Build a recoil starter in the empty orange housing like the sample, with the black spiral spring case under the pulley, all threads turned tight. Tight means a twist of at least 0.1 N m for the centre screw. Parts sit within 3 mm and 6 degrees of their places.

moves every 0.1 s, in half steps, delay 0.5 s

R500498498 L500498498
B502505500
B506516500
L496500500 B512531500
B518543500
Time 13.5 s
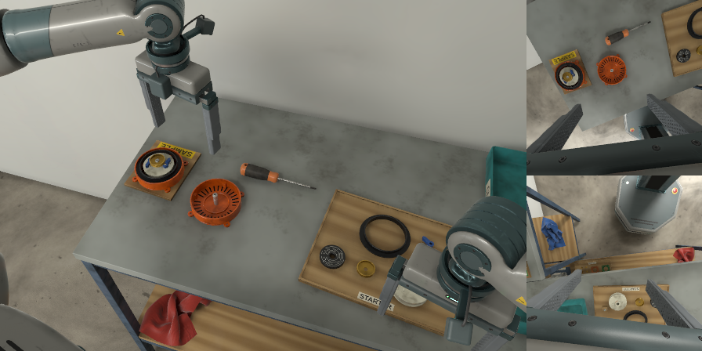C551 R557677316500600500416500554128e608622249 L457666410500600500584500446128e374611394

R489498509 B521550500
B520550500
B517544499
B513532499
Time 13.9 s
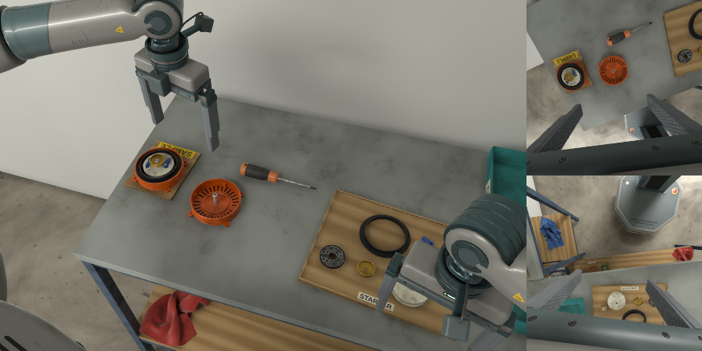C551 R554677320499600501416499555128e604622255 L455665414499600500584501446128e371611399

B507517500
hold
hold
hold
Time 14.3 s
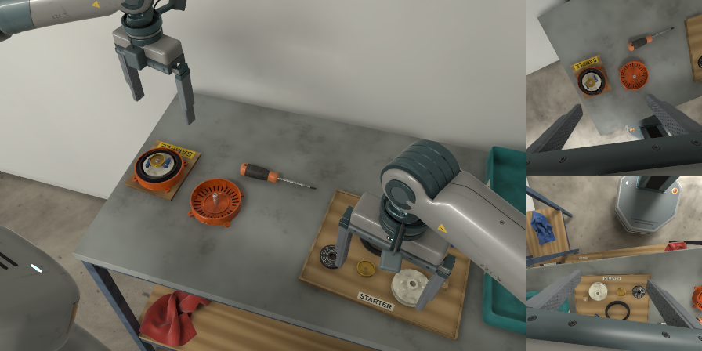C551 R539677341500600499416500554128e591622273 L440667434500600499584499446128e358611418

hold
hold
hold
hold
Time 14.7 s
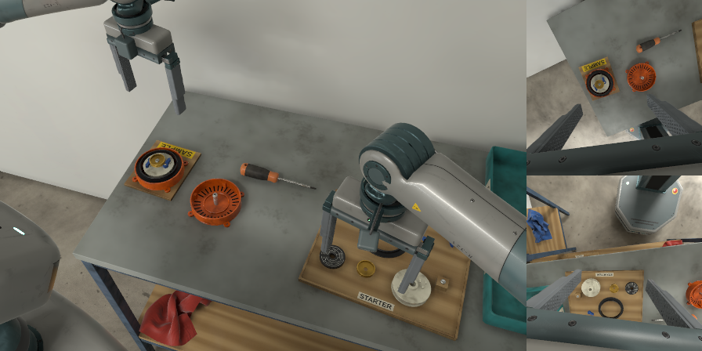C551 R538677343500600500416500555128e589622276 L438666436500600500584500446128e356611421

hold
hold
hold
hold
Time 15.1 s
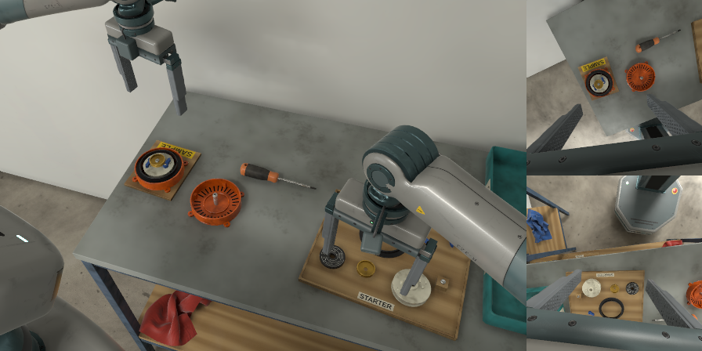C551 R537677343500600500416500554128e588622277 L438666437500600500584500446128e355611421

R498506504500506500497 L486498499
R497514510500516500488 L470498498
R496530522500530500500 L442498496
R494544532500544500488 L416498496
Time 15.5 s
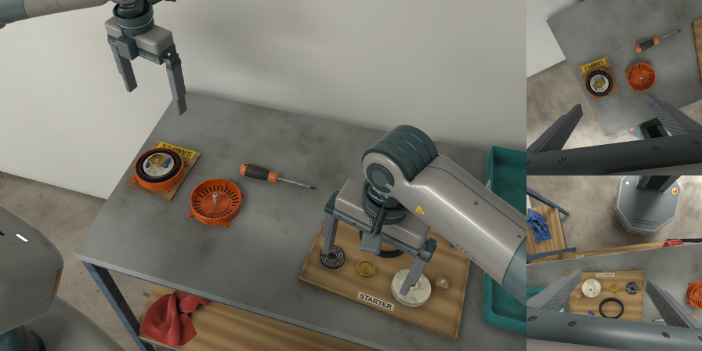C551 R537677343500600500416500554128e588622276 L438666437500600500584500446128e355611421

R491560547500558500500 L390498497
R492570555500570500489 L376498498
R490578561502576500500e490526557 L375498496e401532459
R492582561502578498493 L387500496e413530460
R492584561502578498500 L414498496e438522468
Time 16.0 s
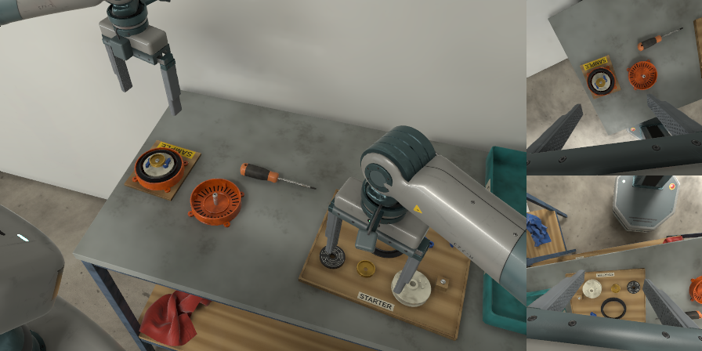C551 R537680346500600500423500563105e588623280 L432666437500600500584500446128e348613419

R492586561502578500494 L442498496
R492590561502578500500 L470498496
R494592561502578500496 L488498497
R494590559502574500500
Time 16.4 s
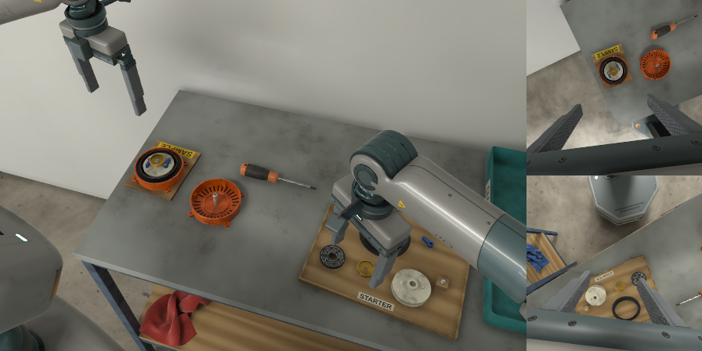C551 R536692355500600499454500589086e587628289 L412666437501600500584500446128e330619413

R494586557502568500500
R493574551502554500500
R493562545502540500500
R494546536502522500500
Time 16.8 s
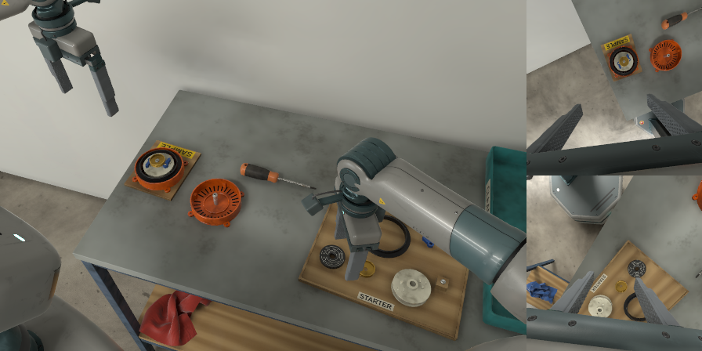C551 R534708366500600499499501600076e584635299 L402666436500600500584500446128e324621409

R496534526502510500497
R499520518502504500497
R499512510
hold
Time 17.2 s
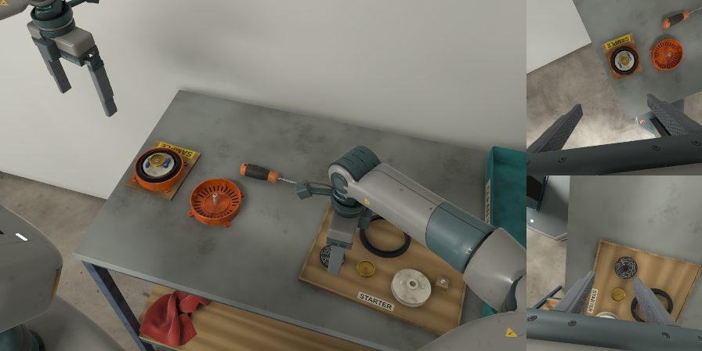C551 R533722376500600499536501593076e581643308 L402666437500600500584500446128e324621409

hold
hold
hold
R502498498
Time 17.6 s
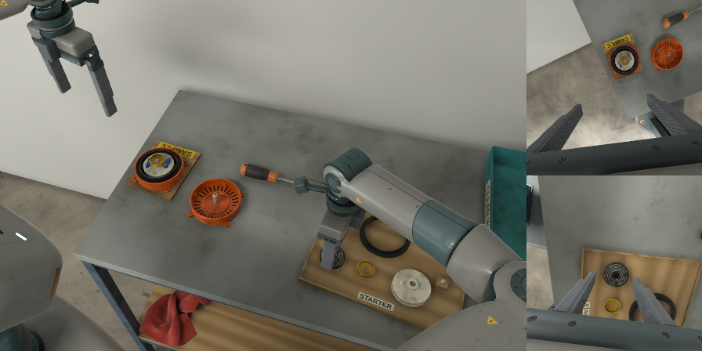C551 R533728381500600500543500590073e579646311 L402666436500600500584500446128e324621409

hold
hold
hold
hold
R500496496 L502496494
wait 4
R502502498
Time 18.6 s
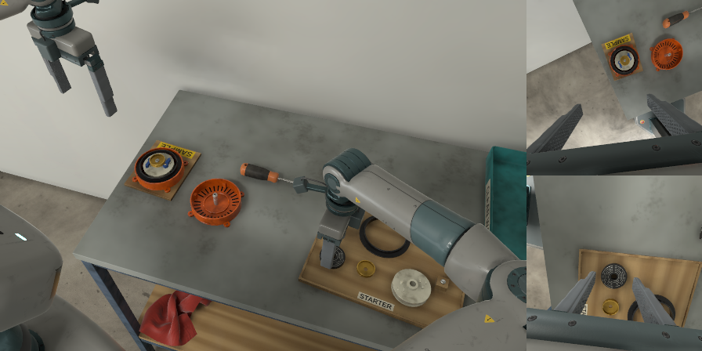C551 R532728382500600500543500590073e579646311 L402666436500600500584500446128e324621409

R502506496500500500495
R502516496e496504506
R502522496
R502528498
R502528498
R502524496
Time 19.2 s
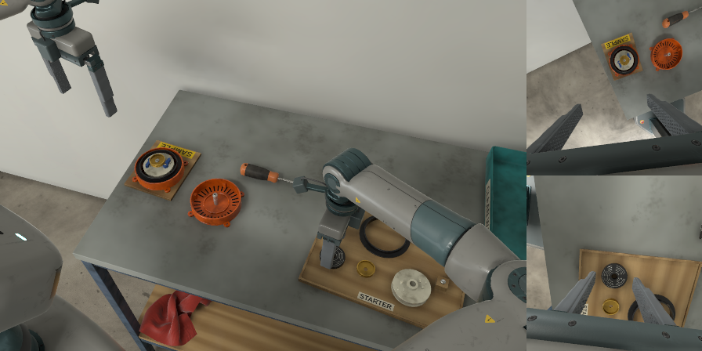C551 R533728381500600500543500590073e579647311 L402666436500600500584500446128e325621409

R500514498
R500506498
hold
hold
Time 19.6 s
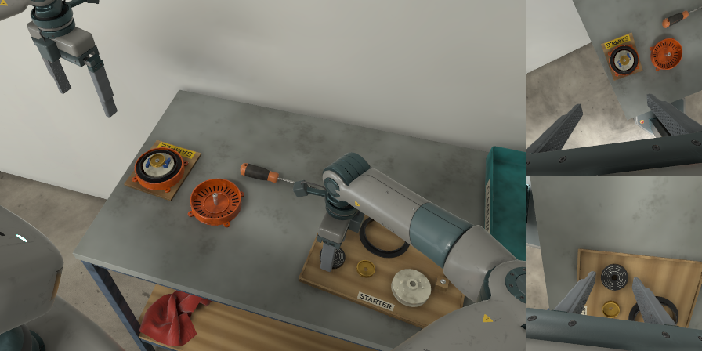C551 R533732381500600500543500590068e578648311 L402666436500600500584500446128e325621409

R500498498500500500484
hold
hold
hold
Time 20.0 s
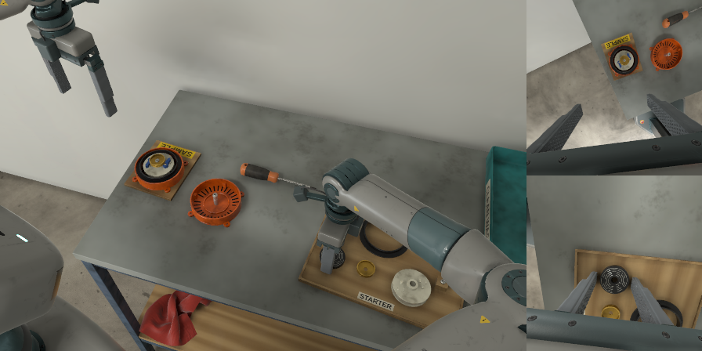C551 R533735381500600500543500590068e578649312 L402666436500600500584500446128e325621410

hold
R502498496500500500492
hold
hold
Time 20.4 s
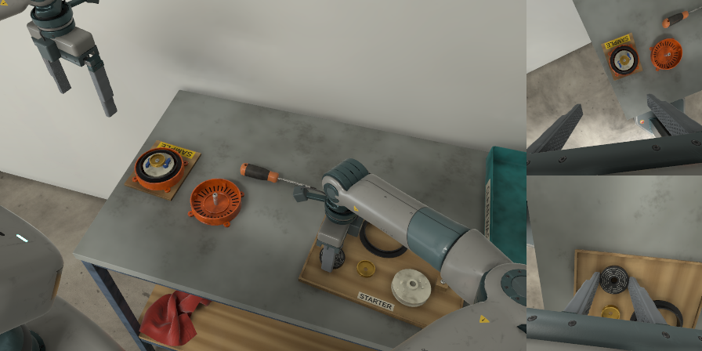C551 R533735381500600500543500590057e578649312 L402666436500600500584500446128e325621409

R500498498
hold
R500492498
R500484498
R500470498
R500458498
R498446498
R494440502500504500500
R481446509500512500500
R467456516500522500500
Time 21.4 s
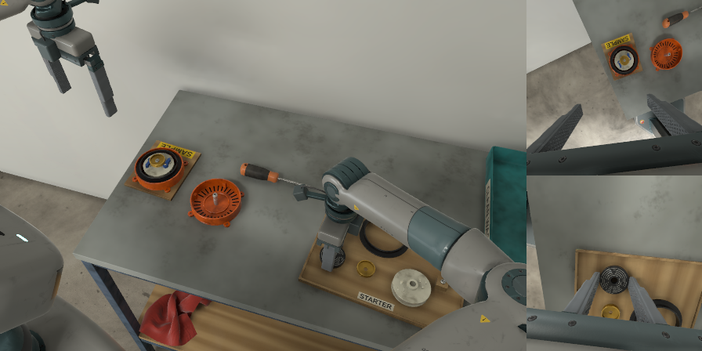C551 R533733381500600500543500590057e578648312 L402666436500600500584500446128e325621409

R452470525500532500500
R440480532500538500500
R432486537500542500500
R428488539502544500500
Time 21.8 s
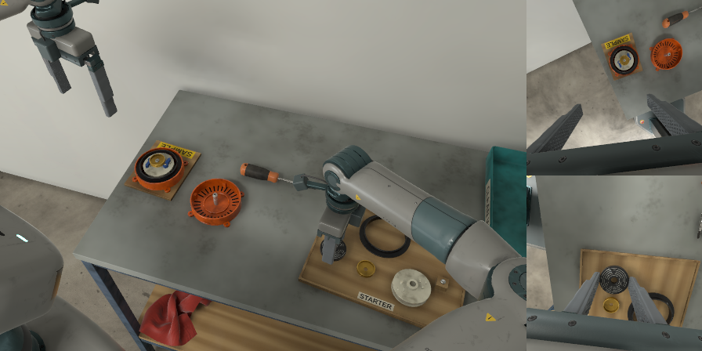C551 R532724382500600500545500589057e578644312 L402666436500600500584500446128e325621409

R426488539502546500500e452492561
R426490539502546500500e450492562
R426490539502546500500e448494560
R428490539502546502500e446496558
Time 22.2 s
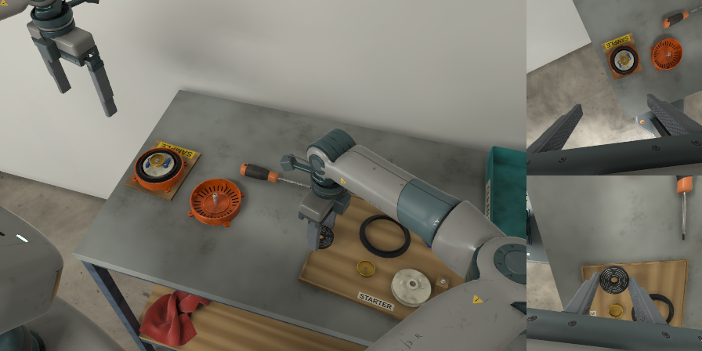C551 R522720387500600499563501578057e573642320 L402666436500600500584500446128e325621410

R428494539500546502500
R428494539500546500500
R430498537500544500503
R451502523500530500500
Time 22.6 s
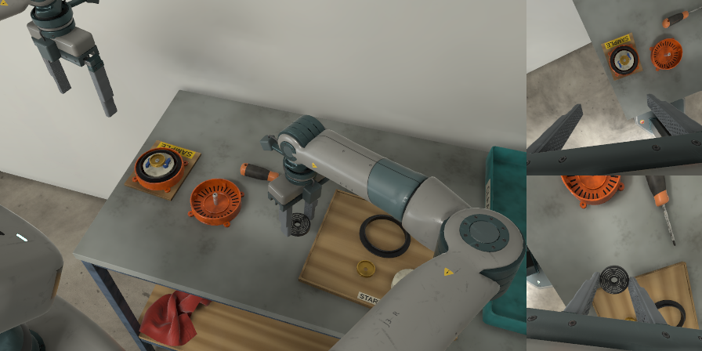C551 R510719394500600500582500558057e565640330 L402665436500600500584500446128e325620410

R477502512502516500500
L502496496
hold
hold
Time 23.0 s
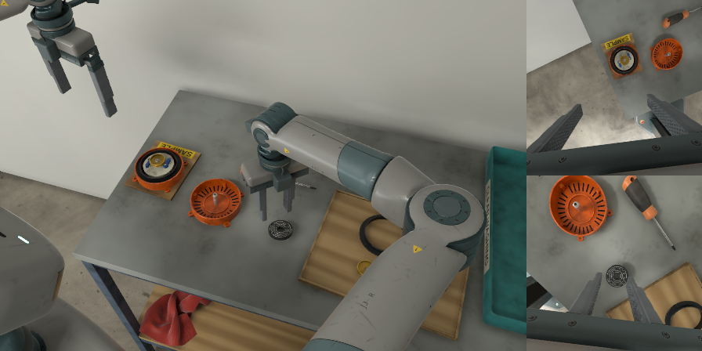C551 R498718402500600499594500534052e555640340 L402666436500600500584500446128e325622410

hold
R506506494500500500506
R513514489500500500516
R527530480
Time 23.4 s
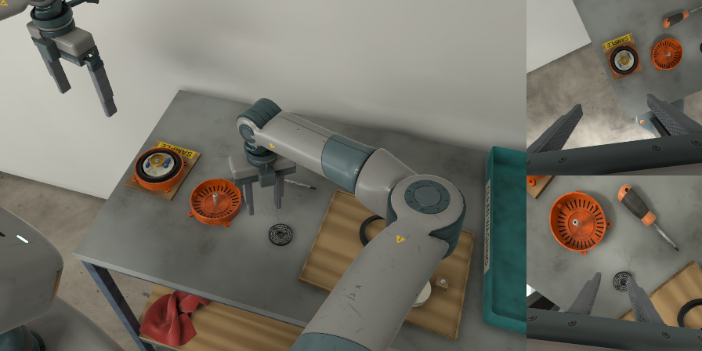C551 R495719403500600500596500527052e553640342 L402666436500600500584500446128e325622410

R536540475500500500506
R540544473
R536540475
R529530480
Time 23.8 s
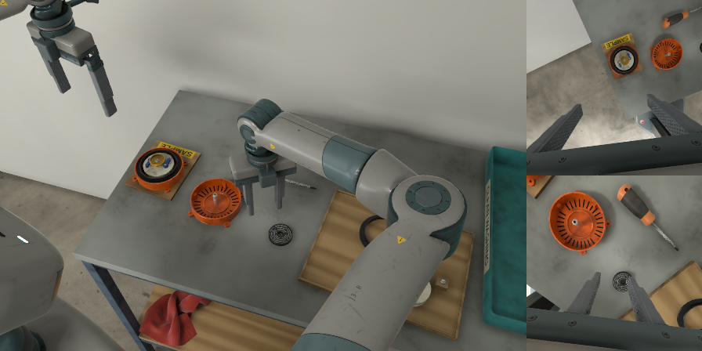C551 R495720403500600500596500527068e553641341 L402666436500600500584500446128e325622410

R519516487
R510506493
hold
hold
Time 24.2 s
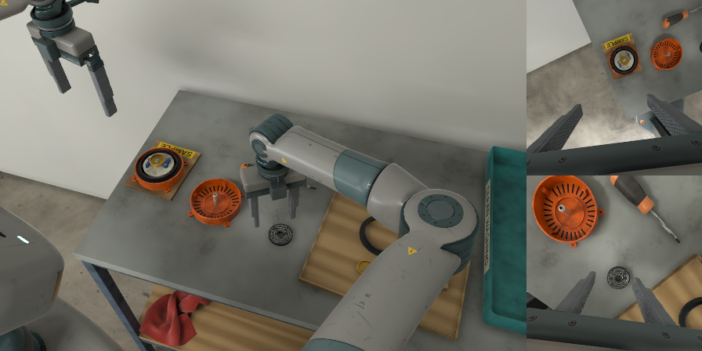C551 R501727399500600500596500527074e558645337 L402666436500600500584500446128e325622410

hold
R500502498500500500497
R500506498502500500493
R500518498
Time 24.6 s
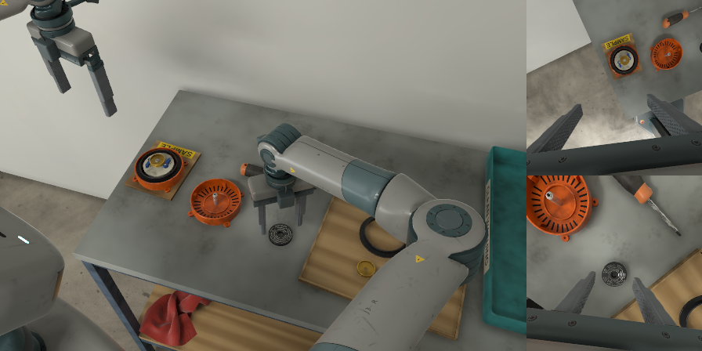C551 R504729398500600500596500527074e560646336 L402666436500600500584500446128e325622409

R500528496
R500536496500500502500
R500536496
R502528498
R502518498
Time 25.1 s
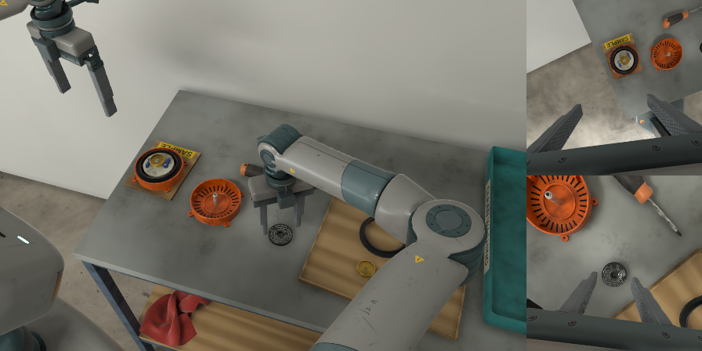C551 R504730398500600500596500527067e560647336 L402666436500600500584500446128e325622410

R500508498
hold
hold
R500498498500500500485
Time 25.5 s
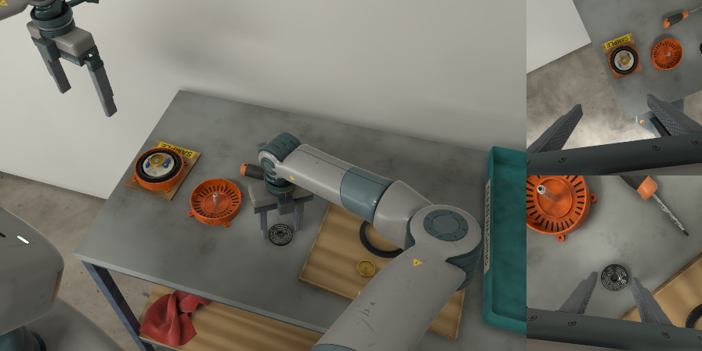C551 R504736398500600500596500527067e560651336 L402666436500600500584500446128e325622410

hold
hold
R500498496500500500494
hold
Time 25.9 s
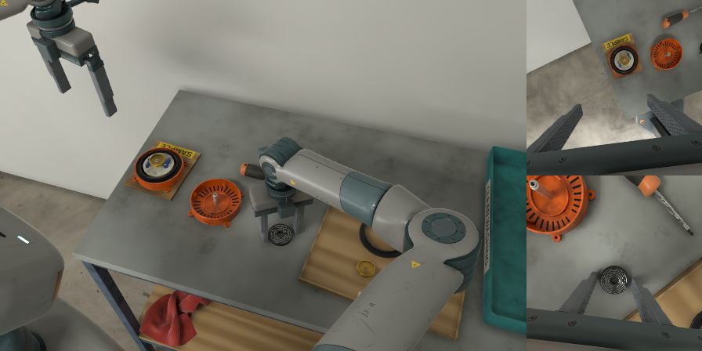C551 R504738398500600500596500527067e560652336 L402666436500600500584500446128e325622410

hold
R502498498
hold
R502492498
R500486498
R500472498
R500460498
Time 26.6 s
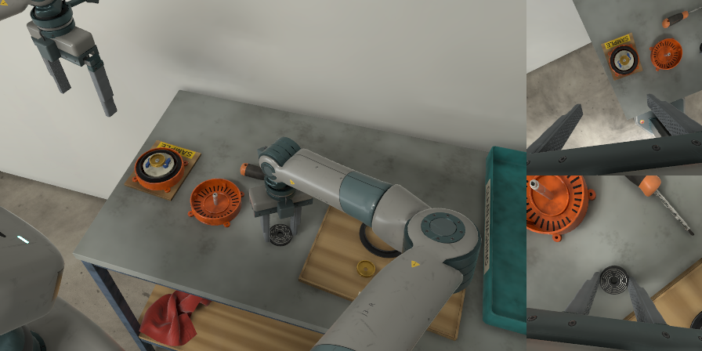C551 R504738398500600500596500527055e559652336 L402666436500600500584500446128e325622410

R500448498
R496444500500504500500
R488446505500510500500
R477452512500516500500
R465464518500526500500
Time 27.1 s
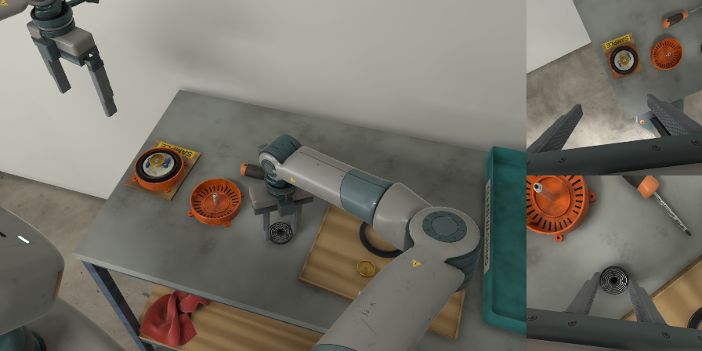C551 R504734398500600500596500527055e560650335 L402666436500600500584500446128e325622410

R455472523500534500500
R446480528500538500500
R444484530500542500500
R442488532502542500500
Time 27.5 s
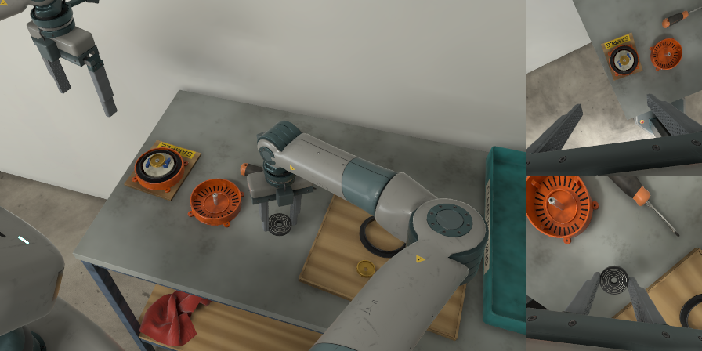C551 R502726399500600500597500522055e559645336 L402666436500600500584500446128e325622410

R442490532502544500500e443492542
R442492532502542500500
R442494532502544500500
R442496532502542500500
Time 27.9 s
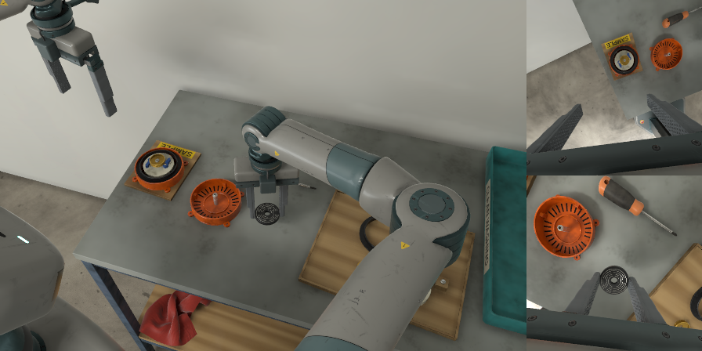C551 R494722404500600500600500501055e552643342 L402666436500600500584500446128e325622410

R442500530500542500500
R442502530500542500500
R444504530500542500500
R446506530502536500500
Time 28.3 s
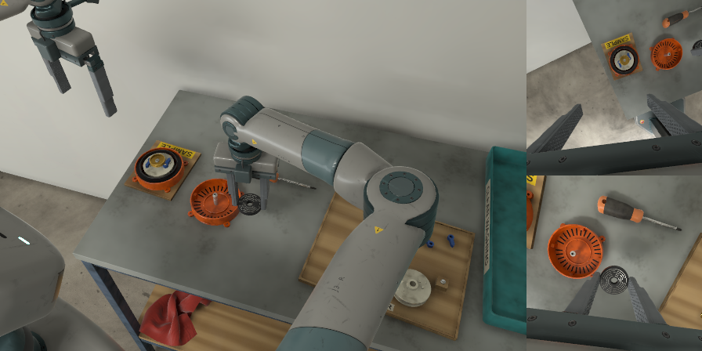C551 R484721410500600500597500475055e543642349 L402666436500600500584500446128e325622410

R452510527502528500500
R459512523502518500500
R467514516
R477510512
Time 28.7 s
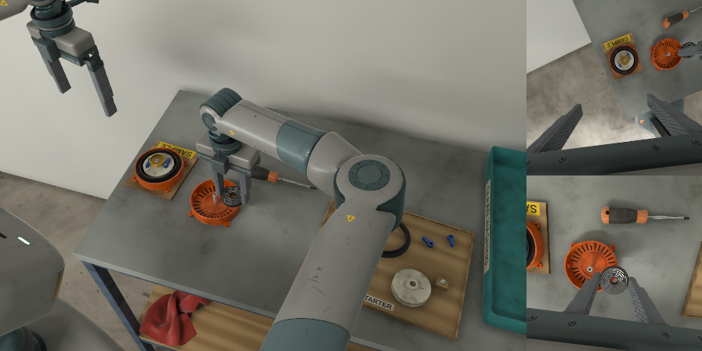C551 R474721415500600500588500452055e532642355 L402666436500600500584500446128e325622410

R484508505500502502500
R492502503
hold
hold
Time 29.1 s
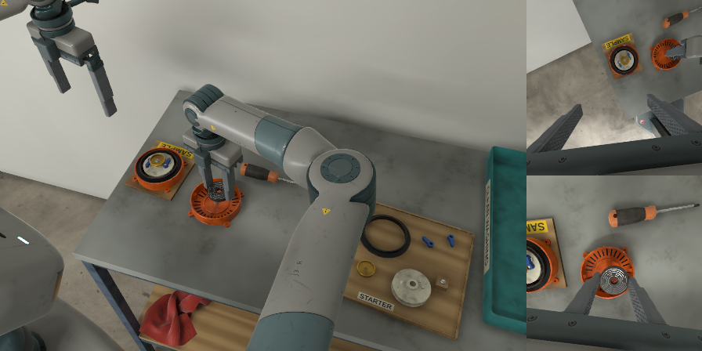C551 R466724420500600500580500441055e524644358 L402666436500600500584500446128e325622410

hold
R500500496
R500502496
R502506498
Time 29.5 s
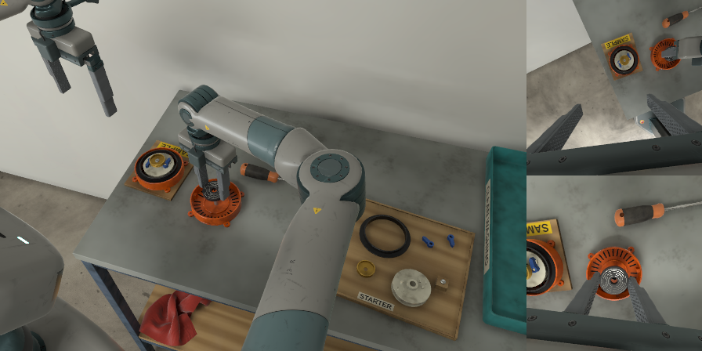C551 R464725421500600500580500440055e522645359 L402666436500600500584500446128e325622410

R502508498
R502512498
R500516496
R500526496
R500534496
R500542498
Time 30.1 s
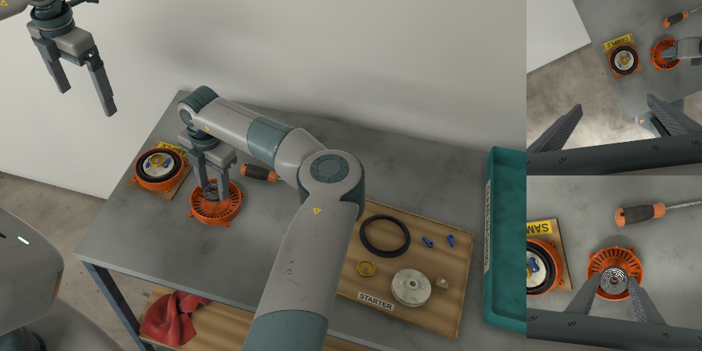C551 R464726421500600500580500440055e522646359 L402666436500600500584500446128e325622410

R502542498
R500532498
R500520498
R500508498502500498500
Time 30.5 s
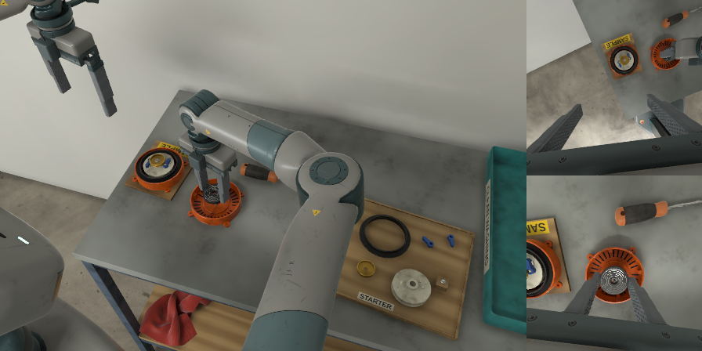C551 R464729421500600500580500440055e522649359 L402666436500600500584500446128e325622410

hold
hold
hold
R502498496500500500510
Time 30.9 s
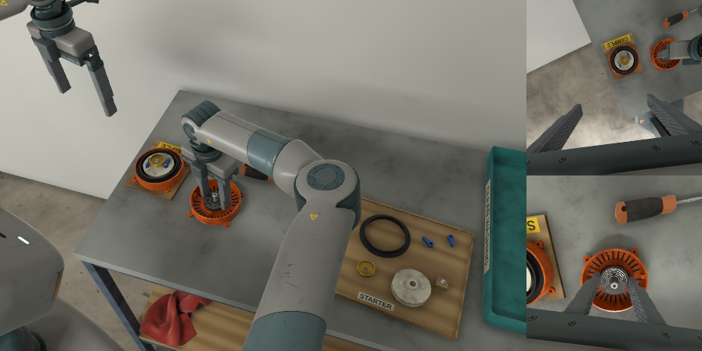C551 R464736421500600500580500440055e521652360 L402666436500600500584500446128e325622410

hold
hold
R500498498
R500494498
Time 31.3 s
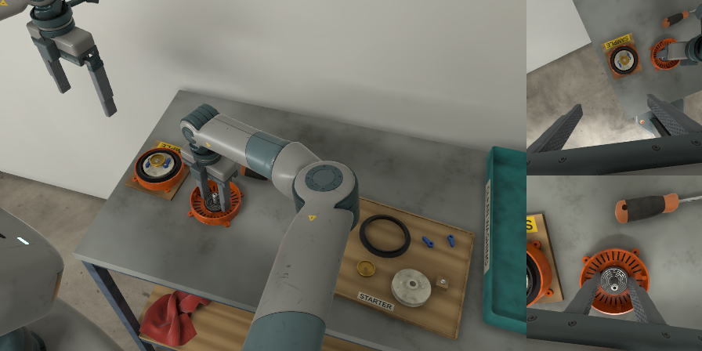C551 R464737421500600501580500440055e521652360 L402666436500600500584500446128e325622410

R500490498
R500480498
R502468498
R504456496
R508448493
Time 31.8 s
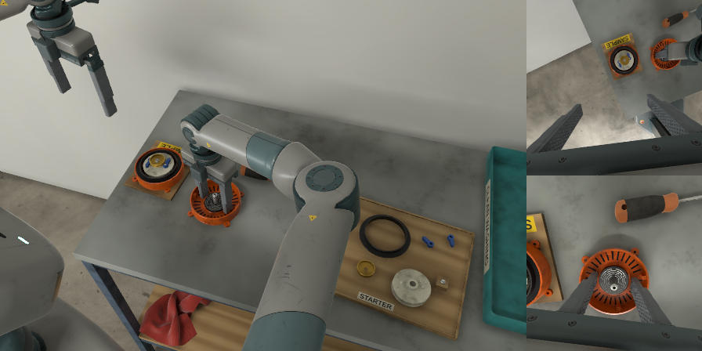C551 R464737421501600500580500440065e521652360 L402666436500600500584500446128e325622410

R521448485500502500503
R540454475
R568464461498504500505
R591472448500506502500
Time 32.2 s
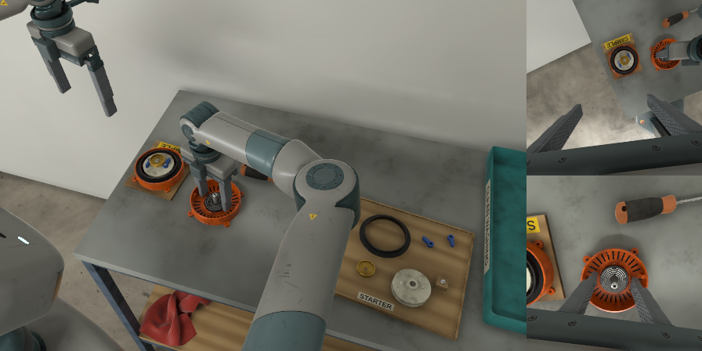C551 R464734421501600501580500440065e521650360 L402666436500600500584500446128e325622410

R608480439500508502504
R618484434500510500500
R620484432498510500505
R620484432498508500500
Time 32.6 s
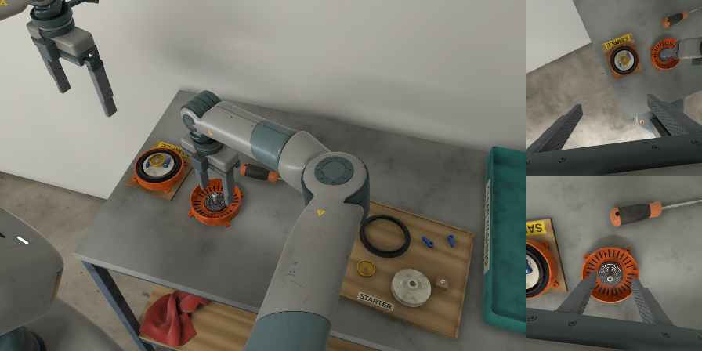C551 R468726419501600501579500439073e528645357 L402666436500600500584500446128e325622410

R620486430498508500504
R622488430498508500500
R622490430498508500503e584490414
R622494432498508500500e578490411
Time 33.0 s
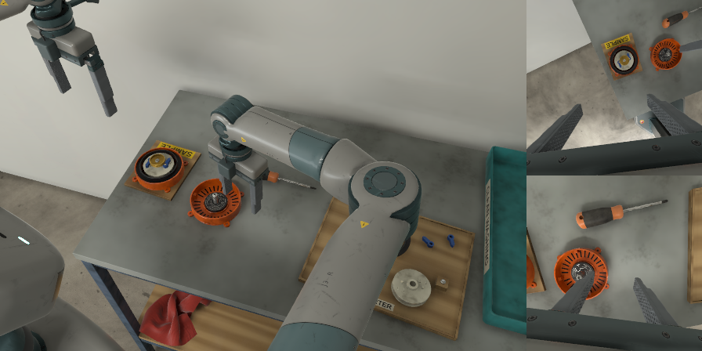C551 R486722409500600501576501435082e547642346 L402666436500600500584500446128e325622410

R620498432500510498500
R620502432500510498500
R620504432500510500504
R622508432498508500500
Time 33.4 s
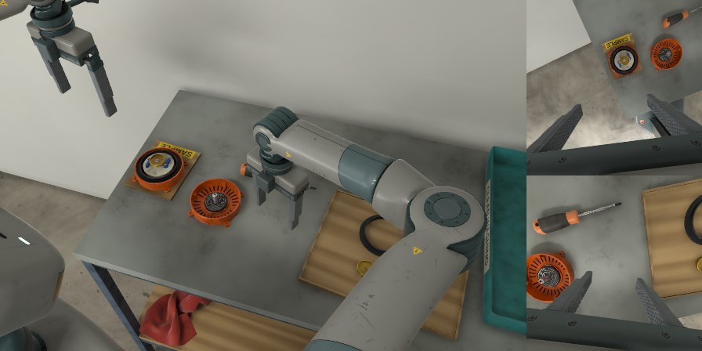C551 R507720398500600501573501432089e564640331 L402666436500600500584500446128e325622410

R622510430498508500500
R622510432500508500500e546502403
R620510432500508500503e541504401
R618508434500508498500e534506409
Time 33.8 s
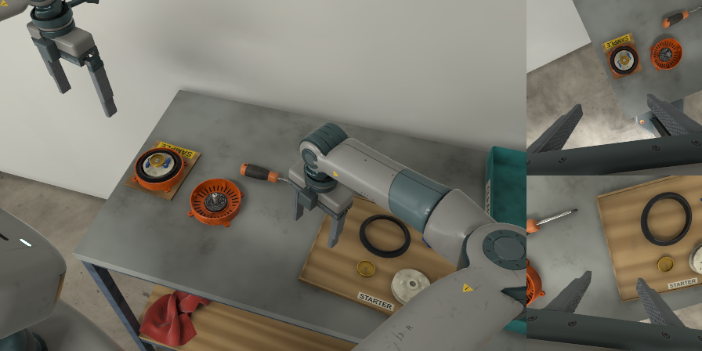C551 R528720387500600501569500428093e577639314 L402666436500600500584500446128e325622410

R608510439500508498500e527510420
R597514445e521510428
R575518457500504500500
R554518468
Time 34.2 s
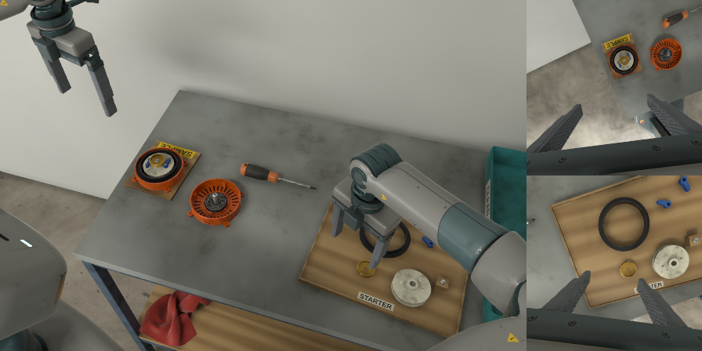C551 R548722375500600500566500425096e585640296 L402666436500600500584500446128e325622410

R535518478500502500500
R521512487
R511508491
hold
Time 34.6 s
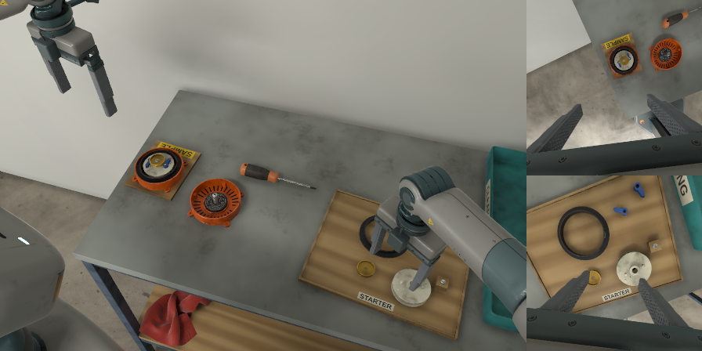C551 R567724365500600500563500422096e590642283 L402666436500600500584500446128e325621410

hold
R500498498
hold
hold
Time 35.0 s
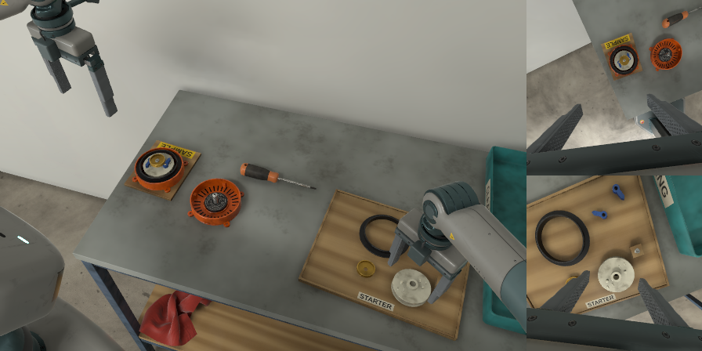C551 R573727362500600500562500421096e590643279 L402666436500600500584500446128e325621410

R500500498500500500497
R500504498500500500492
R498514498
R498522498
R498528498
R500530498
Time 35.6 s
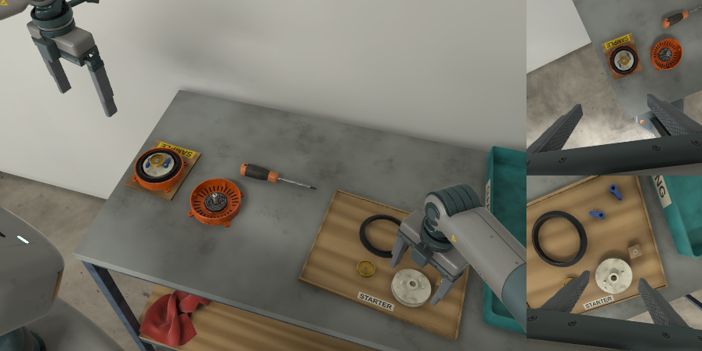C551 R573727362500600500562500421093e590644279 L402666436500600500584500446128e325621410

R500522498
R500514498
hold
hold
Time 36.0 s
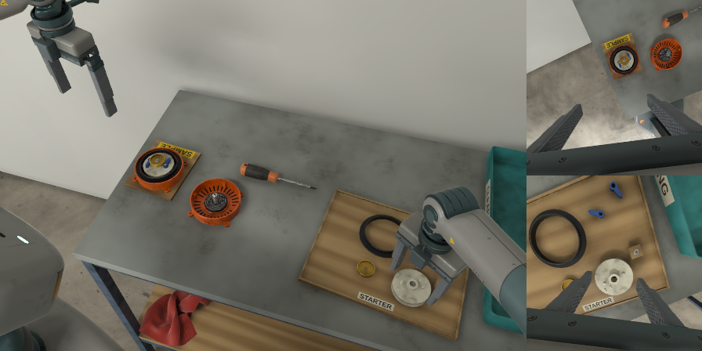C551 R573731362500600500562500421088e590645280 L402666436500600500584500446128e325621410

hold
R500498498500500500485
hold
hold
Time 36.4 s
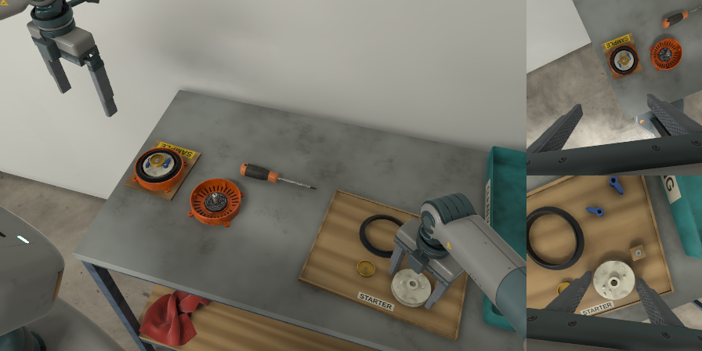C551 R573734362500600500562500421088e590647280 L402666436500600500584500446128e325621410

hold
hold
R500498498500500500493
R500498498500500500504
hold
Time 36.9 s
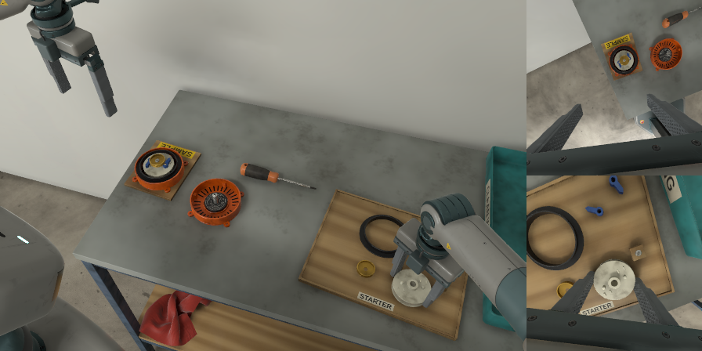C551 R573734362500600500562500421078e590647280 L402666436500600500584500446128e325621410

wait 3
R500492498
R500484498
R500470498
R498460498
R494448500
R488442505
R471446514e494470524
R450454527
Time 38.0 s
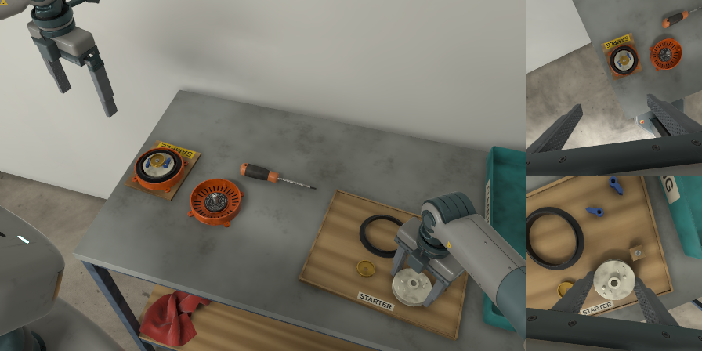C551 R573732362500600500562500421078e590646280 L402666436500600500584500446128e325621410

R422466539500502500500
R403474551
R388482558500502500500
R382486562500502500500
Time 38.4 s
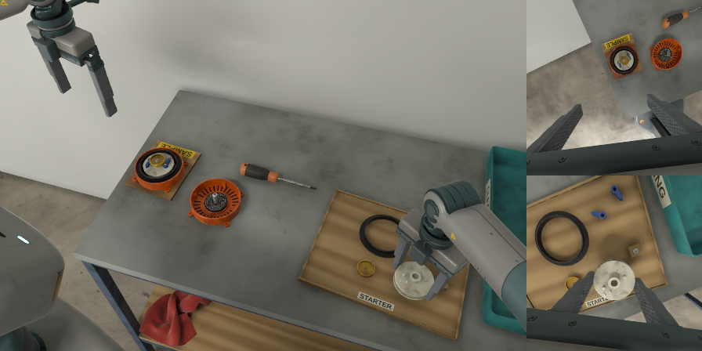C551 R571723363500600500562500421078e590642280 L402666436500600500584500446128e325622410

R380488562e457490605
R380488562500504500500e451488606
R380486562
R382488562
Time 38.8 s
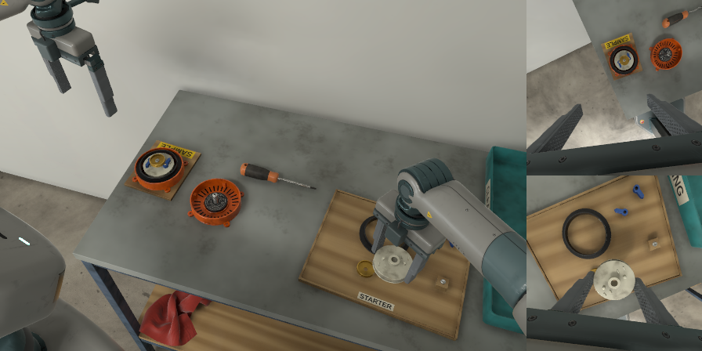C551 R557719371500600500561500421078e587639292 L402666436500600500584500446128e325622410

R382490562502502502500
R380496562
R380500562502502502500
R380504562500502500500
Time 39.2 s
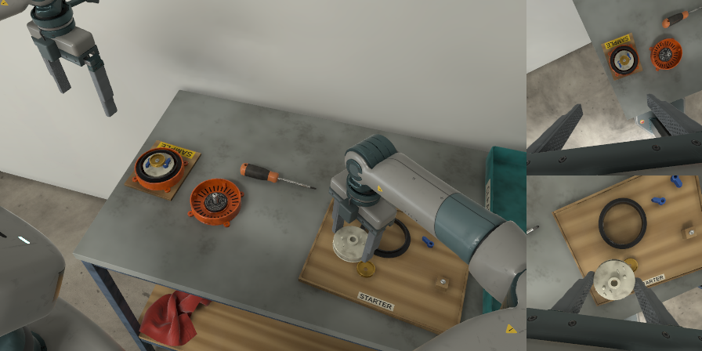C551 R536717382501600499559499420078e579637310 L402666436500600500584500446128e325622410

R382508562e410506594
R382508562502502500500e404504591
R382508562502504500500
R382508562
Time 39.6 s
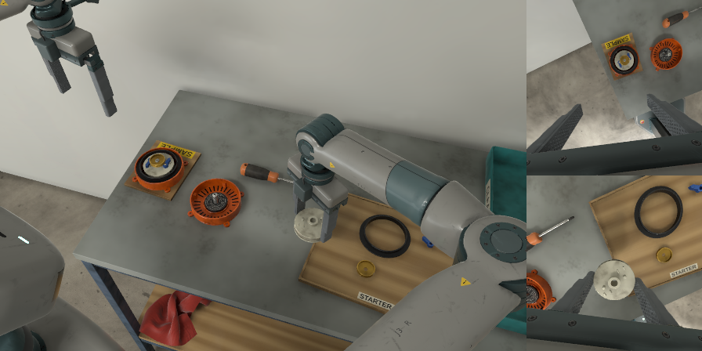C551 R516716393500600500559500419078e568637327 L402666436500600500584500446128e325622409

R382510560
R384510560502502502500
R393512553
R407512546
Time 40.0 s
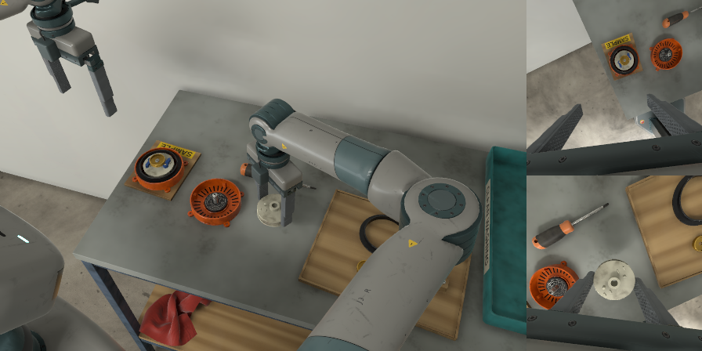C551 R495718404501600499557499418078e552638342 L402666436500600500584500446128e325622410

R428514535502502500500
R450514525
R469510516
R483508509
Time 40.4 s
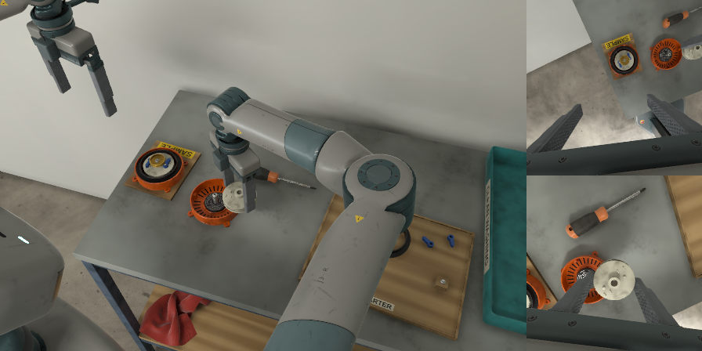C551 R475720415500600499556499417078e534641354 L402666436500600500584500446128e325622410

hold
hold
hold
hold
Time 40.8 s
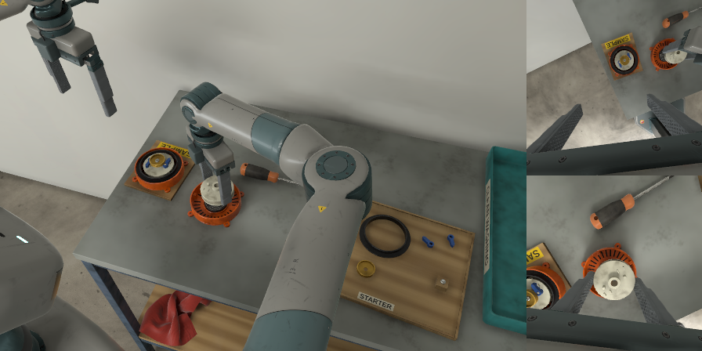C551 R465723420500600500555499417078e523643359 L402666436500600500584500446128e325622410

hold
R500500498
R500504498500498500500
R500506498
R500508496
R502512496
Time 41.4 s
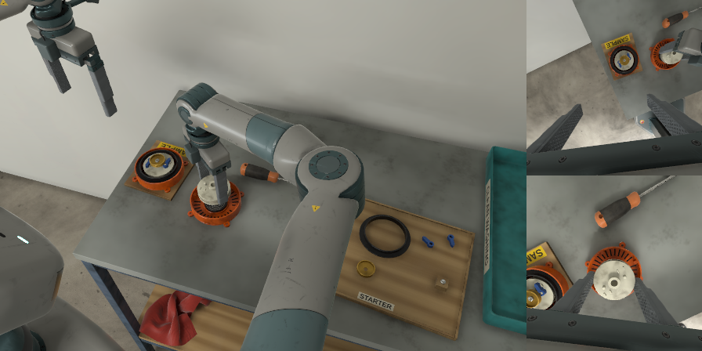C551 R464723421500600500555500417078e522644359 L402666436500600500584500446128e325622410

R502520496
R502526498
R500532498
R500532498
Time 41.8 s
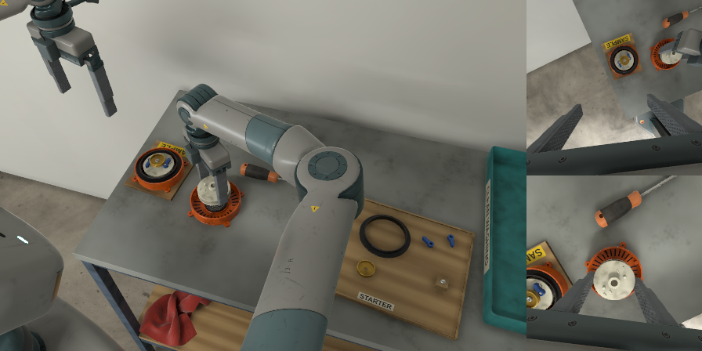C551 R464725421500600500556500417078e521644360 L402666436500600500584500446128e325622410

R500526498
R500516498
hold
hold
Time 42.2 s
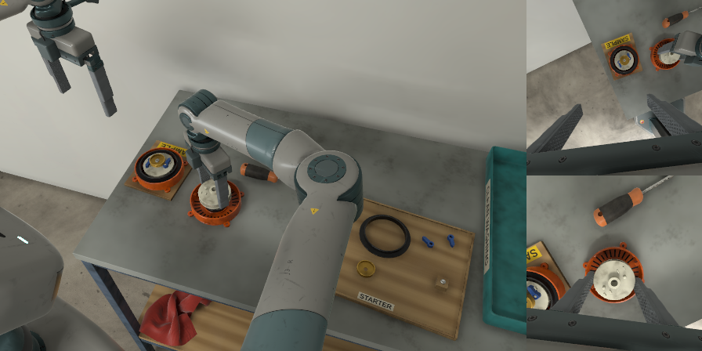C551 R464729421500600500556500417078e521647360 L402666436500600500584500446128e325622410

hold
R502498496500500500510
R502498496500500500509
hold
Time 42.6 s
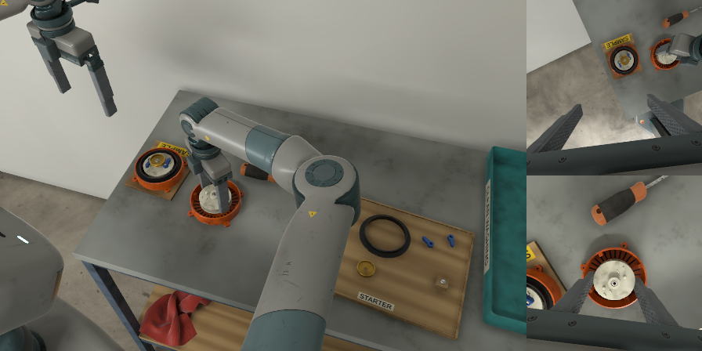C551 R464733421500600500556500417078e521649360 L402666436500600500584500446128e325622410

hold
R500496498
R500494498
R500488498
R500480498
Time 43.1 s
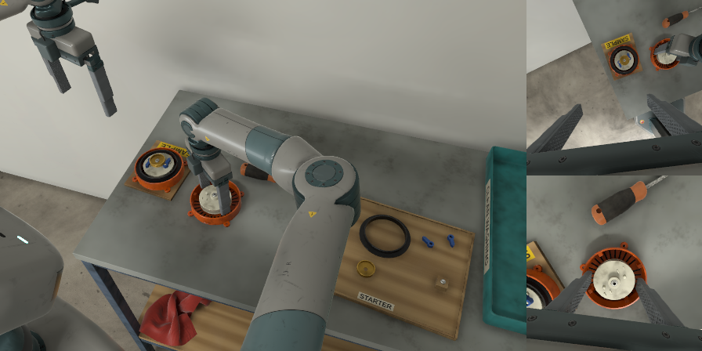C551 R464733421500600500556500417087e521650360 L402666436500600500584500446128e325622410

R502470496
R508464495
R516460493500500500503
R537464487
R563466482500500500504
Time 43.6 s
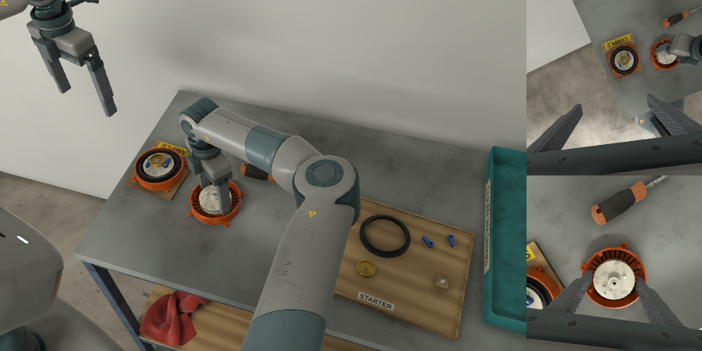C551 R464732421500600500556500417087e521649360 L402666436500600500584500446128e325622410

R594474474
R616478468500500500505
R630482463
R636482463500500500504
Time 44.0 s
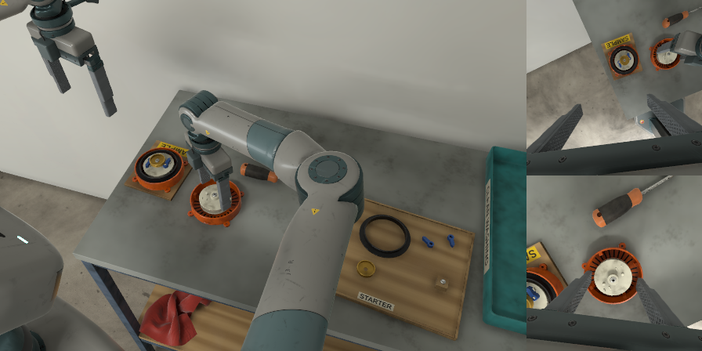C551 R465727421500600500556500417090e523645359 L402666436500600500584500446128e325622410

R636484463
R636486463500500500504
R636490463
R636494463
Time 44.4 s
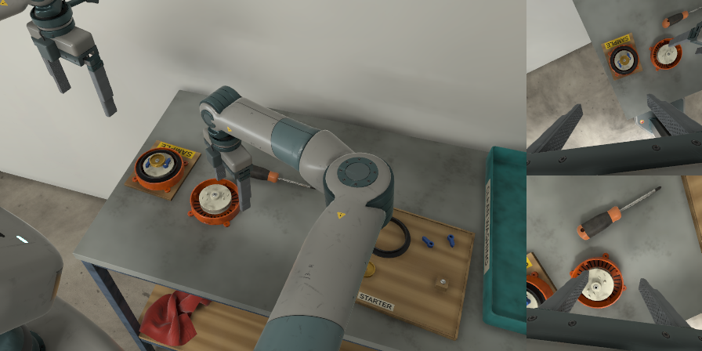C551 R481722417500600500556500417099e538642352 L402666436500600500584500446128e325622410

R638500463
R636506463500500500503
R636510461
R636512461e554508436
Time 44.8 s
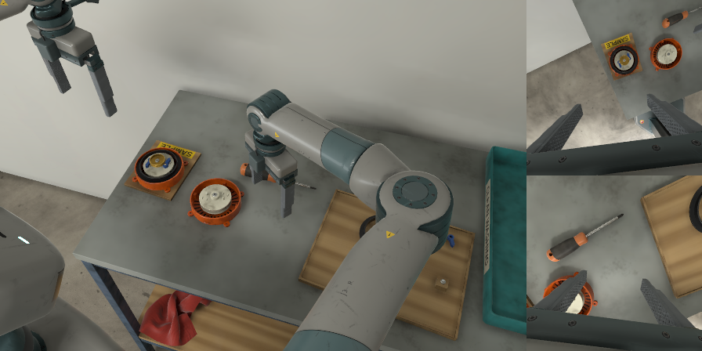C551 R504720411500600500556500417107e555640340 L402666436500600500584500446128e325622410

R634512463e546502441
R630512465500500498503e540504443
R618514468
R600516471
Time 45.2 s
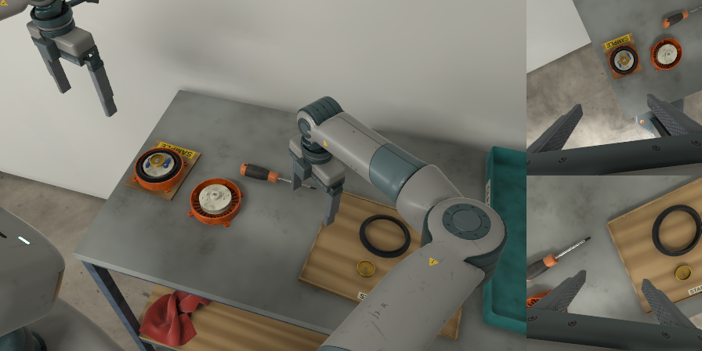C551 R528720405500600500556500417110e567641328 L402666436500600500584500446128e325622409

R577520477
R553520484500500500500
R533516490
R520512493
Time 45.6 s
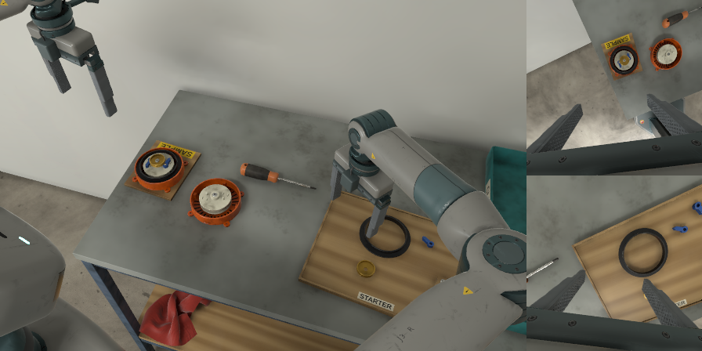C551 R550723399500600500556500417113e575642317 L402666436500600500584500446128e325622409

R510506495
hold
hold
hold
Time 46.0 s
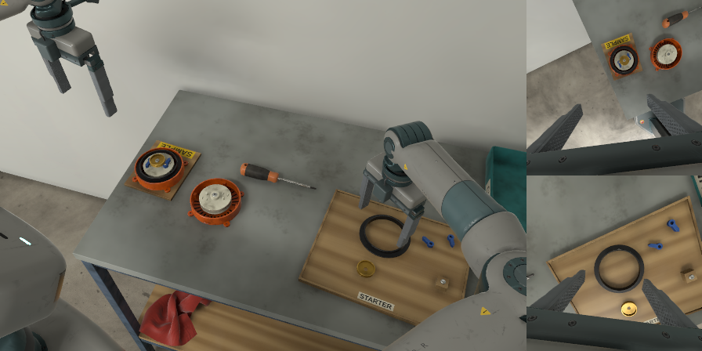C551 R563726396500600500556500417113e578645313 L402666436500600500584500446128e325622409

R500500498
R500504498500500500495
R500514498
R500522498
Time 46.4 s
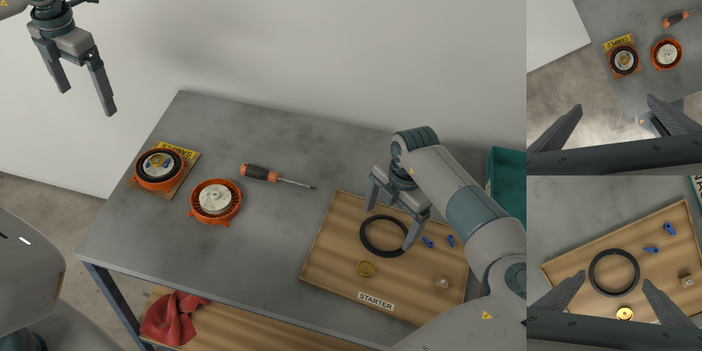C551 R565728395500600500556500417113e578645312 L402666436500600500584500446128e325622409

R500528498
R500528498
R500522496
R500514498
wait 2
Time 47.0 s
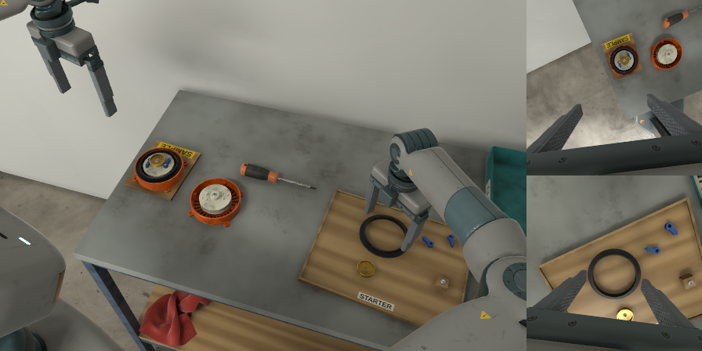C551 R565730396500600500556500417108e578647313 L402666436500600500584500446128e325622409

hold
R500498498500500500486
hold
hold
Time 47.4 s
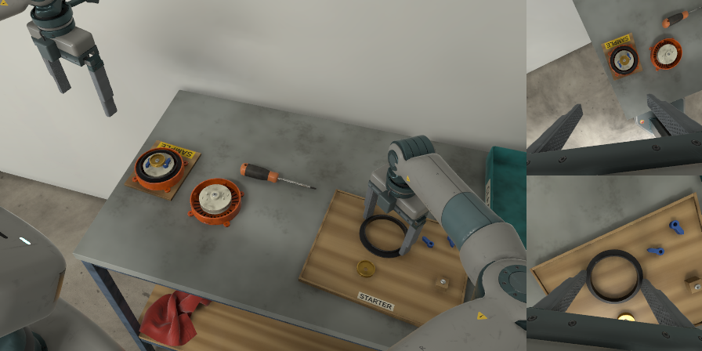C551 R565734396500600500556500417108e578649313 L402666436500600500584500446128e325622409

hold
R500498496500500500494
hold
hold
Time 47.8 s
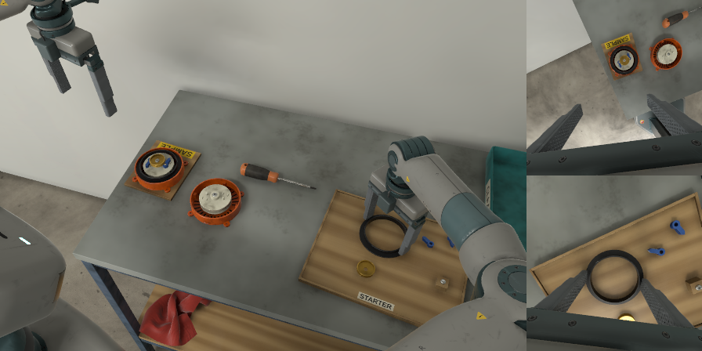C551 R565734396500600500556500417098e577649313 L402666436500600500584500446128e325622409

hold
R502492498
R502484498
R502470498
R498458498
R494446498500502500500
R486442501
R466446506500506500500
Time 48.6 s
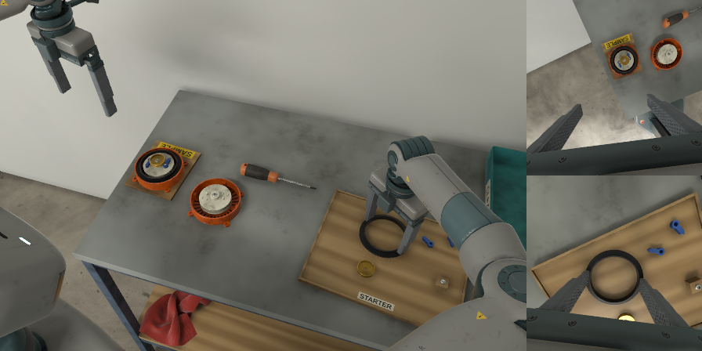C551 R565734396500600500556500417098e578648313 L402666436500600500584500446128e325622409

R441456512500512500500
R409466520500518500500
R387474526500522500500
R374480529500524500500e454484565
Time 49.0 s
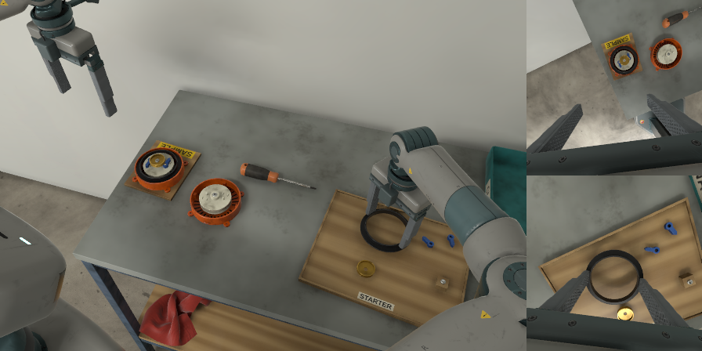C551 R564726396500600500556500417098e578644313 L402666436500600500584500446128e325622409

R368484531500526502500e450484566
R366484531500526502500
R366486531500526502500
R366490531500526500500
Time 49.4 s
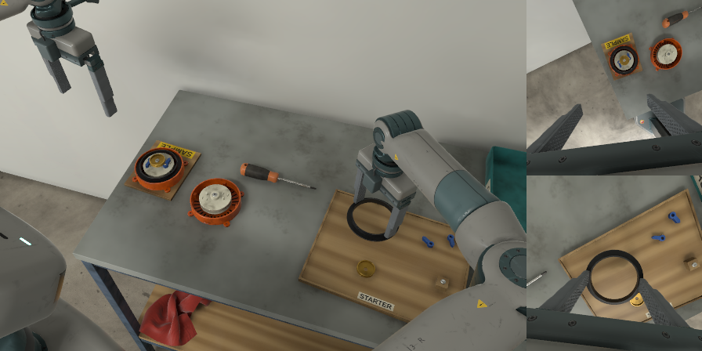C551 R551719399501600500548500412098e574641318 L402666436500600500584500446128e325622409

R366496531500526500500
R366502531500526500500
R366506531502526502500
R366510529502526502500
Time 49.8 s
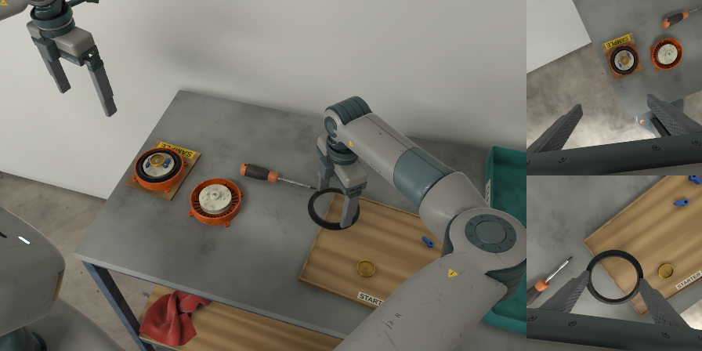C551 R528717405500600500534499406098e565638329 L402666436500600500584500446128e325622409

R366510529502526500500
R366512531500526500500
R370512531500524500500
R380514528500522500500
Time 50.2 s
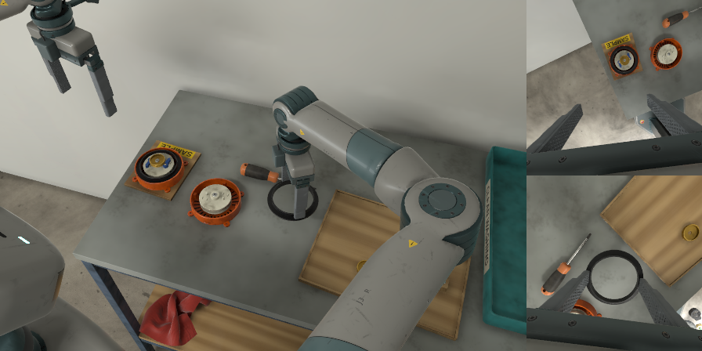C551 R505717411500600499519499402098e553638341 L402666436500600500584500446128e325622410

R395514523502518500500
R419516518502512502500
R441516512502506502500
R462512507
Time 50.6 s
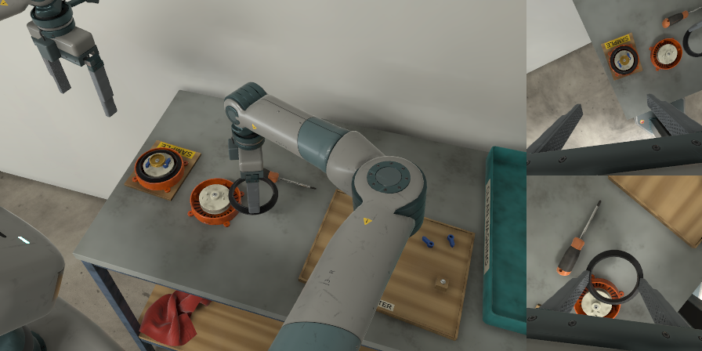C551 R482719416500600499503499400098e536639353 L402666436500600500584500446128e325622410

R478508503
R490504501
hold
hold
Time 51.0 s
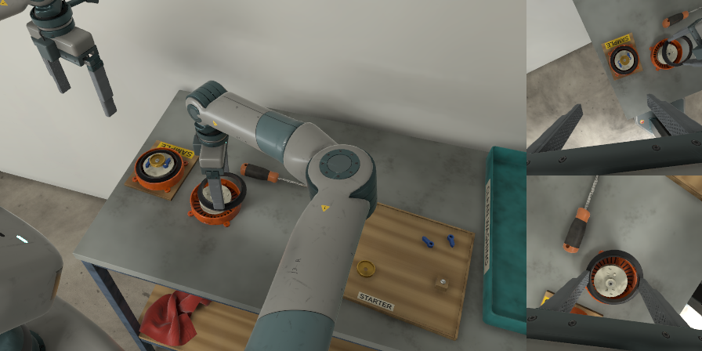C551 R467722420500600499495499400098e524642359 L402666436500600500584500446128e325622410

hold
R500502496
R500510496
R502520498
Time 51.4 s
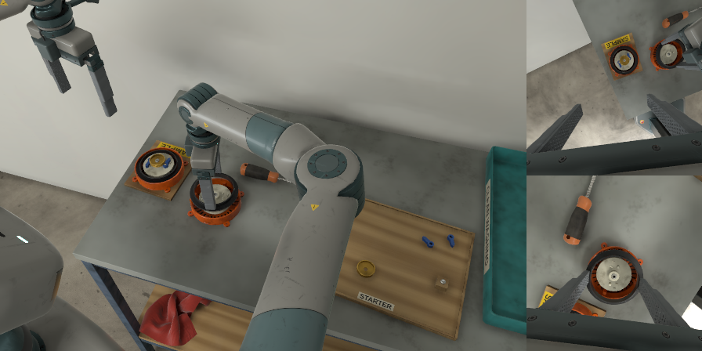C551 R464724421500600500495500400098e521643360 L402666436500600500584500446128e325622410

R502526498
R502526498
R502522498
R502518498
R500514498
R500512498
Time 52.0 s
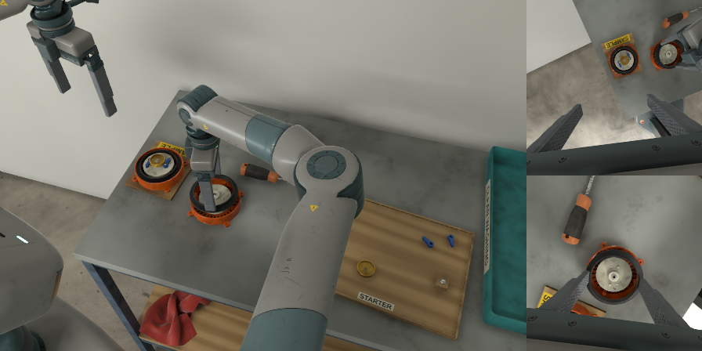C551 R464726421500600499495499400098e521645360 L402666436500600500584500446128e325622410

R500508498
hold
hold
hold
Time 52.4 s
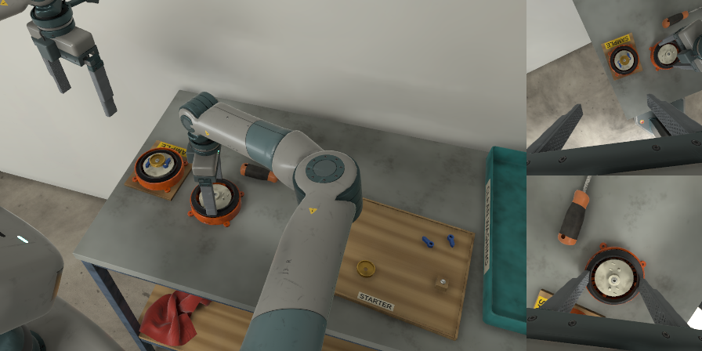C551 R464730421500600500495500400098e521647360 L402666436500600500584500446128e325622410

R502498496500500500510
R502498496500500500509
hold
hold
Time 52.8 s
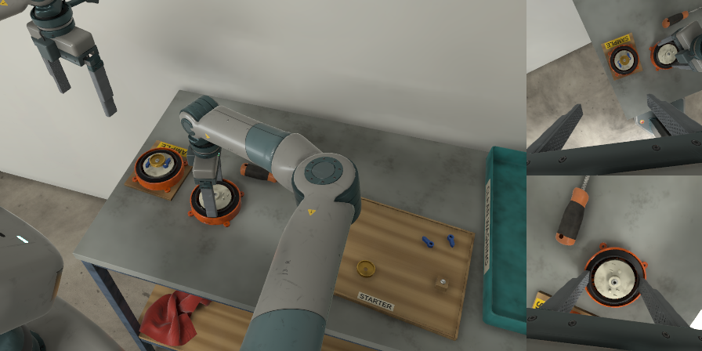C551 R464732421500600500495500400098e521648360 L402666436500600500584500446128e325622410

R500496498
R500492498
R500484498
R500476496
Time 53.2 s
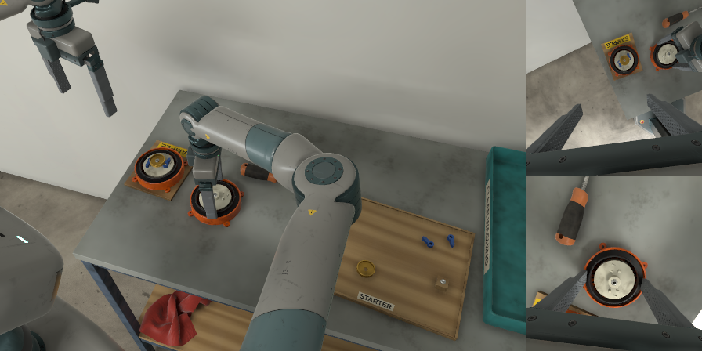C551 R464732421500600500495500400107e521648360 L402666436500600500584500446128e325622410

R504468496
R510462495500502500500
R526462492502506500491
R549466487502512500500
R579472479500518500484
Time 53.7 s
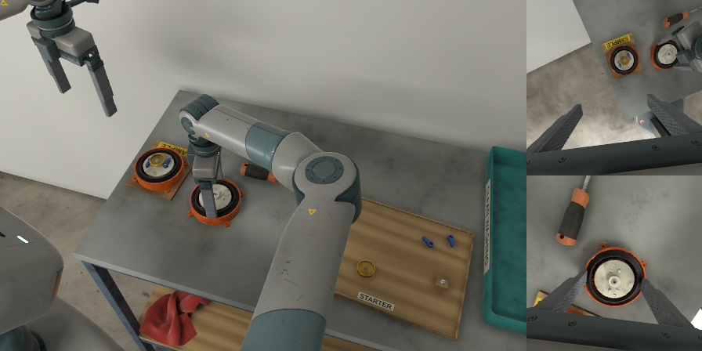C551 R464730421500600500495500400107e521647360 L402666436500600500584500446128e325622410

R606478473500524500500
R624482470500526500488
R632486467500528500500
R634488467498530500488
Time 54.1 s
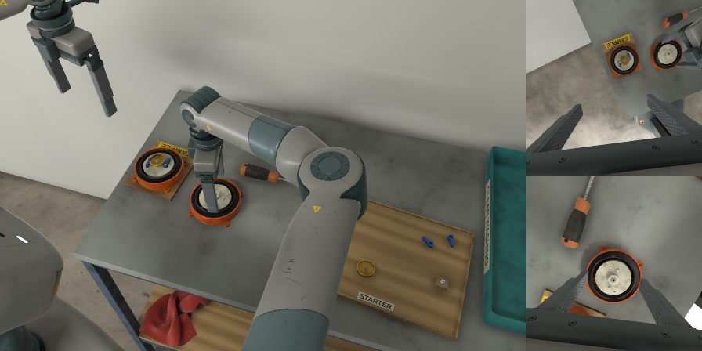C551 R467724420500600500492500400098e525643358 L402666436500600500584500446128e325622410

R634488467498530500500
R636488467498530500489
R636488465500530500500
R638490465500530500492
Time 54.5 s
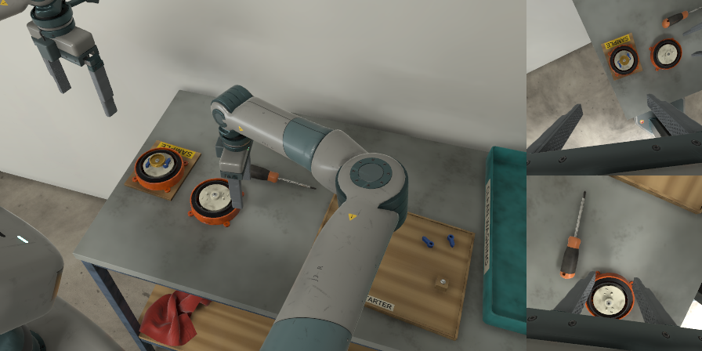C551 R487721416500600501477501403074e540640350 L402666436500600500584500446128e325622410

R636494467500530498500e564494438
R636500467500530498495e556496442
R636504467500530498500
R636508467500530500495
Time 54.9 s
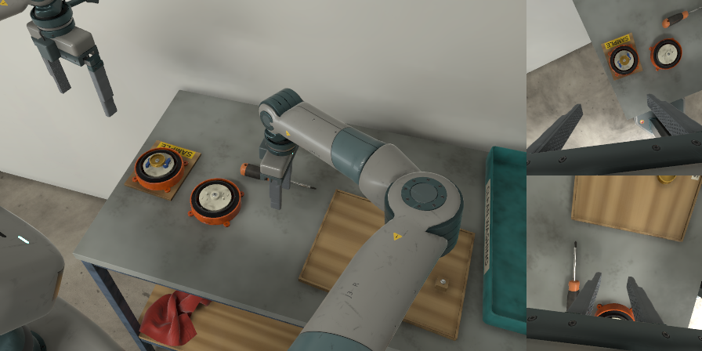C551 R510720411500600500460500408051e555639339 L402666436500600500584500446128e325622410

R636510467500530500500
R636510467500530500494
R636510467500530500500
R634510467500530500496
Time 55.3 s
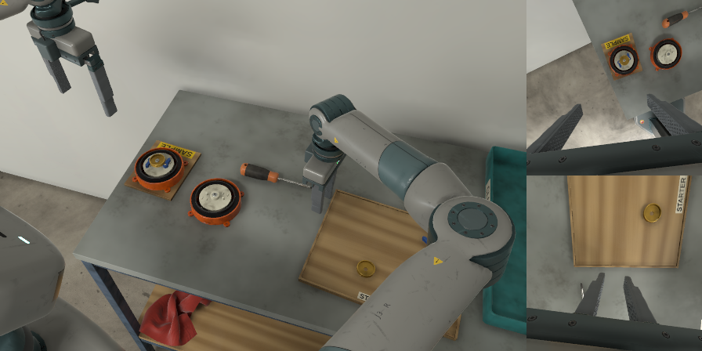C551 R533719406500600500445500417038e566638328 L402666436500600500584500446128e325622409

R632512467500530498500
R620514470500526498497
R606518473500520498500
R583522478500514498500
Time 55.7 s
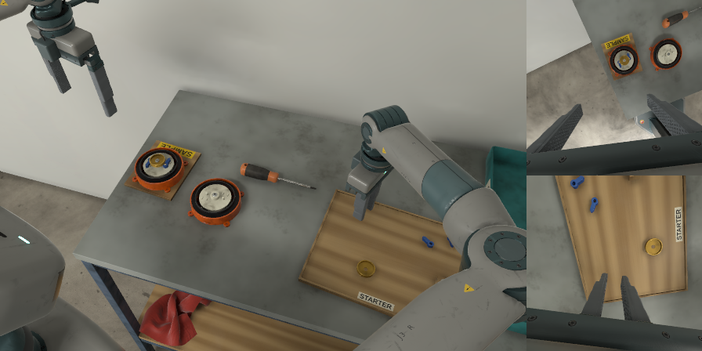C551 R556721400500600500431500428027e574640318 L402666436500600500584500446128e325622409

R559524484
R537522489
R522516493
R512510495
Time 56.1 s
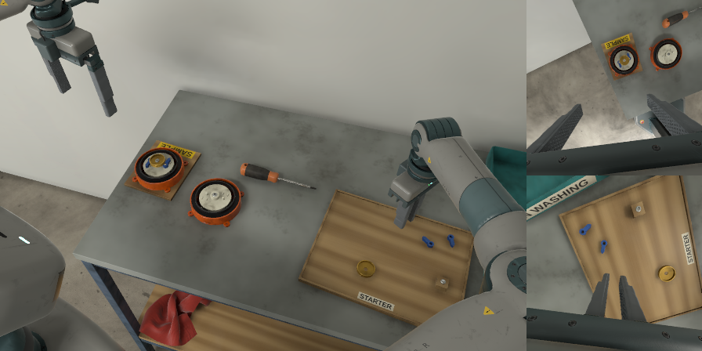C551 R577724396500600500420499440020e578642311 L402666436500600500584500446128e325622409

hold
hold
hold
R500500498
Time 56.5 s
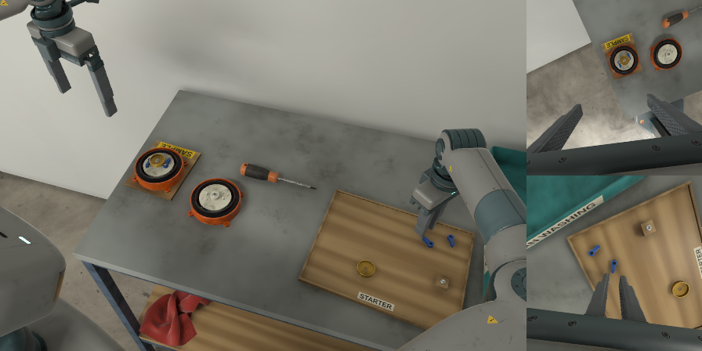C551 R586728394500600499418500443020e579645310 L402666436500600500584500446128e325622409

R500504498500500500497
R500514496
R500522496
R500528496
R500528498
R500522498
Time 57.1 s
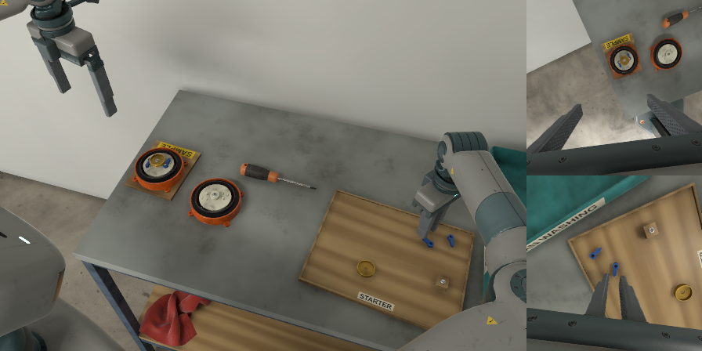C551 R587729394501600500418500443020e579646310 L402666436500600500584500446128e325622409

R500514498
R500506498502500500500
hold
hold
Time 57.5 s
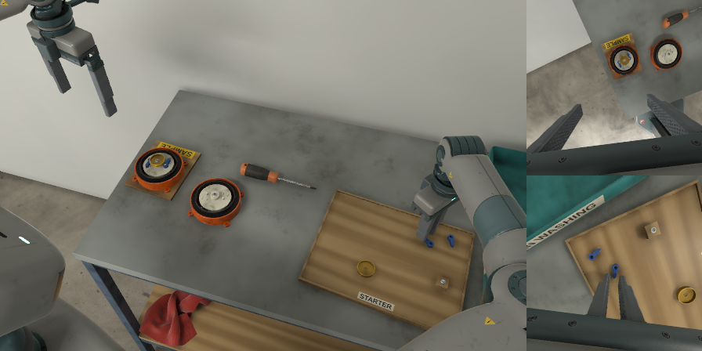C551 R587733393500600499418500443017e579648310 L402666436500600500584500446128e325622409

hold
R500498498500500500489
hold
hold
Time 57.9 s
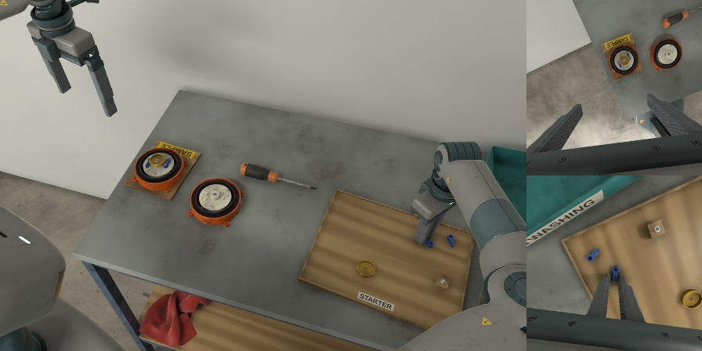C551 R587735393500600500418500443017e579649310 L402666436500600500584500446128e325622409

hold
hold
R500498496500500500497
R500498498500500500504
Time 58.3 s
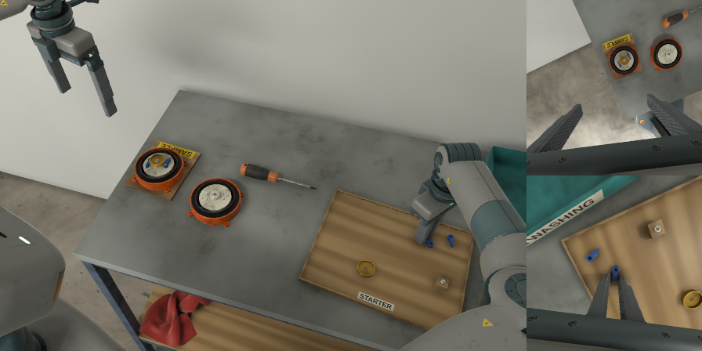C551 R587736394500600500418500443007e579649310 L402666436500600500584500446128e325622409

hold
hold
hold
R500498496
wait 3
R500492498
R500484498
R500470498
R500458498
R496448498500498500500e498470502 Le504502504
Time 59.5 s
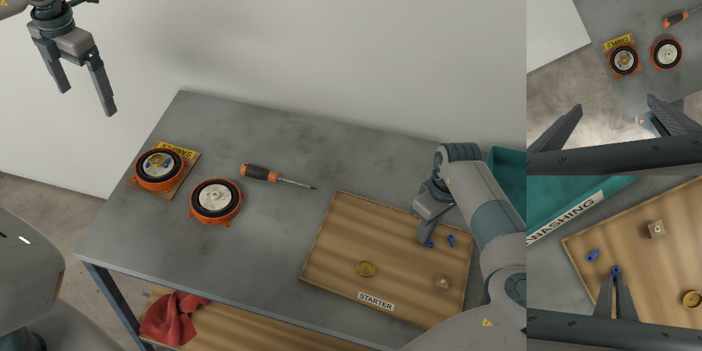C551 R587735393500600500418500443007e579649310 L402666436500600500584500446128e325622409

R488444499500494502500
R468448502500484502500
R446456508500472500500
R417468514500458500500
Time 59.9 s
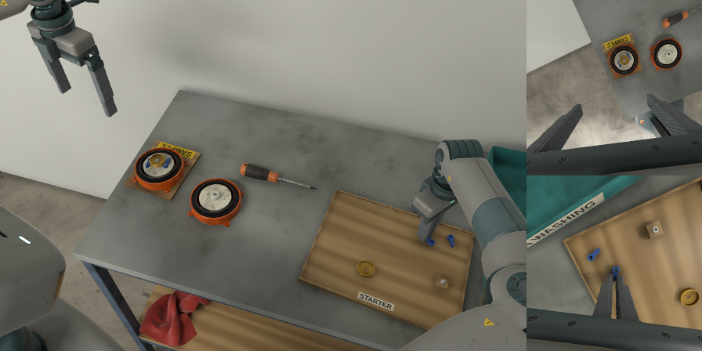C551 R587732394501600500418500443007e579647310 L402666436500600500584500446128e325622409

R395476517500448500500
R377484520500440500500
R371486521500436500500
R369488523500434502500
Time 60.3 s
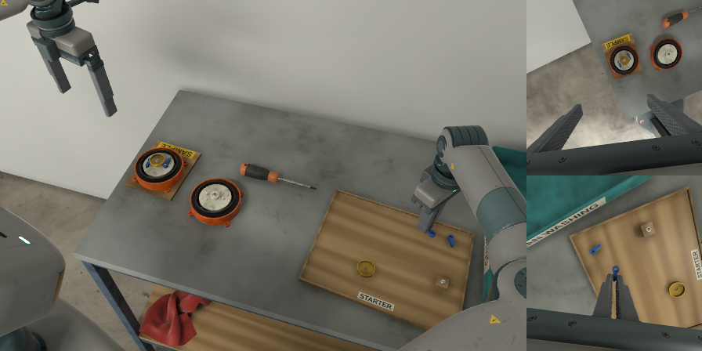C551 R582723394500600500423500436007e579642310 L402666436500600500584500446128e325622410

R369488523500434502500
R369488523500434502500
R369490521500434502500e456492559
R369490521500434500500
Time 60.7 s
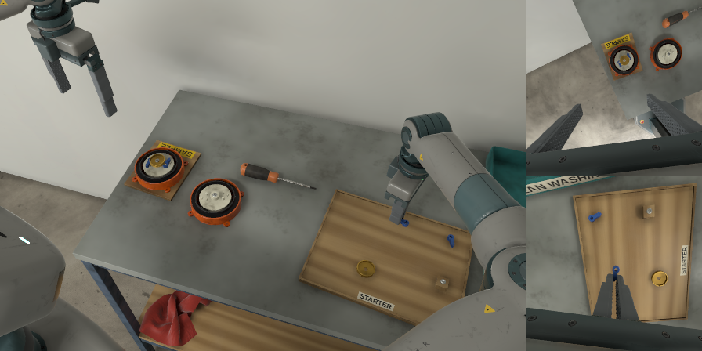C551 R563720398501600500448501415007e577639314 L402666436500600500584500446128e325622410

R369492521500434500500
R369498521500434500500
R369502521500434502500
R369506521500434502500
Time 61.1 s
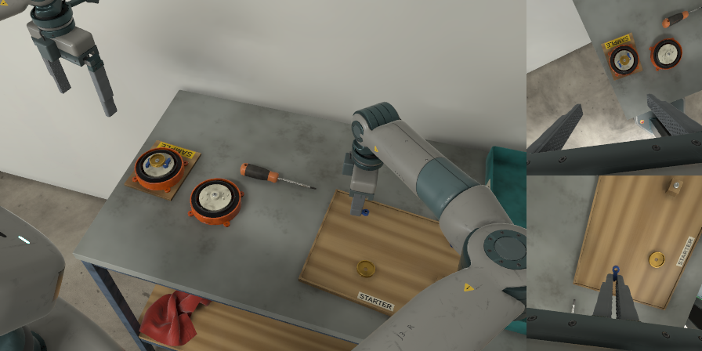C551 R541718402500600500485500401007e571638323 L402666436500600500584500446128e325622410

R369508523500434502500
R369508523500434502500
R369508523500434502500
R369508521502434500500
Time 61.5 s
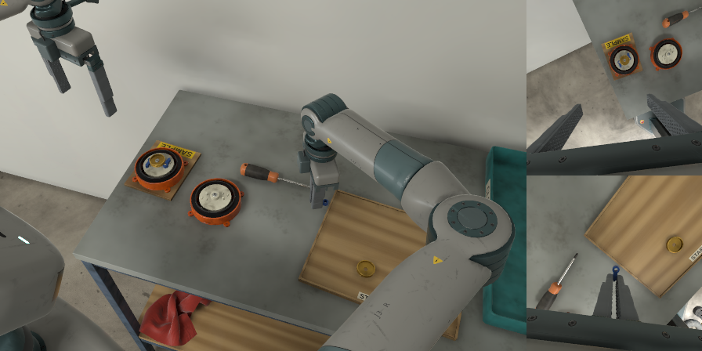C551 R518718406501600500524500403007e561638334 L402666436500600500584500446128e325622410

R369510521502434500500
R371510521502436500500
R375510520502438502500
R387510518502446502500
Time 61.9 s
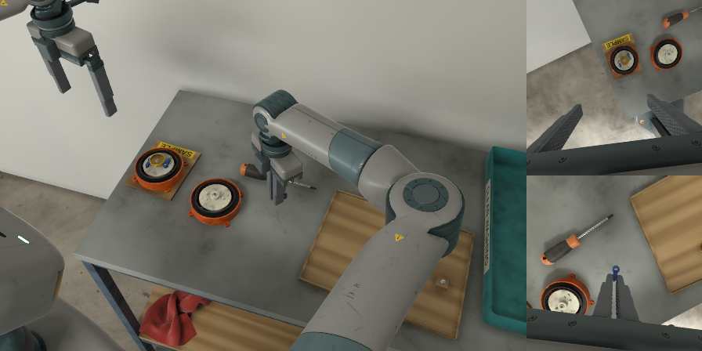C551 R496719411500600499560499420007e548640345 L402666436500600500584500446128e325622410

R403512515502458502500
R427514511500472500500
R448516508500484500500
R468512504
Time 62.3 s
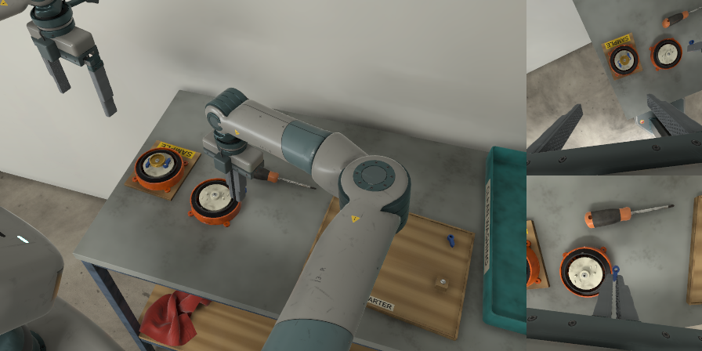C551 R474721415500600499586499448007e533642355 L402666436500600500584500446128e325622410

R482508501
R492502499
hold
hold
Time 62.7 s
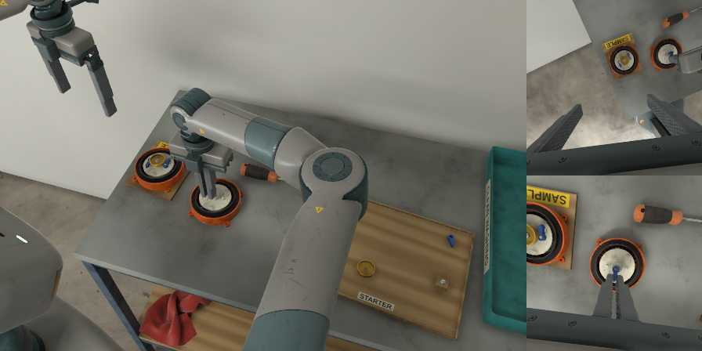C551 R459724417500600499594500467007e521645360 L402666436500600500584500446128e325622410

hold
R500500498
R500502498
R500506498
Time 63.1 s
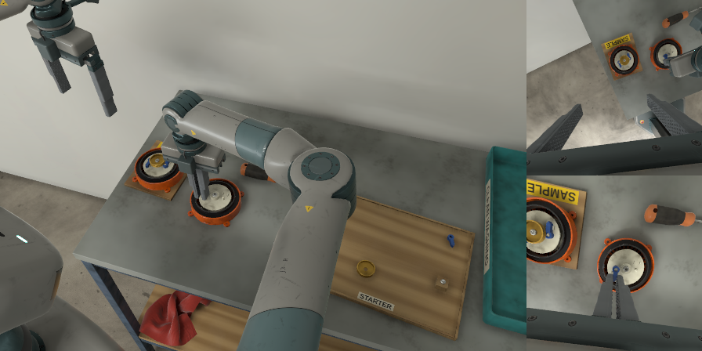C551 R457725418500600500595500468007e519646360 L402666436500600500584500446128e325622410

R500508498
R502512496
R502512496
R502512496
R500512498
R500512498
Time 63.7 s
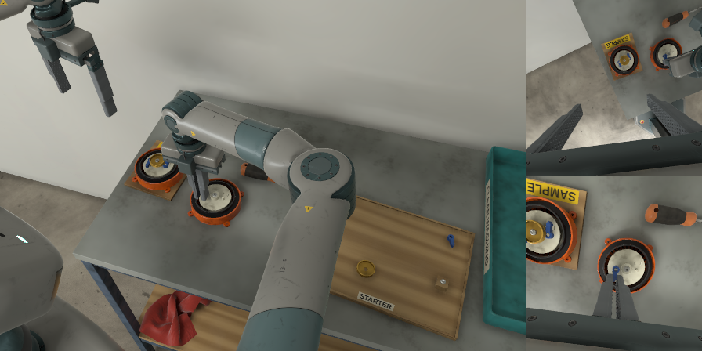C551 R457726418500600500595500468007e518646361 L402666436500600500584500446128e325622410

hold
hold
hold
hold
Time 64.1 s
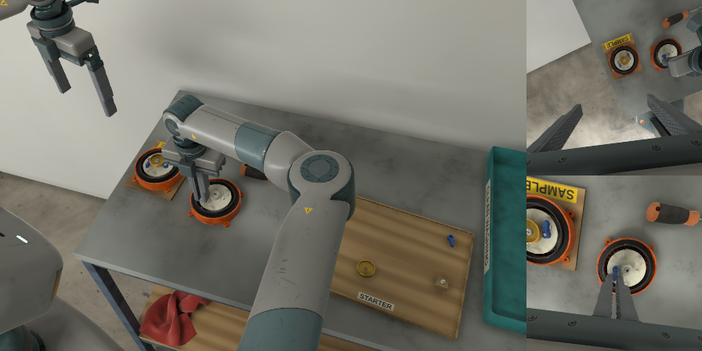C551 R457729418500600500595500468007e519648361 L402666436500600500584500446128e325622410

R500498496500500500510
R500498496500500500505
hold
hold
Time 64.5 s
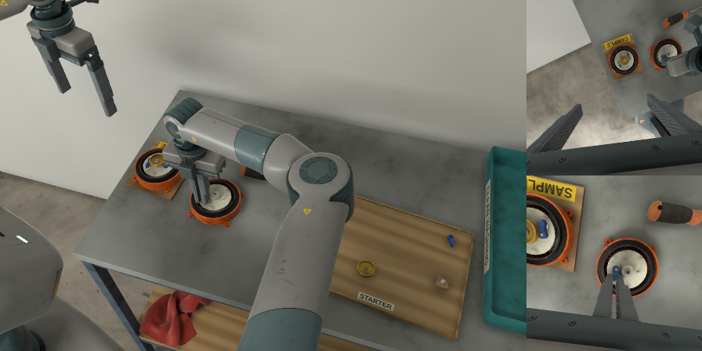C551 R457730418500600500595500468007e518648361 L402666436500600500584500446128e325622410

R502496498
R502492498
R502486498
R500476498
R504468496
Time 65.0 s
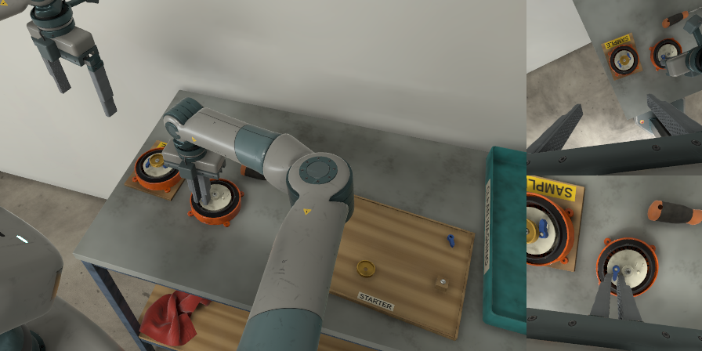C551 R457730418500600500595500468012e518648361 L402666436500600500584500446128e325622410

R508462495
R526464492
R547468489500498502500
R577474483500496502503
R605482475500492500500
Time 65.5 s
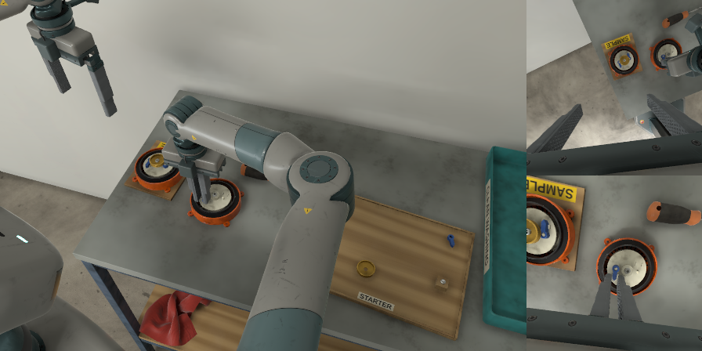C551 R457728418500600500595500468012e519647361 L402666436500600500584500446128e325622410

R624486472500492500500
R632490469500492500500
R634490469500492500500
R634490469500492500500
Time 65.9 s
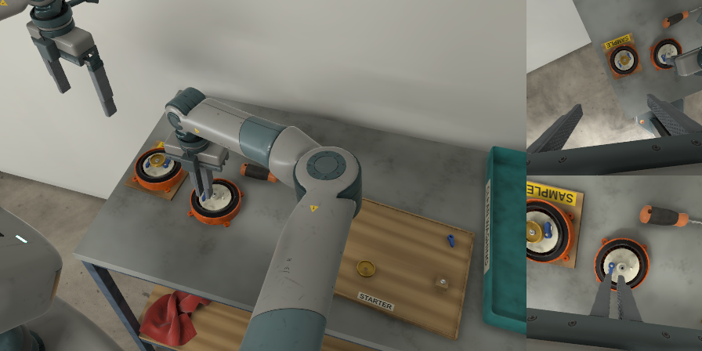C551 R462722417500600500595500468013e525643358 L402666436500600500584500446128e325622410

R636490469500492498500e584488438
R636490469500492498500
R636490469500492500503
R636492469498492500500
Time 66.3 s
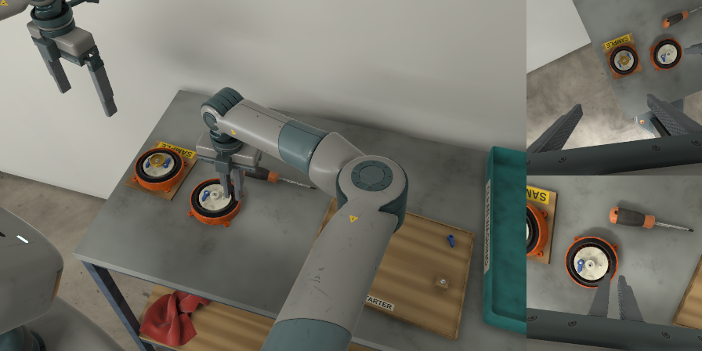C551 R482720413499600500596501473015e543642349 L402666436500600500584500446128e325622410

R636494469498492500500
R636498469500492500500
R636502469500492500500
R636504469500492498500
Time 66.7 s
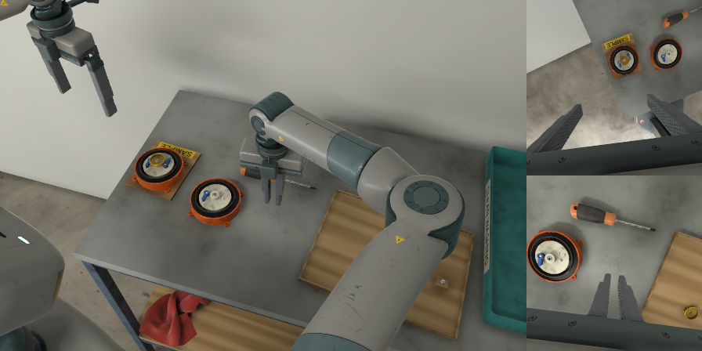C551 R505719408500600501597500478015e557640338 L402666436500600500584500446128e325622410

R636508469500492498500
R636508469500492498500
R636510469500492500500
R636510469500492500500e529508454
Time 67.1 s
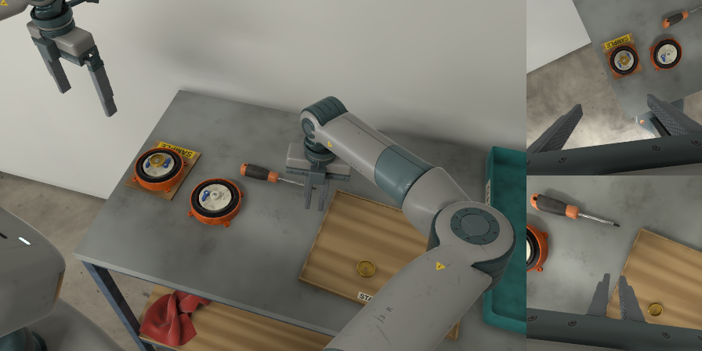C551 R529718403499600500598501482018e569641326 L402666436500600500584500446128e325622410

R636510469500492500500e525508456
R636510471502492498500e520506467
R634510469502492498500
R630512471500492498500
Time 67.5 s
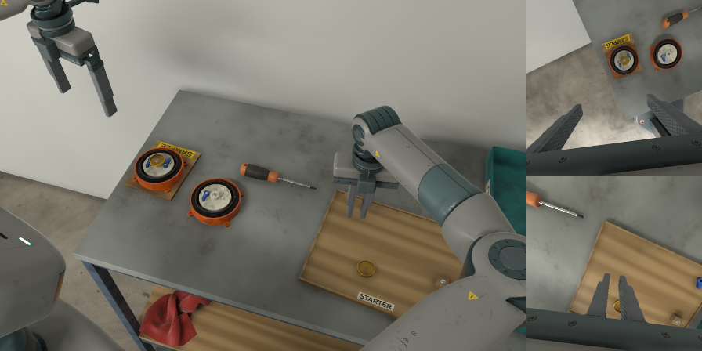C551 R552720398500600500599500487018e576642315 L402666436500600500584500446128e325622410

R620512472500492498500
R605518475
R581522480
R557524486502498500500
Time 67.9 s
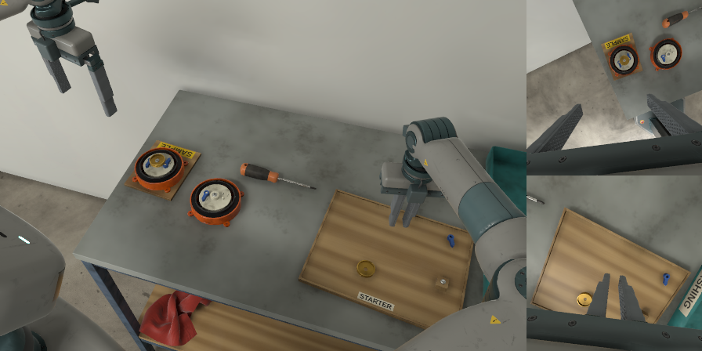C551 R575722393499600500600501492018e580644308 L402666436500600500584500446128e325623410

R536522492
R522516493
R512510495500500498500
hold
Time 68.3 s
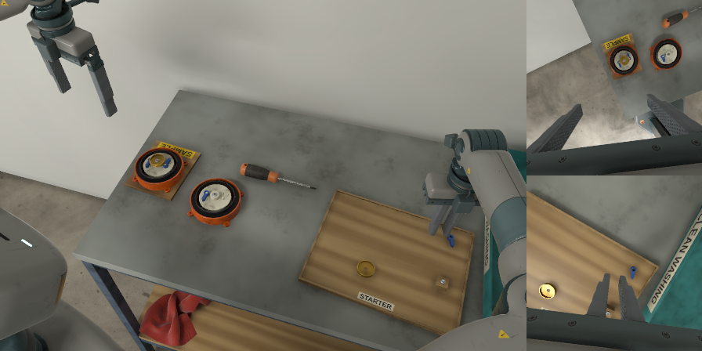C551 R595724389500600500600500496018e582646305 L402666436500600500584500446128e325623410

hold
hold
R500500498
R500504498
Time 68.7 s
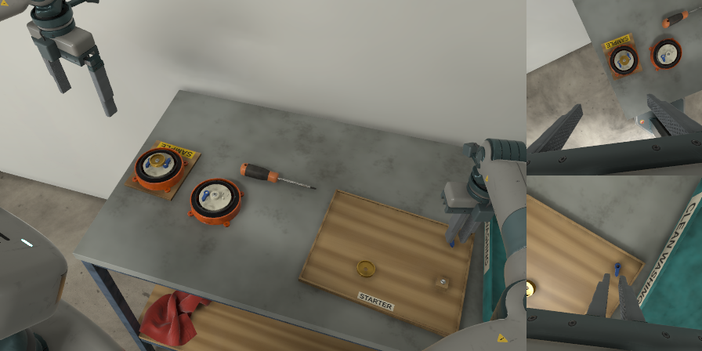C551 R602728388499600500600501497018e582649305 L402666436500600500584500446128e325623410

R500514498
R500522496
R500528496
R500528496
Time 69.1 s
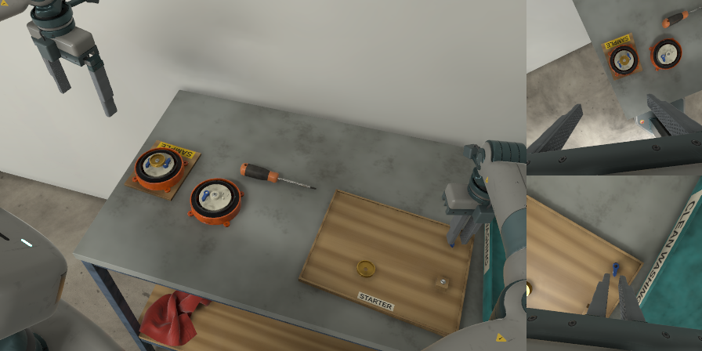C551 R602729388500600500600500497018e582649305 L402666436500600500584500446128e325623410

R500522498
R500514498
hold
hold
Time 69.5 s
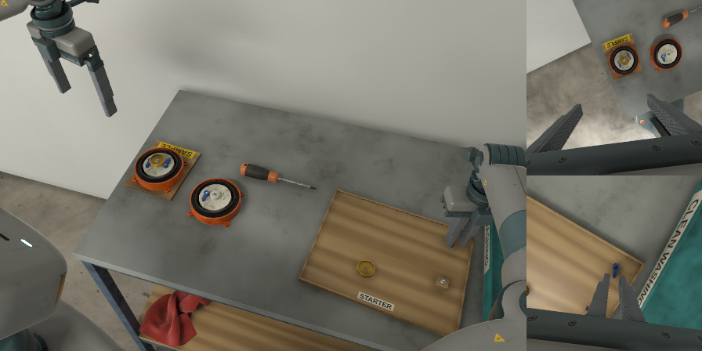C551 R602732388500600500600500497018e581650306 L402666436500600500584500446128e325623410

hold
R498498498500500500488
hold
hold
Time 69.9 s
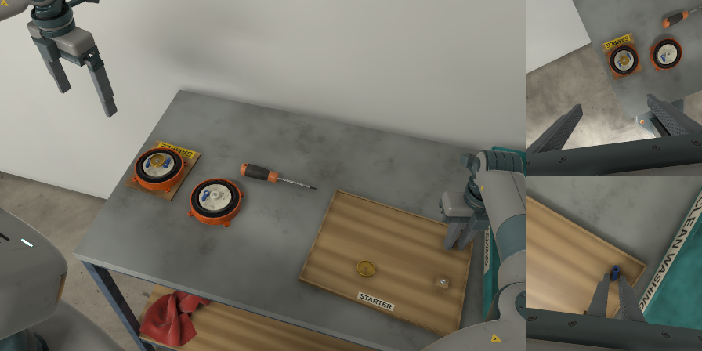C551 R602735388500600500600500497018e581652306 L402666436500600500584500446128e325623410

hold
R500498498500500500497
R500498498500500500504
hold
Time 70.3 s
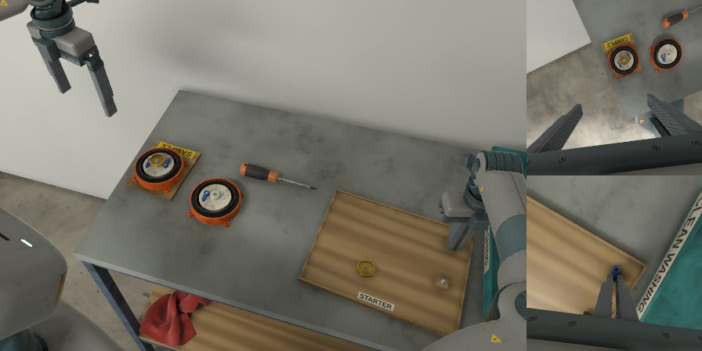C551 R602735388500600500600500497007e581652306 L402666436500600500584500446128e325623410

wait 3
R500492496
R500484496
R500470498
R498458498
R494448498500496500500
R486442501500492500500
R466446506500478500500
R441456514500464500500
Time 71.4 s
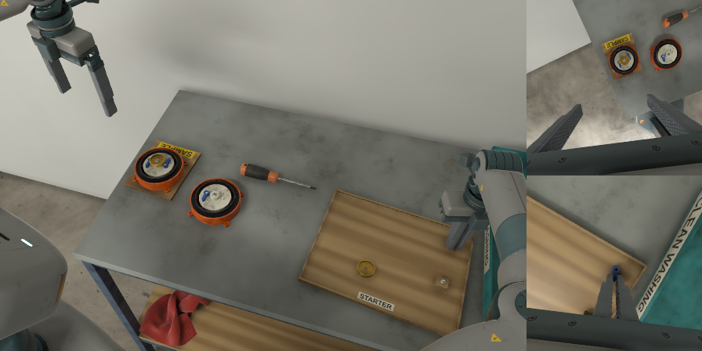C551 R602734388500600500600500497007e581651306 L402666436500600500584500446128e325623410

R411470522500444500500
R390478530500430502500
R376486532500420502500e482488533
R370488535500416502500
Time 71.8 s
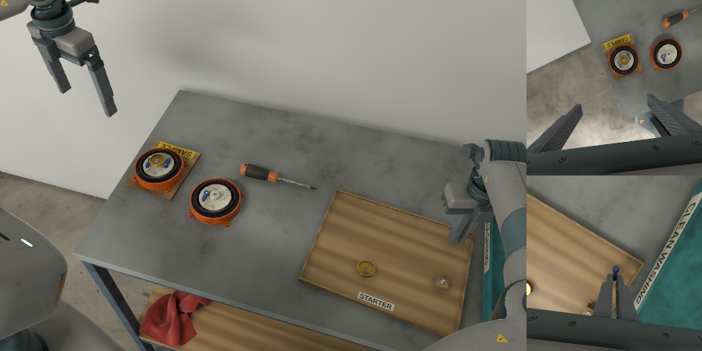C551 R601726388500600500600500500007e582647305 L402666436500600500584500446128e325623410

R368488535500416502500
R368488535500416500500
R368488535500416500500
R368488535500416502500
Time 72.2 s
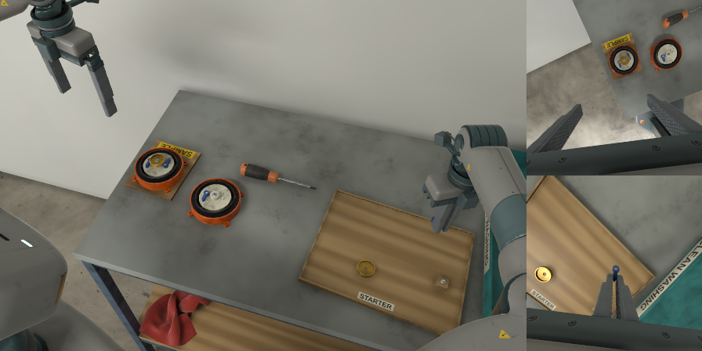C551 R586721392500600500595500532007e580644308 L402666436500600500584500446128e325623410

R368490533500416502500
R368492533500416502500
R368498533500416500500
R370502535500414500500
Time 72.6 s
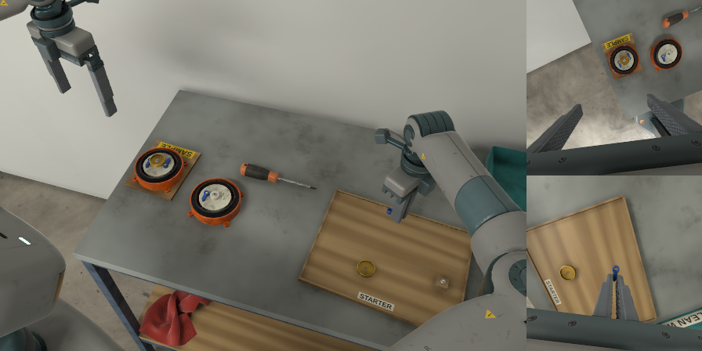C551 R564719399500600500567500574007e576642316 L402666436500600500584500446128e325622410

R370506535500416500500
R370506535500416502500
R368508533500416502500e425504571
R370508533500416502500e419506572
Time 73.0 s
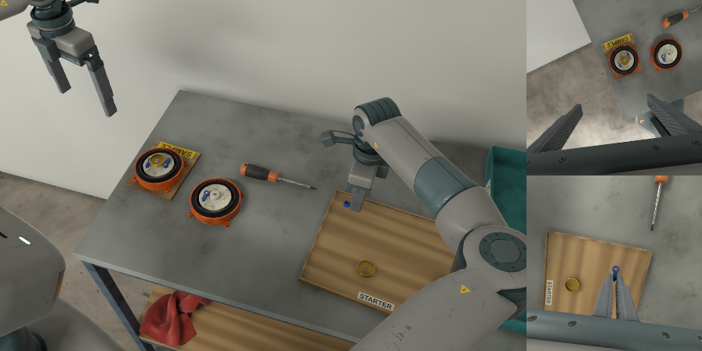C551 R541718405500600500523500597007e568642326 L402666436500600500584500446128e325622410

R370510533502414500500
R370510533502416500500
R370510535502416500500
R374508535500420500500
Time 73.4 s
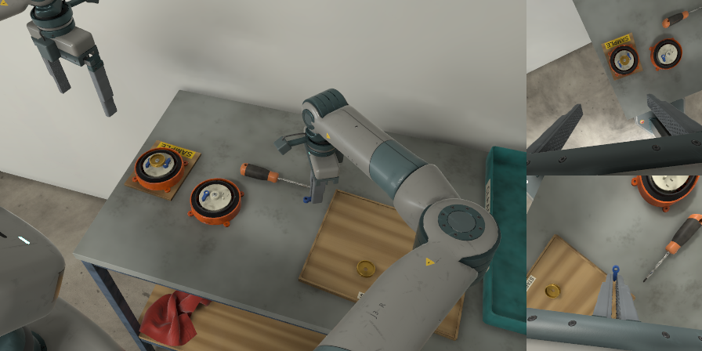C551 R519719411500600499473501596007e557643338 L402666436500600500584500446128e325622410

R386510530500430500500
R401512525502444502500
R425516517502462502500
R447516512502478502500
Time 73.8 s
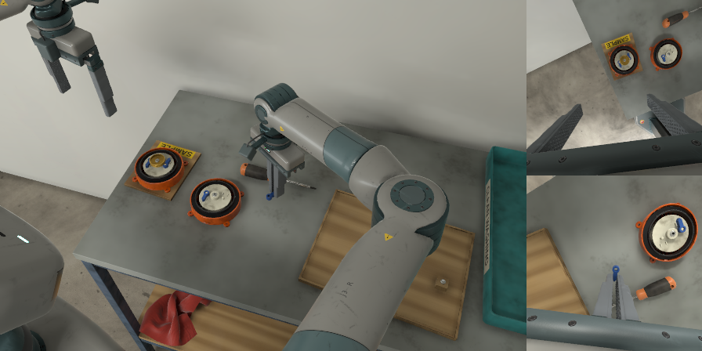C551 R496721418500600500430500571007e542645349 L402666436500600500584500446128e325622410

R466512506
R480508503
hold
R496500498
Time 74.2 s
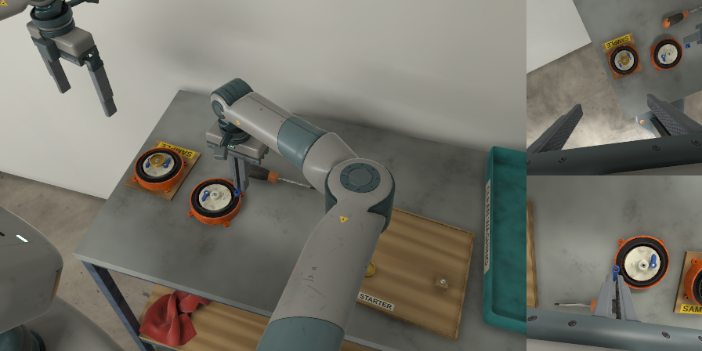C551 R477723423500600499408500538007e528647357 L402666436500600500584500446128e325622410

hold
hold
hold
R502500498
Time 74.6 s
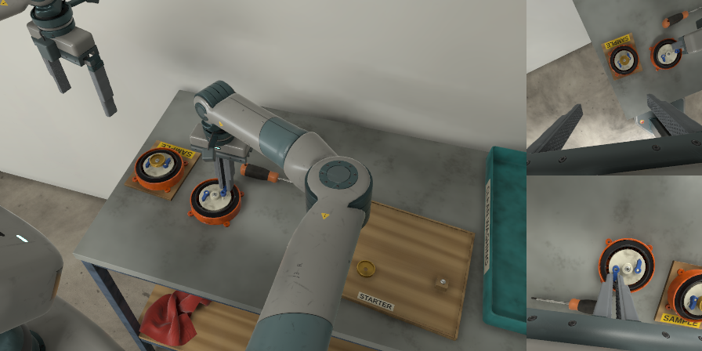C551 R471725425500600500405500532007e524648358 L402666436500600500584500446128e325622410

R502502498
R502506498500502500500
R502508496
R500510496500502500500
R500512496500502500500
R500512498
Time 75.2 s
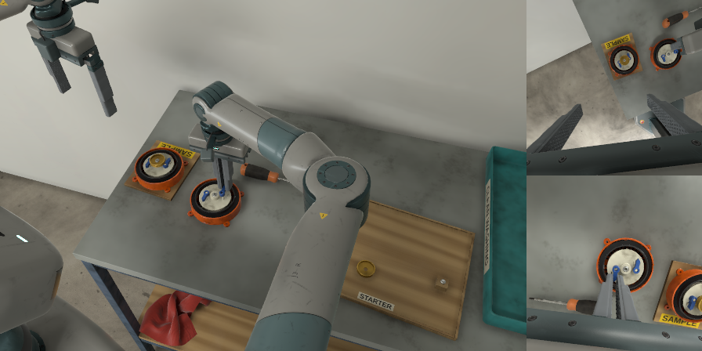C551 R471726425500600500405500532007e524649359 L402666436500600500584500446128e325622410

R500512498
R500510498
R500508496
hold
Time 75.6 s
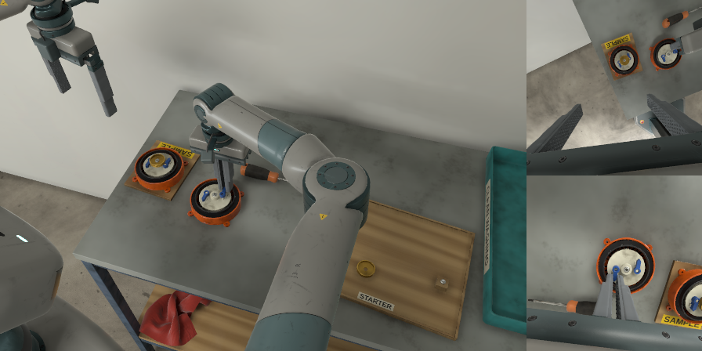C551 R471727425500600500406500533007e524650359 L402666436500600500584500446128e325622410

hold
R502498498
hold
hold
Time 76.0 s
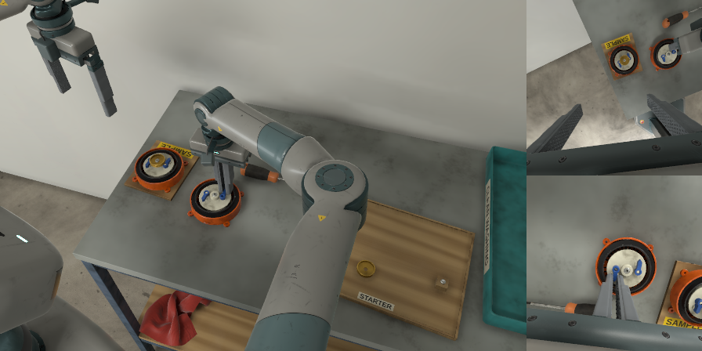C551 R471730425500600500406500534007e524651359 L402666436500600500584500446128e325622410

hold
R500498496500500500510
R500498496500500500505
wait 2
R502496498
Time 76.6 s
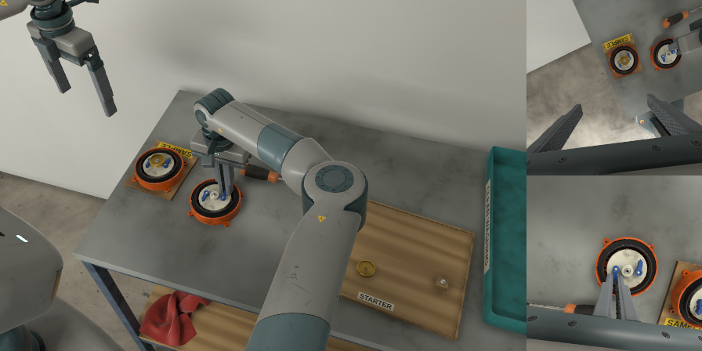C551 R471730425500600500406500534007e524651359 L402666436500600500584500446128e325622410

R502492498
R502484498
R500476498
R502470496
R506464494
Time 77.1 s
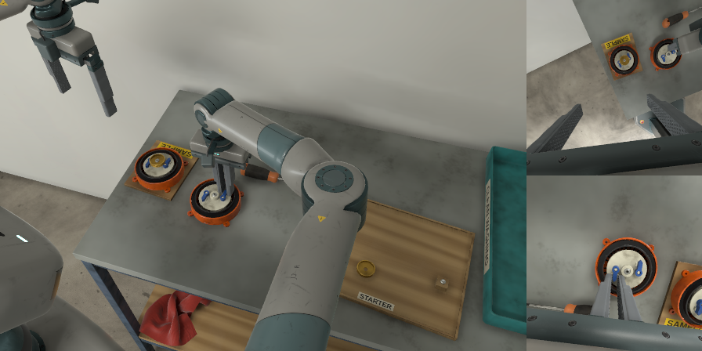C551 R471730425500600499406500534012e524651359 L402666436500600500584500446128e325622410

R517464485500502500505
R536466473
R559472460500504500508
R584478444
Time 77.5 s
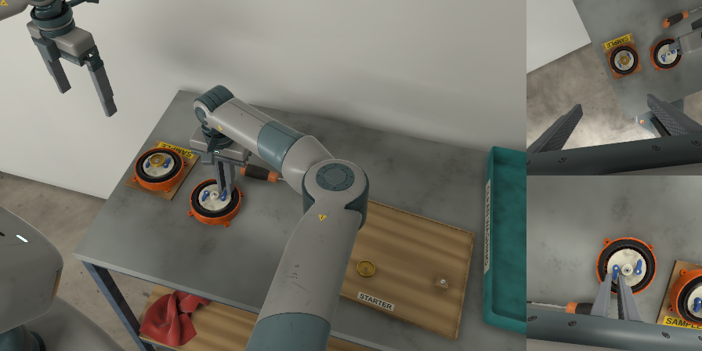C551 R471727425500600500406500534012e524649359 L402666436500600500584500446128e325622410

R600482433500504500508
R609486428500504500500
R613486426500506500507
R613488424498506500500
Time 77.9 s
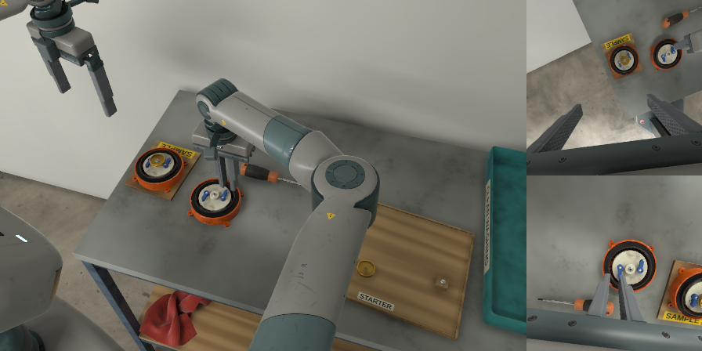C551 R476722422500600500406500535024e530646356 L402666436500600500584500446128e325622410

R613492424498506500505
R613498424498506500500
R613504424500506500504
R613510424500506500500e576500413
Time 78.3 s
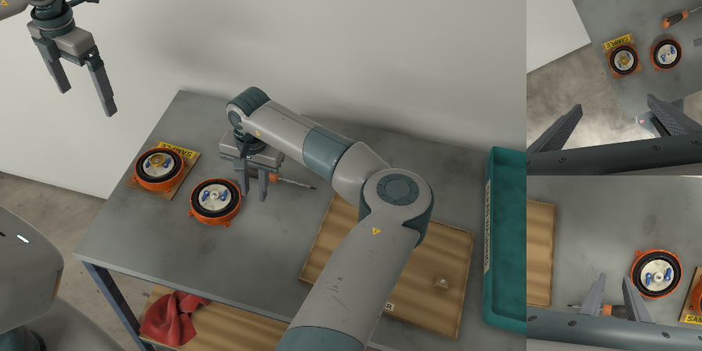C551 R494719410500600501407500537039e549644345 L402666436500600500584500446128e325622410

R613514424498506500503
R613514424498506500500
R611516426498506500503
R607518429
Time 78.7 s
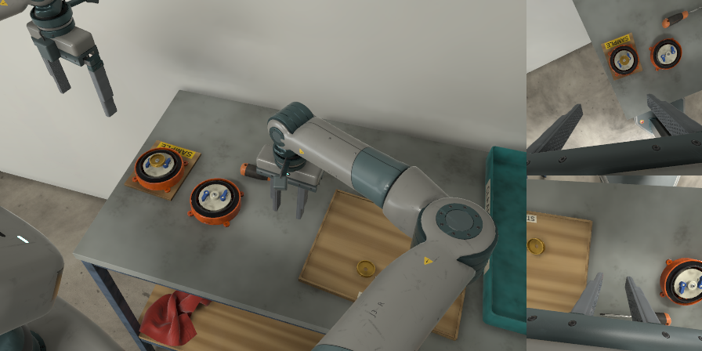C551 R513719398500600500409500541048e565643330 L402666436500600500584500446128e325622410

R596520435500504498500
R581522446
R559524460
R542524471500502500500
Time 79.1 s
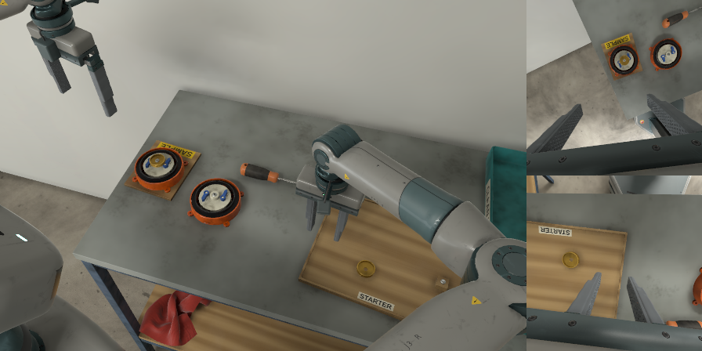C551 R532721385500600500410500544054e577644313 L402666436500600500584500446128e325622410

R527522480
R517516487
hold
R504502496
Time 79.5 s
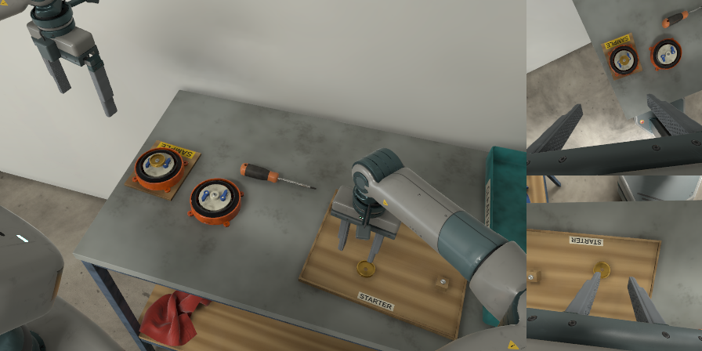C551 R547725376500600500411500545054e584646300 L402666436500600500584500446128e325622410

hold
hold
R500502498
R500506498500500500495
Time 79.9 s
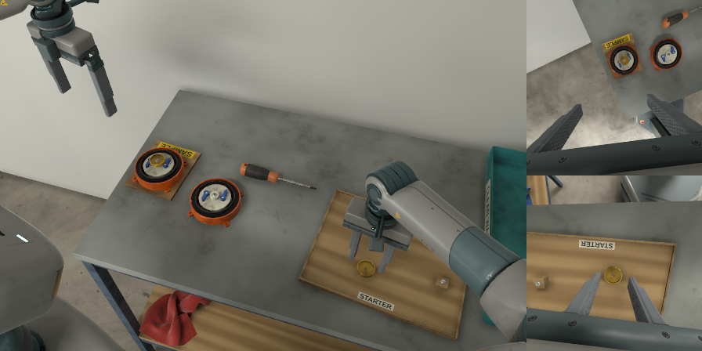C551 R551728374500600500411500546054e585648297 L402666436500600500584500446128e325622410

R500514498
R500522498
R500528498
R500530498
R502522498
R502514498
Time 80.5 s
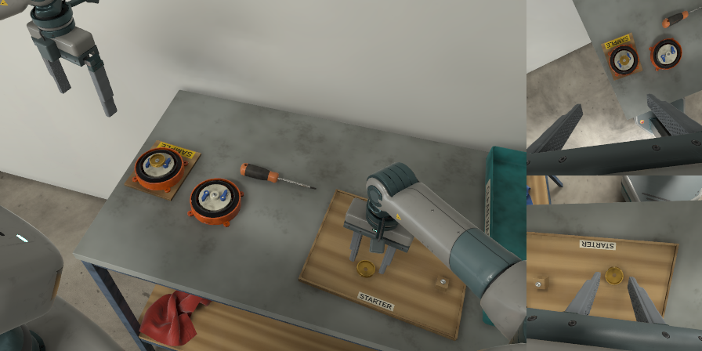C551 R551729374500600500411500546049e585649297 L402666436500600500584500446128e325622410

hold
hold
hold
R500498498500500500484
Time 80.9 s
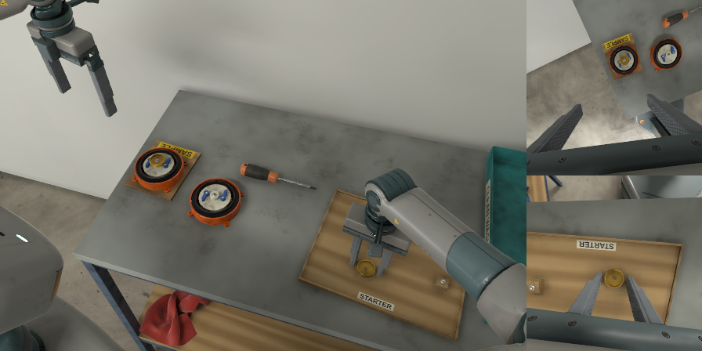C551 R551734374500600500411500546049e585651297 L402666436500600500584500446128e325622410

hold
hold
hold
R500498498500500500492
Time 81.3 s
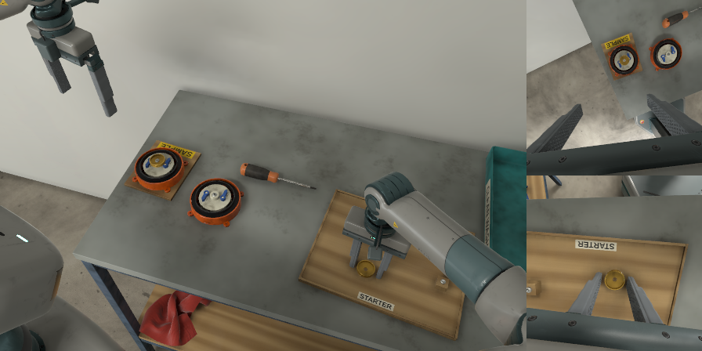C551 R551735374500600500411500546049e585652297 L402666436500600500584500446128e325622410

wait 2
R500492498
R500484498
R500472498e500482502
R498460496e500472504
R496448498e500470502
R490442503
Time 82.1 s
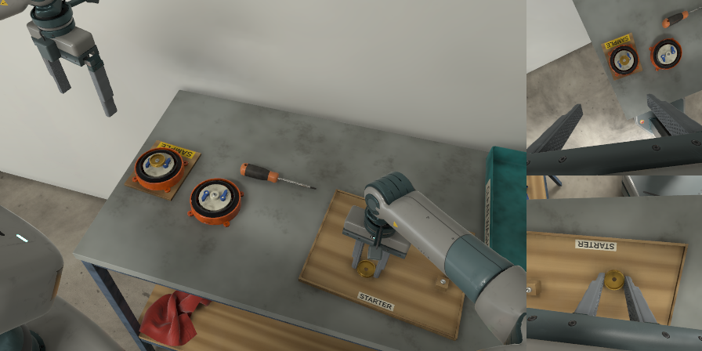C551 R551735374500600500411500546039e585652297 L402666436500600500584500446128e325622410

R473444514500502500500
R451454523
R426466539500504500500
R405474551500504500500
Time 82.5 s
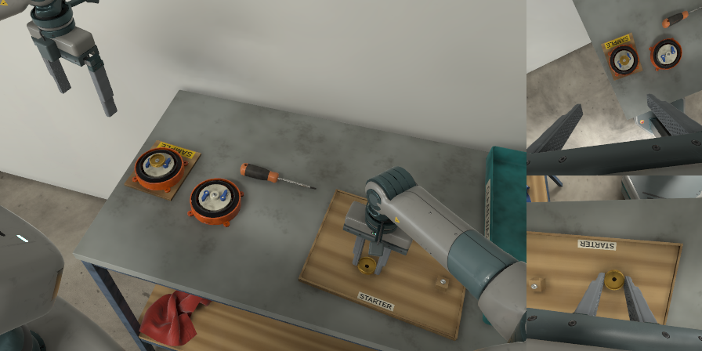C551 R551730374500600500411500546039e585648297 L402666436500600500584500446128e325622410

R392482557500504500500
R384484560500504500500e443490598
R382484560500506500500
R382486562
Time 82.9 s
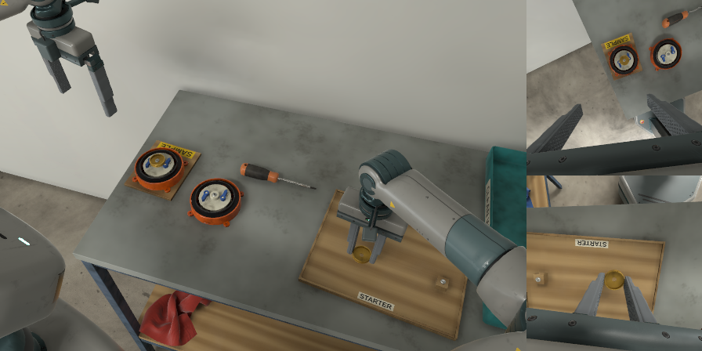C551 R544721377500600500412500547039e583644302 L402666436500600500584500446128e325622410

R384488562502506500500
R384494562
R382500560502506502500
R382506562502506502500
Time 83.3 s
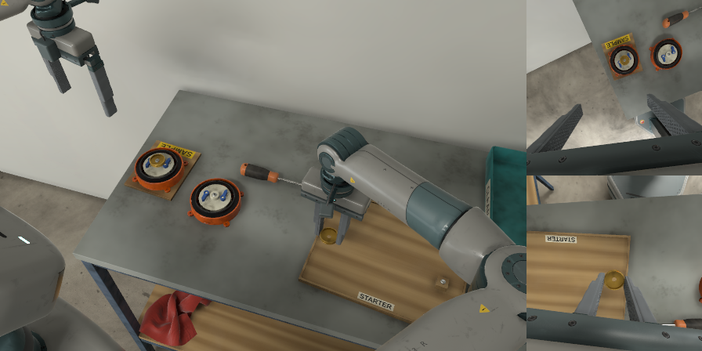C551 R525719388500600499413501550039e574642319 L402666436500600500584500446128e325622410

R382510562
R384512562502504500500
R384512560502504500500
R388512558502506500500
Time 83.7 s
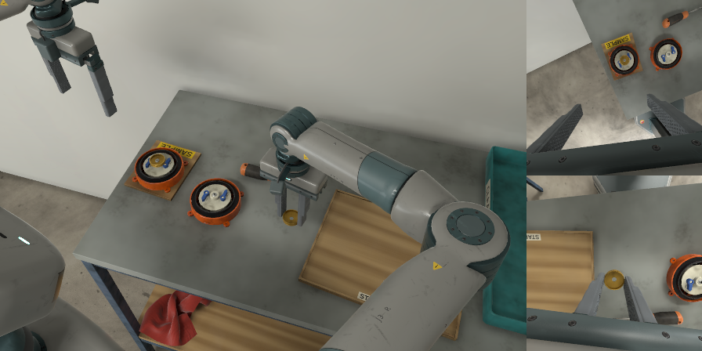C551 R505718399501600499415501552039e560642335 L402666436500600500584500446128e325622410

R395514553
R409516546502504500500
R430516537
R450516525
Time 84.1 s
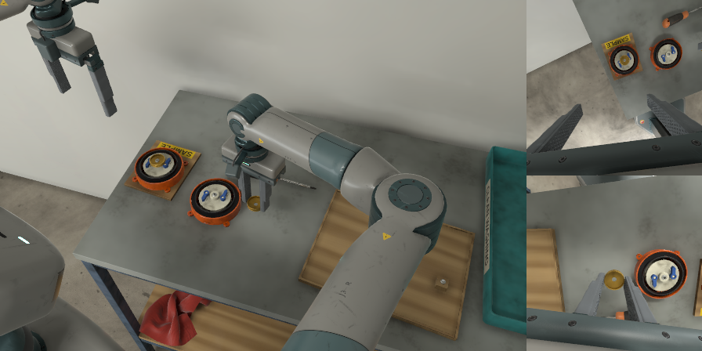C551 R485720410500600499416501555039e543645349 L402666436500600500584500446128e325622410

R469512516
R482508507
hold
hold
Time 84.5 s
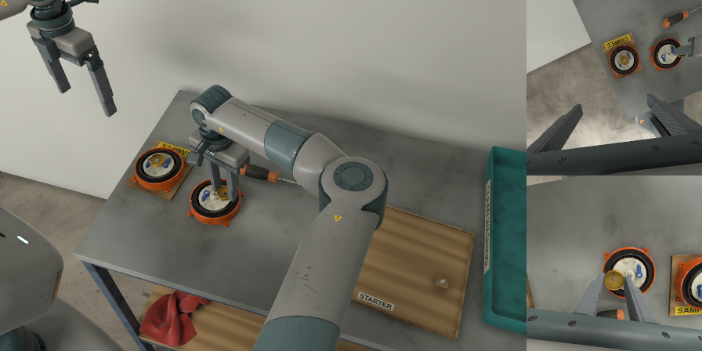C551 R468723419501600499418501557039e526647358 L402666436500600500584500446128e325622410

hold
R500500498
R500502498
R500504498
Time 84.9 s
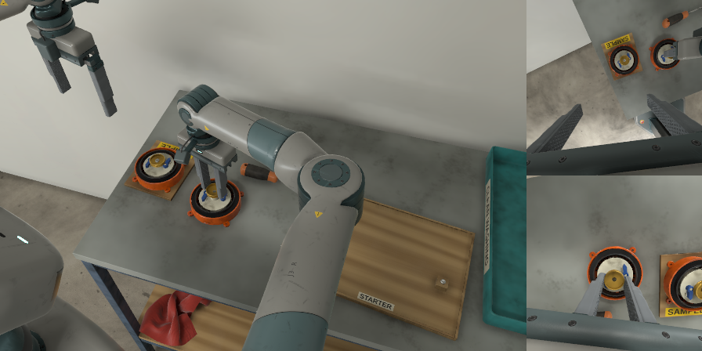C551 R464725421500600500418500557039e522649359 L402666436500600500584500446128e325622410

R500506498
R500508498500500502500
R500510496
R502508496
R502506496
hold
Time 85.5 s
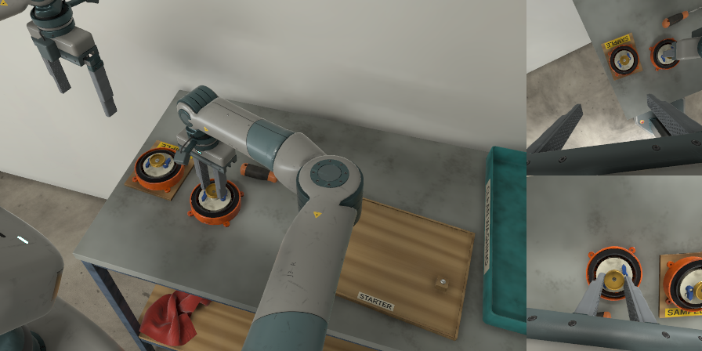C551 R464726422500600500418500557039e522649359 L402666436500600500584500446128e325622410

R500500498
hold
hold
R500500498500500500510
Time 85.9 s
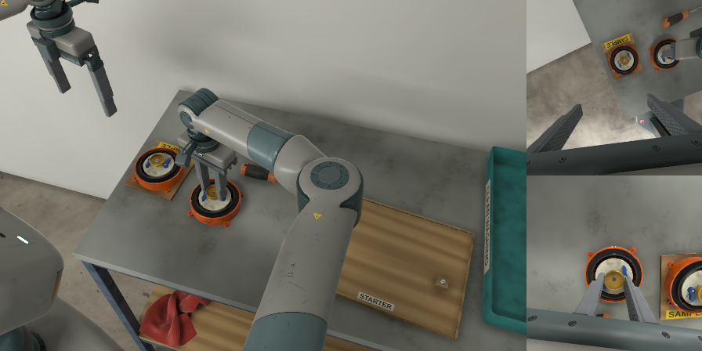C551 R464728421500600500418500557039e522650359 L402666436500600500584500446128e325622410

R500500498500500500509
hold
hold
R500494496
R500490496
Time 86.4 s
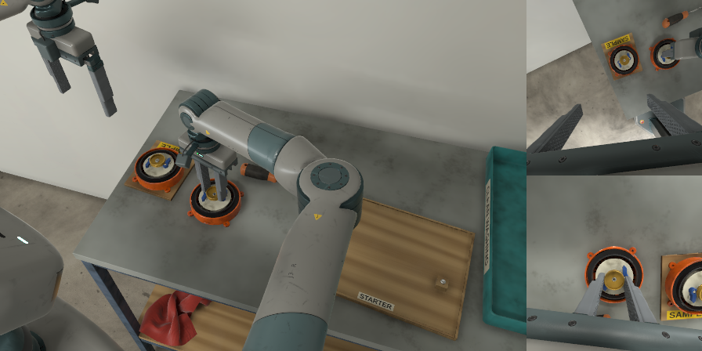C551 R464728421500600500418500557048e522651359 L402666436500600500584500446128e325622410

R500484496
R502476498
R504468496
R508464495
R523464488500500500497
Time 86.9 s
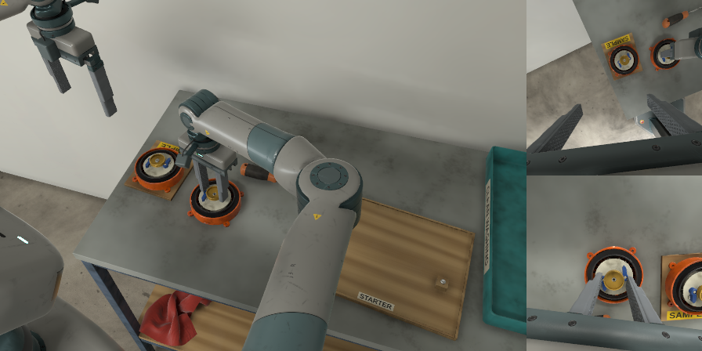C551 R464728421500600500418500557048e522650359 L402666436500600500584500446128e325622410

R543468479
R570474465e568478469
R593482454500500500500
R613486446500500500495
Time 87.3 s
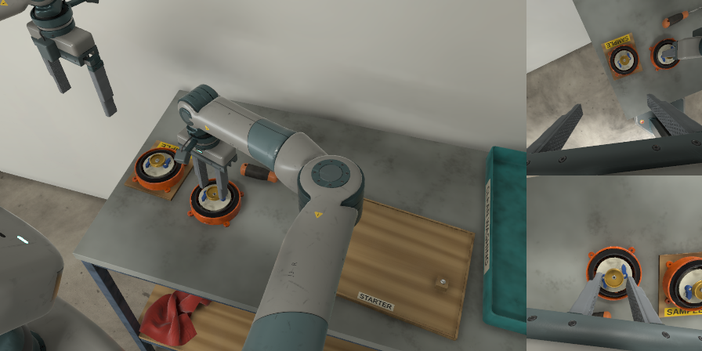C551 R464723421500600500418500557048e522648359 L402666436500600500584500446128e325622410

R622490442
R626492439500500500497
R626492439
R624492439498500500497
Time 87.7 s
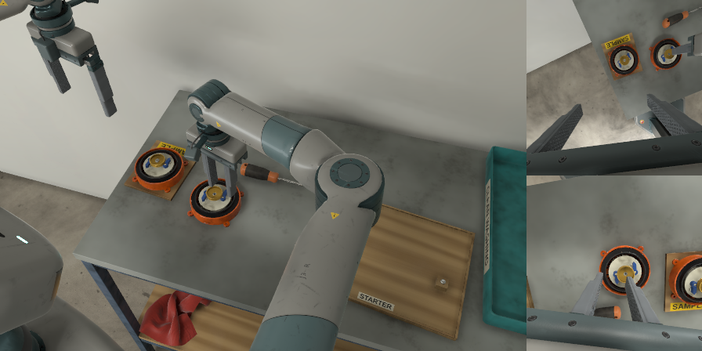C551 R474719417500600500418500557045e533644355 L402666436500600500584500446128e325622410

R624490441
R624492441
R626494441
R626498439500500498496
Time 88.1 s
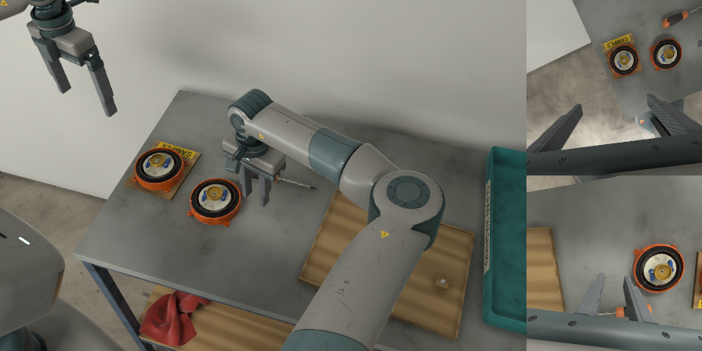C551 R495718407500600501418499557037e551643343 L402666436500600500584500446128e325622410

R626502439e568498409
R624506439e560498412
R624508439
R624510439
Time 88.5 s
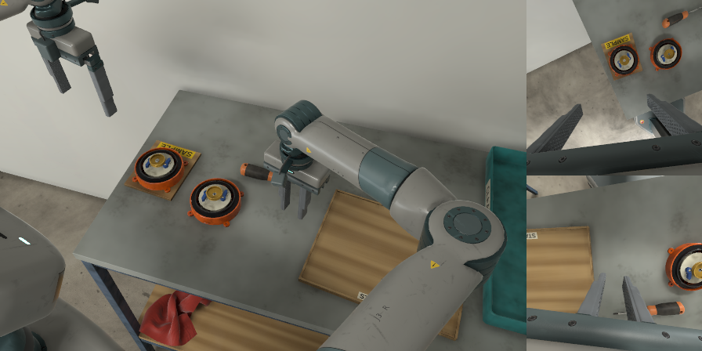C551 R516717398499600500418499557034e566642328 L402666436500600500584500446128e325622410

R626512441
R626514441500500500496
R626512441
R626512439
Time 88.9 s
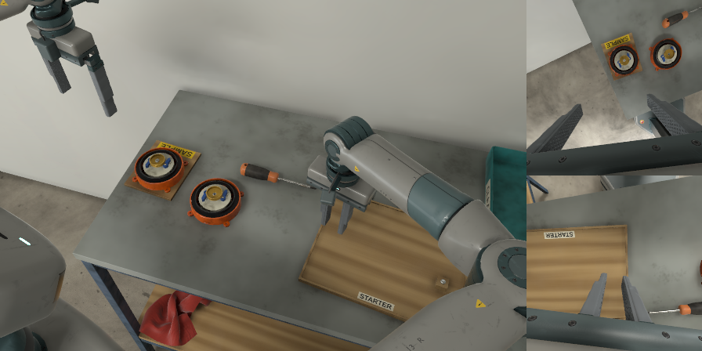C551 R538718388500600500418500557030e578642313 L402666436500600500584500446128e325623410

R624512439e525506426
R618514444e520506435
R607516449e514504447
R587518458
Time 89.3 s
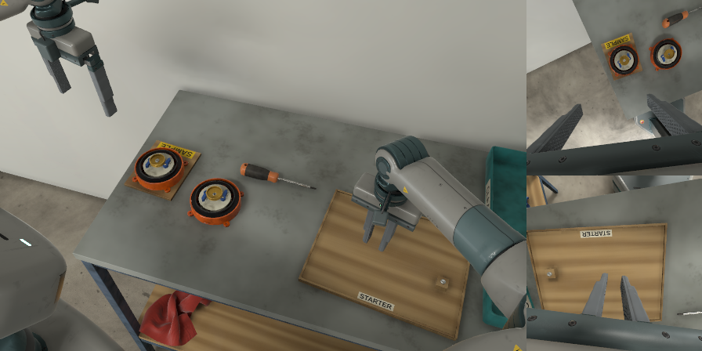C551 R559720378500600500418499557026e585644297 L402666436500600500584500446128e325623410

R566516469
R545514479
R527510486
R513506491
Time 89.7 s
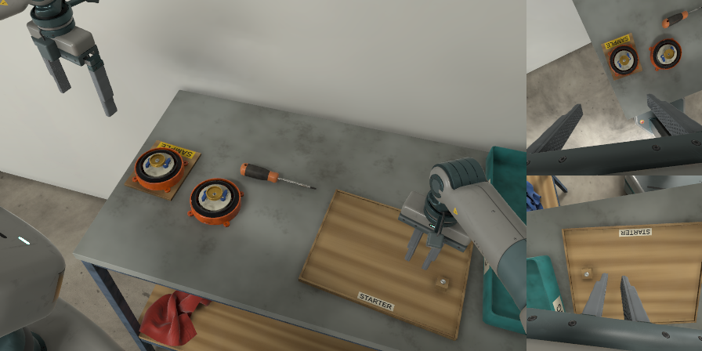C551 R580722369499600500418499557026e589645284 L402666436500600500584500446128e325622410

R506502494
hold
hold
hold
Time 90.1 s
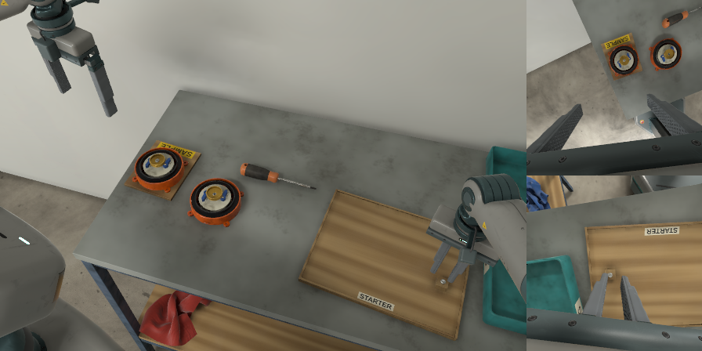C551 R589725365500600500418500557026e590646280 L402666436500600500584500446128e325622410

hold
hold
R498498500
hold
hold
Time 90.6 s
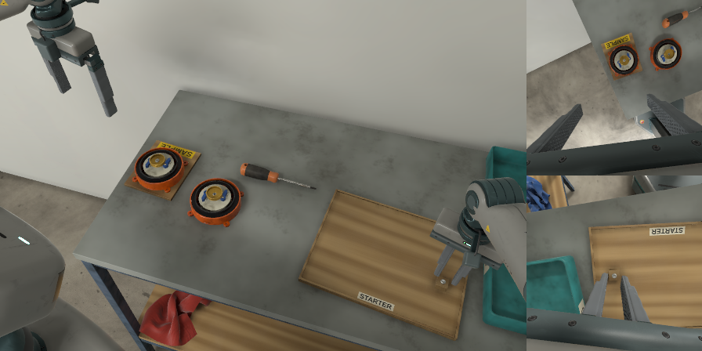C551 R590726364500600500418500557026e590647279 L402666436500600500584500446128e325622410

hold
R498502498500500500497
R500506498500500500494
R500514498
R500522498
R500528498
R500528498
R500522498
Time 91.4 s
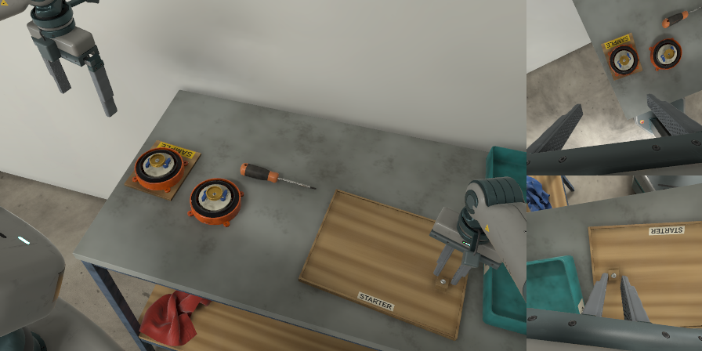C551 R590726364500600500418500557020e590647280 L402666436500600500584500446128e325622410

hold
R500504498
R500500498
R500500498500500500488
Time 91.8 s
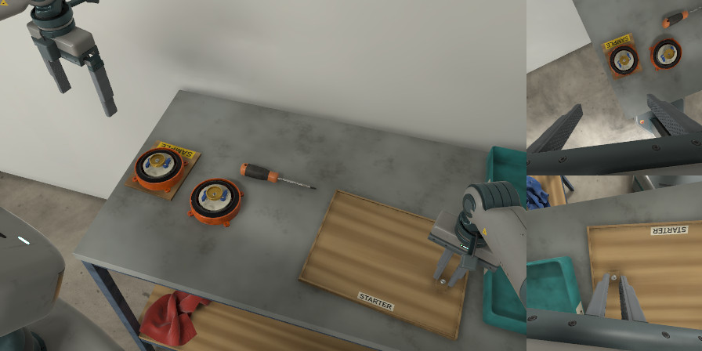C551 R590730364500600500418500557020e590649280 L402666436500600500584500446128e325622410

hold
hold
hold
R500498498500500500497
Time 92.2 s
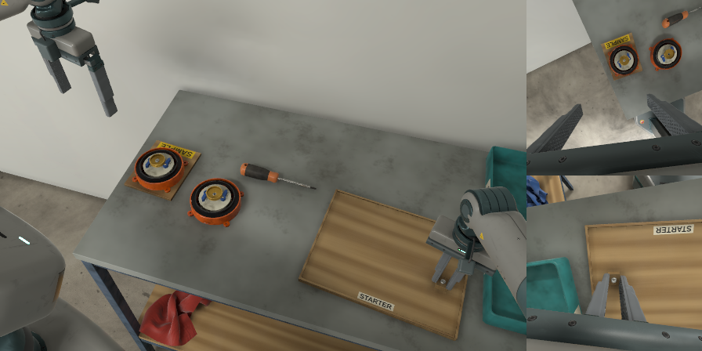C551 R590732364500600500418500557020e590650280 L402666436500600500584500446128e325622410

hold
R500498498500500500497
R500498498500500500497
R500498498500500500497
R498498498500500500497
R498498498500500500497
R498494498500500500497
R500490498500500500497
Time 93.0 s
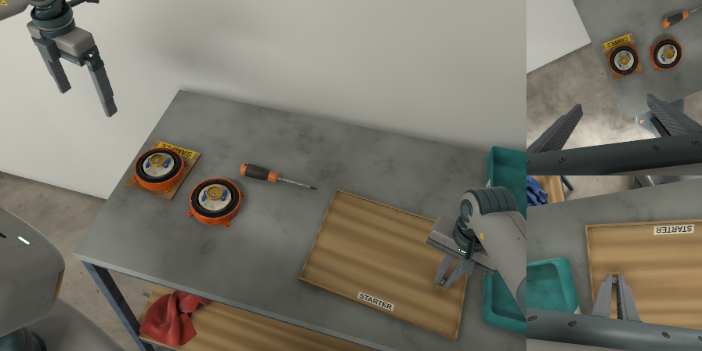C551 R590733364500600500418500557010e590650280 L402666436500600500584500446128e325622410

R500478498500500500497
R500464498500500500497
R498452498500500500497
R492444501500500500497
R476444508500500500497
R457450519500500500497
R430462531500500500497e491480539
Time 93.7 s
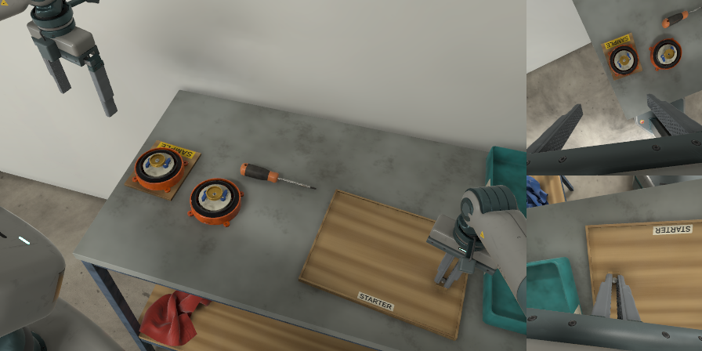C551 R590731364500600499418500557010e590649280 L402666436500600500584500446128e325622410

R407474542500500500497e486480555
R387484550e481486569
R377488552
R373490553
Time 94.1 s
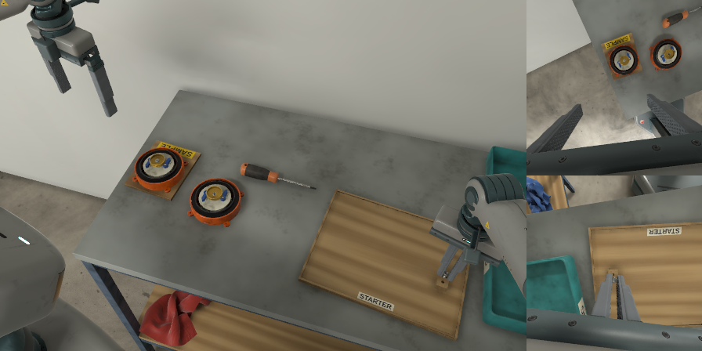C551 R588722365500600500418500557010e590645281 L402666436500600500584500446128e325622410

R373490553
R373490555
R373488555500500500497
R373490555502500500497
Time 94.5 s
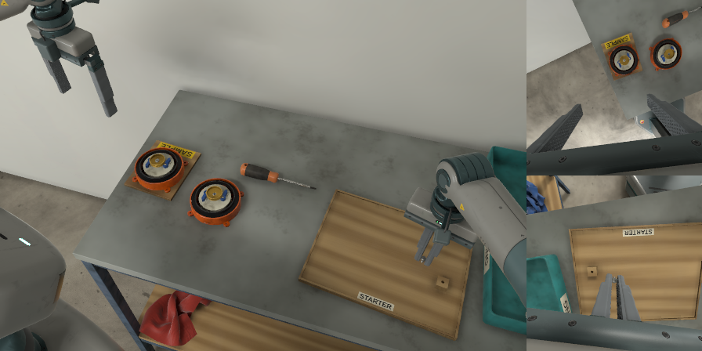C551 R572717372500600500418500557010e587642291 L402666436500600500584500446128e325622410

R373492555502500502497e446492594
R375496553502500502497e442494592
R375498553
R375502553
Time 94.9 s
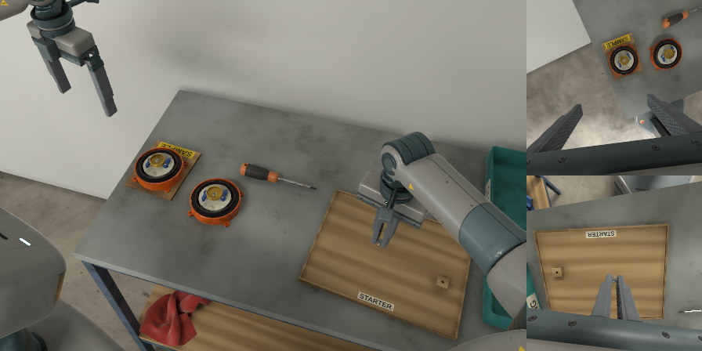C551 R551716382500600499418501557010e581641306 L402666436500600500584500446128e325622410

R375506555500500500497
R375510555500500500497
R373510555
R375510555502500500497
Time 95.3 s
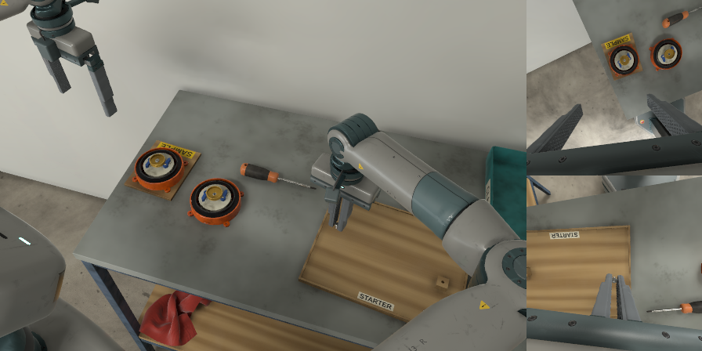C551 R529715392500600500418500557010e572640321 L402666436500600500584500446128e325622410

R375508555502500502497
R375510553502500502497
R375510553502500502497
R383512550502500500497
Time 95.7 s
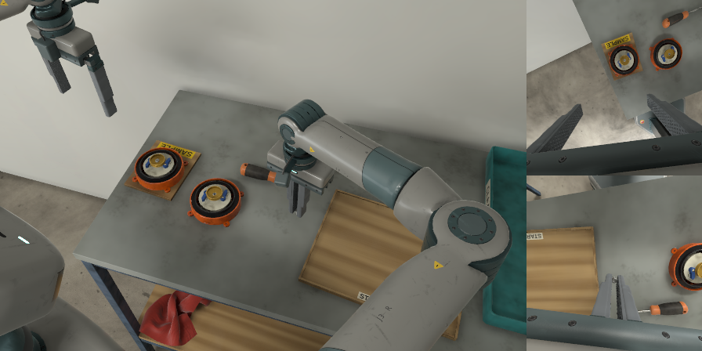C551 R508716402500600499418501557010e558642337 L402666436500600500584500446128e325622410

R393512545502500500497
R412514536502500500497
R434514527502500500497
R457512517502500500497
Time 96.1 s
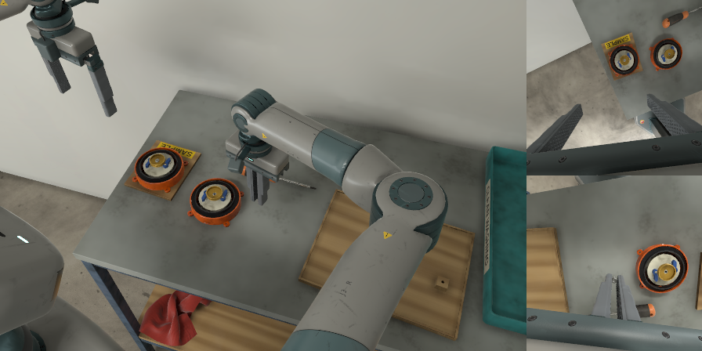C551 R486718411500600499418500557010e541644350 L402666436500600500584500446128e325622410

R475510510502500502497
R486506505
R494502500500500500497
R498500498500500500497
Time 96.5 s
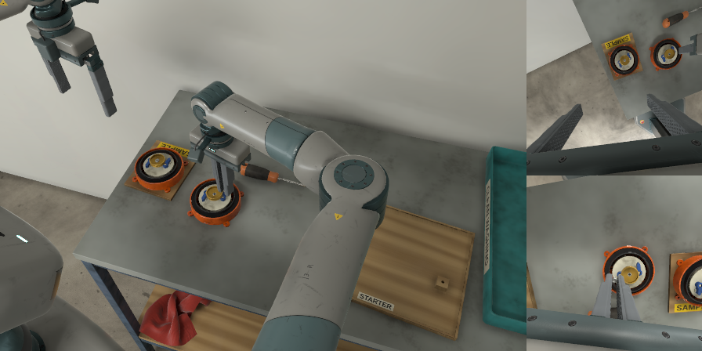C551 R468721419500600499418501557010e525646358 L402666436500600500584500446128e325622410

hold
hold
R502498498500500500497
R502496498500500500497
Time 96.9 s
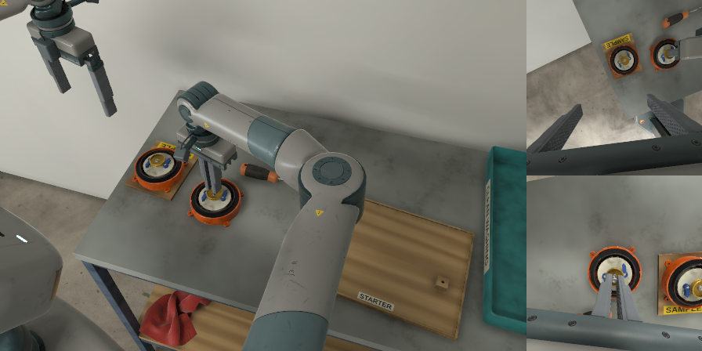C551 R464723421500600500418500557010e522647359 L402666436500600500584500446128e325622410

R500498496500500500497
R500500496500500500497
R500502496502500500497
R502504498502502500497
R502508498500506500497
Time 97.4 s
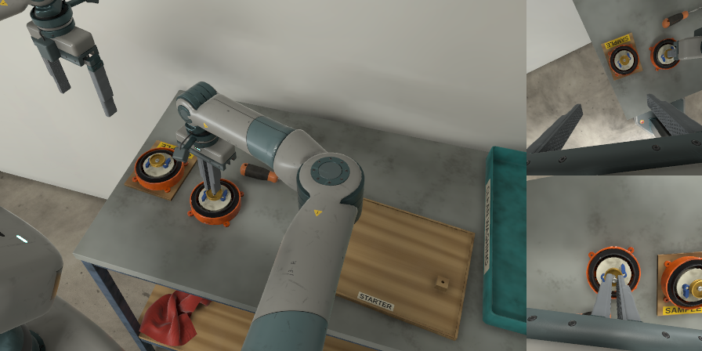C551 R464723421500600500418500557010e522647359 L402666436500600500584500446128e325622410

R502510498500516500497
R502512498500524500497
R502510498500524500500
R502508496500516500500
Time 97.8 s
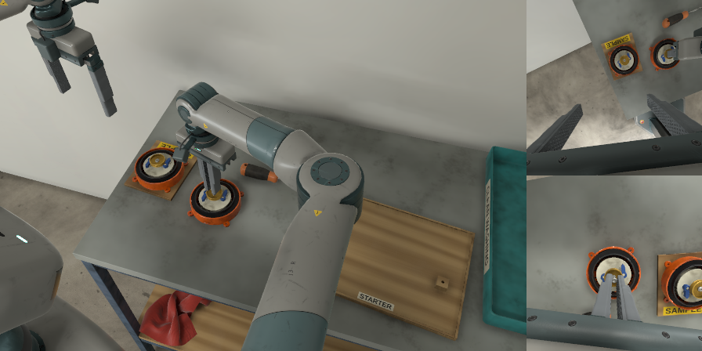C551 R463724421500600500418500557010e522648359 L402666436500600500584500446128e325622410

R502508496500508500500
hold
hold
hold
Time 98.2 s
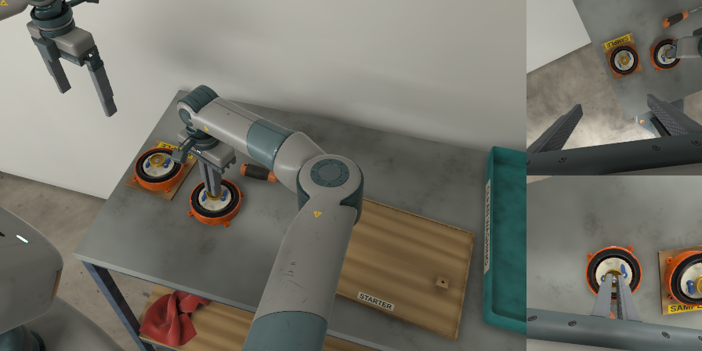C551 R464725421500600500425500566010e522649359 L402666436500600500584500446128e325622410

R500500498
R500494498
R500486498500500500497
R500480496500500500497
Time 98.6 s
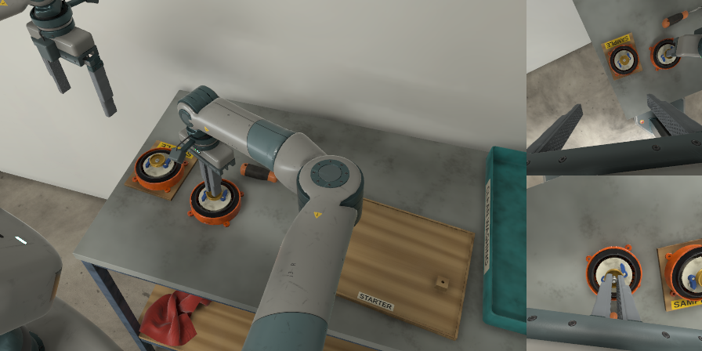C551 R464725421500600500427500569010e522649359 L402666436500600500584500446128e325622410

R500482496500500500497
R502490496500500500497
R502496498500500500497
R502498498500500500497
R500498498500500500497
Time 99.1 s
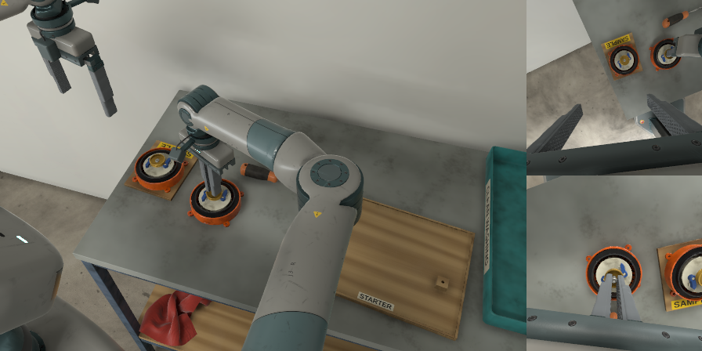C551 R464725422500600500427500569010e522648359 L402666436500600500584500446128e325622410

R500498496502500500497
R500498496502500500497
R502498496500500500497
R502498498500500500497
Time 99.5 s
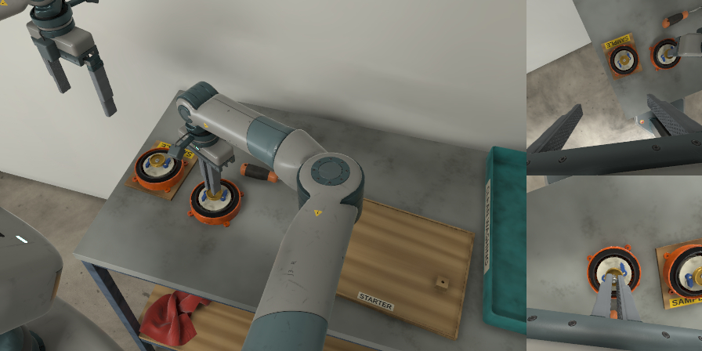C551 R464723421500600500427500569010e522647359 L402666436500600500584500446128e325622410

R500498498500500500497
R500498498500500500497
hold
R500498496500500500497
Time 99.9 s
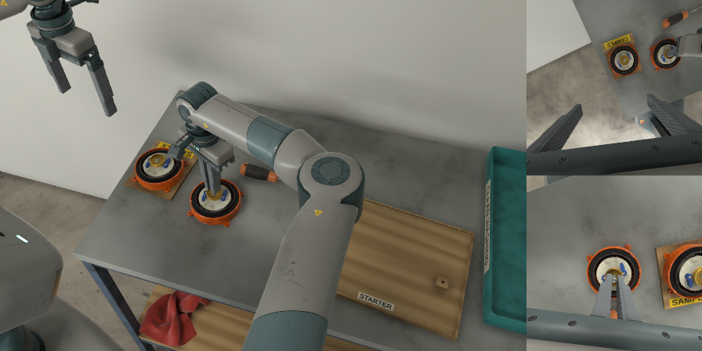C551 R464723421500600500427500569010e522647359 L402666436500600500584500446128e325622410

R500500496500500500497
R500502496500500500497
R500506498500504500497
R500508498502508500497
R500510498502516500500
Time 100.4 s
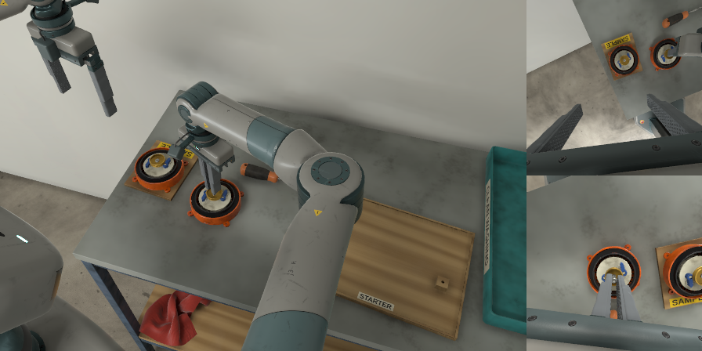C551 R464723421500600500427500569010e522647359 L402666436500600500584500446128e325622410

R502512496502524500500
R502510496500522500500
R500508496500516500500
hold
hold
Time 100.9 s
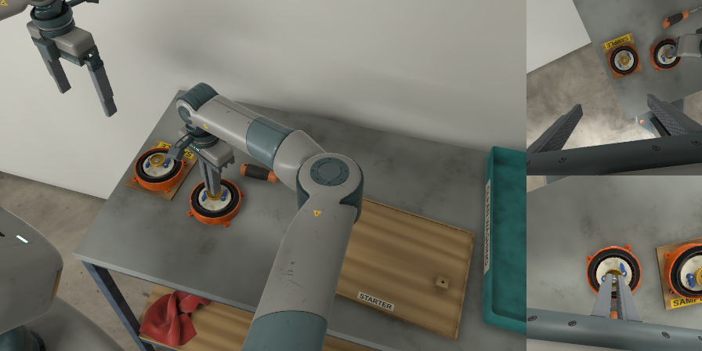C551 R463724421500600500429500571010e522648359 L402666436500600500584500446128e325622410

hold
R500500496
R500494496
R500486496
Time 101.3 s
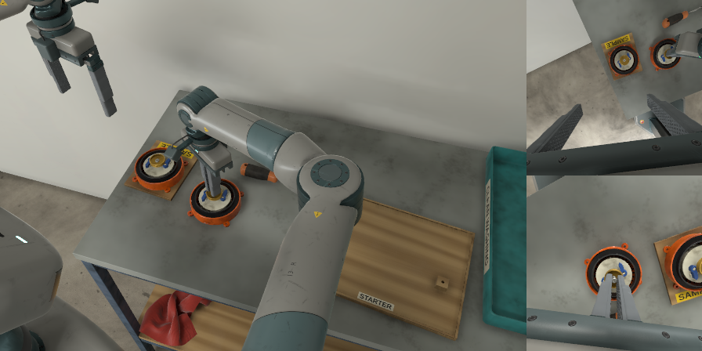C551 R464725421500600500438500578010e522648359 L402666436500600500584500446128e325622410

R500480498
R502482498
hold
hold
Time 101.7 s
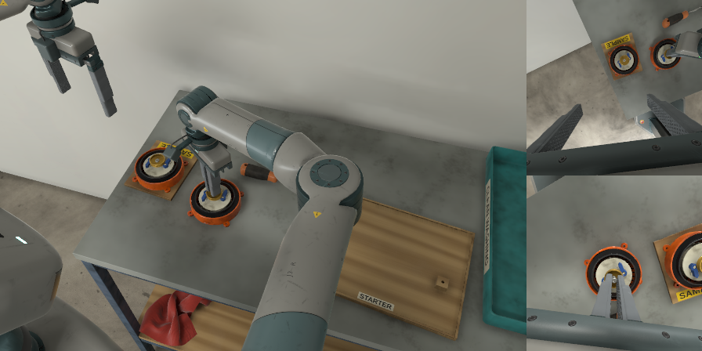C551 R464725421500600500439500579010e522648359 L402666436500600500584500446128e325622410

hold
hold
R500498496
hold
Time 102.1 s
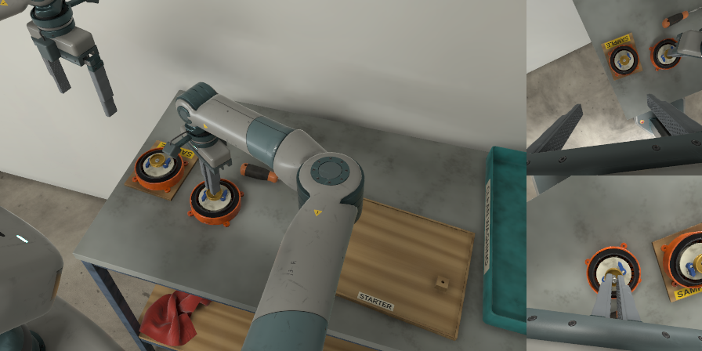C551 R464723421500600500438500579010e522647359 L402666436500600500584500446128e325622410

R502498494
hold
hold
hold
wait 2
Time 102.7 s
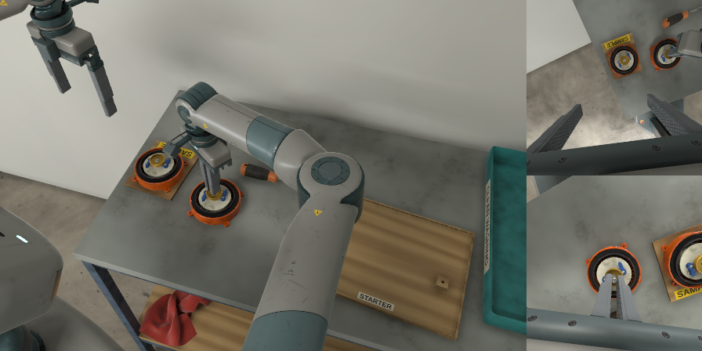C551 R464723421500600500438500579010e522647359 L402666436500600500584500446128e325622410

R500502498
R500506498500502500500
R500510496500506500500
R502510496500516500500
R502510496500524500500
R502510498500524500500
R500508498
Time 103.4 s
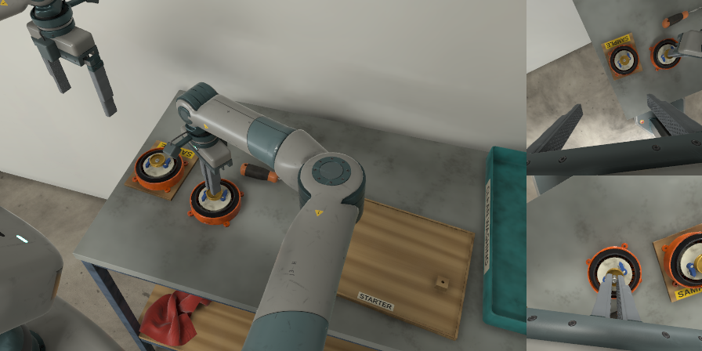C551 R464723421500600500438500579010e522647359 L402666436500600500584500446128e325622410

R500508498502508500500
hold
hold
hold
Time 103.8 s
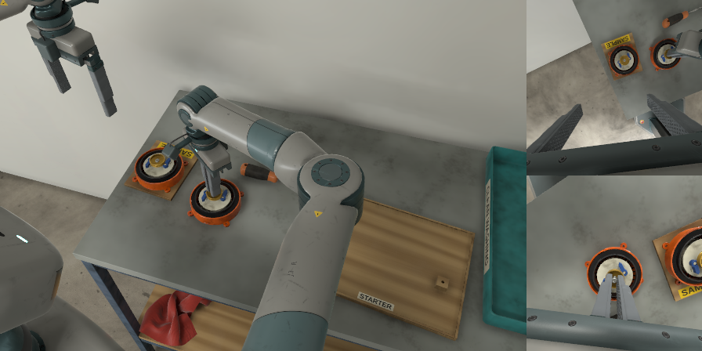C551 R464725421500600500446500584010e522648359 L402666436500600500584500446128e325622410

R500504496
R500502496
R500500498498496502500
R500500498498490502497
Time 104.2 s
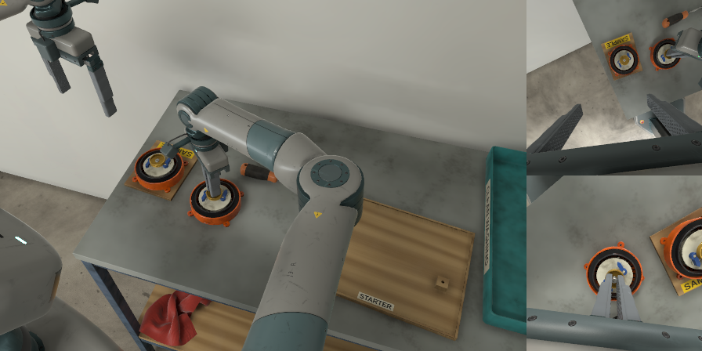C551 R464726421500600501451500587010e522648359 L402666436500600500584500446128e325622410

R500502498500488500497
R500502498502486500497
R500502498502490500497
R500502498500494500497
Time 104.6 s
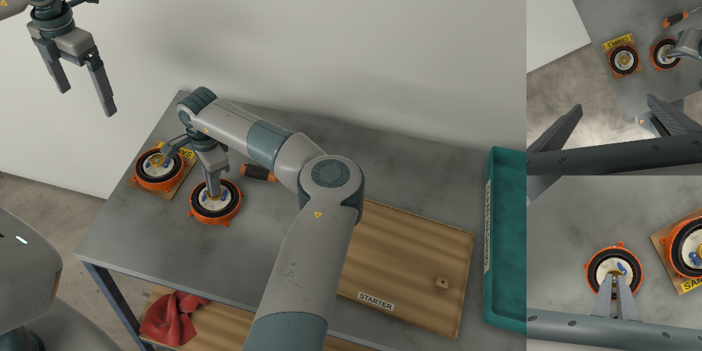C551 R464726421500600500451500587010e522649359 L402666436500600500584500446128e325622410

R500502498500498500497
hold
R500502498500500500497
R500502498500500500497
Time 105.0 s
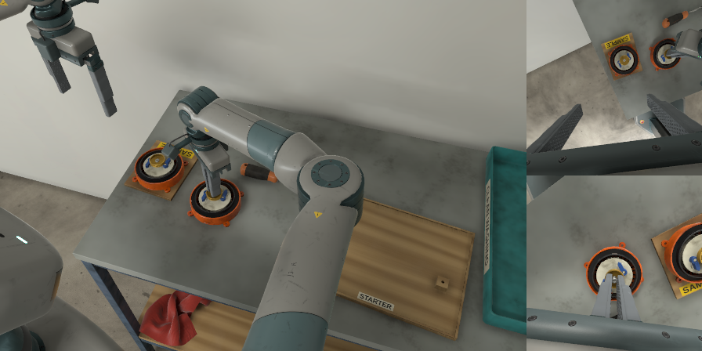C551 R464726421500600500445500583010e522649359 L402666436500600500584500446128e325622410

hold
R500500498500498500500
R500498498500492500500
R500498498500488500500
R500498498502484500500
R500498498502486502500
R500498498502494502500
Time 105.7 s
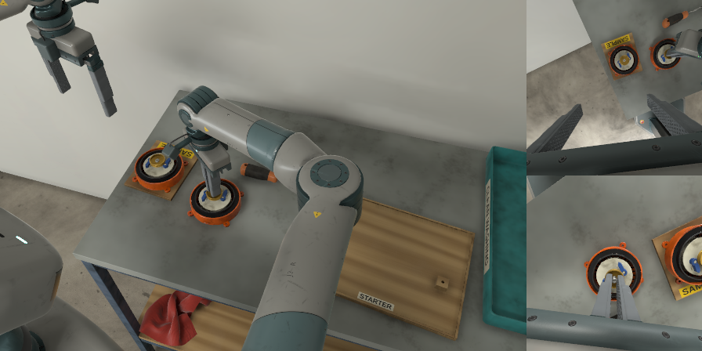C551 R464726421500600500444500583010e522649359 L402666436500600500584500446128e325622410

R500500498500504500500
R500500496500510500500
R500500496500510500500
R500500496
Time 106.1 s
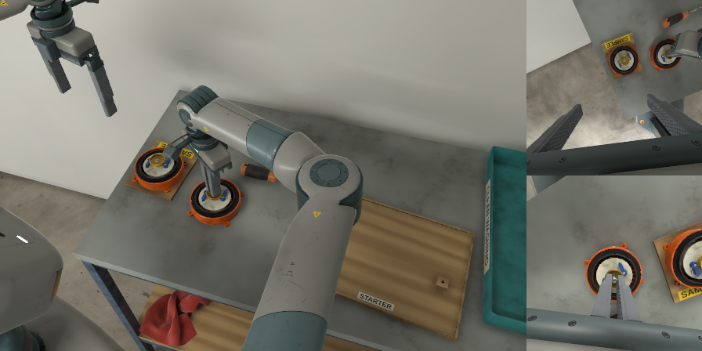C551 R464726421500600500439500579010e522649359 L402666436500600500584500446128e325622410

hold
hold
R500500496500506500500
R500500496500512500500
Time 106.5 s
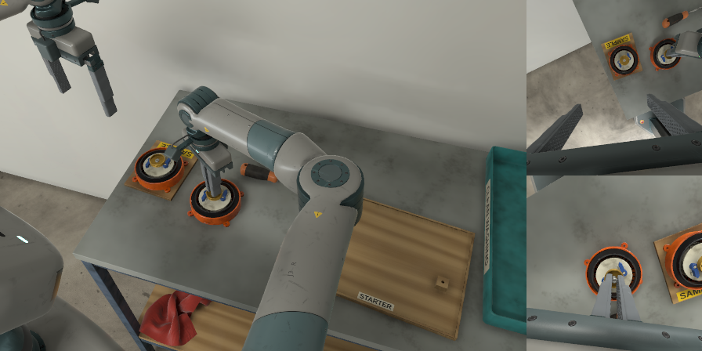C551 R464726421500600500440500580010e522649359 L402666436500600500584500446128e325622410

R500502496500518500500
R500502496500518500500
hold
R500498496500506500500
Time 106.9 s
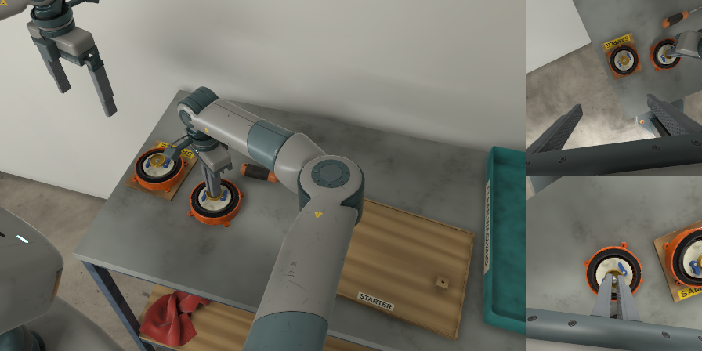C551 R464726421500600500441500581010e522649359 L402666436500600500584500446128e325622410

hold
hold
hold
R502498498500500500510
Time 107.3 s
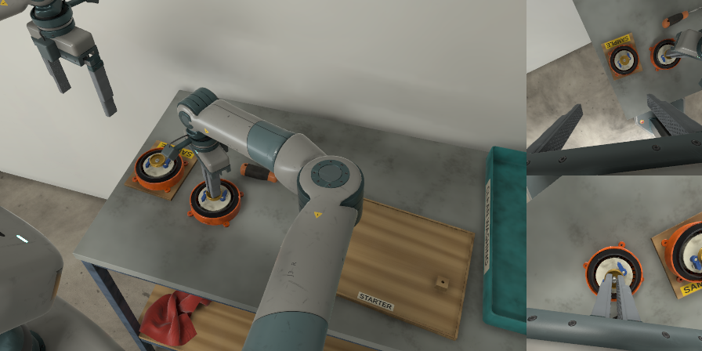C551 R464727421500600500449500586010e522649359 L402666436500600500584500446128e325622410

R502498498500500500506
hold
hold
R500496496
R500492496500500502500
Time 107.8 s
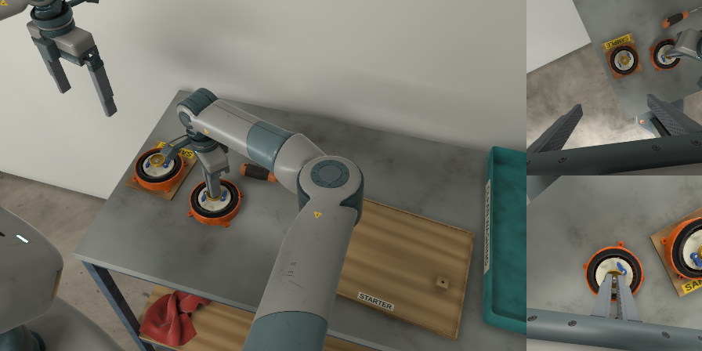C551 R464727421500600500451500587010e522649359 L402666436500600500584500446128e325622410

R500482496
R500472498
R502464498
R504460500498502502500
R510462503498508502505
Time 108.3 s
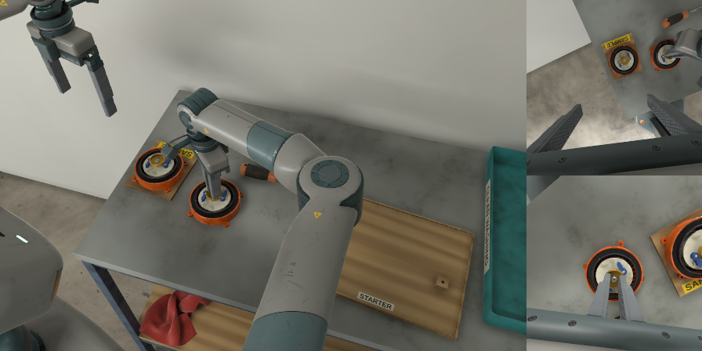C551 R464727421500600500451500587016e522649359 L402666436500600500584500446128e325622410

R519468509498516502500
R531478514500524502508
R544488521500534502500
R552498525500540502507
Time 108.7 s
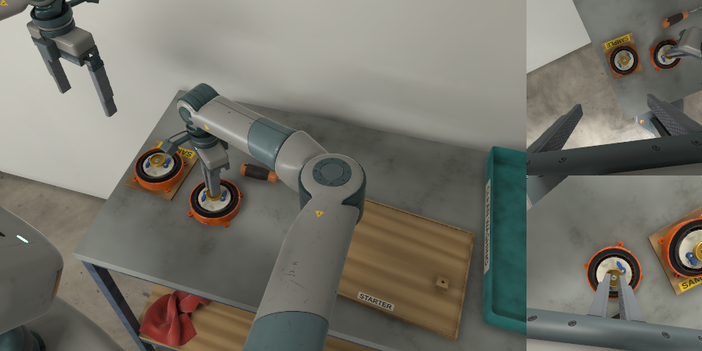C551 R464722421499600500451500587016e522646359 L402666436500600500584500446128e325622410

R556502528500544502500
R556506530500544500506
R558508530500544500500
R558510530500544500503
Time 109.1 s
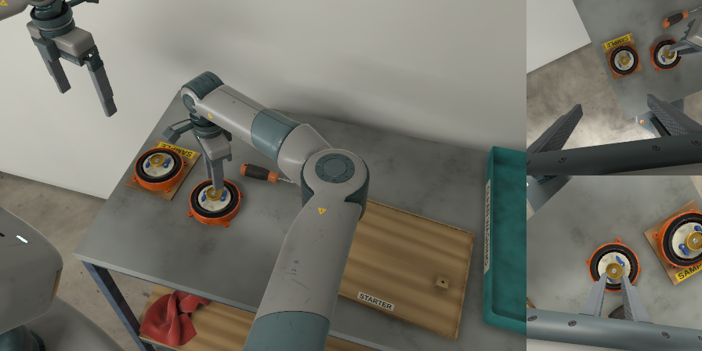C551 R467717423498600499460500591029e524644359 L402666436500600500584500446128e325622410

R558514530500544502500
R558516530502544502503
R556518530502544502500
R556520528502540500500
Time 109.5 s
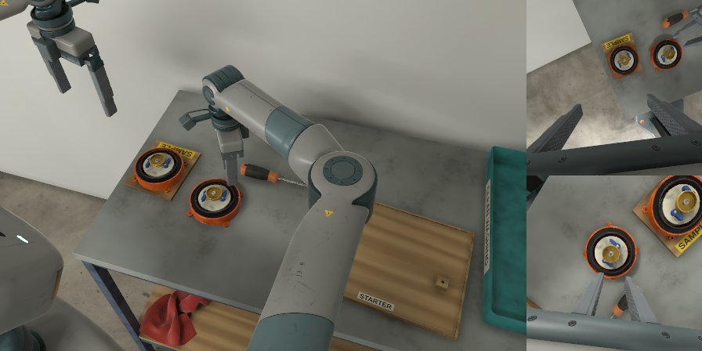C551 R476718429497600499484500599042e526645358 L402666436500600500584500446128e325622410

R552520527500534500500
R546520523502524502500
R537518520502514502500
R529516514502506502503
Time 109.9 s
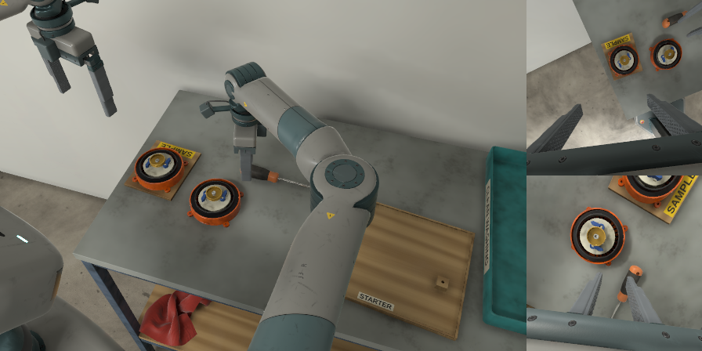C551 R486721434496600500510500599048e527647357 L402666436500600500584500446128e325622410

R519510509
R510506503
hold
hold
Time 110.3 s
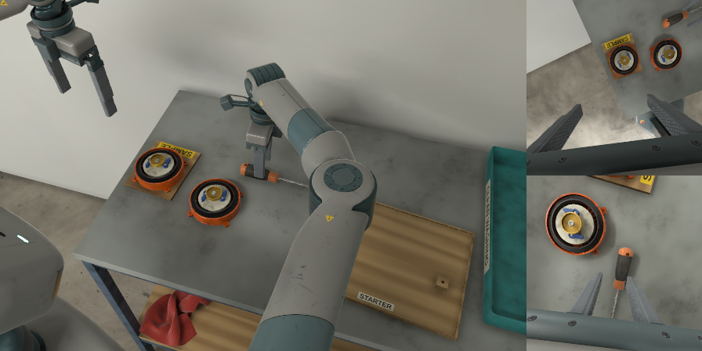C551 R495725439495600501529500596048e526650358 L402666436500600500584500446128e325622410

hold
hold
hold
R502502496500500500497
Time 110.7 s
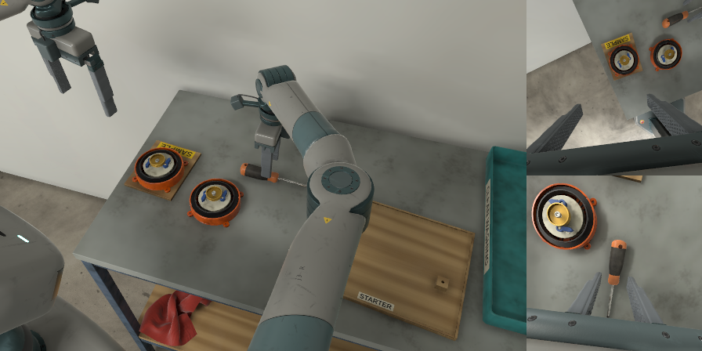C551 R498727441494600501530500595051e525652358 L402666436500600500584500446128e325622410

R502508496
R502524496
R502538494
R502548494
R502548496
R500536498
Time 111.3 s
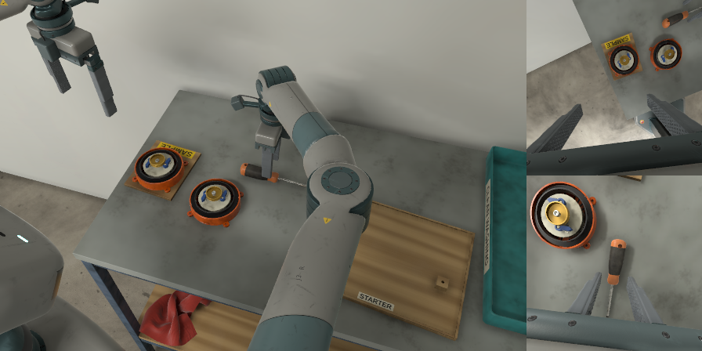C551 R498728441495600502530500595048e525652358 L402666436500600500584500446128e325622410

R500524496
hold
hold
hold
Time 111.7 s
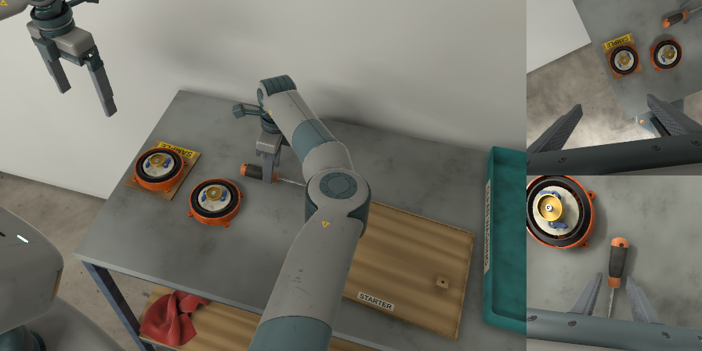C551 R499735441494600501531500595048e524656358 L402666436500600500584500446128e325622410

R500498496502500500470
hold
hold
hold
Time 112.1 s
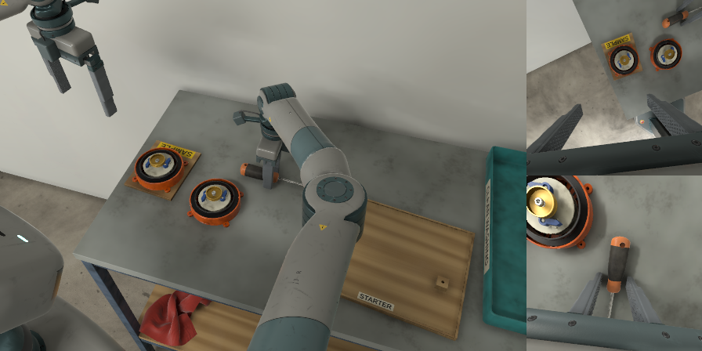C551 R498738441495600501530500595048e524658358 L402666436500600500584500446128e325622410

hold
hold
R500492498
R500484498
R500472498
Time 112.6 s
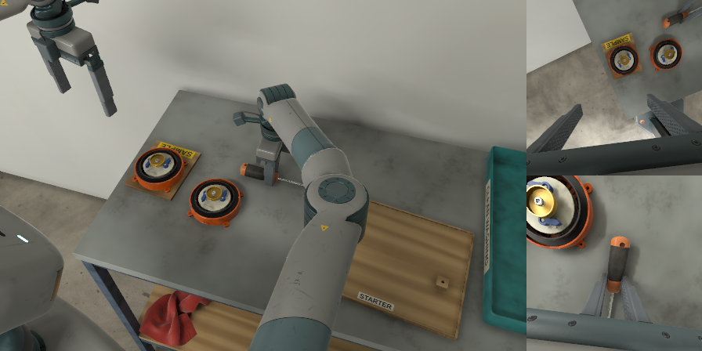C551 R498738441495600502530500595027e525658358 L402666436500600500584500446128e325622410

R500462496
R498448494500500504500
R493438492503498510500
R487426489505496518500
R477420484508496526500
R469418480508494536500
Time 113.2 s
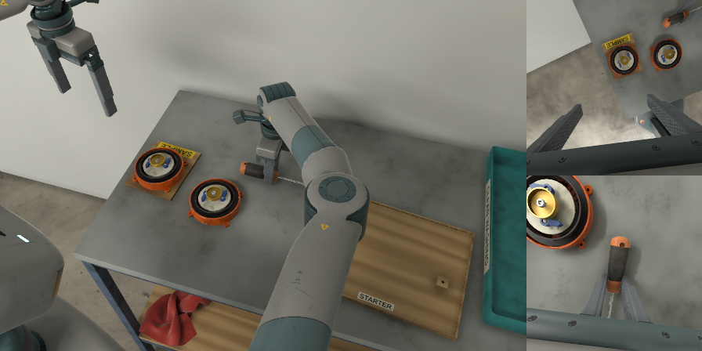C551 R498736441495600502530500595027e525656358 L402666436500600500584500446128e325622410

R462420478511492541500 L504498496
R460426477511492545500 L512496493500498500500
R460432477511492545500 L523496490500494500500
R460438477511492545500 L547494485500488500500
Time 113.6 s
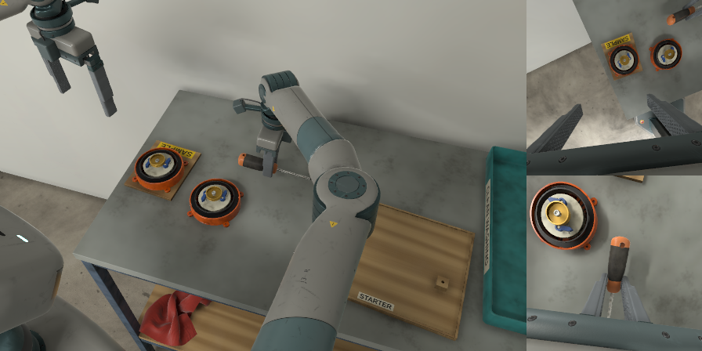C551 R497725440488599504529500596027e532651355 L402666436500600500584500446128e325622410

R460444477511492545500 L569492481500482500500
R460448477509492545500 L594490474500478500500e574460531
R462452474509492545500 L610488470500474500489e591454534
R460452477509492547500 L620488468500472500500e600450533
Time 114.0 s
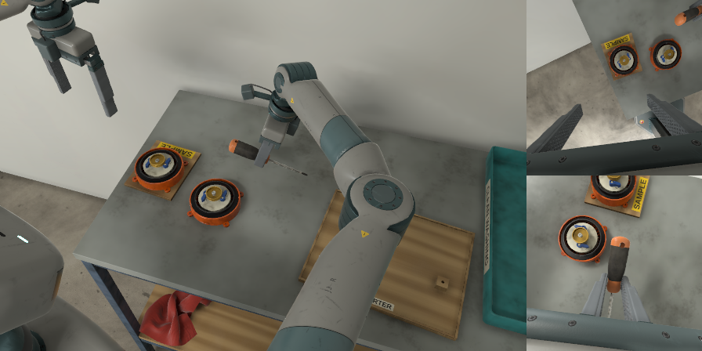C551 R490713437466593509525500597027e543652349 L403666436500600500584500446128e326621410

R462454476509492547500 L624488466500470500474e606454531
R460456475507492548500 L624488466500470500500e612460528
R460460475507492546500 L624490466502470500478e614460522
R460462475507492546500 L624490466502470498500e615462516
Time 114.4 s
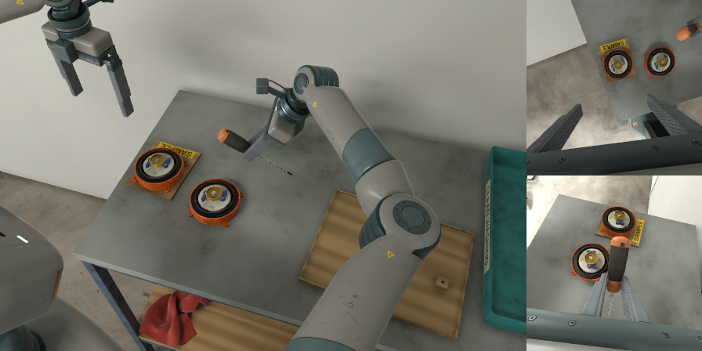C551 R484703434442581512521500598027e549659344 L415665433500600499590500455128e337616415

R460464475507492546500 L620490466502470498485
R460468475505492546500 L610490468500472498500
R460470477505492548500 L592490474500476498495
R460474477505492548500e471570492 L567494481500484498500
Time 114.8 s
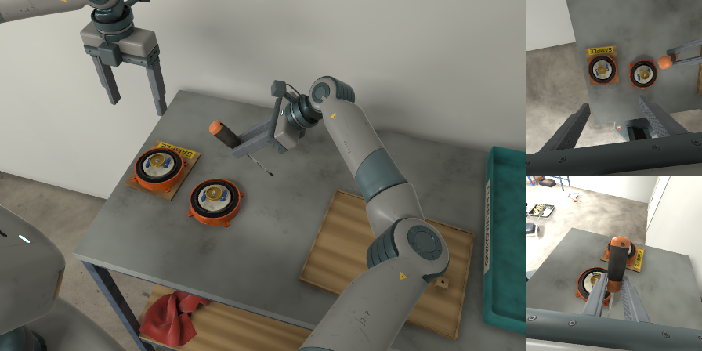C551 R477696430422561512516500599027e552669339 L436663428499600499596501472082e356608420

R462476476505492546500 L543496487500490498500
R466480476503494542500 L522498493
R471482480503494538500 L510496493500498500500
R477488484502496530500
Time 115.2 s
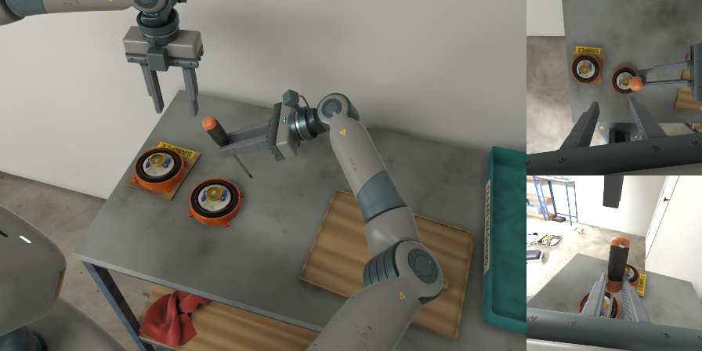C551 R470690426408538510511501599027e550681337 L456662423499600500599501489055e374602421

R483492489501496520500
R491496493501498512500
hold
hold
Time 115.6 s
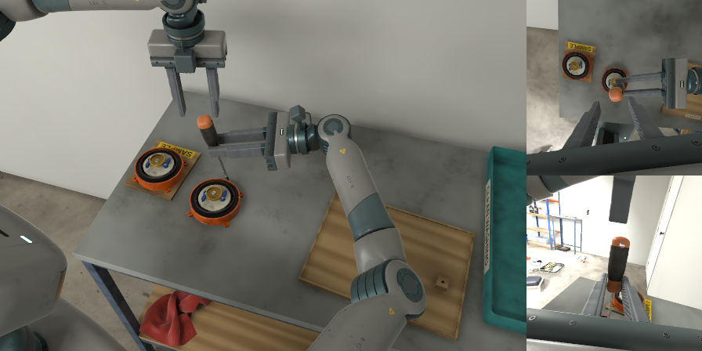C551 R464687423401512507507501600027e545692335 L464661421500600500600500495055e379601421

hold
L500504498502500500497
L500512498502500500495
L500530498
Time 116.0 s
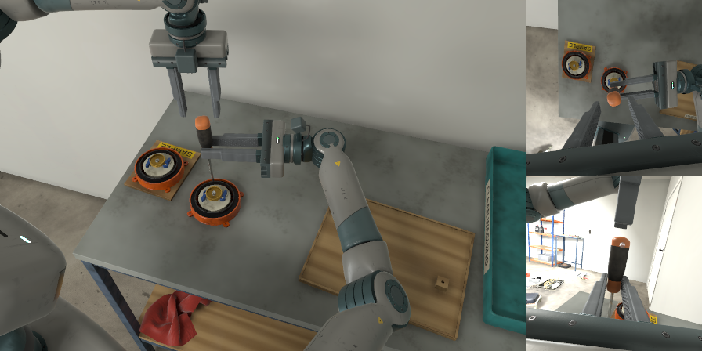C551 R461686421400500505505500600027e542697334 L464661421500600500600500495055e379601421

L502546500e503520510
L502562500e503528512
L500570498e503532514
L500566496e503534514
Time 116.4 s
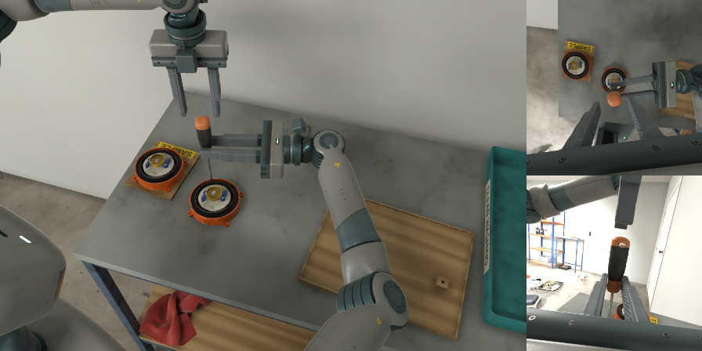C551 R461686421400500505505500600027e542697334 L464661421500600500600500495050e379601421

L500554496e503528512
L502536496
L502520498
hold
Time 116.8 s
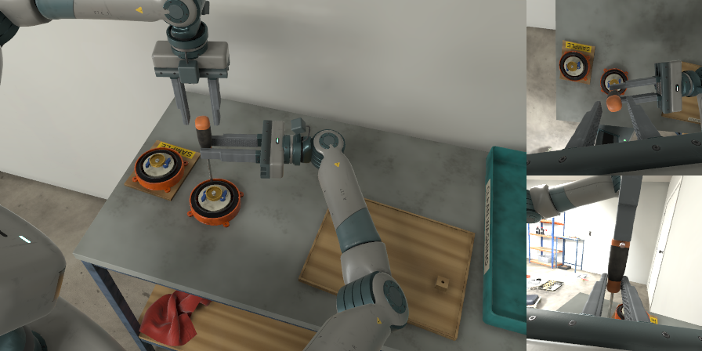C551 R461686421400500505505500600027e542697334 L464670421500600500600500495050e379605423

L500502496
hold
L500498496500500500470
hold
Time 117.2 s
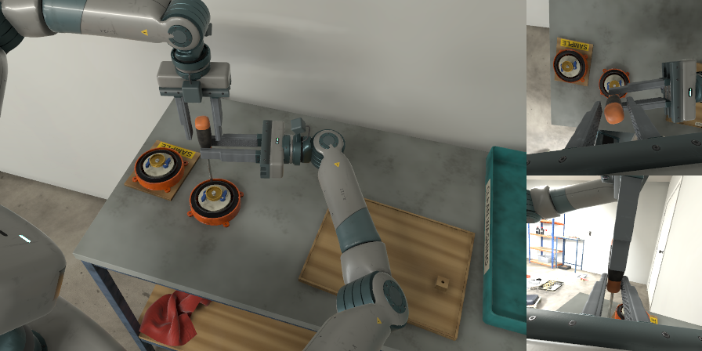C551 R461686421400500505505500600027e542696334 L464679421500600500600500495050e379609424

hold
hold
hold
hold
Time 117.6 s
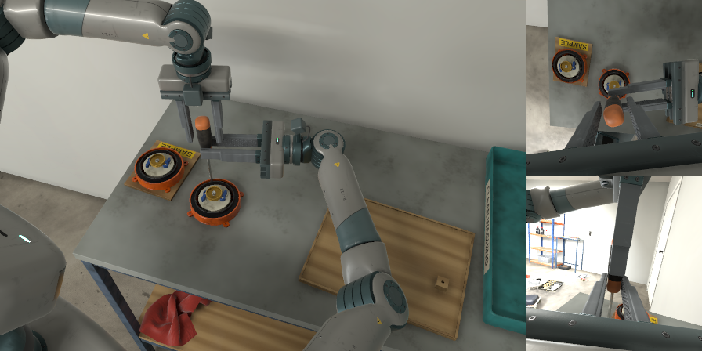C551 R461686421400500505505500600027e542696334 L464680421500600500600500495047e379609424

R500498496500500500528
hold
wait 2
R508498495
R518498495
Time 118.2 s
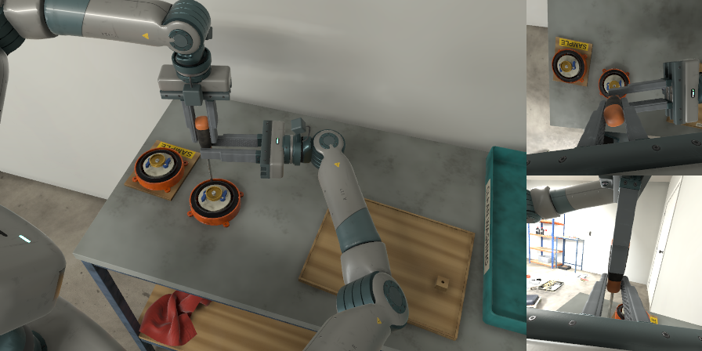C551 R461686421400500505505501600027e542696334 L464680421500600500600500495029e379609424

R540498495 L500498498500492500500
R566496494 L500498498500478500500
R586496492 L500498498500452500500
R594498492 L502496496500422500500e506484494
R584498492 L502496496500398500500
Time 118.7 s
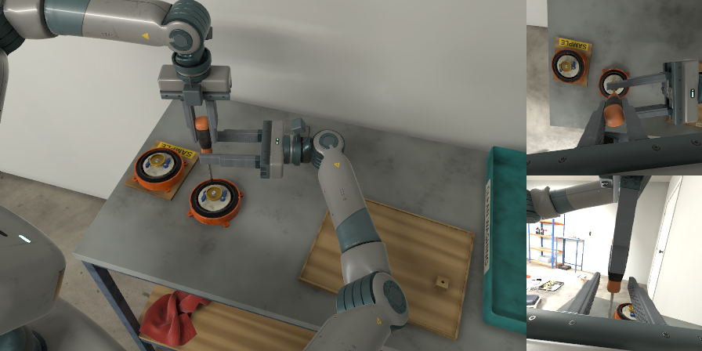C551 R462686421400500505505501600055e542696334 L464680421500600500600500495029e379609424

R566496494 L502496496500382500500
R542496495 L500498496500376500500e507474489
L500498498500372500500
L500496498502372500500
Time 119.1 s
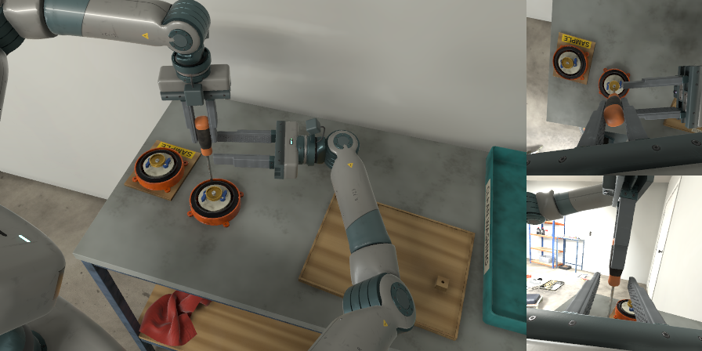C551 R473686421400500505505501600055e546694332 L464680421500600500599500512029e379608424

L500496498502372500500e507470487
L500496496502372500500
L500496496500372500500
L500498496500372500500e511468483
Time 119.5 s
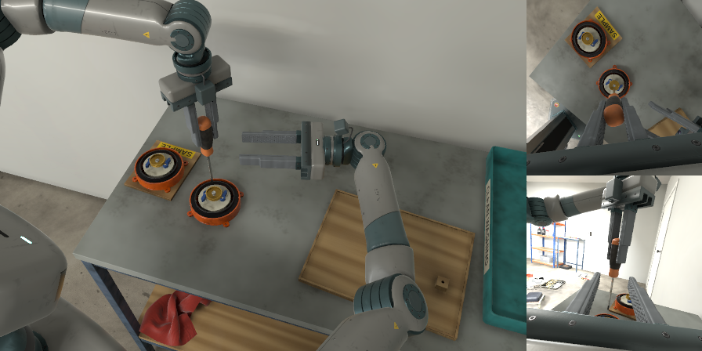C551 R483686420400500505505501600055e549692331 L464680421500600500569500572029e379603422

L500498498500372500500
L500498498500370500500
L500496498500370500500e515466481
L500496498500372500500
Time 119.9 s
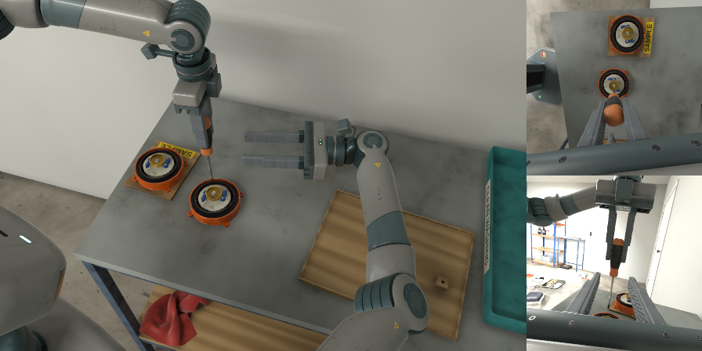C551 R484686420400500505505501600055e549692331 L464680421500600500500500600029e380598420

L500496498502372500500
L500498498502374500500e513480487
L500498496500378502500e504506504
L498498496500394500500e501516510
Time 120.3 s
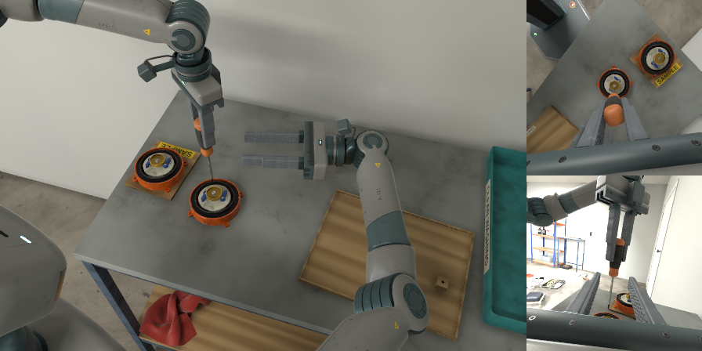C551 R484686420400500505505501600055e549692332 L464680421500600499431500572029e381592416

L498498498500418500500
L500498498500446500500
R500498496 L500496498500472500500
hold
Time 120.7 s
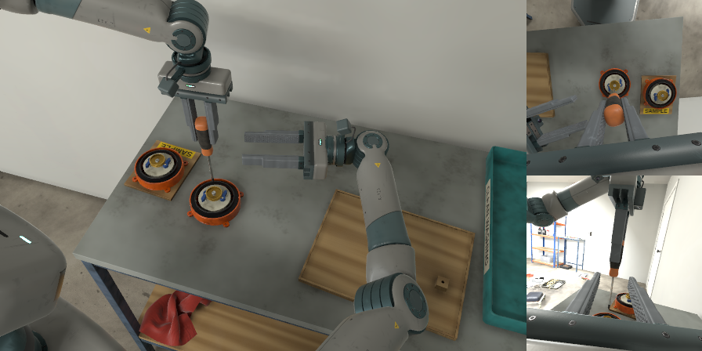C551 R484686420400500505505501600055e549692332 L464680421500600500400500506029e382587414

hold
hold
L500498496
hold
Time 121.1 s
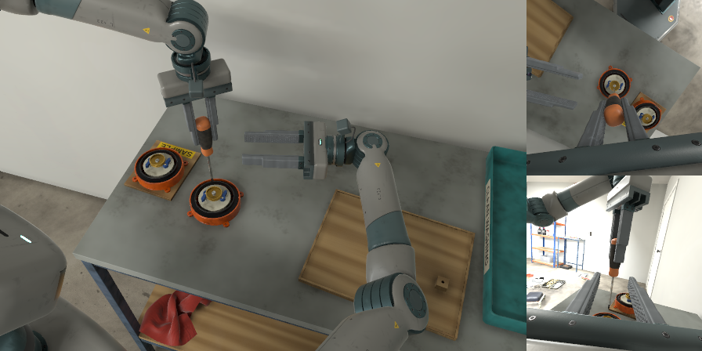C551 R484686420400500505505501600055e549692332 L464680421500600500408500460029e382588414

L500502496500498500500
L500512496500494500500e507516512
L498524496500488500500e505530520
L498538496500482500500e505536522
L498542496500480500500e509532517
L500538496500480500500e511522511
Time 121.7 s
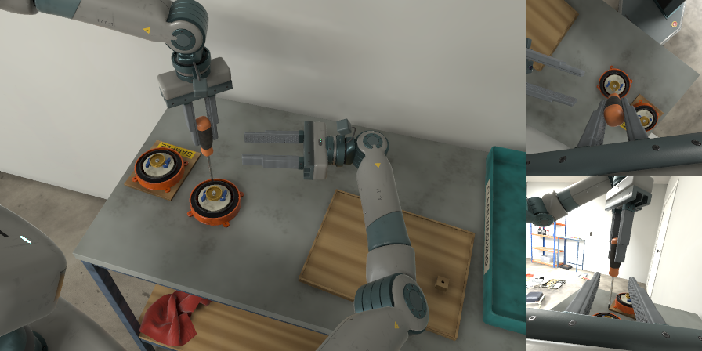C551 R484686420400500505505501600055e549692332 L464680421500600500409500458029e382588414

L500528494500486500500e511516509
L500520494
L500514496
L498512498
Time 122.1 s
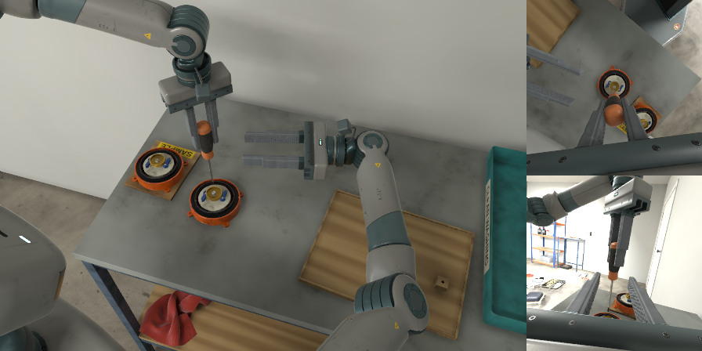C551 R484686420400500505505501600055e549692331 L464685421500600500413500451029e382592417

L498510498500512500500
L498510498500534500500
L498510498500566500500
L498510500500600500500
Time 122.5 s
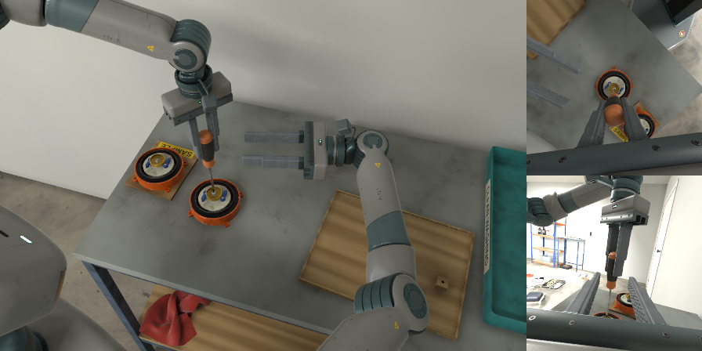C551 R484686420400500505505501600055e549692331 L464690420500600500417500445029e383594418

L498510500500624500500e495538518
L498510500500636500500
L498510500500640500500
L498510500500642498500
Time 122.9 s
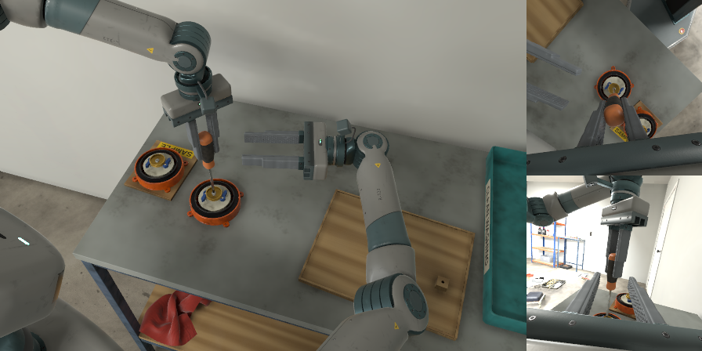C551 R484686420400500505505501600055e549692332 L464690420500600500411500454029e382596419

L500510500500642498500e493540517
L500510500500642498500e495540516
L500510500500642498500e497536514
L502510498500642498500e497538514
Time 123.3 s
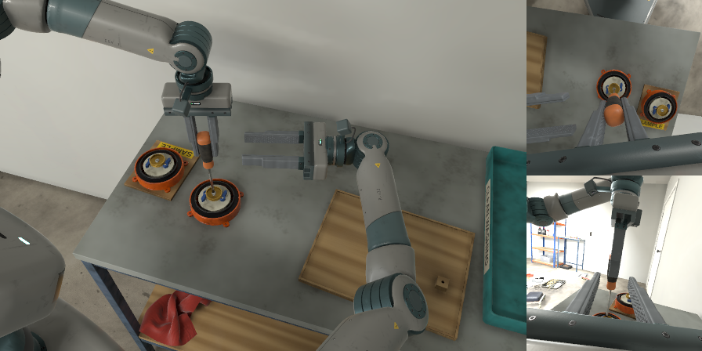C551 R484686420400500505505501600055e549692332 L463690421499600500403499522029e381601421

L502510498498642498500e497538514
L502510498498642498500e497540514
L502510498498642498500e497536512
L502510498498642498500e497538512
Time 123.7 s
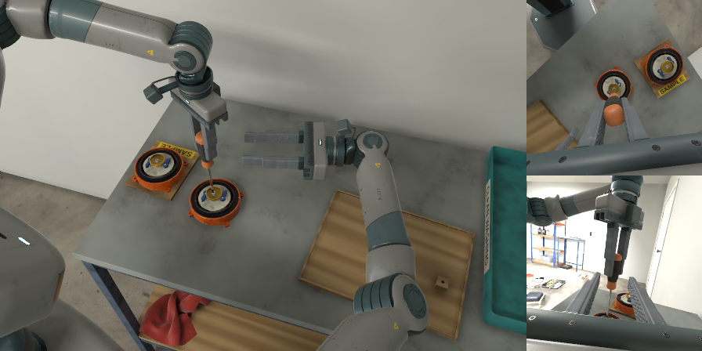C551 R484686420400500505505501600055e549692332 L463690421499600500451499587029e380606423

L502510496498642498500e497534510
L502510496496642500500e499532510
L502510496496642500500e499534510
L500510496496642500500e501534510
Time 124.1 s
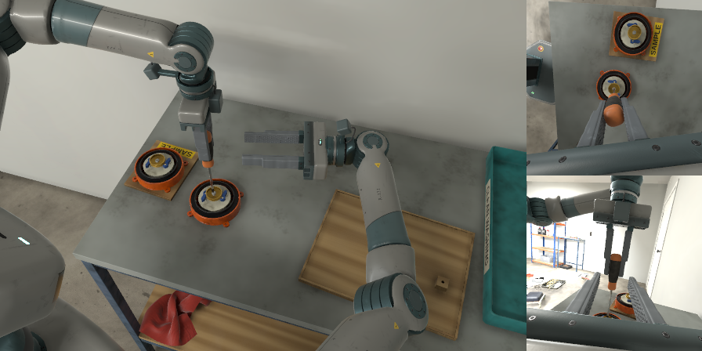C551 R484686420400500505505501600055e549692332 L463690421499600501531499595029e380611425

L500510494498642500500e501534510
L500510494498642500500e501534510
L500510494498642500500e503530508
L498510494498642502500e503530508
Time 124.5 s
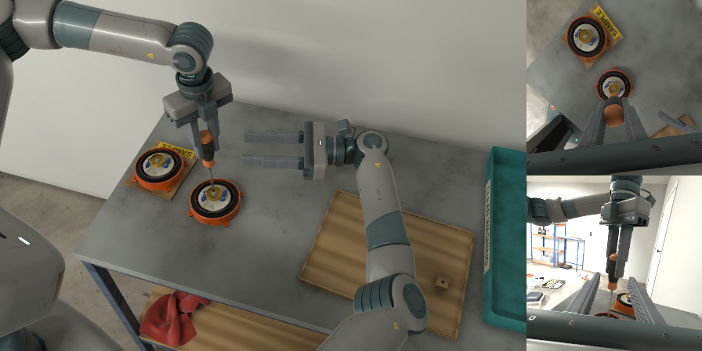C551 R484686420400500505505501600055e549692332 L464690421500600501591500542029e380615426

L498510496498630502500e502526506
L498510496498608502500e502524506
L498510496498576502500
hold
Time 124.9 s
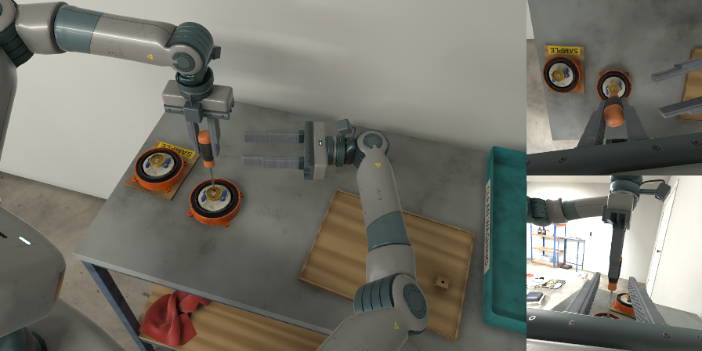C551 R484686420400500505505501600055e549692332 L464690421500600501592500461029e379619427

hold
hold
hold
L498504496498498502500
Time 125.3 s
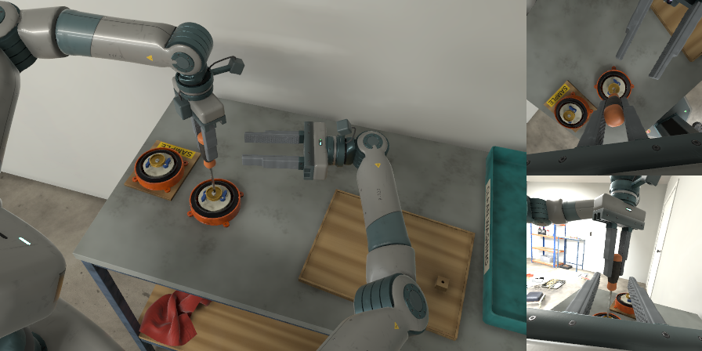C551 R484686420400500505505501600055e549692332 L464690421501600501544500410029e379622428

L498496496498490502500
L498492496498460500500
L498486496498428500500
L498484496500400500500e502480496
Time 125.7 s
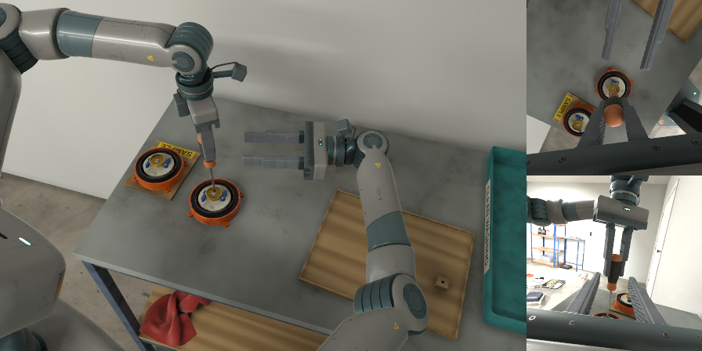C551 R484686420400500505505501600055e549692332 L464690421501600501533500406029e379622428

L498486498500384500500e504474494
L500488498500376500500e506474494
L500490498500372500500e506478494
L502490498500372500500e506478494
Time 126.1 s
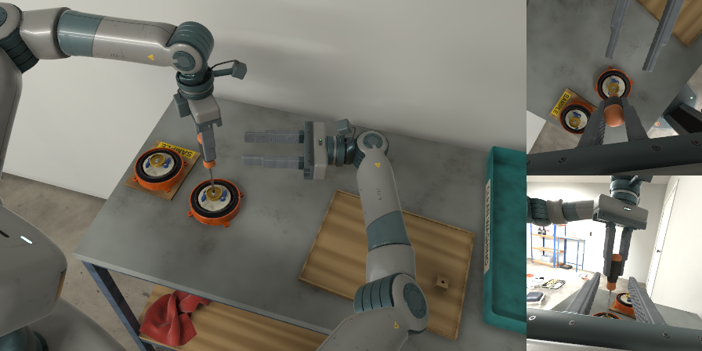C551 R484686420400500505505501600055e549692332 L464690421500600500551500414029e379621428

L500490498500372500500e506478494
L500490498500372500500e506476494
L500490496500372500500e506478494
L500490496500372500500e507476491
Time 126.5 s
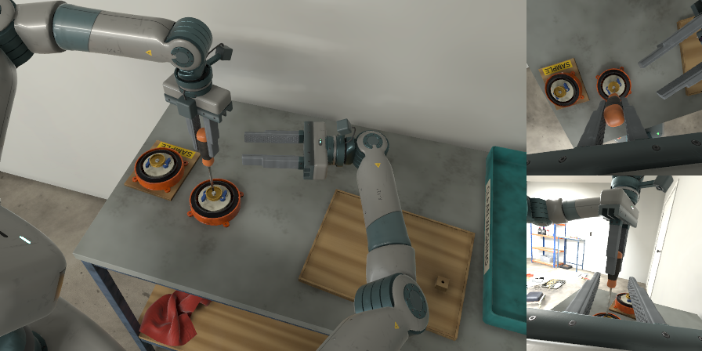C551 R484686420400500505505501600055e549692331 L464688421500600500594500467029e379617427

L500490496500372500500e507476491
L500490498500372500500e507476491
L500490498500372500500e507476491
L500492498502372500500e507474489
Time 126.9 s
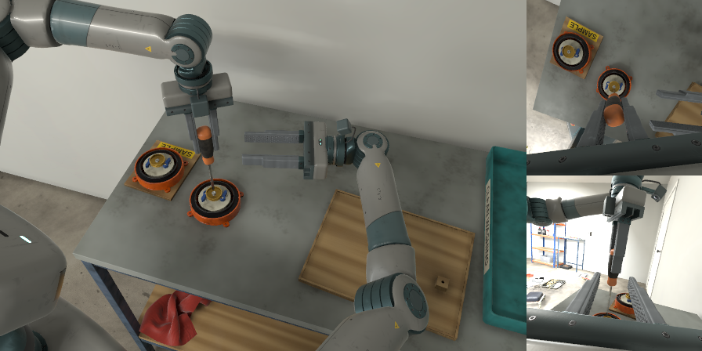C551 R484686420400500505505501600055e549692331 L464686421500600500591500541029e379612425

L500490498502372500500e509472489
L500490496500372500500e509470487
L500490496500372500500e509470487
L500490496500372500500e511470487
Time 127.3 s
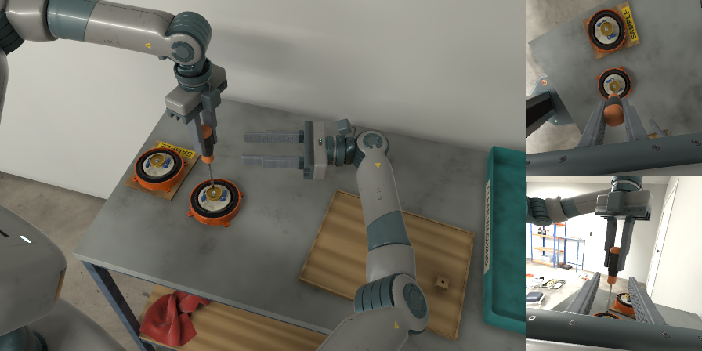C551 R484686420400500505505501600055e549692331 L464685421500600500538500592029e379607424

L500490498500372500500e511468485
L500490498500370500500
L500492498500370500500
L500490498500372500500
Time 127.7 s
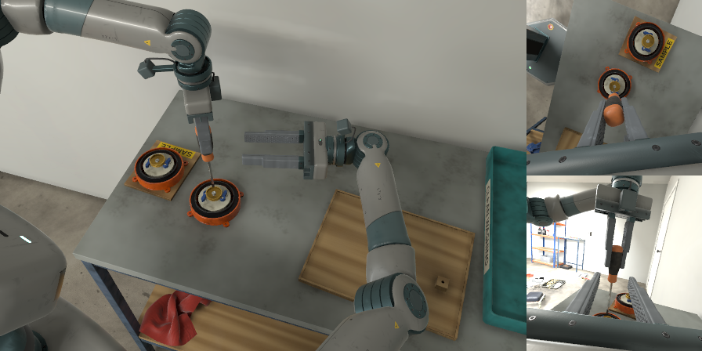C551 R484686420400500505505501600055e549692331 L464684421500600500464500593029e380602421

L500490498500376500500e517464481
L500490498500392502500
L500492496500414502500
L500496496500448502500
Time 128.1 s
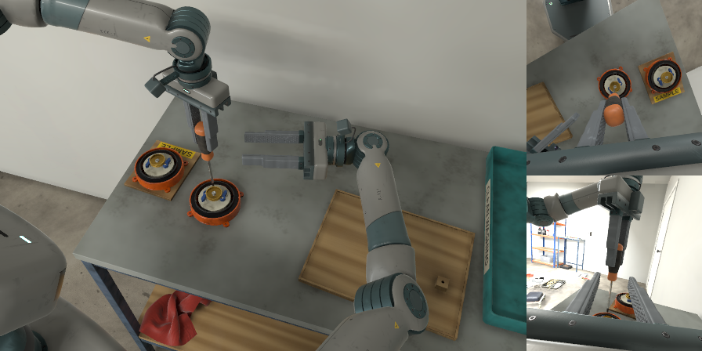C551 R484686420400500505505501600055e549692331 L464683421500600500410500543029e380596419

L500496496502474500500
L500498498
hold
hold
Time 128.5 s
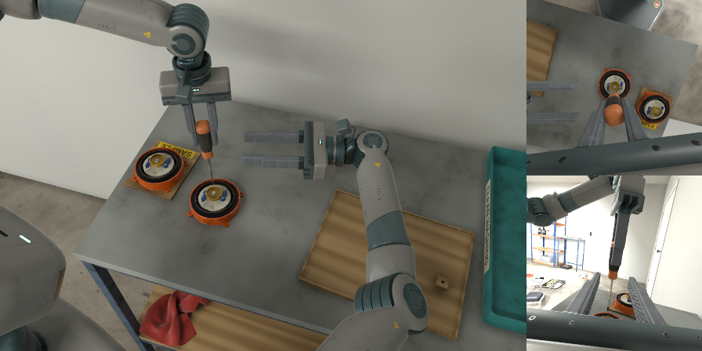C551 R484686420400500505505501600055e549692331 L464682421500600499402500478029e382590415

L500506498
L500514498
L498526496500498500500e505528516
L498534496500496500500e502542524
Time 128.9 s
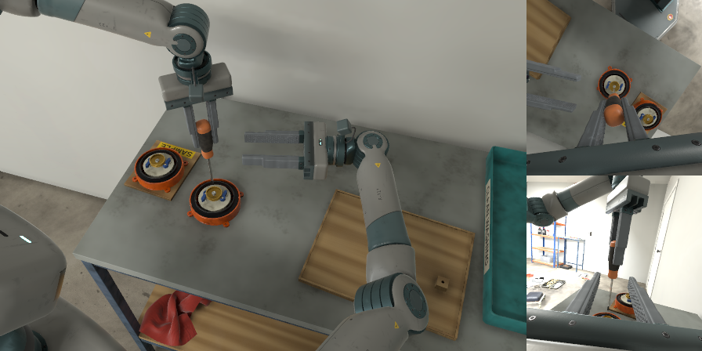C551 R484686420400500505505501600055e549692331 L464682421500600500406500467029e382589415

L498534498500494500500
L498528498
L500520498
L500516496
L500512496
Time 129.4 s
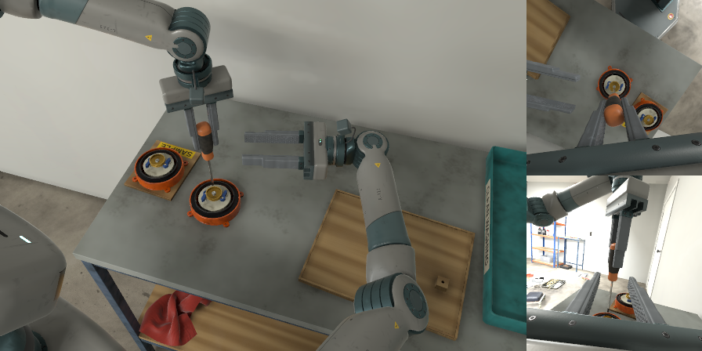C551 R484686420400500505505501600055e549692331 L464685421500600500406500467029e382592417

L500508498500504500500
L498504498500522500500
L498504498500546500500
L498504498500580500500
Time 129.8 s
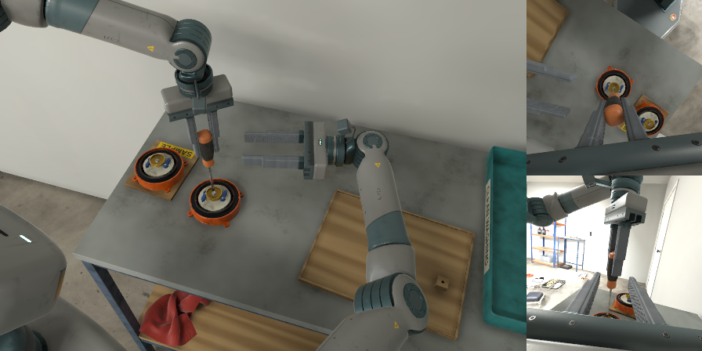C551 R484686420400500505505501600055e549692331 L463690421500600500406500465029e383596418

L498504500498608500500
L498504500498626500500e497538518
L500504500500634500500
L500504498500636500500
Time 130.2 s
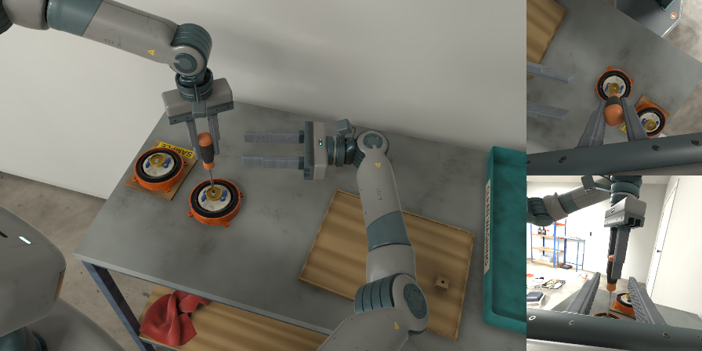C551 R484686420400500505505501600055e549692331 L464691421500600500404500471029e382597419

L500504498500636500500
L500504498500636500500e497536514
L500504498500636500500
L500504498500636500500e499528510
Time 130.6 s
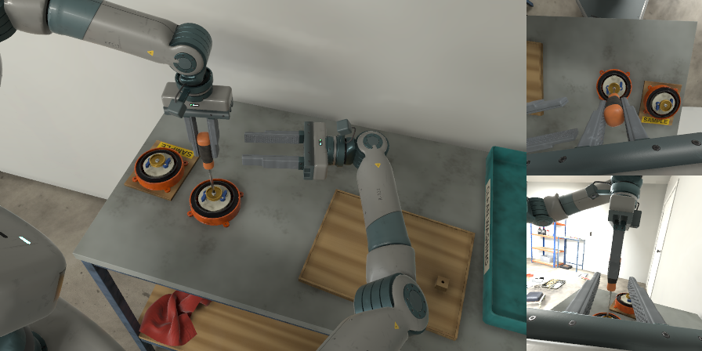C551 R484686420400500505505501600055e549692332 L463691421500600500405500531029e381602422

L500504498500636500500
L500504498498636500500
L500504498498636500500e499530510
L500504498498636500500
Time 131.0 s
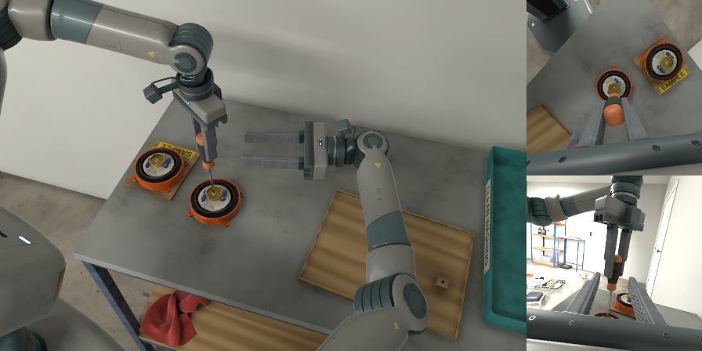C551 R484686420400500505505501600055e549692332 L464691421499600500456500590029e380607424

L500504498500636500500
L500504498500636500500e501530510
L500504498500636500500
L500504498500636500500e501526508
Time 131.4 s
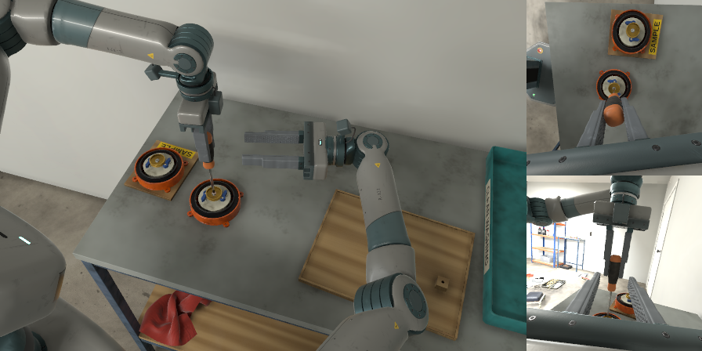C551 R484686420400500505505501600055e549692332 L464691421499600501533500594029e380612425

L500504496500636500500
L500504496500636500500
L500504496500636500500e502524506
L500504496498636500500
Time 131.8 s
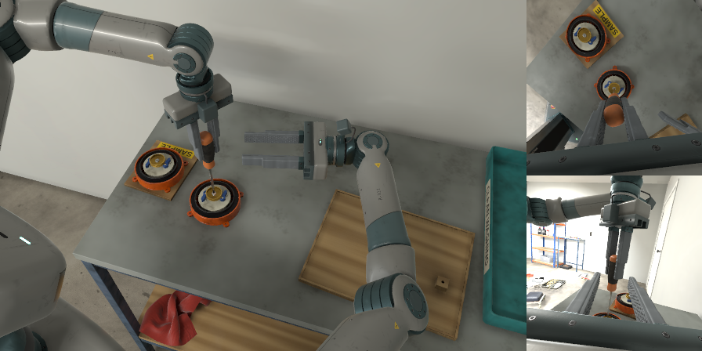C551 R484686420400500505505501600055e549692332 L464691421500600500591500542029e379616427

L500504496498632500500
L500504496500614500500e502522506
L500504496500590500500
L500504496500556500500
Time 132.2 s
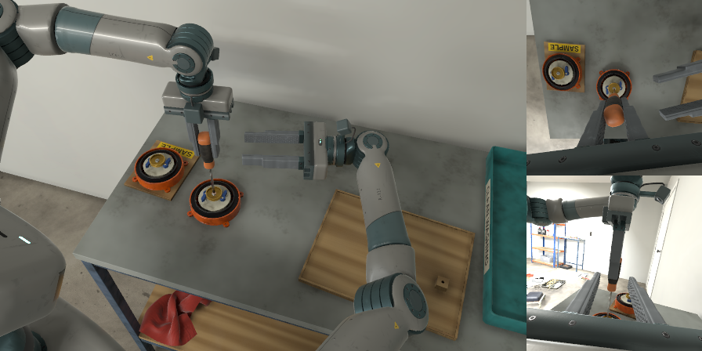C551 R484686420400500505505501600055e549692332 L464691421500600501594500465029e379619428

hold
hold
hold
hold
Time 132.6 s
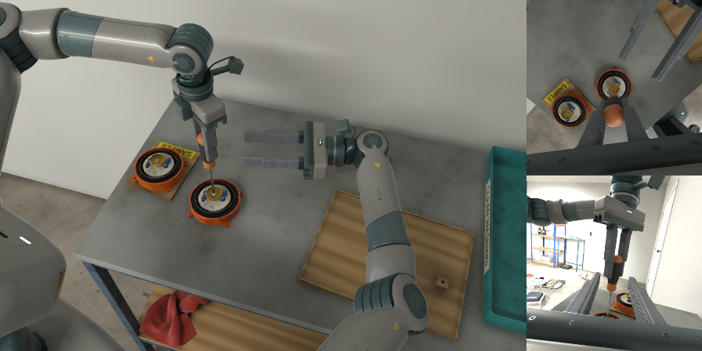C551 R484686420400500505505501600055e549692332 L464691421500600500546500411029e379622428

L500496498
L500488498500498500500
L500486498500478500500
L500488496500454500500e504488498
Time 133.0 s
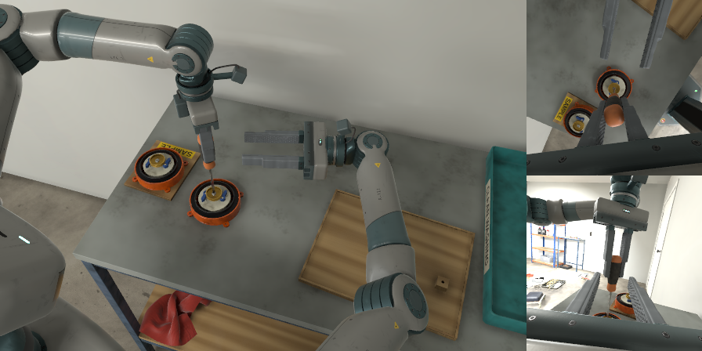C551 R484686420400500505505501600055e549692332 L464691421500600500530500405029e379623428

L500492496500418500500e504484496
L500496496500392500500e506482496
L500496498500374500500
L500498500500368500500e506482496
L500498500500366500500
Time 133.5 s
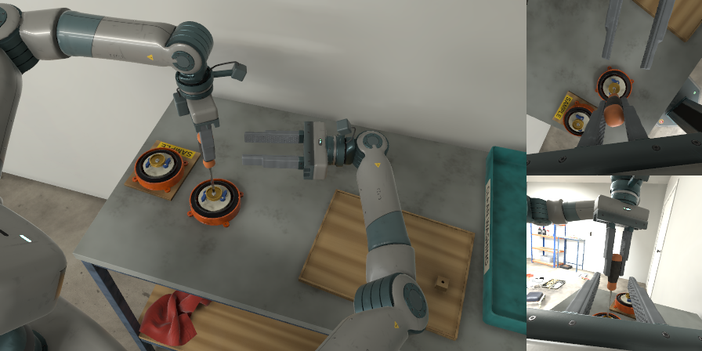C551 R484686420400500505505501600055e549692331 L464690421500600500540500409029e379622428

L500498500500366500500
L500496498500366500500e504478494
L500498498500364500500
L500496498500364500500
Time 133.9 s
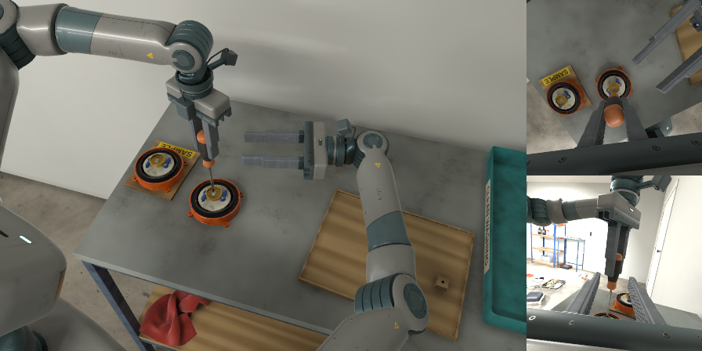C551 R484686420400500505505501600055e549692331 L464689421500600500589500454029e379618427

L500498496500364500500e506480494
L500498496502366500500
L498498498502366500500
L498498498502366500500e505476492
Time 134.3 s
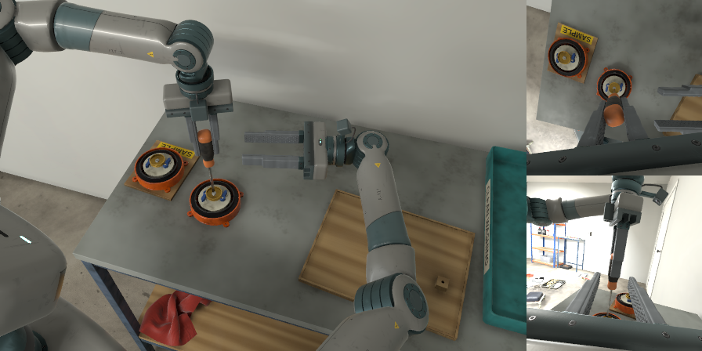C551 R484686420400500505505501600055e549692331 L464689421500600500595500532029e379614426

L498496498500366500500
L498498496500366500500
L500496496500364500500e507472489
L500498496500364500500
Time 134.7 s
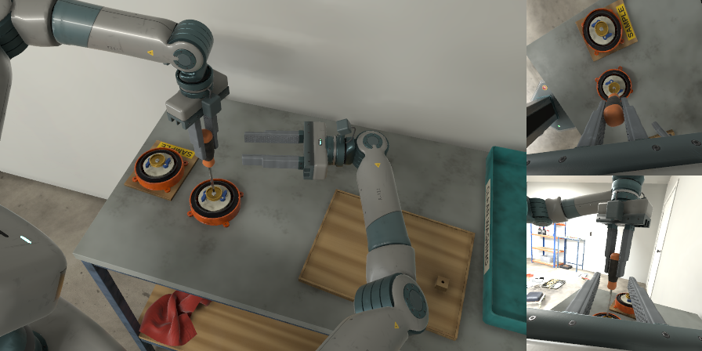C551 R484686420400500505505501600055e549692332 L464690421500600500544500590029e380611425

L500496496500364500500
L500498496502366500500e511470487
L500496496502366500500
L500498496500366500500
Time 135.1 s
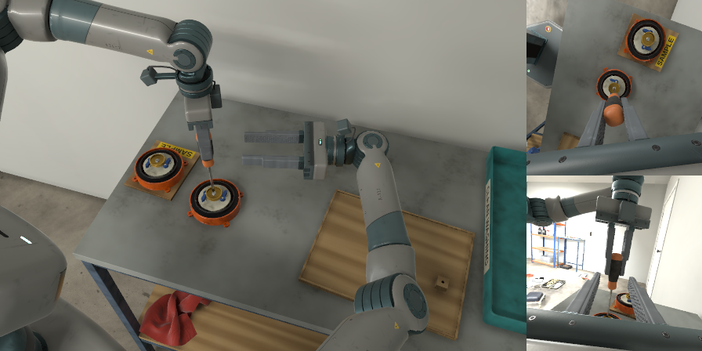C551 R484686420400500505505501600055e549692331 L463690421500600500466500594029e380606423

L500498496500368500500e515468485
L500498496500388500500
L502498496500412502500
L500502496500446502500
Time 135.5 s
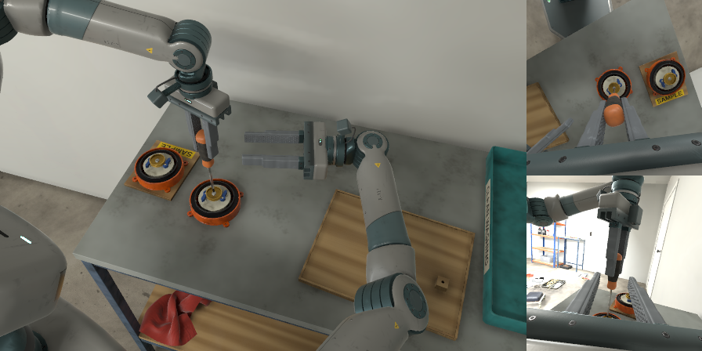C551 R484686420400500505505501600055e549692332 L463690421500600500409500542029e381601421

L500506498500474500500
L500508498
L500506498500502500500
L500502498500522500500
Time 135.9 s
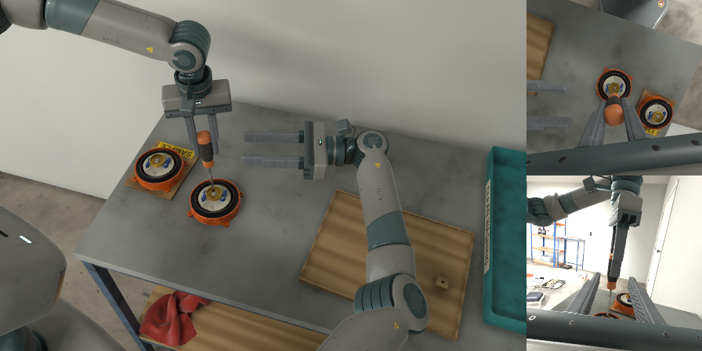C551 R484686420400500505505501600055e549692332 L463690421500600500403500474029e382595418

L500500498500548500500
L498502498500582500500
L498502498500610500500e497532516
L498502498500626500500
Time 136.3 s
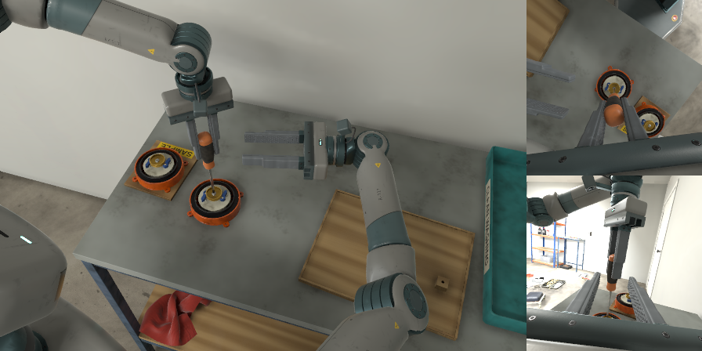C551 R484686420400500505505501600055e549692332 L464691421500600500407500464029e383595418

L498502498500634500500
L500502498500636500500e497536516
L500502500500636500500
L500502500500636500500
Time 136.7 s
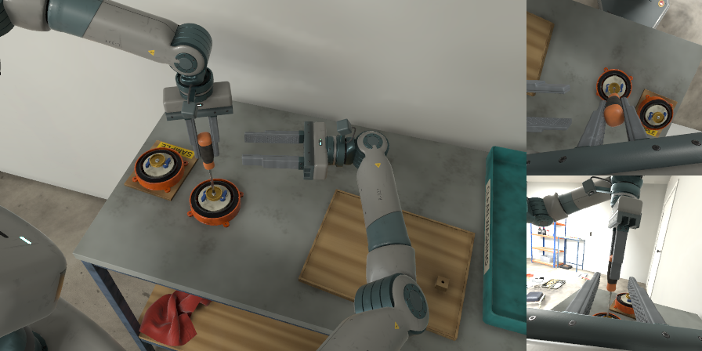C551 R484686420400500505505501600055e549692331 L464691421500600500400500503029e382599420

L500500500500636500500
L500500500500636500500e499532512
L500502498500636500500
L500502498500636500500
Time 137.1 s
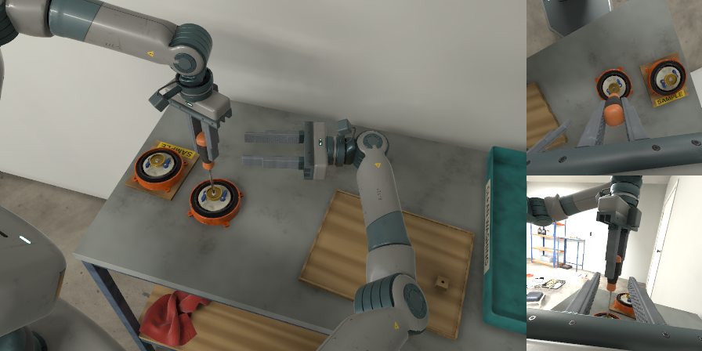C551 R484686420400500505505501600055e549692331 L463691421500600500431500573029e381604422

L502502498500636500500e501528510
L502502498500636500500
L502502498500636500500
L502502498500636500500e501530510
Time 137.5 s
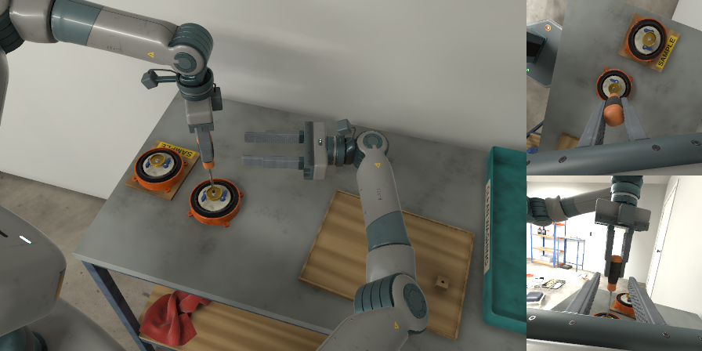C551 R484686420400500505505501600055e549692332 L463691421500600500504500600029e380609424

L500502498500636498500
L500502498500636498500e500522506
L500502496500636500500
L502502496500636500500
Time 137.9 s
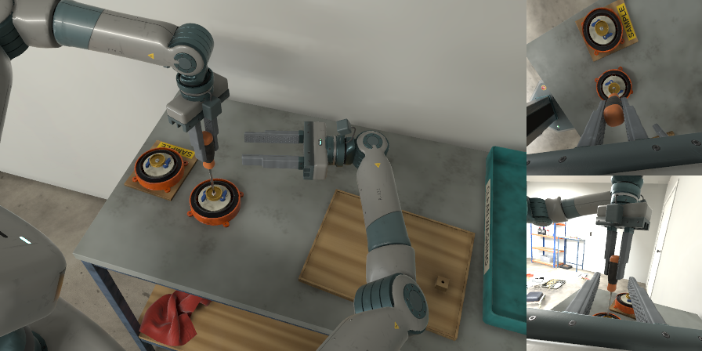C551 R484686420400500505505501600055e549692332 L464691421499600500574500567029e380613426

L502502496500636500500
L500502496500636500500e502522506
L500502496498632500500
L500502496500614500500
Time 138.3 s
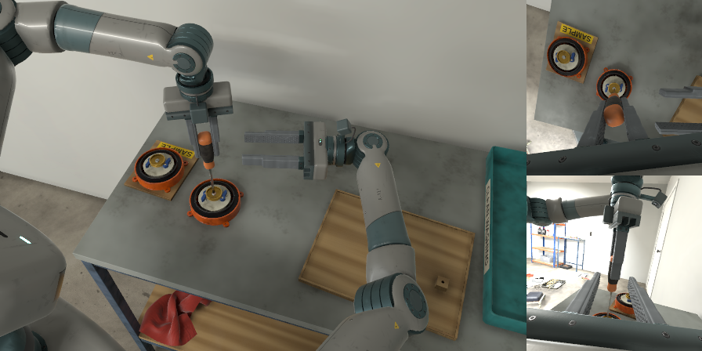C551 R484686420400500505505501600055e549692332 L464691421500600500600500493029e379617427

L500500496500588500500
L500500496500554500500
hold
hold
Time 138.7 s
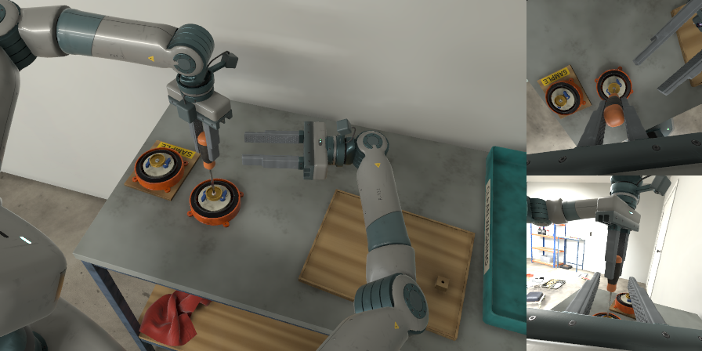C551 R484686420400500505505501600055e549692332 L464691421500600500565500424029e379620428

hold
hold
L500494498
L500488498498496500500
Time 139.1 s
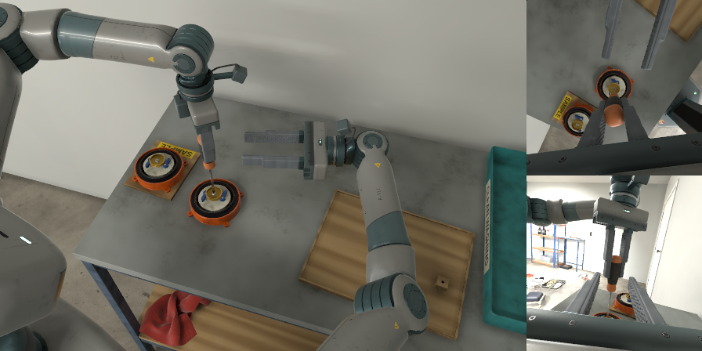C551 R484686420400500505505501600055e549692332 L464691421500600500531500405029e379622428

L500486498498478500500
L500488498500454500500e504488498
L500494498500420500500e504482496
L500496498502392500500
L500496498500374500500
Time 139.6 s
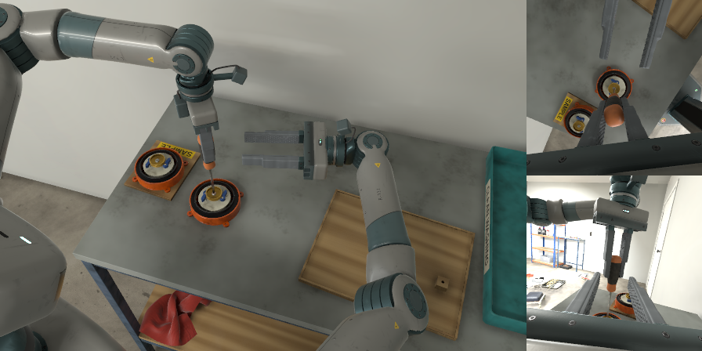C551 R484686420400500505505501600055e549692332 L464691421500600500530500405029e379622428

L502498498500368500500
L500498498500366500500e504482496
L500498498500364500500
L500496498500364500500
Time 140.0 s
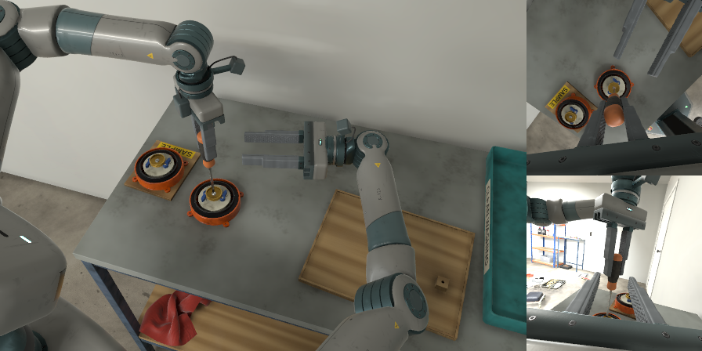C551 R484686420400500505505501600055e549692331 L464690421500600500565500424029e379619427

L500498498500364500500e506478494
L498498498502366500500
L498498498502366500500
L498496496500366500500e505476492
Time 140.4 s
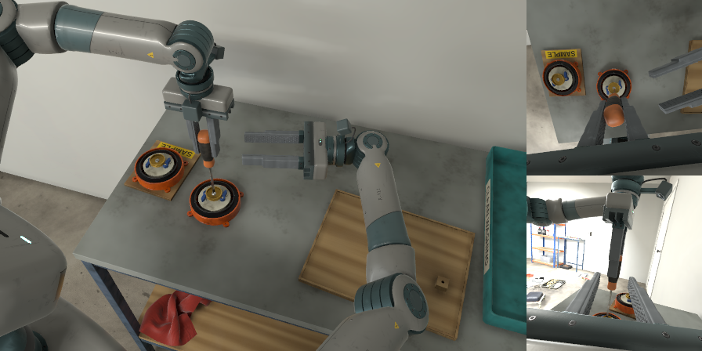C551 R484686420400500505505501600055e549692332 L464690421500600500600500492029e379616427

L500496496500366500500
L500496498500366500500
L500498498500364500500e507476491
L500498498500364500500
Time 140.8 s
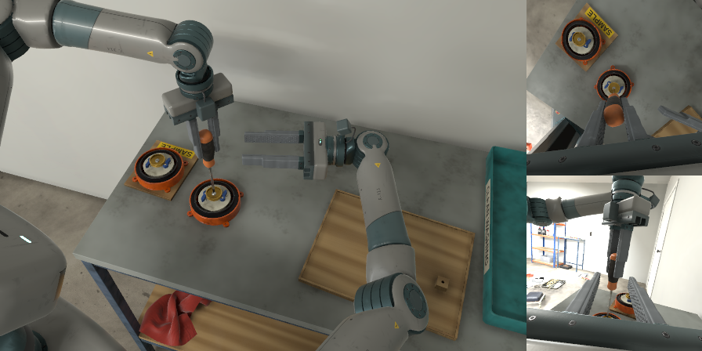C551 R484686420400500505505501600055e549692331 L464690421500600500575500566029e379612425

L498498496502364500500
L498498496502366500500e509472489
L500496496500366500500
L500496496500366500500
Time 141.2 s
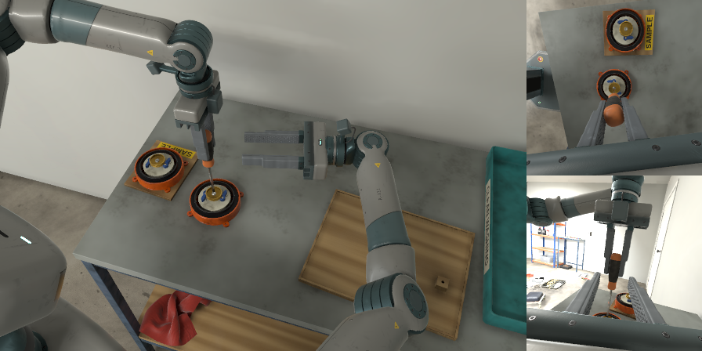C551 R484686420400500505505501600055e549692332 L464690421500600500505500600029e380608424

L500496496500366500500e515468485
L500498496500366500500
L500498496500368500500
L500498496500386500500
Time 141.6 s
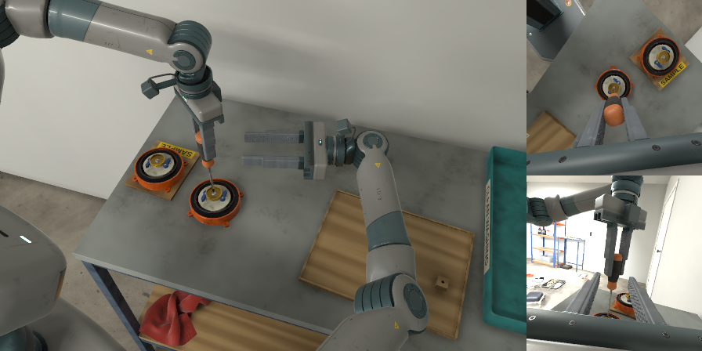C551 R484686420400500505505501600055e549692331 L463690421500600500432500574029e380603422

L502498496500412502500
L500502498500448502500e508506503
L502506498500474500500e503522512
L500510498
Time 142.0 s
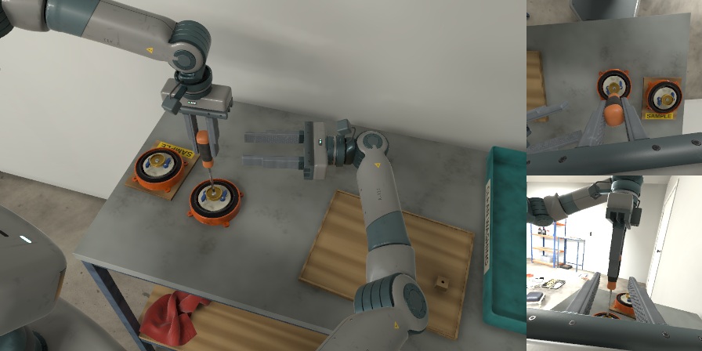C551 R484686420400500505505501600055e549692331 L463690421500600500400500503029e382597419

L500506498500502500500
L498502496500522500500
L498500496500548500500
L498500496500582500500
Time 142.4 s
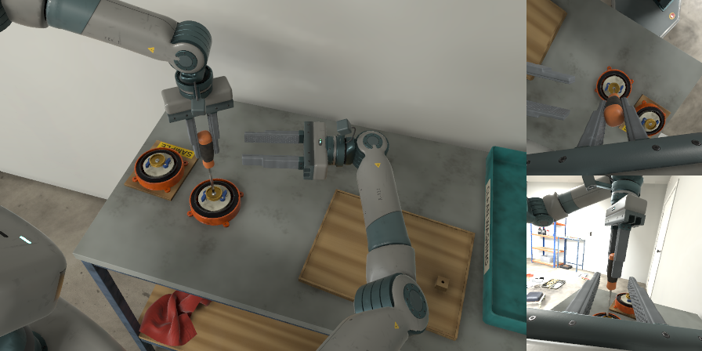C551 R484686420400500505505501600055e549692332 L464690421500600499407500464029e383596419

L498500498500610500500
L500500498500626500500e499536516
L500500500500634500500
L500500500500636500500
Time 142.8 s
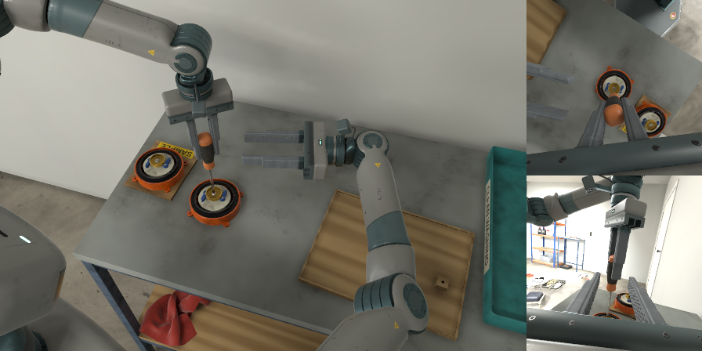C551 R484686420400500505505501600055e549692331 L463691421500600500404500474029e382598420

L500500500500636500500e499534514
L500502500500636500500
L500502498500636500500
L500500498500636500500e501530510
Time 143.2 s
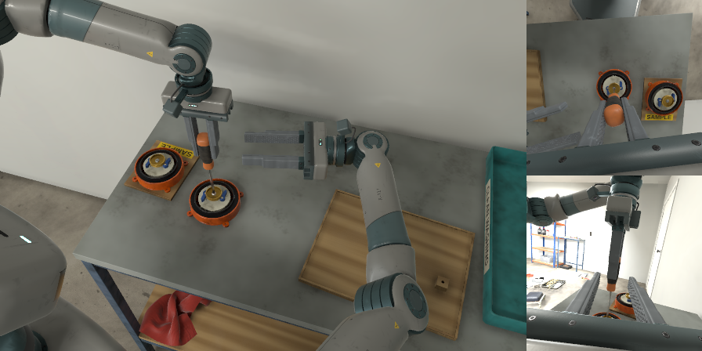C551 R484686420400500505505501600055e549692331 L463691421500600500409500540029e381603422

L502500498500634500500
L502500498500634500500
L502500498500636500500e503528510
L502500498500636498500
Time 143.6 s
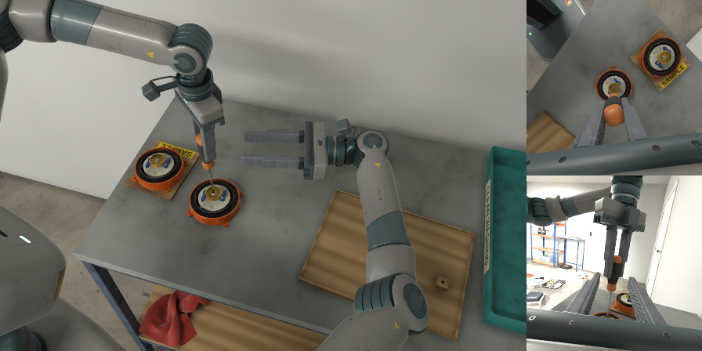C551 R484686420400500505505501600055e549692331 L463691421500600500465500594029e380609424

L502500498500636498500e501524508
L502500498500636500500
L502500498500634500500
L502500496500634500500e502522506
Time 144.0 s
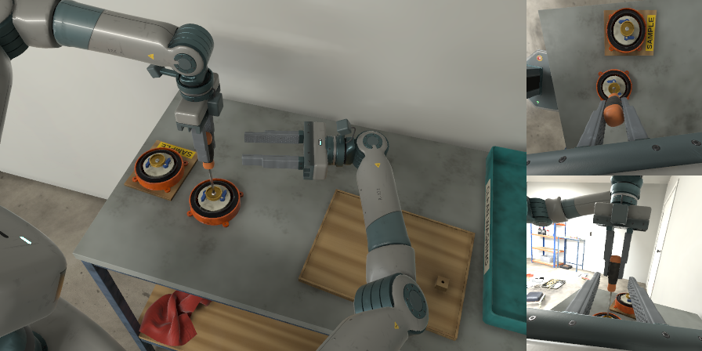C551 R484686420400500505505501600055e549692332 L463691421499600500543500590029e380613426

L502500496500634498500
L502500496500636498500
L502500496498636500500e502522506
L502500496498636500500
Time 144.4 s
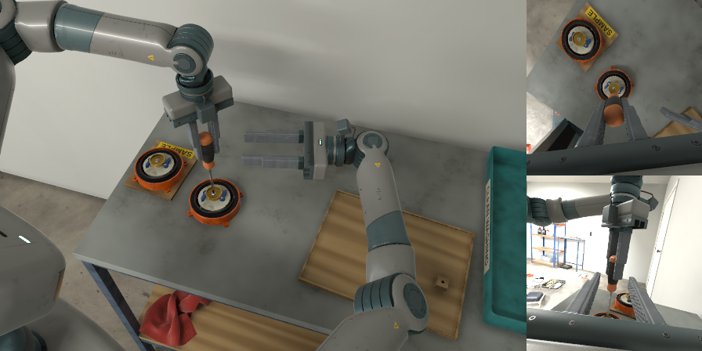C551 R484686420400500505505501600055e549692331 L464691421499600500595500532029e379617427

L502500496498630500500
L500500496500612498500
L500500496500588498500
L500500496500554498500e500508502
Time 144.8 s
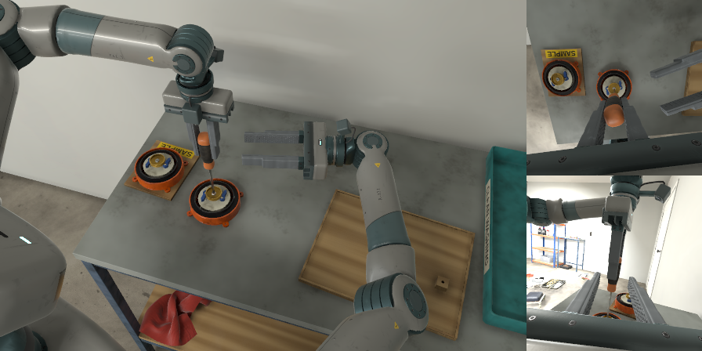C551 R484686420400500505505501600055e549692332 L464691421500600501589500455029e379620428

hold
hold
hold
hold
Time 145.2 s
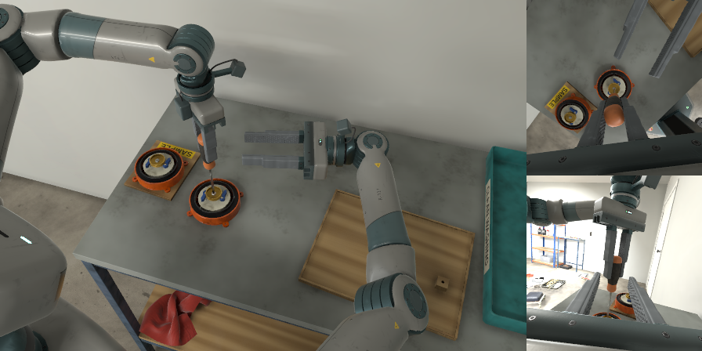C551 R484686420400500505505501600055e549692331 L464691421500600500540500409029e379623428

L500494498
L500488498498496500500
L500486498500478500500
L500488496500452500500
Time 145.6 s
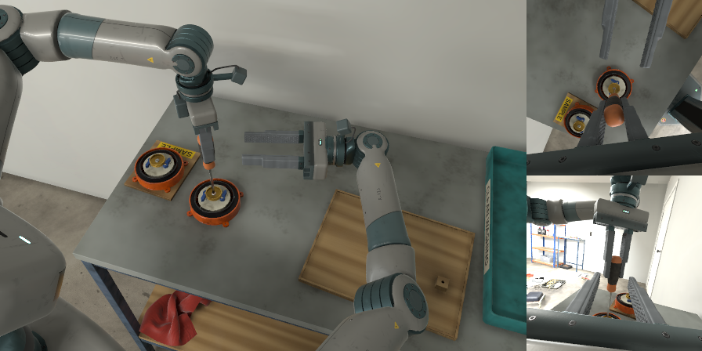C551 R484686420400500505505501600055e549692332 L464691421500600500530500404029e379623428

L500494496500418500500
L500496498500390500500e504488498
L500498498500374500500
L500496498500368500500e504476494
L500498498500366500500
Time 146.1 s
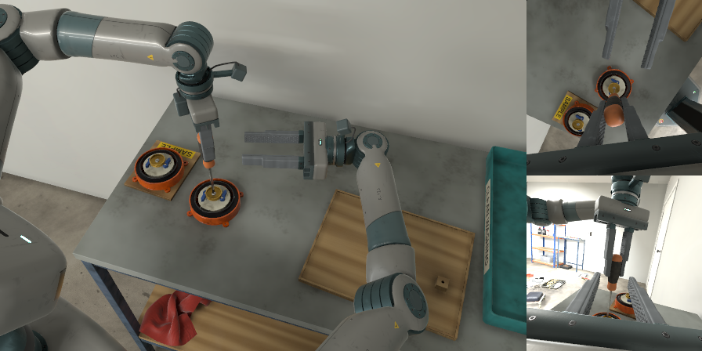C551 R484686420400500505505501600055e549692331 L464690421500600500540500408029e379622428

L500496498500366500500
L500498498500366500500
L500498498500366500500e504482496
L498498498500364500500
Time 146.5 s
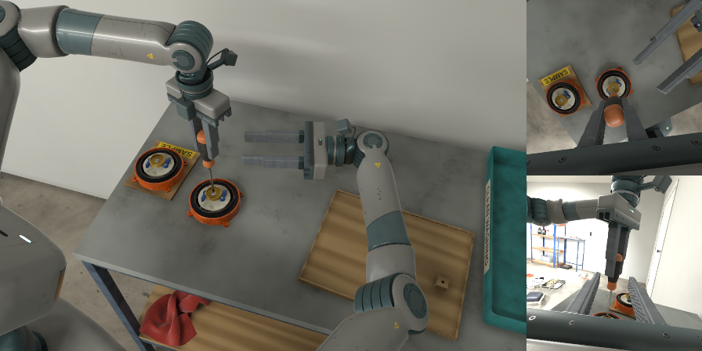C551 R484686420400500505505501600055e549692331 L464690421500600500589500454029e379619428

L498496498502364500500e505472492
L498496498502364500500
L500498498500366500500
L500498496500366500500e508478493
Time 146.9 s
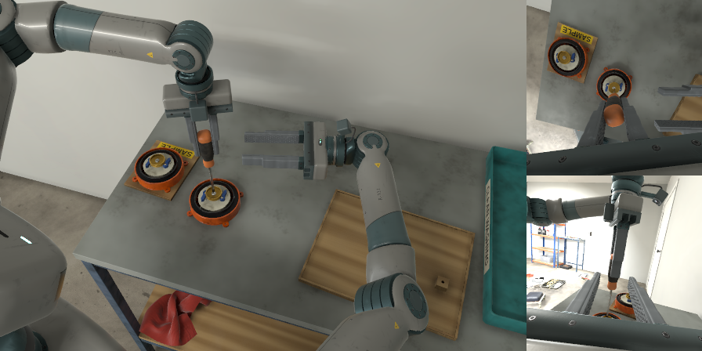C551 R484686420400500505505501600055e549692331 L464690421500600500595500531029e379616427

L500498498500366500500
L500496496502366500500
L500498496500366500500e507474489
L498498496500364500500
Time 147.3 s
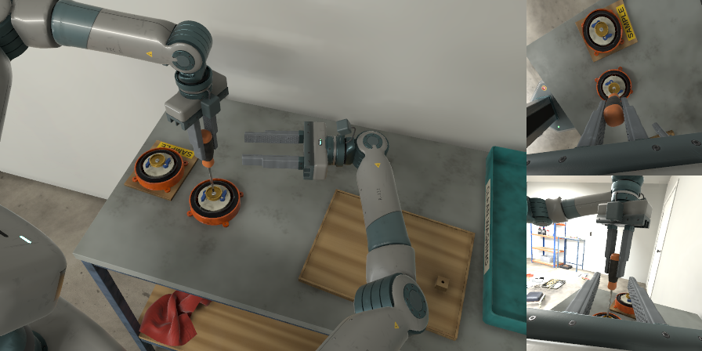C551 R484686420400500505505501600055e549692331 L463690421500600500543500590029e379612425

L500496496500364500500
L500496496500364500500
L500498496500366500500e513472489
L500498496500366500500
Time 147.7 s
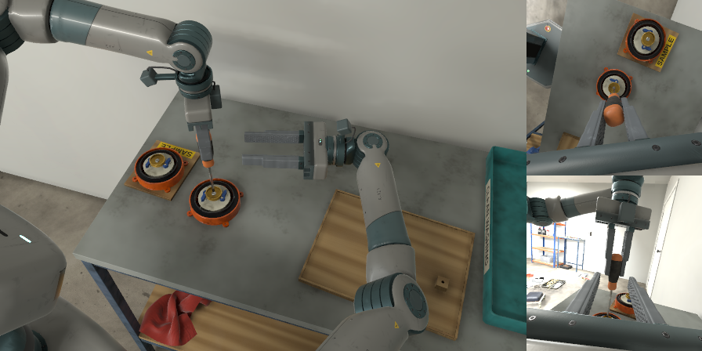C551 R484686420400500505505501600055e549692331 L463690421500600500466500594029e380607424

L500498496500370502500
L500496496500388502500
L500498498500412502500e515478489
L500502498502446500500
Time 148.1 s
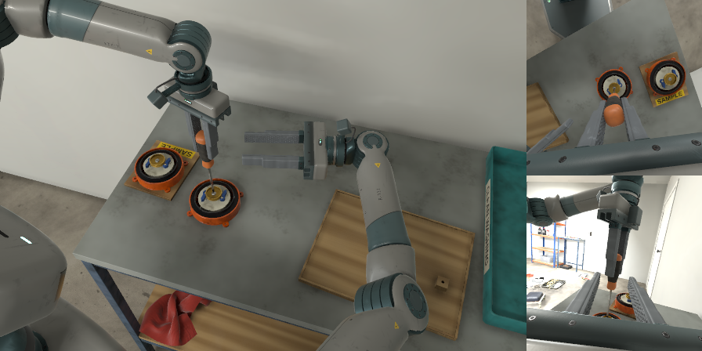C551 R484686420400500505505501600055e549692331 L463690421500600499409500541029e380603422

L500506498
L500508496
L500506498500502500500
L500504498500522500500
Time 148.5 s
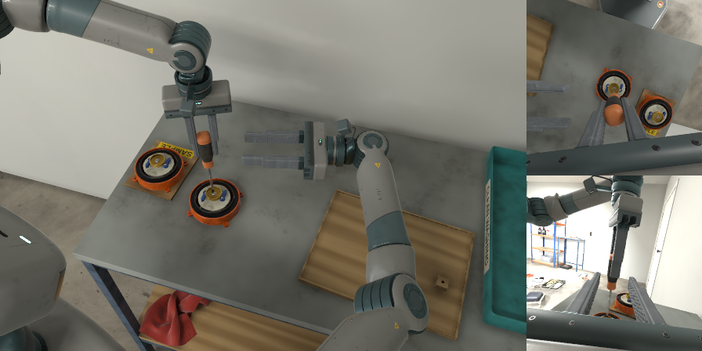C551 R484686420400500505505501600055e549692331 L463690421500600499403500474029e382598419

L500500498500546500500
L500500498500582500500
L498500498500610500500
L498500498500628500500e497536516
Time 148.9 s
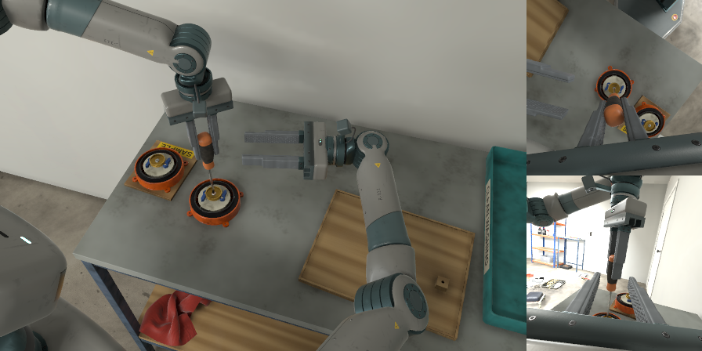C551 R484686420400500505505501600055e549692332 L463691421500600500407500464029e382597419

L498500498500634500500
L500500498500636500500
L500500500500636500500e499534514
L500500500500636500500
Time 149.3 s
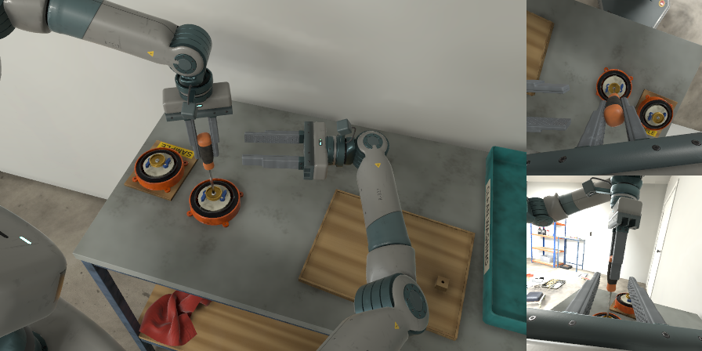C551 R484686420400500505505501600055e549692332 L463691421500600500400500502029e381600421

L500500500500636500500
L500500498500636500500e501532512
L502500498500636500500
L502500498500636500500e501526510
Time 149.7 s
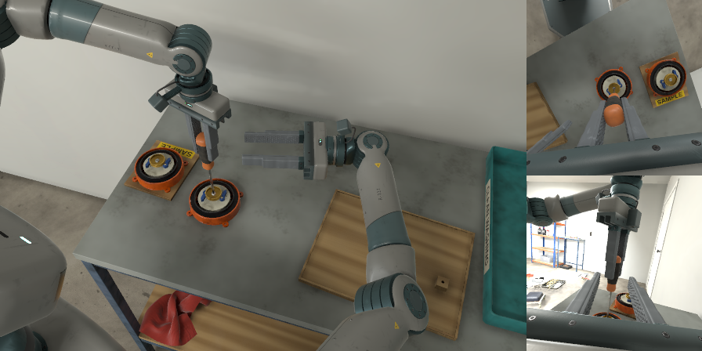C551 R484686420400500505505501600055e549692331 L463691421500600500431500573029e380605423

L502500498500634500500
L502500498500634500500
L502500498500634498500e501528508
L502500498498636498500
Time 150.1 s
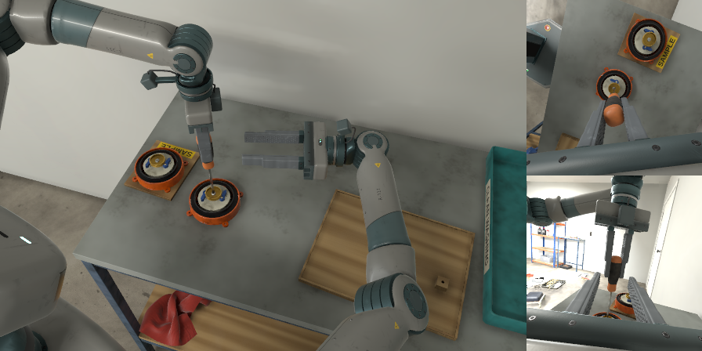C551 R484686420400500505505501600055e549692332 L463691421499600500505500600029e380610425

L502500498498636500500
L502500496500636500500e503524508
L502500496500634498500
L500500494500634498500
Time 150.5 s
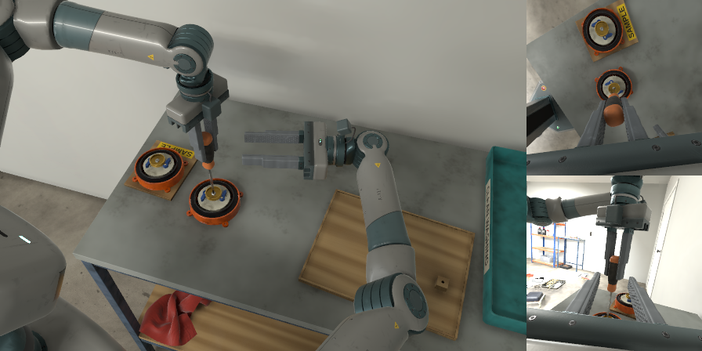C551 R484686420400500505505501600055e549692331 L463691421499600501574500567029e379614426

L502500496500634498500e502524506
L502500496498634500500
L502500496498632500500
L500500496500614500500e502518504
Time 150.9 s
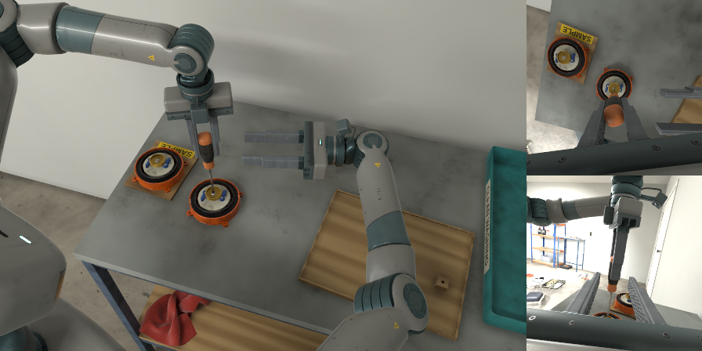C551 R484686420400500505505501600055e549692331 L464691421500600500600500493029e379618427

L500500494500588498500
L500500496500554498500
hold
L502500496498508500500
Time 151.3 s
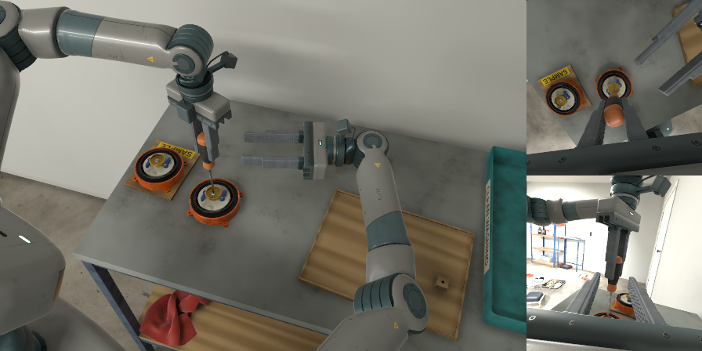C551 R484686420400500505505501600055e549692331 L464692421500600500565500424029e379621428

hold
hold
hold
L500494496
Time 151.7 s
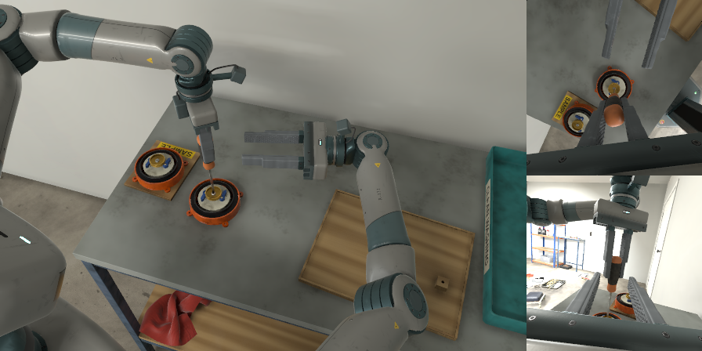C551 R484686420400500505505501600055e549692332 L463692421500600501530500405029e379623428

L500488498498494500500
L500486498498476500500
L500488498500452500500
L500494496502418500500e504482496
L500496498502390500500
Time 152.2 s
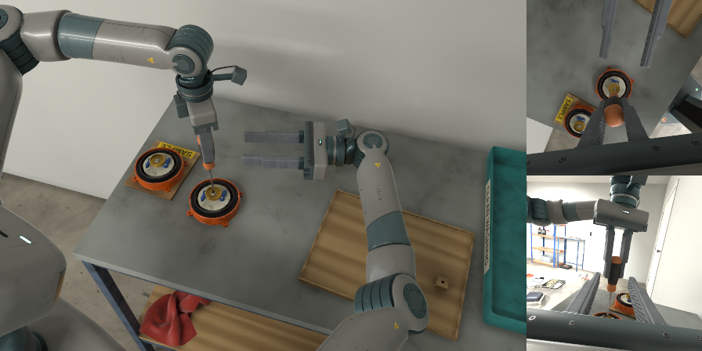C551 R484686420400500505505501600055e549692332 L464692421500600500529500404029e379623428

L500496498500374500500
L500496498500366500500
L500498498500364500500e504482496
L500498500500364500500
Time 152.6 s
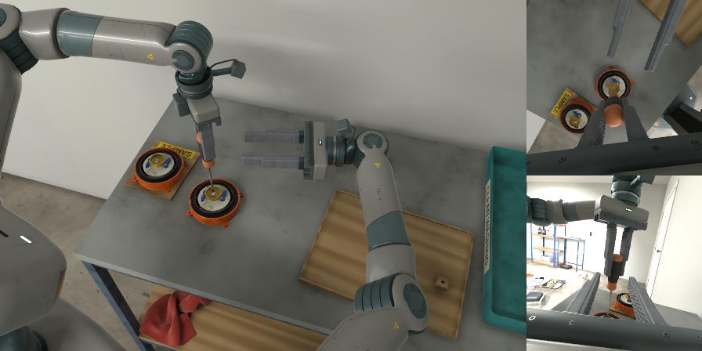C551 R484686420400500505505501600055e549692331 L464690421500600500551500414029e379621428

L500498498500364500500
L500498498500364500500e504482496
L498498498500364500500
L498496498502364500500e503474492
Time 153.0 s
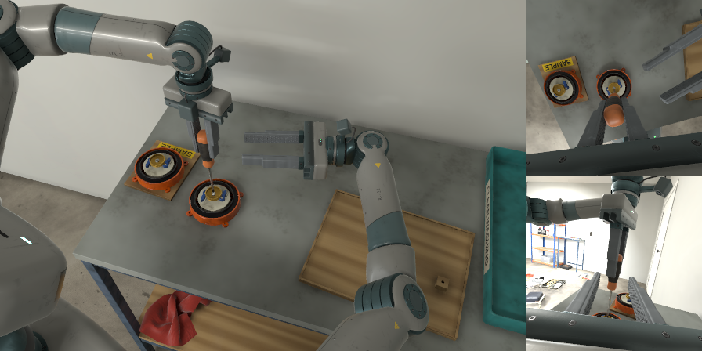C551 R484686420400500505505501600055e549692331 L464690421500600500596500474029e379618427

L498498498502364500500
L500498496502366500500
L500498496500366500500e507474491
L500496496500368500500
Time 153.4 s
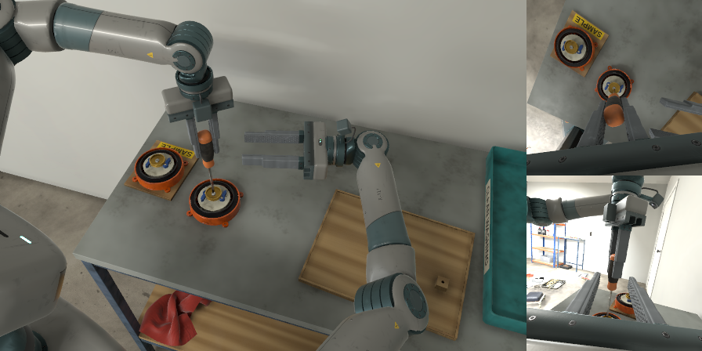C551 R484686420400500505505501600055e549692331 L463690422500600500586500551029e379614426

L498496498500386500500
R500498496 L500498496500410500500
L500504498500446500500
L500508498
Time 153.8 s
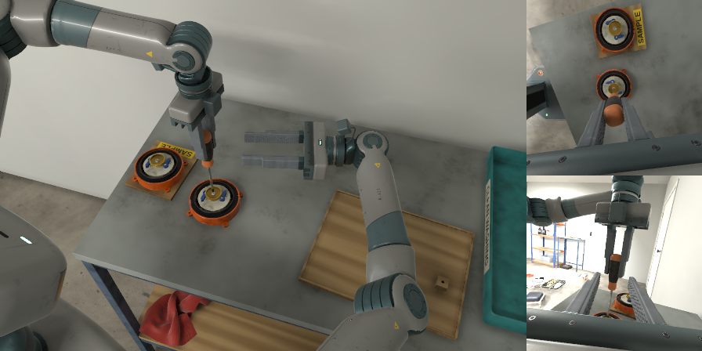C551 R484686420400500505505501600055e549692331 L463690421500600500523500597029e379610425

L500508498
L500506498502502500500
L500502498502522500500
L500502498502548500500
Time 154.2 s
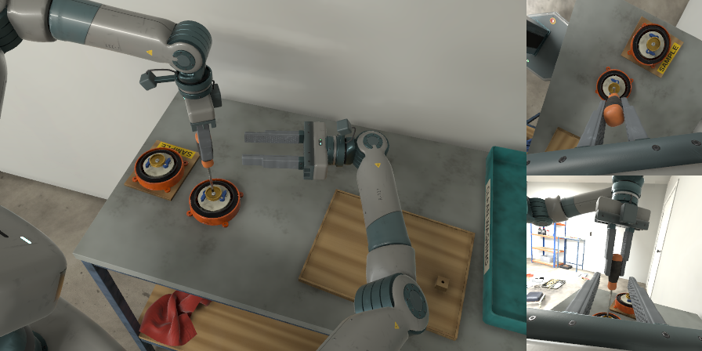C551 R484686420400500505505501600055e549692331 L463690421500600500467500594029e380607424

L500502498500586500500e503520508
L500504500500614500500
L500504500500632500500e501526510
L500506498500638500500
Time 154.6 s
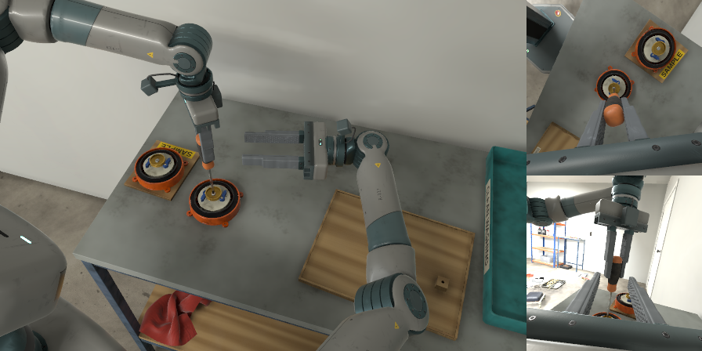C551 R484686420400500505505501600055e549692331 L463692421500600500467500594029e380608424

L500506498500640500500
L502508498500638500500e503526508
L500508498500618500500
L500508498500596500500
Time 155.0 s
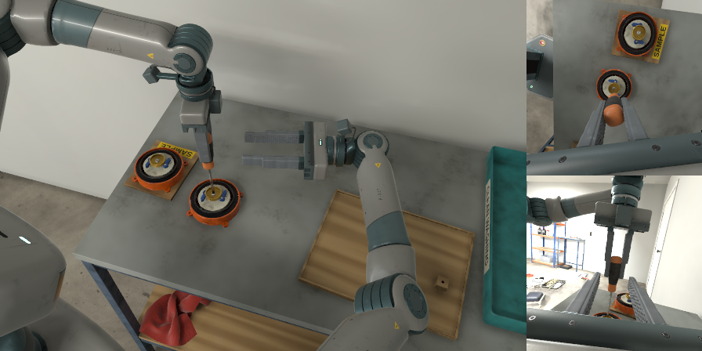C551 R484686420400500505505501600055e549692331 L463692421500600500524500597029e379611425

L500510498500572500500
L500510498500554500500
L500510498500534500500
hold
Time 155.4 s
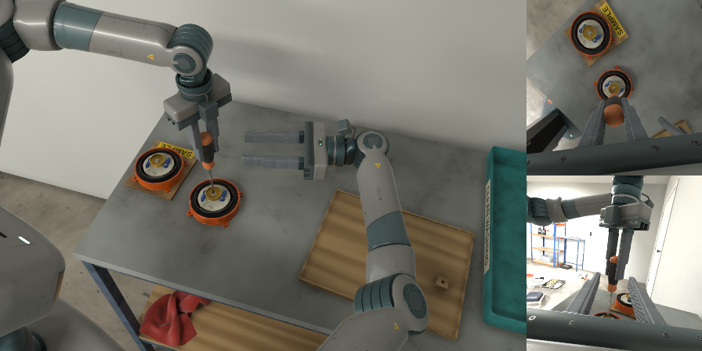C551 R484686420400500505505501600055e549692331 L463692421500600500585500552029e379615426

hold
hold
hold
L500506498
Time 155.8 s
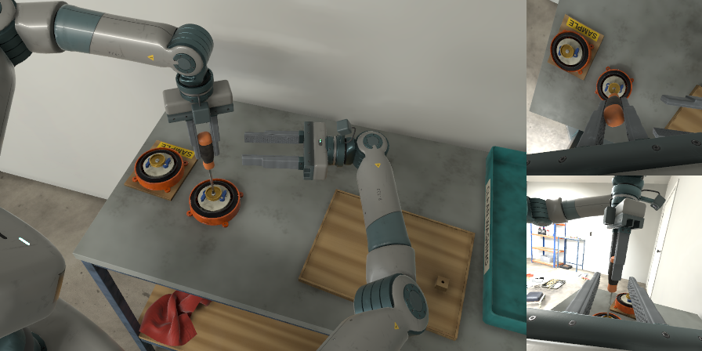C551 R484686420400500505505501600055e549692332 L463692421500600500598500520029e379617427

L500502498
L500494498
L500482496500506498500
L500468496502512498500
R498496496 L500454496502518500500
R488496497 L502448496502524500500
R476498498 L504450496500528500500e508478493
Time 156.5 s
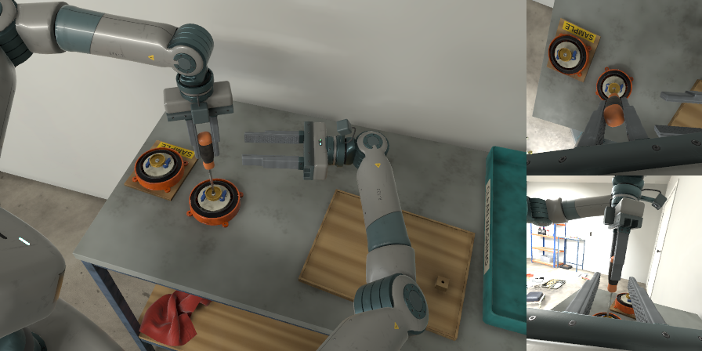C551 R484686420400500505505501600055e549692332 L464692421500600500598501518029e379617427

R454500499 L502460496500526500500
R436500500 L502470496500518500500
R428498499 L500482496500510500500
R428498501
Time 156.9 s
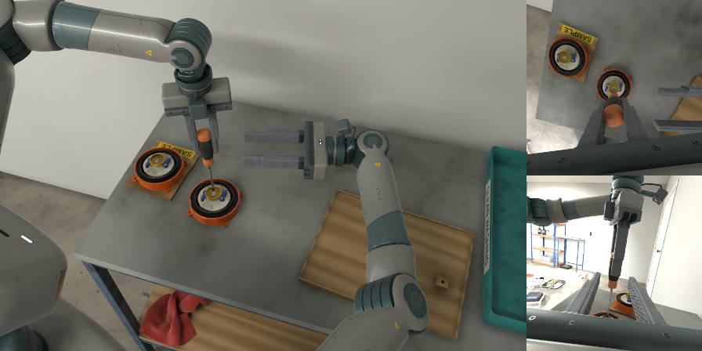C551 R484686420400500505505501600055e549692332 L463687421500600500599500510029e379614426

R434498500
R440498500502500500500
R454498499
R468498498
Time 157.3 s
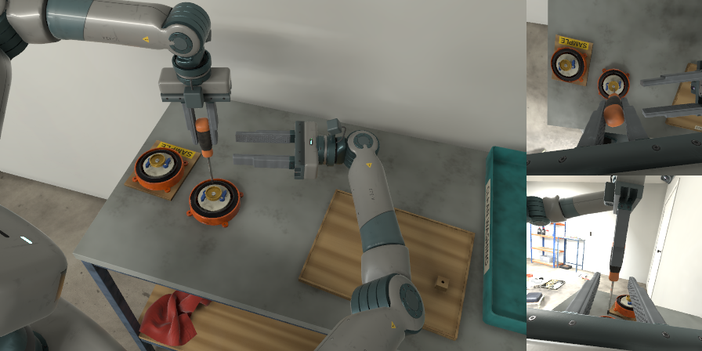C551 R476686420400500505505501600055e546695332 L464680421500600500600500497029e379612425

R482498497
hold
hold
hold
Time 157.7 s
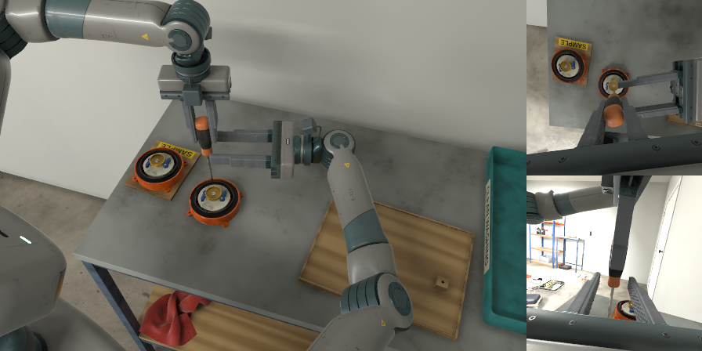C551 R464686421400500505505500600055e542697334 L464680421500600500600500495029e379612425

R502498496500500500463
hold
hold
hold
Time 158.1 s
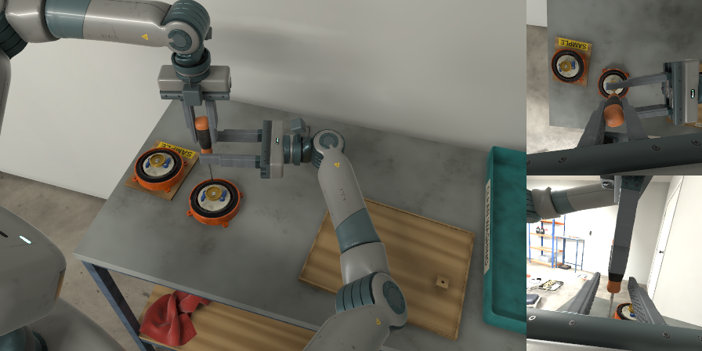C551 R461686421400500505505500600055e542697334 L464680421500600500600500496029e379612425

hold
hold
hold
hold
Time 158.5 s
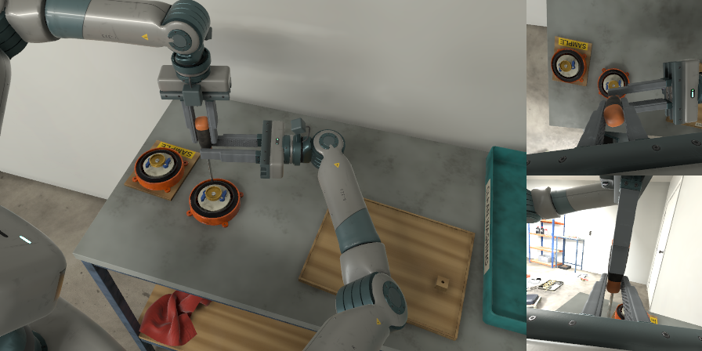C551 R461686421400500505505500600027e542697334 L464680421500600500600500496029e379612425

L500496498500500500521
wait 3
L502492496
L502482496
L502464496
L500442498
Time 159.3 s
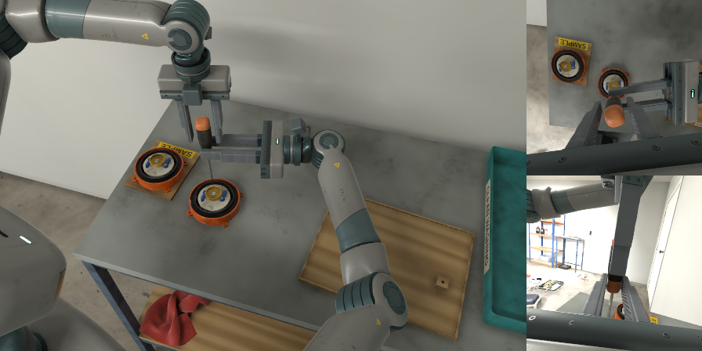C551 R461686421400500505505500600027e542697334 L464680421500600500600500496050e379612425

R500496498500500498500 L500424498
R504498500500502494500 L500414496
R510500503499502484500 L502422496
R519506509498504476500 L500440496e509470489
R527510514498506466500 L500462496
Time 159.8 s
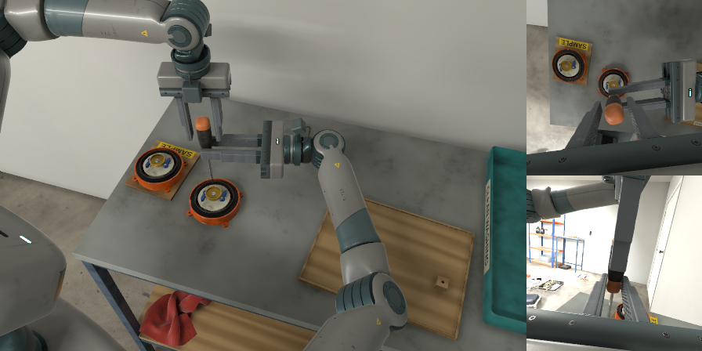C551 R461686421400500505505500600027e542697334 L464676421500600500600500495050e379610424

R533514518497506460500
R537516518497508454500
R537518520497508452500
R539522519497508452500
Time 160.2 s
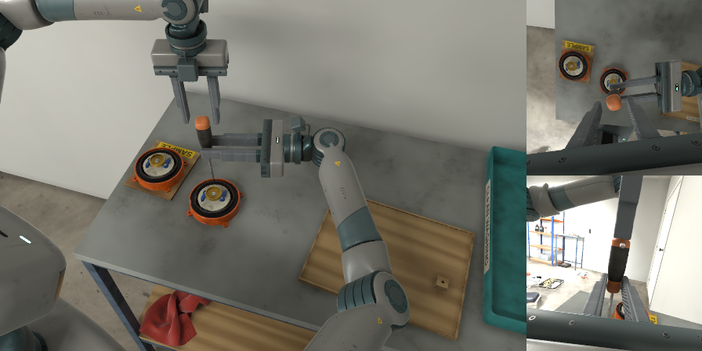C551 R462686422400505505505500600027e544694335 L464663421501600500600499495050e379604422

R541526519495508452500
R541530517495508454500
R541532517493508452500
R541536517493508452500
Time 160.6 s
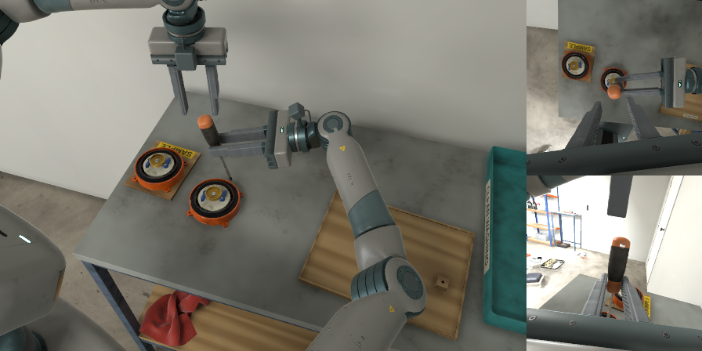C551 R467689425404528509509501600027e549682337 L464660421500600500600500495050e379602422

R541536519493508452500
R541540519493508454500
R541542519493508454500
R541544517491508453500
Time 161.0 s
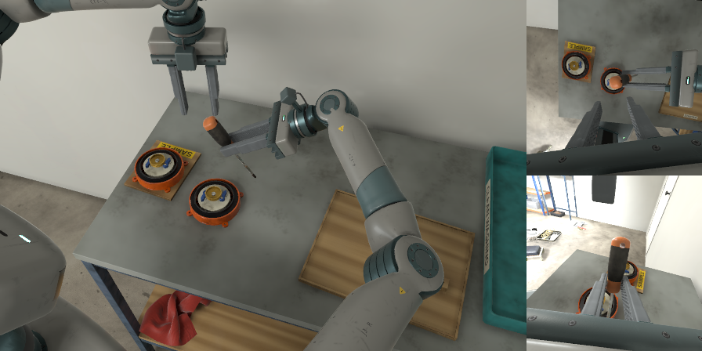C551 R474694429416554512514500599027e552669339 L464660421500600500600500496050e379602422

R543546517491510453500
R543550517491508453500
R543556517489508453500
R541562517489508455500
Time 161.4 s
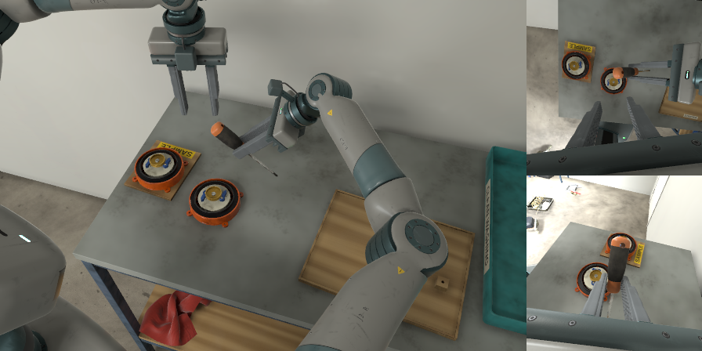C551 R481701433435575512519500598027e549659344 L464660421500600500600500496050e379602422

R541568517489508455500
R539576515489508457500
R535578514491506462500
R527576508494506470500
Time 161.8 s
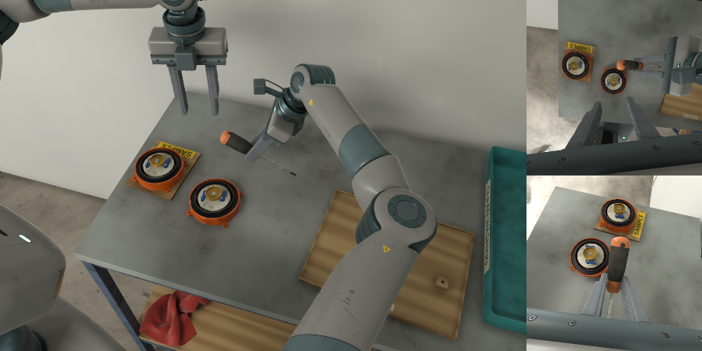C551 R489710436458590510524500597027e542652349 L464660421500600500600500496050e379602422

R518570505497504480500
R510560499
R504546498
R502532498
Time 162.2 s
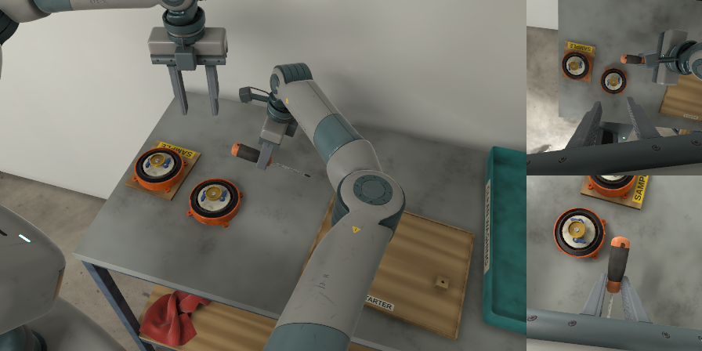C551 R495722440483598504528501596027e530651356 L464660421500600500600500495050e379602422

R500520496500500500500
hold
hold
hold
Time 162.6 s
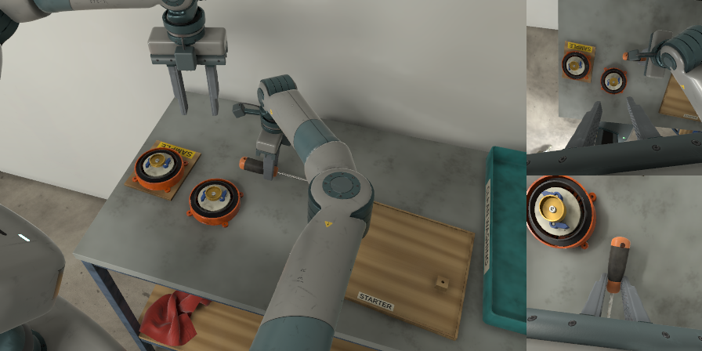C551 R498734441494600502530500595027e525656358 L464660421500600500600500496050e379602422

hold
hold
hold
hold
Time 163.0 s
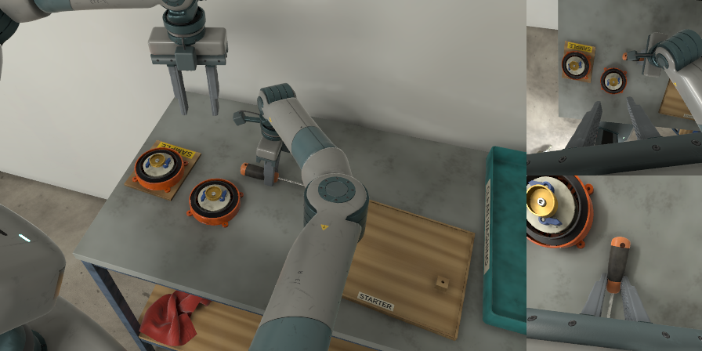C551 R498738441495600502530500595027e524658358 L464660421500600500600500495050e379602422

hold
R500496498500500500519
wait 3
R502494496
R502486496
R502472496
R500454496
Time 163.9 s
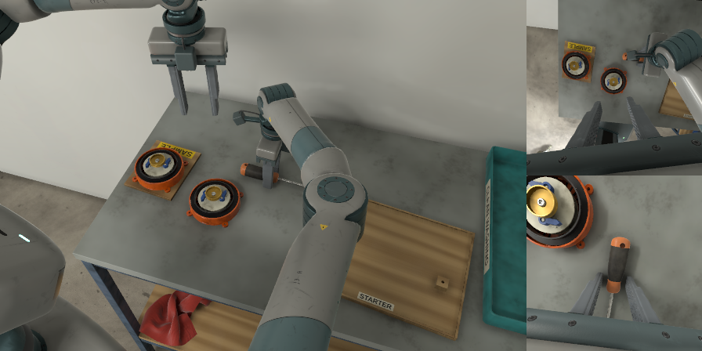C551 R498738441494600501530500595046e524658358 L464660421500600500600500496050e379602422

R499436490500500500506
R499418482
R500404470500500500515
R499394456
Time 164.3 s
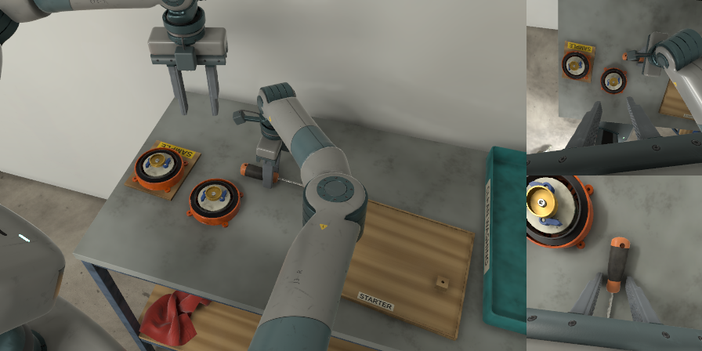C551 R498737441494600501530500595046e524657358 L464660421500600500600500496050e379602422

R496394448500500500511
R496402446e543436477
R497420454500500500504
R498440464
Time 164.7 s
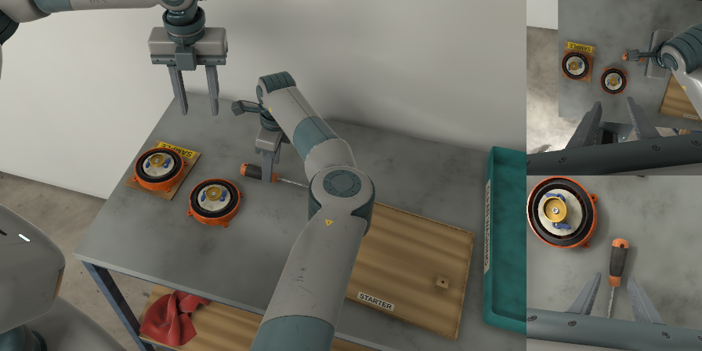C551 R498726440495600502530500595064e528649357 L464660421500600500600500495050e379602422

R498464476
R499480486 L502498498
R500492494
hold
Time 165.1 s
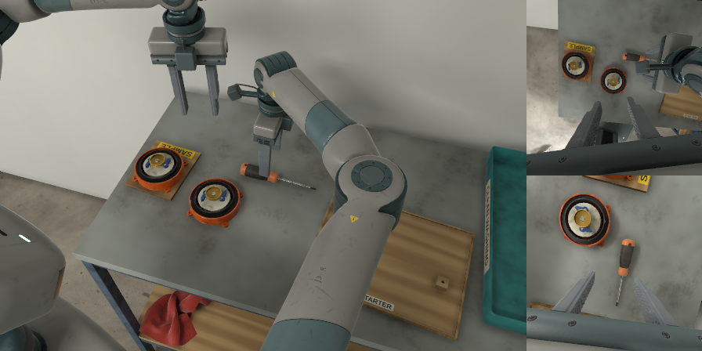C551 R498709432495600502530499595080e537638352 L464660421500600500600500495050e379602422

hold
hold
hold
hold
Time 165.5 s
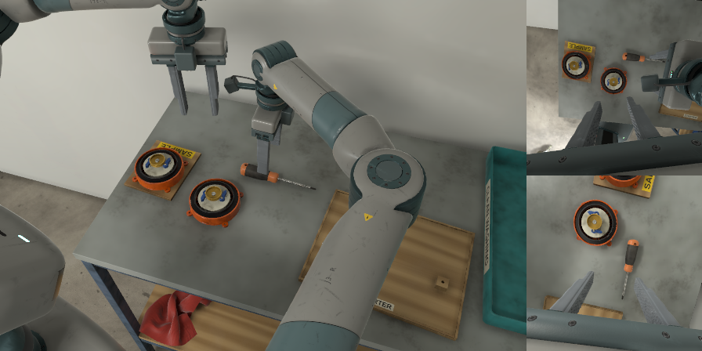C551 R497703428495600502530499595080e539635351 L464660421500600500600500496050e379602422

hold
R502500498
hold
hold
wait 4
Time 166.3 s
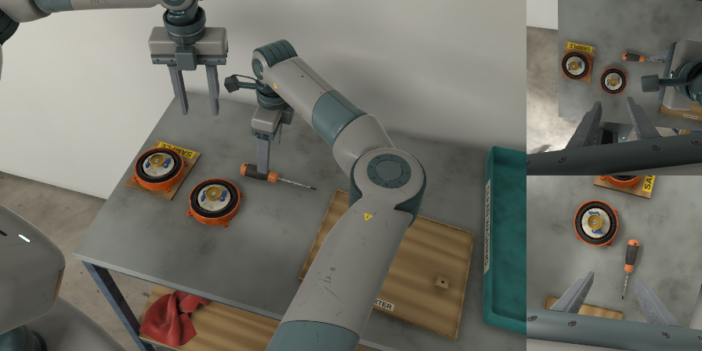C551 R497703429495600502530500595080e539635351 L464660421500600500600500495050e379602422

hold
hold
hold
hold
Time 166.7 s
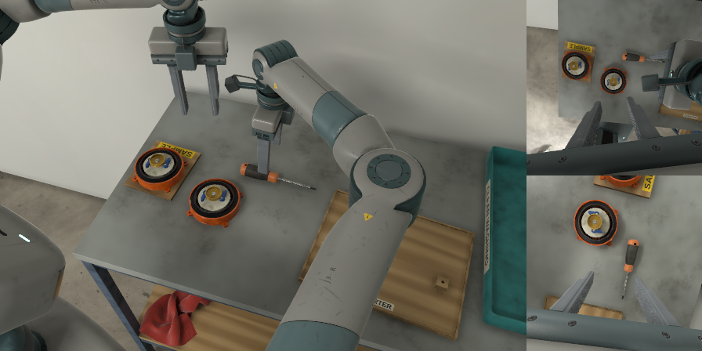C551 R498703429495600502530500595080e539635351 L464660421500600500600500495050e379602422

hold
hold
hold
hold
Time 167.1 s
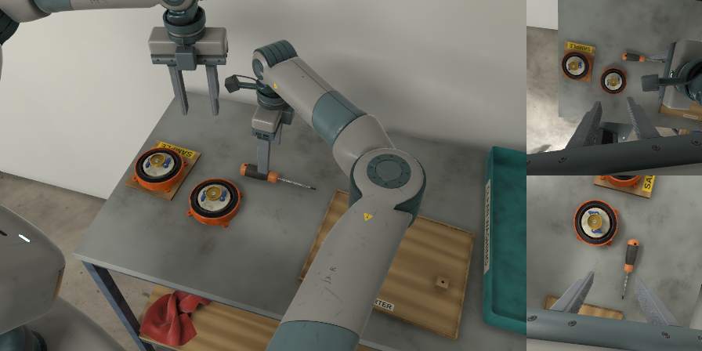C551 R498703429495600502530500595080e539635351 L464660421500600500600500495050e379602422

done
